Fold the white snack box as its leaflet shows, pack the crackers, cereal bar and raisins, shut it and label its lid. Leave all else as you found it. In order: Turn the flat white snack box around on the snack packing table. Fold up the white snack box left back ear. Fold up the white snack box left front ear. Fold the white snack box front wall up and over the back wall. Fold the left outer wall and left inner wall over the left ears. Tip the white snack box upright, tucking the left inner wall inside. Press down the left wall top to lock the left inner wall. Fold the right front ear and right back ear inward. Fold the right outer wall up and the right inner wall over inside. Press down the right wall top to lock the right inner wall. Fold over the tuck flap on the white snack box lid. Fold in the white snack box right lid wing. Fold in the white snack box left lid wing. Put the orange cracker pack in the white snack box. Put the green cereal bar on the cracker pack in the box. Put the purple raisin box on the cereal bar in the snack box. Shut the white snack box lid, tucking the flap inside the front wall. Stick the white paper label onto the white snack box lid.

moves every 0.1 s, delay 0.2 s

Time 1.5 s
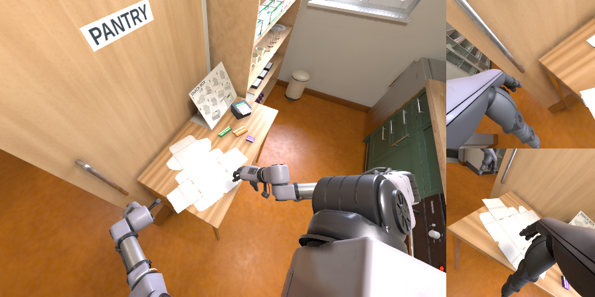C557 R524698323500600500413500549096t515488623i526605624m505606625r484606622l460602603e618620288 L400717296500600500587500451096t515512623i526395624m505394625r484394622l460398603e457633218 E439557

hold
B499497500
B496491501
B492481502
B487471503
B483461504
B480453506
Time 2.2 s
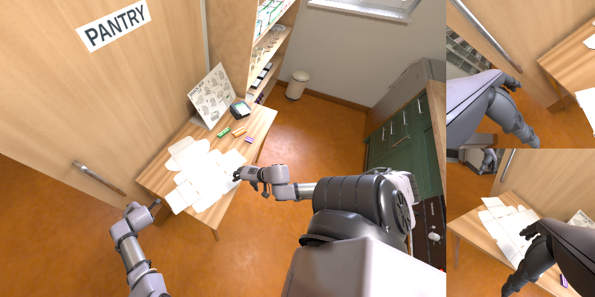C557 R524698323500600500413500549096t515488623i526605624m505606625r484606622l460602603e618620288 L399717296500600500587500451096t515512623i526395624m505394625r484394622l460398603e457633219 E439557

B477446506
B475441507
B473438507
B472436507
B472435507
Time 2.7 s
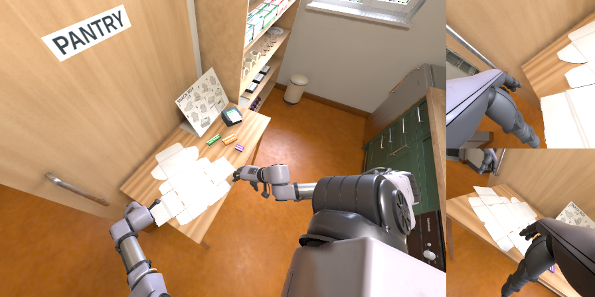C557 R524698323500600500413500549096t515488623i526605624m505606625r484606622l460602603e618620288 L400717296500600500587500451096t515512623i526395624m505394625r484394622l460398603e457633218 E439557

B472434507
B474438507
B475441507
B477448506
B480455505
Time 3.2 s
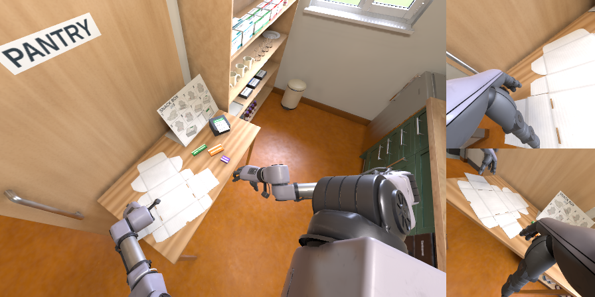C557 R524698323500600500413500549096t515488623i526605624m505606625r484606622l460602603e618620288 L400717296500600500587500451096t515512623i526395624m505394625r484394622l460398603e457633218 E439557

B484463504
B488472503
B492481502
B496490501
hold
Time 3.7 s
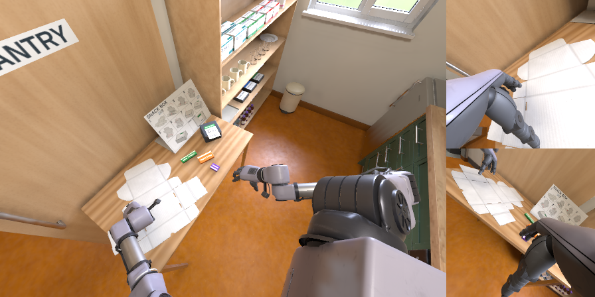C557 R524698323500600500413500549096t515488623i526605624m505606625r484606622l460602603e618620288 L400717296500600500587500451096t515512623i526395624m505394625r484394622l460398603e457633218 E439557

hold
hold
hold
hold
hold
E505500
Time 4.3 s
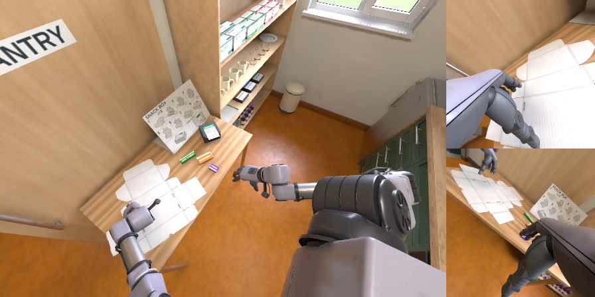C557 R524698323500600500413500549096t515488623i526605624m505606625r484606622l460602603e618620288 L400717296500600500587500451096t515512623i526395624m505394625r484394622l460398603e457633218 E439557

E523502
E554504
E589507
E620510
E640512
E647512
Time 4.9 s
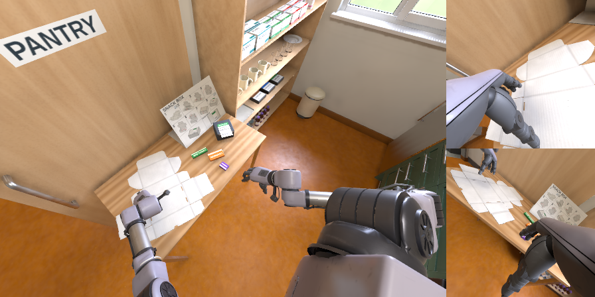C558 R545698314500600500427500568096t515488623i526605624m505606625r484606622l460602603e628620259 L417717317500600500573500432096t515512623i526395624m505394625r484394622l460398603e455633228 E452558

E642512
E621510
E589507
hold
hold
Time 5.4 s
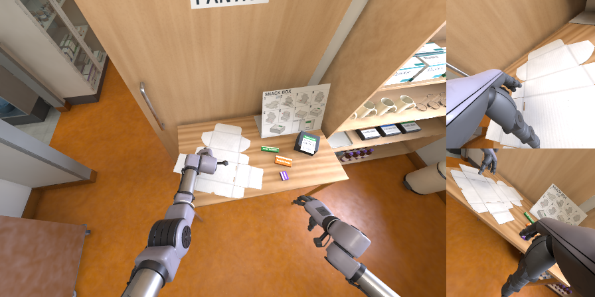C562 R587697263500600500489500599096t515488623i526605624m505606625r484606622l460602603e614619167 L492716348500600500511500401096t515512623i526395624m505394625r484394622l460398603e463631255 E493561

hold
hold
hold
hold
hold
hold
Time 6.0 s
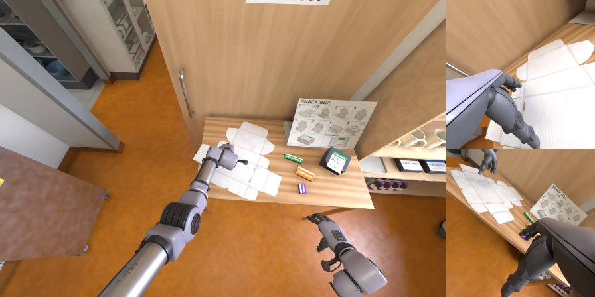C562 R590697251500600500501500600096t515488623i526605624m505606625r484606622l460602603e605619152 L507715347500600500499500400096t515512623i526395624m505394625r484394622l460398603e466631259 E500562

L499499502502499500500
L496498507505498499500
L492497513509496498500
L488495518513495496500
L486491522518495495500
L485486525522495493500
L485480526525497491500
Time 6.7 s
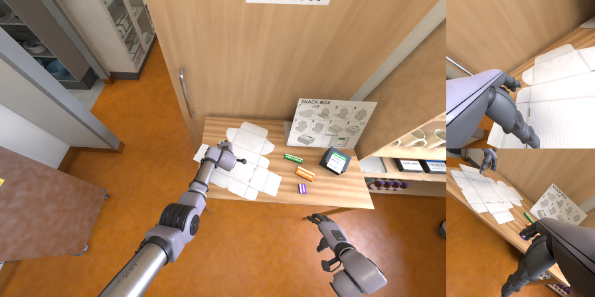C562 R590697251500600500501500600096t515488623i526605624m505606625r484606622l460602603e605619152 L504714354504599515505515401096t515512623i526395624m505394625r484394622l460398603e464634257 E500562

L487473525527501489500
L490467521528506489500
L495461516527511490500
L500458510525516492500e493510489
L503460504521519496500e496508490
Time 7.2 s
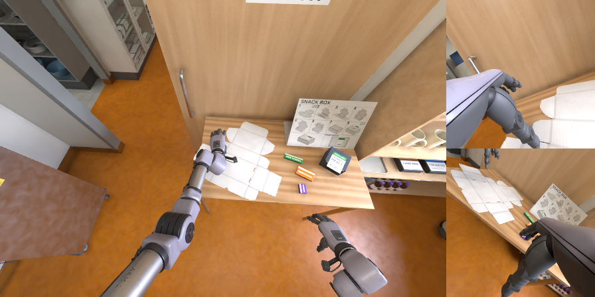C562 R590697251500600500501500600096t515488623i526605624m505606625r484606622l460602603e605619152 L498700368522580556509555417096t515512623i526395624m505394625r484394622l460398603e460640252 E500562

L507463499516522500500
L506469495511523503500
L504475492507523507500
L500483490502521510500
L495489489498519512500
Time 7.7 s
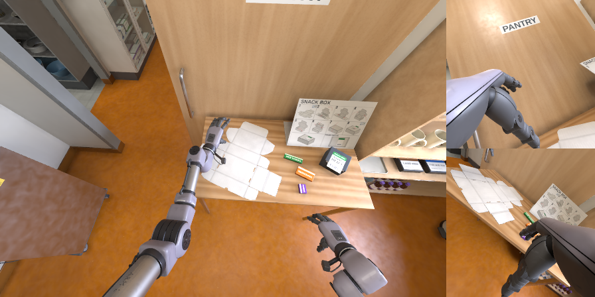C562 R590697251500600500501500600096t515488623i526605624m505606625r484606622l460602603e605619152 L501681368547561564484577438096t515512623i526395624m505394625r484394622l460398603e458643249 E500562

L489495488494516514500
L483499488491512515500
L478501488489508516500
L474502489488504516500
L472503490488501515500
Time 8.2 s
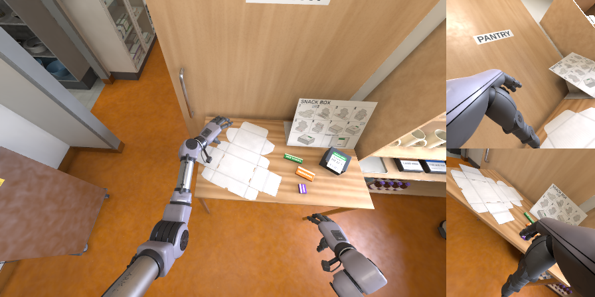C562 R590697251500600500501500600096t515488623i526605624m505606625r484606622l460602603e605619152 L496677362547577544450564442096t515512623i526395624m505394625r484394622l460398603e456643248 E500562

L472502491488499513500
L474501492489498512500
L477500493491497510500
L482499494494496508500
L486500496495497505500
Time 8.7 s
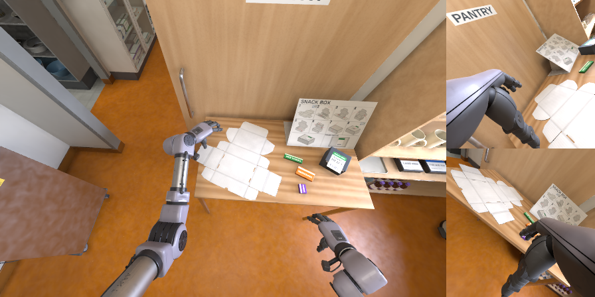C562 R590697251500600500501500600096t515488623i526605624m505606625r484606622l460602603e605619152 L482679356526593527437537432096t515512623i526395624m505394625r484394622l460398603e455643248 E500562

L493500498497498503500
hold
hold
hold
L500500500
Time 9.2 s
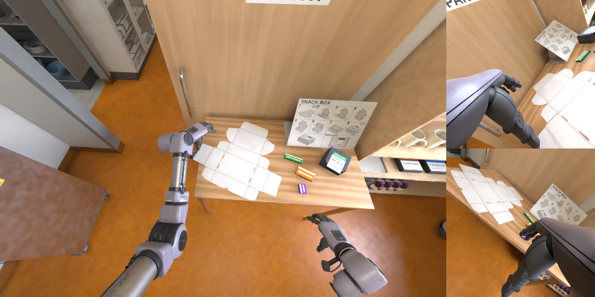C562 R590697251500600500501500600096t515488623i526605624m505606625r484606622l460602603e605619152 L476679355519596522438529427096t515512623i526395624m505394625r484394622l460398603e455644248 E500562

R498499505501499500500
R492494522502496498500
R486489541504493496500
R481487552506491495500
R481487552506490495500
R481487551506490495500
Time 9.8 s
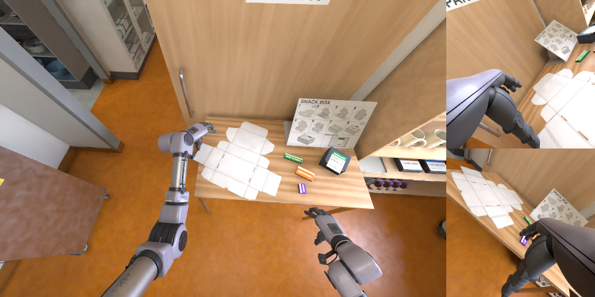C562 R587694262503600504495496600096t515488623i526605624m505606625r484606622l460602603e595633159 L476679355519596522438529427096t515512623i526395624m505394625r484394622l460398603e455644248 E500562

R482487552506490495500
R482489552506490496500
R482490552506490496500
R482490551506491495500
R482491552506491495500
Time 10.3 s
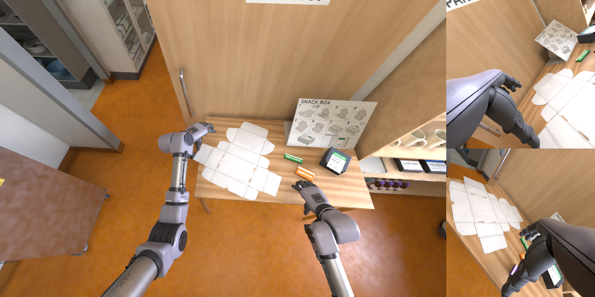C562 R578688290510598515476487596096t515488623i526605624m505606625r484606622l460602603e576652181 L476679355519596522438529427096t515512623i526395624m505394625r484394622l460398603e455644248 E500562

R482491552506490495500
R483492551506490495500
R482493552506491496500
R481493553506491496500
R482493552506491495500
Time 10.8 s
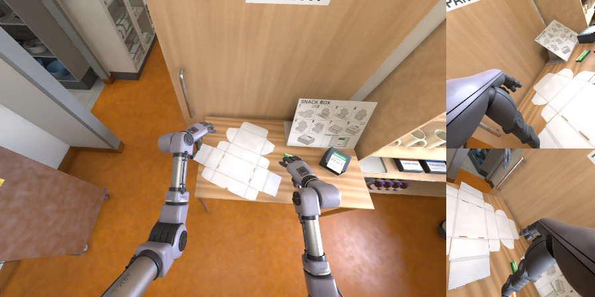C562 R569684317515595527459481589096t515488623i526605624m505606625r484606622l460602603e561657208 L476679355519596522438529427096t515512623i526395624m505394625r484394622l460398603e455644248 E500562

R482495551506490495500
R482496551506490496500
R482496553507490496500
R483496551507491495500
R482497552506491495500
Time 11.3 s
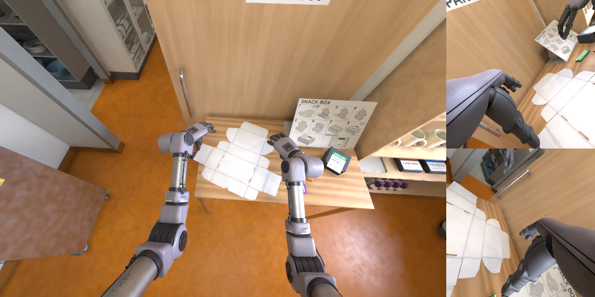C562 R560681345516591539443476578096t515488623i526605624m505606625r484606622l460602603e554653232 L476679355519596522438529427096t515512623i526395624m505394625r484394622l460398603e455644248 E500562

R483498552506491496500
R484498548506492496500
R491499528504495498500
R496500509501498499500
hold
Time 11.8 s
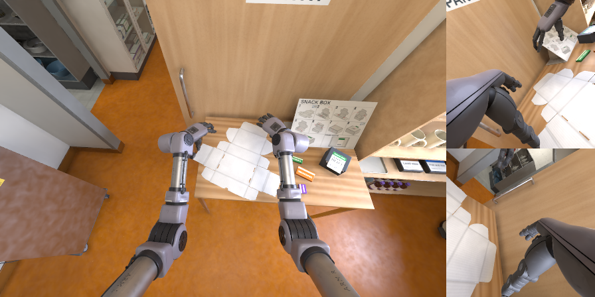C562 R552679371516585551429474566096t515488623i526605624m505606625r484606622l460602603e550641253 L476679355519596522438529427096t515512623i526395624m505394625r484394622l460398603e455644248 E500562

hold
R501501500
R501504500e501504499 L500503500e500504500
R501510500e501510499 L500509500e500510500
R500516499e500517499 L500517500e500517500
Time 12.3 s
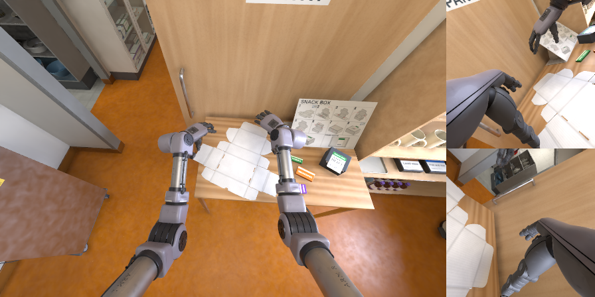C562 R552679371516584551429474565096t515488623i526605624m505606625r484606622l460602603e550641253 L476679355519596522438529427096t515512623i526395624m505394625r484394622l460398603e455644248 E500562

R500522499e500521499 L500522500e499521500
R500526500e500522500 L500526500e499523499
R500528500e500522500 L500527500e499523499
R500525500e500522500 L500525500e499522499
R500522500e500522500 L500522500e500522500
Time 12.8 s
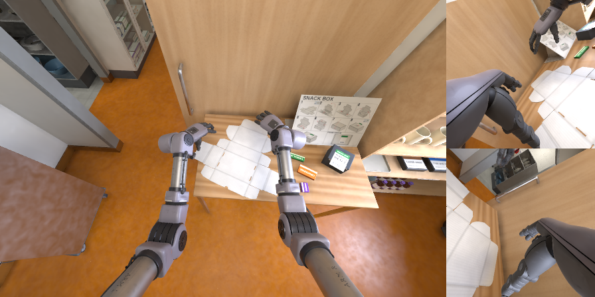C562 R552680371516584551429474565096t515488623i526605624m505606625r484606622l460602603e550642253 L476680355519596522438529427096t515512623i526395624m505394625r484394622l460398603e455645248 E500562

R500521500e500523500 L500522500e500523500
R500521500e500522500 L500521500e500522500
R500522500e500522500 L500522500e500522500
R500522500e500522500 L500522500e500522500
R500520500e500522500 L500520500e500522500
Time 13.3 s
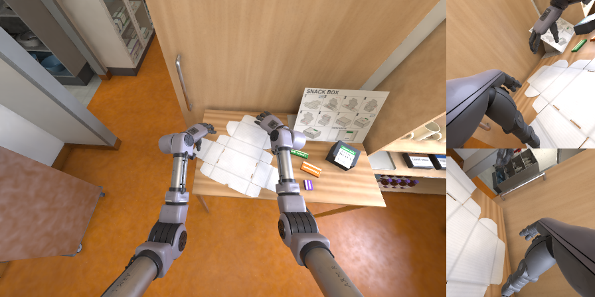C562 R552681371516584551429474565096t515488623i526605624m505606625r484606622l460602603e550642253 L476680355519596522438529427096t515512623i526395624m505394625r484394622l460398603e455645248 E500562

R500522500e500523500 L500521500e500523500
R500523500e500523500 L500522500e500523500
R500523500e500522500 L500523500e499523500
R500523500e500523500 L500523500e500523500
R500518500e500522500 L500518500e500522500
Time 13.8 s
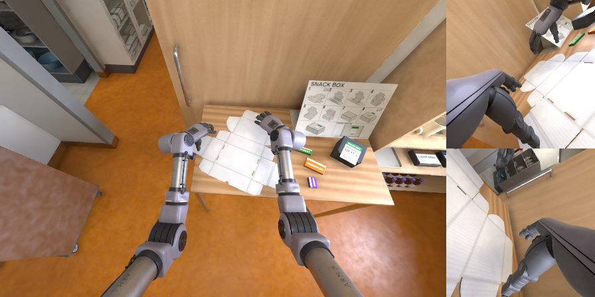C562 R552681371516584551429474565096t515488623i526605624m505606625r484606622l460602603e550642253 L476680355519596522438529427096t515512623i526395624m505394625r484394622l460398603e455645248 E500562

R500512500e500519500 L500512500e500519500
R500506500 L500506500
hold
hold
hold
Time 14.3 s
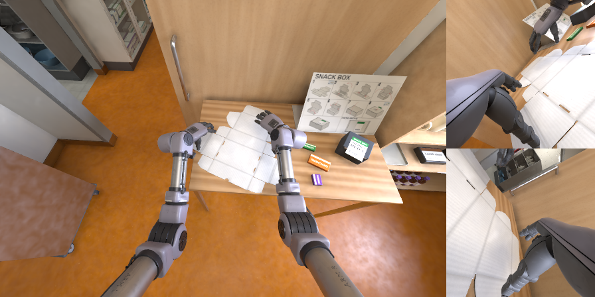C562 R552679371516584551429474565096t515488623i526605624m505606625r484606622l460602603e550641253 L476678355519596522438529427096t515512623i526395624m505394625r484394622l460398603e455643248 E500562

hold
R500511499 L503506495500508500500
R500522498 L505511491500515500500
R500526498 L506513489500518500500
R500521499 L506514490500519500500
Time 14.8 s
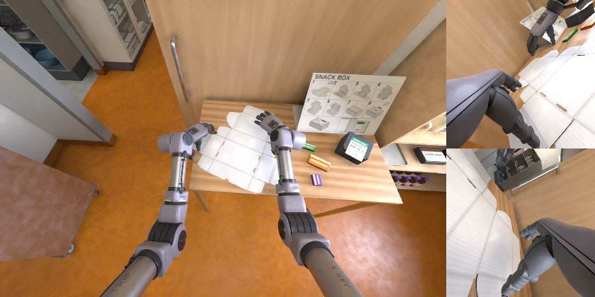C562 R552683371516585551429474565096t515488623i526605624m505606625r484606622l460602603e550641253 L478681353521596520431529434096t515512623i526395624m505394625r484394622l460398603e454644249 E500562

R500517500 L506515492500519499500
R500514500 L504517494500519499500
R500512499 L502518496500518500500
R501510500 L501518498500517500500
R500508500 L500515499500510500500
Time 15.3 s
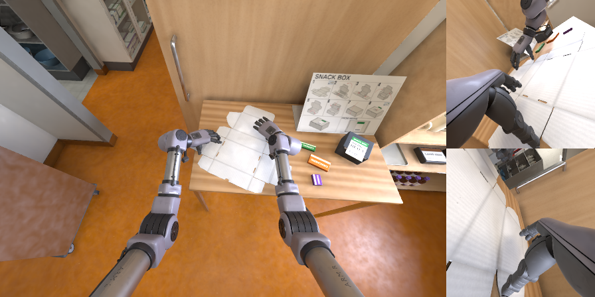C562 R552692371516584551429474565096t515488623i526605624m505606625r484606622l460602603e551640254 L480689348526596512413529461096t515512623i526395624m505394625r484394622l460398603e448639256 E500562

R499507500 L500513499500504500500
hold
R500504499
L499505498
Rt502502501
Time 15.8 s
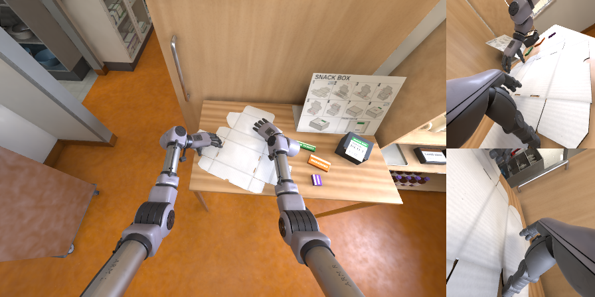C562 R552694371517584551429475566096t514487622i526605624m505606625r484606622l460602603e551640254 L481693348527596510409528469096t516512623i526395624m505394625r484394622l460398603e447635261 E500562

R498504498 L499505497t499500500
R488503495 L498504490
R477501491t503503501 L495503481t498500500
R472501488 L490502473
R474501487 L487503470t501501500
R477501488499500502500t504502501 L486503468t502501500
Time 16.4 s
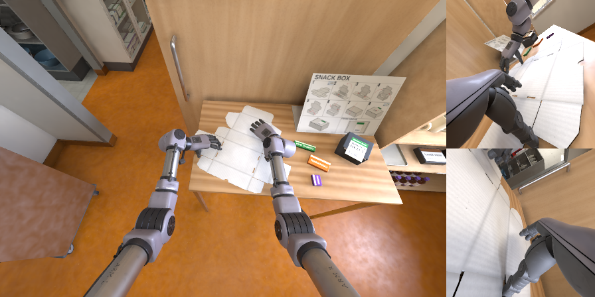C562 R545694369517584551429475565096t514488623i526605624m505606625r484606622l460602603e546642252 L478693343527596510409528469096t513512623i526395624m505394625r484394622l460398603e446641254 E500562

R478501488498500504500 L485503467
R482501490495500508500t504501501 L487503471t503500500
R487500493492500511500 L490503477
R491500496490501513500t505501501 L492503481t503500500
R492500497489501513500t505501501 L493502482t503500500
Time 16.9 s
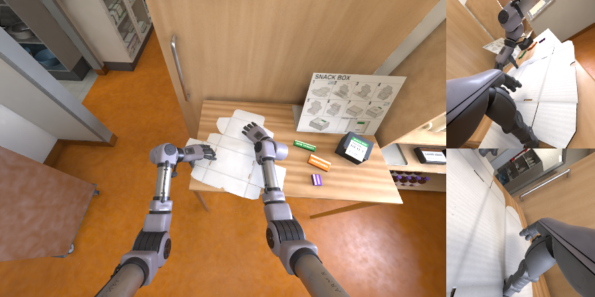C562 R535693364509589545431473567096t513488623i526605624m505606625r484606622l460602603e542643249 L472693330527596510409529469096t514513623i526395624m505394625r484394622l460398603e442650240 E500562

R491501496489500513500t505501501 L493502481
R491501496489500513500t506501501 L493502481
R492502496489500514500 L493501482t502498501
R491502497490501513500 L493500482
R487502494494501509500 L492500478
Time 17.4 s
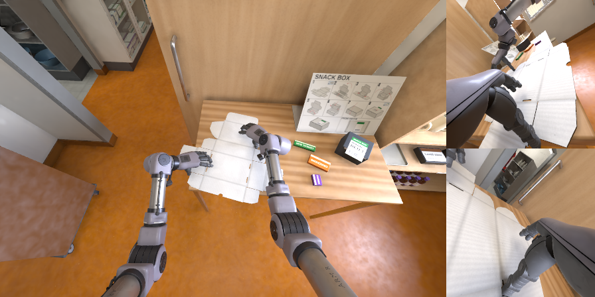C562 R531693363489595528437471572096t515488623i526605624m505606625r484606622l460602603e545640254 L468694321527596510409529469096t516514622i526395624m505394625r484394622l460398603e439653232 E500562

R480502490 L490501472t500498501
R477503488 L489501470t499497501
R478503490 L491500471
R480503492 L493500474t499497500
R481503492t503502501 L493501476t499497500
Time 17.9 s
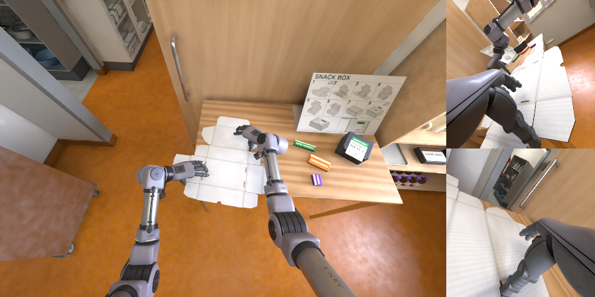C562 R522693359482596523439471574096t516487623i526605624m505606625r484606622l460602603e541641253 L463694308527596510409529469096t516513623i526395624m505394625r484394622l460398603e434657219 E500562

R482503492 L494501478
R483503493 L495500480
R485503494 L496500482t499498501
R489502496 L497499485
R498497499500500501500 L497495491t500499501
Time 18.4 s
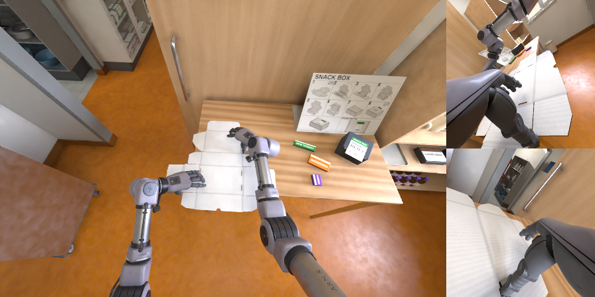C562 R514693356482596523439471574096t516488623i526605624m505606625r484606622l460602603e535642250 L461694297527596510410529469096t515511623i526395624m505394625r484394622l460398603e429658208 E500562

R508490503 L497488497
R510479504t501501500 L497479500t500502500
R505472503t498499500 L499473501
R500480500t497499499 L499480500
hold
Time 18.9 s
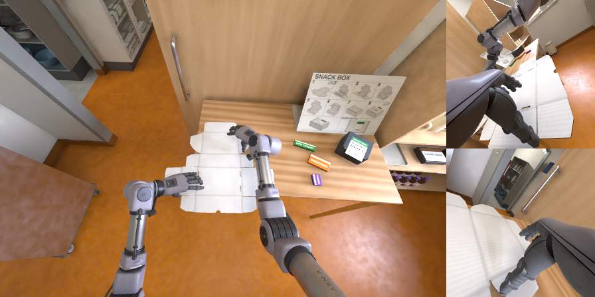C562 R516686357481596523439470574096t518489623i526605624m505606625r484606622l460602603e536642250 L459686295527596510410529469096t515512623i526395624m505394625r484394622l460398603e426657206 E500562

hold
Rt499500500
R500500497 L501500503500499500500
R503501480500495500500 L503501521500495500500
R506502460500490500500 L506502540500490500500
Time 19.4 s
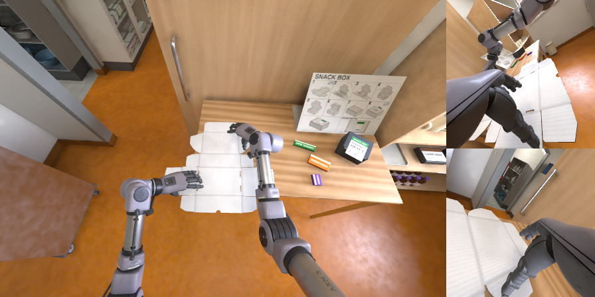C562 R516684356481596523439470574096t515488623i526605624m505606625r484606622l460602603e536642249 L459684295527596510410529469096t515512623i526395624m505394625r484394622l460398603e426657206 E500562

R509503449500487500500 L508502551500487500500
R509502447500486500500 L509502553500486500500
R508503446499485500500 L508502553500486500500
R508503447499486500500 L509501553501486500500
R508503447499486500500 L508501553501486501500
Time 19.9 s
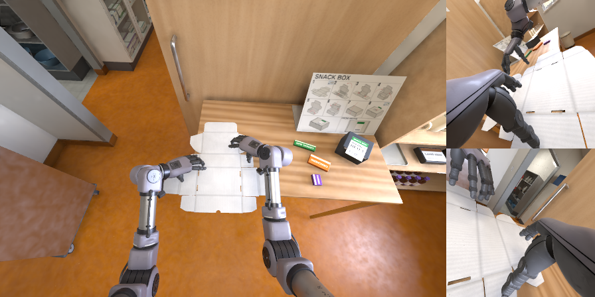C562 R518684333477596519425470560096t515488623i526605624m505606625r484606622l460602603e539652232 L463685319526596514418529450096t515512623i526395624m505394625r484394622l460398603e437656223 E500562

R508503448499486500500 L508502552501486501500
R508503447499486500500 L508502553501486501500
R508503448499486501500 L508502552501486500500
R507505452499489501500 L508503547501489500500
R506507460500492500500 L506506540501492501500
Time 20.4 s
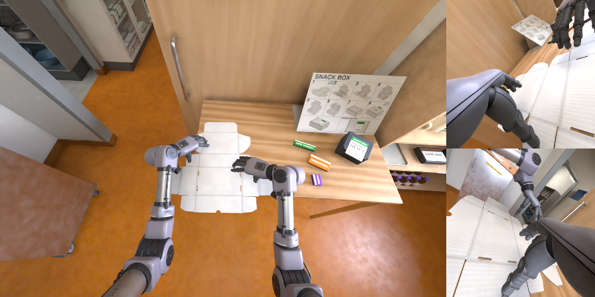C562 R522686305474596513413471540096t515488623i526605624m505606625r484606622l460602603e546657214 L468686346521596520432529432096t515512623i526395624m505394625r484394622l460398603e447649242 E500562

R504512472 L504512527
R502517484 L502517515
R501517494 L500517506
R501513499499501501500 L500512501
R505507510499506501500 L502507493
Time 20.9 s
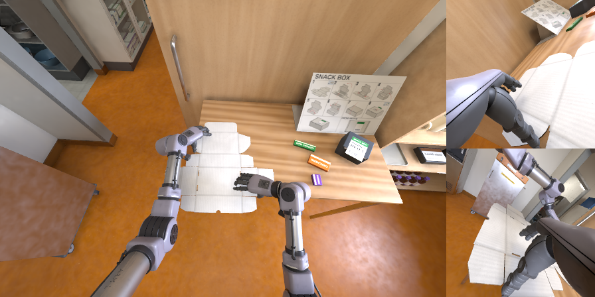C562 R524692293473596511411471534096t515488623i526605624m505606625r484606622l460602603e550658203 L470692359519596522437529428096t515512623i526395624m505394625r484394622l460398603e448642253 E500562

R510502519500512500500 L505504485
R514500525500516500500 L503503480
R515500524500517500500 L500503480t502501500
R515501522501516499500 L498503484t503501500
R513501520502513499500t493501500 L499503487t504503499
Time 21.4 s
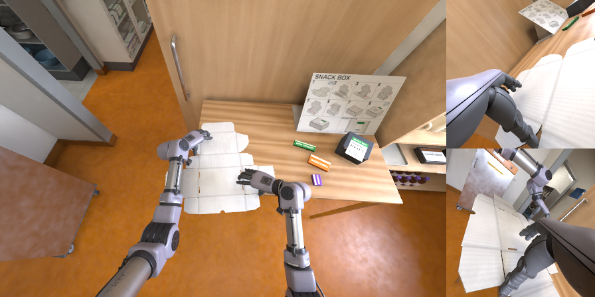C562 R528694301475596515420471552096t523487623i526605624m505606625r484606622l460602603e552658205 L470693353519596523437529428096t513510623i526395624m505394625r484394622l460398603e450646246 E500562

R513500519502510499500 L499503489
R514500520502509499500t485504501 L499503489499500498500
R516500525502511500500t486506502 L498502486498500497500t504503499
R516501527502513500500t490506501 L495502480497500495500t504502500
R514501528501509500500t492505501 L493503477493499492500
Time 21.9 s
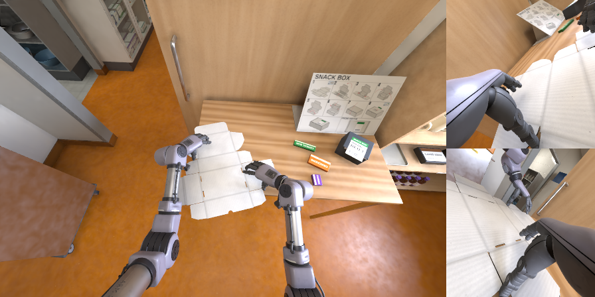C562 R535694311480596520434471569096t515486622i526605624m505606625r484606622l460602603e552658207 L469693347520596521437529428096t515513622i526395624m505394625r484394622l460398603e449649240 E500562

R511500528501504500500t495503500 L494503478489499488500t503501500
R509500529t498500499 L495504478487500485500
R507501528t501497499 L496504477488500484500
R505500528t503497499 L497504476490500487500
R503500528t504498500 L501504476492500490500t501500500
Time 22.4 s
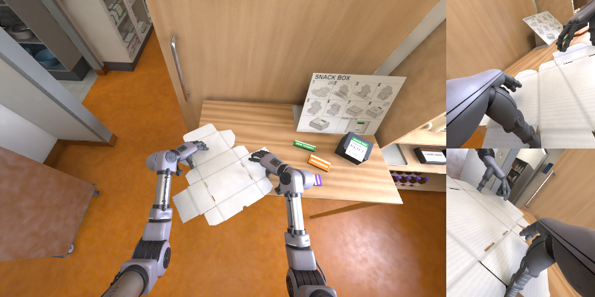C562 R541694326481596522440471574096t508487621i526605624m505606625r484606622l460602603e555656219 L467693336538592506443528423096t517513623i526395624m505394625r484394622l460398603e441652236 E500562

R501500528t504499500 L504503475495500494500t500499500
R499500528t503500500 L506503474
R498500527t503501500 L507503474
R495500527 L508503474
R493500526t502501501 L509502476t499501499
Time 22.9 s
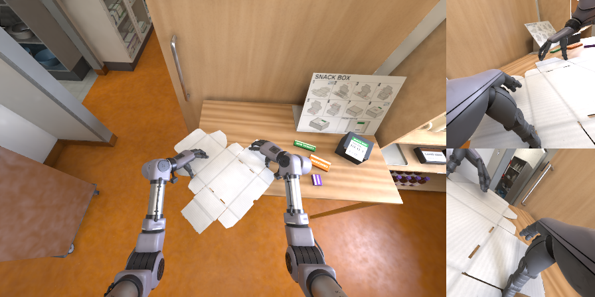C562 R542694341482596522440471574096t513483619i526605624m505606625r484606622l460602603e555652234 L468694324545589499445527421096t516513622i526395624m505394625r484394622l460398603e439655226 E500562

R492500525 L510502477t499502498
R492500523 L510502478t499503498
R491500521 L510502481
R490500519 L510501482500500499500
R490500518 L510501484
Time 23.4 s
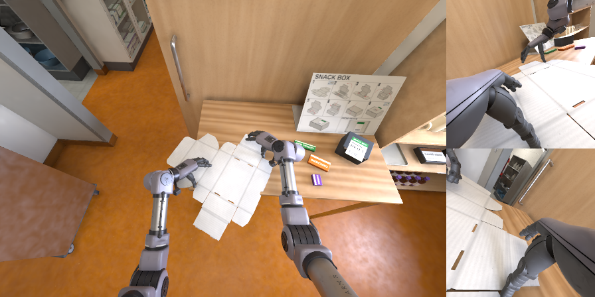C562 R538694353481596522440471574096t515483620i526605624m505606625r484606622l460602603e552645247 L472694313546589499445527421096t515515620i526395624m505394625r484394622l460398603e443657216 E500562

R490500516 L509501486
R491499513 L508500488
R497495507 L501495490t499499500
R504488502 L494488492
R505478500t500503502 L493478496t500498502
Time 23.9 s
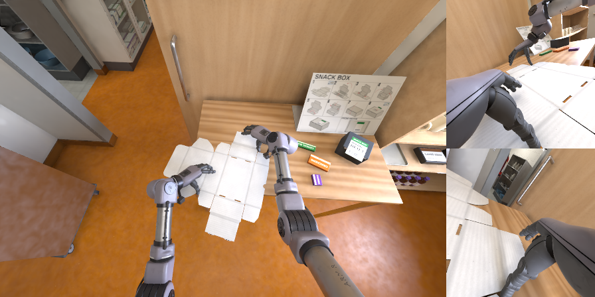C562 R534693361481596523440471574096t515483620i526605624m505606625r484606622l460602603e550639255 L476693306546589499446527421096t515516620i526395624m505394625r484394622l460398603e447658209 E500562

R503472500t500504503 L497472499t501497503
R500480500 L500480501
hold
hold
hold
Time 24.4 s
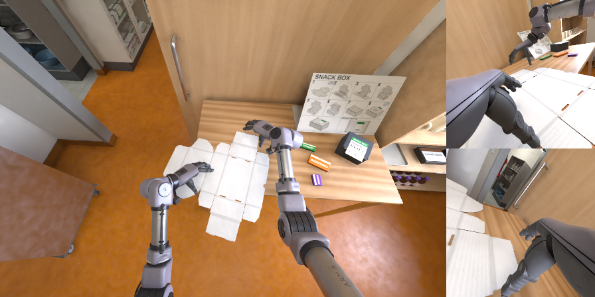C562 R536683361482596523440471574096t515488623i526605624m505606625r484606622l460602603e550640254 L474684305546589499446527421096t515512623i526395624m505394625r484394622l460398603e446658209 E500562

R493500486501495501500t500506502i500499501m500498500r500498500l500499501 L499500491505505497500t500494501i500501500m500502500r500502500l500501501
R486500471502491503500t500510501i500495501m500495500r500495500l501496502 L498499482509510493500t500490501i500505501m500505500r500505500l501504502
R482503461502489504500t500512501i499492501m500492500r501492500l501494503 L497500475511512492500t500488501i499508501m500509500r501508500l501506503
R482503462502489504500t500512500i499491500m500490500r501490500l502493503 L498500477511512492500t500489500i499510500m500510500r501510500l502507503
R483500465503488504500t499505500i499494499m500489500r501489500l501494503 L499499480512512491500t500494500i499510500m500511500r501511500l501506503
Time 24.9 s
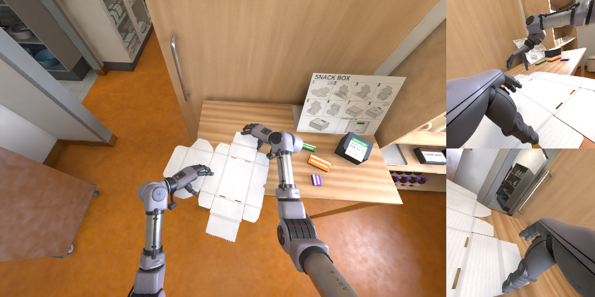C562 R531684351476594523434467567088t516497625i525598627m505602625r484601622l461598605e550646246 L474684299552585502440539430089t515503624i525400625m505399625r484399622l461401605e438658203 E500562

R482500464503488504500t499504500m500489500r501490500l501494502 L498500479512512491500m500505500r501507500l501505502
R481501463502489504500t500503500i500496499m500495500r500495500l501494502 L497500477511512491500t500489500i500505501m500503500r501506500l501506502
R482501463502489504500t500503500m500497500r500497500l500498501 L498500478511512491500t499497500i500502500m500501500r500501500l500498499
R482501464502488504500i500497500m500499500l500498501 L498500479511512491500i500503500m500504500r500503500l500499500
R482502464502488504500t500504500i500499500m500498500 L499500479511512492500l500502501
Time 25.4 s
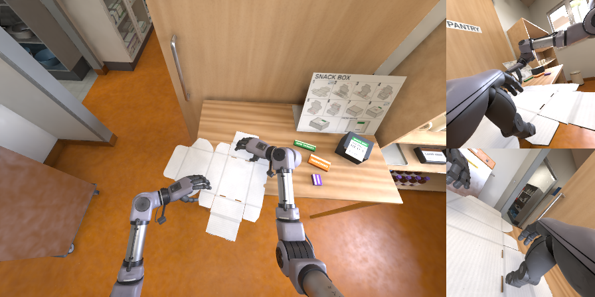C562 R521684333466592522424460551070t515505624i524590626m505589625r485589622l463590609e548652232 L473683289566575506435560454067t515491624i524411626m505408625r485410622l463410608e423657197 E500562

R482503465502489504500t500501500m500499500 L499500479511512492500t500502500i500501500
R483505467502490503500t500502500i500499500m500499500 L499502479511513492500
R486510472501492503500t500499500 L498507481511513492500
R489514478501495502500 L499513485511512492500
R494517487 L500520491510511492500
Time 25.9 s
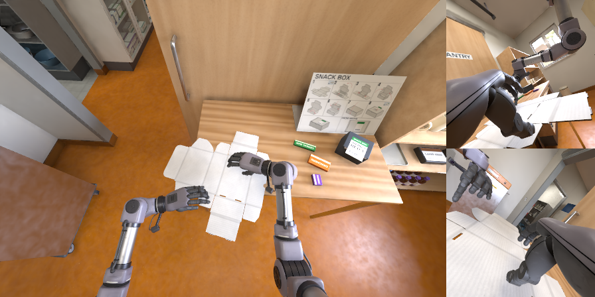C562 R511686315458589519419454535066t515507624i524588626m505588625r486588622l463589609e545656221 L473684278577564504438576482067t515494624i524412626m505412625r486412622l463412609e416655196 E500562

R497517493500499500500t500499500 L501525497508510493500
R499514499 L502528503505506496500
R500512500 L503527507
R499512499t498497500 L503518511
R497511498t497495500 L503506516
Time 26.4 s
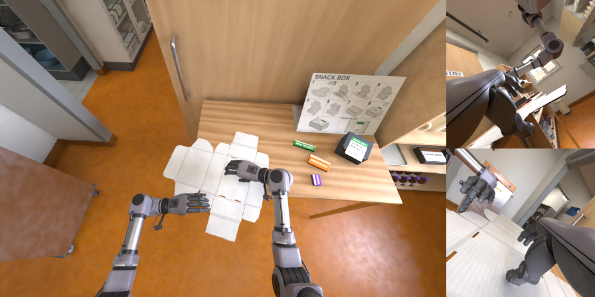C562 R510692312458589518418454533063t517510624i524588626m505588625r486588622l463589609e544656218 L474696276583555501445583500067t515494624i524412626m505412625r486412622l463412609e420656207 E500562

Rt497493500 L503498519
Rt496491500 L503495516
Rt496491500 L502491510
Rt495490500 L501487504
Rt495489500 L499485501
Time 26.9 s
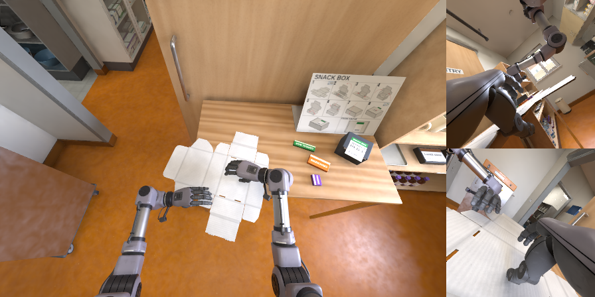C562 R510692312459589518417455534062t517510624i524588626m505588625r486588622l463589609e544656218 L476696284583556501444583499067t515494624i524412626m505412625r486412622l463412609e423656214 E500562

Rt495488500 L499484501
Rt495487500 L500484502
Rt495487500 L501484503
Rt494486500 L502485505
Rt494486499 L502486506
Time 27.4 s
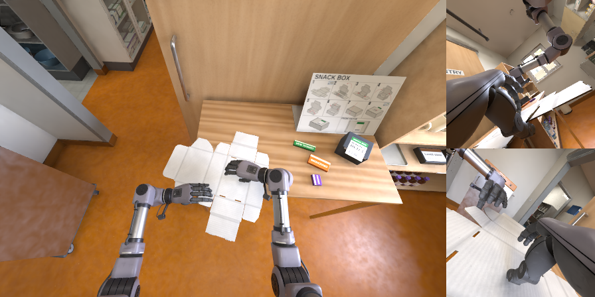C562 R510692312458589517417455534063t516509625i524588626m505588625r486588622l463589609e544656218 L477688286583556501444583499069t515496624i524412626m505412625r486412622l463412609e422656212 E500562

Rt494485498 L503486508t500498500
Rt494485498 L503487508
Rt494484498 L504489510
L504491511t500497501
Rt493483498 L504493513
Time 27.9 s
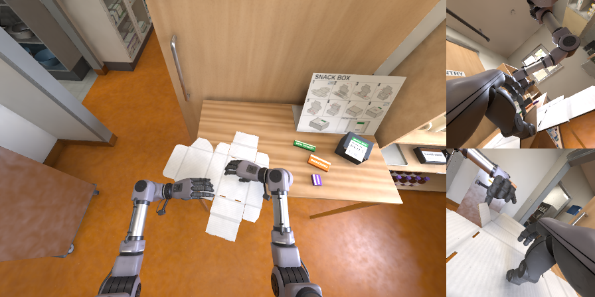C562 R510691312458589517417455534064t516508625i524588626m505588625r486588622l463589609e543656218 L479682290583556501444583499069t515496624i524412626m505412625r486412622l463412609e423656214 E500562

Rt493483497 L505495513
L505497514t499497500
Rt493483497 L505499514t499497500
Rt493482497 L504502514
L504503514
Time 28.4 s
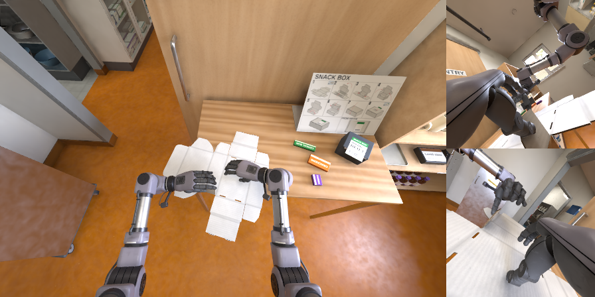C562 R510691312458589517418455534065t516508625i524588626m505588625r486588622l463589609e543656218 L481679296583556501444583499067t516494625i524412626m505412625r486412622l463412609e426655221 E500562

L504505513t498499499
Rt493483497 L504507512
Rt493484497 L504509511
Rt493485497 L503511510t498502500
Rt493485497 L502513509
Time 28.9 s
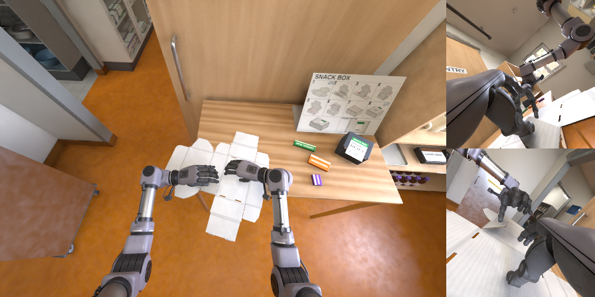C562 R510691312458589517418455534066t515507624i524588626m505588625r486588622l463589609e543656218 L484682303583556501444583499065t515492624i524412626m505412625r486412622l463412609e429654229 E500562

Rt494486497 L502513507t499503500
Rt494487497 L501508504
Rt494488498
Lt499503500
hold
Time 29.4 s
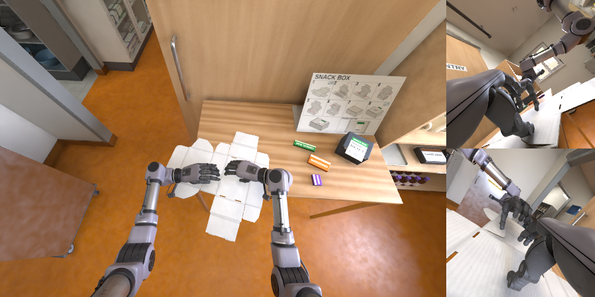C562 R510692312458589518418455534066t515507621i524588626m505588625r486588622l463589609e544656218 L485687306583556501444583499066t514493624i524412626m505412625r486412622l463412609e431652234 E500562

hold
Lt500504500
R500505499t495488499 L500498500t501497500i500503500m500504500r500503500l501503500
R500496499 L500492500t501496500i500504500m500505500r500505500l501505500
R501486497501500503500 L500484501500501501500i500505500m500505500
R503476492502501504500t498491499 L501478501500501502500t500496500i500505500m500505500r500505500l501504500
R505476483503502506500t503506503 L502474503500502503500t500496500i500505500m500505500r500505500l501504500
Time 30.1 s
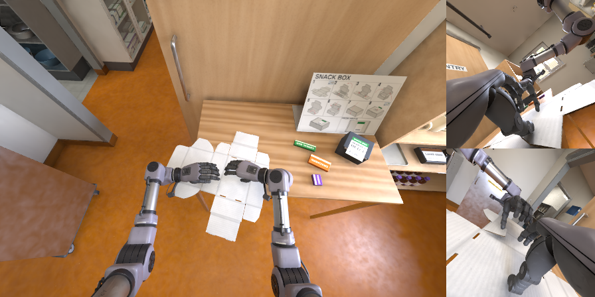C562 R509689311457588518418453534076t510497621i524588626m505588625r486588622l463589609e544657217 L485683306583556501444583499058t515489624i524416626m505416625r486416622l464417609e431652233 E500562

R507483473504503508500t504509504 L504471503500503505500t500496500i500505500m500505500r500505500l501505500
R510493466505504509500t504510503 L510477507500503506500t500496500i500505500m500505500r500505500l501504500
R511498463505505509500 L518491511501503506500t500496500i500505500m500505500r500505500l501504500
R511501462505505509500 L523505513501503506500t500496500i500505500m500505500r500505500l501504500
R510502462505504510500t501501500 L524513514500503506500t500496500i500505500m500505500r500505500l501504500
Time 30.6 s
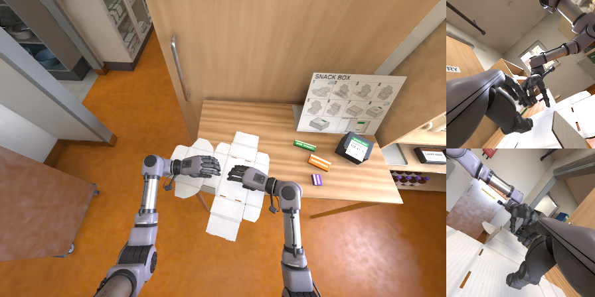C562 R513682298448581527427441535068t514505624i524588626m505588625r486588622l463589609e551658199 L488673309577563498437577503046t515484624i523423626m505423625r487423622l466423610e435652235 E500562

R510502463504504510500 L523518513500503507500t500496500i499505500m500505500r500505500l501504500
R510502464504504509500 L521520512501503507500t500496500i499505500m500505500r500505500l501504500
R510502463504505509500 L519522511501503507500t500496500i499506500m500505500r500505500l501504500
R510503462505505509500 L516524509500503507500t500496500i499506500m500505500r500505500l501505500
R510503463505504509500 L512524507500503506500t500496500i499506500m500505500r500505500l501505500
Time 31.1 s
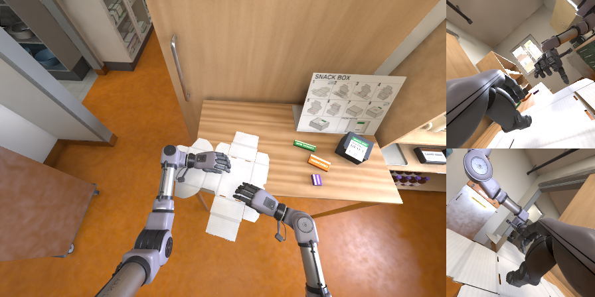C562 R517682279439569538440428535067t515506624i524588626m505588625r486588622l463589609e566653175 L499682315569572494429570507032t515478624i522431626m505431625r487431622l467429609e446647246 E500562

R510503464505503509500 L507522504501502505500t500496500i499506500m500505500r500505500l501505500
R509508467504503508500 L504519502501501503500t500495500i499506500m500505500r500505500l501505500
R508517472502503506500 L501517501t500495500i499506500m500505500r500505500l501505500
R506525482501502504500 L500515501500500501500t500495500i499506500m500505500r500505500l501505500
R504527495501500502500 L499512501t499496500i499506500m500505500r500505500l501506500
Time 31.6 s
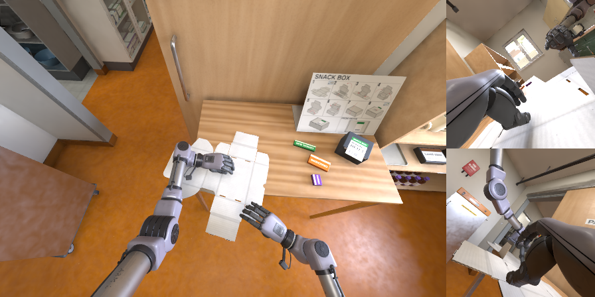C562 R522685262433557547453418533067t515506624i524588626m505588625r486588622l463588609e579643162 L503693317564576492425565510017t516472624i522440626m505439625r488438622l469437610e449641254 E500562

R502527502 L500512499t499499501i499507500m500505500r500505500l501506500
R502523504 L501511498t498501502m500505500r500505500l501506500
R503516507 L502510498m500505500r500505500l501506500
R505507513 Lt498505503m500505500r500505500
R506500517 Lt498506503
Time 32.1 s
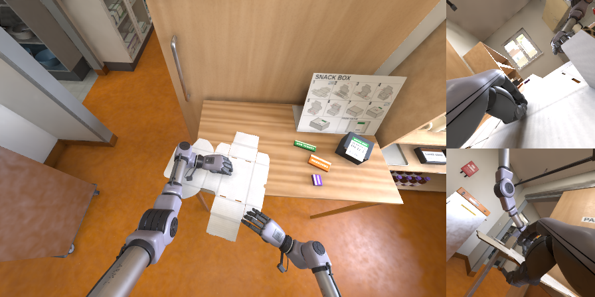C562 R523697262432555548455417532067t515506624i524588626m505588625r486588622l463588609e577647167 L502697318564577492424564510000t517454621i521445627m505446626r489446622l470445610e449638257 E500562

R507497518 Lt498506503
R505493514 Lt498506503
R503489507 Lt498506503
R502485503 Lt498505503
R501485501 Lt499504501i499509497m500503498
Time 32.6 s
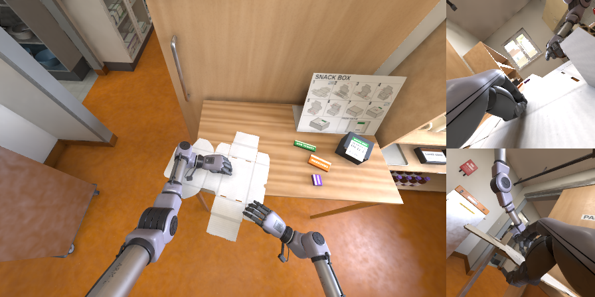C562 R525695269432556548454417532067t515506624i524588626m505588625r486588622l463588609e578649172 L502697318564577492424564510000t517452621i521444627m505448626r489449622l471448610e449638257 E500562

R501484502 Lt500495498i499514495m500505497
R501485503 Lt499500500m500505498r500504500l501504500
R501485504 Lt499502501i499512497
R501486505
R502487507
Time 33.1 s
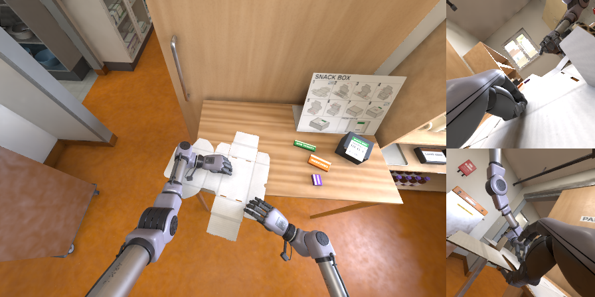C562 R526687271432556548454417532068t515505624i524588626m505588625r486588622l463588609e581647170 L503697318564576492424564510000t516452621i521444627m505449626r489452622l471450610e449638258 E500562

R502487508 L501505497
R502488510t499501501
R502490511
R503492513t499503501
R504494514
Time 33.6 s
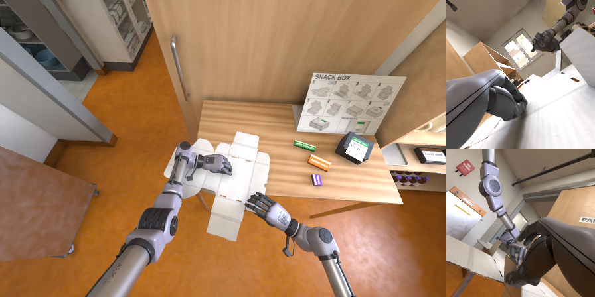C562 R526681276432556548454417532069t515504625i524588626m505588625r486588622l463588609e583647172 L503697318564576492424565510000t516453622i521445627m505450626r489453622l472452610e449638257 E500562

R504496515t499504500
R503499514
R504500515
R504502514t499502499
R505504514
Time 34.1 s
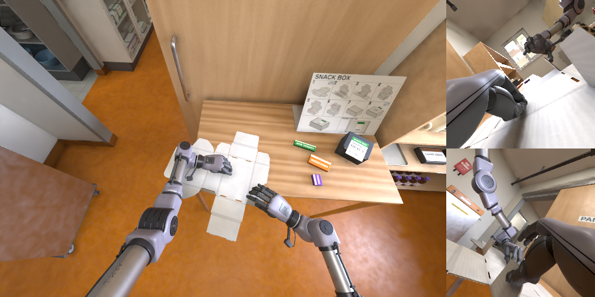C562 R528679283432556548454417532066t516506625i524588626m505588625r486588622l463588609e584649178 L503697318564576492424565510000t516453622i521445627m505450626r489453622l472452610e449638257 E500562

R504507513
R504509512t498499500
R503510510
R503512509t498498500
R503513508
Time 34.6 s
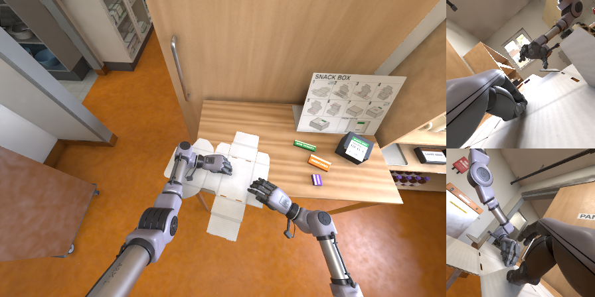C562 R530683289432556548454417532065t515508624i524588626m505588625r486588622l463588609e582651185 L503697318564576492424565510000t516453622i521445627m505450626r489453622l472452610e449638257 E500562

R502511505t499498500
hold
R501502500t500497500
hold
hold
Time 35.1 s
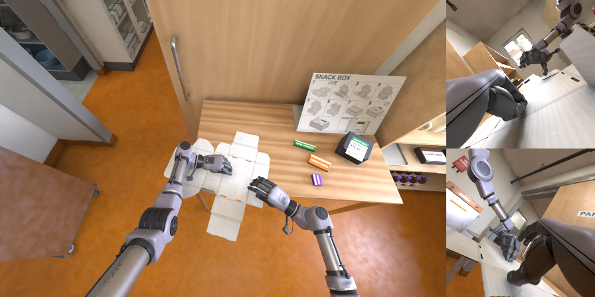C562 R531687292432556548454417532066t514507624i524588626m505588625r486588622l463588609e581652188 L503697318564576492424565510000t516453622i521445627m505450626r489453622l472452610e449638257 E500562

R509497497501499501500 L499496498500496501500
R518494494502497503500t500496500 L494488498500491500500
R525496488503495505500 L481487499500486500500t500498499i499507497m500501499r500496500l499496500
R526502485504494507500 L468492503500483500500t501495498i499507497m500501499
R518514484504494508500 L466502504500484500500t501494498
R508525485504494507500t500499500 L473511502500486499500t501493498i499507497
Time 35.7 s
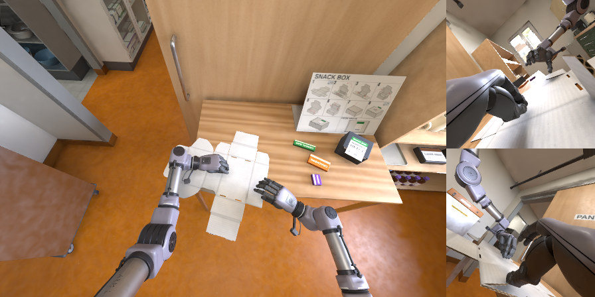C562 R539685288426550546458413526068t515504624i524588626m505588625r486588622l463589609e590648190 L496693319564577503423564497000t515457623i521448626m505451625r489450622l471449609e445648244 E500562

R500526488503495505500t500501500 L485515501500489499500t501492497i499508497m500502499
R497521491502496504500t501502500 L493515500500492500500t501490497
R493512498 L499511500500495500500t501495498i499507497m500502499
R488504506 Lt499504501i500505498m500501499r500502500l500502500
R486498510500499500500 Lt500502500i499509497m500503499r500504500l501504500
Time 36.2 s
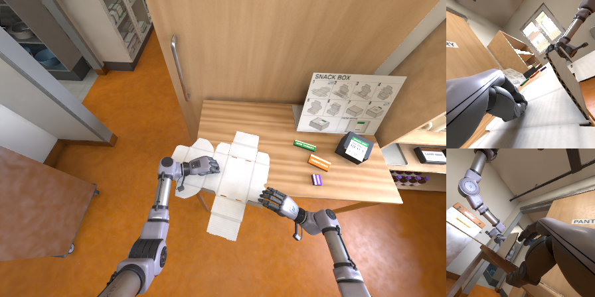C562 R540695282419540543464408518068t515505624i524588626m505588625r486588622l463588609e585651197 L488697320563576514426565484000t516453621i521446627m505450625r489449622l471448610e440652236 E500562

R488495510t500501500r500499500l500499500
R493490508500499499500t500504500i500499500m500499500
R497484506500498499500t500508500i500497500m500498500l500499500 Lt500500501i499510497
R499482504t500501500i500501500m500499500r500499500
R499481505500498500500t500503500i500499500m500499500r500495500l501496500
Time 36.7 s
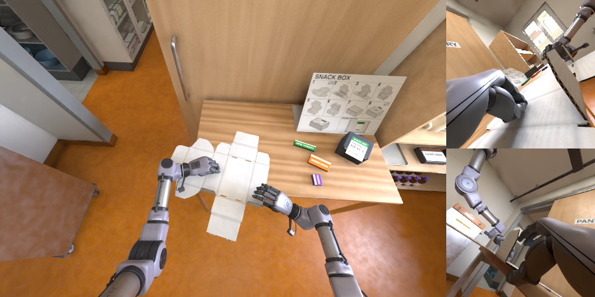C562 R535692287418541541463409518064t515508624i524587626m505587625r486588622l463587609e583652198 L489697320564576515426565483000t516453621i521446627m505450625r489453622l472452610e440652236 E500562

R499481505t499498500r500498500l500499500
R499480507500498501500i500499500m500498500l500499500
R497478509500498501500i500497500r500499500l500499500
R496475513500497500500t500507500i500498500r500496500l501496500
R496474515500497500500t501518499i500493500m500497500
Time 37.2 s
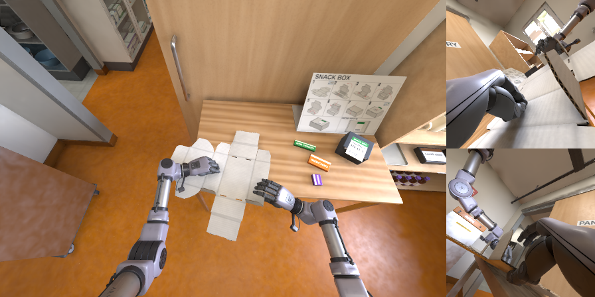C562 R534682290417540538463409517064t515507624i524586626m505585625r486585622l464585609e585651198 L488697320564576515426565483000t516453621i521446627m505450626r489453622l472452610e440652236 E500562

R495475516500496500500t501522498i499492499m500496499
R492476517500496500500t501528495i499489499m500494499
R489475518500496500500t500518496i500493499m500496499
R487475519500497500500t500510498i499493499m500492499r500499500l500499500
R486475519500496500500t498488503i500501501m500500501r500498500
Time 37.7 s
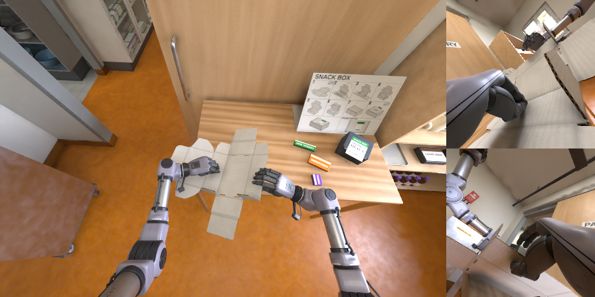C562 R530669298415541532462409514030t517531622i523574625m505579624r486581622l465581609e585651204 L488697320564576515426565483000t516453621i521446627m505450626r489453622l472452610e440652236 E500562

R483476519500496500500t498487503i500501501m500498501r500495500l501495500
R479478518500496500500t499493502m500502501r501494500l501494500
R476479517500496500500t500506499i500497499m500499500r501491500l502491500
R474480516501496500500t500512498i500495499m500498499
R473483514t500508499i500497500m500499500
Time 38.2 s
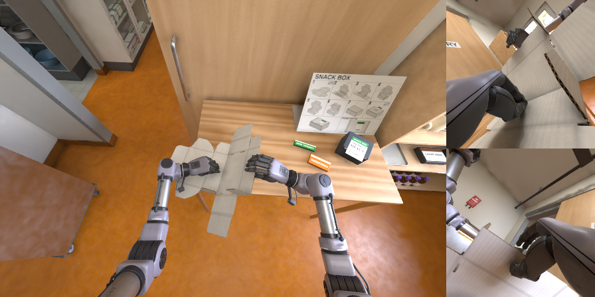C562 R521657307413541526461409512039t515522624i523573625m505577625r487574622l466575609e577653215 L488697320564576515426565483000t516453621i521446627m505450625r489453622l472452610e440652236 E500562

R471484513500499500500i500499500
R470486512t500503500i500499500m500499500r500499500l500499500
R470487511t499494501i500501500m500495500r500501500l500501500
R470490510t499493501
R471493509t499496501i500500501m500500501r500501500l500500499
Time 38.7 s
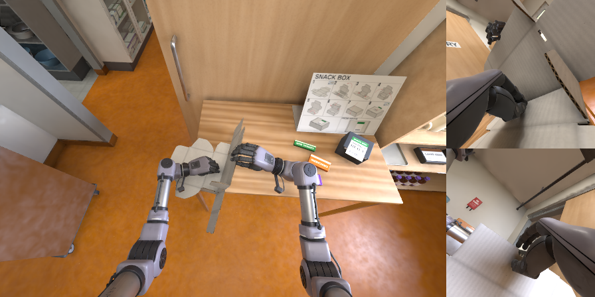C562 R506649314412541524460409511030t516527624i523570625m505574625r487570622l467571609e562655223 L488697320564576515426565483000t516453621i521446627m505450625r489453622l472452610e440652236 E500562

R472497508m500499500r500499500l500499500
R474500507t500505499i500499500r500497500l501497500
R477502506t501515497i500494499m500495499r500496500
R482505505t502521495i499491498m500494499r500495500l501496500
R486507504t503528491i499487496m500492498
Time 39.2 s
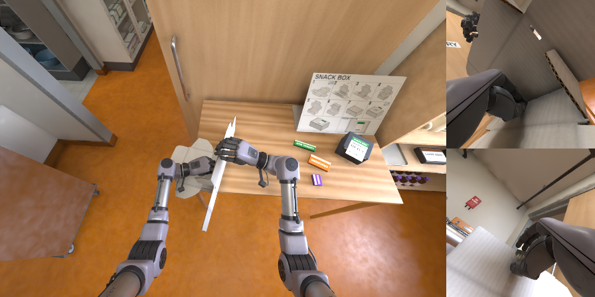C562 R493648319412541524460409511031t515524624i522569625m505571625r487569622l467569609e548654227 L488697321564576515426565483000t516453621i521446627m505450625r489453622l472452610e439652236 E500562

R488508503t502524491i499489496m500493498r500496500l501496500
R489510502t502516493i499492497m500494498r500497500l501496500
R490513502t501510496i499493498m500495499r500497500l501496500
R492516501t501507498i499492498r500497500
R493517501t501507497i499490497m500495499r500497500l501497500
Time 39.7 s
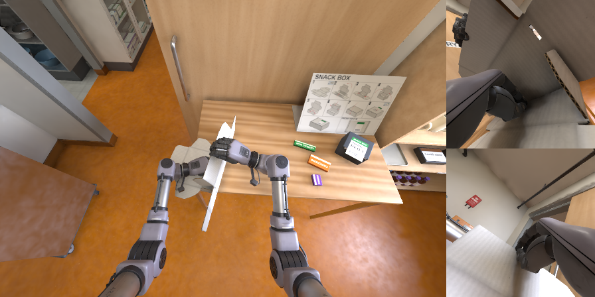C562 R487652321412541524460409510000t517552616i522559623m505562623r488563622l468564609e543653229 L488697320564576515426565483000t516453621i521446627m505450625r489453622l472452610e439652236 E500562

R496517500t501507498i499488497m500494499r500496500l501497500
R498517499t501503499i499490497r500495498
R501516498t500499501i499493498m500497499
R503516498m500497499r500497499l500499500
R504515498t501499501
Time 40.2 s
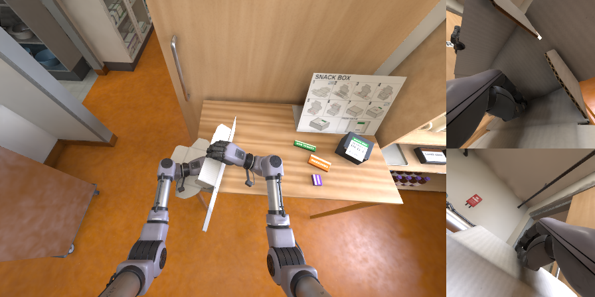C562 R484658321412540524461409510000t516554616i522559624m505561624r488558621l469560609e542653230 L488697320564576515426565483000t516453621i521446627m505450626r489453622l472452610e440652236 E500562

R504513498i499492498m500497500r500500501l500501500
R504511498t500498502m500498500
R505512497t500496502i499493498m500498500
R506511497t499479508i500499501m500501502r500502500
R507512497t498475508
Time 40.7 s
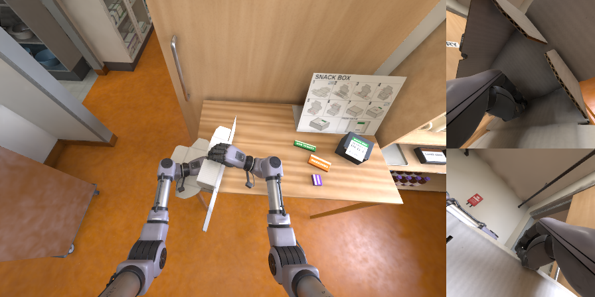C562 R485662321412541524461409510000t516554617i522560625m505558624r488557621l469560609e543653231 L488697320564576515426565483000t516453621i521446627m505450626r489453622l472452610e440652236 E500562

R506512497t498471508m500501501
R501501499500500500500t498470507 L501501498500500500500
Rt497468506
R499503498t496470504 Li499508497m500502499r500496500l499496500
Rt496474503 L500502499t500498500
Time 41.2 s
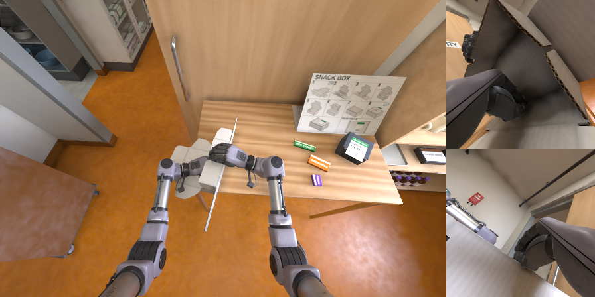C562 R486660321413542524459409510005t517539624i521559626m505559625r488559621l469561609e543653231 L488696320564575515426566483000t516454622i521446627m505451626r489453622l472452610e439652236 E500562

Rt495475502 Lt500497499i499509496
Lt500496499m500502499
R503515497t495475502 L500505499t501495498m500502498
R506524495499500501500 L501509498499501502500t500503500i500504498m500500499
R507527495498500501500t495474502 L502510498t499504501i500504499
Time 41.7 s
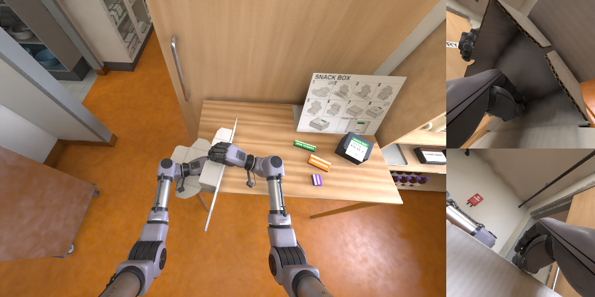C562 R485660321412541524460409510007t516537624i521559626m505559625r488559621l469561609e543653231 L488697320564575515426566483000t515454622i521447626m505450625r489449622l471448610e439652236 E500562

R507525495t495469503 L502509497t499502500i499509497m500503499r500504500l501504500
Rt494465503
Rt493463503
hold
L497504495497498500500t500501502i499510497
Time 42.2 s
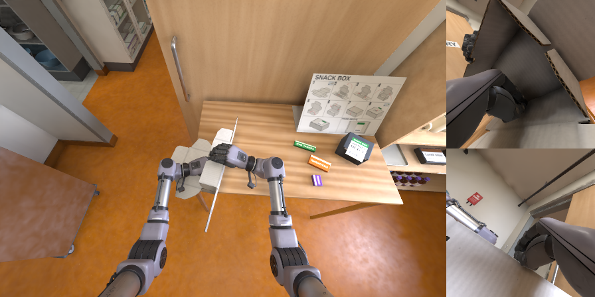C562 R487662321413542524459409511000t517545622i521559626m505559625r488559621l469561609e544653230 L488697320563576514426565484000t516453620i521446627m505449625r489453622l472451610e440652236 E500562

L489496493495496498500
Rt492463503 L480485489492493495500
L472475487490491492500t500498500i500506498m500501499r500496500l499496500
L469471483489490490500t500502500i500498500m500496500r499492501l498493501
R501522495 L467474479488490490500t500519503i501484502m500478503r498477503l495478503
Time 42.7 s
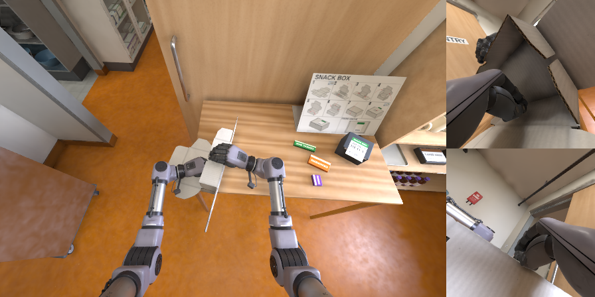C562 R487662321413543524459410512000t517546621i521559626m505559625r488559621l469561609e544653229 L481691318567573513432567471000t515456623i521448626m505451625r489453622l472451610e433654229 E500562

L468481472488490490500t500533503i503467500m500460503r497469502l494470501
L469488467488490490500t500538501i503466499m500469500r497469499l493468498
L472497461488490490500t500528499i502479498m500477497r498480498
L477503458489489490500i501489498r499490498l497488497
L482506455489489490500r499492499
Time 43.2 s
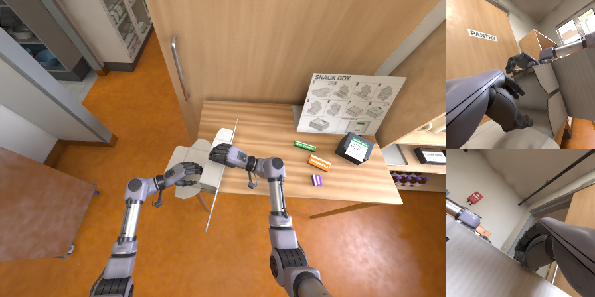C562 R487662321413543524458410512000t517546621i521559626m505559625r488559621l469561609e544653229 L465682304576564512450568446064t515492625i524413626m505414626r486416623l464414610e415655208 E500562

L488506452488490490500
L496504452488490490500
L503503452488490490500r500499500
L509501452489490490500
L512500453489490490500
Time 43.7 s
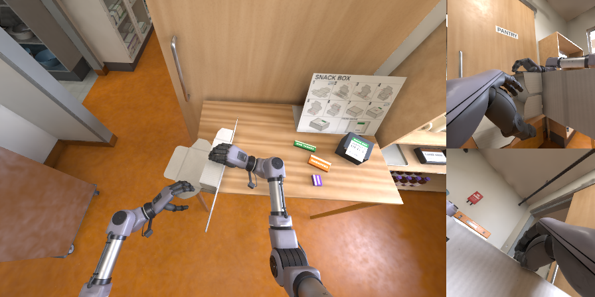C562 R487662321413543524458410512000t517546621i521559626m505559625r488559621l469561609e544653229 L460684282583554514474561425075t515499624i525408625m505408625r485408622l463409608e403648182 E500562

L514499452488489490500
L515499452488489490500
L515499453489490490500
L514499454489490490500
L514499452489490490500
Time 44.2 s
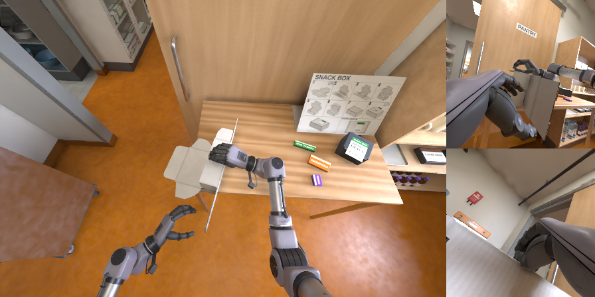C562 R487662321413543524458410512000t517546621i521559626m505559625r488559621l469561609e544653229 L466683259588543521499546411075t515499624i525408625m505408625r485408622l463409608e406638158 E500562

L515498453489490491500
L518498456489490491500
L523499458488490490500
L529500475491493492500
L535502500495497496500
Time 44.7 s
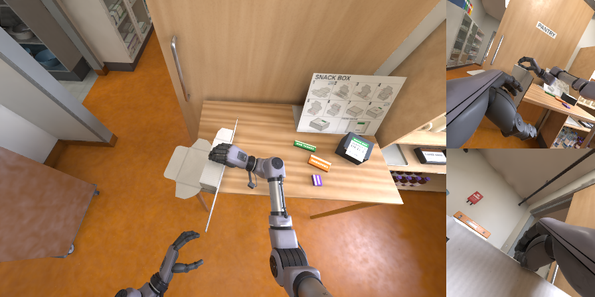C562 R487662321413543524458410512000t517546621i521559626m505559625r488559621l469561609e544653229 L475682236589533530522526406075t515499624i525408625m505408625r485408622l463409608e421625137 E500562

L533503519
L526503523
L507502518500500500500
L488500514500499500500
L474500511501499500500
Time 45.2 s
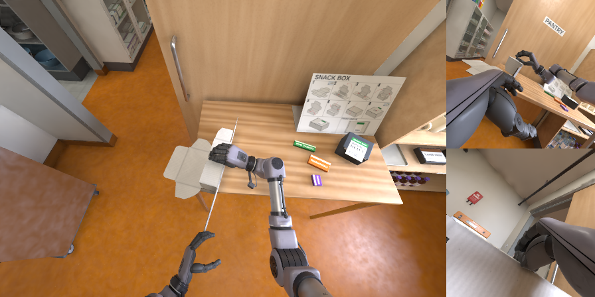C562 R487662321413543525458410512000t517546621i521559626m505559625r488559621l469561609e543653229 L488682242590531532526521406075t515499624i525408625m505409625r485408622l463409608e449628137 E500562

L471500511501499500500
L472500511500498500500
Rt493463504 L474500512500498500500m500499500
L475500514501497500500
L475500516501497500500
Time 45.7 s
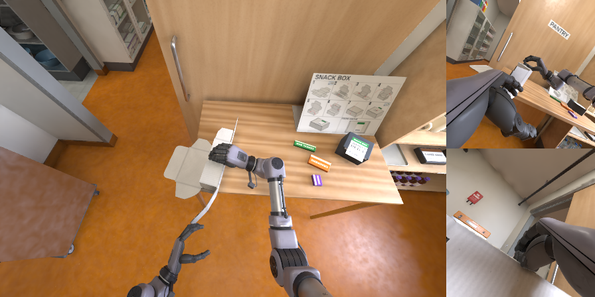C562 R487662321413543525458410512000t517546621i521559626m505559625r488559621l469561609e544653229 L474682249589531535529522407075t515499624i525408625m505409625r485408622l463409608e427632141 E500562

L478500518501497499500m500498500
L481500521501496499500
L484500522501496500500
L486500523502495500500
L488501524502495499500
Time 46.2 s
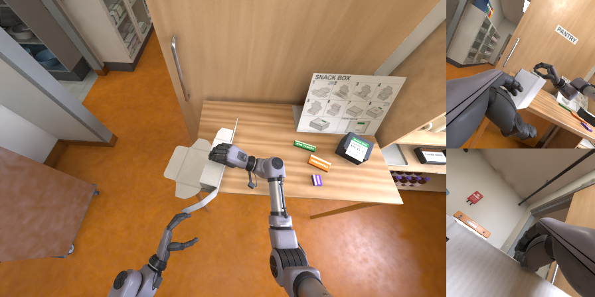C562 R487662321413543525458410512000t517546621i521559626m505559625r488559621l469561609e544653229 L463682260587529540534524409075t515499624i525408625m505408625r485408622l463409608e411635151 E500562

L491501525502495499500
L494501526502495500500
L496501527502495500500
Rt494463504 L498501527502495499500
L500501528502494499500
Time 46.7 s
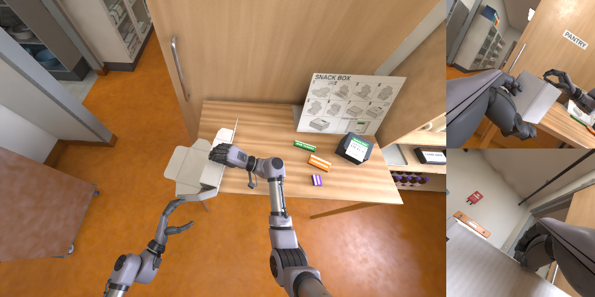C562 R487662321413543525458410512000t517546621i521559626m505559625r488559621l469561609e544653229 L459682275583527549542527413075t515499624i525408625m505408625r485408622l463409608e411642160 E500562

L503501528501494500500
L506501527501495500500
Rt493463504 L508501527501496500500m500501500
L510502526
L513501525499502500500
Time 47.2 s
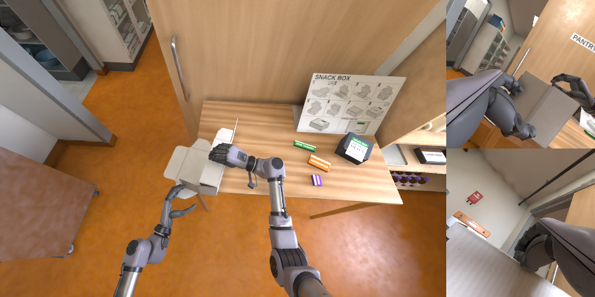C562 R487662321413543525458410512000t517546621i521559626m505559625r488559621l469561609e544653229 L461682290579524557550529418075t515499624i525409626m505407625r485408622l463409608e423650168 E500562

L516500523498506501500
L517500519497508501500i500498500
L518501512496509501500t500499500i500499500
L517501507495509502500t500498500i500501500r500502500l500501500
L517500504495510502500t500493500i500504500m500502500r500505500l500502501
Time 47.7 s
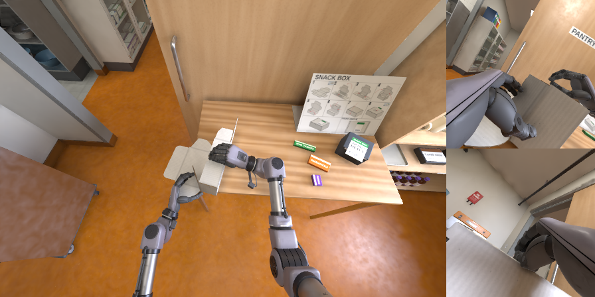C562 R487662321413543525458410512000t517546621i521559626m505559625r488559621l469561609e544653229 L469681301584526548542527413075t515498624i525409626m505408625r485408622l463409608e437655178 E500562

L515499502495511502500t500484500i499508500m500504500l501503501
L513499500495512501500t501473498i499514500m500508500r501506500l501504501
L511499498495512501500t501484500i499510500m500505500l501505500
L510498499496512501500t503493500i500505500m500501500
L511498500496511501500t503501500i500501500m500497500
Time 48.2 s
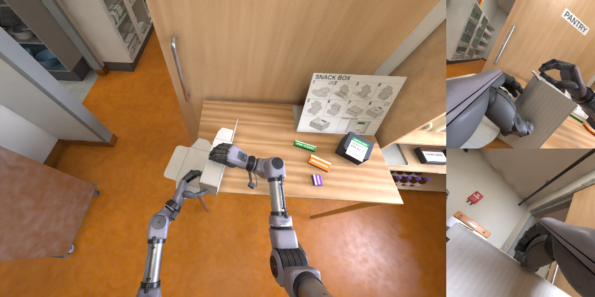C562 R487662321413543524458410512000t516546621i521559626m505559625r488559621l469561609e544653229 L475681301590532528523519405058t512488624i524414626m505415625r486415622l464415610e440656184 E500562

L509498499496510501500
Rt494462505 L508498498496510501500t502494500i500504500m500504500r500501500l500501500
L507499497497510501500t500493500r500505500l501504500
Rt494462504 L505500496497509501500t500494500i500506500r501506500l501505500
L505499496497509501500t501495500i500506500m500503500r501506500l501506500
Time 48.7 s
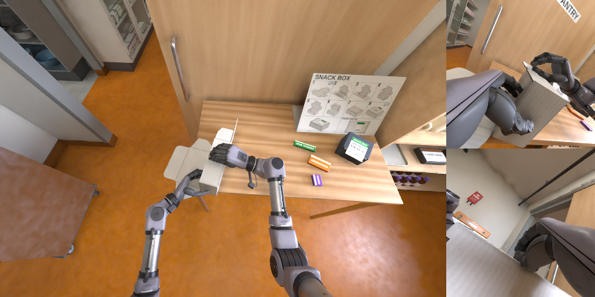C562 R487662321413543525459410512000t517546621i521559626m505559625r488559621l469561609e544653229 L479680301593535509505513401055t514487624i524416625m505416625r486417622l464417609e438658191 E500562

L505499496497509501500t502495500i500506500m500503500r500505500
L504500496497509501500t502495500m500504500l501504500
L504500496496509501500t501495500i500505500m500504500r500504500l501503500
L504500496496509501500t500495499i500505499m500504499r500504500l501504500
L503500496497509501500t500495499i500506500m500504500r500504500
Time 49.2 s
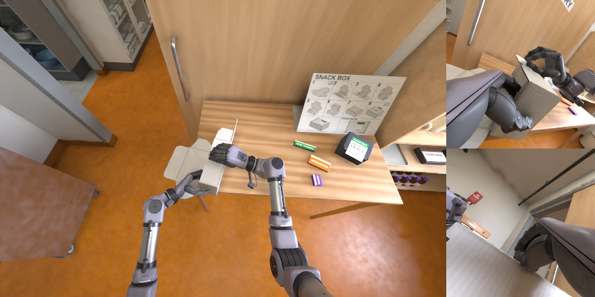C562 R487662321413543525459410512000t517546621i521559626m505559625r488559621l469561609e544653229 L480680299593537493489507401044t515481624i523422625m505421625r487425622l466425609e436658197 E500562

L502500495497509501500t500495499r500503500l501503500
L502500495497507501500i500505500m500503500r500503500l501503500
L502500495497505500500t500497500i500505500m500503500r500503500l501503500
L502500495498504500500t500497500m500503500r500503500l501503500
L502501495499504500500t500497500i500505500m500503500
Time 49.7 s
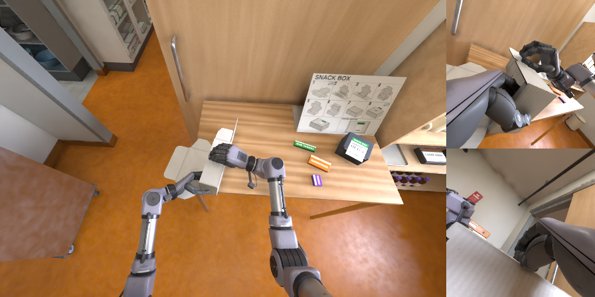C562 R487662321413543525459410512000t517546621i521559626m505559625r488559621l469561609e544653229 L481679297590538479477502403034t515475623i523427625m505426625r487430622l467429609e434658202 E500562

L502501494499504500500t500497499i500505499r500503500l501503500
L501501494498504501500t500496499i500506499m500503499r500503500
L500501495498503501500t500496499i500505499l501503500
Lt500496499i500505499m500503499
Lt500495499i500506499m500502500
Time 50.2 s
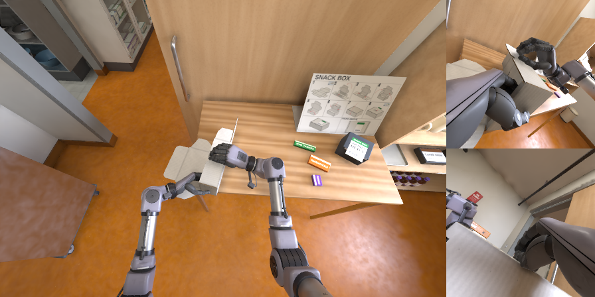C562 R487662321413543525459410512000t518546621i521559626m505559625r488559621l469561609e544653229 L481679296588538472470499404025t515470623i523430625m505430624r488434622l468433609e433658204 E500562

Lt500495499i499506499m500502500r500502500
Lt501495499i499507499m500502500l500501500
Lt501494499i499507499m500503500r500502500
Rt493463504 Lt501492499i499507499m500503500r500502499l500502500
Lt501491498i499507498m500503500r500502500l500502500
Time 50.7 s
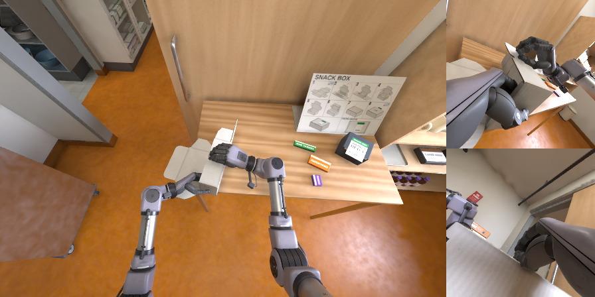C562 R487662321413543525459410512000t517546621i521559626m505559625r488559621l469561609e544653229 L481679295588538472470499405017t516466622i522434625m505433624r488436622l468435609e433658204 E500562

Lt500492498m500503500r500503500l501503500
Lt500491497i499507498m500503499r500503500
Lt501487495i499507498m500503499
Lt501486495
Lt501484494i499507498m500503499r500502500l500501500
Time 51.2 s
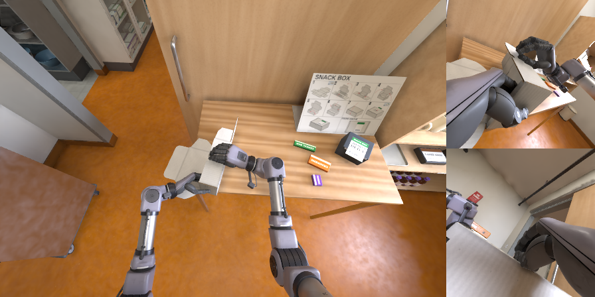C562 R487662321413543525458410512000t517546621i521559626m505559625r488559621l469561609e544653229 L481680295588538472470499405010t515464622i522439624m505438624r488439622l469438609e433658204 E500562

L501500500t501484494
Lt502483493i499507498m500503499r500502500l500502500
Lt502482493m500503500r500502500
Lt502481492i500507498l500502500
Lt502480492m500503500r500504498
Rt495462505 Lt502478491i499509498m500504499r500505498l500502500
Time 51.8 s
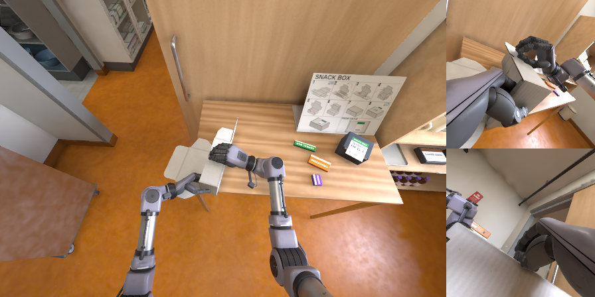C562 R487662321413543524458410512000t517546621i521559626m505559625r488559621l469561609e544653230 L481679295588538472470499405005t515461622i521442624m505441624r488442622l469441609e433658204 E500562

Lt503476490
Lt503475489i499510497m500505499r500503499l500502500
Lt503474487i499510496m500505498r500503499
Rt495463504
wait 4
Lt504474487
hold
hold
R504514495t496463504
R506504494
R509493493t496463504
R514485493 L499500502500501500500
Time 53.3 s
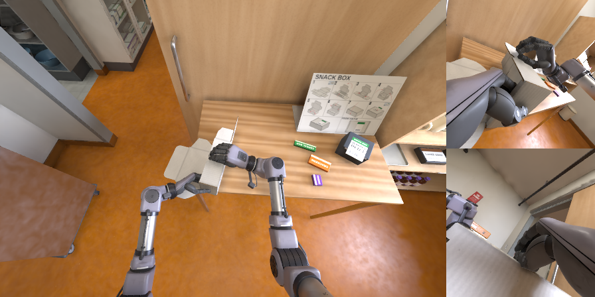C562 R487660321413543524459409512003t516541622i521559626m505559625r488559621l469561609e544653229 L481679295588538472470499405004t515461622i521443624m505442624r488442622l470442609e433658204 E500562

R517480494 L493496507501505500500m500505497l499501500
R519478495t499480500i500504500m500504500r500504500l499504500 L486492513502510500500m500506497l499502500
R521482497t501487499i501507500m500507500r499507500l499507500 L482490520503515500500l499502500
R524489497t502498499i501510500m500510500r499510500l498508500 L483492524503518501500t503475488l499502500
R525493498500500499500t502509500i501511500m500511500r499510500l498509500 L489494525505518503500t502478490i499510496
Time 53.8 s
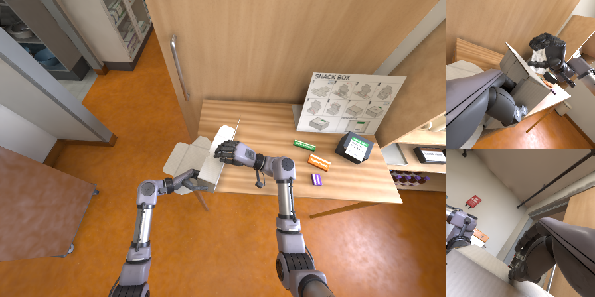C562 R495650318412541524461409511040t513508625i522562626m505562625r488562621l468564609e550654227 L477677299584539462458502409004t516460622i521441625m505442623r488442621l470443609e427657214 E500562

R523494498500499496500t501509500i501512500m500511500r499511500l498511500 L493495522507517506500t502481492i500509497m500505498r500502500
R518495499499499493500t501504500i501512500m500511500r499512500l498512500 L496497518508516508500t502479490i499511496m500506497r500502499
R515495499498499492500t500496500i501511500m500511500r499512500l498509500 L498497517508516509500t502476488i499513495m500507497r500503499
R513495500498499491500t500492500i501511500m500512500r499512500l498511500 L499497516509515508500
R514496499498499490500t500490500i501511500m500512500r499511500 L500497515510515508500t502475488i499515495m500509496l500502499
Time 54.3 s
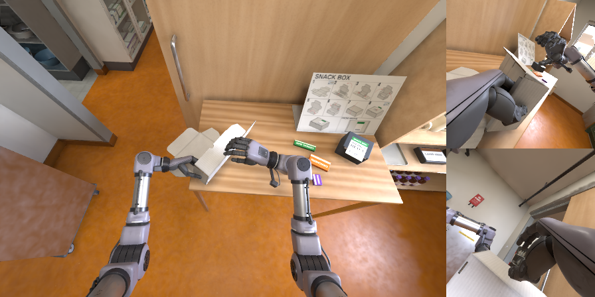C562 R505647317415548522453413512051t515513624i523580626m505579625r486580621l465580609e560654226 L472675309565551445433506426003t516459622i522440625m505442624r488443621l470444609e428650238 E500562

R514496499498499490500t500489500i501511500m500512500r499511500l498508499 L501498514510514508500t502478490i499513496m500508497r500502499
R514496499498499491500t500488500i501511500m500511500r499511500l498508497 L501498514510514508500t502477489i499514495
R514497499498499491500t500488500i501511500m500511500r499509500l498510496 L501499513510514508500t502475488i499515494m500509496l499500500
R514498500498499490500t500489499i501511499m500511500r499508500l498510495 L501498513511514508500t501478489i499513495m500508496r500501500l499499500
R513499501498499490500t500492499i501508499m500509500r499509500l498509496 L502499511512514508500t502475488i499515495
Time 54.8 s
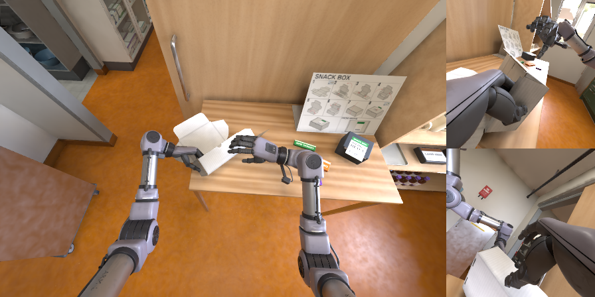C562 R513646316425563519439422515087t515496625i525597626m505597626r485597622l462592608e565653228 L472674316542569441416507447003t516460622i522441625m505442624r488443621l470445609e436642253 E500562

R513501500498499491500l499506497 L501500510512514507500t501478490i499513496
R513502500499499491500 L501501510513514507500t501482493i499511497m500507497l500499500
R513503501499499491500 L501502510513513506500t500484493i500510496
R512504502498499490500r500501500 L501502509513513506500t501480491i499512495
R512506502498499490500 L501502509513513505500t500483493i500510497
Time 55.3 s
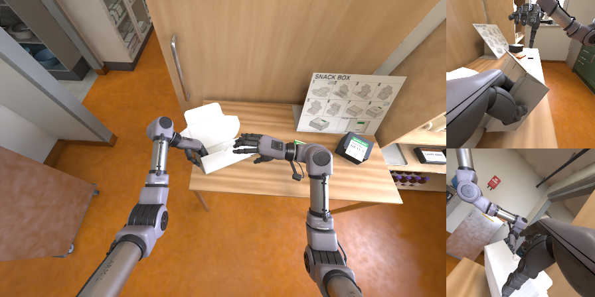C562 R520646316436575515426434515096t515488623i526604625m505606626r484606622l460602603e569651231 L471675322520585451405505470004t516460623i522441626m505442624r488443622l470443609e443635261 E500562

R511507503498499491500 L500503508514512504500t501482492i499511496
R510508503498499491500 L500504508515512503500t500483493i500510497l500499500
R509510503498499490500 L500505508515512503500
R508511503498499490500 L500505509515512503500t500482492i500511496
R507511504498499490500 L499506508515512502500t500483493i500510497
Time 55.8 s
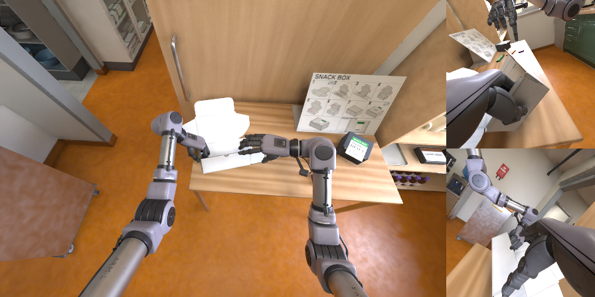C562 R527651317450586511416448516096t515488623i526604625m505606626r484607622l460602603e569649235 L471677327505596472400503493004t516460623i522440626m505442624r488443622l470443609e448633263 E500562

R506511504498499490500 L499507508515512501500r500501500l500499500
R505512503499499491500 L499508508515511500500
R504512503499499491500 L500508508516510500500
R504513504498499490500 L500510508517510500500
R503512504498499490500 L501512508517509499500t500482492i500511496m500508496r500502500
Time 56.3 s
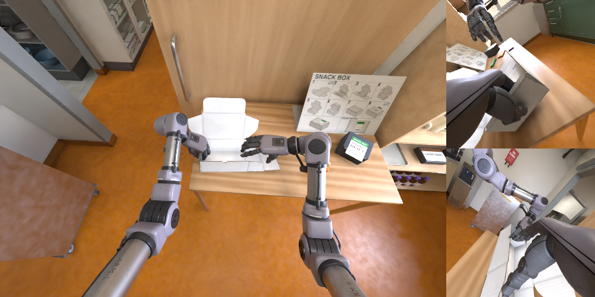C562 R530657319464593508408464516096t515488623i526604625m505606626r484607622l460602603e565648239 L471680333501600498401501514004t516460623i522440626m505442624r488443622l470442609e451634261 E500562

R503512504498499490500 L503515506517506498500t500483492i500510496m500507496
R503513503498499490500 L505517502517503498500
R504514504498499490500 L507518500516501498500t500481492m500508496r500503499
R504514504498499490500 L507515500513500498500t500483493i500509497m500507497l500499500
R503512505499499490500 L507510500508500499500i500509497
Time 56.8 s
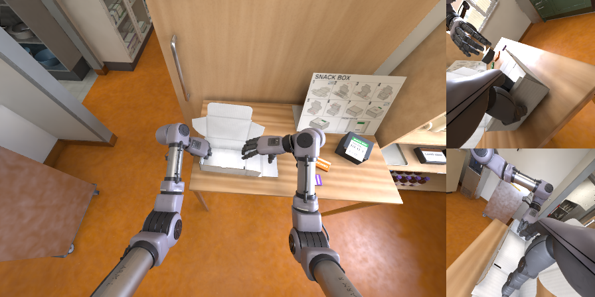C562 R533664321481598503403481516096t515488623i526604625m505606626r484607622l460602603e557647244 L473688336505596527403498523004t515460623i522441625m505442624r488443623l470442609e452641253 E500562

R503512504499499491500 L506507500i500509497r500502499
R502508502499499494500 L505505499501500500500
Lt501481492i500509497m500507496
Lt501478490i500511497m500508496
Lt502475488i499512496
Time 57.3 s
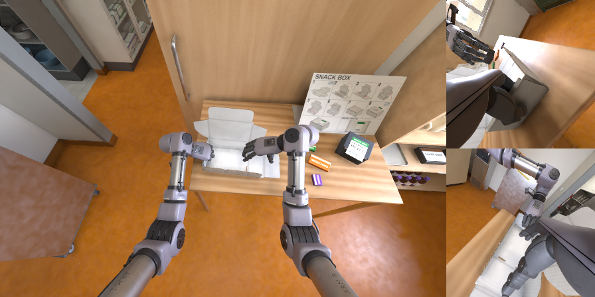C562 R534669322493600500401493514096t515488623i526604625m505606626r484607622l460602603e552646246 L475691337506594535403498523004t515461623i521441625m505442624r488443622l469441609e454643249 E500562

Rt501499500i500502499 Lt502473486i499513495m500509495r500502499
Rt518509503i501506498m500503499 Lt502474487
Rt549538497i502517492m500515497r499507498l500502499
Rt560569479i504533480m500527492r498516494l499507496
Rt539589459i504533476m500538482r497529484l497514489
Rt496584454i503524479r497530479l496516487
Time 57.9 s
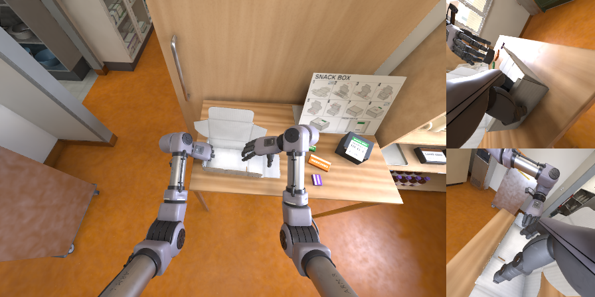C562 R534669322493600501401493515085t561519621i527619618m505620623r483614620l460604602e552646246 L475691337506594535403498523003t515460623i521442625m505443623r488443622l469441609e454643249 E500562

Rm500519485l497514486
Rm500509492
Rt489507497m500505495r500504496
R499502500
R493513504
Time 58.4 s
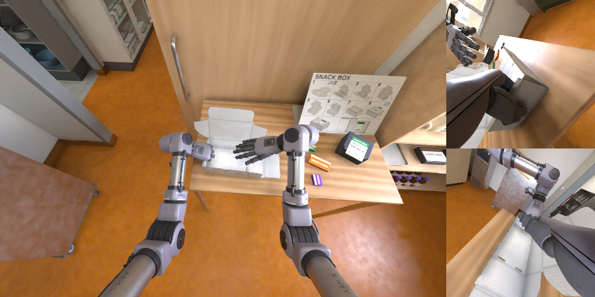C562 R534669322493600501401493515029t558603575i530640601m505653602r480644599l456619589e552646246 L475691337506594535403498523003t515460623i521442625m505443623r488443622l469441609e454643249 E500562

R486525509
R482532511
R482532511
R482532511500499500500
R480532511
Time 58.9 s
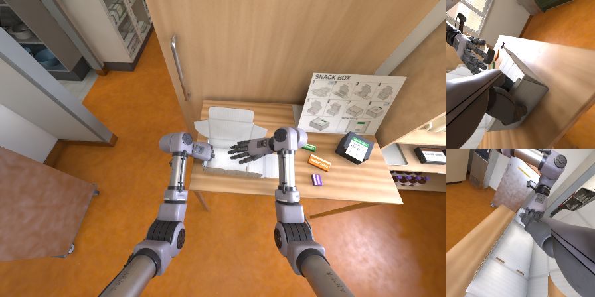C562 R528680327493600500401493515028t556604574i530640601m505653602r480645597l456619589e546644248 L475691337506594535403498523003t515460622i521441625m505442623r488443622l469441609e454643249 E500562

R479530510
R477530508
R474528507
R473526505501499500500
R475523503
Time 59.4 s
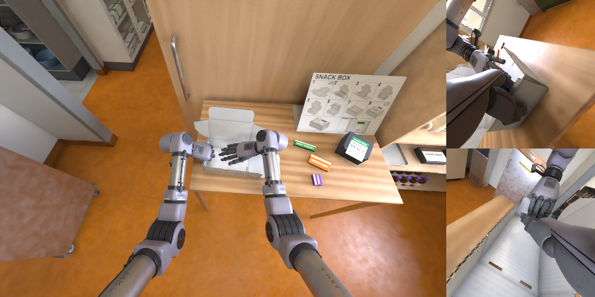C562 R516696332493600500401493514028t556604574i530640601m505653602r480645597l456619589e539640253 L475691337506594535403498523003t515460622i521441625m505442623r488443622l469441609e454643249 E500562

R479519502
R483514501
R487510501
R494509500
R499511499i500503496
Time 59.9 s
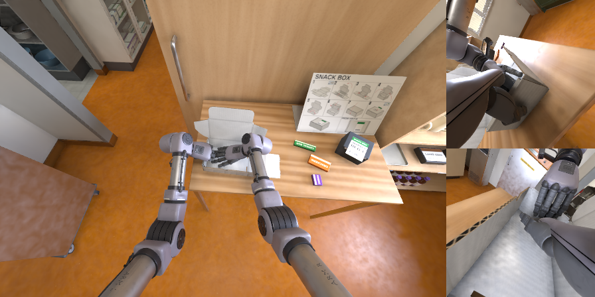C562 R506705334492600500401492513029t556604574i530641600m505654601r480645597l456619589e534636257 L475691337506594535403498523003t515460622i521441625m505442623r488443622l469441609e454643249 E500562

R500514498i500502496 Lt503474487i500512496m500510495
R500514498i500501497m500497503 Lt502480491i500509497m500507496r500501500
R499512497i500497502m500497504r500499501l499503496 Lt501493498i500503499m500502499
R499510497i500499499 Lt500501500i500499500m500499500r500499500
Ri500497502 Ll500499500
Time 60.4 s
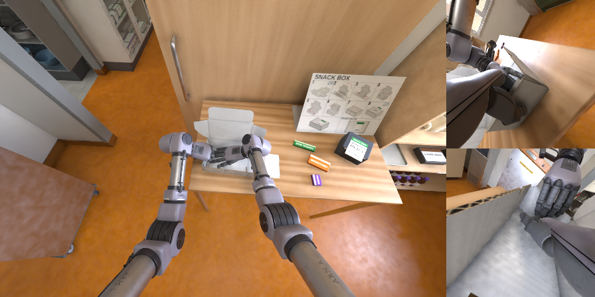C562 R505707334488599502401487512032t556604574i530645595m505657597r480647595l456619589e536634259 L475691337506594535403498523004t515461623i521441625m505442623r488443622l469441609e454643249 E500562

Ri500499499m500495507r500497503 Li500499500m500499500r500498500l500498500
Ri500496502m500494508r500496504 Lt500499499i500499500m500498500r500498500
Ri500499499m500493509 Lt500501499i500497500m500497500r500496500l499496500
Rm500493508 L499500499t500502499i500496500m500497500
Ri500498500m500493509 Lm500499500
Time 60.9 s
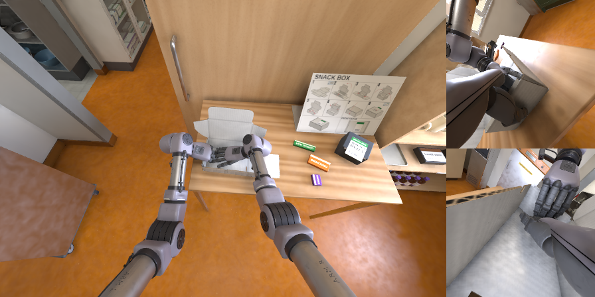C562 R505708334487599502402487512033t556604574i531645594m505658597r480646595l456620588e536634259 L475691337506594535403498523009t515464623i522439625m505440623r488441622l469438609e454643249 E500562

Ri500499500m500492510 Lt500501500
Ri500499501m500491511 L499499499499500500500t501500500
Ri500499502m500490511 L499493500494498501500
Ri500499503m500490512r501496505 L499487502488496501500
Ri500498503m500489512 L499482503485496502500t500501501m500499501r500498500
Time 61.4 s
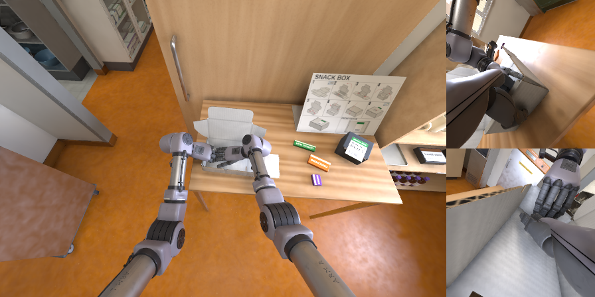C562 R505708334487599503402487512033t556604574i531645593m505658596r480647594l456620588e536634259 L475690336505595532402498522014t515466623i522436625m505439623r488438622l468436609e454642250 E500562

Ri500498503m500488513r501496506 L499482502484496502500t500502501r500497500
Ri500498504m500487513r501495506 L499482502483495502500t500503501m500498501r500497500l500499500
Ri500498504m500486514r501494507 L500482501484495502500t500503501m500498501
Rr501496505 L499480500490497501500i500499500m500498501
Ri500497503r501494506 L500478499495499500500
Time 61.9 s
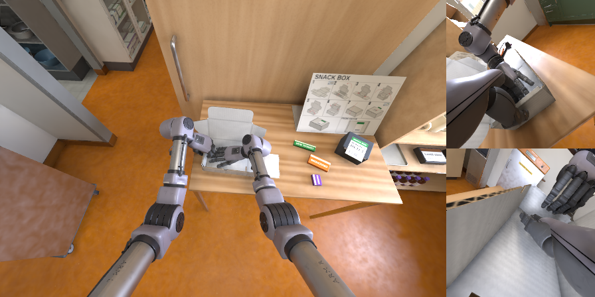C562 R505707334487599503402487512032t556604574i530645595m505656598r480646596l456620588e536635259 L475682337500600505401499514017t515469624i522436625m505437624r488435622l468435609e454633262 E500562

Ri500497503m500486514r501495506 L500486498
Rr501494506 L500494499499500500500
Ri500497503m500485514
Ri500497504m500485515r501495505
Rm500485515
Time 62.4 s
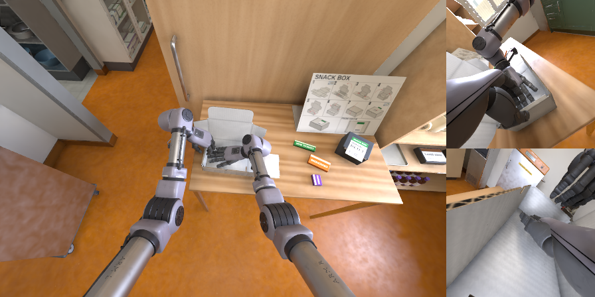C562 R504707335486599503402486512031t556604574i530644596m505655599r480645598l456620588e536635259 L475675336500600500401500513020t515470624i522435625m505436625r488435622l468435609e454631264 E500562

Ri499497504m500484515
Rm500484516 L500501498
hold
Rm500484516
Rm500483516
Rm500483517
hold
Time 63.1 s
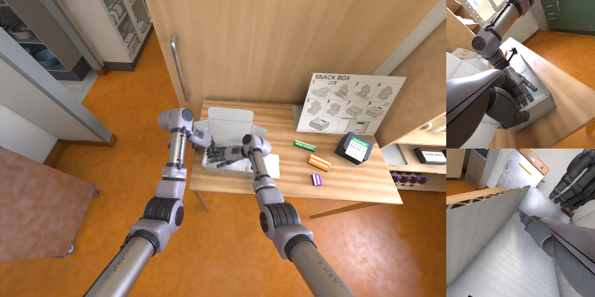C562 R504707335486599503402486512030t556604574i530643597m505655600r480644598l456620588e536635259 L475676336500600500401500513020t515470624i522435625m505436625r488435622l468435609e454631264 E500562

Rm500482517r500497504 Lt500502501i500498501
Ri500498502m500483517 Lt500510502i501488503m500507494r500504497
Lt500524502i503474502m500518477r501519484l502512495
Rm500483516r500497503 Lt500532500i503467499m500518462r501525465l505526480
Lt501531497i503472497m500511461r501520451l505528460
Rm500482517 Lt500521496m500504475r500507462l502515458
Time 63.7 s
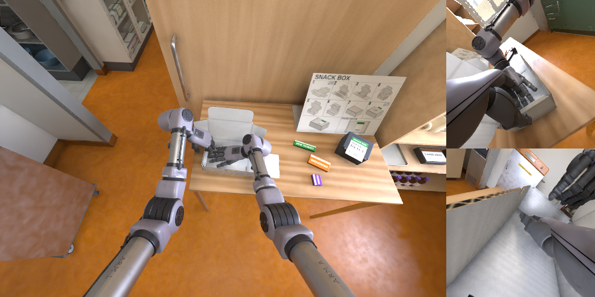C562 R504707335486599503402486512030t556604574i530643597m505655601r480644598l456620588e536635259 L475676336500600500401500513044t515491627i524411628m505453603r489453606l471448603e454631264 E500562

Rm500484516 Lr500500483l500502474
Rm500483516 Lm500501494r500500495l500499490
Rr500498502 Lr500499497l500499496
Rm500483516
hold
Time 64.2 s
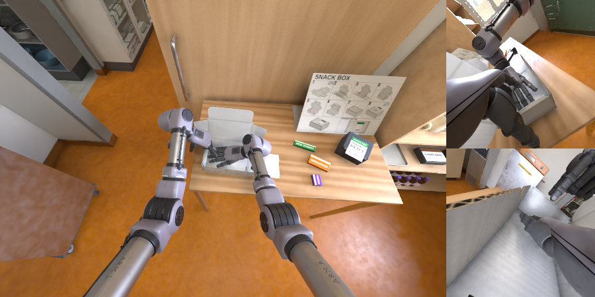C562 R504707335486599503402486512030t556604574i530643597m505655601r480644598l456621587e536635259 L475676336500600500401500513071t515512623i526396625m505457576r489461568l473463561e454631264 E500562

Rm500482516
L497505499
Rm500481517 L492514499
Rm500480518 L488521498
Rm500479518 L490522498
Rr500498502 L492520499
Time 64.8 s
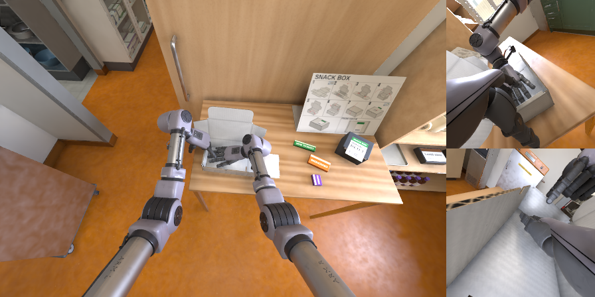C562 R504707335486599503402486512030t556604574i530643597m505654600r480644598l456621587e536635259 L473680336500600500401500513071t515512623i526396625m505457575r489460566l473462560e452632264 E500562

L497516499
R502511495m500479518l500500499 L499511499
R500511496m500479518r500499501 L499509498
R499511496m500478519 L499509498
R497511496l500500499
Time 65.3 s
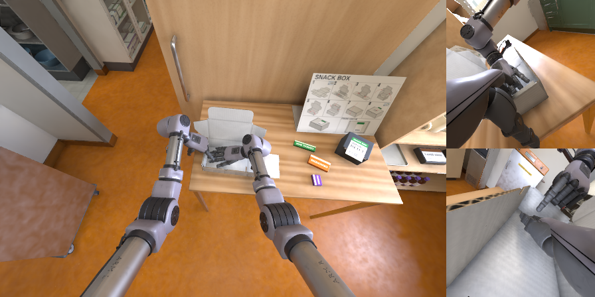C562 R504707335486599503402485512030t556604574i530643597m505654601r480644598l456619589e536634259 L471685337501600501401501514071t515512623i526396625m505457572r489460566l473462560e450632264 E500562

L498510498
Ri500499501 L498513498m500499504
Rl499504495 L497515498
R499511495 L497517498
R501510495r500501500 L496518495m500499506
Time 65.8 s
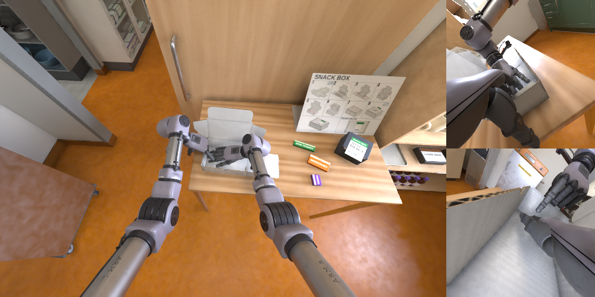C562 R504707335485599503402485511029t556604574i530642598m505653602r480643599l457618591e536634259 L472686337502600502401502514071t515512623i526396625m505457571r489460566l473462560e450632264 E500562

R504509494i500500501m500479518 L496520494m500499506
R507509494r500501499 L495521493
R509509493i500501500r500501498 L495522493m500499507
R510508494i500501499
Rr500501499 L496522492
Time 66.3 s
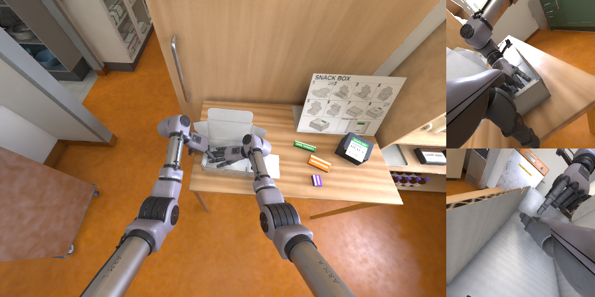C562 R505707335486599503402486511030t556604574i530643597m505654601r480644599l456619589e536635258 L472686338503600503401502514072t515512623i526396625m505455570r489460566l473462560e450632264 E500562

R508509494i500499501m500478520r500501498 Lm500501507
Ri500499500m500477520 Lm500501508
Ri500499500r500501498 L496519492m500502508
Ri500500499r500501498 L496515492
Ri500499501r500501498 L497511492m500502508
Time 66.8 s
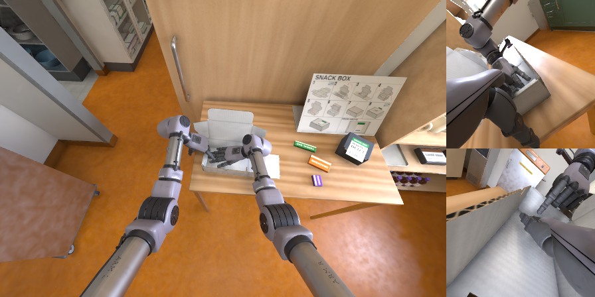C562 R505707334488599503401487512031t556604574i530643596m505655600r480645598l456619589e536635258 L472686338503600503401502514072t515512623i526396625m505455572r489460566l473462560e450632264 E500562

Rm500476521r500501498 L498507492m500502508
Rr500501497 L498506492m500502507
Rr500501497 Lm500502505
Rr500502496 Lm500501502
Ri500499502r500503495 L500508494m500501501
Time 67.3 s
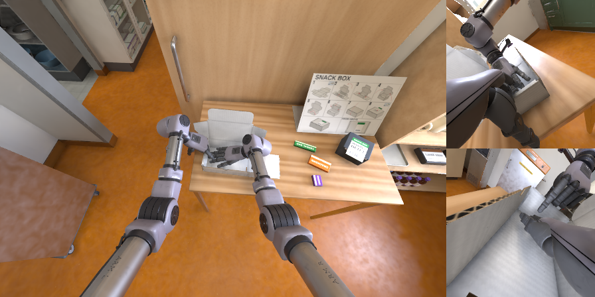C562 R505706334488599502401487512030t556604574i530643596m505655600r480645598l456620589e536635258 L471685337501600501401501513070t515512623i526396625m505458579r489460566l473462560e451632264 E500562

Rm500475521r500503494 Lm500500499
Ri500499501r500504493
Lm500500499
Rm500474522r500502497 Lm500500499
R507506495r500501499
R506500495 Lm500501499
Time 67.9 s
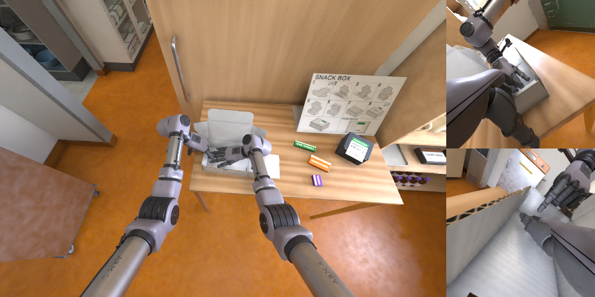C562 R505707334488599502401487512030t556604574i530643597m505655600r480647595l456620588e536635258 L471686337501600501401500513070t515512623i526396625m505458577r489460566l473462560e451632264 E500562

R510493494m500474521 L499505495
R518487493m500475519 L499502495
R527480490i500501500m500477515 L499499495
R532470487m500484510 L501495497
R531465486498503499500m500494503 L501491499m500499499
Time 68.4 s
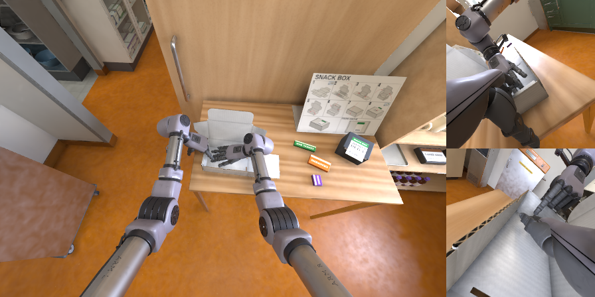C562 R509701333490599502401490512022t556604574i530643597m505638616r480647594l456620588e537639254 L470685337500600500401500513070t515512623i526396625m505458575r489460566l473462560e450632264 E500562

R523470488497507502500i500500499m500517489 L501489500m500498499
R515479489496512505500i500501498m500522485 L500488500
R510485490495515508500m500519486 L500488500
R508488491495516509500i500501498m500510491 L500488500
R508489492495516509500m500507492 L500489500
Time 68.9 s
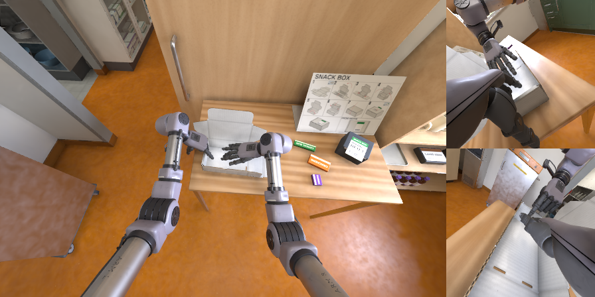C562 R520687327486599499404487525025t556604574i530642599m505644611r480647594l456620588e543646244 L471680336500600500401500513071t515512623i526396625m505457575r489460566l473462560e451632264 E500562

R507489492495517509500i500502497 L501488500
R507489492495517509500i500502497 L501489500500500498500
R508489492495516509500 L503489500501500496500
R508490493495516509500 L503490499501500495500
R508491492495516509500 L505492499501500494500
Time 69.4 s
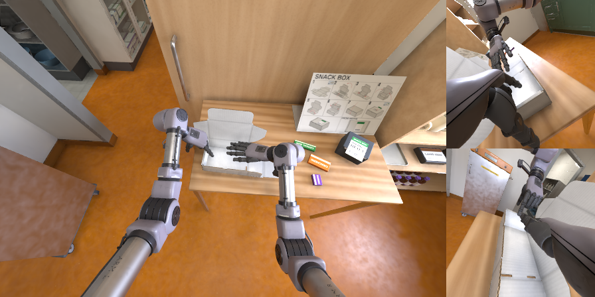C562 R524681323470595498419476553028t556604574i530641600m505653602r480647594l456620588e550652234 L471674336502600500401502513071t515512623i526396625m505456575r489460566l473462560e451632264 E500562

R509492492495516509500 L506494499501500493500
R510492492495517509500 L507495499501500493500
R512493492496517509500 L509497499501500493500
R513494492496517509500 L509498499501500493500
R513496492495516509500 L510498498501500492500
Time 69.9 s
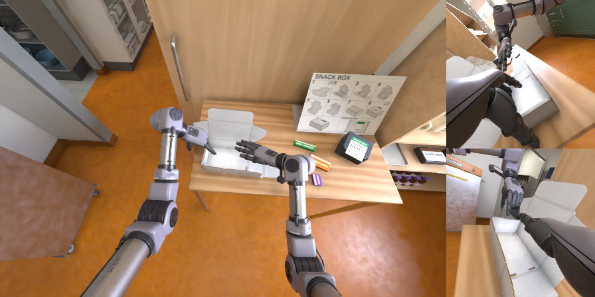C562 R528675319455589501443470576028t556604574i530640601m505653602r480648594l456620588e557656221 L475670336513599502402512513071t515512623i526396625m505456575r489460566l473462560e449634262 E500562

R514497493495516509500 L509498498501500493500
R514499494496516509500 L509499499501500493500
R515500494496517509500 L510500499501500493500
R515502494495517509500 L510500499501500493500
R515502494495516509500 L510499498501500493500
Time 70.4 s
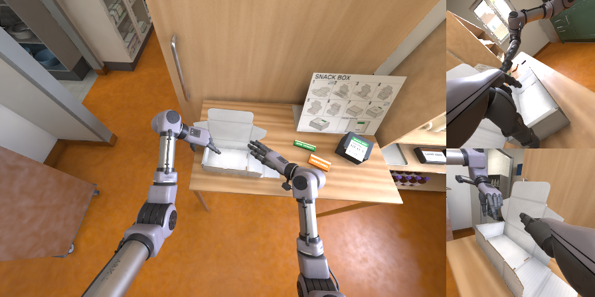C562 R534673315442581510473470591028t556604574i530640601m505653602r480648594l456620588e563657209 L480669335525597503404525514071t515512623i526396625m505456575r489460566l473462560e448635261 E500562

R515503495496516509500 L510499499501500492500
R515503495496517508500 L510499498501500493500
R515504495495517508500 L509499499501500493500
R514504495495516509500 L509499499502500493500
R515504495496517509500 L509500499502500493500
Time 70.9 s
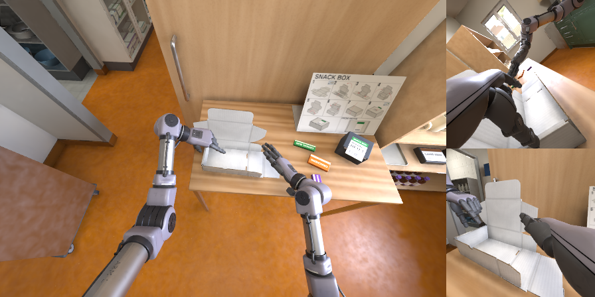C562 R542674313435572522505476597028t556604574i530640601m505653602r480648594l456620588e566657198 L486668334537593505408536514071t515512623i526396625m505456575r489460566l473462560e448637259 E500562

R515504494496517509500 L510500498501500493500
R514503494495516509500 L510499498501500493500
R514503495495516509500 L508499499501500494500
R514503496495517508500
R513504495496517508500
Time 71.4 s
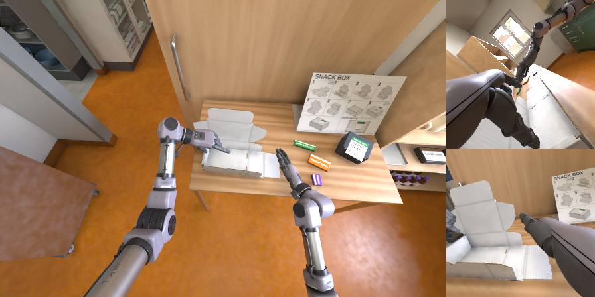C562 R549675311432564536537487592028t556604574i530640601m505653602r480648594l456620588e564656189 L491668333548587507413547515071t515512623i526396625m505456575r489460566l473462560e447638257 E500562

R513503495496516509500 L500500500
R511503496496513507500
R506501498498508504500
hold
R500501500500500500500
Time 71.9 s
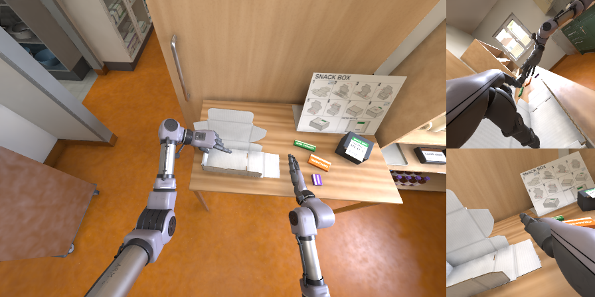C562 R556676309435557550561500580028t556604574i530640601m505653602r480648594l456620588e560656184 L492668333550587507414548515071t515512623i526396625m505456575r489460566l473462560e447638257 E500562

hold
hold
hold
hold
Rt501499500i500502497l500500499
Rt516486508i499495505m500496505r500498502
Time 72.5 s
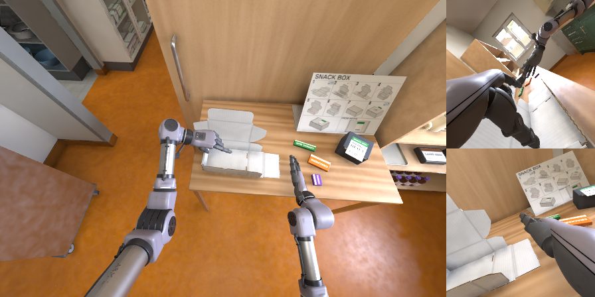C562 R556677309435557550561501579028t556604574i530640601m505653602r480648594l456620588e560656184 L492668333550587507414548515071t515512623i526396625m505456575r489460566l473462560e447638257 E500562

Rt522459526i498483515m500482515r501491510l500500499
Rt507429543i497476518m500474518r502482517l501495505
Rt467410544i497477515m500463518r503472521l502492508
Rt445421527i498481510r503470517l503486511
Rt449449508m500482505r502481509
Rt475475498m500491501r501488504
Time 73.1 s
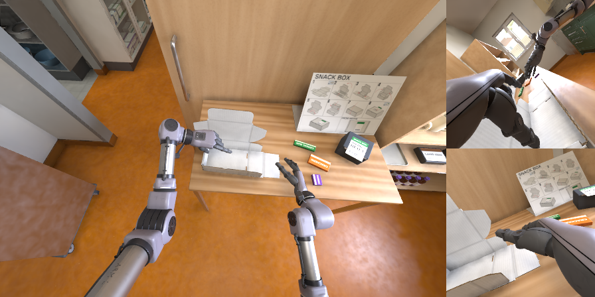C562 R556677309435557550561500579078t557524622i527614621m505620623r482624615l458612596e560656184 L492668333550587507414548515071t515512623i526396625m505456575r489460566l473462560e447638257 E500562

Rt487491497r501494502l501497502
hold
Lm500500502
Li500499500m500497517r500502509l500501503
Lm500484538r500493535l501503520
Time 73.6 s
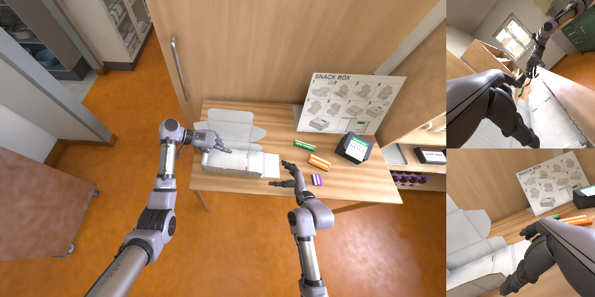C562 R556677309435557550561500579096t516488623i526606624m505607625r484607622l460602603e560656184 L492668333550587507414548515071t515512623i526396625m505456575r489460566l473462560e447638257 E500562

Lm500452546r498467553l497482544
Lm500441533r496441545l490446543
Lr496445522l488439525
Lm500478500l491457503
Lm500493499r499485498l496482495
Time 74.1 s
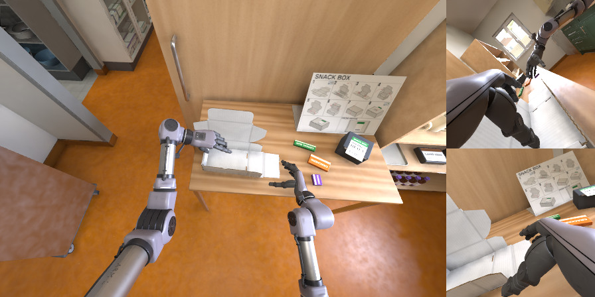C562 R556677309435557550561500579096t515488623i526606624m505607625r484606622l460602603e560656184 L492668333550587507414548515095t515512623i526396625m505407626r486420623l468432609e447638257 E500562

Lr499491499l498492496
hold
Lm500499500l499496498
hold
L500501500t500494501i500501500m500502500r500501500l500499500
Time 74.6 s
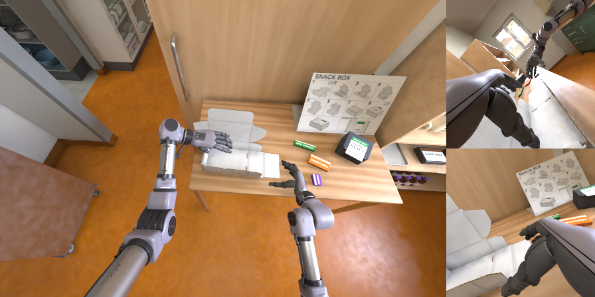C562 R556677309435557550561500579096t515488623i526606624m505607625r484606622l460602603e560656184 L492668333550587507414548515096t515512623i526396625m505394625r484393622l461399604e447638257 E500562

L503508500t500490501i500504500m500505500r500505500l501503502
L507518500t500487501i499507500m500509500r501508500l501506503
L510525500i499507499m500510500r501510500l502508504
L511527500t500493500i499506498m500511500r501510500l502508504
L511527499t500495500i499506499m500505500r501511500l501507503
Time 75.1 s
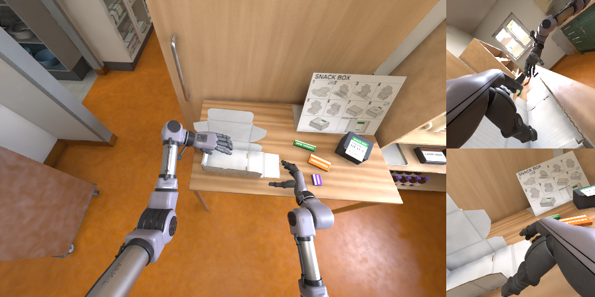C562 R556677309435557550561500579096t515488623i526606624m505607625r484606622l460602603e560656184 L494674333550586507414548515081t515500624i525405626m505402625r485401622l461403606e449638258 E500562

L511527498m500505500r500504500l501503501
L511525498t500496500m500501500r500504500l501503501
L510522498500499500500t500499500i500502500m500504500
L508519498l500501500
L506516498
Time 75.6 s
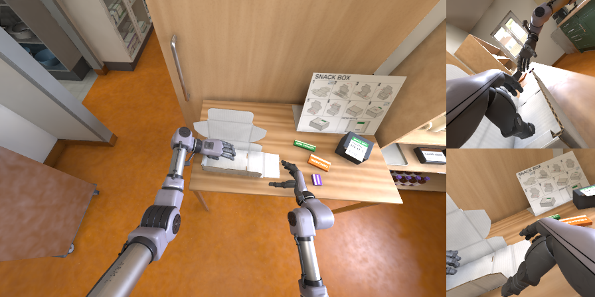C562 R556677309435557550561500579096t515488623i526606624m505607625r484606622l460602603e560656184 L500687333550586507414548515068t515494624i524411625m505409625r485411622l463413610e451636259 E500562

L503511498
L501508498
R500500500 L501509496
L502511494t499504501
L502512493t499506501
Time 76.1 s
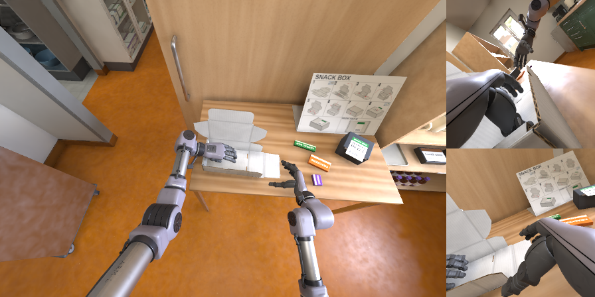C562 R556677309435557550561500579096t515488623i526606624m505607625r484606622l460602603e560656184 L501691332549587508413547515063t515490624i524412625m505412625r486412622l464416610e452636260 E500562

L503514492t500508501
L504514492t500510501
Lt501513501
Lt501515500
Lt501517500
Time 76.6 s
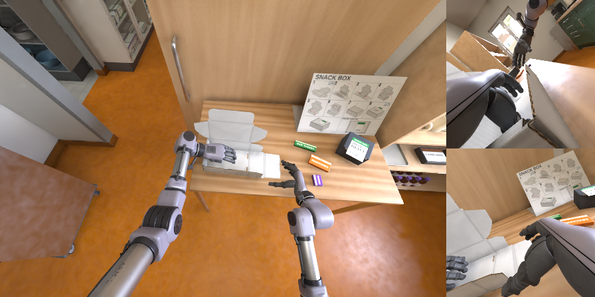C562 R556677309435557550561500579096t515488623i526606624m505607625r484606622l460602603e560656184 L500692332547588509412546515059t514486624i524412625m505412625r486412622l464416610e453637258 E500562

Lt501518499
Lt501519499
Lt501521499
Lt501521499
R500508505 Lt501522499
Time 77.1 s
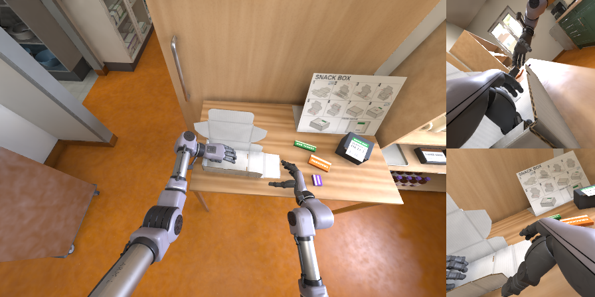C562 R556677309435557550561500579096t515488623i526606624m505607625r484606622l460602603e560656184 L500692332547588509412546515061t515488624i524412625m505412625r486412622l464416610e453637258 E500562

R497518515 Lt501522498
R490523519 Lt501522498
R483522514
R481520508 Lt501521498
R484516505 Lt501521498
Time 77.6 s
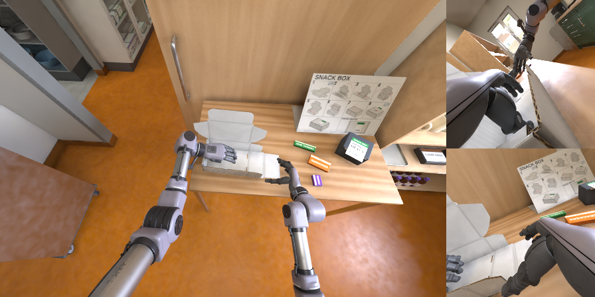C562 R552685316435557550561500579096t515488623i526606624m505607625r484606622l460602603e554658191 L501692332547588509412546515064t515490624i524412625m505412625r486412622l464416610e453637258 E500562

R490510508
R496505513
R500501518
R500500519
R499501520 Lt502520497
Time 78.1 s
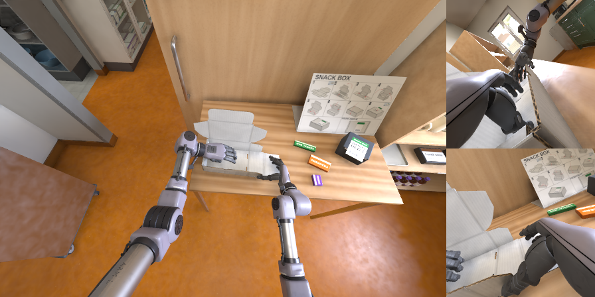C562 R547689323435557550561500579096t515488623i526606624m505607625r484606622l460602603e548658198 L501692332547588509412546515064t515491624i524412625m505412625r486412622l464415610e453637258 E500562

R497501520
R496501519500499500500
R494500518500496500500 Lt502518498
R492501517499492500500t501502501 Lt503516498
R490501515499487500500t501505502i500498501m500497500r500498500l500498501 Lt503515499
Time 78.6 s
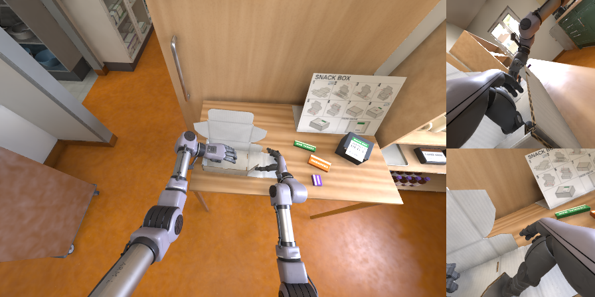C562 R545689334433557548559500581096t514486622i526606624m505607625r484606622l460602603e548658210 L501692332547588509412546515064t515491622i524412625m505412625r486412622l464415610e453637258 E500562

R491501510500483500500t501504501i500499500m500499500r500499500l500499501
R492501505500481500500t501507501i500497501m500497500r500497500l501498501
R495501496500482500500t501506501l500498501
R497500489500484500500t501506502i500502499m500499500r500500499 Lt504515500
R500500483500488500500t500502501m500497500r500498500l500499500
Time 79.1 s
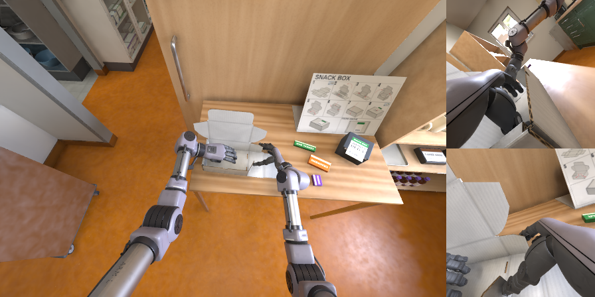C562 R540689338423557528534500594096t515492623i526602626m505604625r484603622l461598605e557656220 L501692332548587509413546515064t515491621i524412625m505412625r486412622l464415610e453637258 E500562

R502500481500492500500t500507501i500499500m500498500r500495500l500498501
R503502483t500513501i500497501m500497501
R502502487t501520502i500494502m500496501
R500501493t501527500i499489502m500493501
R499501496t501526498i499486502m500493500 Lt504515500
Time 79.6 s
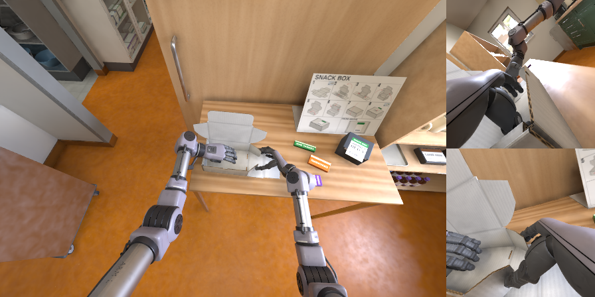C562 R540689331420557518522500597080t515505626i525599627m505600626r485598622l462596606e562656217 L501692332548587509413546515065t515492621i524412625m505412625r486412622l464415610e453636259 E500562

R498501497t501517498i499486502
R498502497t501514496i499490500m500484498r500498500l500499500
R497502498t500504498i500494500m500487499l500499501
R497501498t500493500i500500499m500491499r501492500l501495502
R496501498t499477502i500502498m500503501r501491500l501496502
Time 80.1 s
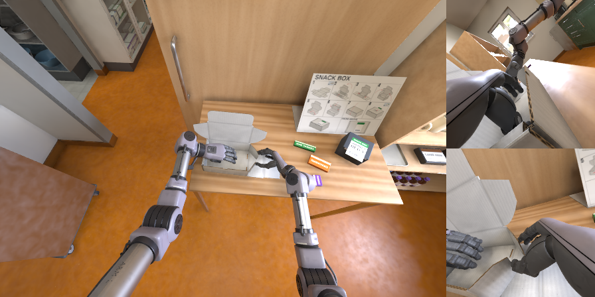C562 R540689331420557519522500597037t516532623i524585628m505583625r485597622l462595606e561656216 L501692332548587509413546515065t515492621i524412625m505412625r486412622l464414610e453636258 E500562

R496501497t499479502i500500498m500500501r501487500l502491503 Lt504515500
R495502497t499475501i500500497m500502500r501493500l501493501
R494503496t500483501i501506499m500499500r500499500l501497501
R493503496t500489501i500498500m500498500r500497500l500499500
R493503496t500495501i500498500m500499500r500499500 Lt500514500
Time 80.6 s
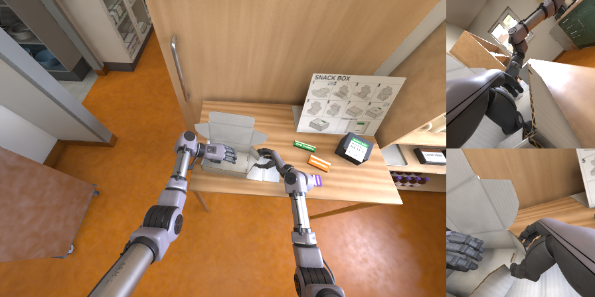C562 R538689331420557519523500597053t515518624i524587625m505584625r486585622l464585610e560656217 L501692332548588508413546515065t519492621i524412625m505412625r486412622l464414610e453637258 E500562

R492503496t499496501i500499500m500496500r500495500l501496500 Lt499514500
R492503496t500502500i500499500m500499500l501495500 Lt498514500
R490503497t500503499i500499500 Lt498514500
R488502497t500503499i500495500m500498499r500498500l501497499 Lt497514500
R486502498r500498500
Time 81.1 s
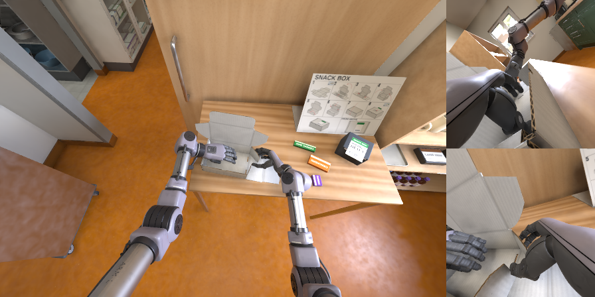C562 R535689331420557519523500597046t516523624i524588625m505581625r486581622l465581610e557657217 L501692332547588508412546515065t518492620i524412625m505412625r486412622l464414610e453637258 E500562

R483501499i500495500m500497499r500497500l500498500
R483501500t500500501i500494500m500497500l500498500 Lt498514500
R484501500t500500501i500495500r500498500 Lt497514500
R487501500t500498500
R489501500t499494501i500498501 Lt498515501
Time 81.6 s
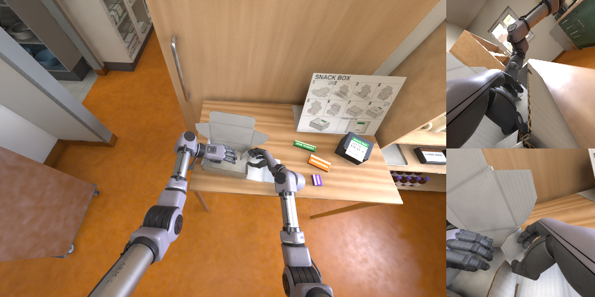C562 R528689332420557519523500597037t516527623i524580625m505577625r486578622l466577609e551657218 L501692331547588508412546515064t516491620i524412625m505412625r486412622l464414610e453637258 E500562

R492501501t499488501i500501500m500503500r500503500l500502500
R494501500t499491501i500497500m500500501r500499500l500499500
R495501500t500488501i500502500m500503501r500503500l499502500
R495501499500499500500t500493501i500499500m500501501r500499500l500501500
R495501500t500490500i500504500m500506500r500504500l499505500
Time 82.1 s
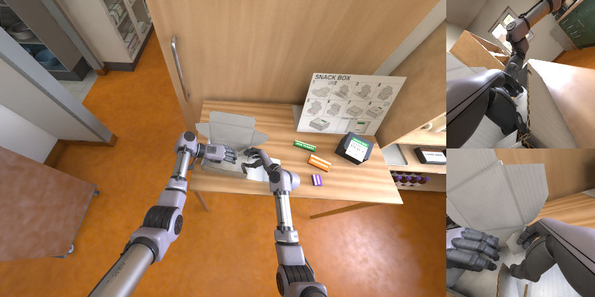C562 R524689332420557519523500597044t515518624i523578625m505576625r486578622l466578609e547657218 L501692331547588508412546515064t516491620i524412625m505412625r486412622l464414610e453637258 E500562

R495501500499498500500t500495500i500499500m500504500r500500499l499503500
R495501500499498501500t501492500i500503500m500508500r500503500l499506500
R496501500500498501500t501495500i500501500r500501500l499504500
R496501500500498501500t501493499i500505500m500510500r500505500l499507500
R496501500t500496499i500502500r500502500l499506499
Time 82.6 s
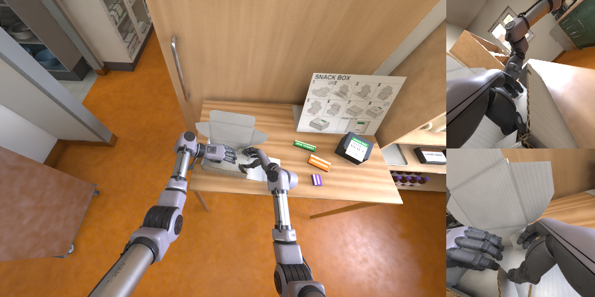C562 R522689333420557517521500598057t515509625i524580625m505580625r486581622l465582610e546656219 L501692331547588508412546515064t515491620i524412625m505412625r486412622l464414610e453637258 E500562

R496501500499497501500t500493499i500505500m500511500r500505500l499506499
R496502500t500495500i500503500m500509500r500503500l499504499
R496502500500497500500t501492500i501506500m500512500r499506500l498508497
R496502500t501495500i500503500m500509499r500503500l499505498 Lt500515500
R497501500500498501500t500493500i500505500m500511499r500505500l499506498 Lt501515500
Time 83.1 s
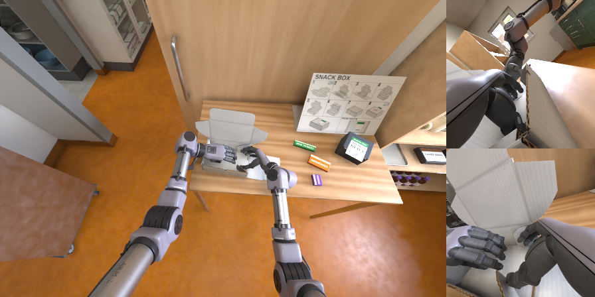C562 R521689333420558515519500598070t515503624i524586625m505590625r486586622l463590609e545656220 L501692332548588508413546515064t514491620i524412625m505412625r486412622l464414610e453637258 E500562

R498501500499498501500m500508499l499507497
R498501501t500492499i501506500m500511499r499506500
R498501501500498501500t500490499i501508500m500513499r499508500l499504497 Lt503515501
Rt500488498i501509500m500517498r499509500
R499500499500498500500t500488497m500519498r499508500l499504498 Lt504515501
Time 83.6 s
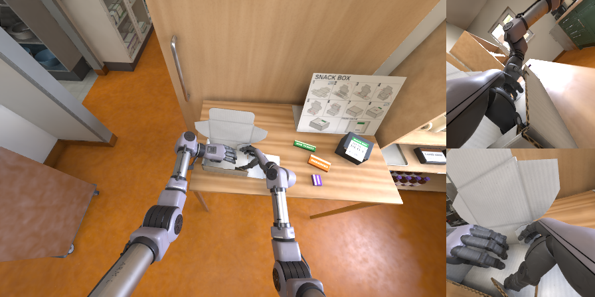C562 R520689333419557514517500599087t515494624i525594626m505598625r485595622l461596606e545656221 L501692332548587509413546515064t513491620i524412625m505412625r486412622l464414610e453636258 E500562

R499500500t500490496i500503500m500519497r499507500l499505497 Lt505515500
Rt500489495i500504499m500518496l499506497
Rt500490496m500517496l499506496 Lt506515500
Rt500491497m500517495l499506496
Rt501493498 Lt507515500
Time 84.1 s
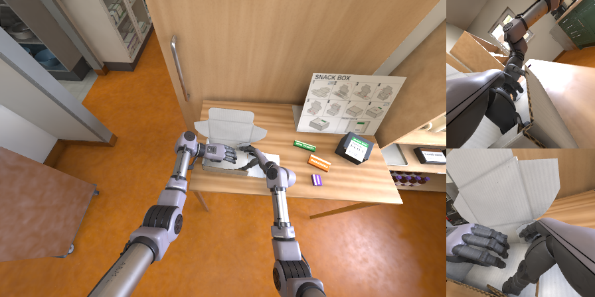C562 R519689333419557513516500599096t515491623i526603625m505603626r484605622l460601604e545656221 L501692332548587509413546515064t513491620i524412625m505412625r486412622l464414610e453636259 E500562

Rt501494498l500501499
R504500500t500506502i499493501m500503498r500497500l501497502 L499509493t503505503i500504500m500503500r500503500l500501500
R511499499t500507502i499492501m500497499r501493500l501495503 L496504495t502501504i499506500m500505500r500504500l501503500
R522497497i499493501m500493499r500495500l501495502 L494497497t502501504m500505500r500504500l500502499
R531495495t499507501m500501500r500495500l501495502 L493490500t503502502i499506500m500505500r500504500
R532493495502498499500t500519500i499491501m500497500r500496500 L491485503499500500500t502501500i499505500m500505500r500505500
R525493497506494497500t501530498i499485501m500494500 L491482506499500504500t500498500i500505500m500505500r500505500l500501499
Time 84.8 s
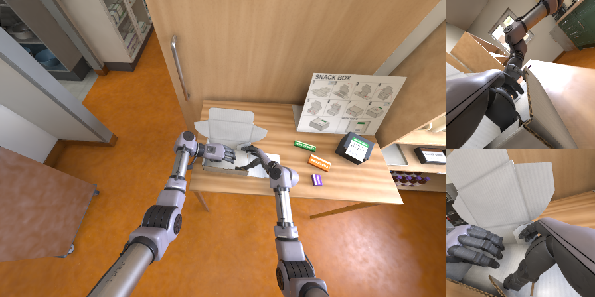C562 R525688332419557512515500599083t516499625i525596626m505599625r485599622l462596606e552656221 L500691331549587508413547515058t514490624i524418625m505416625r486415622l465418611e451637258 E500562

R521494498509492496500t501525498 L492481507499501508500t500495500i500505500m500505500r500505500l501505500
R519494497510491495500t500485499i501506499m500497500r500499500 L493482505498501510500t500495500i500505500m500505500r500505500l501506500
R518494497511490495500 L492484504498501510500t500495500i500505500m500505500r500505500l501506500
R512496499507493497500t499476500 L494490502499500507500t500495500i500505500m500505500r500506500l501505500
R505499500 L497496501t500496500i500505500m500505500r501506499l501505500
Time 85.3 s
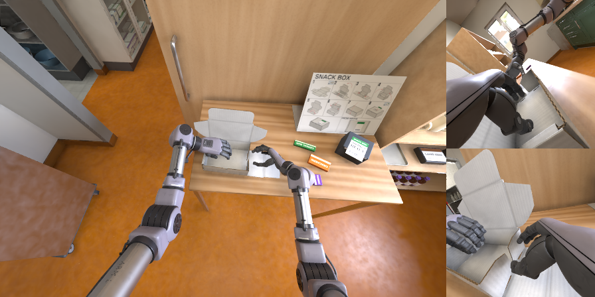C562 R537685330422561510503487599060t516516625i524587626m505594626r485595622l462594607e566655220 L495682334539592505409538515046t515486624i523425625m505424625r487423622l465422609e453636260 E500562

Lt500496500i500504500m500505500r501506499l501505500
R499500500 L499500500t500496500i500504500m500505500r501506500l501505500
R501499500501499500500t500502500i500499500m500499500r500498500l501497501 L500499500500500501500t500496500i500504500m500505500l501505500
R506496500504497498500t500503500r500497500 L496495501499500504500t500496500i500504500m500505500r500504500l501505500
R511493498507494496500t500509501i500496501m500498500 L493491501499501507500t500496500i500504500m500505500r500505500l501505500
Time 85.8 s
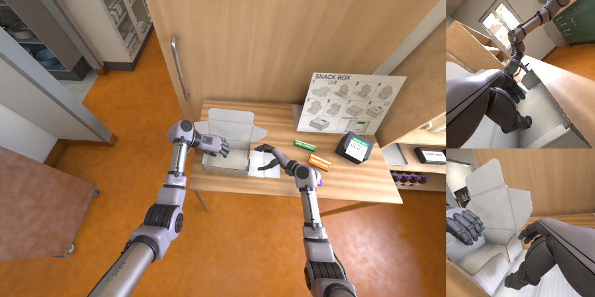C562 R539684330422562510499483599080t515500624i525594626m505594626r485595622l462594607e568654221 L493680334535594505407534515033t515480624i522432625m505432625r487432622l467429609e453635260 E500562

R514491498509492496500t500501500i500498500m500498500 L491488502499501509500t500495500i500505500m500505500r500506500l501505500
R514491498509492496500 L490488502499501509500t500495500i500505500m500505500l501505500
R516493497509491495500 L488488502498500510500t500495500i500505500m500505500r500505500l501504500
R517495496510491495500 L487489502498500511500t500495500i500505500m500505500r500506500l501505500
R519497496511490495500 L486490502498501511500t500495500i500505500m500505500l501505500
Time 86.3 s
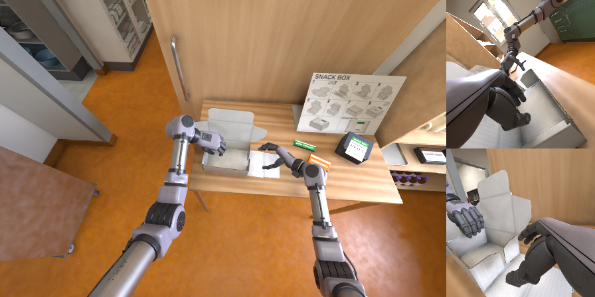C562 R545680329425566509486471595074t515503624i525591626m505592626r485592622l463591608e577652222 L489675335522597503404521515019t515474624i522439625m505439625r488439622l469437609e455633261 E500562

R519497496510490495500 L485492502498501511500t500495500i500505500m500505500r501506500l501505500
R518498496510490495500 L483496503498501510500t500495500i500505500m500505500r501506500l501505500
R516498496510491496500 L485499503499501509500t500495500i500505500m500505500l501505500
R511499497506494498500 L490500502499500506500t500495500i500504500l501504500
R505500499502498499500 Lt500495500
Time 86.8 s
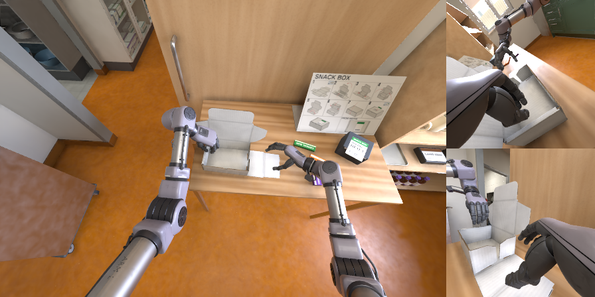C562 R555679327430571509466456583075t515502624i525591626m505592626r485592622l463591608e587647224 L480672336504600500401503516005t515466624i521446626m505447625r489448622l470444609e456630265 E500562

L499501500t500495500
Lt500495500
R501500500500499500500 L499501500t500497499i500502499m500501499
R507499498504496498500 L496503501501501500500t501487495i499508497m500503498
R514499497508492496500 L493507502t503477489i499514494m500506497
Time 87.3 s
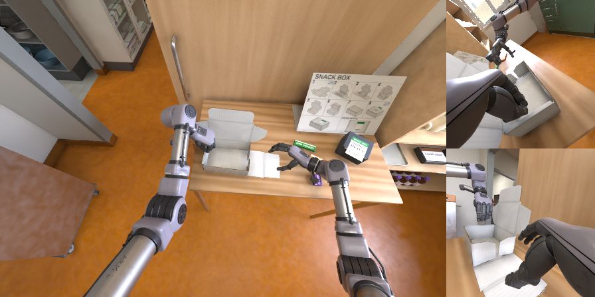C562 R557679326431572510463454581075t515502624i525591626m505592626r485592622l463591608e588646224 L478672337500600500401500516000t515460625i521448626m505450625r489449622l471448609e456629265 E500562

R518499495510490495500 L493509502t502484493i499509496m500504498
R518499495510490495500 L495508501t501494498i500505498m500501500
R518499495510490495500 L497507501t501500500i500502499
R518499495510490495500 L498507500m500500501
R519498495510490495500 L500507500m500501500
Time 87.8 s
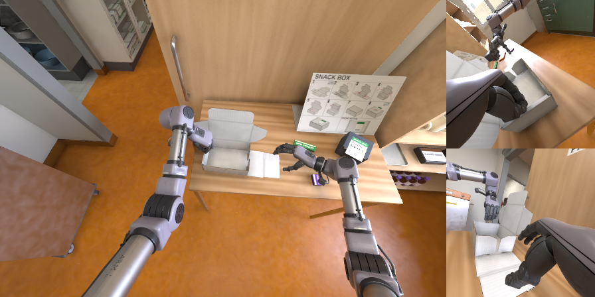C562 R564678324435575511449446567075t515502624i525591626m505592626r485592622l463591608e594642227 L476675337500600501401500517000t515458623i521449625m505450625r489449622l471448609e454629265 E500562

R519498495510490495500 L501508499
R519499495511490495500 L501508499
R518500495511490495500 L500510499t500497499
R517501494510490495500 L497509499499500498500m500498501
R517503495509491495500 L495508499499500496500t501491497i500503499m500499501
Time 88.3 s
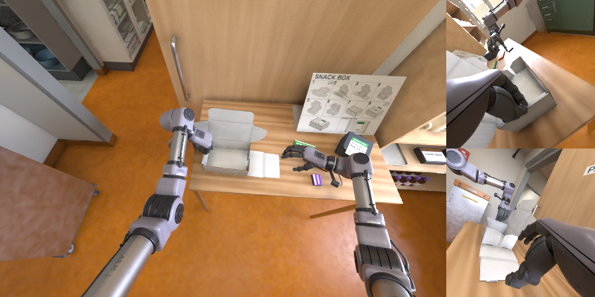C562 R574678321440579515433441545075t515502624i525591626m505592626r485592622l463591608e599637231 L476678337500600501401500517000t515460624i521450625m505453623r489449622l471448609e454630265 E500562

R512510495508492495500 L491508500498500493500t502479491i499509496m500502499
R505516496507493496500 L489508500498500491500t504469485i499516493m500505498
R496519498 L487508500498500490500
R490518501 L488509500498500489500i499517493r500502500l501503500
R486512501 L491510499498500489500i499517492r500500499l500501500
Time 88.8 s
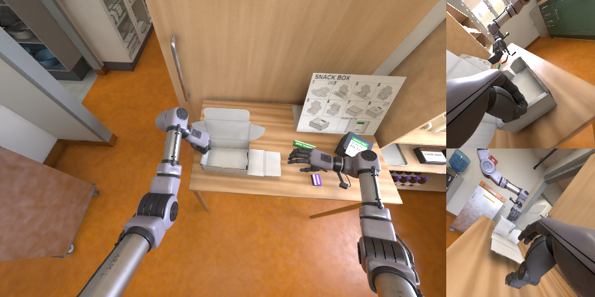C562 R580682319444581518424441526075t515502624i525591626m505592626r485592622l463591608e598635236 L473678338511599499402511517000t514457623i521450625m505453623r489449622l471448609e447629267 E500562

R484504502500500500500 L492510499498500491500
R484499502 L496509499499500495500r500499500l500499500
R485499501 Ll500499500
R490499500 Lt504476488i499516493m500506498r500504500l501503500
Lt504479490i499514494m500505498
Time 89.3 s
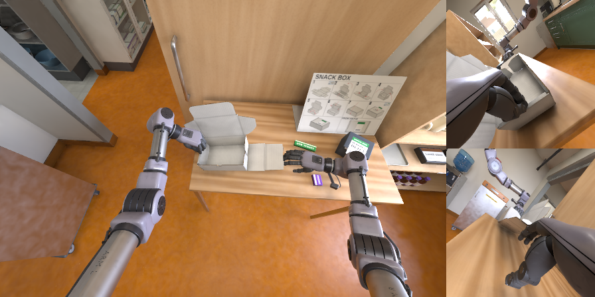C562 R572686321444581518423441526075t515502624i525591626m505592626r485592622l463591608e594638236 L469678339525597496405525517000t514456623i521451625m505453623r489449621l471449609e441627269 E500562

Lt504478490i499513494m500504499r500499500l500499500
Lt504476489m500504498
Lt505475488i499513493
Lt505474487i499514493
R502500499 Lt505473486i499517492m500506497r500504500l501504500
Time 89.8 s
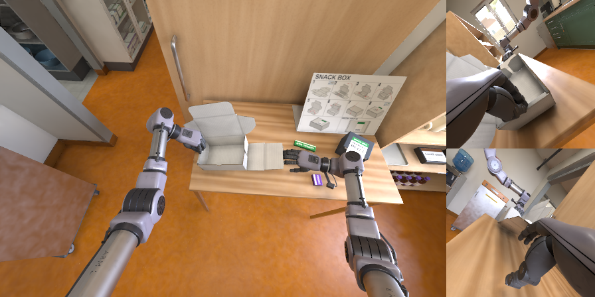C562 R570686321444581518423441526075t515502624i525591626m505592626r485592622l463591608e593639236 L469678339525597496405525517000t514457623i521451625m505453623r489450622l471449609e441627269 E500562

Lt504478489i499514494m500505498l501504500
R502500499 Lt503483493i499512496m500504499
Lt503484493i499509496m500502499r500497500l499497500
Lt503483493
Lt503481492i499510495
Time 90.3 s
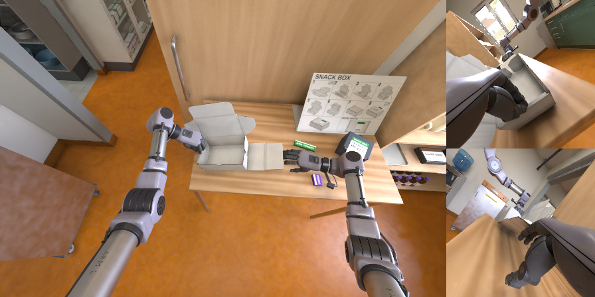C562 R571686321444581518423441526075t515502624i525591626m505592626r485592622l463591608e594638236 L469678339525597496405525517000t514457623i521451625m505453624r489453622l472452609e441627269 E500562

L504507497500500502500t504480492i499513495m500504499r500503500l501503500
R500499500 L508506496500499505500t503486494i499510496m500503499
L512506496501499508500t502490496i499506497m500501500r500499500l500501500
R500499499 L515506495501500511500t502490497i500504498r500497500l499498499
R500500499 L515506495501500512500t503485495i500504498
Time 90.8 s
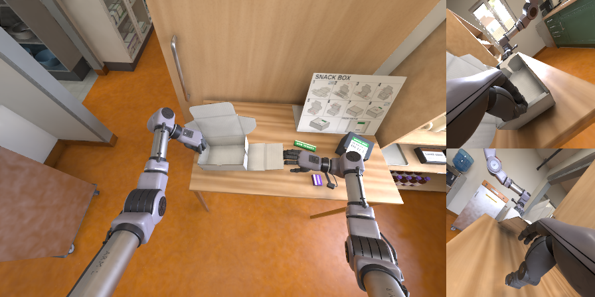C562 R571686321444581518423441526075t515502624i525591626m505592626r485592622l463591608e594639236 L470678339521598497404521516000t514459624i520453625m505454623r489452622l472451610e444628268 E500562

R500499499 L516508495501500512500t503483494i500505498
R496497500500499501500 L513509495501500510500t503485494i500504498
R489493502501497504500m500501499 L511510496501500507500t503484494i500504498
R483490504502496506500 L507510496t503482493i500505497m500500501
R480489504502496507500 L505511496t504479491i499507496
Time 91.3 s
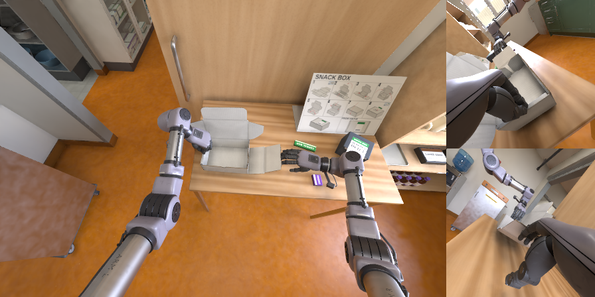C562 R569685321443580518424440525074t515502624i525591626m505591626r485592622l463591608e593639236 L476678338502600501401502517000t514460624i520454624m505455622r489449622l471448609e454630265 E500562

R481489504502497506500m500502500 Lt504478491m500501500
R482490503501497505500 Lt504477490i499510495m500503500r500504500l501503500
R481489503501496504500 Lt504476490i499511495
R481488503501496504500m500502500 Lt504475489
R480490504501496504500 Lt505474488i499512494
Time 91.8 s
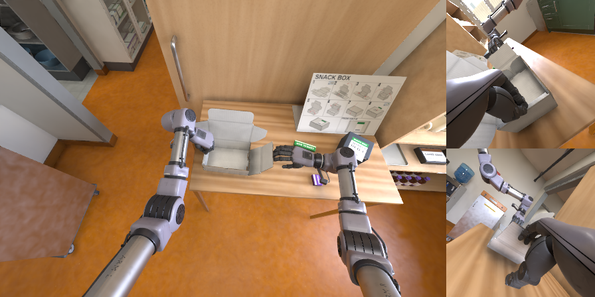C562 R559679324434573516429432518074t515502624i525591626m505591625r485592622l463591608e588639240 L477678338500600501401500516000t514460624i520453624m505455622r489451622l471449609e455630265 E500562

R479493504501496504500 Lt505473488i499513494m500504499
R479494504501497504500 Lt505472487
R478495504500497504500 Lt505471486i499514493
R478497503500497505500 Lt505470486i499515493m500505499
R477499503501498505500m500499500 Lt505469485
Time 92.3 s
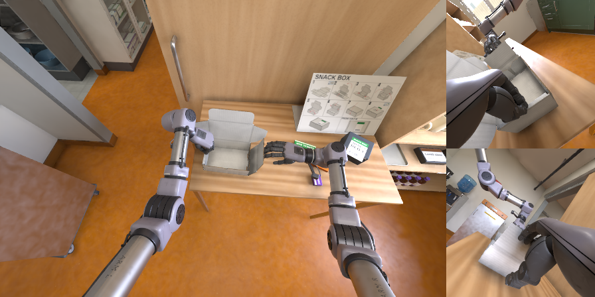C562 R548674326428568514433427512075t515502624i525591626m505593625r485592622l463591608e582640245 L477678338500600502401500516000t514460624i520453624m505455622r489453622l472451609e455630265 E500562

R478500502501500504500 Lt506468484m500505498
R478501502500500503500
R477502502500500500500
R477504503500500497500i500502500
R479506502499500495500
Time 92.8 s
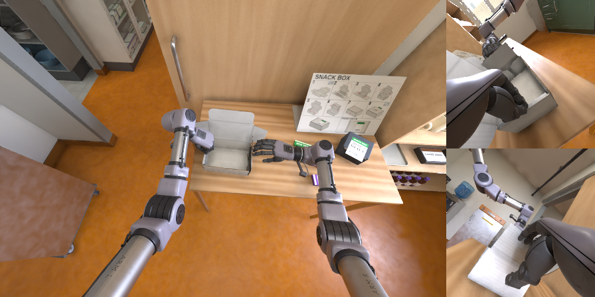C562 R536673328423563512438422510074t515502624i524591626m505592625r485592622l463591608e575641247 L477678338500600502401500516000t514459624i520454624m505455622r489453622l472451609e455630265 E500562

R483507501499500494500
R485509501499501493500
R487511501499501492500
R488512501498500491500t500502500i500498500m500499501r500498500l500499501
R491513501498500490500t500505500
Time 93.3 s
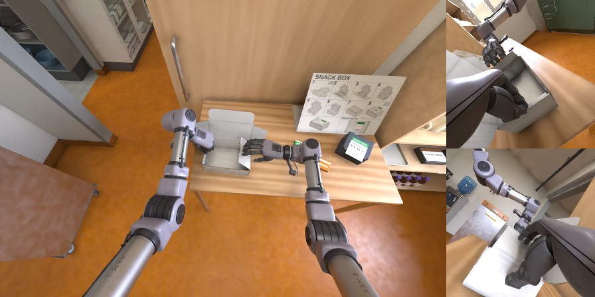C562 R527677330429570512431428511075t515502624i525592626m505591625r485592622l463591608e568643247 L477678338500600502401500516000t514459624i520454624m505455622r489453622l472451609e455630265 E500562

R492513500498500488500t500513500i500494500m500496500r500496500l501496501
R495513499498500487500t501523499i499489501m500493500
R496511499498500486500i499490500m500492499r501494500l501495501
R497509499498500487500t501509500i500495500m500495500
R495508499498500488500t500498500i500501499m500501500
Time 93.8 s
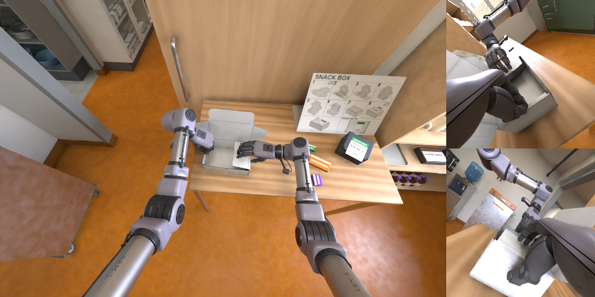C562 R524683330445583509418444514059t515513624i524586626m505587625r486588622l464587609e561644247 L477678338500600502401500516000t514460624i520454624m505455622r489453622l472451609e455630265 E500562

R496509499498500489500l500499500
R497508498499500490500
R500506498499500490500t500506500i500495500m500494500r500496500l501496500
R500505498498499491500r501493500l501494500
R501505499498499491500
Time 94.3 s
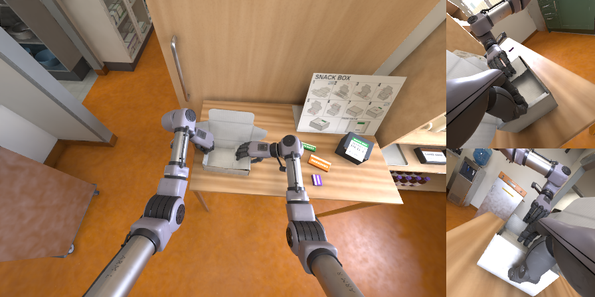C562 R524687330463592507409462515059t515513624i524586625m505586625r486584622l464584610e555645247 L477678338500600502401500516000t514459624i520454624m505455622r489453622l472451609e455630265 E500562

R501505498498500490500t500505500i500496500m500495500r500495500l501496500
R502504498499500490500t500505499i500496500m500496500r500499500l501497500
R502504498499500490500t500505499i500496500m500496500r500499500l501497500
R502504498498500490500t501505500i500496500m500495500r500499500l501497500
R502503498498500490500i500496500l501497500
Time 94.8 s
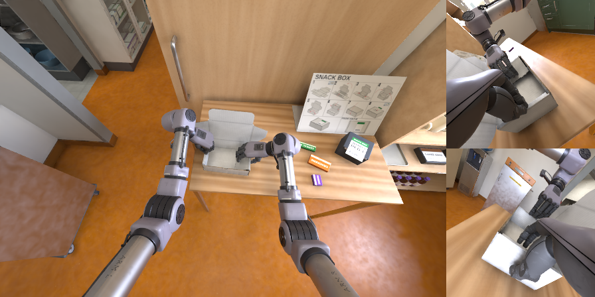C562 R524689330478598504404478516046t515519624i523580625m505580625r486578622l466577610e549644248 L477678338500600502401500516000t514459624i520454624m505454622r489453622l472451609e455630265 E500562

R502503499499500490500t500503500i500496500m500495500l501497500
R503503498499500492500t500504499i500496499m500495499r500499500l501497500
R503503498499500494500t500504499i500496499m500495499l501497500
R504502498499500495500i500496500m500496500r500499500l501497500
R504502498499500496500t500502500m500496500r500499500
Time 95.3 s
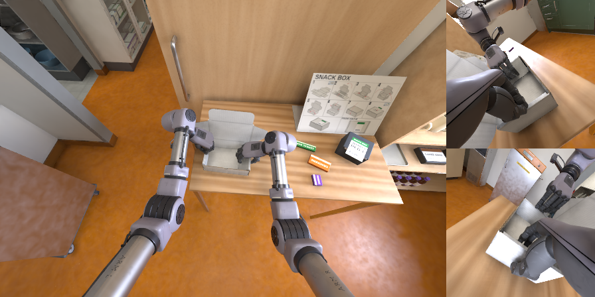C562 R526690330493600501402493516036t515525624i523575625m505575625r487577622l467572610e544643249 L477678338500600502401500516000t514459624i520454624m505454622r489453622l472451609e455630265 E500562

R504502498499500496500r500499500
R504502498499500496500t500502500i500497499m500496499r500499500l500498500
R502501499499500496500t500502500i500496500m500495500r500499500 L498508497
R502501499t500503499i500496499m500495499r500498500l500498500 L493502497499499500500
Rt500504499i500496499 L487494498498494498500
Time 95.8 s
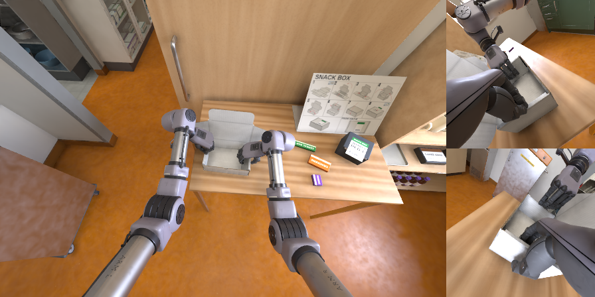C562 R527691329501600500401501516030t516528623i523573625m505573625r487576622l467569610e543643250 L477678338500600502401500516000t514459624i520453624m505454622r489453622l472451609e455630265 E500562

Rt500506499i500495499m500495499r500498499l500498500 L482486499498489494500t504478490i499510495m500502499r500496500l499497500
Rt500505499r500498499 L483484501499488494500t505472485i498519491m500507496r500500499l500500501
Rt500505499i499493499m500493499l500498499 L488490501500493497500m500508496r500501500
Rt500504499r500499500l500498499 Lt504477487i498522490m500507496r500498500l500499500
Rt501507498i500495499m500495499l500498500 Li498520490l500498499
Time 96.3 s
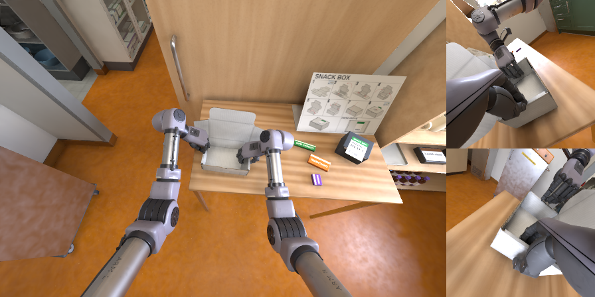C562 R527691329502600499401502516022t515533622i523570625m505570625r487573621l468567610e542643250 L471673337506600500400506503000t515452622i521447626m505451625r489451621l471450610e449634262 E500562

Rt501509498r500499500l500500501
Rt501510497i500494499m500495499 L500500500
Rt501512497i500493499m500494499r500499500l500498500 Lt503484492i499515494m500505498
Rt501513496i499492499m500493498r500499500 Lt502492496i499510496m500502499
Rt502514495r500498500 L500500500t500501499i500505498m500500501
Rt502516495i499491498m500492498l500498499 Lt500505500i500504499m500499500
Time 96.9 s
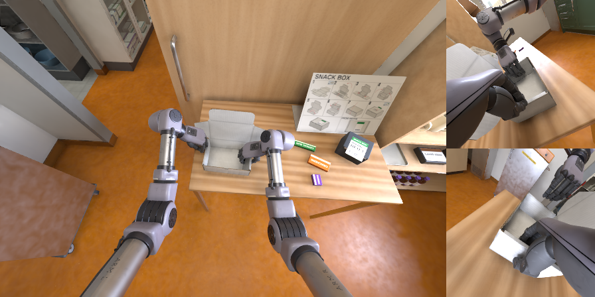C562 R528691329502600499401502516020t515534623i522568625m505569626r487572621l468565610e542643250 L471673337507600500400507503000t515452622i521446626m505451625r489449622l471448609e449634262 E500562

Rt502517494i499490498l500498499 L500500501t499504500i500503499
Rt502518493i499490497r500498500 Lt499503500m500498500
Rt503520493i499489497m500491497l499500500 L500500500m500498501
Rt503521492i499488497r500498500
Lt500502500i500501500
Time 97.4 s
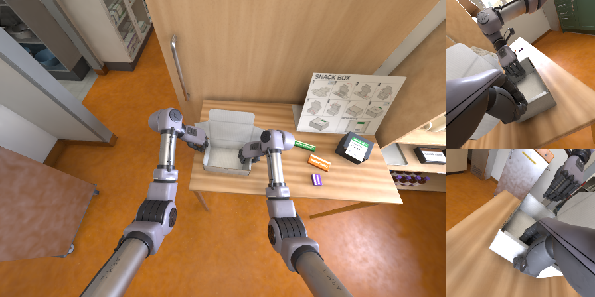C562 R528691329502600499401502516019t515534623i522567625m505568626r487569621l468564609e542643250 L471673338507600500400507503000t515456621i521447626m505451624r489449622l471448609e449633263 E500562

Rt503523491i499487497m500490497r500498500 Lt511498500i501491502m500494503r500499500
Rt503524490i499486496m500489497 Lt533484492i504455501m500471508r499489504l499494502
Rt503525490r500497500 Lt544469479i508425485m500432502r496453504l495476502
Rt504526488i499485495m500489496l500499500 Lt537457465i508426473m500413482r493428492l489450492
Rt504527488r500497499 Lt510454460i506449468m500431474r493426477l488443481
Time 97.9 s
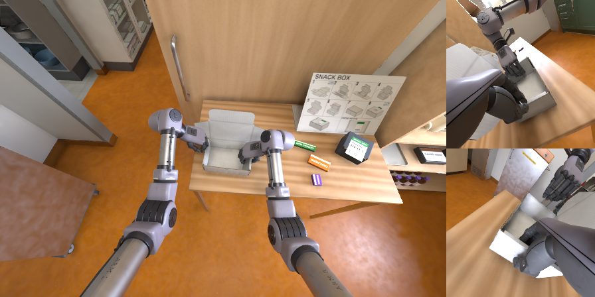C562 R528691329502600499401502516018t515534623i522567625m505568626r487568621l468564609e542643250 L471673338507600500400507503008t536450619i523422629m505433631r488443624l470445610e449634263 E500562

Lt495467471i503477480m500461473r495450472l490455477
Lt488482486i501490490m500485486r497477481l495476482
Lt496495496r499490490
Ri499486496m500490497r500498500l500499500 Lt499498499i500499498m500496495l499497496
Lt500498499i500500499m500499498
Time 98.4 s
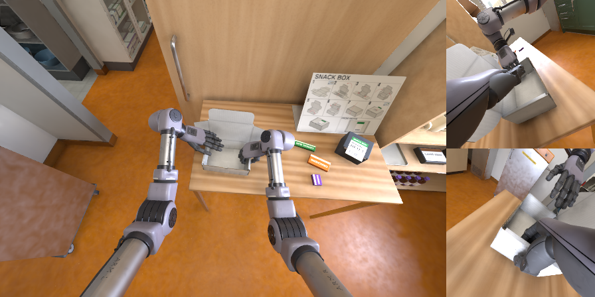C562 R528691329502600499401502516010t516540621i522564624m505565625r488565620l468563609e542643250 L471673338507600500400507503030t556398575i530357598m505349606r480358600l456380588e449633263 E500562

Rt503518492i499487496m500491498l500499500 Lt500498500
Lt499499500m500500499l500499499
Rt503519491i499486496m500491497r500498500l500499500 Lt499499500m500499499
Lm500499499
Rt503521490m500490496l500499500
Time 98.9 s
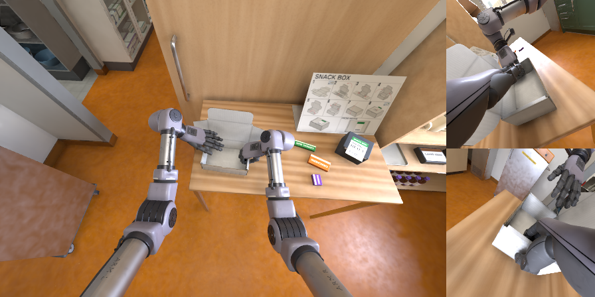C562 R528691329502600499401502516004t516543621i522562624m505562625r488564621l469563609e542643250 L471673338507600500400507503027t556396574i530357597m505351607r480355597l456378585e449633263 E500562

Lm500498498
Lt501500500
Lm500498498
Ri499485495r500498500l500499500 Lm500497496
Lt498500500m500499498
Lt499500500
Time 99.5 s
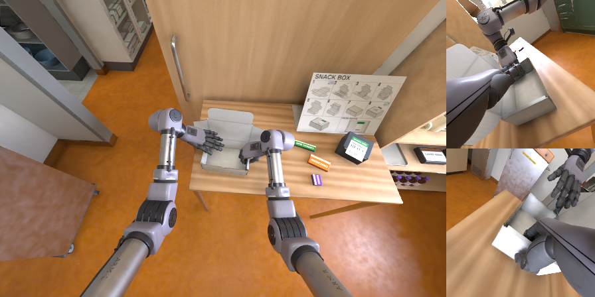C562 R528691329502600499401502516004t515542621i522561625m505562625r488563621l469562609e542643250 L471673338507600500400507503028t557396574i530357597m505348605r480355597l456378585e449633263 E500562

Lm500499499
R499501500 Lm500499499
hold
Rm500491497r500497499l500498500 Lm500497496
Lm500499498
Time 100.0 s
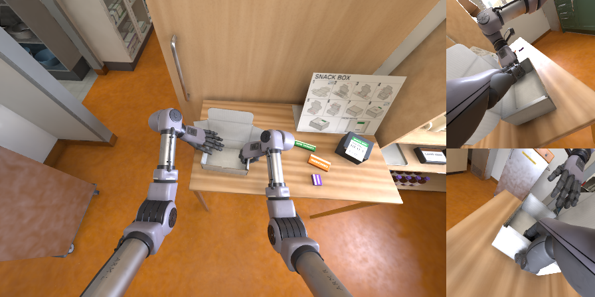C562 R528691329502600499401502516004t515542621i522561625m505561625r488562621l469561609e542643250 L471673338507600500400507503028t555396574i530357597m505349605r480355597l456378585e449633263 E500562

Lm500498497
L501502500
L508513499
L516526497
L521533496
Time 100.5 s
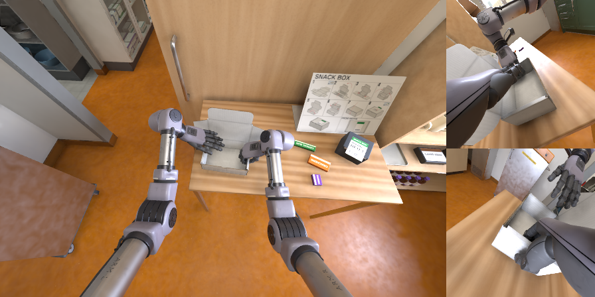C562 R527691329502600499401502516004t515542622i522560625m505561625r488561621l469560609e542643250 L471673338507600500400507503029t555396574i530357597m505347602r480355597l456378585e449634262 E500562

L523532496
L523531496
L524530495
L527529495
L528527495
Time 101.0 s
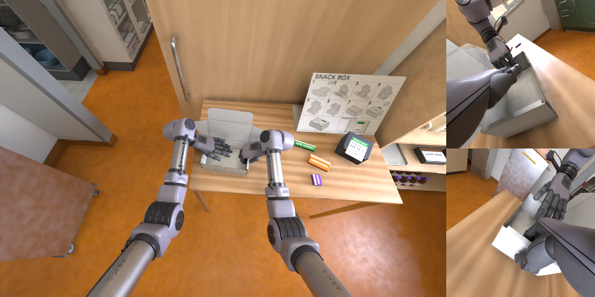C562 R527691329502600499401502516004t515542622i522560625m505561625r488561621l469560609e542642250 L482689336507600500400507503029t555396574i530357597m505347602r480355597l456378585e456634261 E500562

L525523496
L522518496500501500500
L518513498
Ri499487495l499498500 L513510498
L507510498
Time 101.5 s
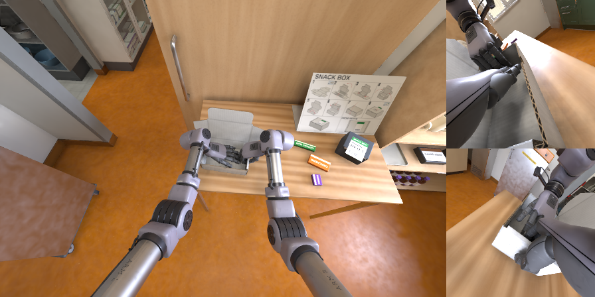C562 R527691329502600499401502516004t515542622i522560625m505561625r488561621l469560609e542642250 L495701333507600499400507504029t555396574i530357597m505347602r480355597l456378585e462630262 E500562

R500501500l499498500 L503510499
Rl499498499 L500510500
Rt502517492i499490496m500494497r500499500l499498500 L500510500
Rt501506498i500497499m500498499l499500500 L500508499i500501501
Rt500500499i500501500m500501500r500501500 L501506499i500501502r500501501
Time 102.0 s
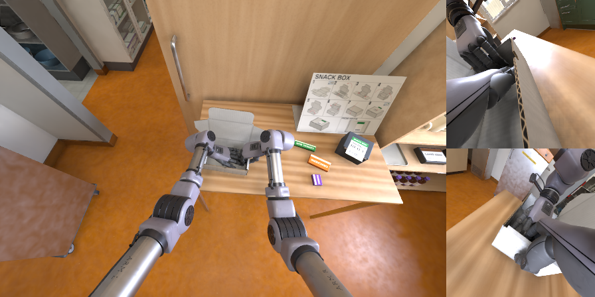C562 R528691329502600499401502516004t516542622i522560625m505560625r488561621l469559609e542643250 L498706333508600500400508504031t555396574i530356596m505344598r480354597l456378585e461627265 E500562

Rt500499500l500501500 Lm500504505
Ri500501500m500501500r500502500l500502500 L501505498m500505506
Ri500501500m500502500r500502500 Lr500502502
Rt500499500i500503500m500503500r500503500l499504500 Li500501501m500506507r500502503
Rm500503500r500502500 Li500501501m500506507r500503503
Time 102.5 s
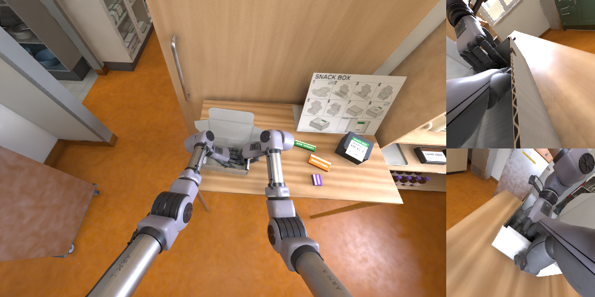C562 R527691329502600499401502516008t515538622i522562625m505562625r488562621l469561609e542642250 L498706333510600501401510505032t555396574i530355596m505343598r480354596l456378585e461627266 E500562

R500498500t500499499i500501500r500501500 Lm500506508
R501492500i500499500r500499500 Li500502502m500507508
R501484500501500501500 Li500503503m500508509
R502476499
R501474499500501501500 Lm500509509r500502503
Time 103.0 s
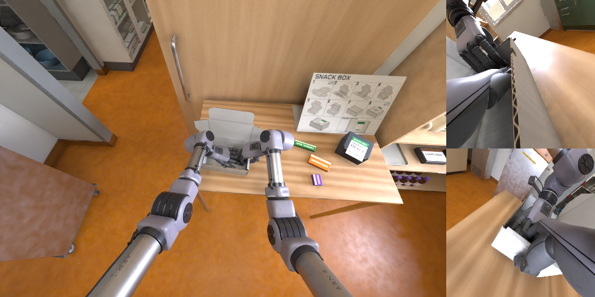C562 R527689330502600499401502516012t515537621i522563625m505565625r488564621l468564610e542643250 L498706333510599501401510505031t555396574i530356596m505344599r480355597l456378585e461627266 E500562

R500472499t500497501l500501500 Lm500509510r500503503
R499474498t500495502i500501500r500501501l500502500 Lr500502502
R500483498t500494503 Lr500502502
Rt500495502 Li500502502m500510510
Lr500502503
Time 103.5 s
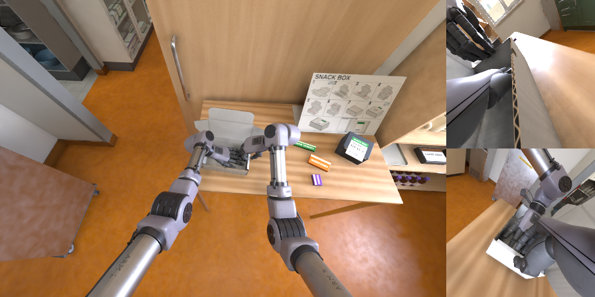C562 R527676329501600500401501517015t515534623i522563625m505565625r488564621l468566610e542642251 L498706333511599500401511505030t555396574i530357597m505345600r480356598l456378585e461627266 E500562

R500501500i500501501 Lm500510511r500502502
Rt500499501 Li500502503m500510511
Rt500495501i501506502m500496498r500500499
Rt500482503i502519503m500485486r501489493l501494498 Li500502502m500511511
Rt500469501i503529501m500479468r501479476l504479488 Li500501502r500502502
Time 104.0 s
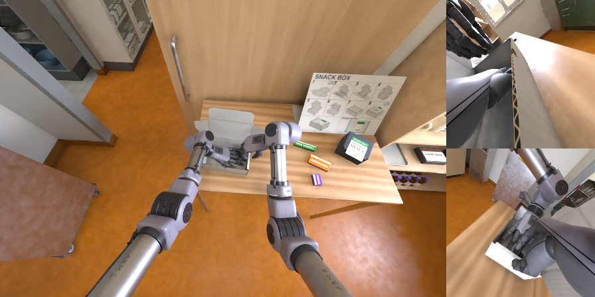C562 R527676329501600500401501517021t515529625i522566626m505564625r488564622l468566610e542642251 L498706333511599500401511505030t555396574i530357598m505345600r480356598l456378585e461627266 E500562

Rt500467499i503530498m500485459r501476457l506470468 Lm500511512
Rt500473496i502523496m500493464r500486456l504478457 Li500501501m500511512r500502502
Rm500500481l501493466 Lm500512512
Rt500493498m500500492r500502487l499501481 Li500503503m500511511
Rr500501494 Li500501501
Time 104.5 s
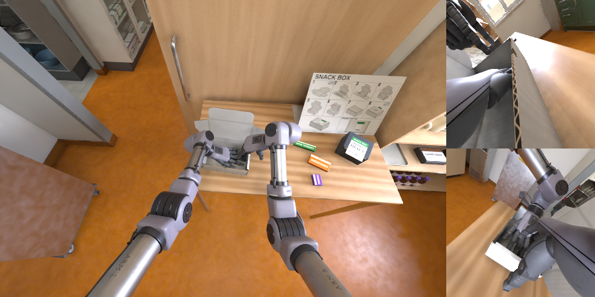C562 R527676329501600500401501517069t515490624i526604625m505543577r489539572l473536567e542642251 L498706334511599500401511505030t555396574i530357598m505345601r480357598l456378585e461627266 E500562

R501502499l500500496 Lm500512512r500501502
R506509497m500500499
R510517496500501501500l500500499 Li500501500r500500501
R511522495 Li500501500
R508522496 Li500500499m500513512r500499500
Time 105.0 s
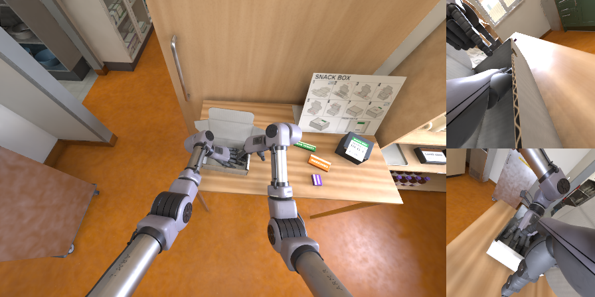C562 R529679328500600500402500518072t515488623i526605625m505544574r489540566l473537559e544643249 L498706334511599500401511505029t555396574i530357598m505346601r480356599l456378585e461627266 E500562

R505519497 Li500499500
R503513499 Li500499500r500499499
R501508500 L500506497m500513513r500500501
R501507499 L502507497m500514513r500499499
L503507497m500514514
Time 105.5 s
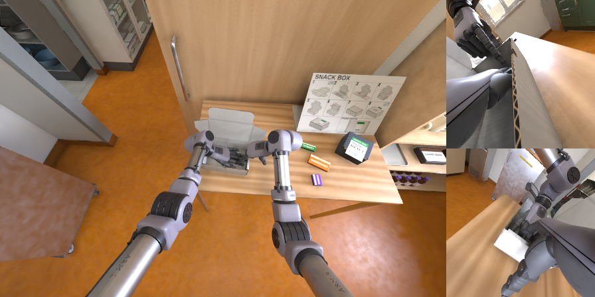C562 R531686328499600501402499518072t515488623i526605625m505544573r489540566l473537559e546645248 L498706333511599501401511505030t555396574i530357597m505346601r480355598l456378585e461627266 E500562

R501507497m500500502 L504507496r500499499
R502509497m500500503 L504507496m500514514r500499498
R502512497
R502514497m500500504 L502507496
R503515497498501498500 L501507496m500512512r500499498
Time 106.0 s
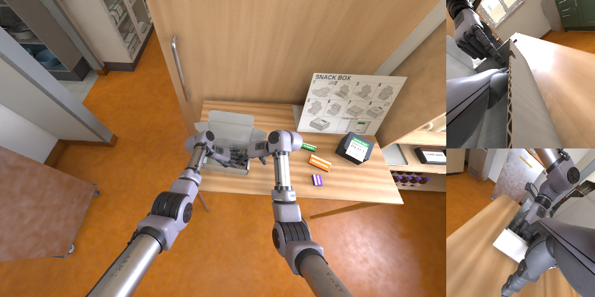C562 R531686328498600502402498518071t515488623i526605625m505543572r489540566l473537559e546645247 L499706334513599501401512505029t555396574i530357597m505348603r480356598l456378585e461627266 E500562

R503516497m500500505 L498507497
R503518496m500501506 L495506497m500512511
R503519496 L493505498m500512511r500498498
R503521496m500501507 L492505498499499506500
Rm500501507 L492505498r500498497
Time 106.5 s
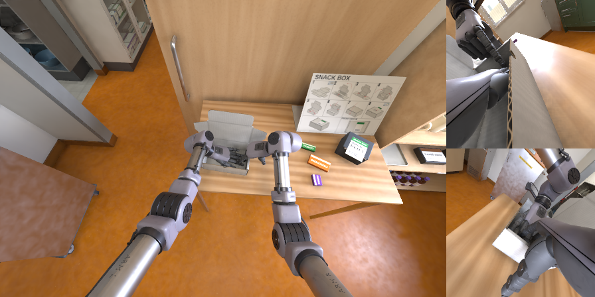C562 R531687328498600503402497517071t515488623i526605625m505543571r489540566l473537559e546645247 L498706334512599501401512505030t555396574i530357597m505346602r480356599l456378585e460627265 E500562

Lr500497496
Rm500501508 L494504498m500514514r500499499
R503520496
R503516496m500501509 Lm500515515r500498497
R503512496
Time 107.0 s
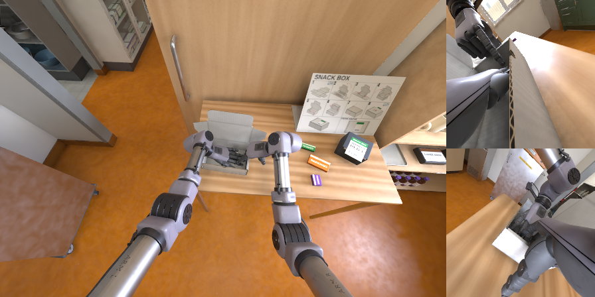C562 R531687328497600504402497517071t515488623i526605625m505543572r489540566l473537559e546645246 L497706334510599500401510505030t555396574i530356597m505345600r480354597l456378585e460628265 E500562

R502508496m500501509 Lm500516515
R501505497
R500505497 Lm500516515r500498498
Lm500516515
Rm500501502 Lr500498497
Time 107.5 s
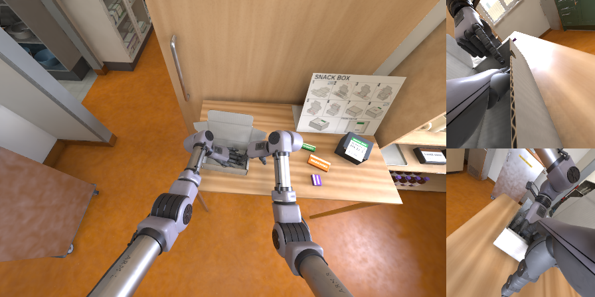C562 R532686328499600502402499518071t515488623i526605625m505543578r489540566l473537559e546645247 L497705334510599500401510505030t555396574i530357597m505346601r480355597l456378585e460628265 E500562

Lm500517516r500500499
Rm500501501 L494504498r500501501
Rm500501501 L495498498r500502502
R499504498m500500501 L495492498
R499494498m500500501 L491488499
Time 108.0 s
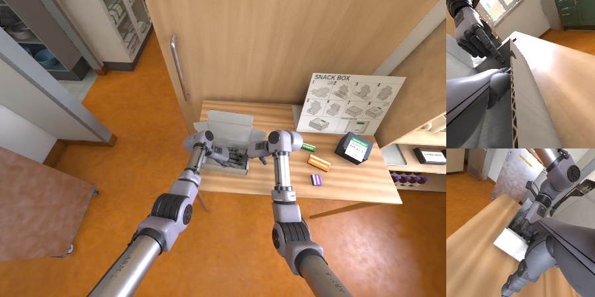C562 R532686328499600501402499518072t515488623i526605625m505544577r489540566l473537559e546645247 L497705334510600500401510504029t555396574i530357597m505348603r480354596l456378585e461629264 E500562

R500482498499500500500m500500501 L487486500m500510508
R501468499500501502500m500500498 L484482502
R504462501500503505500m500500497 L485479504m500495496
R508467501500506510500m500500497 L488477503m500488490
R511475501500509515500 L490476502m500487489
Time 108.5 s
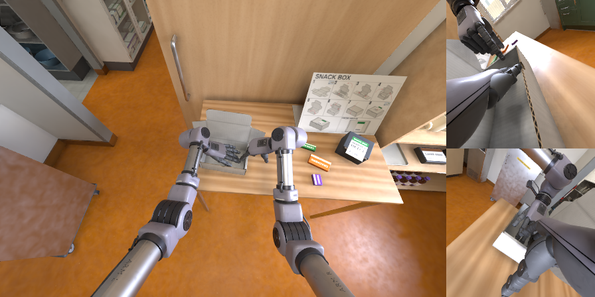C562 R532675327496600501402496520072t515488623i526605625m505544576r489540566l473537559e547644248 L491696334507600500400507504022t555396574i530357597m505361615r480355597l456378585e460632261 E500562

R513482500501510518500 L494475501m500492492
R515484501501510519500 L497475500m500496495
R516485501501509518500 L499475500500501500500m500499499
R518486501501510518500 L501474500m500501500
R518488502501510518500 L502474500
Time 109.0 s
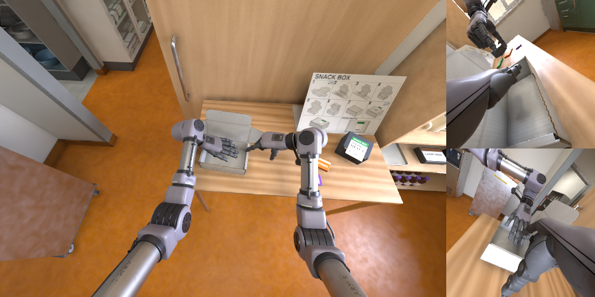C562 R538664328468595505412469535072t515488623i526605624m505544575r489540566l473537559e566646243 L488683335507600500400507504028t555396574i530357597m505350606r480355597l456378585e460633260 E500562

R518489502501510518500 L502476500m500498497
R516488505501510518500 L501486500
R514488507501510518500 L500495500
R508488510501510518500
R503489513501510518500
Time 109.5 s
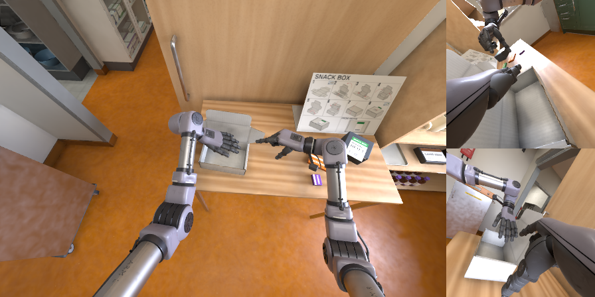C562 R545656330442580515433443548072t515488623i526605624m505544575r489540566l473537559e584645234 L489673335507600500400507505029t555396574i530357597m505347602r480355597l456378585e461633260 E500562

R497491515501510518500
R494494516501510518500
R490496516501510518500
R489497515501510518500
R489497515501510518500 L500500500
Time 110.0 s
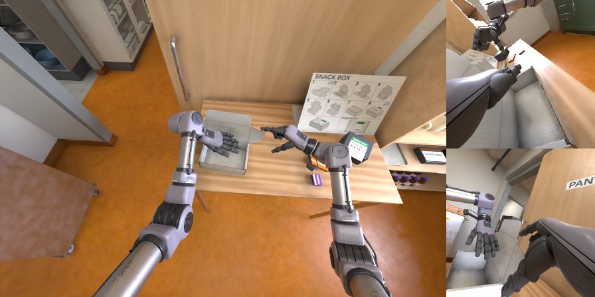C562 R543651338424559528464426556072t515488623i526605624m505544575r489540566l473537559e584645233 L489673335507600500400507505029t555396574i530357597m505347602r480355597l456378585e461633260 E500562

R489497515501510518500
R488496516501510517500
R487496517501510517500
R486494519501508513500
R485494520501505508500
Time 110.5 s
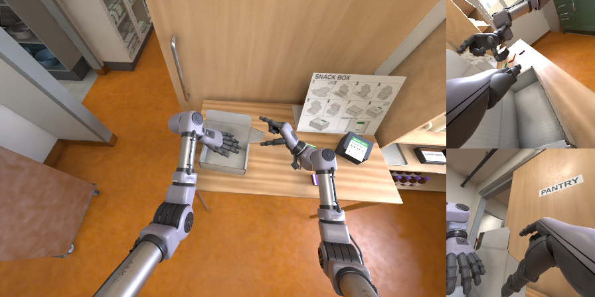C562 R537648347416532543499419558072t515488623i526605624m505544575r489540566l473537559e576648234 L489673335507600500400507505029t555396574i530357597m505347602r480355597l456378585e461633260 E500562

R489495514
R495498506
hold
hold
hold
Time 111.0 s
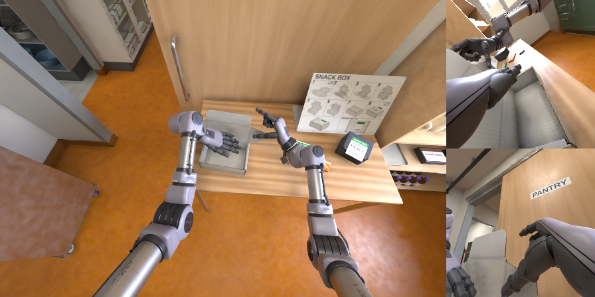C562 R533646353416526547507418557072t515488623i526605624m505544575r489540566l473537559e571647238 L489673335507600500400507505029t555396574i530357597m505347602r480355597l456378585e461633260 E500562

Rm500500504r500500501
Rm500503520r500498513l500499506
Rm500525542r500510539l500501527
Ri500501500m500548544r497547554l496525546
Rm500558530r495564542l489555541
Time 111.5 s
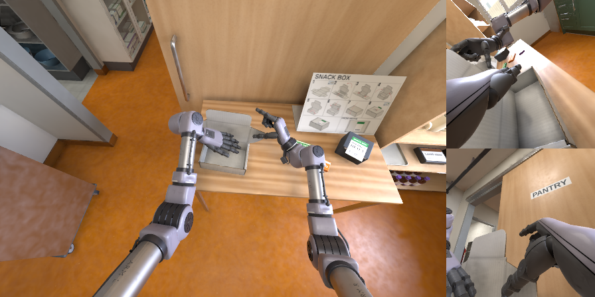C562 R533646353416526547507418557073t515488623i526605624m505547596r489538581l474535568e571647238 L489673335507600500400507505029t555396574i530357597m505347602r480355597l456378585e461633260 E500562

Rm500541510r496549519l488559519
Rm500520501r498523501
Rm500507499r499512498l496517493
hold
Rl499506497 Lt511508504i499505505m500502502r500500501
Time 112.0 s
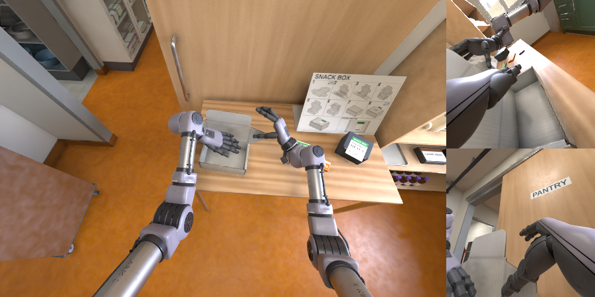C562 R533646353416526547507418557096t515488623i526606624m505605625r484600623l462596606e571647238 L489673335507600500400507505029t555396574i530357597m505347602r480355597l456378585e461633260 E500562

Rl499505497 Lt523533521i498516515m500512511r501506506l500501502
Lt514563539i497524521m500526518r501511510l501506507
Lt480586546i496531521m500538519r503529520l503513513
Lt441587531m500530512r503527516l503515514
Lt445559513i498515507m500518506r503525513
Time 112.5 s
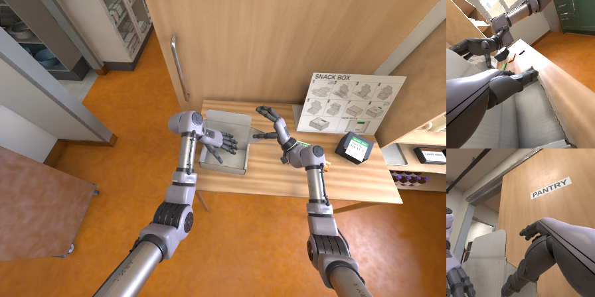C562 R533646353416526547507418557096t515488623i526606624m505606625r484606622l461599605e571647238 L489673335507600500400507505061t573452611i528379617m505372620r481368609l457383592e461633260 E500562

Lm500510502
Lt487511497r501507503l501505503
R499500500t500502500i500498500m500498500r500498500l501497501 L501501500500501499500t495499500i500501500m500506500r500504501l501504502
R494499500t500505501i499495501m500494500r500495500l501495503 L504506501501502494500t497494500i500504500m500506500r501506500l501505503
R488498501t500508501i499492501m500491500r501492500l501495502 L507513501502504488500t499490501i499507500m500509500r501509500l501505502
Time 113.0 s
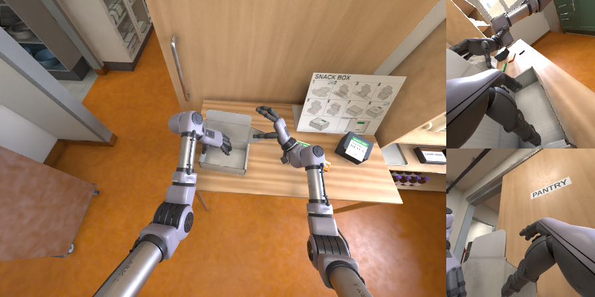C562 R533646353416526547507418557096t515488623i526605624m505606625r484606622l461598605e571647238 L489674335508600500400507505096t516510624i526398626m505394625r484394622l461399604e461633260 E500562

R485498501500501500500t500509501i499493501m500489500r501490500l501497501 L508518500503505484500t499489500i499507499m500510500r501510500l501505503
R485498501i499494500m500494500r501491500 L508519499504505483500t500493500m500511500r501511500l502507503
R487499500t500506500i500495500m500495500r500496500 L507519499504505483500t500496500i500505499m500510500r501510500
R489500500i500496500m500497500r500497500 L507520498504505483500t500497500i500502500m500505500r500505500l501506502
R491499500t500506500 L506519498503505485500t500496500i500500499m500499500r500503500
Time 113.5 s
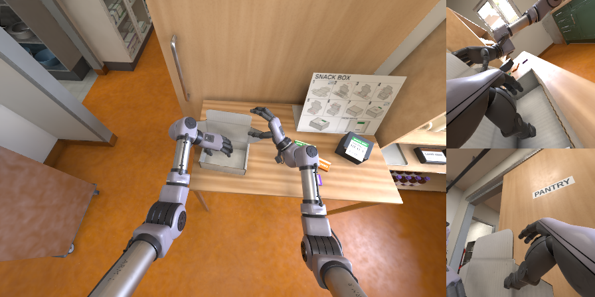C562 R526645354416526548507418557081t515499624i525595625m505595625r485594622l463592608e566649238 L494682335533594503406532514073t515497624i525409626m505408625r485409622l462408608e454634261 E500562

R491499500t500501500r500499500 L507520498503504486500t500490500i500503500m500500499
R492499500i500499500 L506517498502502491500t500499500i500502500m500502500
R493500501 L506515498t500495500i500504500m500504500
R495500500500501500500 L504511497t500504500i500501500m500502501
R495500500501500500500t500502500i500499500m500498500r500499500l501495501 L502508497
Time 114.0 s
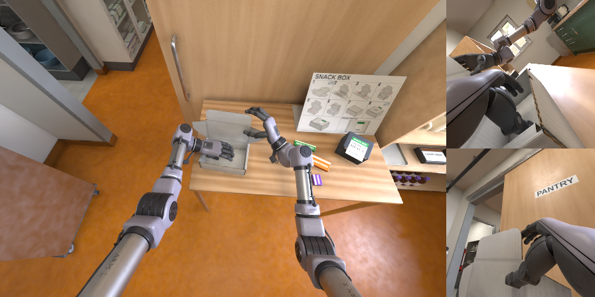C562 R522645354416526548507418557075t515502624i525592626m505592625r485593622l463592608e562649238 L498691334551586504415549521064t515491625i524413625m505411625r485411622l463412609e450628267 E500562

R495500499506498497500t500505500i500496500m500495500r500496500 L500509495t500506500i500499500
R497500498512496493500i500496500m500495500l501496501 L501510494t500508500
R499499497515496491500i500496500m500496500r500496500 L501512493t500510500
R499499496516495491500t500504500i500499500m500499500r500496500 L502513492t500513500
R498499496516495491500t500510500i500496500m500498500r501494500l501496500 L502513491t500515500
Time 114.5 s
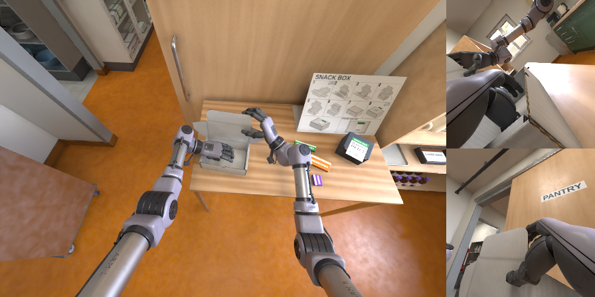C562 R520645353417526549499411545066t515506624i524588625m505587625r485589622l464587609e563648240 L498692334549587505414547521058t515485624i524413625m505412626r485411622l463412609e450628267 E500562

R498499495516495491500t500516499i500493500m500497500 Lt500519500
R498500494516495491500 Lt500521500
R497500494516495491500t498514499i499493500m500496500r500498500l500498500 Lt500523500
R496500494516495490500t497508499m500496500r500495500l501496500 Lt500525500
R496501494516495490500t496503500i500497500m500497500 Lt502527499
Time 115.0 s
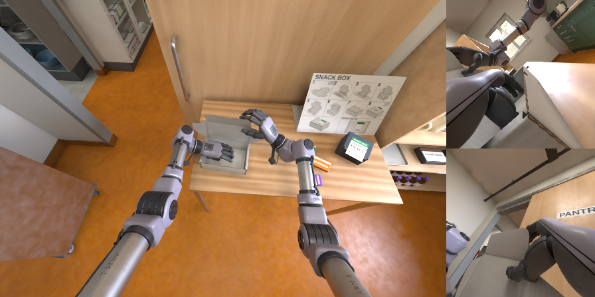C562 R519644351416525549482403519052t520516624i524583625m505584625r486583622l465582609e565644246 L498692334549587506414547521057t514485623i524413625m505412626r485411622l463412609e450628267 E500562

R496502494517495490500t496500500i500499500m500499500r500498500l500499500 L501512489t503528498
R497502494517496490500t495497500i500501500r500501500l500501500 Lt504529497
R497503494517496490500t495494500m500501500r500503500l499503500 Lt505529497
R497505494516495490500t495495500i500499500m500499500r500501500l500501500 Lt506529497
R498506494517495490500t494494500
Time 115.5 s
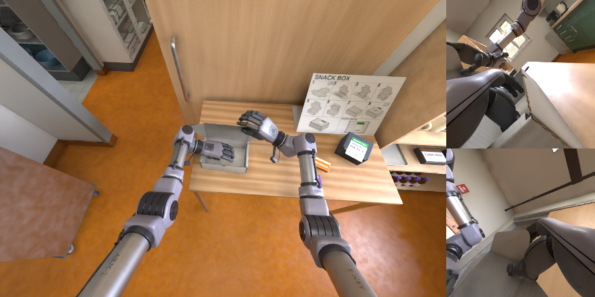C562 R517645348416525549466407490049t520518624i524582625m505581625r486580622l465581609e566640251 L498692334549587506414547521060t512487624i524413625m505412626r485411622l463412609e450629267 E500562

R499507494516496490500t494497500i500499500r500498500l501497500 Lt507529496
R499507495516496490500t496499500r500496500l501496500 Lt507530495
R499508495516495490500t497506500i500496500m500498500r500496500l501496500
R499508496516495490500t497514497i499490499m500496499 Lt508528496
R499508496516495490500t498522494i499485498m500493498r500498500l500498500 Lt509525497
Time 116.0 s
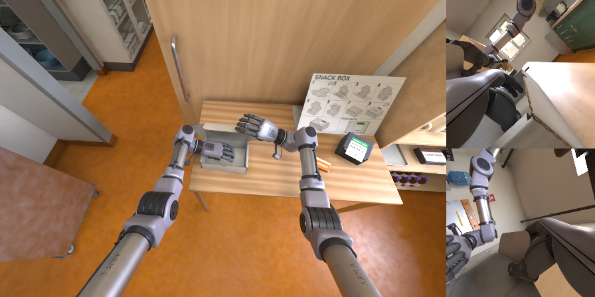C562 R517647347416525549453420462045t519521624i524582625m505580625r486578622l466578609e566636257 L499692334549587506414547522062t514489624i524413625m505412626r485411622l463412609e450629267 E500562

R500508496516495490500t499525492i499482497m500493498 Lt509522497
R501509497514495491500i499482497m500492499r500498500 Lt510519497
R502508500510497493500t500506499i499485498m500494500r500495500l501496500 Lt510518498
R502507504505499496500t499498502i499489499r501493500l501493500
Rt498494503i499491499m500499501r501493500l502493500 Lt510518499
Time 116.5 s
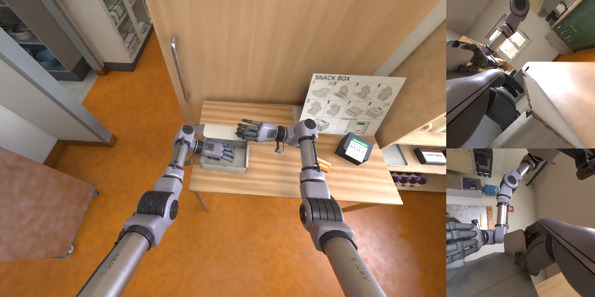C562 R517649347416525549447440440014t518543618i523574625m505569623r487574622l466575609e565631262 L498692334549587506415547522061t514489622i524413625m505412626r485411622l463412609e450628267 E500562

R501504500t498492503i500495499m500501501l501495500 Lt510519499
Rt499491503i500497500m500502501
Rt499483503i500498500m500502501r500503500l499503500
Rt499479503i500500501m500504501r499506500l499506500
R505503495t498480503m500502501r500504500l499505500
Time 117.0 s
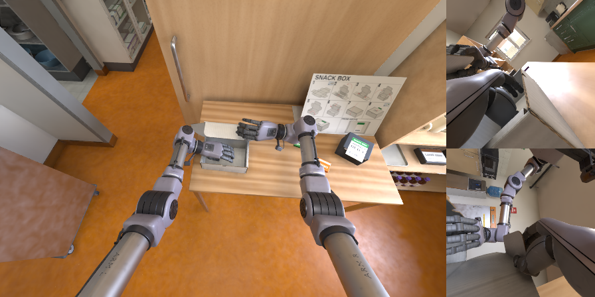C562 R517649348417525549447442439021t516535622i523572625m505570625r487568622l467568609e565629264 L498692334549587506415547522061t517489621i524413625m505412626r485411622l463412609e450628267 E500562

R515500490t498479501i500503500m500505500r499506500l499505500
R527496485498500499500t498479500i501507500m500507500r499507500l499507500 Lt506518500
R535492482496501500500t498478498i501510499m500510500r499510500l498509500
R534491482492502502500t499480498i501513499m500511500r499511500l498508500 Lt505518500
R525494486487503503500t499482497i501514499m500511500r499511500l498509500
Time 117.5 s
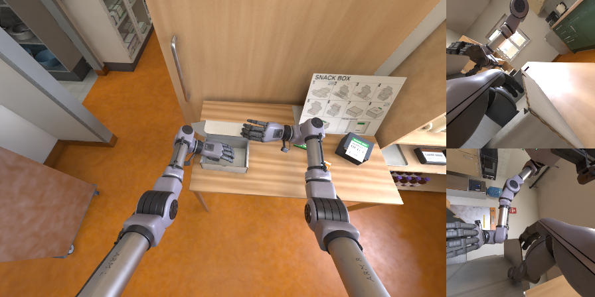C562 R526647344417526549446441440058t515507624i524581626m505578625r486579622l465579609e571633259 L498692334549587506414547522062t518489621i524413625m505412626r485411622l463412609e450628267 E500562

R516497490483504505500t500494500i501511500m500511500r499511500l498508499
R512498492481505505500t501501501i501508500m500511500r499511500l498508498 Lt504518500
R513499493480506505500t501502502i501507500m500511500r499511500l498509497
R513500493481506505500t501499501i501506500m500510500r499510499l498508497 Lt504518500
R513501494481506506500l499506498 Lt504518500
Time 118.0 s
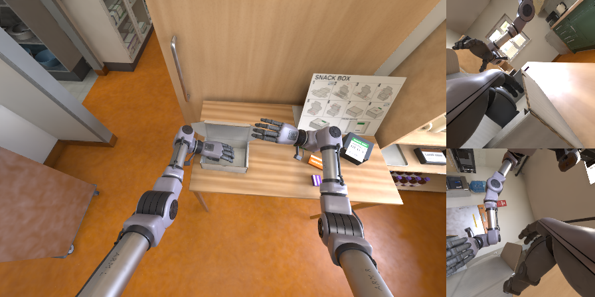C562 R535644340418534547447423464087t515494624i525597625m505596625r485596622l462593608e579638249 L498692334549587506414547522062t517489621i524413625m505412626r485411622l463412609e450628267 E500562

R512501494481505506500t500498500l499504498 Lt503518500
R512502494481505506500r500501500
R512503495482505505500
R513504495481506505500
R513504496481506505500 Lt503518500
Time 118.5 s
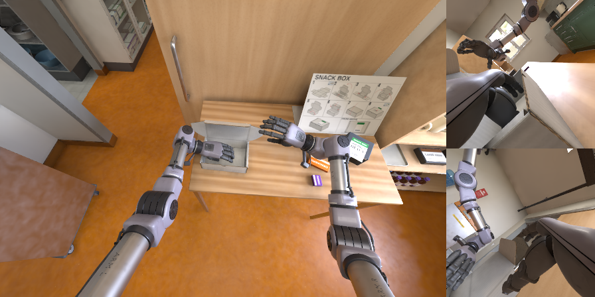C562 R542645338419540542454411497096t515491624i526602625m505602625r484603621l461598605e585640241 L498692334549587505414547521062t517489621i524413625m505412626r485411622l463412609e450628267 E500562

R512505496481506505500
R512506496481505505500 Lt502518500
R512506496482505505500
R512507497482506505500
R512506497481506505500
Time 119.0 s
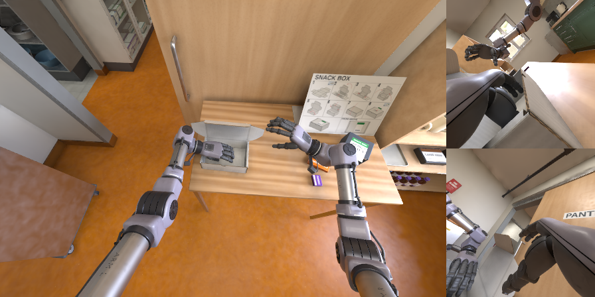C562 R548647336418546536464412531096t515491624i526602625m505602625r484602622l461599605e589642234 L498692334549587505414547521061t517489621i524413625m505412626r485411622l463412609e450628267 E500562

R512506497481505505500
R512506497481505505500
R512507497481506505500
R512507497481506505500
R512507497482505505500 Lt502518500
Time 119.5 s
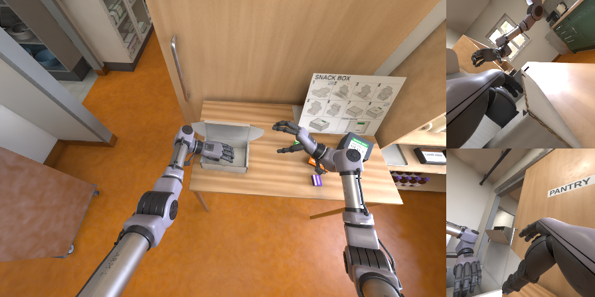C562 R554650335417549528477425562096t515491624i526602625m505602625r484602622l461599605e593642228 L498692334549587505414547521061t516489621i524413625m505412626r485411622l463412609e450628267 E500562

R512508498481505505500
R510509497481506505500
R508511497481506505500
R506512498481506505500
R503512499482505505500
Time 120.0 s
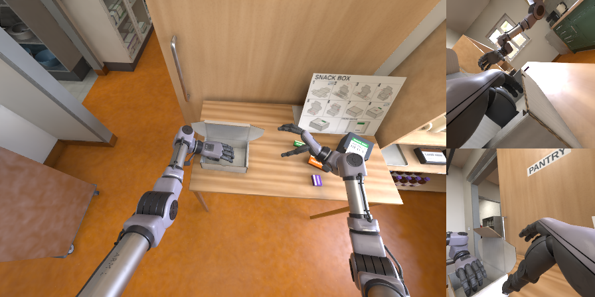C562 R559654335415548520490448585096t515491624i526602625m505602625r484602622l461599605e595642224 L498692334549587505414547521061t516489621i524413625m505412626r485411622l463412609e450628267 E500562

R499513499481505505500
R496513500481505505500 Lt502518500
R493512500481506505500
R492511501481506505500
R491510500481505504500
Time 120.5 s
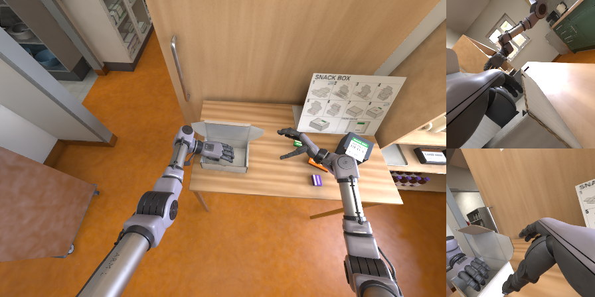C562 R558660335412545512503478598096t515491624i526602625m505602625r484602622l461599605e591645224 L498692334549587505414547521061t516489621i524413625m505412626r485411622l463412609e450629267 E500562

R492508500484504504500
R496505499491503502500
Lt501518500
R500500498
hold
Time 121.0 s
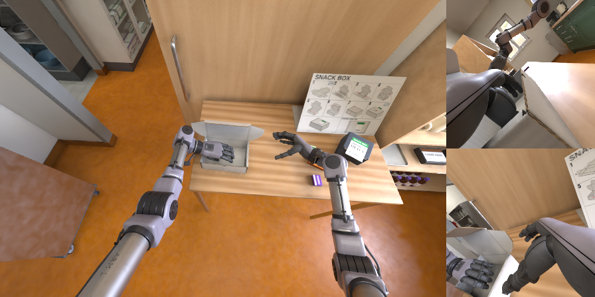C562 R555663336410542509510500600096t515491624i526602625m505602625r484602622l461599605e586647225 L498692334549587505414547521061t516489621i524413625m505412626r485411622l463412609e450629267 E500562

R495503503500499500500
R483508514500497500500
R472511520500496500500
R471509513500496500500
R477507501500497499500 Lt502518500
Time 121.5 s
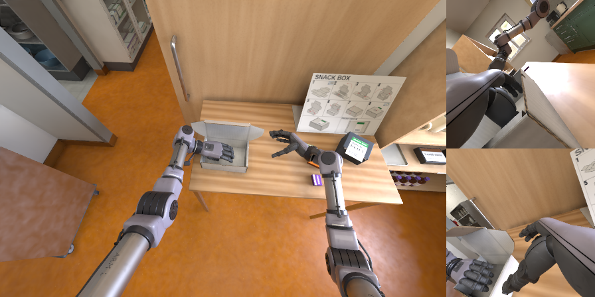C562 R549665341409542506506500600096t515491624i526602625m505602625r484602622l461599605e579647232 L498692334549587505414547521061t516488621i524413625m505412626r485411622l463412609e450629267 E500562

R488504490
R494502485500501500500
R498501482500503500500
R497501482500504500500
R495501482500504500500
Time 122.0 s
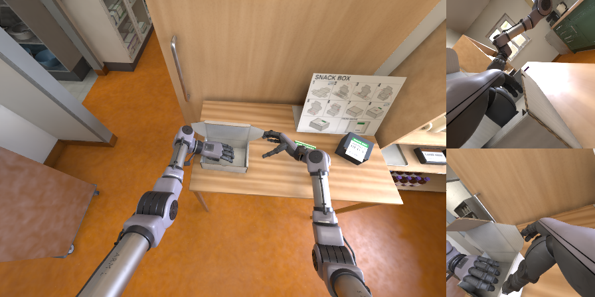C562 R542666338410542505505500600096t515491624i526602625m505602625r484602622l461599605e574650229 L498692334549587505414547521061t516488621i524413625m505412626r485411622l463412609e450629267 E500562

R493501483500504501500
R491501485500504500500
R488501486500503500500i500498501
R486501488500503500500i500497501
R485501489500503501500
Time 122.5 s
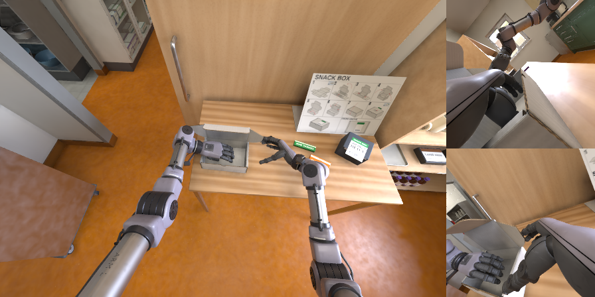C562 R538667331410543512513500599096t515491624i526604625m505603625r484602622l461599605e570654219 L498692334549587505414547521061t516488621i524413625m505412626r485411622l463412609e450629267 E500562

R484501491500503501500i500496501 Lt501518500
R484501492500502500500i500496502
R483501494
R483501495499500500500
R482501496i500497501
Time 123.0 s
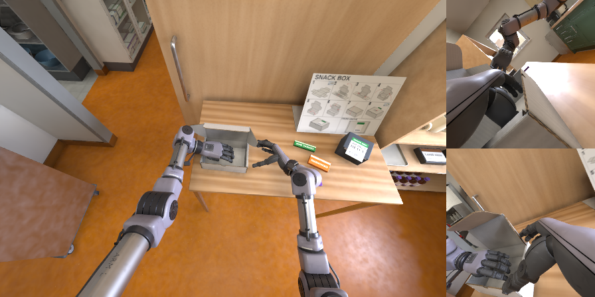C562 R531666328411542517518499598096t515491624i526602625m505602625r484602622l461599605e561657214 L498692334549587505414547521061t516488621i524413625m505412626r485411622l463412609e450629267 E500562

R483502498500500500500
R483502500500500500500
R483502501i500499500
R483501503
R484501505500500500500
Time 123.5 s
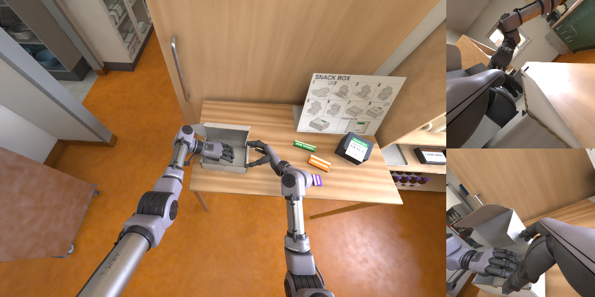C562 R523666328411542518519500598095t515491624i525601626m505602625r484602622l461599605e551657214 L498692334549587505414547521061t516488621i524413625m505412626r485411622l463412609e450629267 E500562

R486501507
R488501509i500501500
R489501511499500500500 Lt502518500
R491501512
R493501512500501499500i500501500
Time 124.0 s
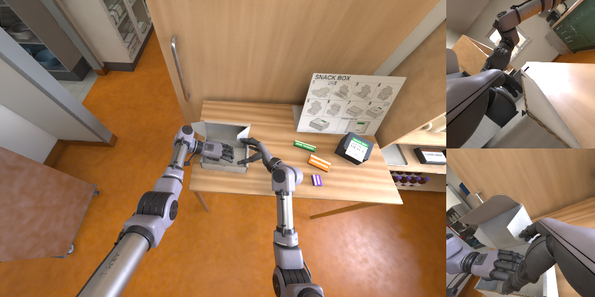C562 R516666333411542518520500598095t515491624i525601626m505602625r484602622l461599605e544656219 L498692334549587505414547521061t516488621i524413625m505412626r485411622l463412609e450629267 E500562

R495501513
R497501514i500502499
R499500512
R500500506
Rm500503499
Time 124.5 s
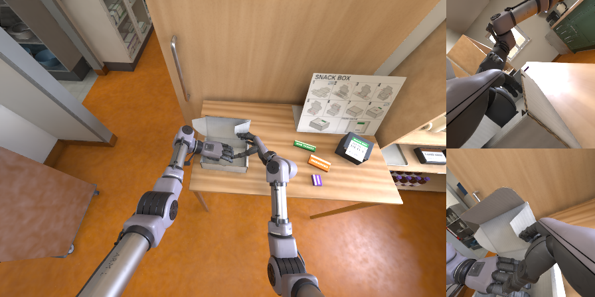C562 R514667340411542519521500598093t515491624i525599626m505600626r484602622l461599605e542654226 L498692334549587505414547521061t516488621i524413625m505412626r485411622l463412609e450629267 E500562

hold
R500501499m500504499
R500500494t500504501i500503499m500499500r500497500l501497501
R501500483t500508501i500500499m500494500r501493500l501495502
R501500470500499500500t500511500i500496499m500491500r501490500l502493503
R501500460502498499500t500511500i500495499m500495500r501489500l501496502 Lt502518500
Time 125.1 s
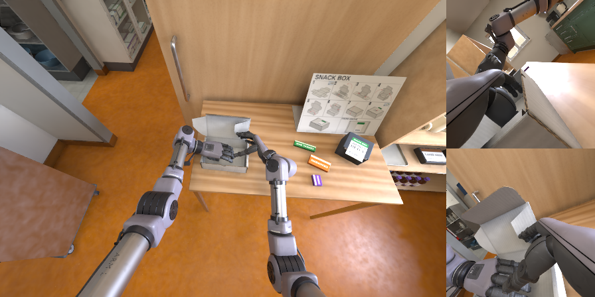C562 R514666338412543519521499598088t515495625i525597627m505598625r484600622l462594607e541655224 L498692334549587505414547521061t516488621i524413625m505412626r485411622l463412609e450629267 E500562

R500500460505495496500t500502499m500495500r500495500l501497501
R500500467509492493500t500502500i500496499m500495500r500496500
R500499477511490492500t500502500i500498499m500496500r500498500
R501499480512489491500i500497499 Lt503518500
R501499481513488490500i500501500 L500507491496499498500t503521500i500497500m500497500r500497500
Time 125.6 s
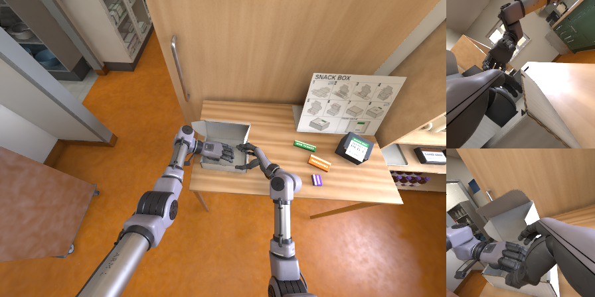C562 R514666322414548516511487599071t515504624i524590626m505589625r485589621l463588609e542658210 L498692334549587505414547521061t516488621i524413625m505412626r485411622l463412609e450628267 E500562

R501499480513488490500t500507500i500498500m500498500 L497497492491495496500t503523499i501493500m500493499r499494500l499497499
R500499480513488490500t500501500i500499500m500499500 L493487493485491495500t504527499i501490500m500490499r499491500l499494498
R498499480512489491500 L489480496483490495500t504525498i501489500m500489500r499490500l498492497
R496500484512489491500m500501500 L490475500484490494500t502514499i500495501m500492500r499492500l498493497
R495501491513489490500t500498500 L492472503484490494500t498498502i500496500l499495498
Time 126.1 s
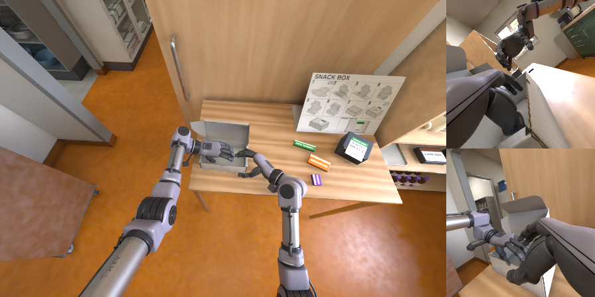C562 R514665312421560511487465593065t515507625i524588625m505587625r486588621l463588609e547658205 L496687332553585496415553504096t519513621i525402625m505402625r485403622l462407607e448633263 E500562

R492502497513489490500 L492473501484490495500t496491504l499497499
R490503506513489491500 L491473501484490495500l500498499
R490503514513489491500 L489474501484490495500
R492504517513489490500 L485477502484490495500
R491503516513489490500 L480481501484490496500
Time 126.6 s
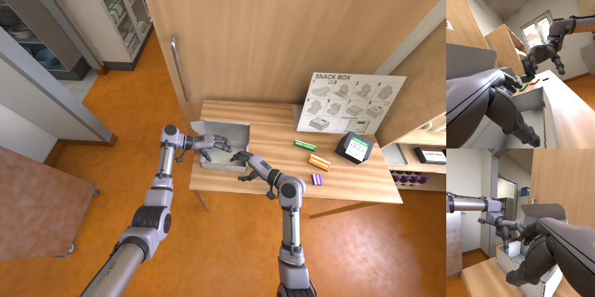C562 R510667312430571512463450578067t515506625i524588625m505588625r486588621l463588609e546658209 L492673333561577483422557474096t516509624i526398625m505398625r484398622l461402606e443638258 E500562

R491504515512489490500 L476487500484490496500
R491504516512489490500 L473493500485490495500
R491503516513489490500 L471499500485490495500
R491503515513489490500 L471501500485490495500
R491505515513489490500 L470503499484490495500
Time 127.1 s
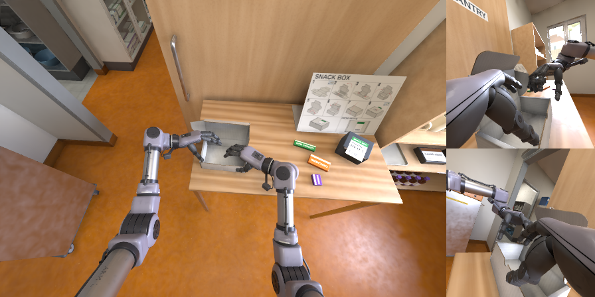C562 R506669321441579516440443556067t515506625i524588625m505588625r486588621l463588609e543655222 L480666333570567475433551446095t515509624i526398625m505398625r484398622l461403606e433641254 E500562

R492507515513490490500 L471503499484490496500
R492509513513490490500 L471502500484490496500
R492511511513489490500 L471502502484490495500
R492513509512489490500 L471502506485490495500
R493515508513490490500 L472500510485490496500
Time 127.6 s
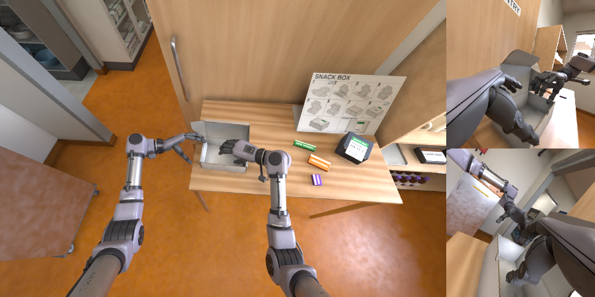C562 R503673328452584525421446529067t515506625i524588625m505588625r486588621l463588609e540652232 L465667333580553471448536422095t515509624i526398625m505398625r484398622l461403606e421642250 E500562

R493519507512490491500 L475498514485490496500
R492524506509492493500 L477498516484490496500
R492530507505496496500 L479498519484490496500
R491532508 L481497522484490496500
R493527507 L482497523485490496500
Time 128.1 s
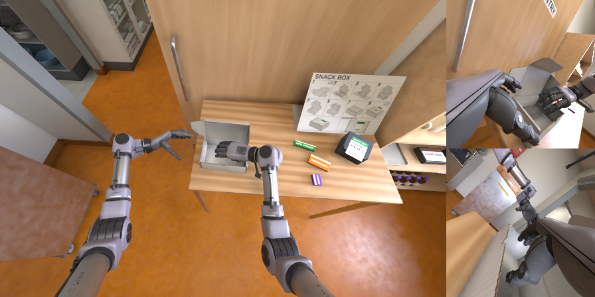C562 R499684332459585533411454508067t515506625i524588625m505588625r486588621l463588609e537649238 L453666340588539473465515407095t515509624i526398625m505398625r484398622l461403606e415638253 E500562

R496518504 L485496525488491497500
R498512500 L491495529
R499509497 L497495528498498500500
R499510496 L500497516500500500500
R499511494t502495500 L500500504
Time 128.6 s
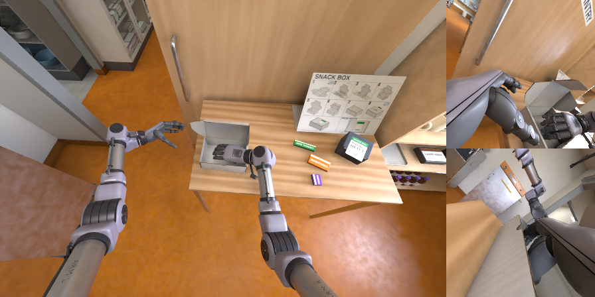C562 R497692335460585534411455508063t513510624i524588625m505588625r486588621l463588609e537648240 L447663354593531478477500403095t515509624i526398625m505398625r484398622l461403606e415625266 E500562

R499513492t503492500
R499513493t504490500
Rt506487500
Rt507485501
Rt508483501
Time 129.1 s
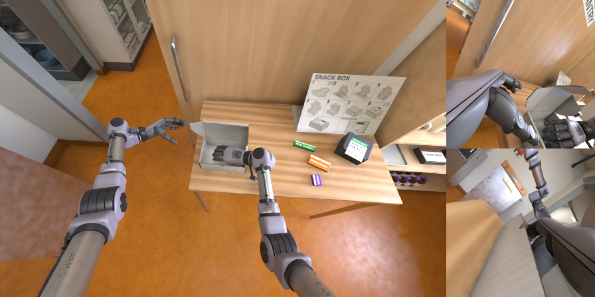C562 R497693334461585535411456508059t511514623i524588625m505588625r486588621l463588609e536648239 L447663356592531478477500403095t515509624i526398625m505398625r484398622l461403606e416622269 E500562

Rt509482500
Rt510480500
Rt511479499
Rt511479499 L499501497
Rt511478498 L499502496
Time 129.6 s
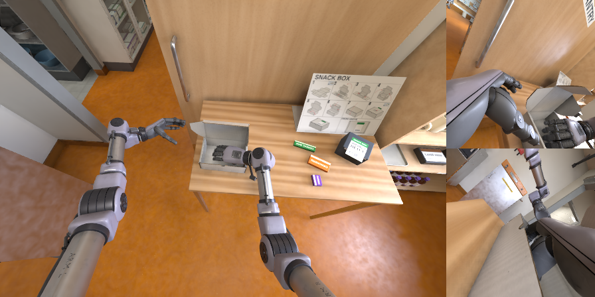C562 R497692334461585535411456508061t512512624i524588625m505588625r486588621l463588609e536648239 L447663356592531478477500403095t515509624i526398625m505398625r484398622l461403606e416622269 E500562

Rt511477498
Rt512477498
hold
Rt512478498 L501501498
L511505496
Rt512479497 L524511494
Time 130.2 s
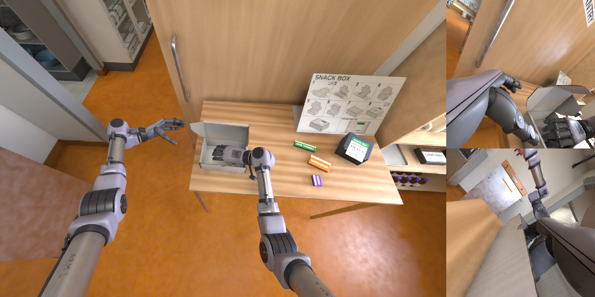C562 R496692334461585535411456507064t514510624i524588625m505588625r486588621l463588609e536648239 L447663355592531478477500403095t515509624i526398625m505398625r484398622l461403606e416623268 E500562

L529512492
R502515491t512480497 L525509492
Rt513481497 L514505489500499500500
L505503484
Rt512483498 L500502481499498500500
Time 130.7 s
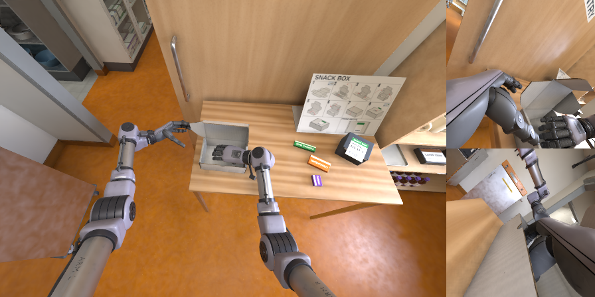C562 R496692335461585535411456507064t515509623i524588625m505588625r486588621l463588609e536648239 L457667353592531478477500403095t515509624i526398625m505398625r484398622l461403606e421632262 E500562

Rt512485498 L500502481499497500500
L501502481500496500500
L502502480500496499500
L505501481500496499500
L508501482500496499500
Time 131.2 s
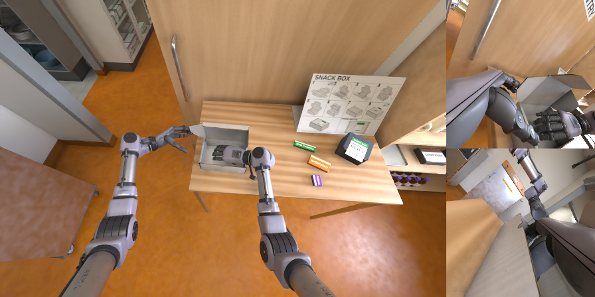C562 R496692335461585535411456507064t516509621i524588625m505588625r486588622l463588609e536648239 L458667346593532483482500402096t515509624i526397625m505398625r484398622l461403606e419643248 E500562

Rt510485500 L511501484500496500500
L512502485499496500500i500502501
Rt508485500 L513502486499497500500i500503501
L514502487500498499500m500502501
L516502488i500504501
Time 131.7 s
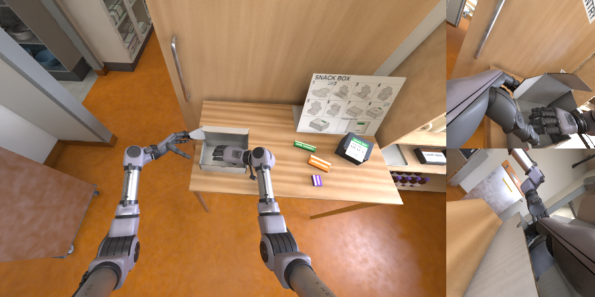C562 R497692334461585535411456507064t518509621i524588625m505588625r486588621l463588609e536648239 L462667339594531490490500401096t515509624i526396625m505396625r484398622l461403606e421649237 E500562

Rt507485500 L517501489500500500500i500504501
L517501491i500504501
L517501493500500500500m500499500
Rt507485500 L518502495
Rt506485499 L518502496
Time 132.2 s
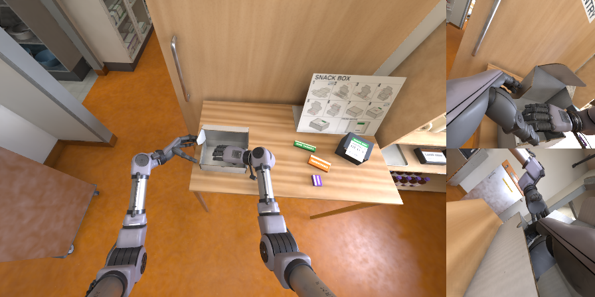C562 R497692334461585535410456507064t517509621i524588625m505588625r486588621l463588609e536648239 L469667335595531493492500400095t515509624i526398625m505398626r484398622l461403606e427653231 E500562

L518502498499500500500
L518502500i500503501
Rt506486500 L518501502
L516501505500500500500
L514501507
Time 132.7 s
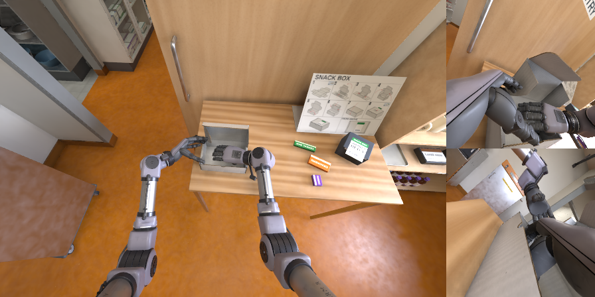C562 R497693334461585535411456507064t516509620i524588625m505588625r486588622l463588609e536648239 L477667335595531494493500400095t515509624i525400626m505398626r484398622l461403606e435653231 E500562

L513501508i500499500
L512501509500500500500i500498499
L510501511i500497499
L508501512
L506501513m500499499
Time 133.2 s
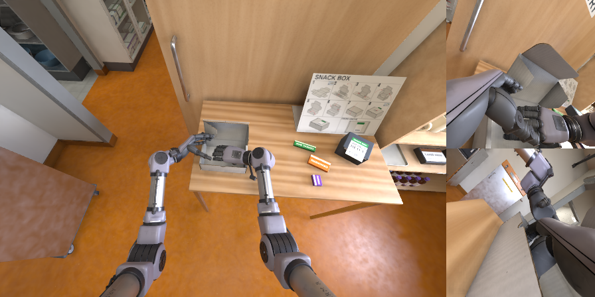C562 R497693334461585535411456508064t516509621i524588625m505588625r486588622l463588609e536648239 L484667339595531494494500400094t515509624i525401626m505398626r484398622l461403606e440652236 E500562

L503501509
Lm500497499
hold
L501501499500500500500m500495499r500497499
Lm500494499r500496499
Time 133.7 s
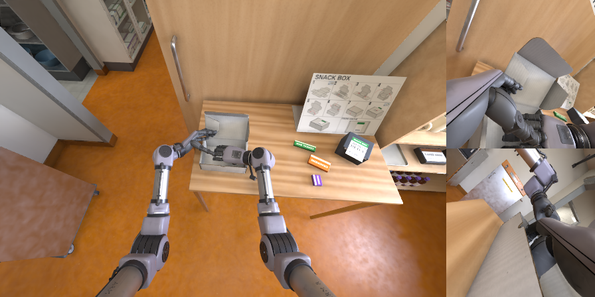C562 R496693334461585535411456507064t515509621i524588625m505588625r486588622l463588609e536648239 L486667344595531494494500400092t515509624i525402627m505401626r484400622l461403606e442650240 E500562

Lm500493499
L499500492m500493499r500495499
L495499482m500493499
L488499469m500494499r500498499
L480498460r500501500
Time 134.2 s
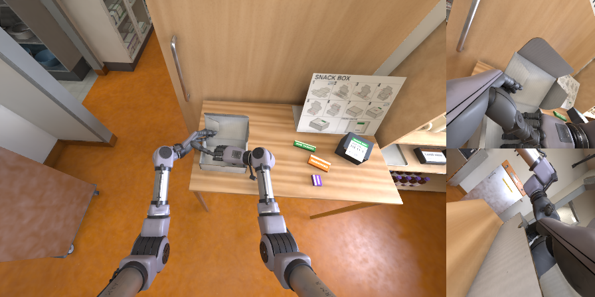C562 R496693334461585535411456508064t515509620i524588625m505588625r486588621l463588609e536648239 L485666341595531495494500400094t515509624i525402627m505397625r484396621l461402606e441651237 E500562

L468497460r500502501
L459496468m500501500
Rt508485500 L451496476m500503501
L449496480m500504501
L448496482
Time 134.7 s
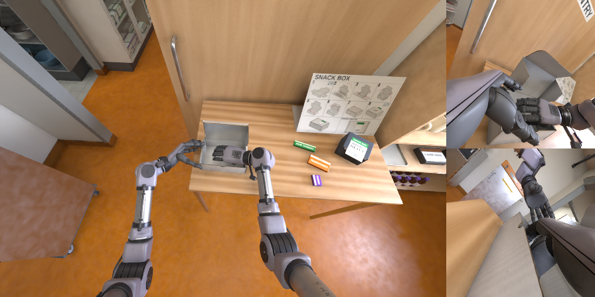C562 R497693334461585535411456508064t515509621i524588625m505588625r486588621l463588609e536648239 L468664326595531495495500400095t515509624i525402627m505395625r484397622l461402605e424655221 E500562

L449496483
L464497487
L484499493
hold
hold
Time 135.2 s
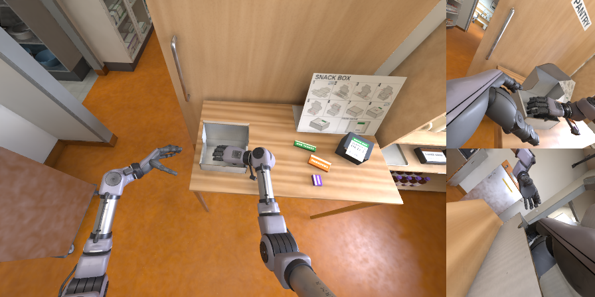C562 R496693334461585535411456508065t515508620i524588625m505588625r486588621l463588609e536648239 L448662320595531494494500400094t515509624i525401627m505397625r484397622l461402605e402649215 E500562

hold
hold
R508500494
R516486493
R523470493
R524456494t498500501
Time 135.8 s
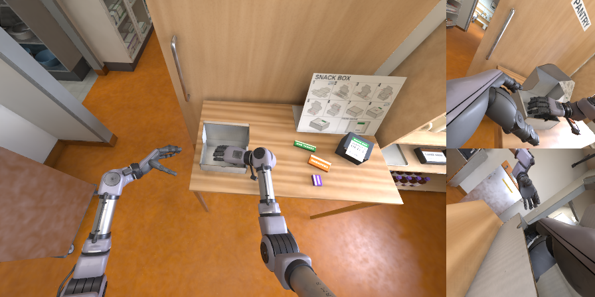C562 R499690333461586533411456508074t522499621i524588625m505588625r486588622l463588609e538649238 L448662320595531494494500400094t515509624i525401627m505397625r484397622l461402605e402649216 E500562

R525455486t494509503
R525462475t493507503i500503500m500504500r500504500l499504499
R527477466498503501500i500504500m500505500
R529485464497507501500t497499501
R529492469495512501500i500502500
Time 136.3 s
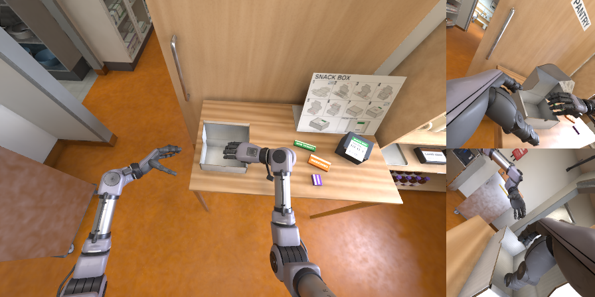C562 R512671323460585534411455510073t516503624i524590625m505591625r485591622l463591608e546654229 L448662320595531494494500400094t515509624i525401627m505397625r484397622l461402605e402649216 E500562

R530493477494516500500r500501500
R532494487494518500500
R534493495494518501500
R535493501494518501500 L500500500
R535493504494518501500
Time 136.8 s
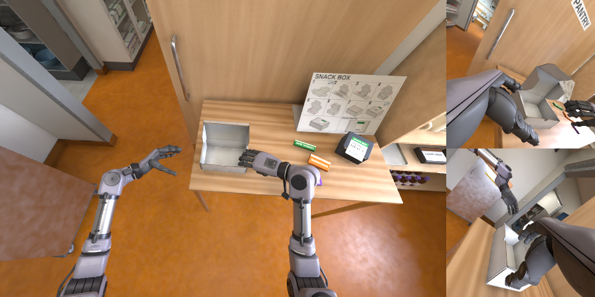C562 R528667313469588535418456538077t515501624i525592625m505593625r485593622l463592608e558657212 L448663319595531494494500400094t515509624i525401627m505397625r484397622l461402605e402649216 E500562

R535494505494518500500
R535493506494518500500
R534493506494518500500
R535493506494519500500
R535495506494519500500
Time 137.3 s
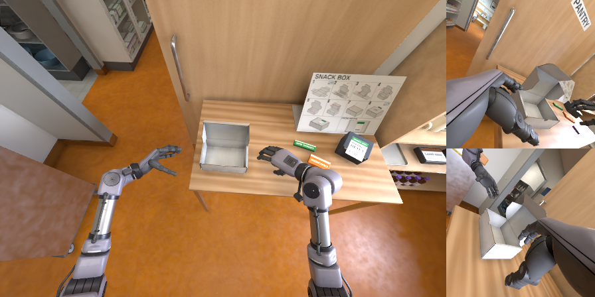C562 R547663315479592534436461566077t515501624i525592625m505593625r485593622l463592608e571656209 L448662319595531494494500400094t515509624i525401627m505397625r484397622l461402605e402649216 E500562

R535497507494518500500
R535500508494519500500
R535503508494519500500
R534507508494518500500
R534510508494518500500
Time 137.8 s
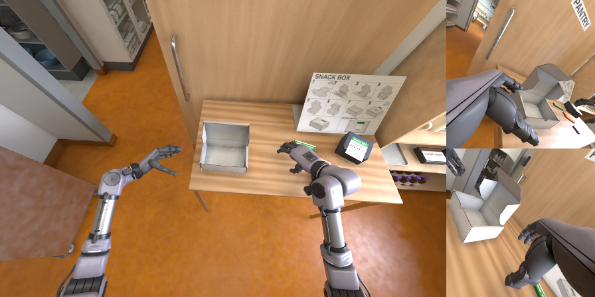C562 R565662318488595529462469587077t515501624i525592625m505593625r485593622l463592608e580653208 L448663319595531494494500400094t515509624i525401627m505397625r484397622l461402605e402649216 E500562

R533512508494518500500
R533512509494519500500
R532512509494519500500
R534512509493519500500
R534512509493518500500
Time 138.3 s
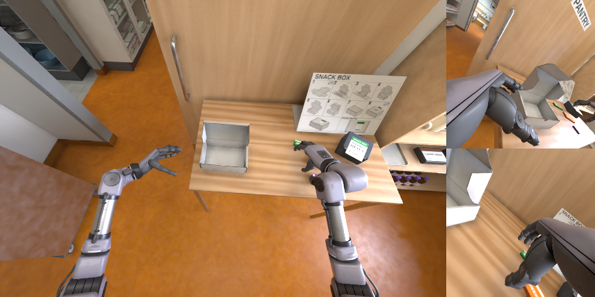C562 R583668322495598521493479598077t515501624i525592625m505593625r485593622l463592608e583651212 L448663319595531494494500400094t515509624i525401627m505397625r484397622l461402605e402649216 E500562

R534511509494518500500
R533512509494518500500
R533513509494519500500
R534512510494519500500
R533512509494518500500
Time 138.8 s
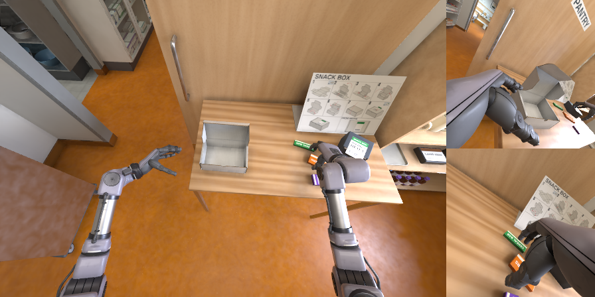C562 R601674326499599510526491596077t515501624i525592625m505593625r485593622l463592608e585649220 L448663319595531494494500400094t515509624i525401627m505397625r484397622l461402605e402649216 E500562

R533512509493518500500
R529511508494516500500
R518507505496511499500
R507503501
hold
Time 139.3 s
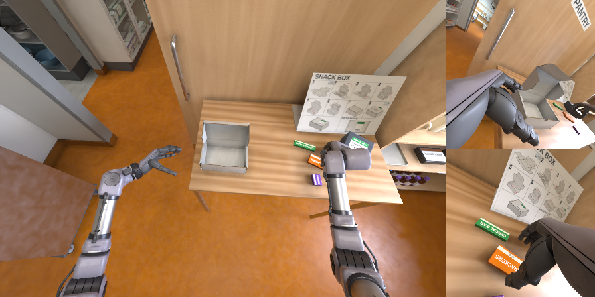C562 R616680329500600500552500585077t515501624i525592625m505593625r485593622l463592608e585646230 L448663319595531494494500400094t515509624i525401627m505397625r484397622l461402605e402649215 E500562

hold
E498500
E481500
E452500
E420500
E401500
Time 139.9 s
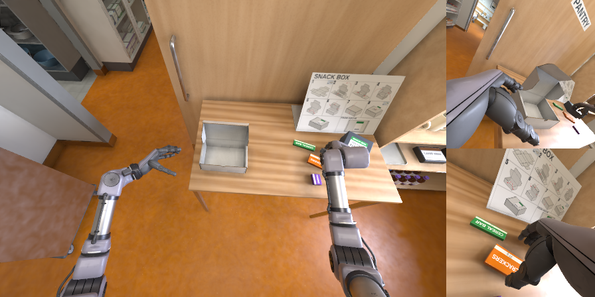C562 R613680333500600500550500587077t515501624i525592625m505593625r485593622l463592608e585646233 L445663318595531497497500400094t515509624i525401627m505397625r484397622l461402605e403649212 E498562

E403500
E427500
hold
hold
hold
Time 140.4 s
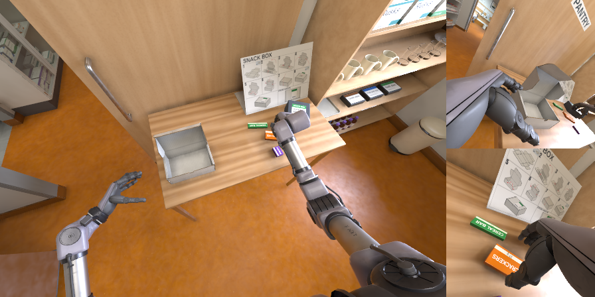C562 R559680374500600500508500600077t515501624i525592625m505593625r485593622l463592608e576646271 L413663288587531538540500408094t515509624i525401627m505397625r484397622l461402605e420649175 E473562

hold
hold
hold
R500503500
R500517501500498500500
R501531502500497500500
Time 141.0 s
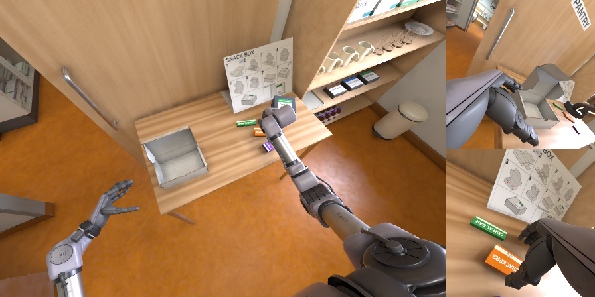C562 R553680376500600500504500600077t515501624i525592625m505593625r485593622l463592608e574646274 L411663285586531542544500410094t515509624i525401627m505397625r484397622l461402605e422649172 E471562

R501534501500497500500
R501527500
R500521500
R500515500
R500508500
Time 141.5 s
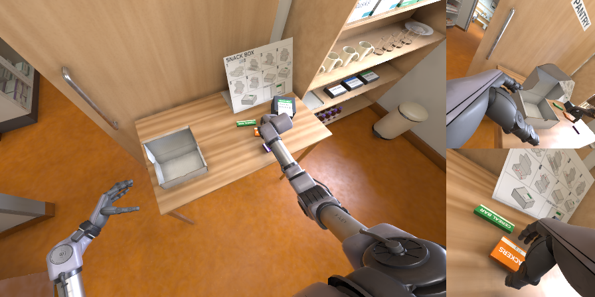C562 R554694376500600500500500600077t515501624i525592625m505593625r485593622l463592608e572647273 L411663285585531542544500410094t515509624i525401627m505397625r484397622l461402605e422649172 E471562

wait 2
R500500500t500502500i500498500m500498500r500498500
Rt500505500i499494500m500495500r500495500l501497501
hold
Rt500505500i499494500m500495500r500495500l501497501
Rt500505500i499495500m500495500r500495500l501495501
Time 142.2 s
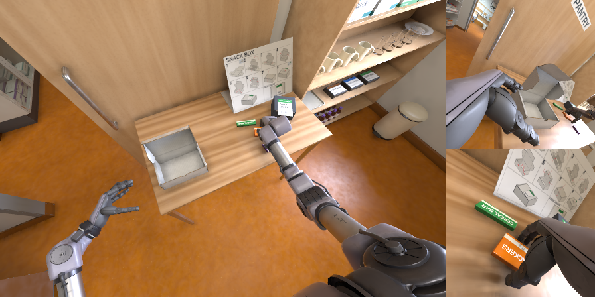C562 R553696376500600500500500600071t515504624i524589625m505590625r485590622l463590609e571647272 L411663285586531542544500410094t515509624i525401627m505397625r484397622l461402605e422649172 E471562

Rt500505500i499495500m500495500r500495500l501494500
Rt500504500i499495500m500495500r500495500l501495500
Rt500504500i500495500m500495500r500495500l501497500
Rt500504500i500495500m500495500r500495500l501495500
Rt500504500i500495500m500495500r500495500
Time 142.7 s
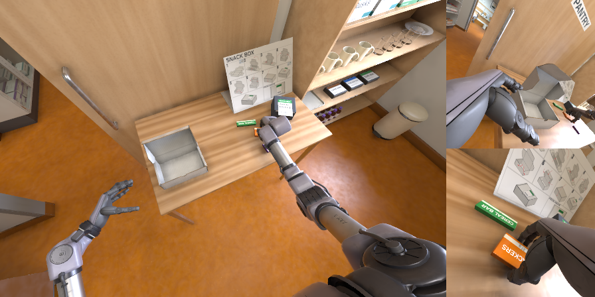C562 R553696376500600500500500600056t515510624i524581625m505583625r486583622l464583609e571647272 L411663285586531542544500410094t515509624i525401627m505397625r484397622l461402605e422649172 E471562

Rt500499500i500501500m500495500r500495500
Rt501500500i500499500m500499500r500495500l501496500
Rt500506500i500498500l501495500
Rt500512499i500495499m500500499r500499500l501496500
Rt500511499m500499499r500499500
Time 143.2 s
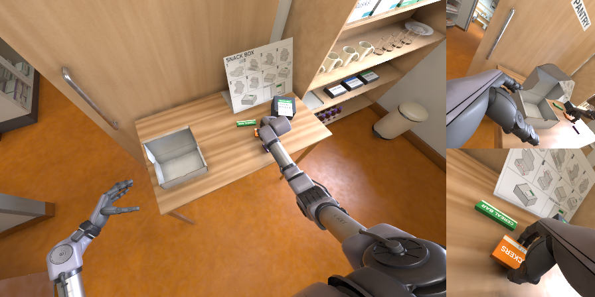C562 R553696376500600500500500600054t515510624i523579625m505578626r487576622l466576609e571647272 L411663285586531542544500410094t515509624i525401627m505397625r484397622l461402605e422649172 E471562

Ri500495499m500497499r500498500l500499500
hold
hold
R500488499r500497499
R500475497500499501500
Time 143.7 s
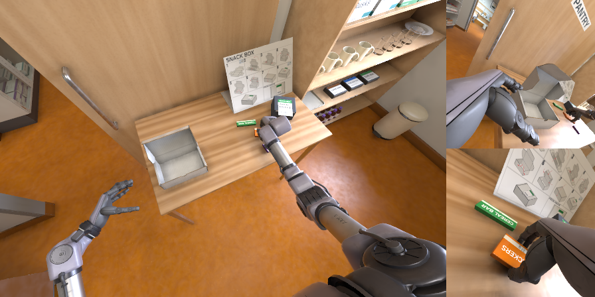C562 R554696376500600500500500600050t515512624i523578625m505578625r487577622l466573609e571647272 L411663285586531542544500410094t515509624i525401627m505397625r484397622l461402605e422649172 E471562

R500464487500498501500
R499464475500497500500
R498472461500497500500
R498482453500497500500
R499488448499498500500
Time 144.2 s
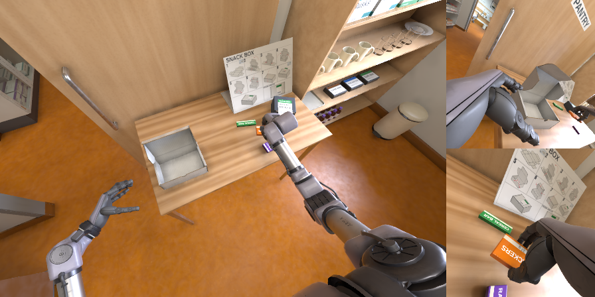C562 R553681367500600501497499600050t515512624i523577625m505577625r487576621l466573609e580648266 L411663285586531541544500410094t515509624i525401627m505397625r484397622l461402605e422649172 E471562

R499489447499498500500
R498489447499497500500
R497490448499497500500
R497490447499497500500
R498491447
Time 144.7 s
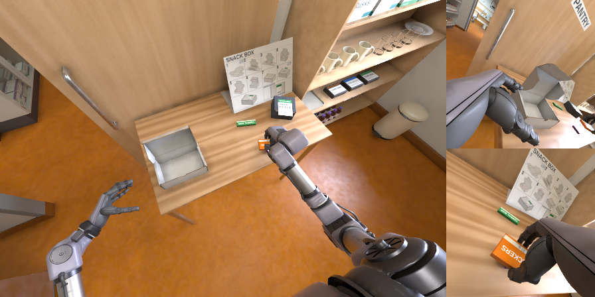C562 R552675341500600501493499600050t515512624i523577625m505577625r487576621l466573609e591650247 L411663285586531541544500410094t515509624i525401627m505397625r484397622l461402605e422649172 E471562

R498491447499497500500
R498491450
R499494469
R500498488
hold
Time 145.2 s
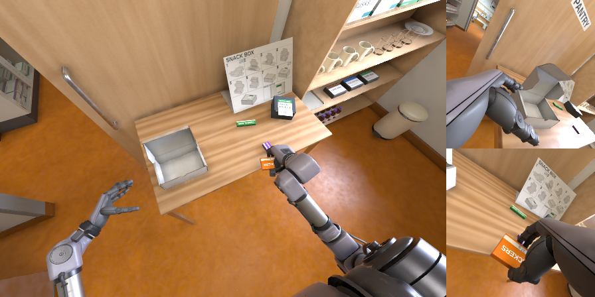C562 R550670317500600501489500599050t515512624i523577625m505577625r487576621l466573609e593651228 L411663285586531541544500410094t515509624i525401627m505397625r484397622l461402605e422649172 E471562

hold
B500501501
B503508508
B509520522
R497500500 B515535538
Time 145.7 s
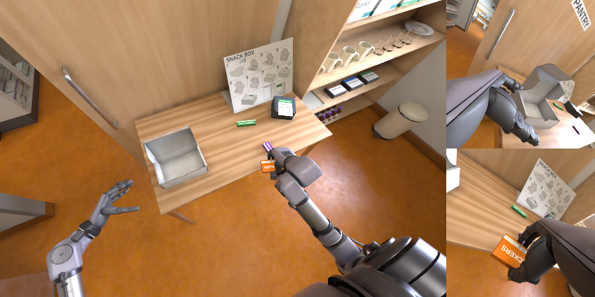C562 R551670317501600500489500599050t515512624i523577625m505577625r487576621l466573609e593651227 L412663285586531542544500410094t515509624i525401627m505397625r484397622l461402605e422649172 E471562

B519547551
B522555559
B522556560
B520551555
B516541545
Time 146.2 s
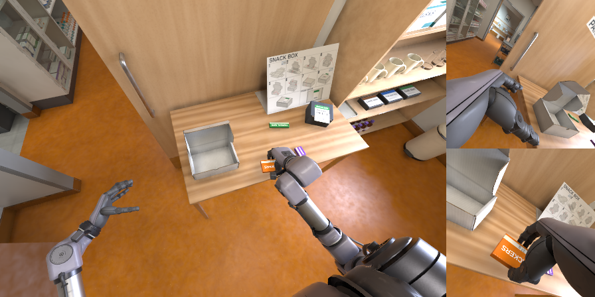C562 R550670317500600500489500599050t515512624i523577625m505577625r487576621l466573609e593651227 L411662285585531542544500410094t515509624i525401627m505397625r484397622l461402605e422649172 E471562

B512529532
B506514516
hold
hold
hold
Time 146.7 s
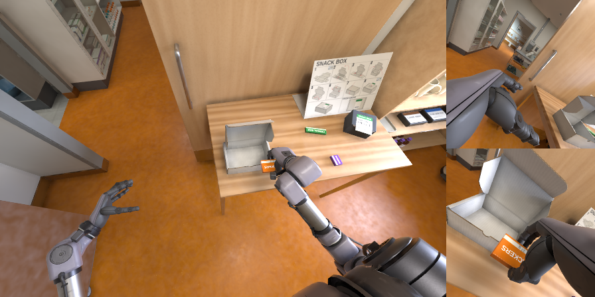C562 R550670317500600500489500599050t515512624i523577625m505577625r487576621l466573609e593651227 L411662285585531541544500410094t515509624i525401627m505397625r484397622l461402605e422649172 E471562

R499500500500499501500
Rt501509499m500498500r500498500
hold
hold
R499500500
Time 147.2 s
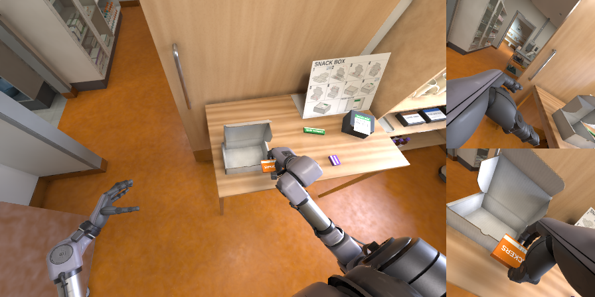C562 R550670317500600500488500599050t516512624i523577625m505577625r487576622l466573609e594651228 L411663285586531542544500410094t515509624i525401627m505397625r484397622l461402605e422649172 E471562

hold
hold
E494500
E473500
E443500
E418500
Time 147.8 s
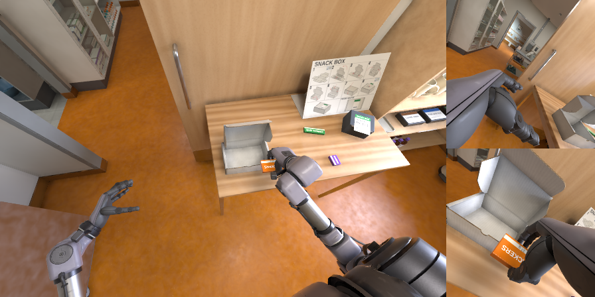C562 R549670317500600500487500599050t516512624i523577625m505577625r487576622l466573609e594651229 L411663284585531542545500411094t515509624i525401627m505397625r484397622l461402605e423649171 E470562

E413500
E432500
hold
hold
hold
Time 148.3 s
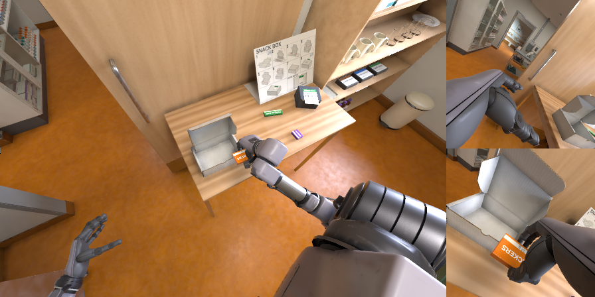C562 R515670331500600500453500588050t516512624i523577625m505577625r487576622l466573609e589651264 L398663250564531570574500433094t515509624i525401627m505397625r484397622l461402605e449649149 E449562

hold
hold
hold
R498500500
R484501502
R469502504
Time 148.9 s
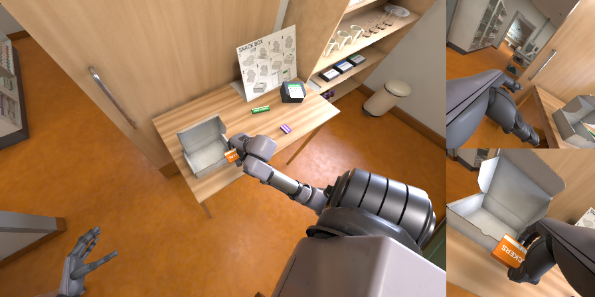C562 R511670332500600500449500586050t516512624i523577625m505577625r487576622l466573609e587651268 L397663247562531572576500435094t515509624i525401627m505397625r484397622l461402605e452649147 E447562

R458502505
R459503505
R462508507
R466514510
R474522514
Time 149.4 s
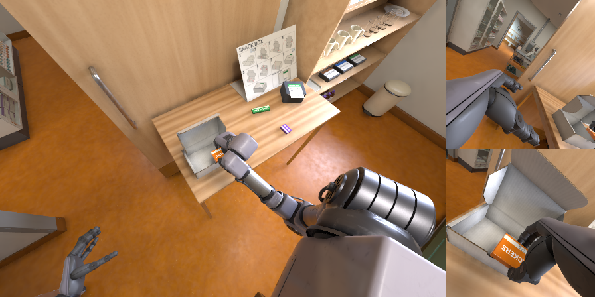C562 R493672334500600500449500586050t516512624i523577625m505577625r487576622l466573609e556658261 L397663247562531572576500435094t515509624i525401627m505397625r484397622l461402605e452649147 E447562

R483530516
R492534514
R495535510
R498530506
R499524503
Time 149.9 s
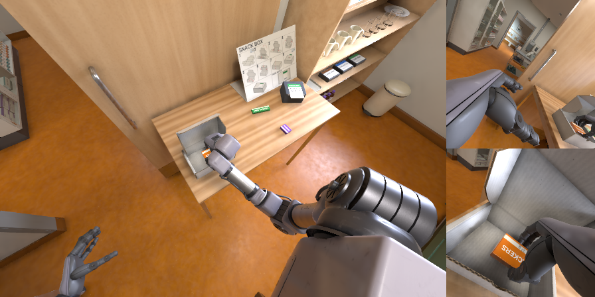C562 R484687341500600499449500586050t516512624i523577625m505577625r487576622l466573609e551658264 L397663247562531572576500435094t515509624i525401627m505397625r484397622l461402605e452649147 E447562

R500517502
R500512501500499500500t500507500i500496500m500499500
Rt500502500i500499500r500499500
R500502500t500499500i500501500m500501500r500501500
R500500500l500501500
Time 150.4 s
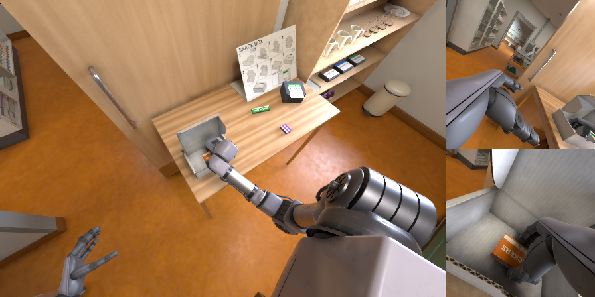C562 R484695342500600500448500586051t516512624i523578625m505578625r487576622l466573609e552658264 L397663247562531572576500435094t515509624i525401627m505397625r484397622l461402605e452649147 E447562

Ri500501500m500501500r500501500l500502500
Rt500499500i500501500m500502500r500502500
Rt500497500i500503500m500503500r500503500l499504500
Rt500494500i501507500m500508500r499508500l499507500
Rt500496500r499508500l498511500
Rt500498500l499507500
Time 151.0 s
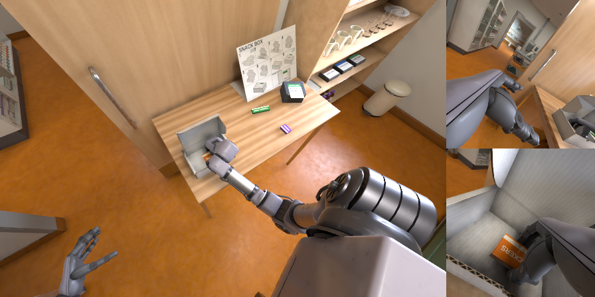C562 R484695342500600500448500586059t516508624i524582625m505582625r486581622l466578610e552658264 L397663247562531572576500435094t515509624i525401627m505397625r484397622l461402605e452649147 E447562

Rt500501500
Rl500502500
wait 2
R501486499500501500500
R502471496500503500500
R505457491500504500500
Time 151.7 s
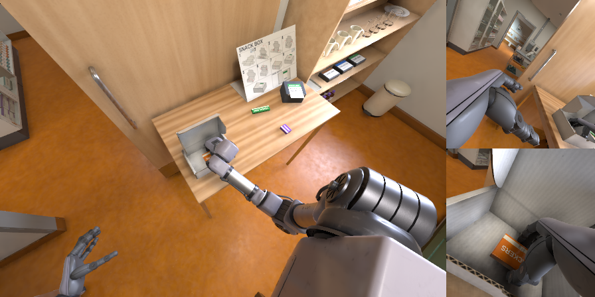C562 R484694342500600500449500586065t516507624i524586625m505587625r486587622l464587610e552658264 L397663247562531572576500435094t515509624i525401627m505397625r484397622l461402605e452649147 E447562

R510454486500504500500
R521458482500504500500
R534467482500504499500t499503500i500497500m500498500r500498500l500499500
R546479486500504499500t499505500i500495500m500495500r500495500l501496500
R552490494500504500500
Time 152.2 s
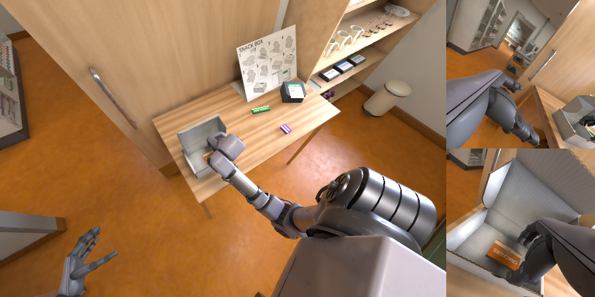C562 R492673335500600500455499589064t515507624i524586625m505587625r486587622l464587610e554658259 L397662247562531572576500435094t515509624i525401627m505397625r484397622l461402605e452649147 E447562

R552497508499504500500t500505500m500499500l501497500
R548500522499504500500t500501500m500499500l500501500
R535502537500504500500m500499500l500499500
R526505547500504500500
R522506551500504500500
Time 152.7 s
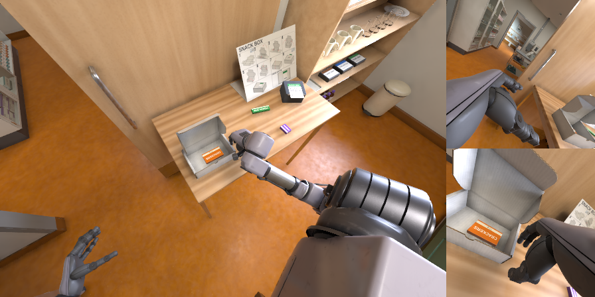C562 R516671341500600500462500592055t515512624i524581625m505582625r486582622l464583610e594645279 L397663247562531572576500435094t515509624i525401627m505397625r484397622l461402605e452649147 E447562

R522506552500505500500
R522505552500505500500
R521505551500504500500
R523505551501504500500
R524505550501504500500
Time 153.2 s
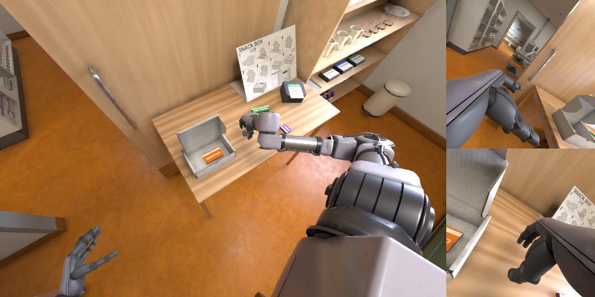C562 R528674367500600499469501595055t515512624i524581625m505582625r486582622l465582610e610613308 L397663247562531572576500435094t515509624i525401627m505397625r484397622l461402605e452649147 E447562

R526506549501504500500
R525505548501504500500
R526505548500505500500
R526506549500504500500
R526506548501503500500
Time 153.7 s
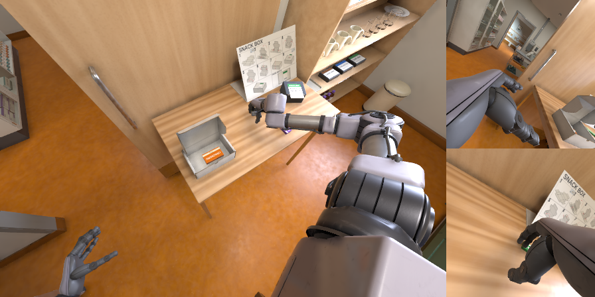C562 R541677393500600499476501597055t515512624i524581625m505582625r486582622l465582610e607607315 L397663247562531572576500435094t515509624i525401627m505397625r484397622l461402605e452649147 E447562

R526506548
R524505543
R519505536
R510503520
R503502507
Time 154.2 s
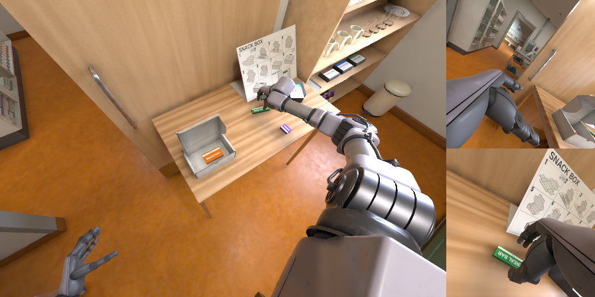C562 R554679415499600500479500598055t515512624i524581625m505582625r486582622l465582610e596616318 L397663247562531572576500435094t515509624i525401627m505397625r484397622l461402605e452649147 E447562

hold
R499501499500500499500
R499500500
hold
R500503500
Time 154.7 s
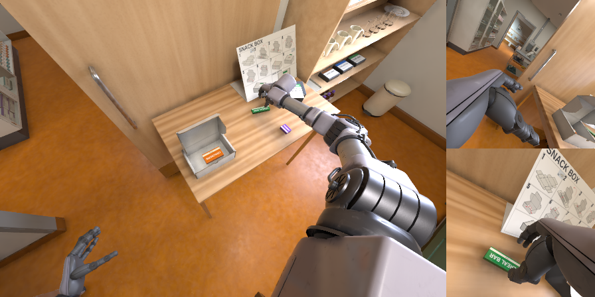C562 R555679417500600500479500598055t515512624i524581625m505582625r486582622l465582610e593618319 L397663247562531572576500435094t515509624i525401627m505397625r484397622l461402605e452649147 E447562

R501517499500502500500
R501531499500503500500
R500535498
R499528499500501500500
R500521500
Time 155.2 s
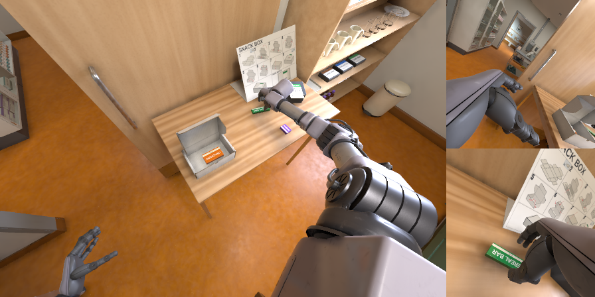C562 R555689417500600500481500598055t515512624i524581625m505582625r486582622l465582610e587624317 L397663247562531572576500435094t515509624i525401627m505397625r484397622l461402605e452649147 E447562

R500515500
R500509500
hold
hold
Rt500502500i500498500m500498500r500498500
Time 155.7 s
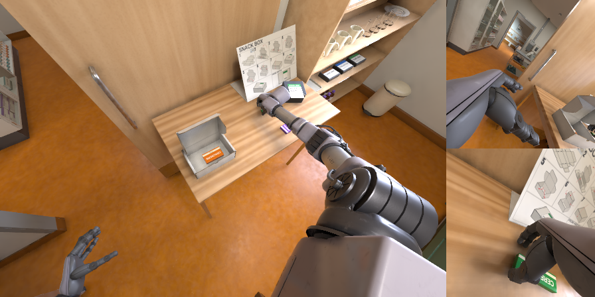C562 R555696417500600500482500598055t515512624i524581625m505582625r486582622l465582610e582628317 L397663247562531572576500435094t515509624i525401627m505397625r484397622l461402605e452649147 E447562

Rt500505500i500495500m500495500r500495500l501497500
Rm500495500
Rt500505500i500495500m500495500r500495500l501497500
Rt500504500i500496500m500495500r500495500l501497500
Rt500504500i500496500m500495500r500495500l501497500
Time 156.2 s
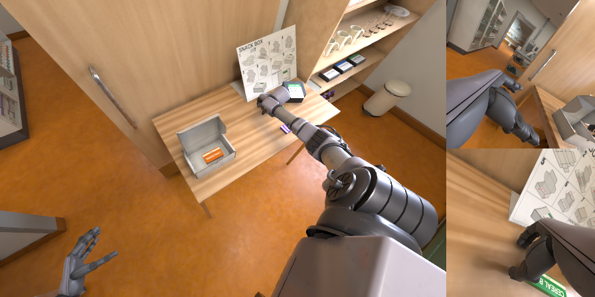C562 R555696417500600500482500598045t515516624i523576625m505576625r487577622l465579610e582628316 L397663247562531572576500435094t515509624i525401627m505397625r484397622l461402605e452649147 E447562

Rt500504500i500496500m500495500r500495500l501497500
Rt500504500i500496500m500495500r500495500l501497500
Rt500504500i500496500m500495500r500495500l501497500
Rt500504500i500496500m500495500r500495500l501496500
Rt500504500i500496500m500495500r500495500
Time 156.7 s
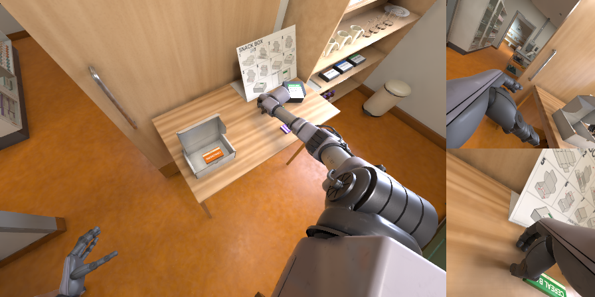C562 R555696417500600500482500598033t515522624i523570625m505569625r487569622l466574610e582628316 L397663247562531572576500435094t515509624i525401627m505397625r484397622l461402605e452649147 E447562

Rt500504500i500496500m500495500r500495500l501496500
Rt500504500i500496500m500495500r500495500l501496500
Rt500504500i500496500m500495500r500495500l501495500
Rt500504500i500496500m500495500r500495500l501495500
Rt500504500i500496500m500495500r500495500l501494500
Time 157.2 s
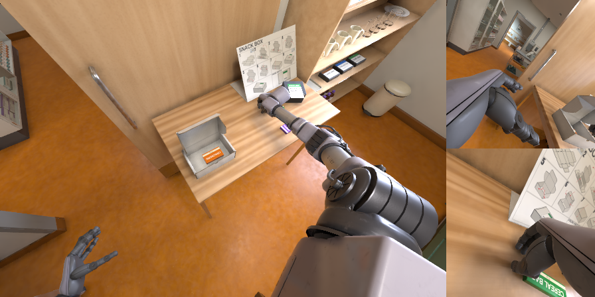C562 R555696417500600500482500598020t515528624i522564625m505561625r488562622l468568610e582628316 L397663247562531572576500435094t515509624i525401627m505397625r484397622l461402605e452649147 E447562

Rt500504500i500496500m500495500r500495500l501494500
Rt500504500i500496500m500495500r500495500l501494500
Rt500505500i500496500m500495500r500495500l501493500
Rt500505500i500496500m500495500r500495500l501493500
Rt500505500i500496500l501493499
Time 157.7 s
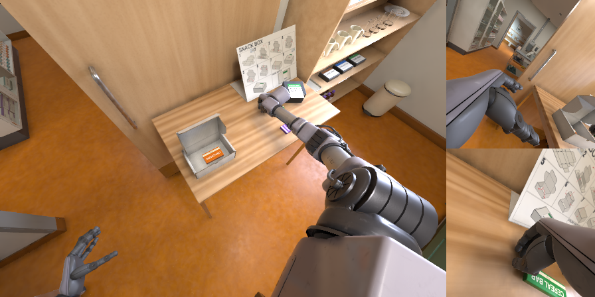C562 R555696417500600500482500598008t515534624i521558625m505554626r489554622l469559610e582628316 L397663247562531572576500435094t515509624i525401627m505397625r484397622l461402605e452649147 E447562

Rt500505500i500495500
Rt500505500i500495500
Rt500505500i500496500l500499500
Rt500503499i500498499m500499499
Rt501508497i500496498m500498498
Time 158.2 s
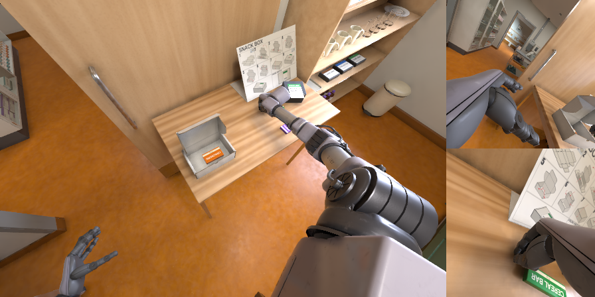C562 R555696417500600500482500598000t515540625i521552626m505550626r489551622l471552609e582628316 L397663247562531572576500435094t515509624i525401627m505397625r484397622l461402605e452649147 E447562

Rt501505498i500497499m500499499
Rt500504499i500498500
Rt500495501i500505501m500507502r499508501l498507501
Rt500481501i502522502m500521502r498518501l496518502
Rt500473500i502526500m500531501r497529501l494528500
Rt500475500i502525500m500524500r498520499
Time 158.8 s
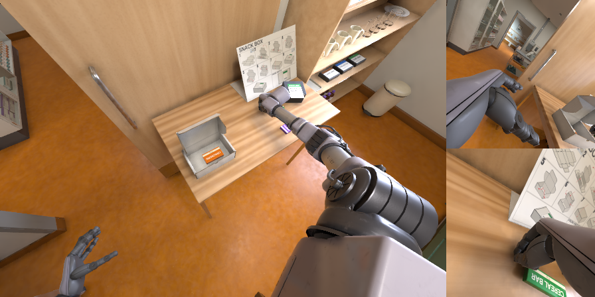C562 R555696417500600500482500598006t515537625i521558626m505557626r488558623l469559610e582628316 L397663247562531572576500435094t515509624i525401627m505397625r484397622l461402605e452649147 E447562

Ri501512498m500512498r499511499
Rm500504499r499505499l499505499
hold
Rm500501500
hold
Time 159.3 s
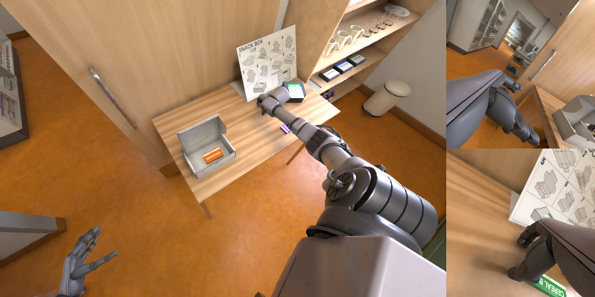C562 R555696417500600500482500598054t515512625i524581625m505581626r486580622l465582609e582628316 L397663247562531572576500435094t515509624i525401627m505397625r484397622l461402605e452649147 E447562

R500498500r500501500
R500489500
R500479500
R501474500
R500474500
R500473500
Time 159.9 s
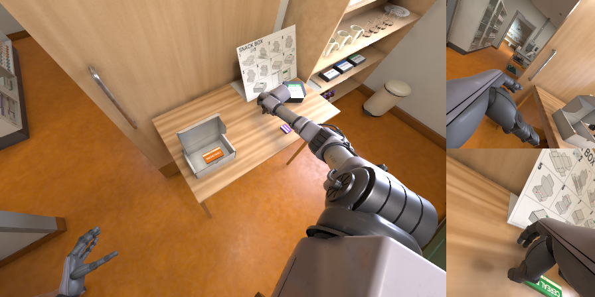C562 R555690417500600500482500598055t515512625i524581625m505581625r486582622l465582609e587625317 L397663247562531572576500435094t515509624i525401627m505397625r484397622l461402605e452649147 E447562

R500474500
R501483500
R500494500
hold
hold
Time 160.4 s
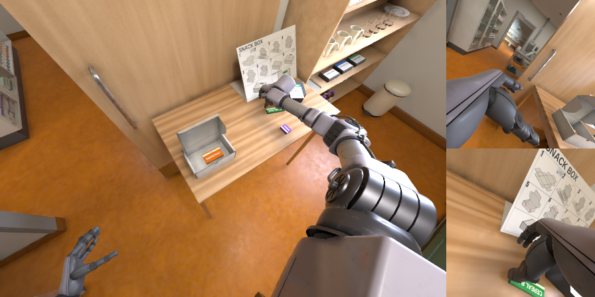C562 R555679417500600500482500598055t515512625i524581625m505581625r486582622l465582609e594618319 L397663247562531572576500435094t515509624i525401627m505397625r484397622l461402605e452649147 E447562

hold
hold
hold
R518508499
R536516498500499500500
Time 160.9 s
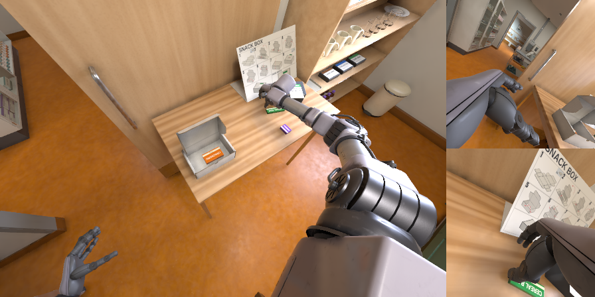C562 R555680417500600500482500598055t515512625i524581625m505581625r486582622l465582609e594618319 L397663247562531572576500435094t515509624i525401627m505397625r484397622l461402605e452649147 E447562

R544521497
R537521497501499500500
R525523498
R513524498
R503521499
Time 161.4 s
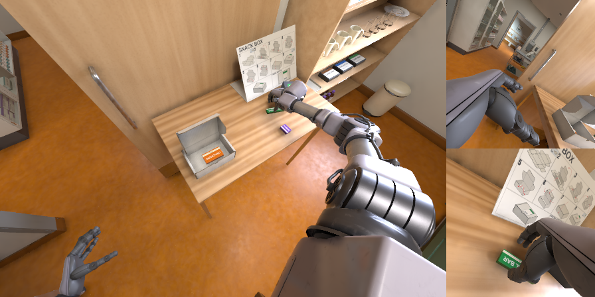C562 R572689415500600500480500598055t515512625i524581625m505581625r486582622l465582609e599615316 L397663247562531572576500435094t515509624i525401627m505397625r484397622l461402605e452649147 E447562

R500516500
R500509501
hold
hold
Rt500502500i500498500m500498500r500498500l501497500
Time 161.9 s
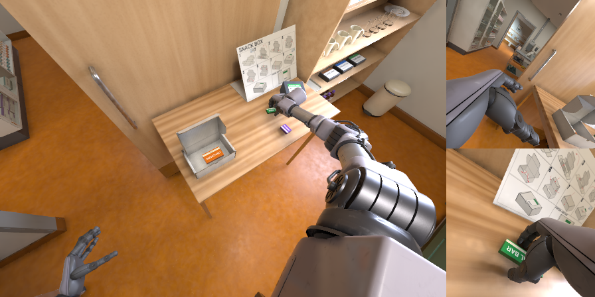C562 R573696415500600500481500598055t515512625i524581625m505581625r486582622l465582609e595621316 L397663247562531572576500435094t515509624i525401627m505397625r484397622l461402605e452649147 E447562

Rt500505500i500495500m500495500r500495500l501494500
Rm500495500l501494500
Rt500504500i500495500m500495500r500495500l501494500
Rt500504500i500495500m500495500r500495500l501494500
Rt500505500i500495500m500495500r500495500l501494500
Ri500495500m500495500r500495500l501495500
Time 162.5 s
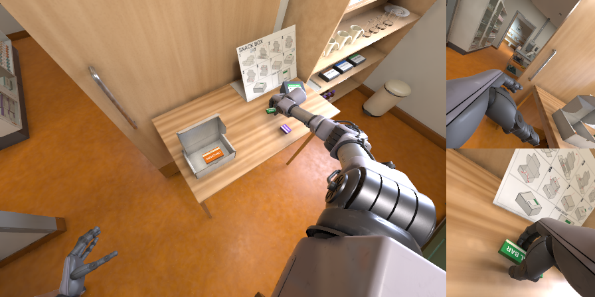C562 R573696415500600500481500598043t515517625i523575625m505575625r487575622l466574609e595621316 L397663247562531572576500435094t515509624i525401627m505397625r484397622l461402605e452649147 E447562

Rt500505500i500496500m500495500r500495500l501495500
Rt500505500i500496500m500495500r500495500l501495500
Rt500506500i500496500m500495500r500495500l501496500
Rt500506500i500496500m500494500r500494500l501496500
Rt500501499i500495500m500500499r501494500l501496500
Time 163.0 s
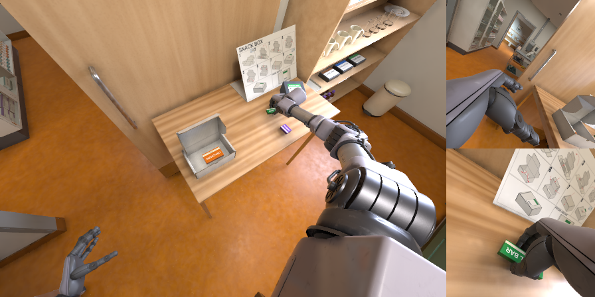C562 R573696415500600500481500598030t515523625i522568625m505568626r487568622l468566609e595621316 L397663247562531572576500435094t515509624i525401627m505397625r484397622l461402605e452649147 E447562

Rt500506498i500499499m500499499r500499499l500498500
Rt501512497i500498499m500498499r500498499
Rt501514497
Rt500511498i500496499m500497499r500499500
hold
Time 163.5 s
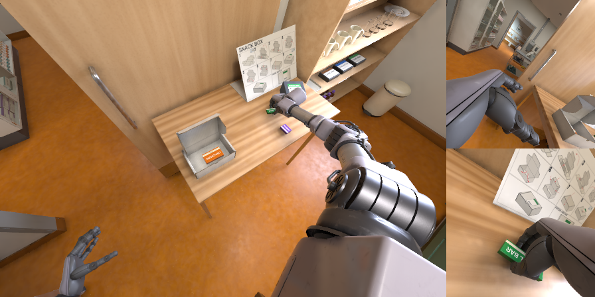C562 R573696415500600500481500598028t516525624i522568625m505567626r488566622l469563609e595621316 L397663247562531572576500435094t515509624i525401627m505397625r484397622l461402605e452649147 E447562

Rr500498499
Rt500509498
R500497500
R500486500
R498472498
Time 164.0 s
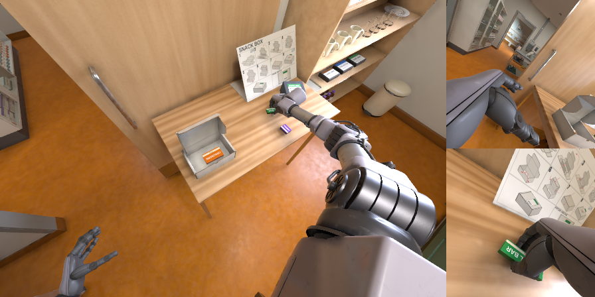C562 R573696415500600500481500598027t515525624i522568625m505567625r488566622l469563609e595620316 L397663247562531572576500435094t515509624i525401627m505397625r484397622l461402605e452649147 E447562

R489464492
R477465483
R465476474
R458486468499499501500
R456492466499497501500
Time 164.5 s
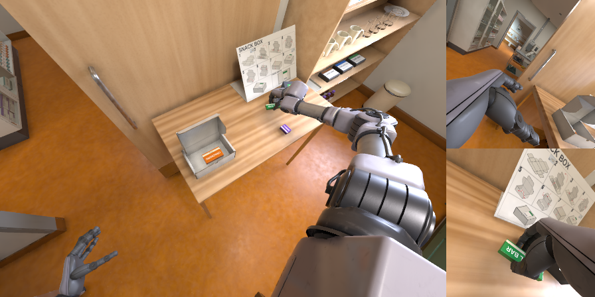C562 R565681409501600501481499598027t515525624i522568625m505567625r488566622l469563609e607603318 L397663247562531572576500435094t515509624i525401627m505397625r484397622l461402605e452649147 E447562

R456493466499495500500
R455492466499493500500
R458493466500492501500
R462493461500492501500
R467494456499492500500
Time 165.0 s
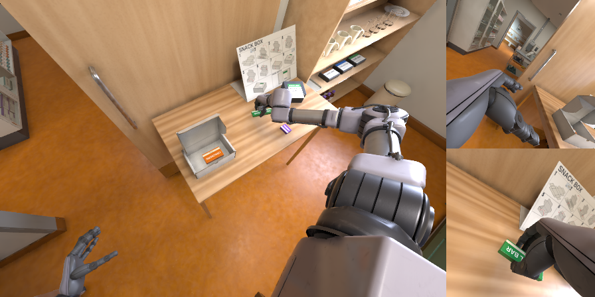C562 R542677392500600500472500596027t515525624i522568625m505567625r488566622l469563609e609603316 L397663247562531572576500435094t515509624i525401627m505397625r484397622l461402605e452649147 E447562

R472494452499492500500
R476495451499493500500
R477495450500492500500
R476496449500492500500
R476495449499492500500
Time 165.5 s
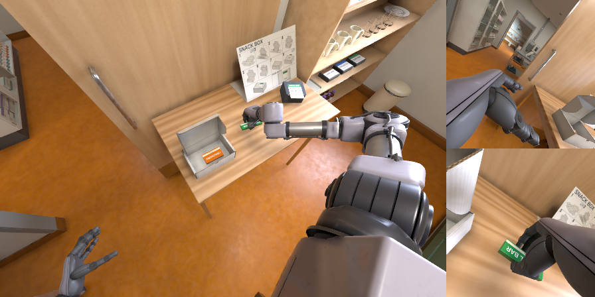C562 R527674368500600501459500591027t515525624i522568625m505567625r488566622l469563609e611607312 L397663247562531572576500435094t515509624i525401627m505397625r484397622l461402605e452649147 E447562

R476495450499493500500
R477495451499494500500
R477495449499496500500
R478496452
R481496459500499500500t499509498m500496498r500499500
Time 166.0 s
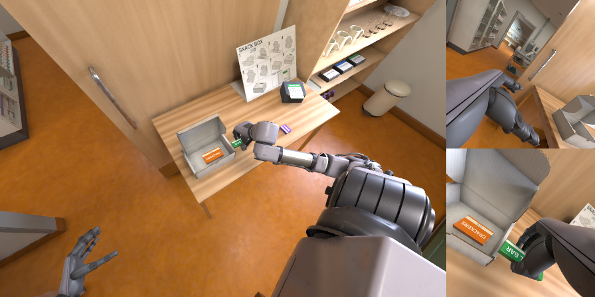C562 R515671342500600500449500586027t515525624i522568625m505567625r488566622l469563609e600639286 L397663247562531572576500435094t515509624i525401627m505397625r484397622l461402605e452649147 E447562

R488498475
R496500491
hold
hold
R485501502
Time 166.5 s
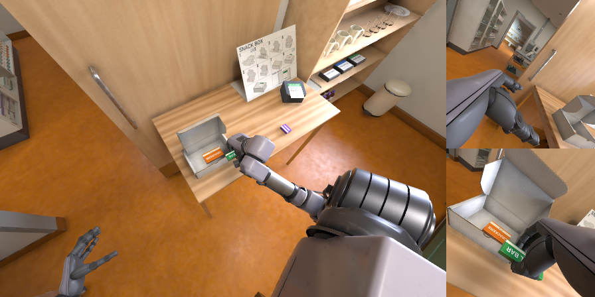C562 R510670331500600500448500586027t515525624i522567625m505567625r487567622l469563609e583653265 L397663247562531572576500435094t515509624i525401627m505397625r484397622l461402605e452649147 E447562

R470502504
R461503504
R462503504
R466507507
R468512510
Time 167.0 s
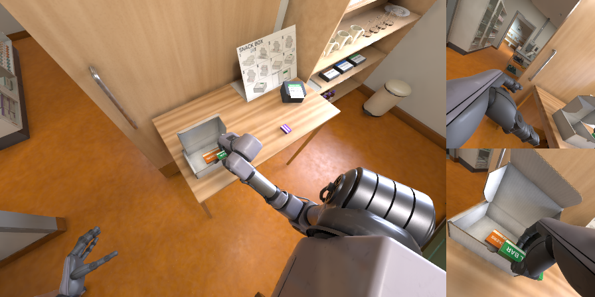C562 R496671333500600500448500586027t515525624i522567625m505567625r487567622l469563609e561658261 L397662247561531572576500435094t515509624i525401627m505397625r484397622l461402605e452649147 E447562

R475519513
R483525514
R489529514
R493528511
R496525507
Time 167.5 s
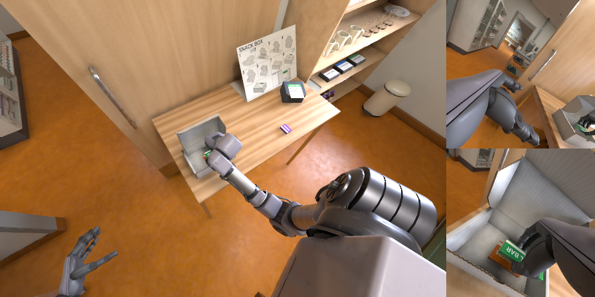C562 R484681339501600500448500586027t515525624i522567625m505567625r487567622l469563609e550658263 L397663247562531572576500435094t515509624i525401627m505397625r484397622l461402605e452649147 E447562

R498519504
R499514502
R499510502t500507499i500497500m500497500
R500506501t500502500i500499500m500499500r500499500
Rt500499500i500501500m500501500r500501500
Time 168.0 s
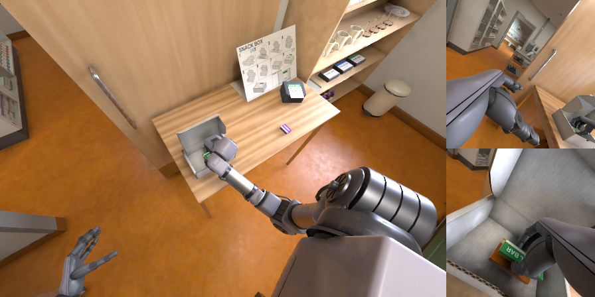C562 R483691342500600500448500586028t515525624i522567625m505567625r487567622l469563609e550658263 L397663247562531572576500435094t515509624i525401627m505397625r484397622l461402605e452649147 E447562

Rl500501500
Ri500501500m500501500r500502500l500502500
Rt500499500i500501500m500501500
Rt500497500i500503500m500503500r500503500l499504500
Rt500494500i501506500m500506500r499507500l498507500
Rt500496500l498510500
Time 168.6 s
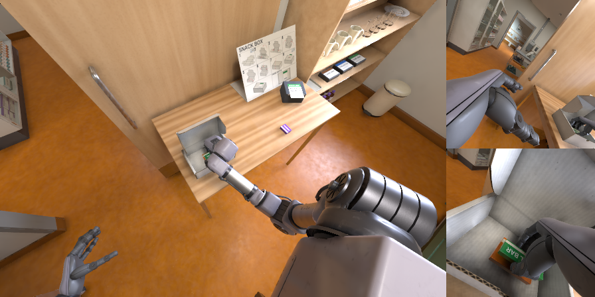C562 R483691342500600500449500586032t515522625i522569625m505569625r487569622l468565609e551658263 L397663247562531572576500435094t515509624i525401627m505397625r484397622l461402605e452649147 E447562

Rm500504500l498508500
hold
hold
Rl500501500
hold
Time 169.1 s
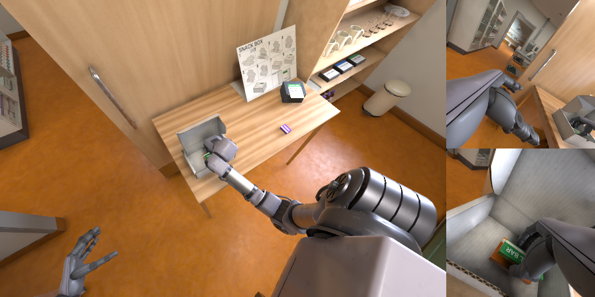C562 R483691342500600500449500586042t515518625i523575625m505575625r487576622l466576609e551658263 L397663247562531572576500435094t515509624i525401627m505397625r484397622l461402605e452649147 E447562

hold
R501486498
R504472494
R508460488
R515458482
R528465482
R542476485t500499500i500502500m500502500r500502500l500502500
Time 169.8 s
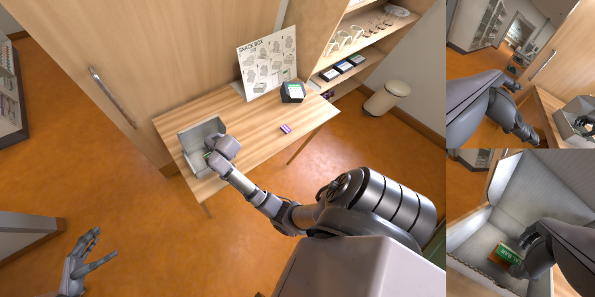C562 R486677337500600501449499586042t515518625i523575625m505575625r487576622l466576609e551658261 L397663247562531572576500435094t515509624i525401627m505397625r484397622l461402605e452649147 E447562

R552487493499499500500t500495500i501505500m500505500r500505500l499505500
R554493502499498500500t500492500i501509500m500508500r499508500
R544498518500497500500t500489500i501510500m500510500r499510500l498510500
R533501531500497500500t500489500i501510500m500511500r499510500
R523502541499497500500
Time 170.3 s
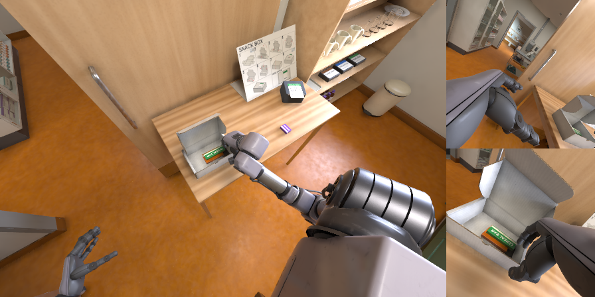C562 R509670336500600501447499584057t515511625i524583625m505583625r486583622l465582609e588650274 L397663247562531572576500435094t515509624i525401627m505397625r484397622l461402605e452649147 E447562

R517503548499497500500m500504500
R514504553500497500500l500501500
R513505554501497500500i500501500
R513504553501497500500l500502500
R514504553501497500500
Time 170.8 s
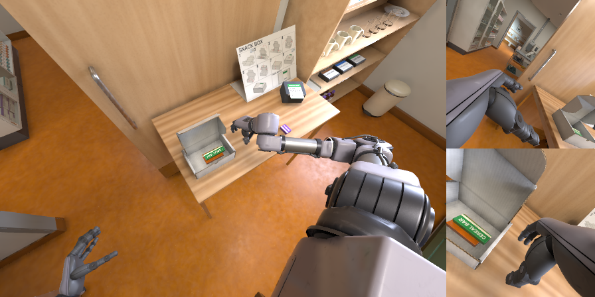C562 R519672360500600499442501581072t514503625i524589625m505590625r485590622l463589609e609615307 L397663247562531572576500435094t515509624i525401627m505397625r484397622l461402605e452649147 E447562

R515504552501497500500
R518506552500497500500
R523507550500497500500
R527507547501497500500
R531507544
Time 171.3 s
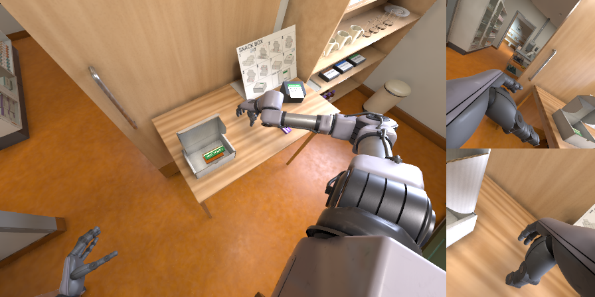C562 R529675387500600499437501578072t514503625i524590625m505590625r485590622l463588609e605608316 L397663247562531572576500435094t515509624i525401627m505397625r484397622l461402605e452649147 E447562

R534507543501499500500
R534507542
R534508542
R524506529
R511503513
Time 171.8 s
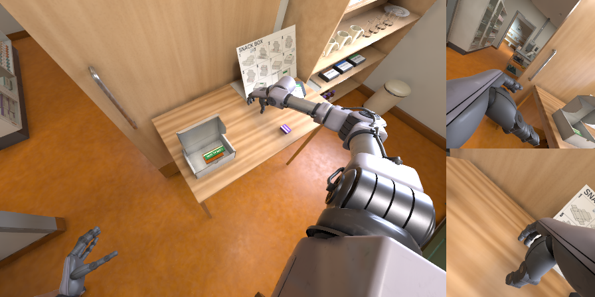C562 R546679409500600500436500577072t514503625i524590625m505590625r485590622l463588609e598611320 L397663247562531572576500435094t515509624i525401627m505397625r484397622l461402605e452649147 E447562

R502501502
hold
hold
B495504493
B486514478
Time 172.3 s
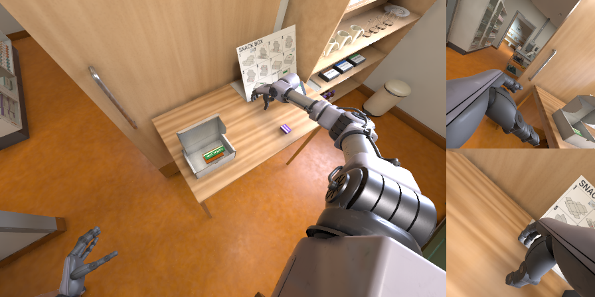C562 R549679412500600500436500577072t514503625i524590625m505590625r485590622l463588609e596612321 L397663247562531572576500435094t515509624i525401627m505397625r484397622l461402605e452649147 E447562

B475526461
B468533451
B466534449
B473527459
B484516475
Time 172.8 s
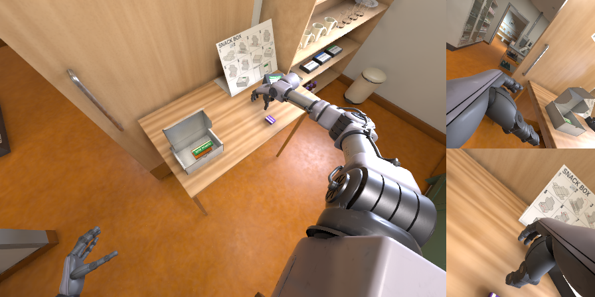C562 R549680412500600500436500577072t514503625i524590625m505590625r485590622l463588609e596612321 L397663246562531572576500435094t515509624i525401627m505397625r484397622l461402605e452649148 E447562

hold
hold
hold
hold
hold
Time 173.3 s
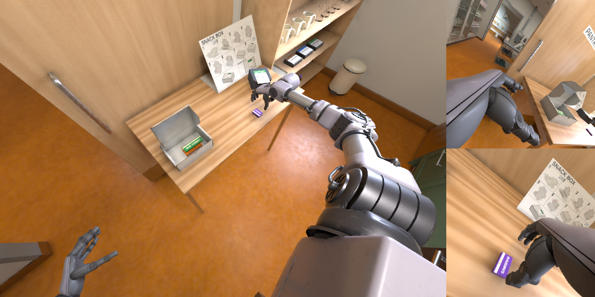C562 R549679412500600500436500577072t514503625i524590625m505590625r485590622l463588609e596612321 L397663247562531572576500435094t515509624i525401627m505397625r484397622l461402605e452649147 E447562

hold
hold
hold
R501517498500502500500
R501533498500503500500
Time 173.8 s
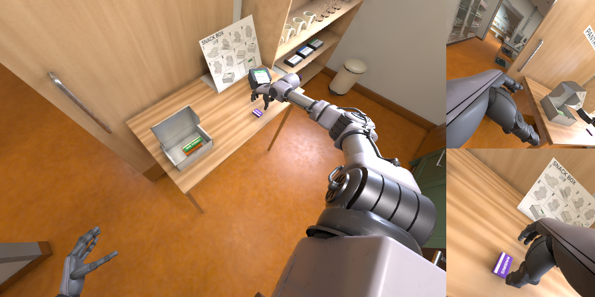C562 R549680412500600500436500577072t514503625i524590625m505590625r485590622l463588609e596612321 L397663247562531572576500435094t515509624i525401627m505397625r484397622l461402605e452649147 E447562

R500537496
R499528498
R501520501
R500515501
R500509500
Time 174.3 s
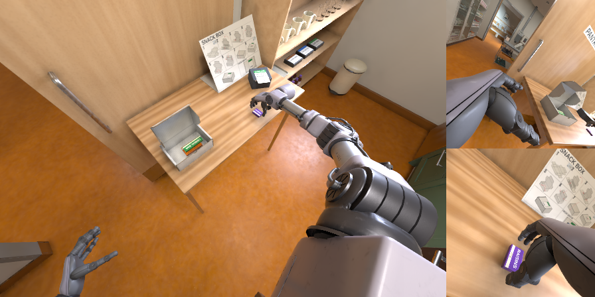C562 R549694411500600500438500578072t514503625i524590625m505590625r485590622l463588609e588622318 L397663247562531572576500435094t515509624i525401627m505397625r484397622l461402605e452649147 E447562

hold
hold
Rt501501500i500498500m500498500r500499500l500499500
Rt501504500i499494500m500495500r500496500l501496500
Rl501496500
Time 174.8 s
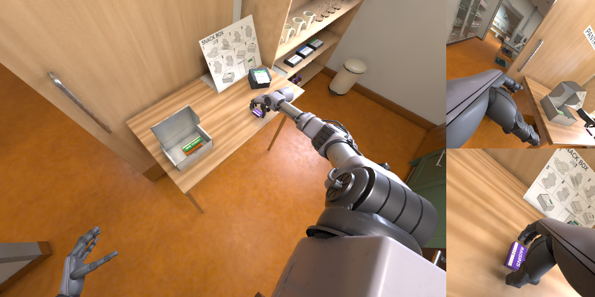C562 R549696411500600500438500578072t515503625i524590625m505590625r485590622l463587610e586624318 L397663247562531572576500435094t515509624i525401627m505397625r484397622l461402605e452649147 E447562

Rt500504500i499494500m500495500r500496500l500499499
Rt500504500i499495500m500495500r500496500l500502498
Rt500504500i500495500m500495500r500496500
Rt500504500i500495500m500495500r500495500
Rt500504500i500495500m500495500r500495500l500499499
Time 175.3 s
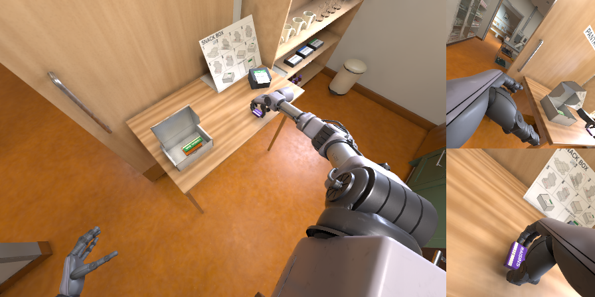C562 R549696411500600500438500578057t515509625i524581625m505582625r486584622l465582610e586624318 L397663247562531572576500435094t515509624i525401627m505397625r484397622l461402605e452649147 E447562

Rt500504500i500495500m500495500r500495500l501495500
Rt500504500i500495500m500495500r500495500l501494500
Rt500499500i500499500m500499500r500495500l501495500
Rt500504500i500499500r501494500l501494500
Rt500510499i500497499m500499499l501495500
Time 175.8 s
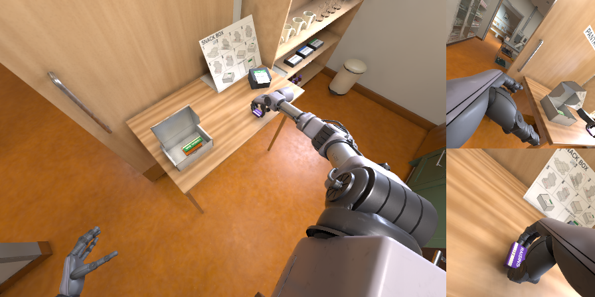C562 R549696411500600500438500578050t515511625i523575625m505577626r487576622l466577609e586624318 L397663247562531572576500435094t515509624i525401627m505397625r484397622l461402605e452649147 E447562

hold
Rt500510499i500495499m500496499r500498500l501497500
Rr500498500
Ri500494500
hold
Rt501508499
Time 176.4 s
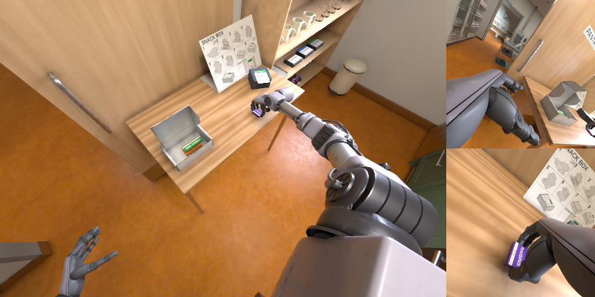C562 R549696411500600500438500578048t515514624i523576625m505577625r487570622l467571609e586624318 L397663247562531572576500435094t515509624i525401627m505397625r484397622l461402605e452649147 E447562

R500498500
R500485499
R498471498
R489464490
R477465478
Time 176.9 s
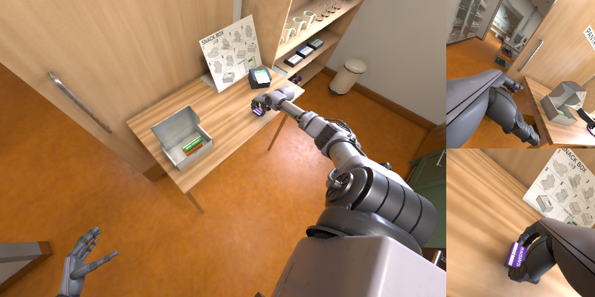C562 R549690411500600500438500578048t515513624i523575626m505577625r487570622l467571609e591620318 L397663247562531572576500435094t515509624i525401627m505397625r484397622l461402605e452649147 E447562

R466477465
R460486460499499501500
R458492458499499501500
R458492459
R458493459500499500500
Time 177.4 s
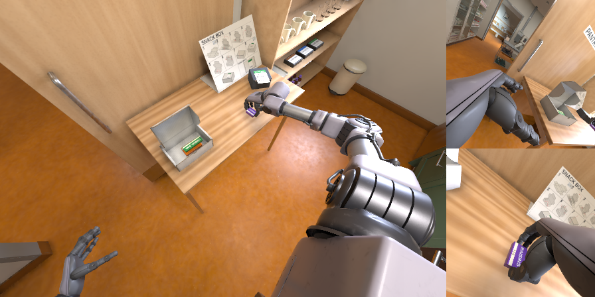C562 R532679395500600500437500578048t515513624i523575626m505577625r487570622l467571609e601615315 L397663247562531572576500435094t515509624i525401627m505397625r484397622l461402605e452649147 E447562

R459493460
R459492459
R459492459499499500500
R459492460
R459492460
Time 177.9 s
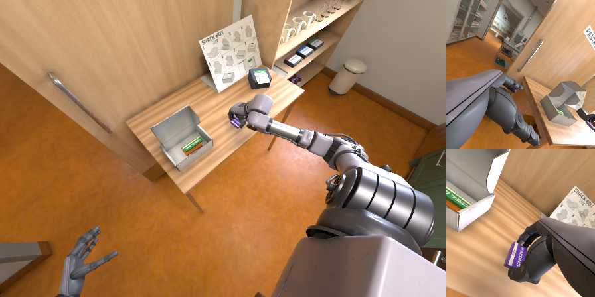C562 R511675374500600500437500577048t515513624i523575626m505577625r487570622l467571609e592633306 L397663247562531572576500435094t515509624i525401627m505397625r484397622l461402605e452649147 E447562

R458492459500499500500t502509500
R459493460
R461493462500499500500
R466494466
R479496479499499500500
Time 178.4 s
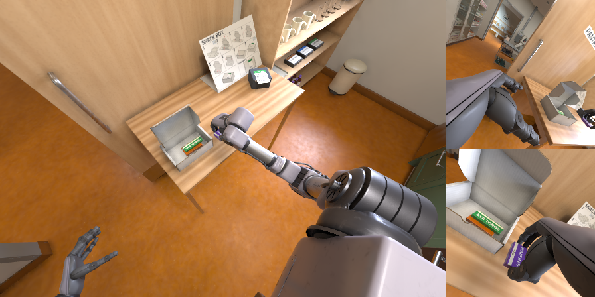C562 R490671354500600500436500577048t516513625i523575626m505577625r487570622l467571609e563653287 L397663247562531572576500435094t515509624i525401627m505397625r484397622l461402605e452649147 E447562

hold
R500500501
hold
R497501499
R484502499
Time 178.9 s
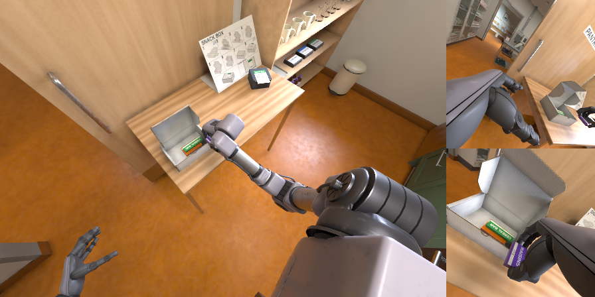C562 R484670349500600500435500576048t516513625i523575626m505577625r487570622l467571609e554655280 L397663247562531572576500435094t515509624i525401627m505397625r484397622l461402605e452649147 E447562

R469502499
R458502498
R457503499
R462509502501499500500t500509499m500497500
R467515507
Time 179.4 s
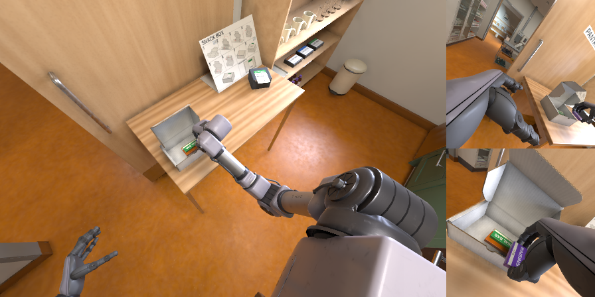C562 R469671348500600499435501576048t516513625i523575626m505577625r487570622l467571609e536654276 L397663247562531572576500435094t515509624i525401627m505397625r484397622l461402605e452649147 E447562

R474523511
R482527514
R490527511
R495522507
R497517504
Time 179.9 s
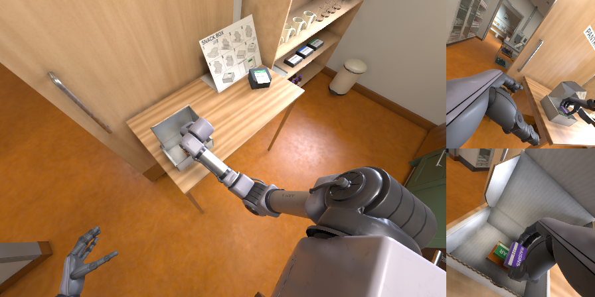C562 R457682354501600500434501575048t515514625i523575626m505577626r487570622l467571609e527652278 L397663247562531572576500435094t515509624i525401627m505397625r484397622l461402605e452649147 E447562

R498512502t500506499i500496499
R499506501t500502500i500499500m500499500
Rt500499500i500501500m500501500
Rr500501500l500501500
Ri500501500m500502500r500502500l500502500
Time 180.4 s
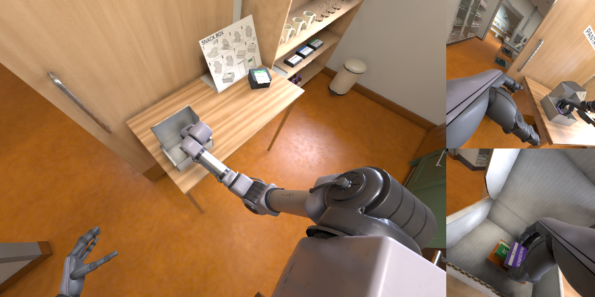C562 R456688355500600500434500575051t515512625i523577626m505578626r487570622l467571609e527651278 L397663247562531572576500435094t515509624i525401627m505397625r484397622l461402605e452649147 E447562

Rt500499500i500501500
Rt500497500i500503500m500503500r500504500l499504500
Rt500494500i501508500m500506500r499508500l498508500
Rt500496500i501507500m500505500r499510500l498510500
Rt500499500r499510500l498509500
Rt500502500i500501500
hold
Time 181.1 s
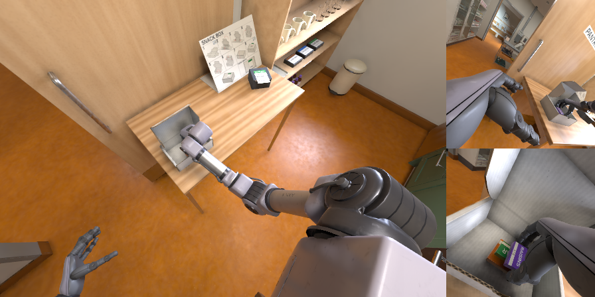C562 R456688355500600500434500575062t515507625i524584626m505584626r486582622l465582609e527651278 L397663247562531572576500435094t515509624i525401627m505397625r484397622l461402605e452649147 E447562

hold
R502488499 L503493509500503502500t500496500i500498499m500503500r500502500l501503502
R505475496 L506484519500507505500t500492500i500502499m500507500r501506500l501506503
R511465491 L510476531501511508500t500489500i500505499m500510500r501509500l502509504
R519464485 L512472536501513509500t499489500i500504498m500511500r501511500l502509503
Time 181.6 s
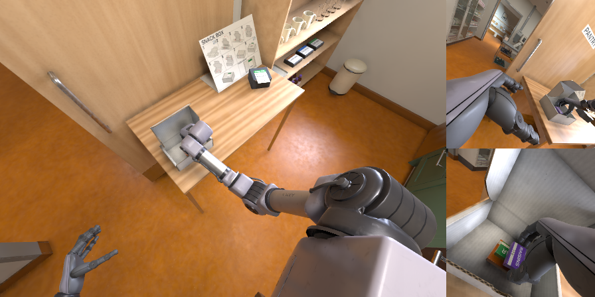C562 R457683354500600500434500575061t515509625i524584626m505584626r486585622l464585609e527652278 L398660250564533570573502432088t516505624i525404627m505400625r484400622l462405607e452650151 E447562

R532473486 L513469538501513509500t499489500m500511500r501511500l502509502
R544483491t500498500i500502500m500502500r500502500l500502500 L513468539501514510500t500489500i500503499m500511500r501511500l502509500
R551491498t500495500i501505500m500506500r499506500 L514468540501514510500t500489500i499507500m500511500r501511500l502510500
R551494502t500491500i501509500m500509500r499509500l499505499 L514468540501514510500t500490500i499510500m500511500r501511500l501503499
R539497503t500489500i501510500m500511500r499510500l499506498 L513469539501514510500t500497500i499511500m500505500r500505500l501503500
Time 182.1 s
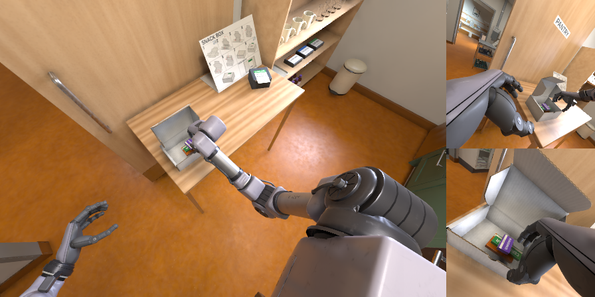C562 R474671349500600501434499575064t515507625i524586626m505586626r486587622l464586609e541655277 L406645269572543554554515417059t515488624i524411626m505417625r486417622l465420610e448650176 E447562

R526498502t500488500i501510500m500511500r499511499l498508497 L513468540501514511500t500498500i499510500m500504500r500504500l500502500
R510499501t500489499i501511499m500511499r499510499l498508497 L513469539501513510500t500498500i500505500
R503500500t500491498i501509499m500510499r499510500l498508497 L514468539501513510500t500501500i500501500m500501500
Rr499506500 L514468538501514510500t500495499i500502499m500502499
Rm500503500l499505498 L513470536501513509500t500499500i500502500m500501500
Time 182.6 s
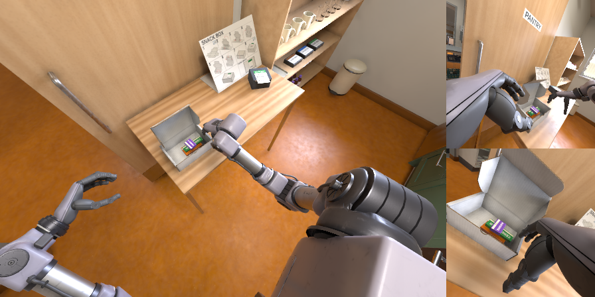C562 R486670349500600500434500575096t515491624i526603625m505603625r484603622l461597606e557655281 L413629288575555537528524407044t515483624i523423625m505424625r487424622l466424609e445640204 E447562

Ri500501500 L508481523501508506500t500497500m500501500
R500500500 Lt500501500m500499500
Lt500501500
hold
hold
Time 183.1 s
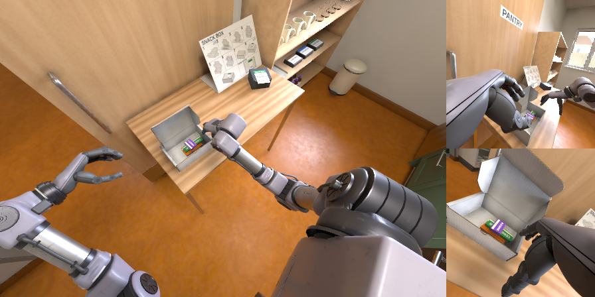C562 R486670349500600500434500575096t515488623i526605625m505606625r484606622l461601604e557655282 L417621298573562528514527405041t515481624i523425625m505425625r487424622l466424609e443631217 E447562

hold
L499500501
L498499502
hold
hold
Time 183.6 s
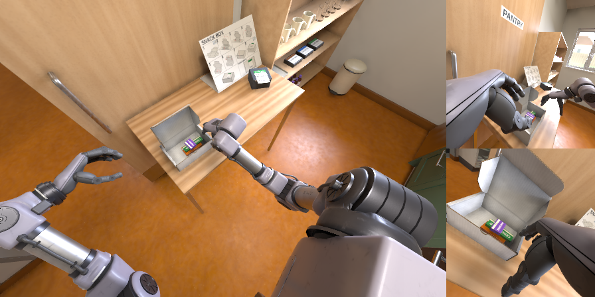C562 R486670349500600500434500575096t515488623i526605625m505606625r484606622l461601604e557655282 L417621298573561529514527405042t515481624i523425625m505424625r487424622l466424609e443631217 E447562

hold
hold
B501496502
B502488505
B503477508
B504467512
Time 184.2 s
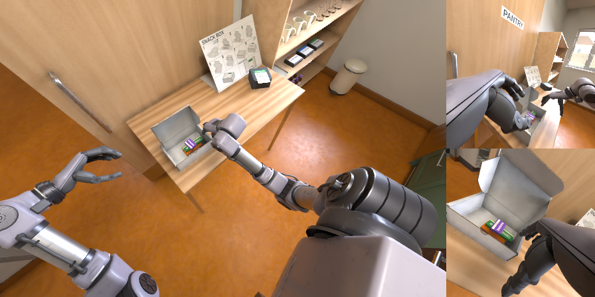C562 R486670349500600500434500575096t515488623i526605625m505606625r484606622l461601604e557655282 L416621298573562529515527405042t515481624i523425625m505424625r487424622l466424609e443631217 E447562

B506457516
B508449519
B509441522
B510436524
B511433525
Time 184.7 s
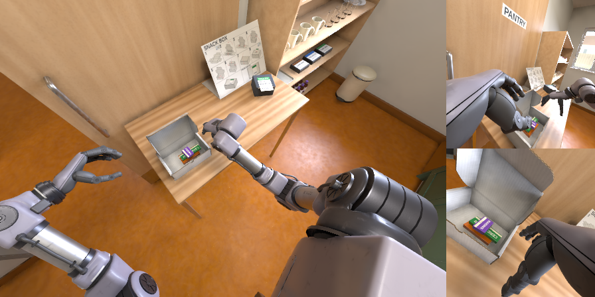C562 R486670349500600500434500575096t515488623i526605625m505606625r484606622l461601604e557655282 L416621298573561529515527405042t515481624i523425625m505424625r487424622l466424609e443631217 E447562

B511431526
B511428527
B511429527
B511431526
B511434525
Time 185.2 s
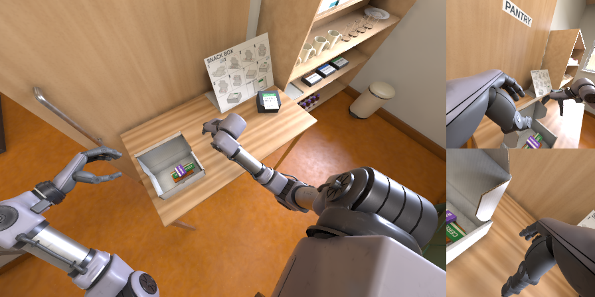C562 R486670349500600500434500575096t515488623i526605625m505606625r484606622l461601604e556655282 L416621298574561529515527405042t515481624i523425625m505424625r487424622l466424609e443631217 E447562

B510440523
B508446521
B506455517
B505463514
B504473510
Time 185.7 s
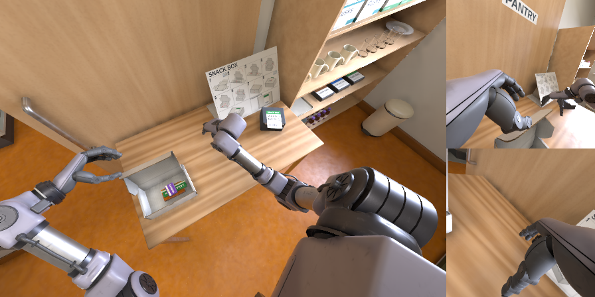C562 R486670349500600500434500575096t515488623i526605625m505606625r484606622l461601604e556655281 L416621298573561529515527405042t515481624i523425625m505424625r487424622l466424609e443631217 E447562

B503483507
hold
hold
hold
hold
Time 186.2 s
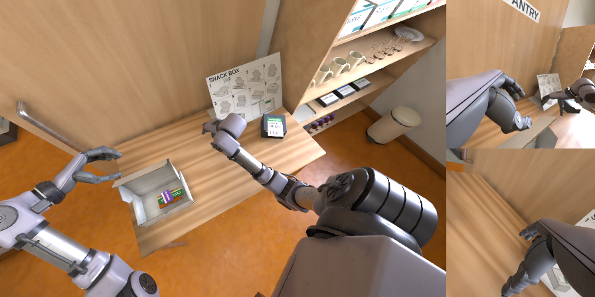C562 R486670349500600500434500575096t515488623i526605625m505606625r484606622l461601604e557655282 L416621298573561529514527405042t515481624i523425625m505424625r487424622l466424609e443631217 E447562

hold
hold
hold
R489502494500492501500
R479503489501485503500
R472504486501481504500
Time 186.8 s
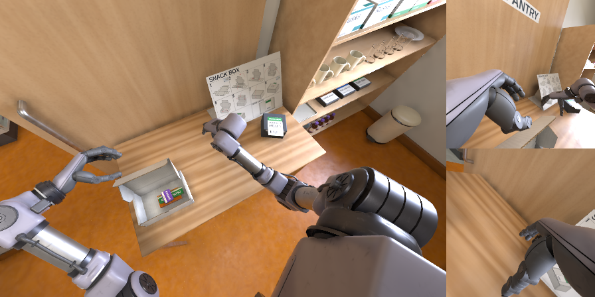C562 R486670349500600500434500575096t515488623i526605625m505606625r484606622l461601604e556655281 L416621298573561529515527405042t515481624i523425625m505424625r487424622l466424609e443631217 E447562

R473504486501480504500
R473504486500480504500
R473503486500481504500
R472504486501480504500
R473504486501480504500
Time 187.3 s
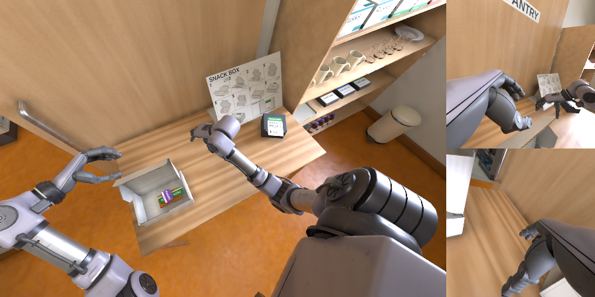C562 R472672342494600500413494549096t515488623i526605625m505606625r484606622l461601604e549655279 L416621298573561529514527405042t515481624i523425625m505424625r487424622l466424609e443631217 E447562

R473504486500481504500
R473503487500481504500
R473504487501481504500
R474504486501481504500
R474504486500481503500
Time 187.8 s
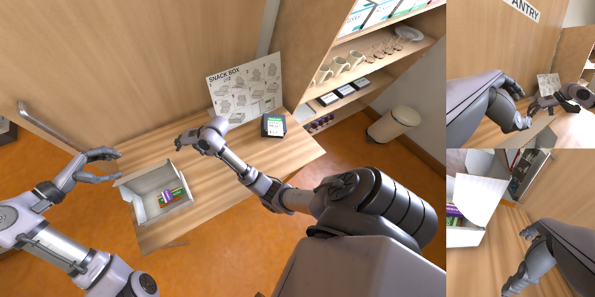C562 R457674335487599499402488516096t515488623i526605625m505606625r484606622l461601604e539654280 L416621298573561529515527405042t515481624i523425625m505424625r487424622l466424609e443631217 E447562

R473503487500480503500
R472503487501480504500
R474504487501481504500
R474504486500481504500
R473504487500481504500
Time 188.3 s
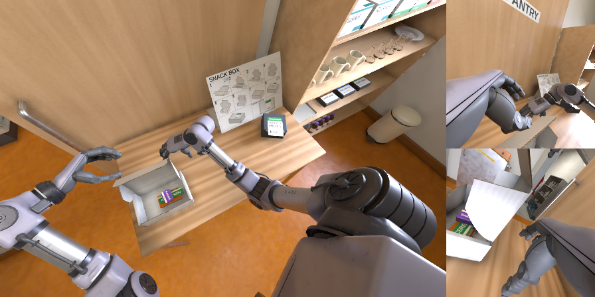C562 R443676328482598495404482481096t515488623i526605625m505606625r484606622l461601604e528651283 L416621298573561529515527405042t515481624i523425625m505424625r487424622l466424609e443631217 E447562

R472503487501481504500
R473504486501481504500
R473504486501481504500
R475503488500482503500
R484501493500489502500
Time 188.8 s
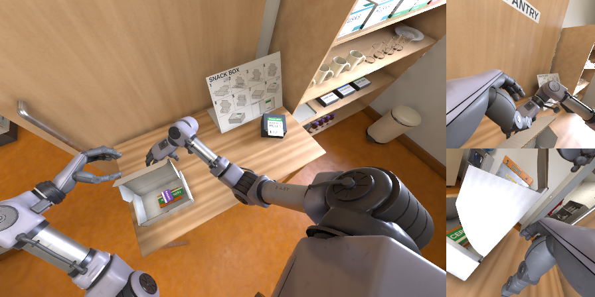C562 R429678321478597489417476449096t515488623i526605625m505606625r484606622l461601604e513643287 L416621298573561529515527405042t515481624i523425625m505424625r487424622l466424609e443631217 E447562

hold
R500501499500499500500
hold
hold
hold
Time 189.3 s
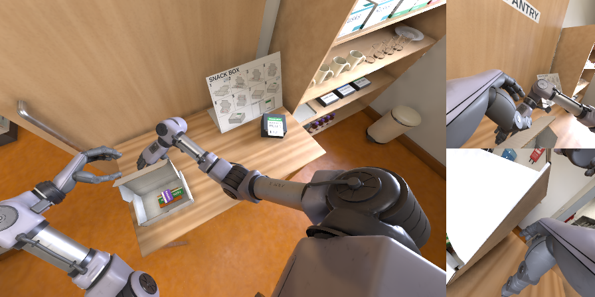C562 R423679319478597486426474438096t515488623i526605625m505606625r484606622l461601604e508639289 L416621298574561529515527405042t515481624i523425625m505424625r487424622l466424609e443631217 E447562

hold
E502500
E518500
E546500
E581500
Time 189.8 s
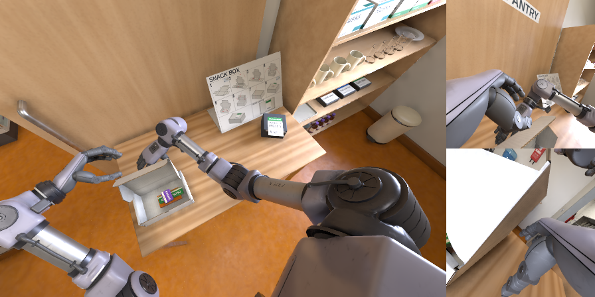C562 R424679320478597487425474439096t515488623i526605625m505606625r484606622l461601604e509639288 L417621299574561528513527405042t515481624i523425625m505424625r487424622l466424609e443631217 E448562

E612500
E631500
E635500
E623500
E595500
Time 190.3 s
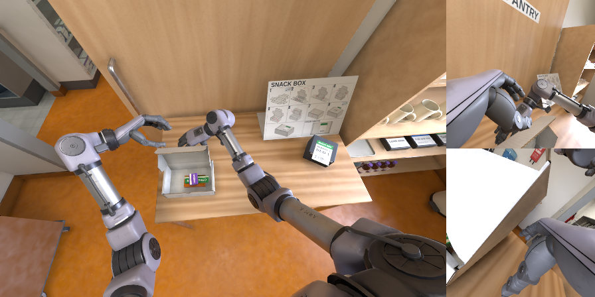C562 R479679344474597500404474486096t515488623i526605625m505606625r484606622l461601604e536639274 L462621330578561486463527411042t515481624i523425625m505424625r487424622l466424609e443631246 E478562

E558500
hold
hold
hold
hold
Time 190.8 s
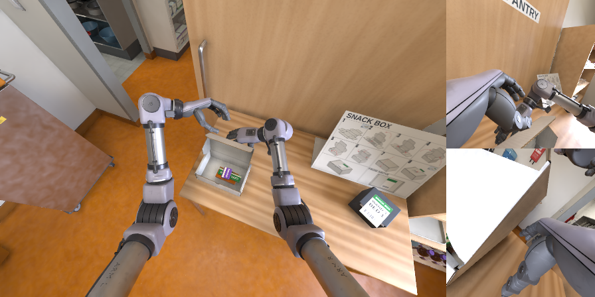C562 R516679343475597508405474518096t515488623i526605625m505606625r484606622l461601604e547639258 L496621335569561462436527428042t515481624i523425625m505424625r487424622l466424609e450631263 E497562

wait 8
R496506498 L502507500
R492512496500501500500 L503515500
R489514493 L504520500
R490511492 L504519500
R492507492 L505518501
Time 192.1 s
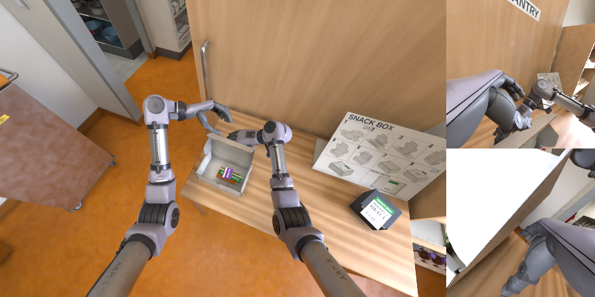C562 R514682341475597509405474519096t515488623i526605625m505606625r484606622l461601604e545640256 L498626335569561461436527428042t515481624i523425625m505424625r487424622l466424609e451632262 E497562

R494503491 L505519501
R497501494 L505518500
L503516499
L500513495
L496512489500499500500
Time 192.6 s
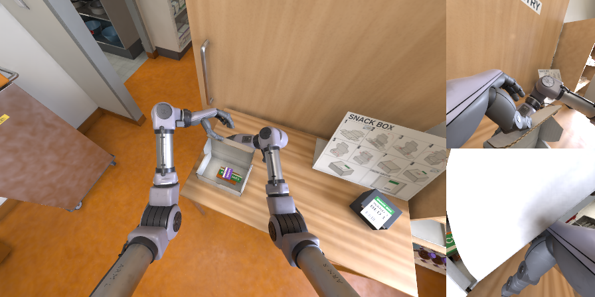C562 R511684338475597509405474519096t515488623i526605625m505606625r484606622l461601604e543642253 L500635335569561461436527428042t515481624i523425625m505424625r487424622l466424609e452634259 E497562

L493511486500498500500
L493512485
L493512486500498500500
L494513487500497500500
L493514486500496500500t498502501
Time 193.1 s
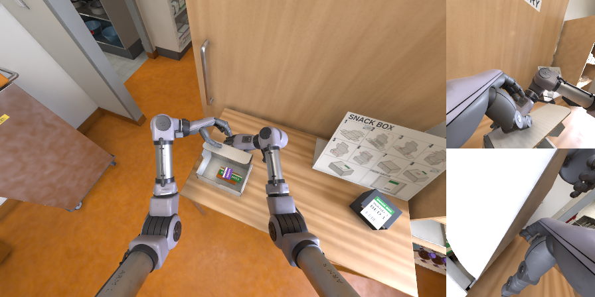C562 R511684338475597509405474519096t515488623i526605625m505606625r484606622l461601604e543642253 L497641329570562463438527427041t516480624i523425625m505424625r487424622l466424609e451640252 E497562

R500500499 L493514486500496500500t498503501
L494514487501497500500t497503501
L495515487502498499500t497504500
L495515487503499498500t496503500
L495516487504499498500
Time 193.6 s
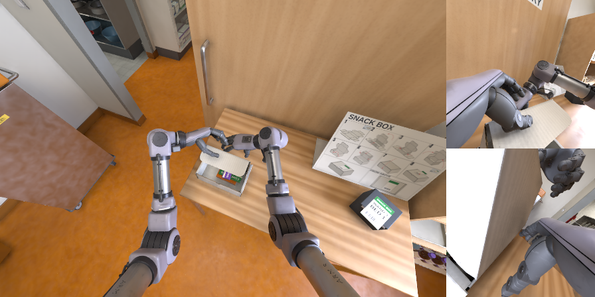C562 R511684338475597509405474519096t515488623i526605625m505606625r484606622l461601604e543642253 L494647323572562468442528424042t517481625i523425625m505424625r487424622l466424609e450647243 E497562

L495516488506500498500
L495517488508501497500t496501500
L496517489510502497500t495500499
L497517490512503496500
L497517491513504496500t495498499
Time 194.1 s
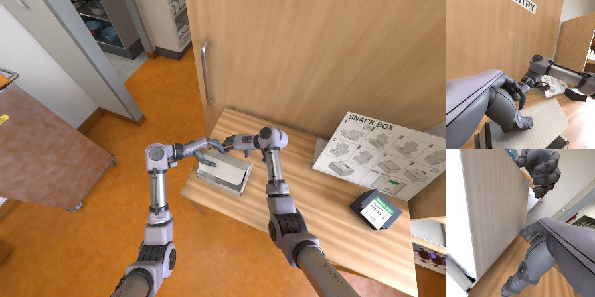C562 R511684338475597509405474519096t515488623i526604625m505606625r484606622l461601604e543642253 L491654317574562475443539428045t516484625i523425625m505424625r487424622l466424609e446651234 E497562

L497518491513505496500
Ri500502499 L497518492513504497500t495497500
Ri500503499 L498517493513504497500t494496500
L499517494512504497500t494496500
Ri500505498 L500515496512504498500t494495499
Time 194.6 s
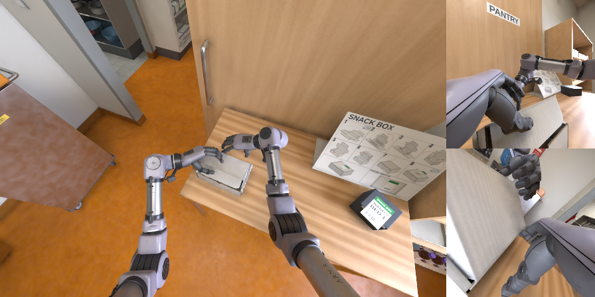C562 R511684339475597509405474520096t515488623i526603625m505606625r484606622l461601604e543642253 L489663312577562482441557442045t516485625i523425625m505424625r487424622l466424609e441654228 E497562

L500515496512505498500t494495499
L500514496511506498500
Ri501505498 L499512495509506498500t494496500
L500510495
Ri501506498 L500507494498498500500
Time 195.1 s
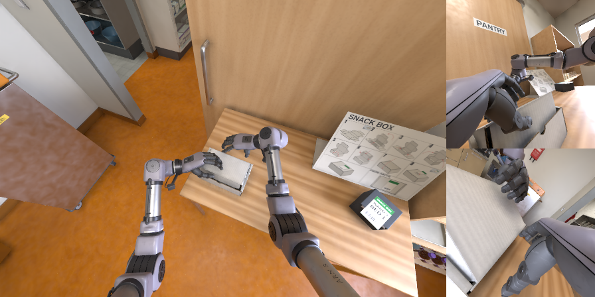C562 R512684339476597509405474520096t515488623i526603625m505606625r484606622l461601604e543642253 L489669309577562486439568459042t515481624i523425625m505424625r487424622l466424609e439654228 E497562

Ri501507497 L501505493490492501500
L501502493486488502500t497499499
L501501494485488502500
L501501494485488502500t501501500
L500504493486489502500t504502500
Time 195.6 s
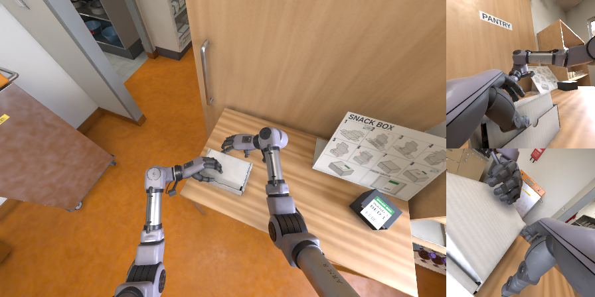C562 R511684338475597509405474519096t515488623i526606624m505606625r484606622l461601604e543642253 L489671306578562487444558441039t510479624i523425625m505424625r487424622l466424609e441656219 E497562

Ri500502499 L499508493491493501500t504503501
Ri500500501 L498512493t503502500r500501499
L498513495
L498513496l501503500
L499511497
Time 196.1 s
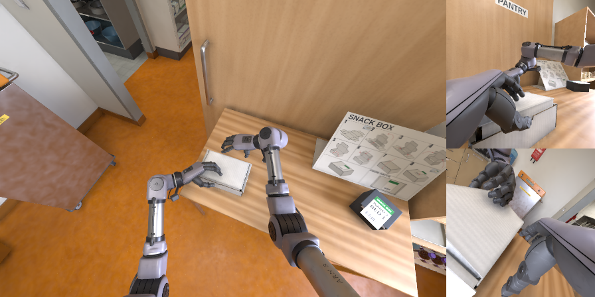C562 R511684338475597509405474519096t515488623i526605624m505606625r484606622l461601604e543642253 L488675303578561487450549429042t514482624i523425625m505424625r487424621l465422609e443657213 E497562

L500508498l501504500
L500504500
Ll501504500
hold
Ll501504500
hold
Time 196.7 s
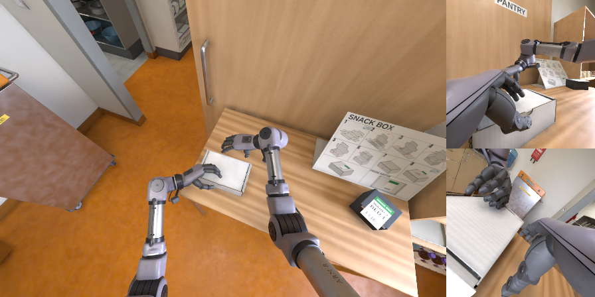C562 R511684338475597509405474519096t515488623i526606624m505606625r484606622l461601604e543642253 L488678302578561488450550430042t514482624i523425625m505424625r487424621l466423609e442658212 E497562

hold
Ll501504500
R499500499
Ll501505501
hold
hold
R500500500 Ll501505500
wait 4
R504497506503504506500t500508501i499492501m500496500r500497500l501497502 L496491496498500501500
R507493512506508511500t500512501i499488501m500493500r501493500l501494503 L490478494499500502500
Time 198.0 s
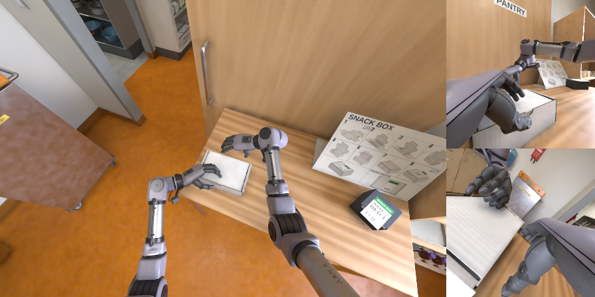C562 R511684338475597509405474519096t515488623i526606624m505606625r484606622l461601604e543642253 L488678302578561488449550430042t514482624i523425625m505424625r487424621l466424610e442658212 E497562

R510488512507510514500t500514501i499487501m500490500r501490500l502492504 L479469497503503505500l500501500
R508483508508510515500t500512500i499489500m500489500r501489500l502491504 L468470502507506510500l499497500
R507480503508510515500t500511500i499489500m500489500r501489500l502491503 L458478511510507513500l499496500
R506480498508510515500t500512500i499489500m500489500r501489500l502490502 L454489515511508514500
R506481494507509515500t500512500i499489500m500489500r501489500l502490501 L453498518511508513500
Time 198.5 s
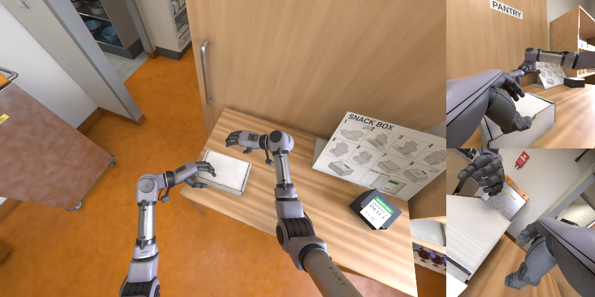C562 R514678343459588524416453528073t515504624i524590625m505594625r485594622l463591608e552647247 L478666302570570488441549436042t515482624i523425625m505424625r487424621l466426610e430657215 E497562

R505482491507509516500t500512500i499489500m500489500r501489500l502490500 L452500520511508514500
R505483487508510515500t500509500i500495500m500489500r501489500l502491499 L453501520511507514500
R504485484508510515500t500502500i500496500m500489500r501490500l501497499 L453501519511507514500
R503487482507509515500t500501500i500496500m500495500r500495500l501497500 L453502518511507513500
R503489481507509515500t500498500i500499500m500499500r500496500l500498500 L453501519511508514500
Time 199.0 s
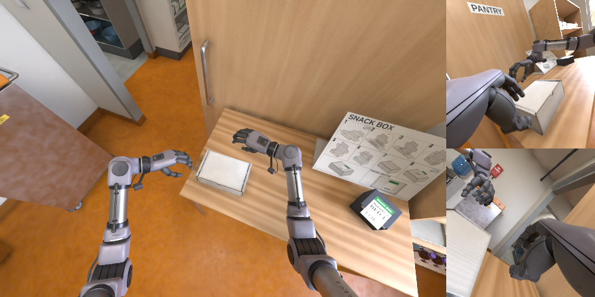C562 R516667340444571543436430532041t515520624i523575625m505577625r487577622l466575609e559653231 L453666312550586496422543454042t515482624i523425625m505424625r487424621l466424610e412649227 E497562

R502489480508510515500t500506500i500497500m500500499 L452501520511508514500
R502490479508510516500t500499500i500499500m500499500r500499500 L452502520510507512500
R502490479508510516500t500499500i500501500m500500501 L450503520506504508500
R502491481507509514500t501507499i500496500m500497500 L454502518502501503500
R501494488504506509500t500501500i500499500m500499500 L470501512
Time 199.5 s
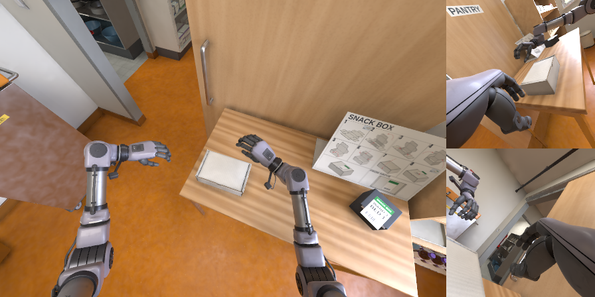C562 R517660330437547562463412530036t515521624i523572625m505573625r487572622l466573609e563657213 L427667323531595508409532472042t515482624i523425625m505424625r487424621l466424610e402639238 E497562

Rt500504500i500498500m500498500
Rt499497500i500502500
Rt500498500
Ri500501500 L500500500
hold
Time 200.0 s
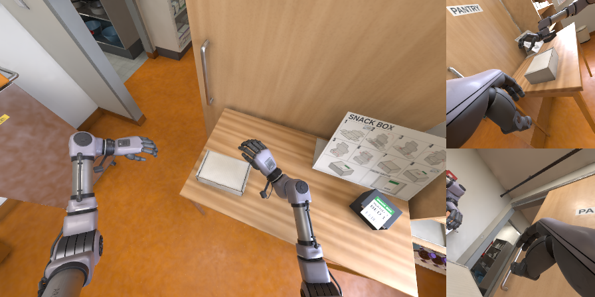C562 R518658327437538568475407528033t515523624i523571625m505572625r487572622l466573609e564657209 L417668327530595508409531473042t515482624i523425625m505424625r487424621l466424610e400636242 E497562

B500500498
B501500491
B501500482
B502500471
B502499462
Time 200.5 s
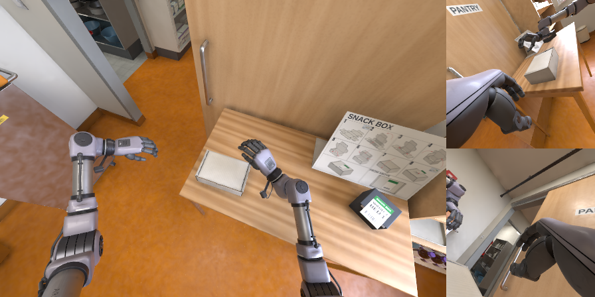C562 R518658327437538568475407528035t515522624i523572625m505571626r487572622l466573609e564657208 L417668327530595508409531473042t515482624i523425625m505424625r487424621l466424610e400636243 E497562

B503498453
B503498445
B504498436
B504498429
B504498425
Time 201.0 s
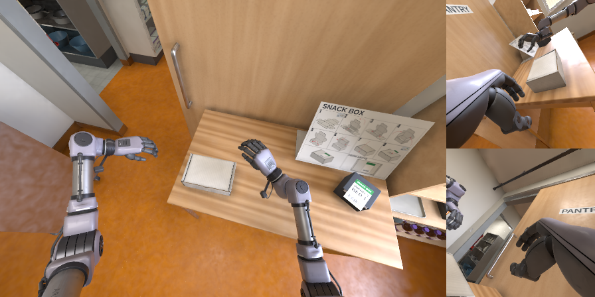C562 R518658327437538568475407528035t515522624i523572625m505571626r487572622l466573609e564657207 L417668327530595508409531473042t515482624i523425625m505424625r487424621l466424610e401636245 E497562

B504498421
B505497418
B505497417
B505497414
B505498413
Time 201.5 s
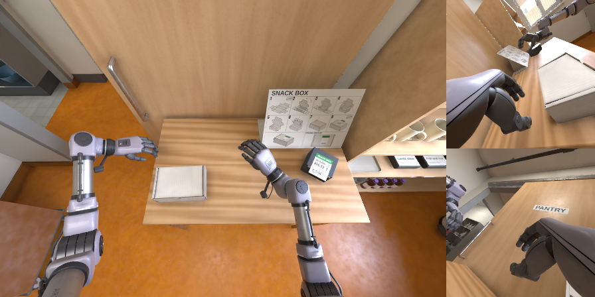C562 R518658327437538568475407528035t515522624i523572625m505571626r487572622l466573609e564657207 L417668327530595508409531473042t515482624i523425625m505424625r487424621l466424610e401636245 E497562

B505498416
B504498421
B504497425
B504497430
B504498436
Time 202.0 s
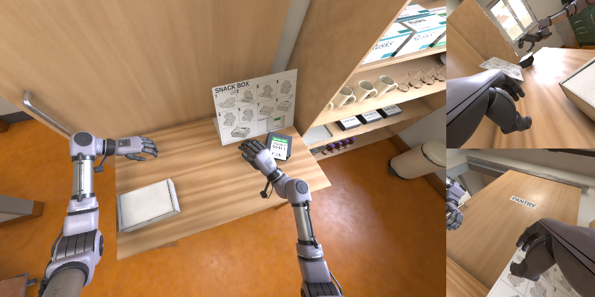C562 R518658327437538568475407528035t515522624i523572625m505571626r487572622l466573609e564657207 L417667327530595508409531473042t515482624i523425625m505424625r487424621l466424610e401636245 E497562

B503499443
B503499450
B503499460
B502499469
B501499478
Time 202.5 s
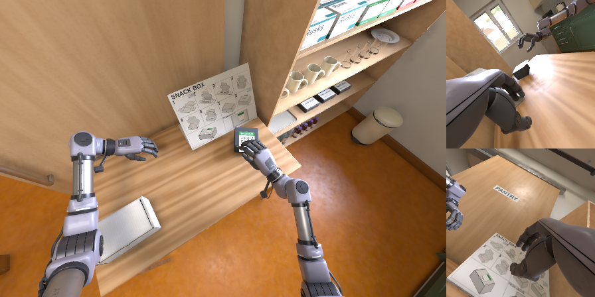C562 R518658327437538568475407528035t515522624i523572625m505571626r487572622l466573609e564657208 L417668327530595508409531473042t515482624i523425625m505424625r487424621l466424610e400636244 E497562

B500499489
hold
hold
hold
hold
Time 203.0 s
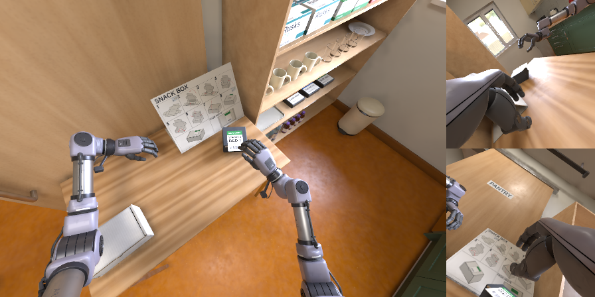C562 R518658327437538568475407528035t515522624i523572625m505571626r487572622l466573609e564657209 L417668327530595508409531473042t515482624i523425625m505424625r487424621l466424610e400636242 E497562

hold
Lt507497501i500495500m500499501
Lt531483498i502476498m500486503r499494501l500499500
Lt550461485i505455490m500463502r498481501l498489498
Lt547442467i506446479m500435485r495450491l495476493
Lt518434456i505459478m500442479r495446483l492462482
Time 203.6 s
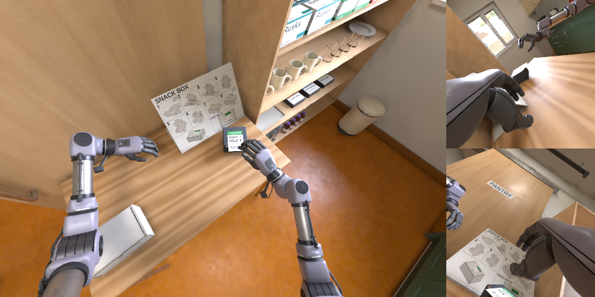C562 R518658327437538568475407528035t515522624i523572625m505571626r487572622l466573609e564657209 L417668327530595508409531473045t533474625i524411625m505417627r486421622l466423610e400636242 E497562

Lt494450464i502479485m500466481r496459482l493469483
Lt485472480i501493493m500489491r498482488l495478483
Li501495495m500492492r499490491
Lt493495498i501495494r499492492
R501514500500501500500 Lt496497498l500498497
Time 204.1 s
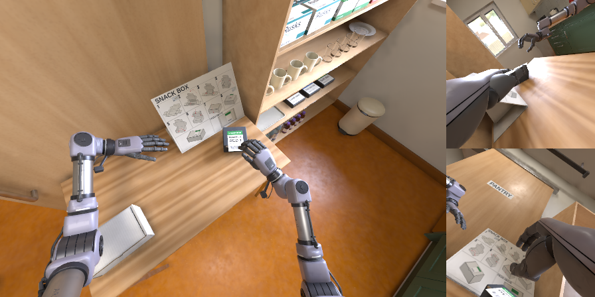C562 R518658327437538568475407528035t515522624i523572625m505571626r487572622l466573609e564657209 L417668327530595508409531473027t561400576i530362602m505353608r481362605l457381589e400636242 E497562

R503536501500502500500 Li500497497
R501549507500503500500 Lt500500499i500498497l500499499
R497547516500503500500
R491535524 Lt499500500
R488521527 Lt499500500
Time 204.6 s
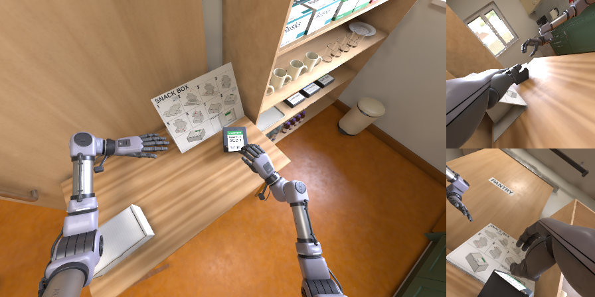C562 R518672329440538570476407529035t515522624i523572625m505571626r487572622l466573609e563657214 L417668327530595508409531473029t556396574i530357597m505347602r480355597l456378585e400636242 E497562

R488510524 Lt499499500
R491505519
R495503511
R498501505
Lt501500500
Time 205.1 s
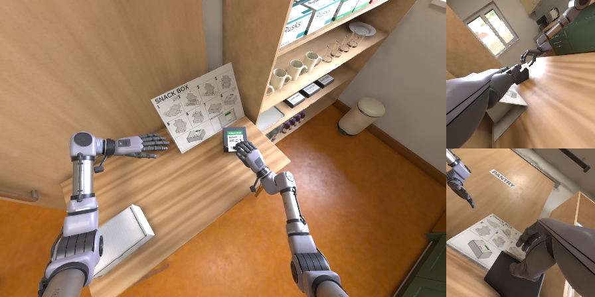C562 R513681340440537571476407529035t515522624i523572625m505571626r487572622l466573609e559655228 L417668327530595509409531473029t556396574i530357596m505347602r480355597l456378585e400636242 E497562

Rm500499500
Rt500503500i500497500m500496500r500496500l501496500
Rt500504500i500496500m500495500r500495500l501495500 Lt497499500
Ri500496500m500494499r500495500l501495500
Rt500503500i500496500m500494499r500495500l501495500
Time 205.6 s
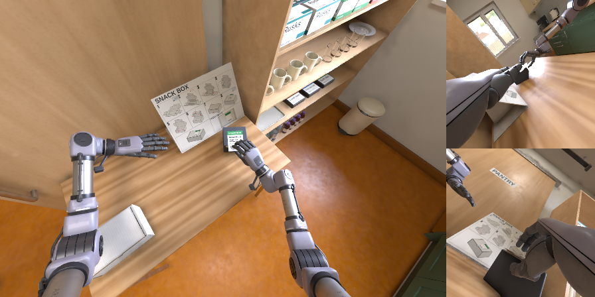C562 R513681341440538571476407529030t515524624i522569625m505568626r487569622l467570609e558655228 L417668327530595508409531473030t557396574i530357596m505347602r480355597l456378585e400636242 E497562

Rt500503500i500496500m500495500r500495500l501496500 Lt501500500
Ri500496500m500496500r500495500l501496500
Rt500503500i500496500m500496500r500495500l501496500
Rt500503500i500496500m500495500r500495500l501496500 Lt501501500
Rt500504500i500496500r500495500l501496500
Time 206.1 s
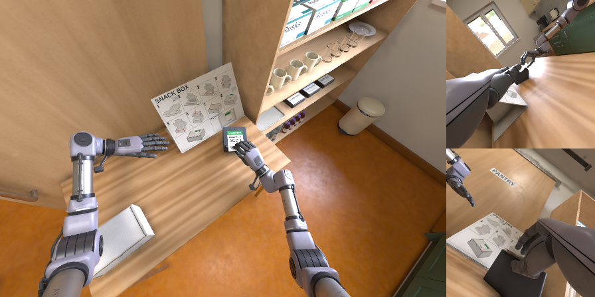C562 R513681341440538571476407529020t515528624i522564625m505561625r488562622l468564609e558655228 L417668327530595508409531473029t556396574i530357596m505347602r480355597l456378585e400636242 E497562

Rt500504500i500495500m500496500r500495500l501496500 Lt499500500
Rt500504500i500495500m500495500r500495500l501496500 Lt499500500
Rt500504500i500495500m500495500r500495500l501496500
Rt500504500i500495500m500495500r500495500l501496500
Rt500504500i500495500m500499500l501495500
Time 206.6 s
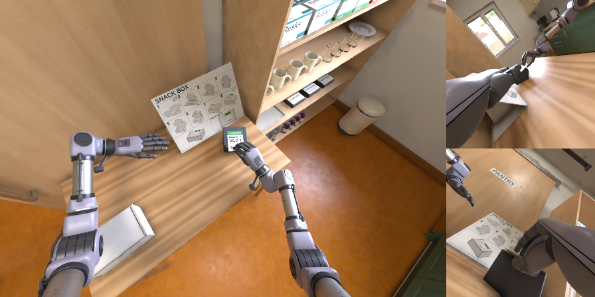C562 R513681341440538571476407529007t515533624i521557625m505554625r489554622l470557609e558655228 L417668327530595508409531473029t555396574i530357596m505347602r480355597l456378585e400636242 E497562

Rt499504500i500495500m500501500
Rt499504501
R500498501t500504501i500499500
R500492503t501506498i500495498m500497499r500498499l501497500
R499486506t502518492i499488495m500494497r500496498l501496500
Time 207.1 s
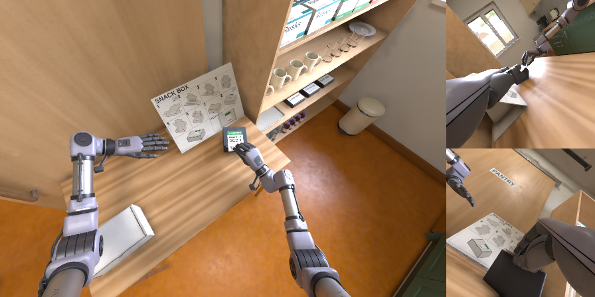C562 R513680341440538571476407529001t515537625i521553626m505554626r489552622l471552609e558655228 L417668327530595508409531473029t555396574i530357596m505347602r480355597l456378585e400636242 E497562

R499484507t503528486i499482492m500491496r500496498
R499485506t503529485i498481491m500493496
R500486506i498479490m500494497
R500484508t503523489i499483492
R500483507t503522490m500491496
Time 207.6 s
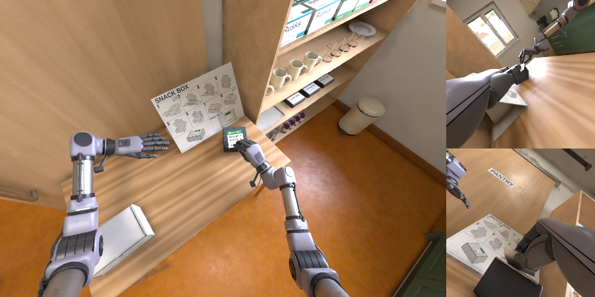C562 R513673343440538571476407529000t515542623i521551625m505551624r489548620l472548609e558655227 L417668327530595508409531473029t555396574i530357596m505347602r480355597l456378585e400636242 E497562

R499481507
R499481508t504523489
R500479507
R500476506t504524489i499482492m500490495
R500473503t504525488m500490494
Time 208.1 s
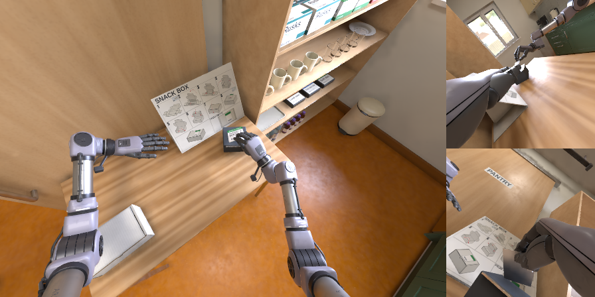C562 R513664347440538571476407529000t515542623i521551625m505551625r489547620l472548609e557654229 L417667327530595509409531473029t555396574i530357596m505347602r480355597l456378585e400636242 E497562

R500472501
R500478500t504526487m500489494
R500490500501501500500
R500498500
hold
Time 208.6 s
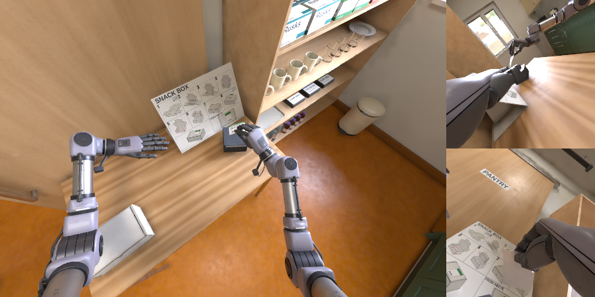C562 R513653348440538571476407529000t515542623i521551626m505551625r489547620l472548609e555655228 L417668327530595508409531473029t555396574i530357596m505347602r480355597l456378585e400636242 E497562

hold
R497501495499498502500 L508502498
R492502487499495505500 L520506495
R487503477498493507500 L535511490
R484504469498491510500 L546515487
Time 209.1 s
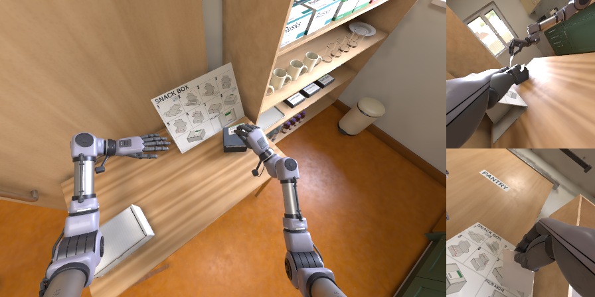C562 R511653346437536569478407528000t515542623i521551626m505551625r489547620l472548609e555655227 L421668326530595509409531473029t555396574i530357596m505347602r480355597l456378585e401637241 E497562

R481504465498490511500 L551517486
R480504465498489512500t504525488i498481491m500488493 L552517486
R479504465498489512500 L539512489
R479505465497488512500 L520505494
R484503475498491509500
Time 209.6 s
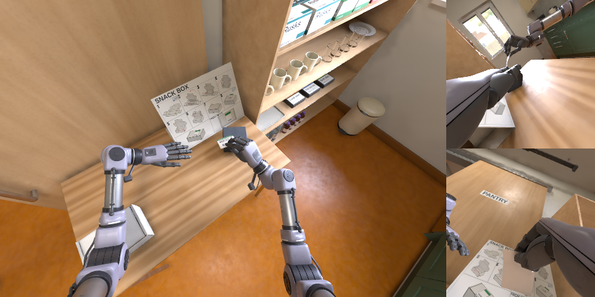C562 R501655328421525556491405529000t515541623i521551626m505551624r489547620l472548609e552657217 L444676319530595508409531472029t555396574i530357596m505347602r480355597l456378585e417649233 E497562

R491501489
hold
hold
hold
R500500500
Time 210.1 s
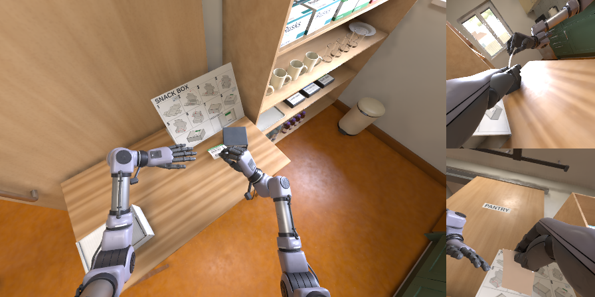C562 R496655321415519549496405530000t515541623i521551626m505551624r489547620l472548609e550658214 L445676319530595508409531473029t555396574i530357596m505347602r480355597l456378585e418649232 E497562

B499501501
B496505503
B491512507
B484521511
Rt504524489m500487492 L498501499 B476530516
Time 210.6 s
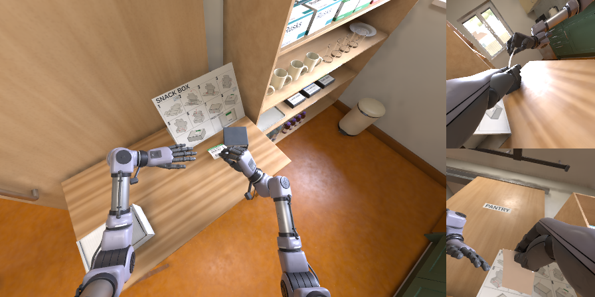C562 R497655322415519549496405530000t515541623i521551626m505551624r489547620l472548609e550658214 L445676319530595509409531473029t555396574i530357596m505347602r480355597l456378585e418649232 E497562

B470538521
B465543524
B461548527
B457552529
B456554531
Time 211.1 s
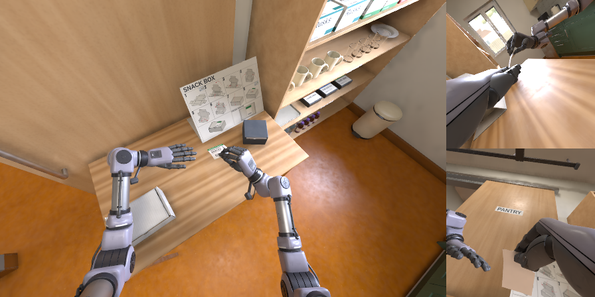C562 R497655322415519549496405530000t515541623i521550625m505550624r489547620l472548609e550658214 L445676319530595509409531473029t555396574i530357596m505347602r480355597l456378585e418649233 E497562

B456555531
B456555531
B456554530
B459550528
B463545525
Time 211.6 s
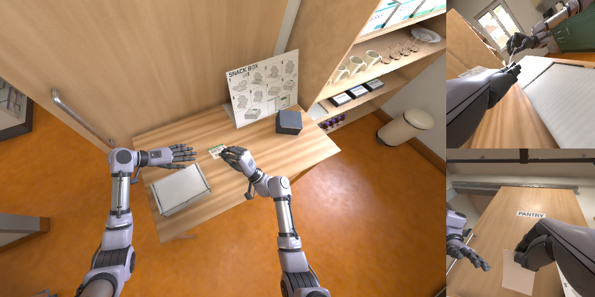C562 R496655322415519549496405530000t515541623i521550625m505550624r489547620l472548609e550658214 L445676319530595509409531473029t555396574i530357596m505347602r480355597l456378585e418649233 E497562

B468539522
B474532519
B480525515
B486518510
Ri499482491m500487491 B493509504
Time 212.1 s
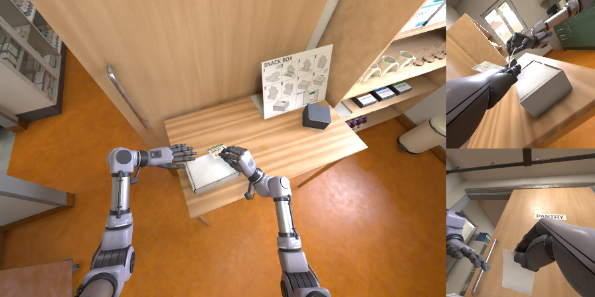C562 R496655321415519549496405530000t515541623i521550625m505550624r489547620l472548609e550658214 L445676319530595509409531473030t555396574i530357596m505347602r480355597l456378585e418649233 E497562

hold
hold
hold
hold
hold
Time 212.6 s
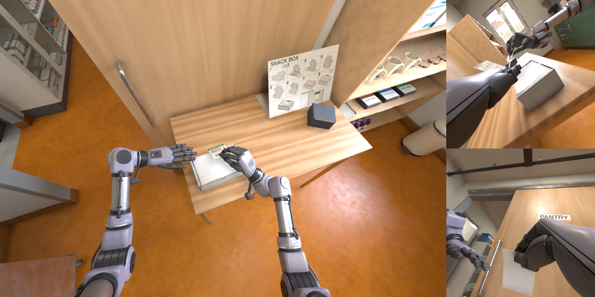C562 R497655322415519549496405530000t515541624i521550625m505550624r489547620l472548609e550658214 L445676319530595509409531473030t555396574i530357596m505347602r480355597l456378585e418649233 E497562

hold
R500510500
R500520499500499500500
R500522499
R500517499
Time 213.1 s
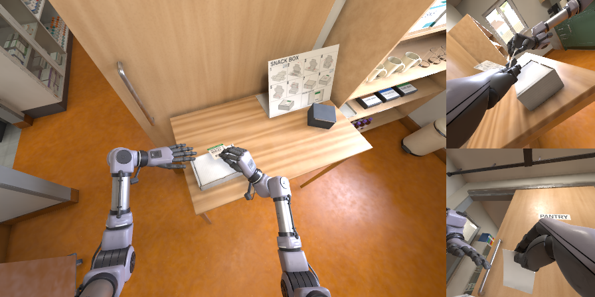C562 R496659321415519549496405530000t515541624i521550625m505550624r489547620l472548609e551658215 L445676319530595508409531473030t555396574i530357596m505347602r480355597l456378585e418649233 E497562

R501513496
R502511493
R503510492
R503510492 L502500500
R503510494 L513502503
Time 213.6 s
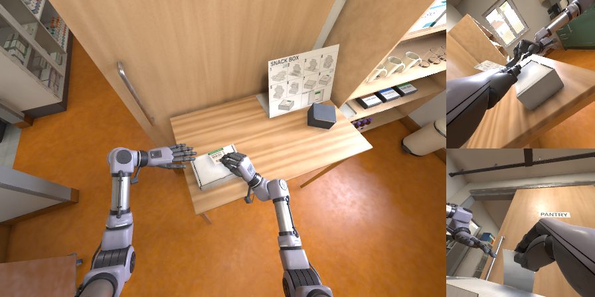C562 R497666319415519549496405530000t515541624i521550625m505550624r489547620l472548609e552658215 L445676319530595508409531473030t555396574i530357596m505347602r480355597l456378585e418649233 E497562

R503510494 L526505505
R504510495 L534507507
R503510496t504524490m500486491 L535507507
R501509496 L535507506
R501508497 L534509506
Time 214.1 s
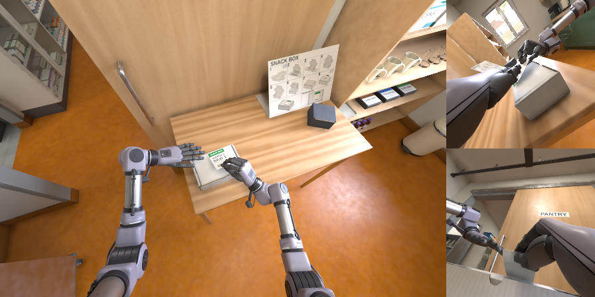C562 R499671316415519549496405530000t515541624i521550625m505550624r489547620l472548609e554658214 L457679321530595508409531473030t555396574i530357596m505347602r480355597l456378585e430650235 E497562

R501505498 L528514506
R500502499 L521519505
L513519504501499500500
L506517502
L503513501
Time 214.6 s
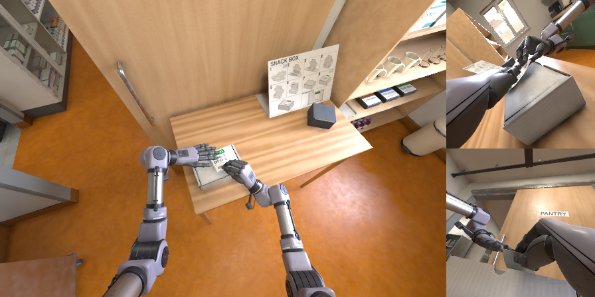C562 R499674315415519549496405530000t515540624i521550625m505549623r489547620l472548609e554658214 L470686324530595509409531472030t555396574i530357596m505347602r480355597l456378585e442650237 E497562

L501510501
L500508500
L499508500
L499508500i500501501
L500509500
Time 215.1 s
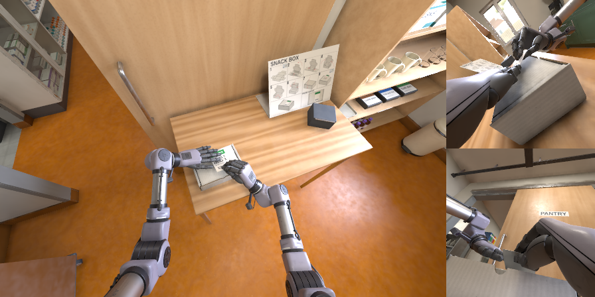C562 R499674315415519549496405530000t515540624i521550625m505549623r489547620l472548609e554658214 L471691324530595509409531472030t555396574i530355595m505347602r480355597l456378585e443650237 E497562

L500510499
L500511499r500501501
L500510498i499505507m500503503
Li499506508m500504505
L500507498i499507509m500505506r500504504
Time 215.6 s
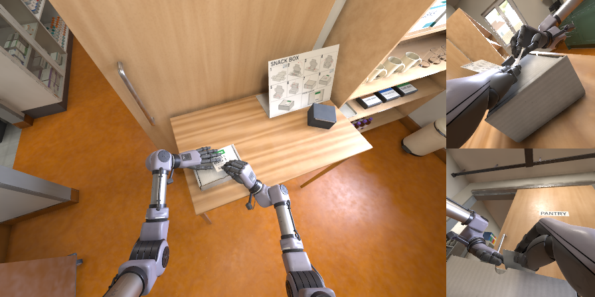C562 R499674315415519549496405530000t515540624i521550625m505549623r489547620l472548609e554658214 L471694325533594511410534473033t555396574i531352591m505343598r480353594l456378585e442650236 E497562

Li499508510r501504505
Rt503519492i499487494m500490493 Li499509510m500506507r501505505
R500498500t501507498i500496498m500496498 Li499509511m500507507r500504505
R500496501t500499500i500501500m500501500 Li499510511m500507508r501505506
R500495501r500501500l500501500
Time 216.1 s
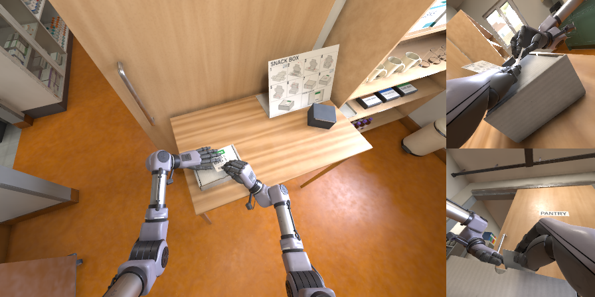C562 R499674315415519549496405530000t515540624i521551625m505549623r489547620l472548609e554658214 L471694325533594511410535473032t555396574i531354593m505345599r480354595l456378585e441650236 E497562

R500496500500500499500t500499500m500501500r500502500l500502500 Li499509510
R500496499502500495500i500501500m500502500 Li499510511m500507508r501505506
R499495499505500489500t501500499i500503500m500504500r500504500l499504500 Li499510511
R497494499507500485500t501497499i501508499m500508501r499508501l499506500 Li499511511m500508508
R496494498507500483500t501493498i501514500m500511501r499513501l497517501 L498508497497500505500i499511511m500507508
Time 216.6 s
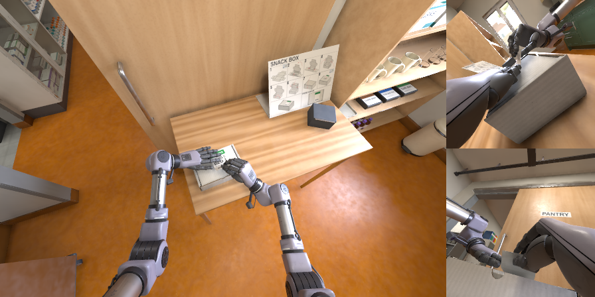C562 R498671316416524549489404527004t514534625i521553625m505552623r489550620l471551609e554658213 L472693325534593512410536473031t555396574i530355595m505345601r480355597l456378585e441651236 E497562

R496496497507500482500t502492498i501511500m500511501r499510501l497513500 Lm500507508
R497498497507500482500m500508501r499509501l498508500 L498509497m500507508
R497499496508500482500t502498499l499503499 Li499510511
R497498496508500482500t501501499r500504501
R497499495507500482500t501503499r500502500 Li499511511
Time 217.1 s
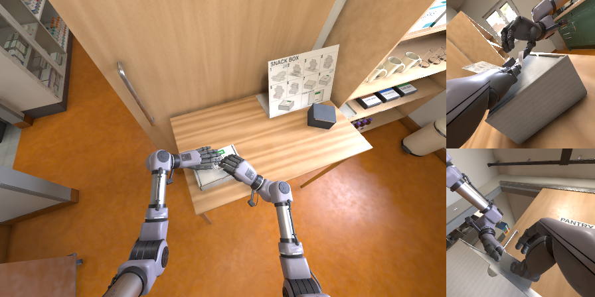C562 R497670315427542553459410515029t515522624i522565625m505565625r488564621l468565609e550658209 L472693325534593511410536474030t555396574i530356596m505346601r480355598l456378585e441650236 E497562

R498499495507500483500t500505500 Li499509509
R499500493507500483500t500506500
R499499492506500484500t500506500 Li499510509
R500499491505500487500t500506500 Li499511510r500504504
R502500491503500491500t501507499
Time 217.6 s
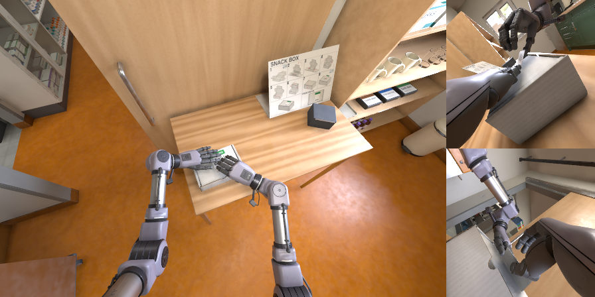C562 R496671314442555560434425505028t515523624i522566625m505565625r488566621l468566609e542658206 L472693325534593511410536474030t555396574i530356596m505346602r480355598l456378585e441650236 E497562

Rt501508499 Li499512511
R502500494t502508499 Li498512512r500504503
hold
Rt502507499 Li499511511m500507507
Rt502505499 Li498512512r500503503
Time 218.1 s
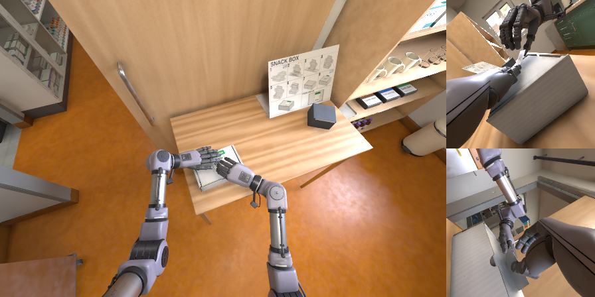C562 R497671312446558561428431502025t514526625i522566625m505565625r488566621l468566609e539658204 L472693325534593511410536474030t555396574i530357596m505346602r480356598l456378585e441650236 E497562

Rt500499500 Lr500502503
Lm500508507
Li499510510
R500501498498496499500 Lm500508508r501504505
R501501497496491498500t499499500 Lm500507507r500504504
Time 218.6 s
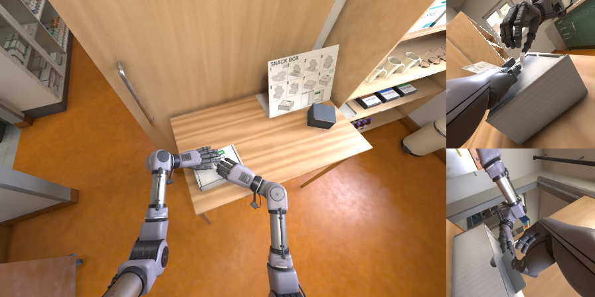C562 R497671312446558561428431503021t516529624i522566625m505565625r488566621l468566609e539657203 L472693325534593511410536474029t555396574i530357598m505347601r480355597l456378585e441650237 E497562

R502500497495488497500 Li499510510
R503500496494488497500 Lm500507508
R502500496494488497500 Li499510509r501504505
R502501496494488496500 Lm500507508
R501500498496491497500 Lm500508509
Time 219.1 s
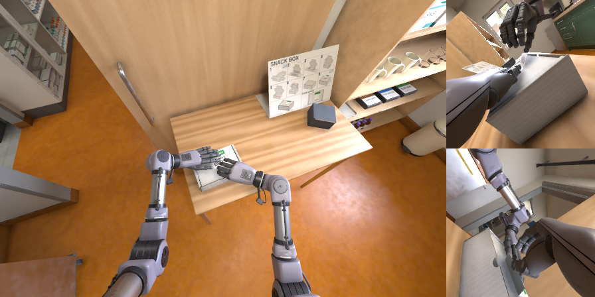C562 R497671309439565546425434495022t515528624i522566625m505565625r488566621l468566609e544658211 L472693325534593511410536474030t555396574i530357598m505346601r480355597l456378585e441650237 E497562

Li499509509
Lm500509509
hold
R500500498
R504500490
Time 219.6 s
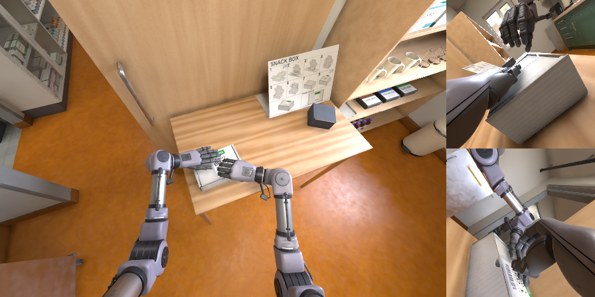C562 R498671309438568538424436491022t515528624i522566625m505565625r488566621l468566609e546657215 L472693325534593512410536474029t555396574i530358598m505346602r480355598l456378585e441650236 E497562

R511499480 Li499508508
R523494472 Lr500504504
R534488470 L498509497
R542482473 L499502497
R546479477t500498500i500502500m500502500r500502500l500502500 L499493496
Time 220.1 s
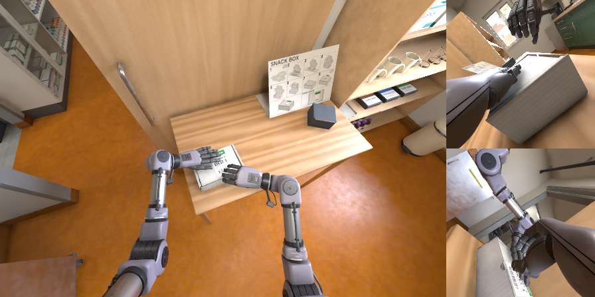C562 R506668299438568539424436491022t515528624i522566625m505565625r488566621l468566609e556658206 L472693325534593512410536474029t555396574i530358598m505346602r480356598l456378585e441650237 E497562

R548477480t500495500i500505500m500505500r500505500l499505500 L501486493i499507507r500503503
R547477481t500492500i501508500m500508500r499508500l498508500 L503482489m500506506r501500500
R532484487t500489500i501510500m500510500r499510500l498510500 L508486484i500498498m500501501r500497497
R514493495t500488500i501511500m500511500r499511500l498508500 L509493479i501493493m500494494r500496496
R501499500t500488500i501511500m500512500r499511500l498510500 L508500476i501493492m500492492
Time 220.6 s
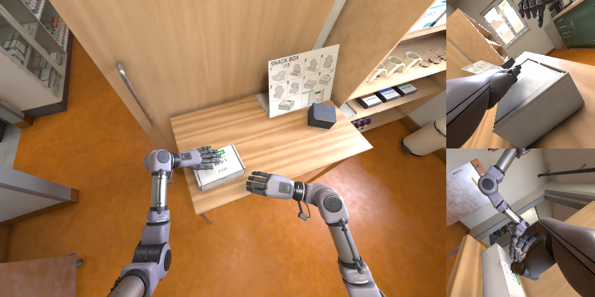C562 R528658289438569538423436491037t515521624i523573625m505573625r487574621l466574609e596646198 L473687321530595510409532472021t555396574i529365605m505355610r480358600l456378585e444652233 E497562

Rt500488500i501511500m500512500r499511500l498511500 L508503477i501495494
Rt500489500i501511500m500511500r499511500l498509500 L508508484
Rt500489500i501511500m500511500r499511500l498508499 L504511492
Rt500489500i501511500m500511500r499511500l498507498 L500512497
Rt500488500i501510500m500511500r499510500l498510496 L499510499
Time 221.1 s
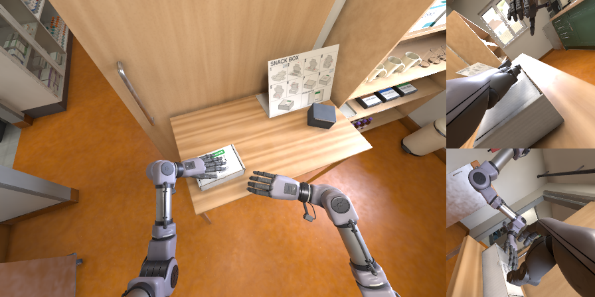C562 R528657289438568538424436491073t515503624i524591625m505591625r485591622l463589609e598645198 L477689311530595509409531472029t555396574i530357597m505347602r480355597l456378585e449655224 E497562

Rt501489499i501508500m500511500r499508500l498509496 L500509500
Rt501492499i501505500m500509500r499509500l498508496 L500508500
Ri500505499m500505500 L500508501
L500509500
L500508500i500501502r500502502
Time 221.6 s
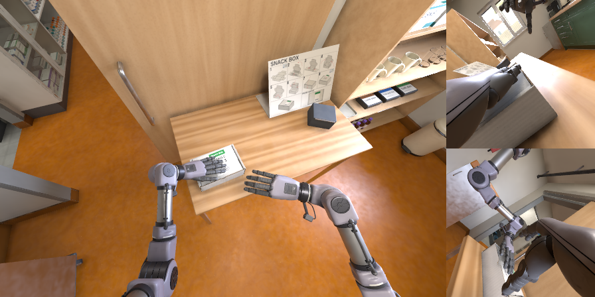C562 R528657289438568538424436491096t515488623i526604625m505606625r484606622l460602603e598645198 L476693311530595509409532473031t555396574i530357596m505345600r480354596l456378585e448655224 E497562

Li500501502m500503504
Li500501502m500504505r500503504
Li500502503m500505506r500504504
Lr501504505
Li500502502m500506507r501505505l500501501
Lm500506507
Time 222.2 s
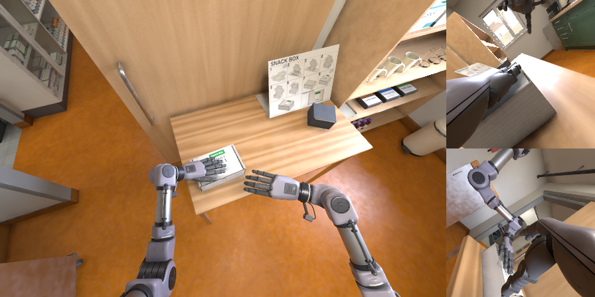C562 R528658289438568538424436491096t515488623i526605624m505606625r484607622l460602603e598645198 L476694311532594511410534473032t555396574i531355595m505344599r480353595l456378585e447655223 E497562

Lm500507508r501505506
Li500503504
R501500500 Li500504504m500507508
Lm500508508r501505506
Lm500508509r501506506
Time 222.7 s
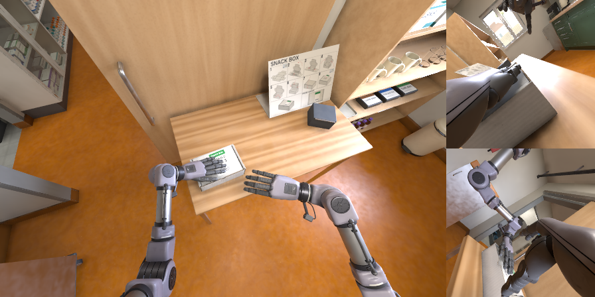C562 R528657289438568538424436491096t515488623i526605624m505606625r484607622l460602603e598645198 L477694311532594511410534473031t555396574i530356596m505345600r480354596l456378585e447655223 E497562

Li500503504
Li499504505r501505506
L499501498i500503504m500508508r501506506
L499490498m500508508
L495480494r501505505
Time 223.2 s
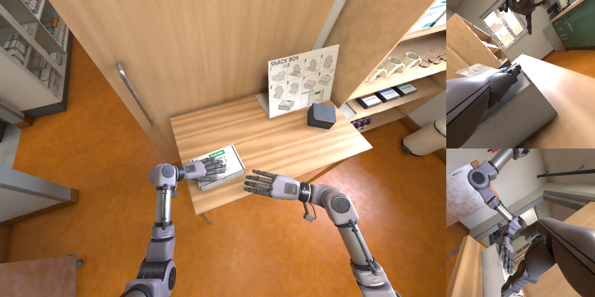C562 R529657289438568538424436491096t515488623i526605624m505606625r484607622l460602603e598645198 L477693311532594511410534473029t555396574i530357598m505346602r480356598l456378586e447655223 E497562

L485472484i500500499m500505505r500504504
L475471473i500498497m500497497r500497497
L468477465i500497497m500494494r499495495
L465482461m500494494
L464484460
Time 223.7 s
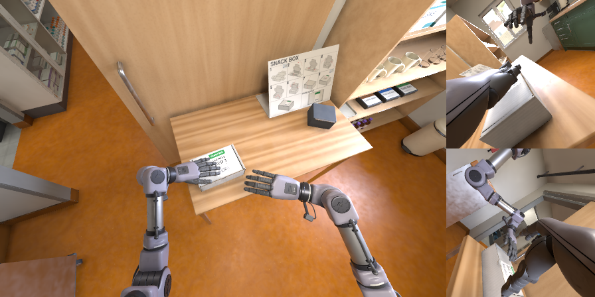C562 R529657289438568538424436491096t515488623i526605624m505606625r484607622l460602603e598645198 L468681302529595510409531472027t555396574i530358598m505350606r480358600l456378586e440657215 E497562

L463485460r500499499
L463485460m500499499
L470487466
L483492480
hold
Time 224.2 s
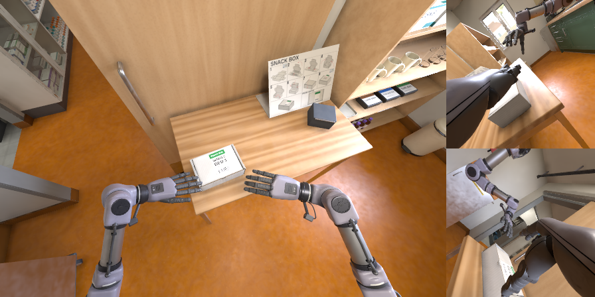C562 R529657289438568538424435491096t515488623i526605624m505606625r484607622l460602603e598645198 L449673283529595510409530472030t555396574i530357597m505347602r480356598l456378586e407651196 E497562

hold
hold
hold
hold
hold
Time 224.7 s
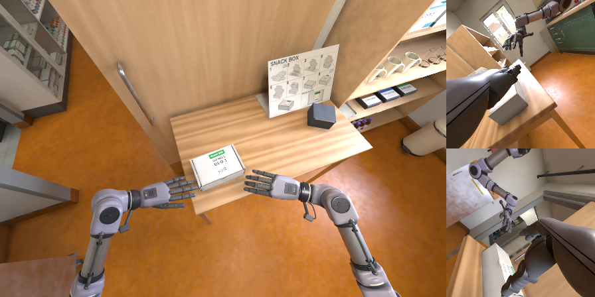C562 R529657289438568538424436491096t515488623i526605624m505606625r484607622l460602603e598645198 L448673281530595509409531472030t555396574i530357597m505346602r480356598l456378586e402649194 E497562

hold
hold
hold
hold
hold
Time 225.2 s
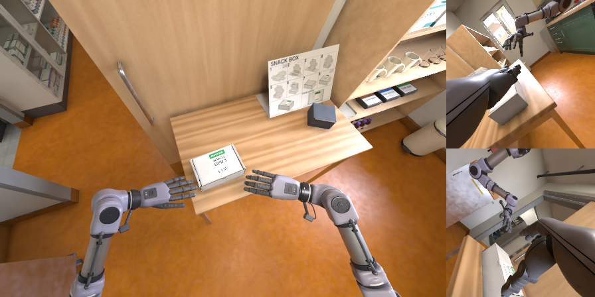C562 R529657289438568538424436491096t515488623i526605624m505606625r484607622l460602603e598645198 L448673281530595509409531472030t555396574i530357597m505346602r480356598l456378586e402649194 E497562

hold
hold
hold
hold
hold
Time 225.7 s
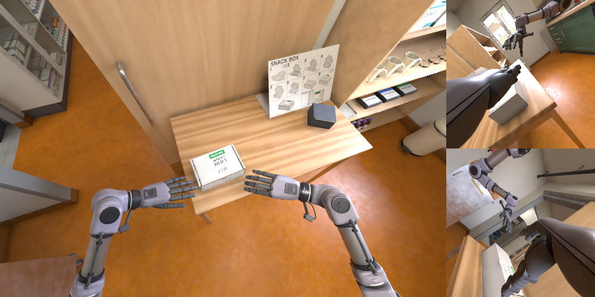C562 R529657289438568538424436491096t515488623i526605624m505606625r484607622l460602603e598645198 L448673281530595509409531472030t555396574i530357597m505346602r480356598l456378586e402649194 E497562

done
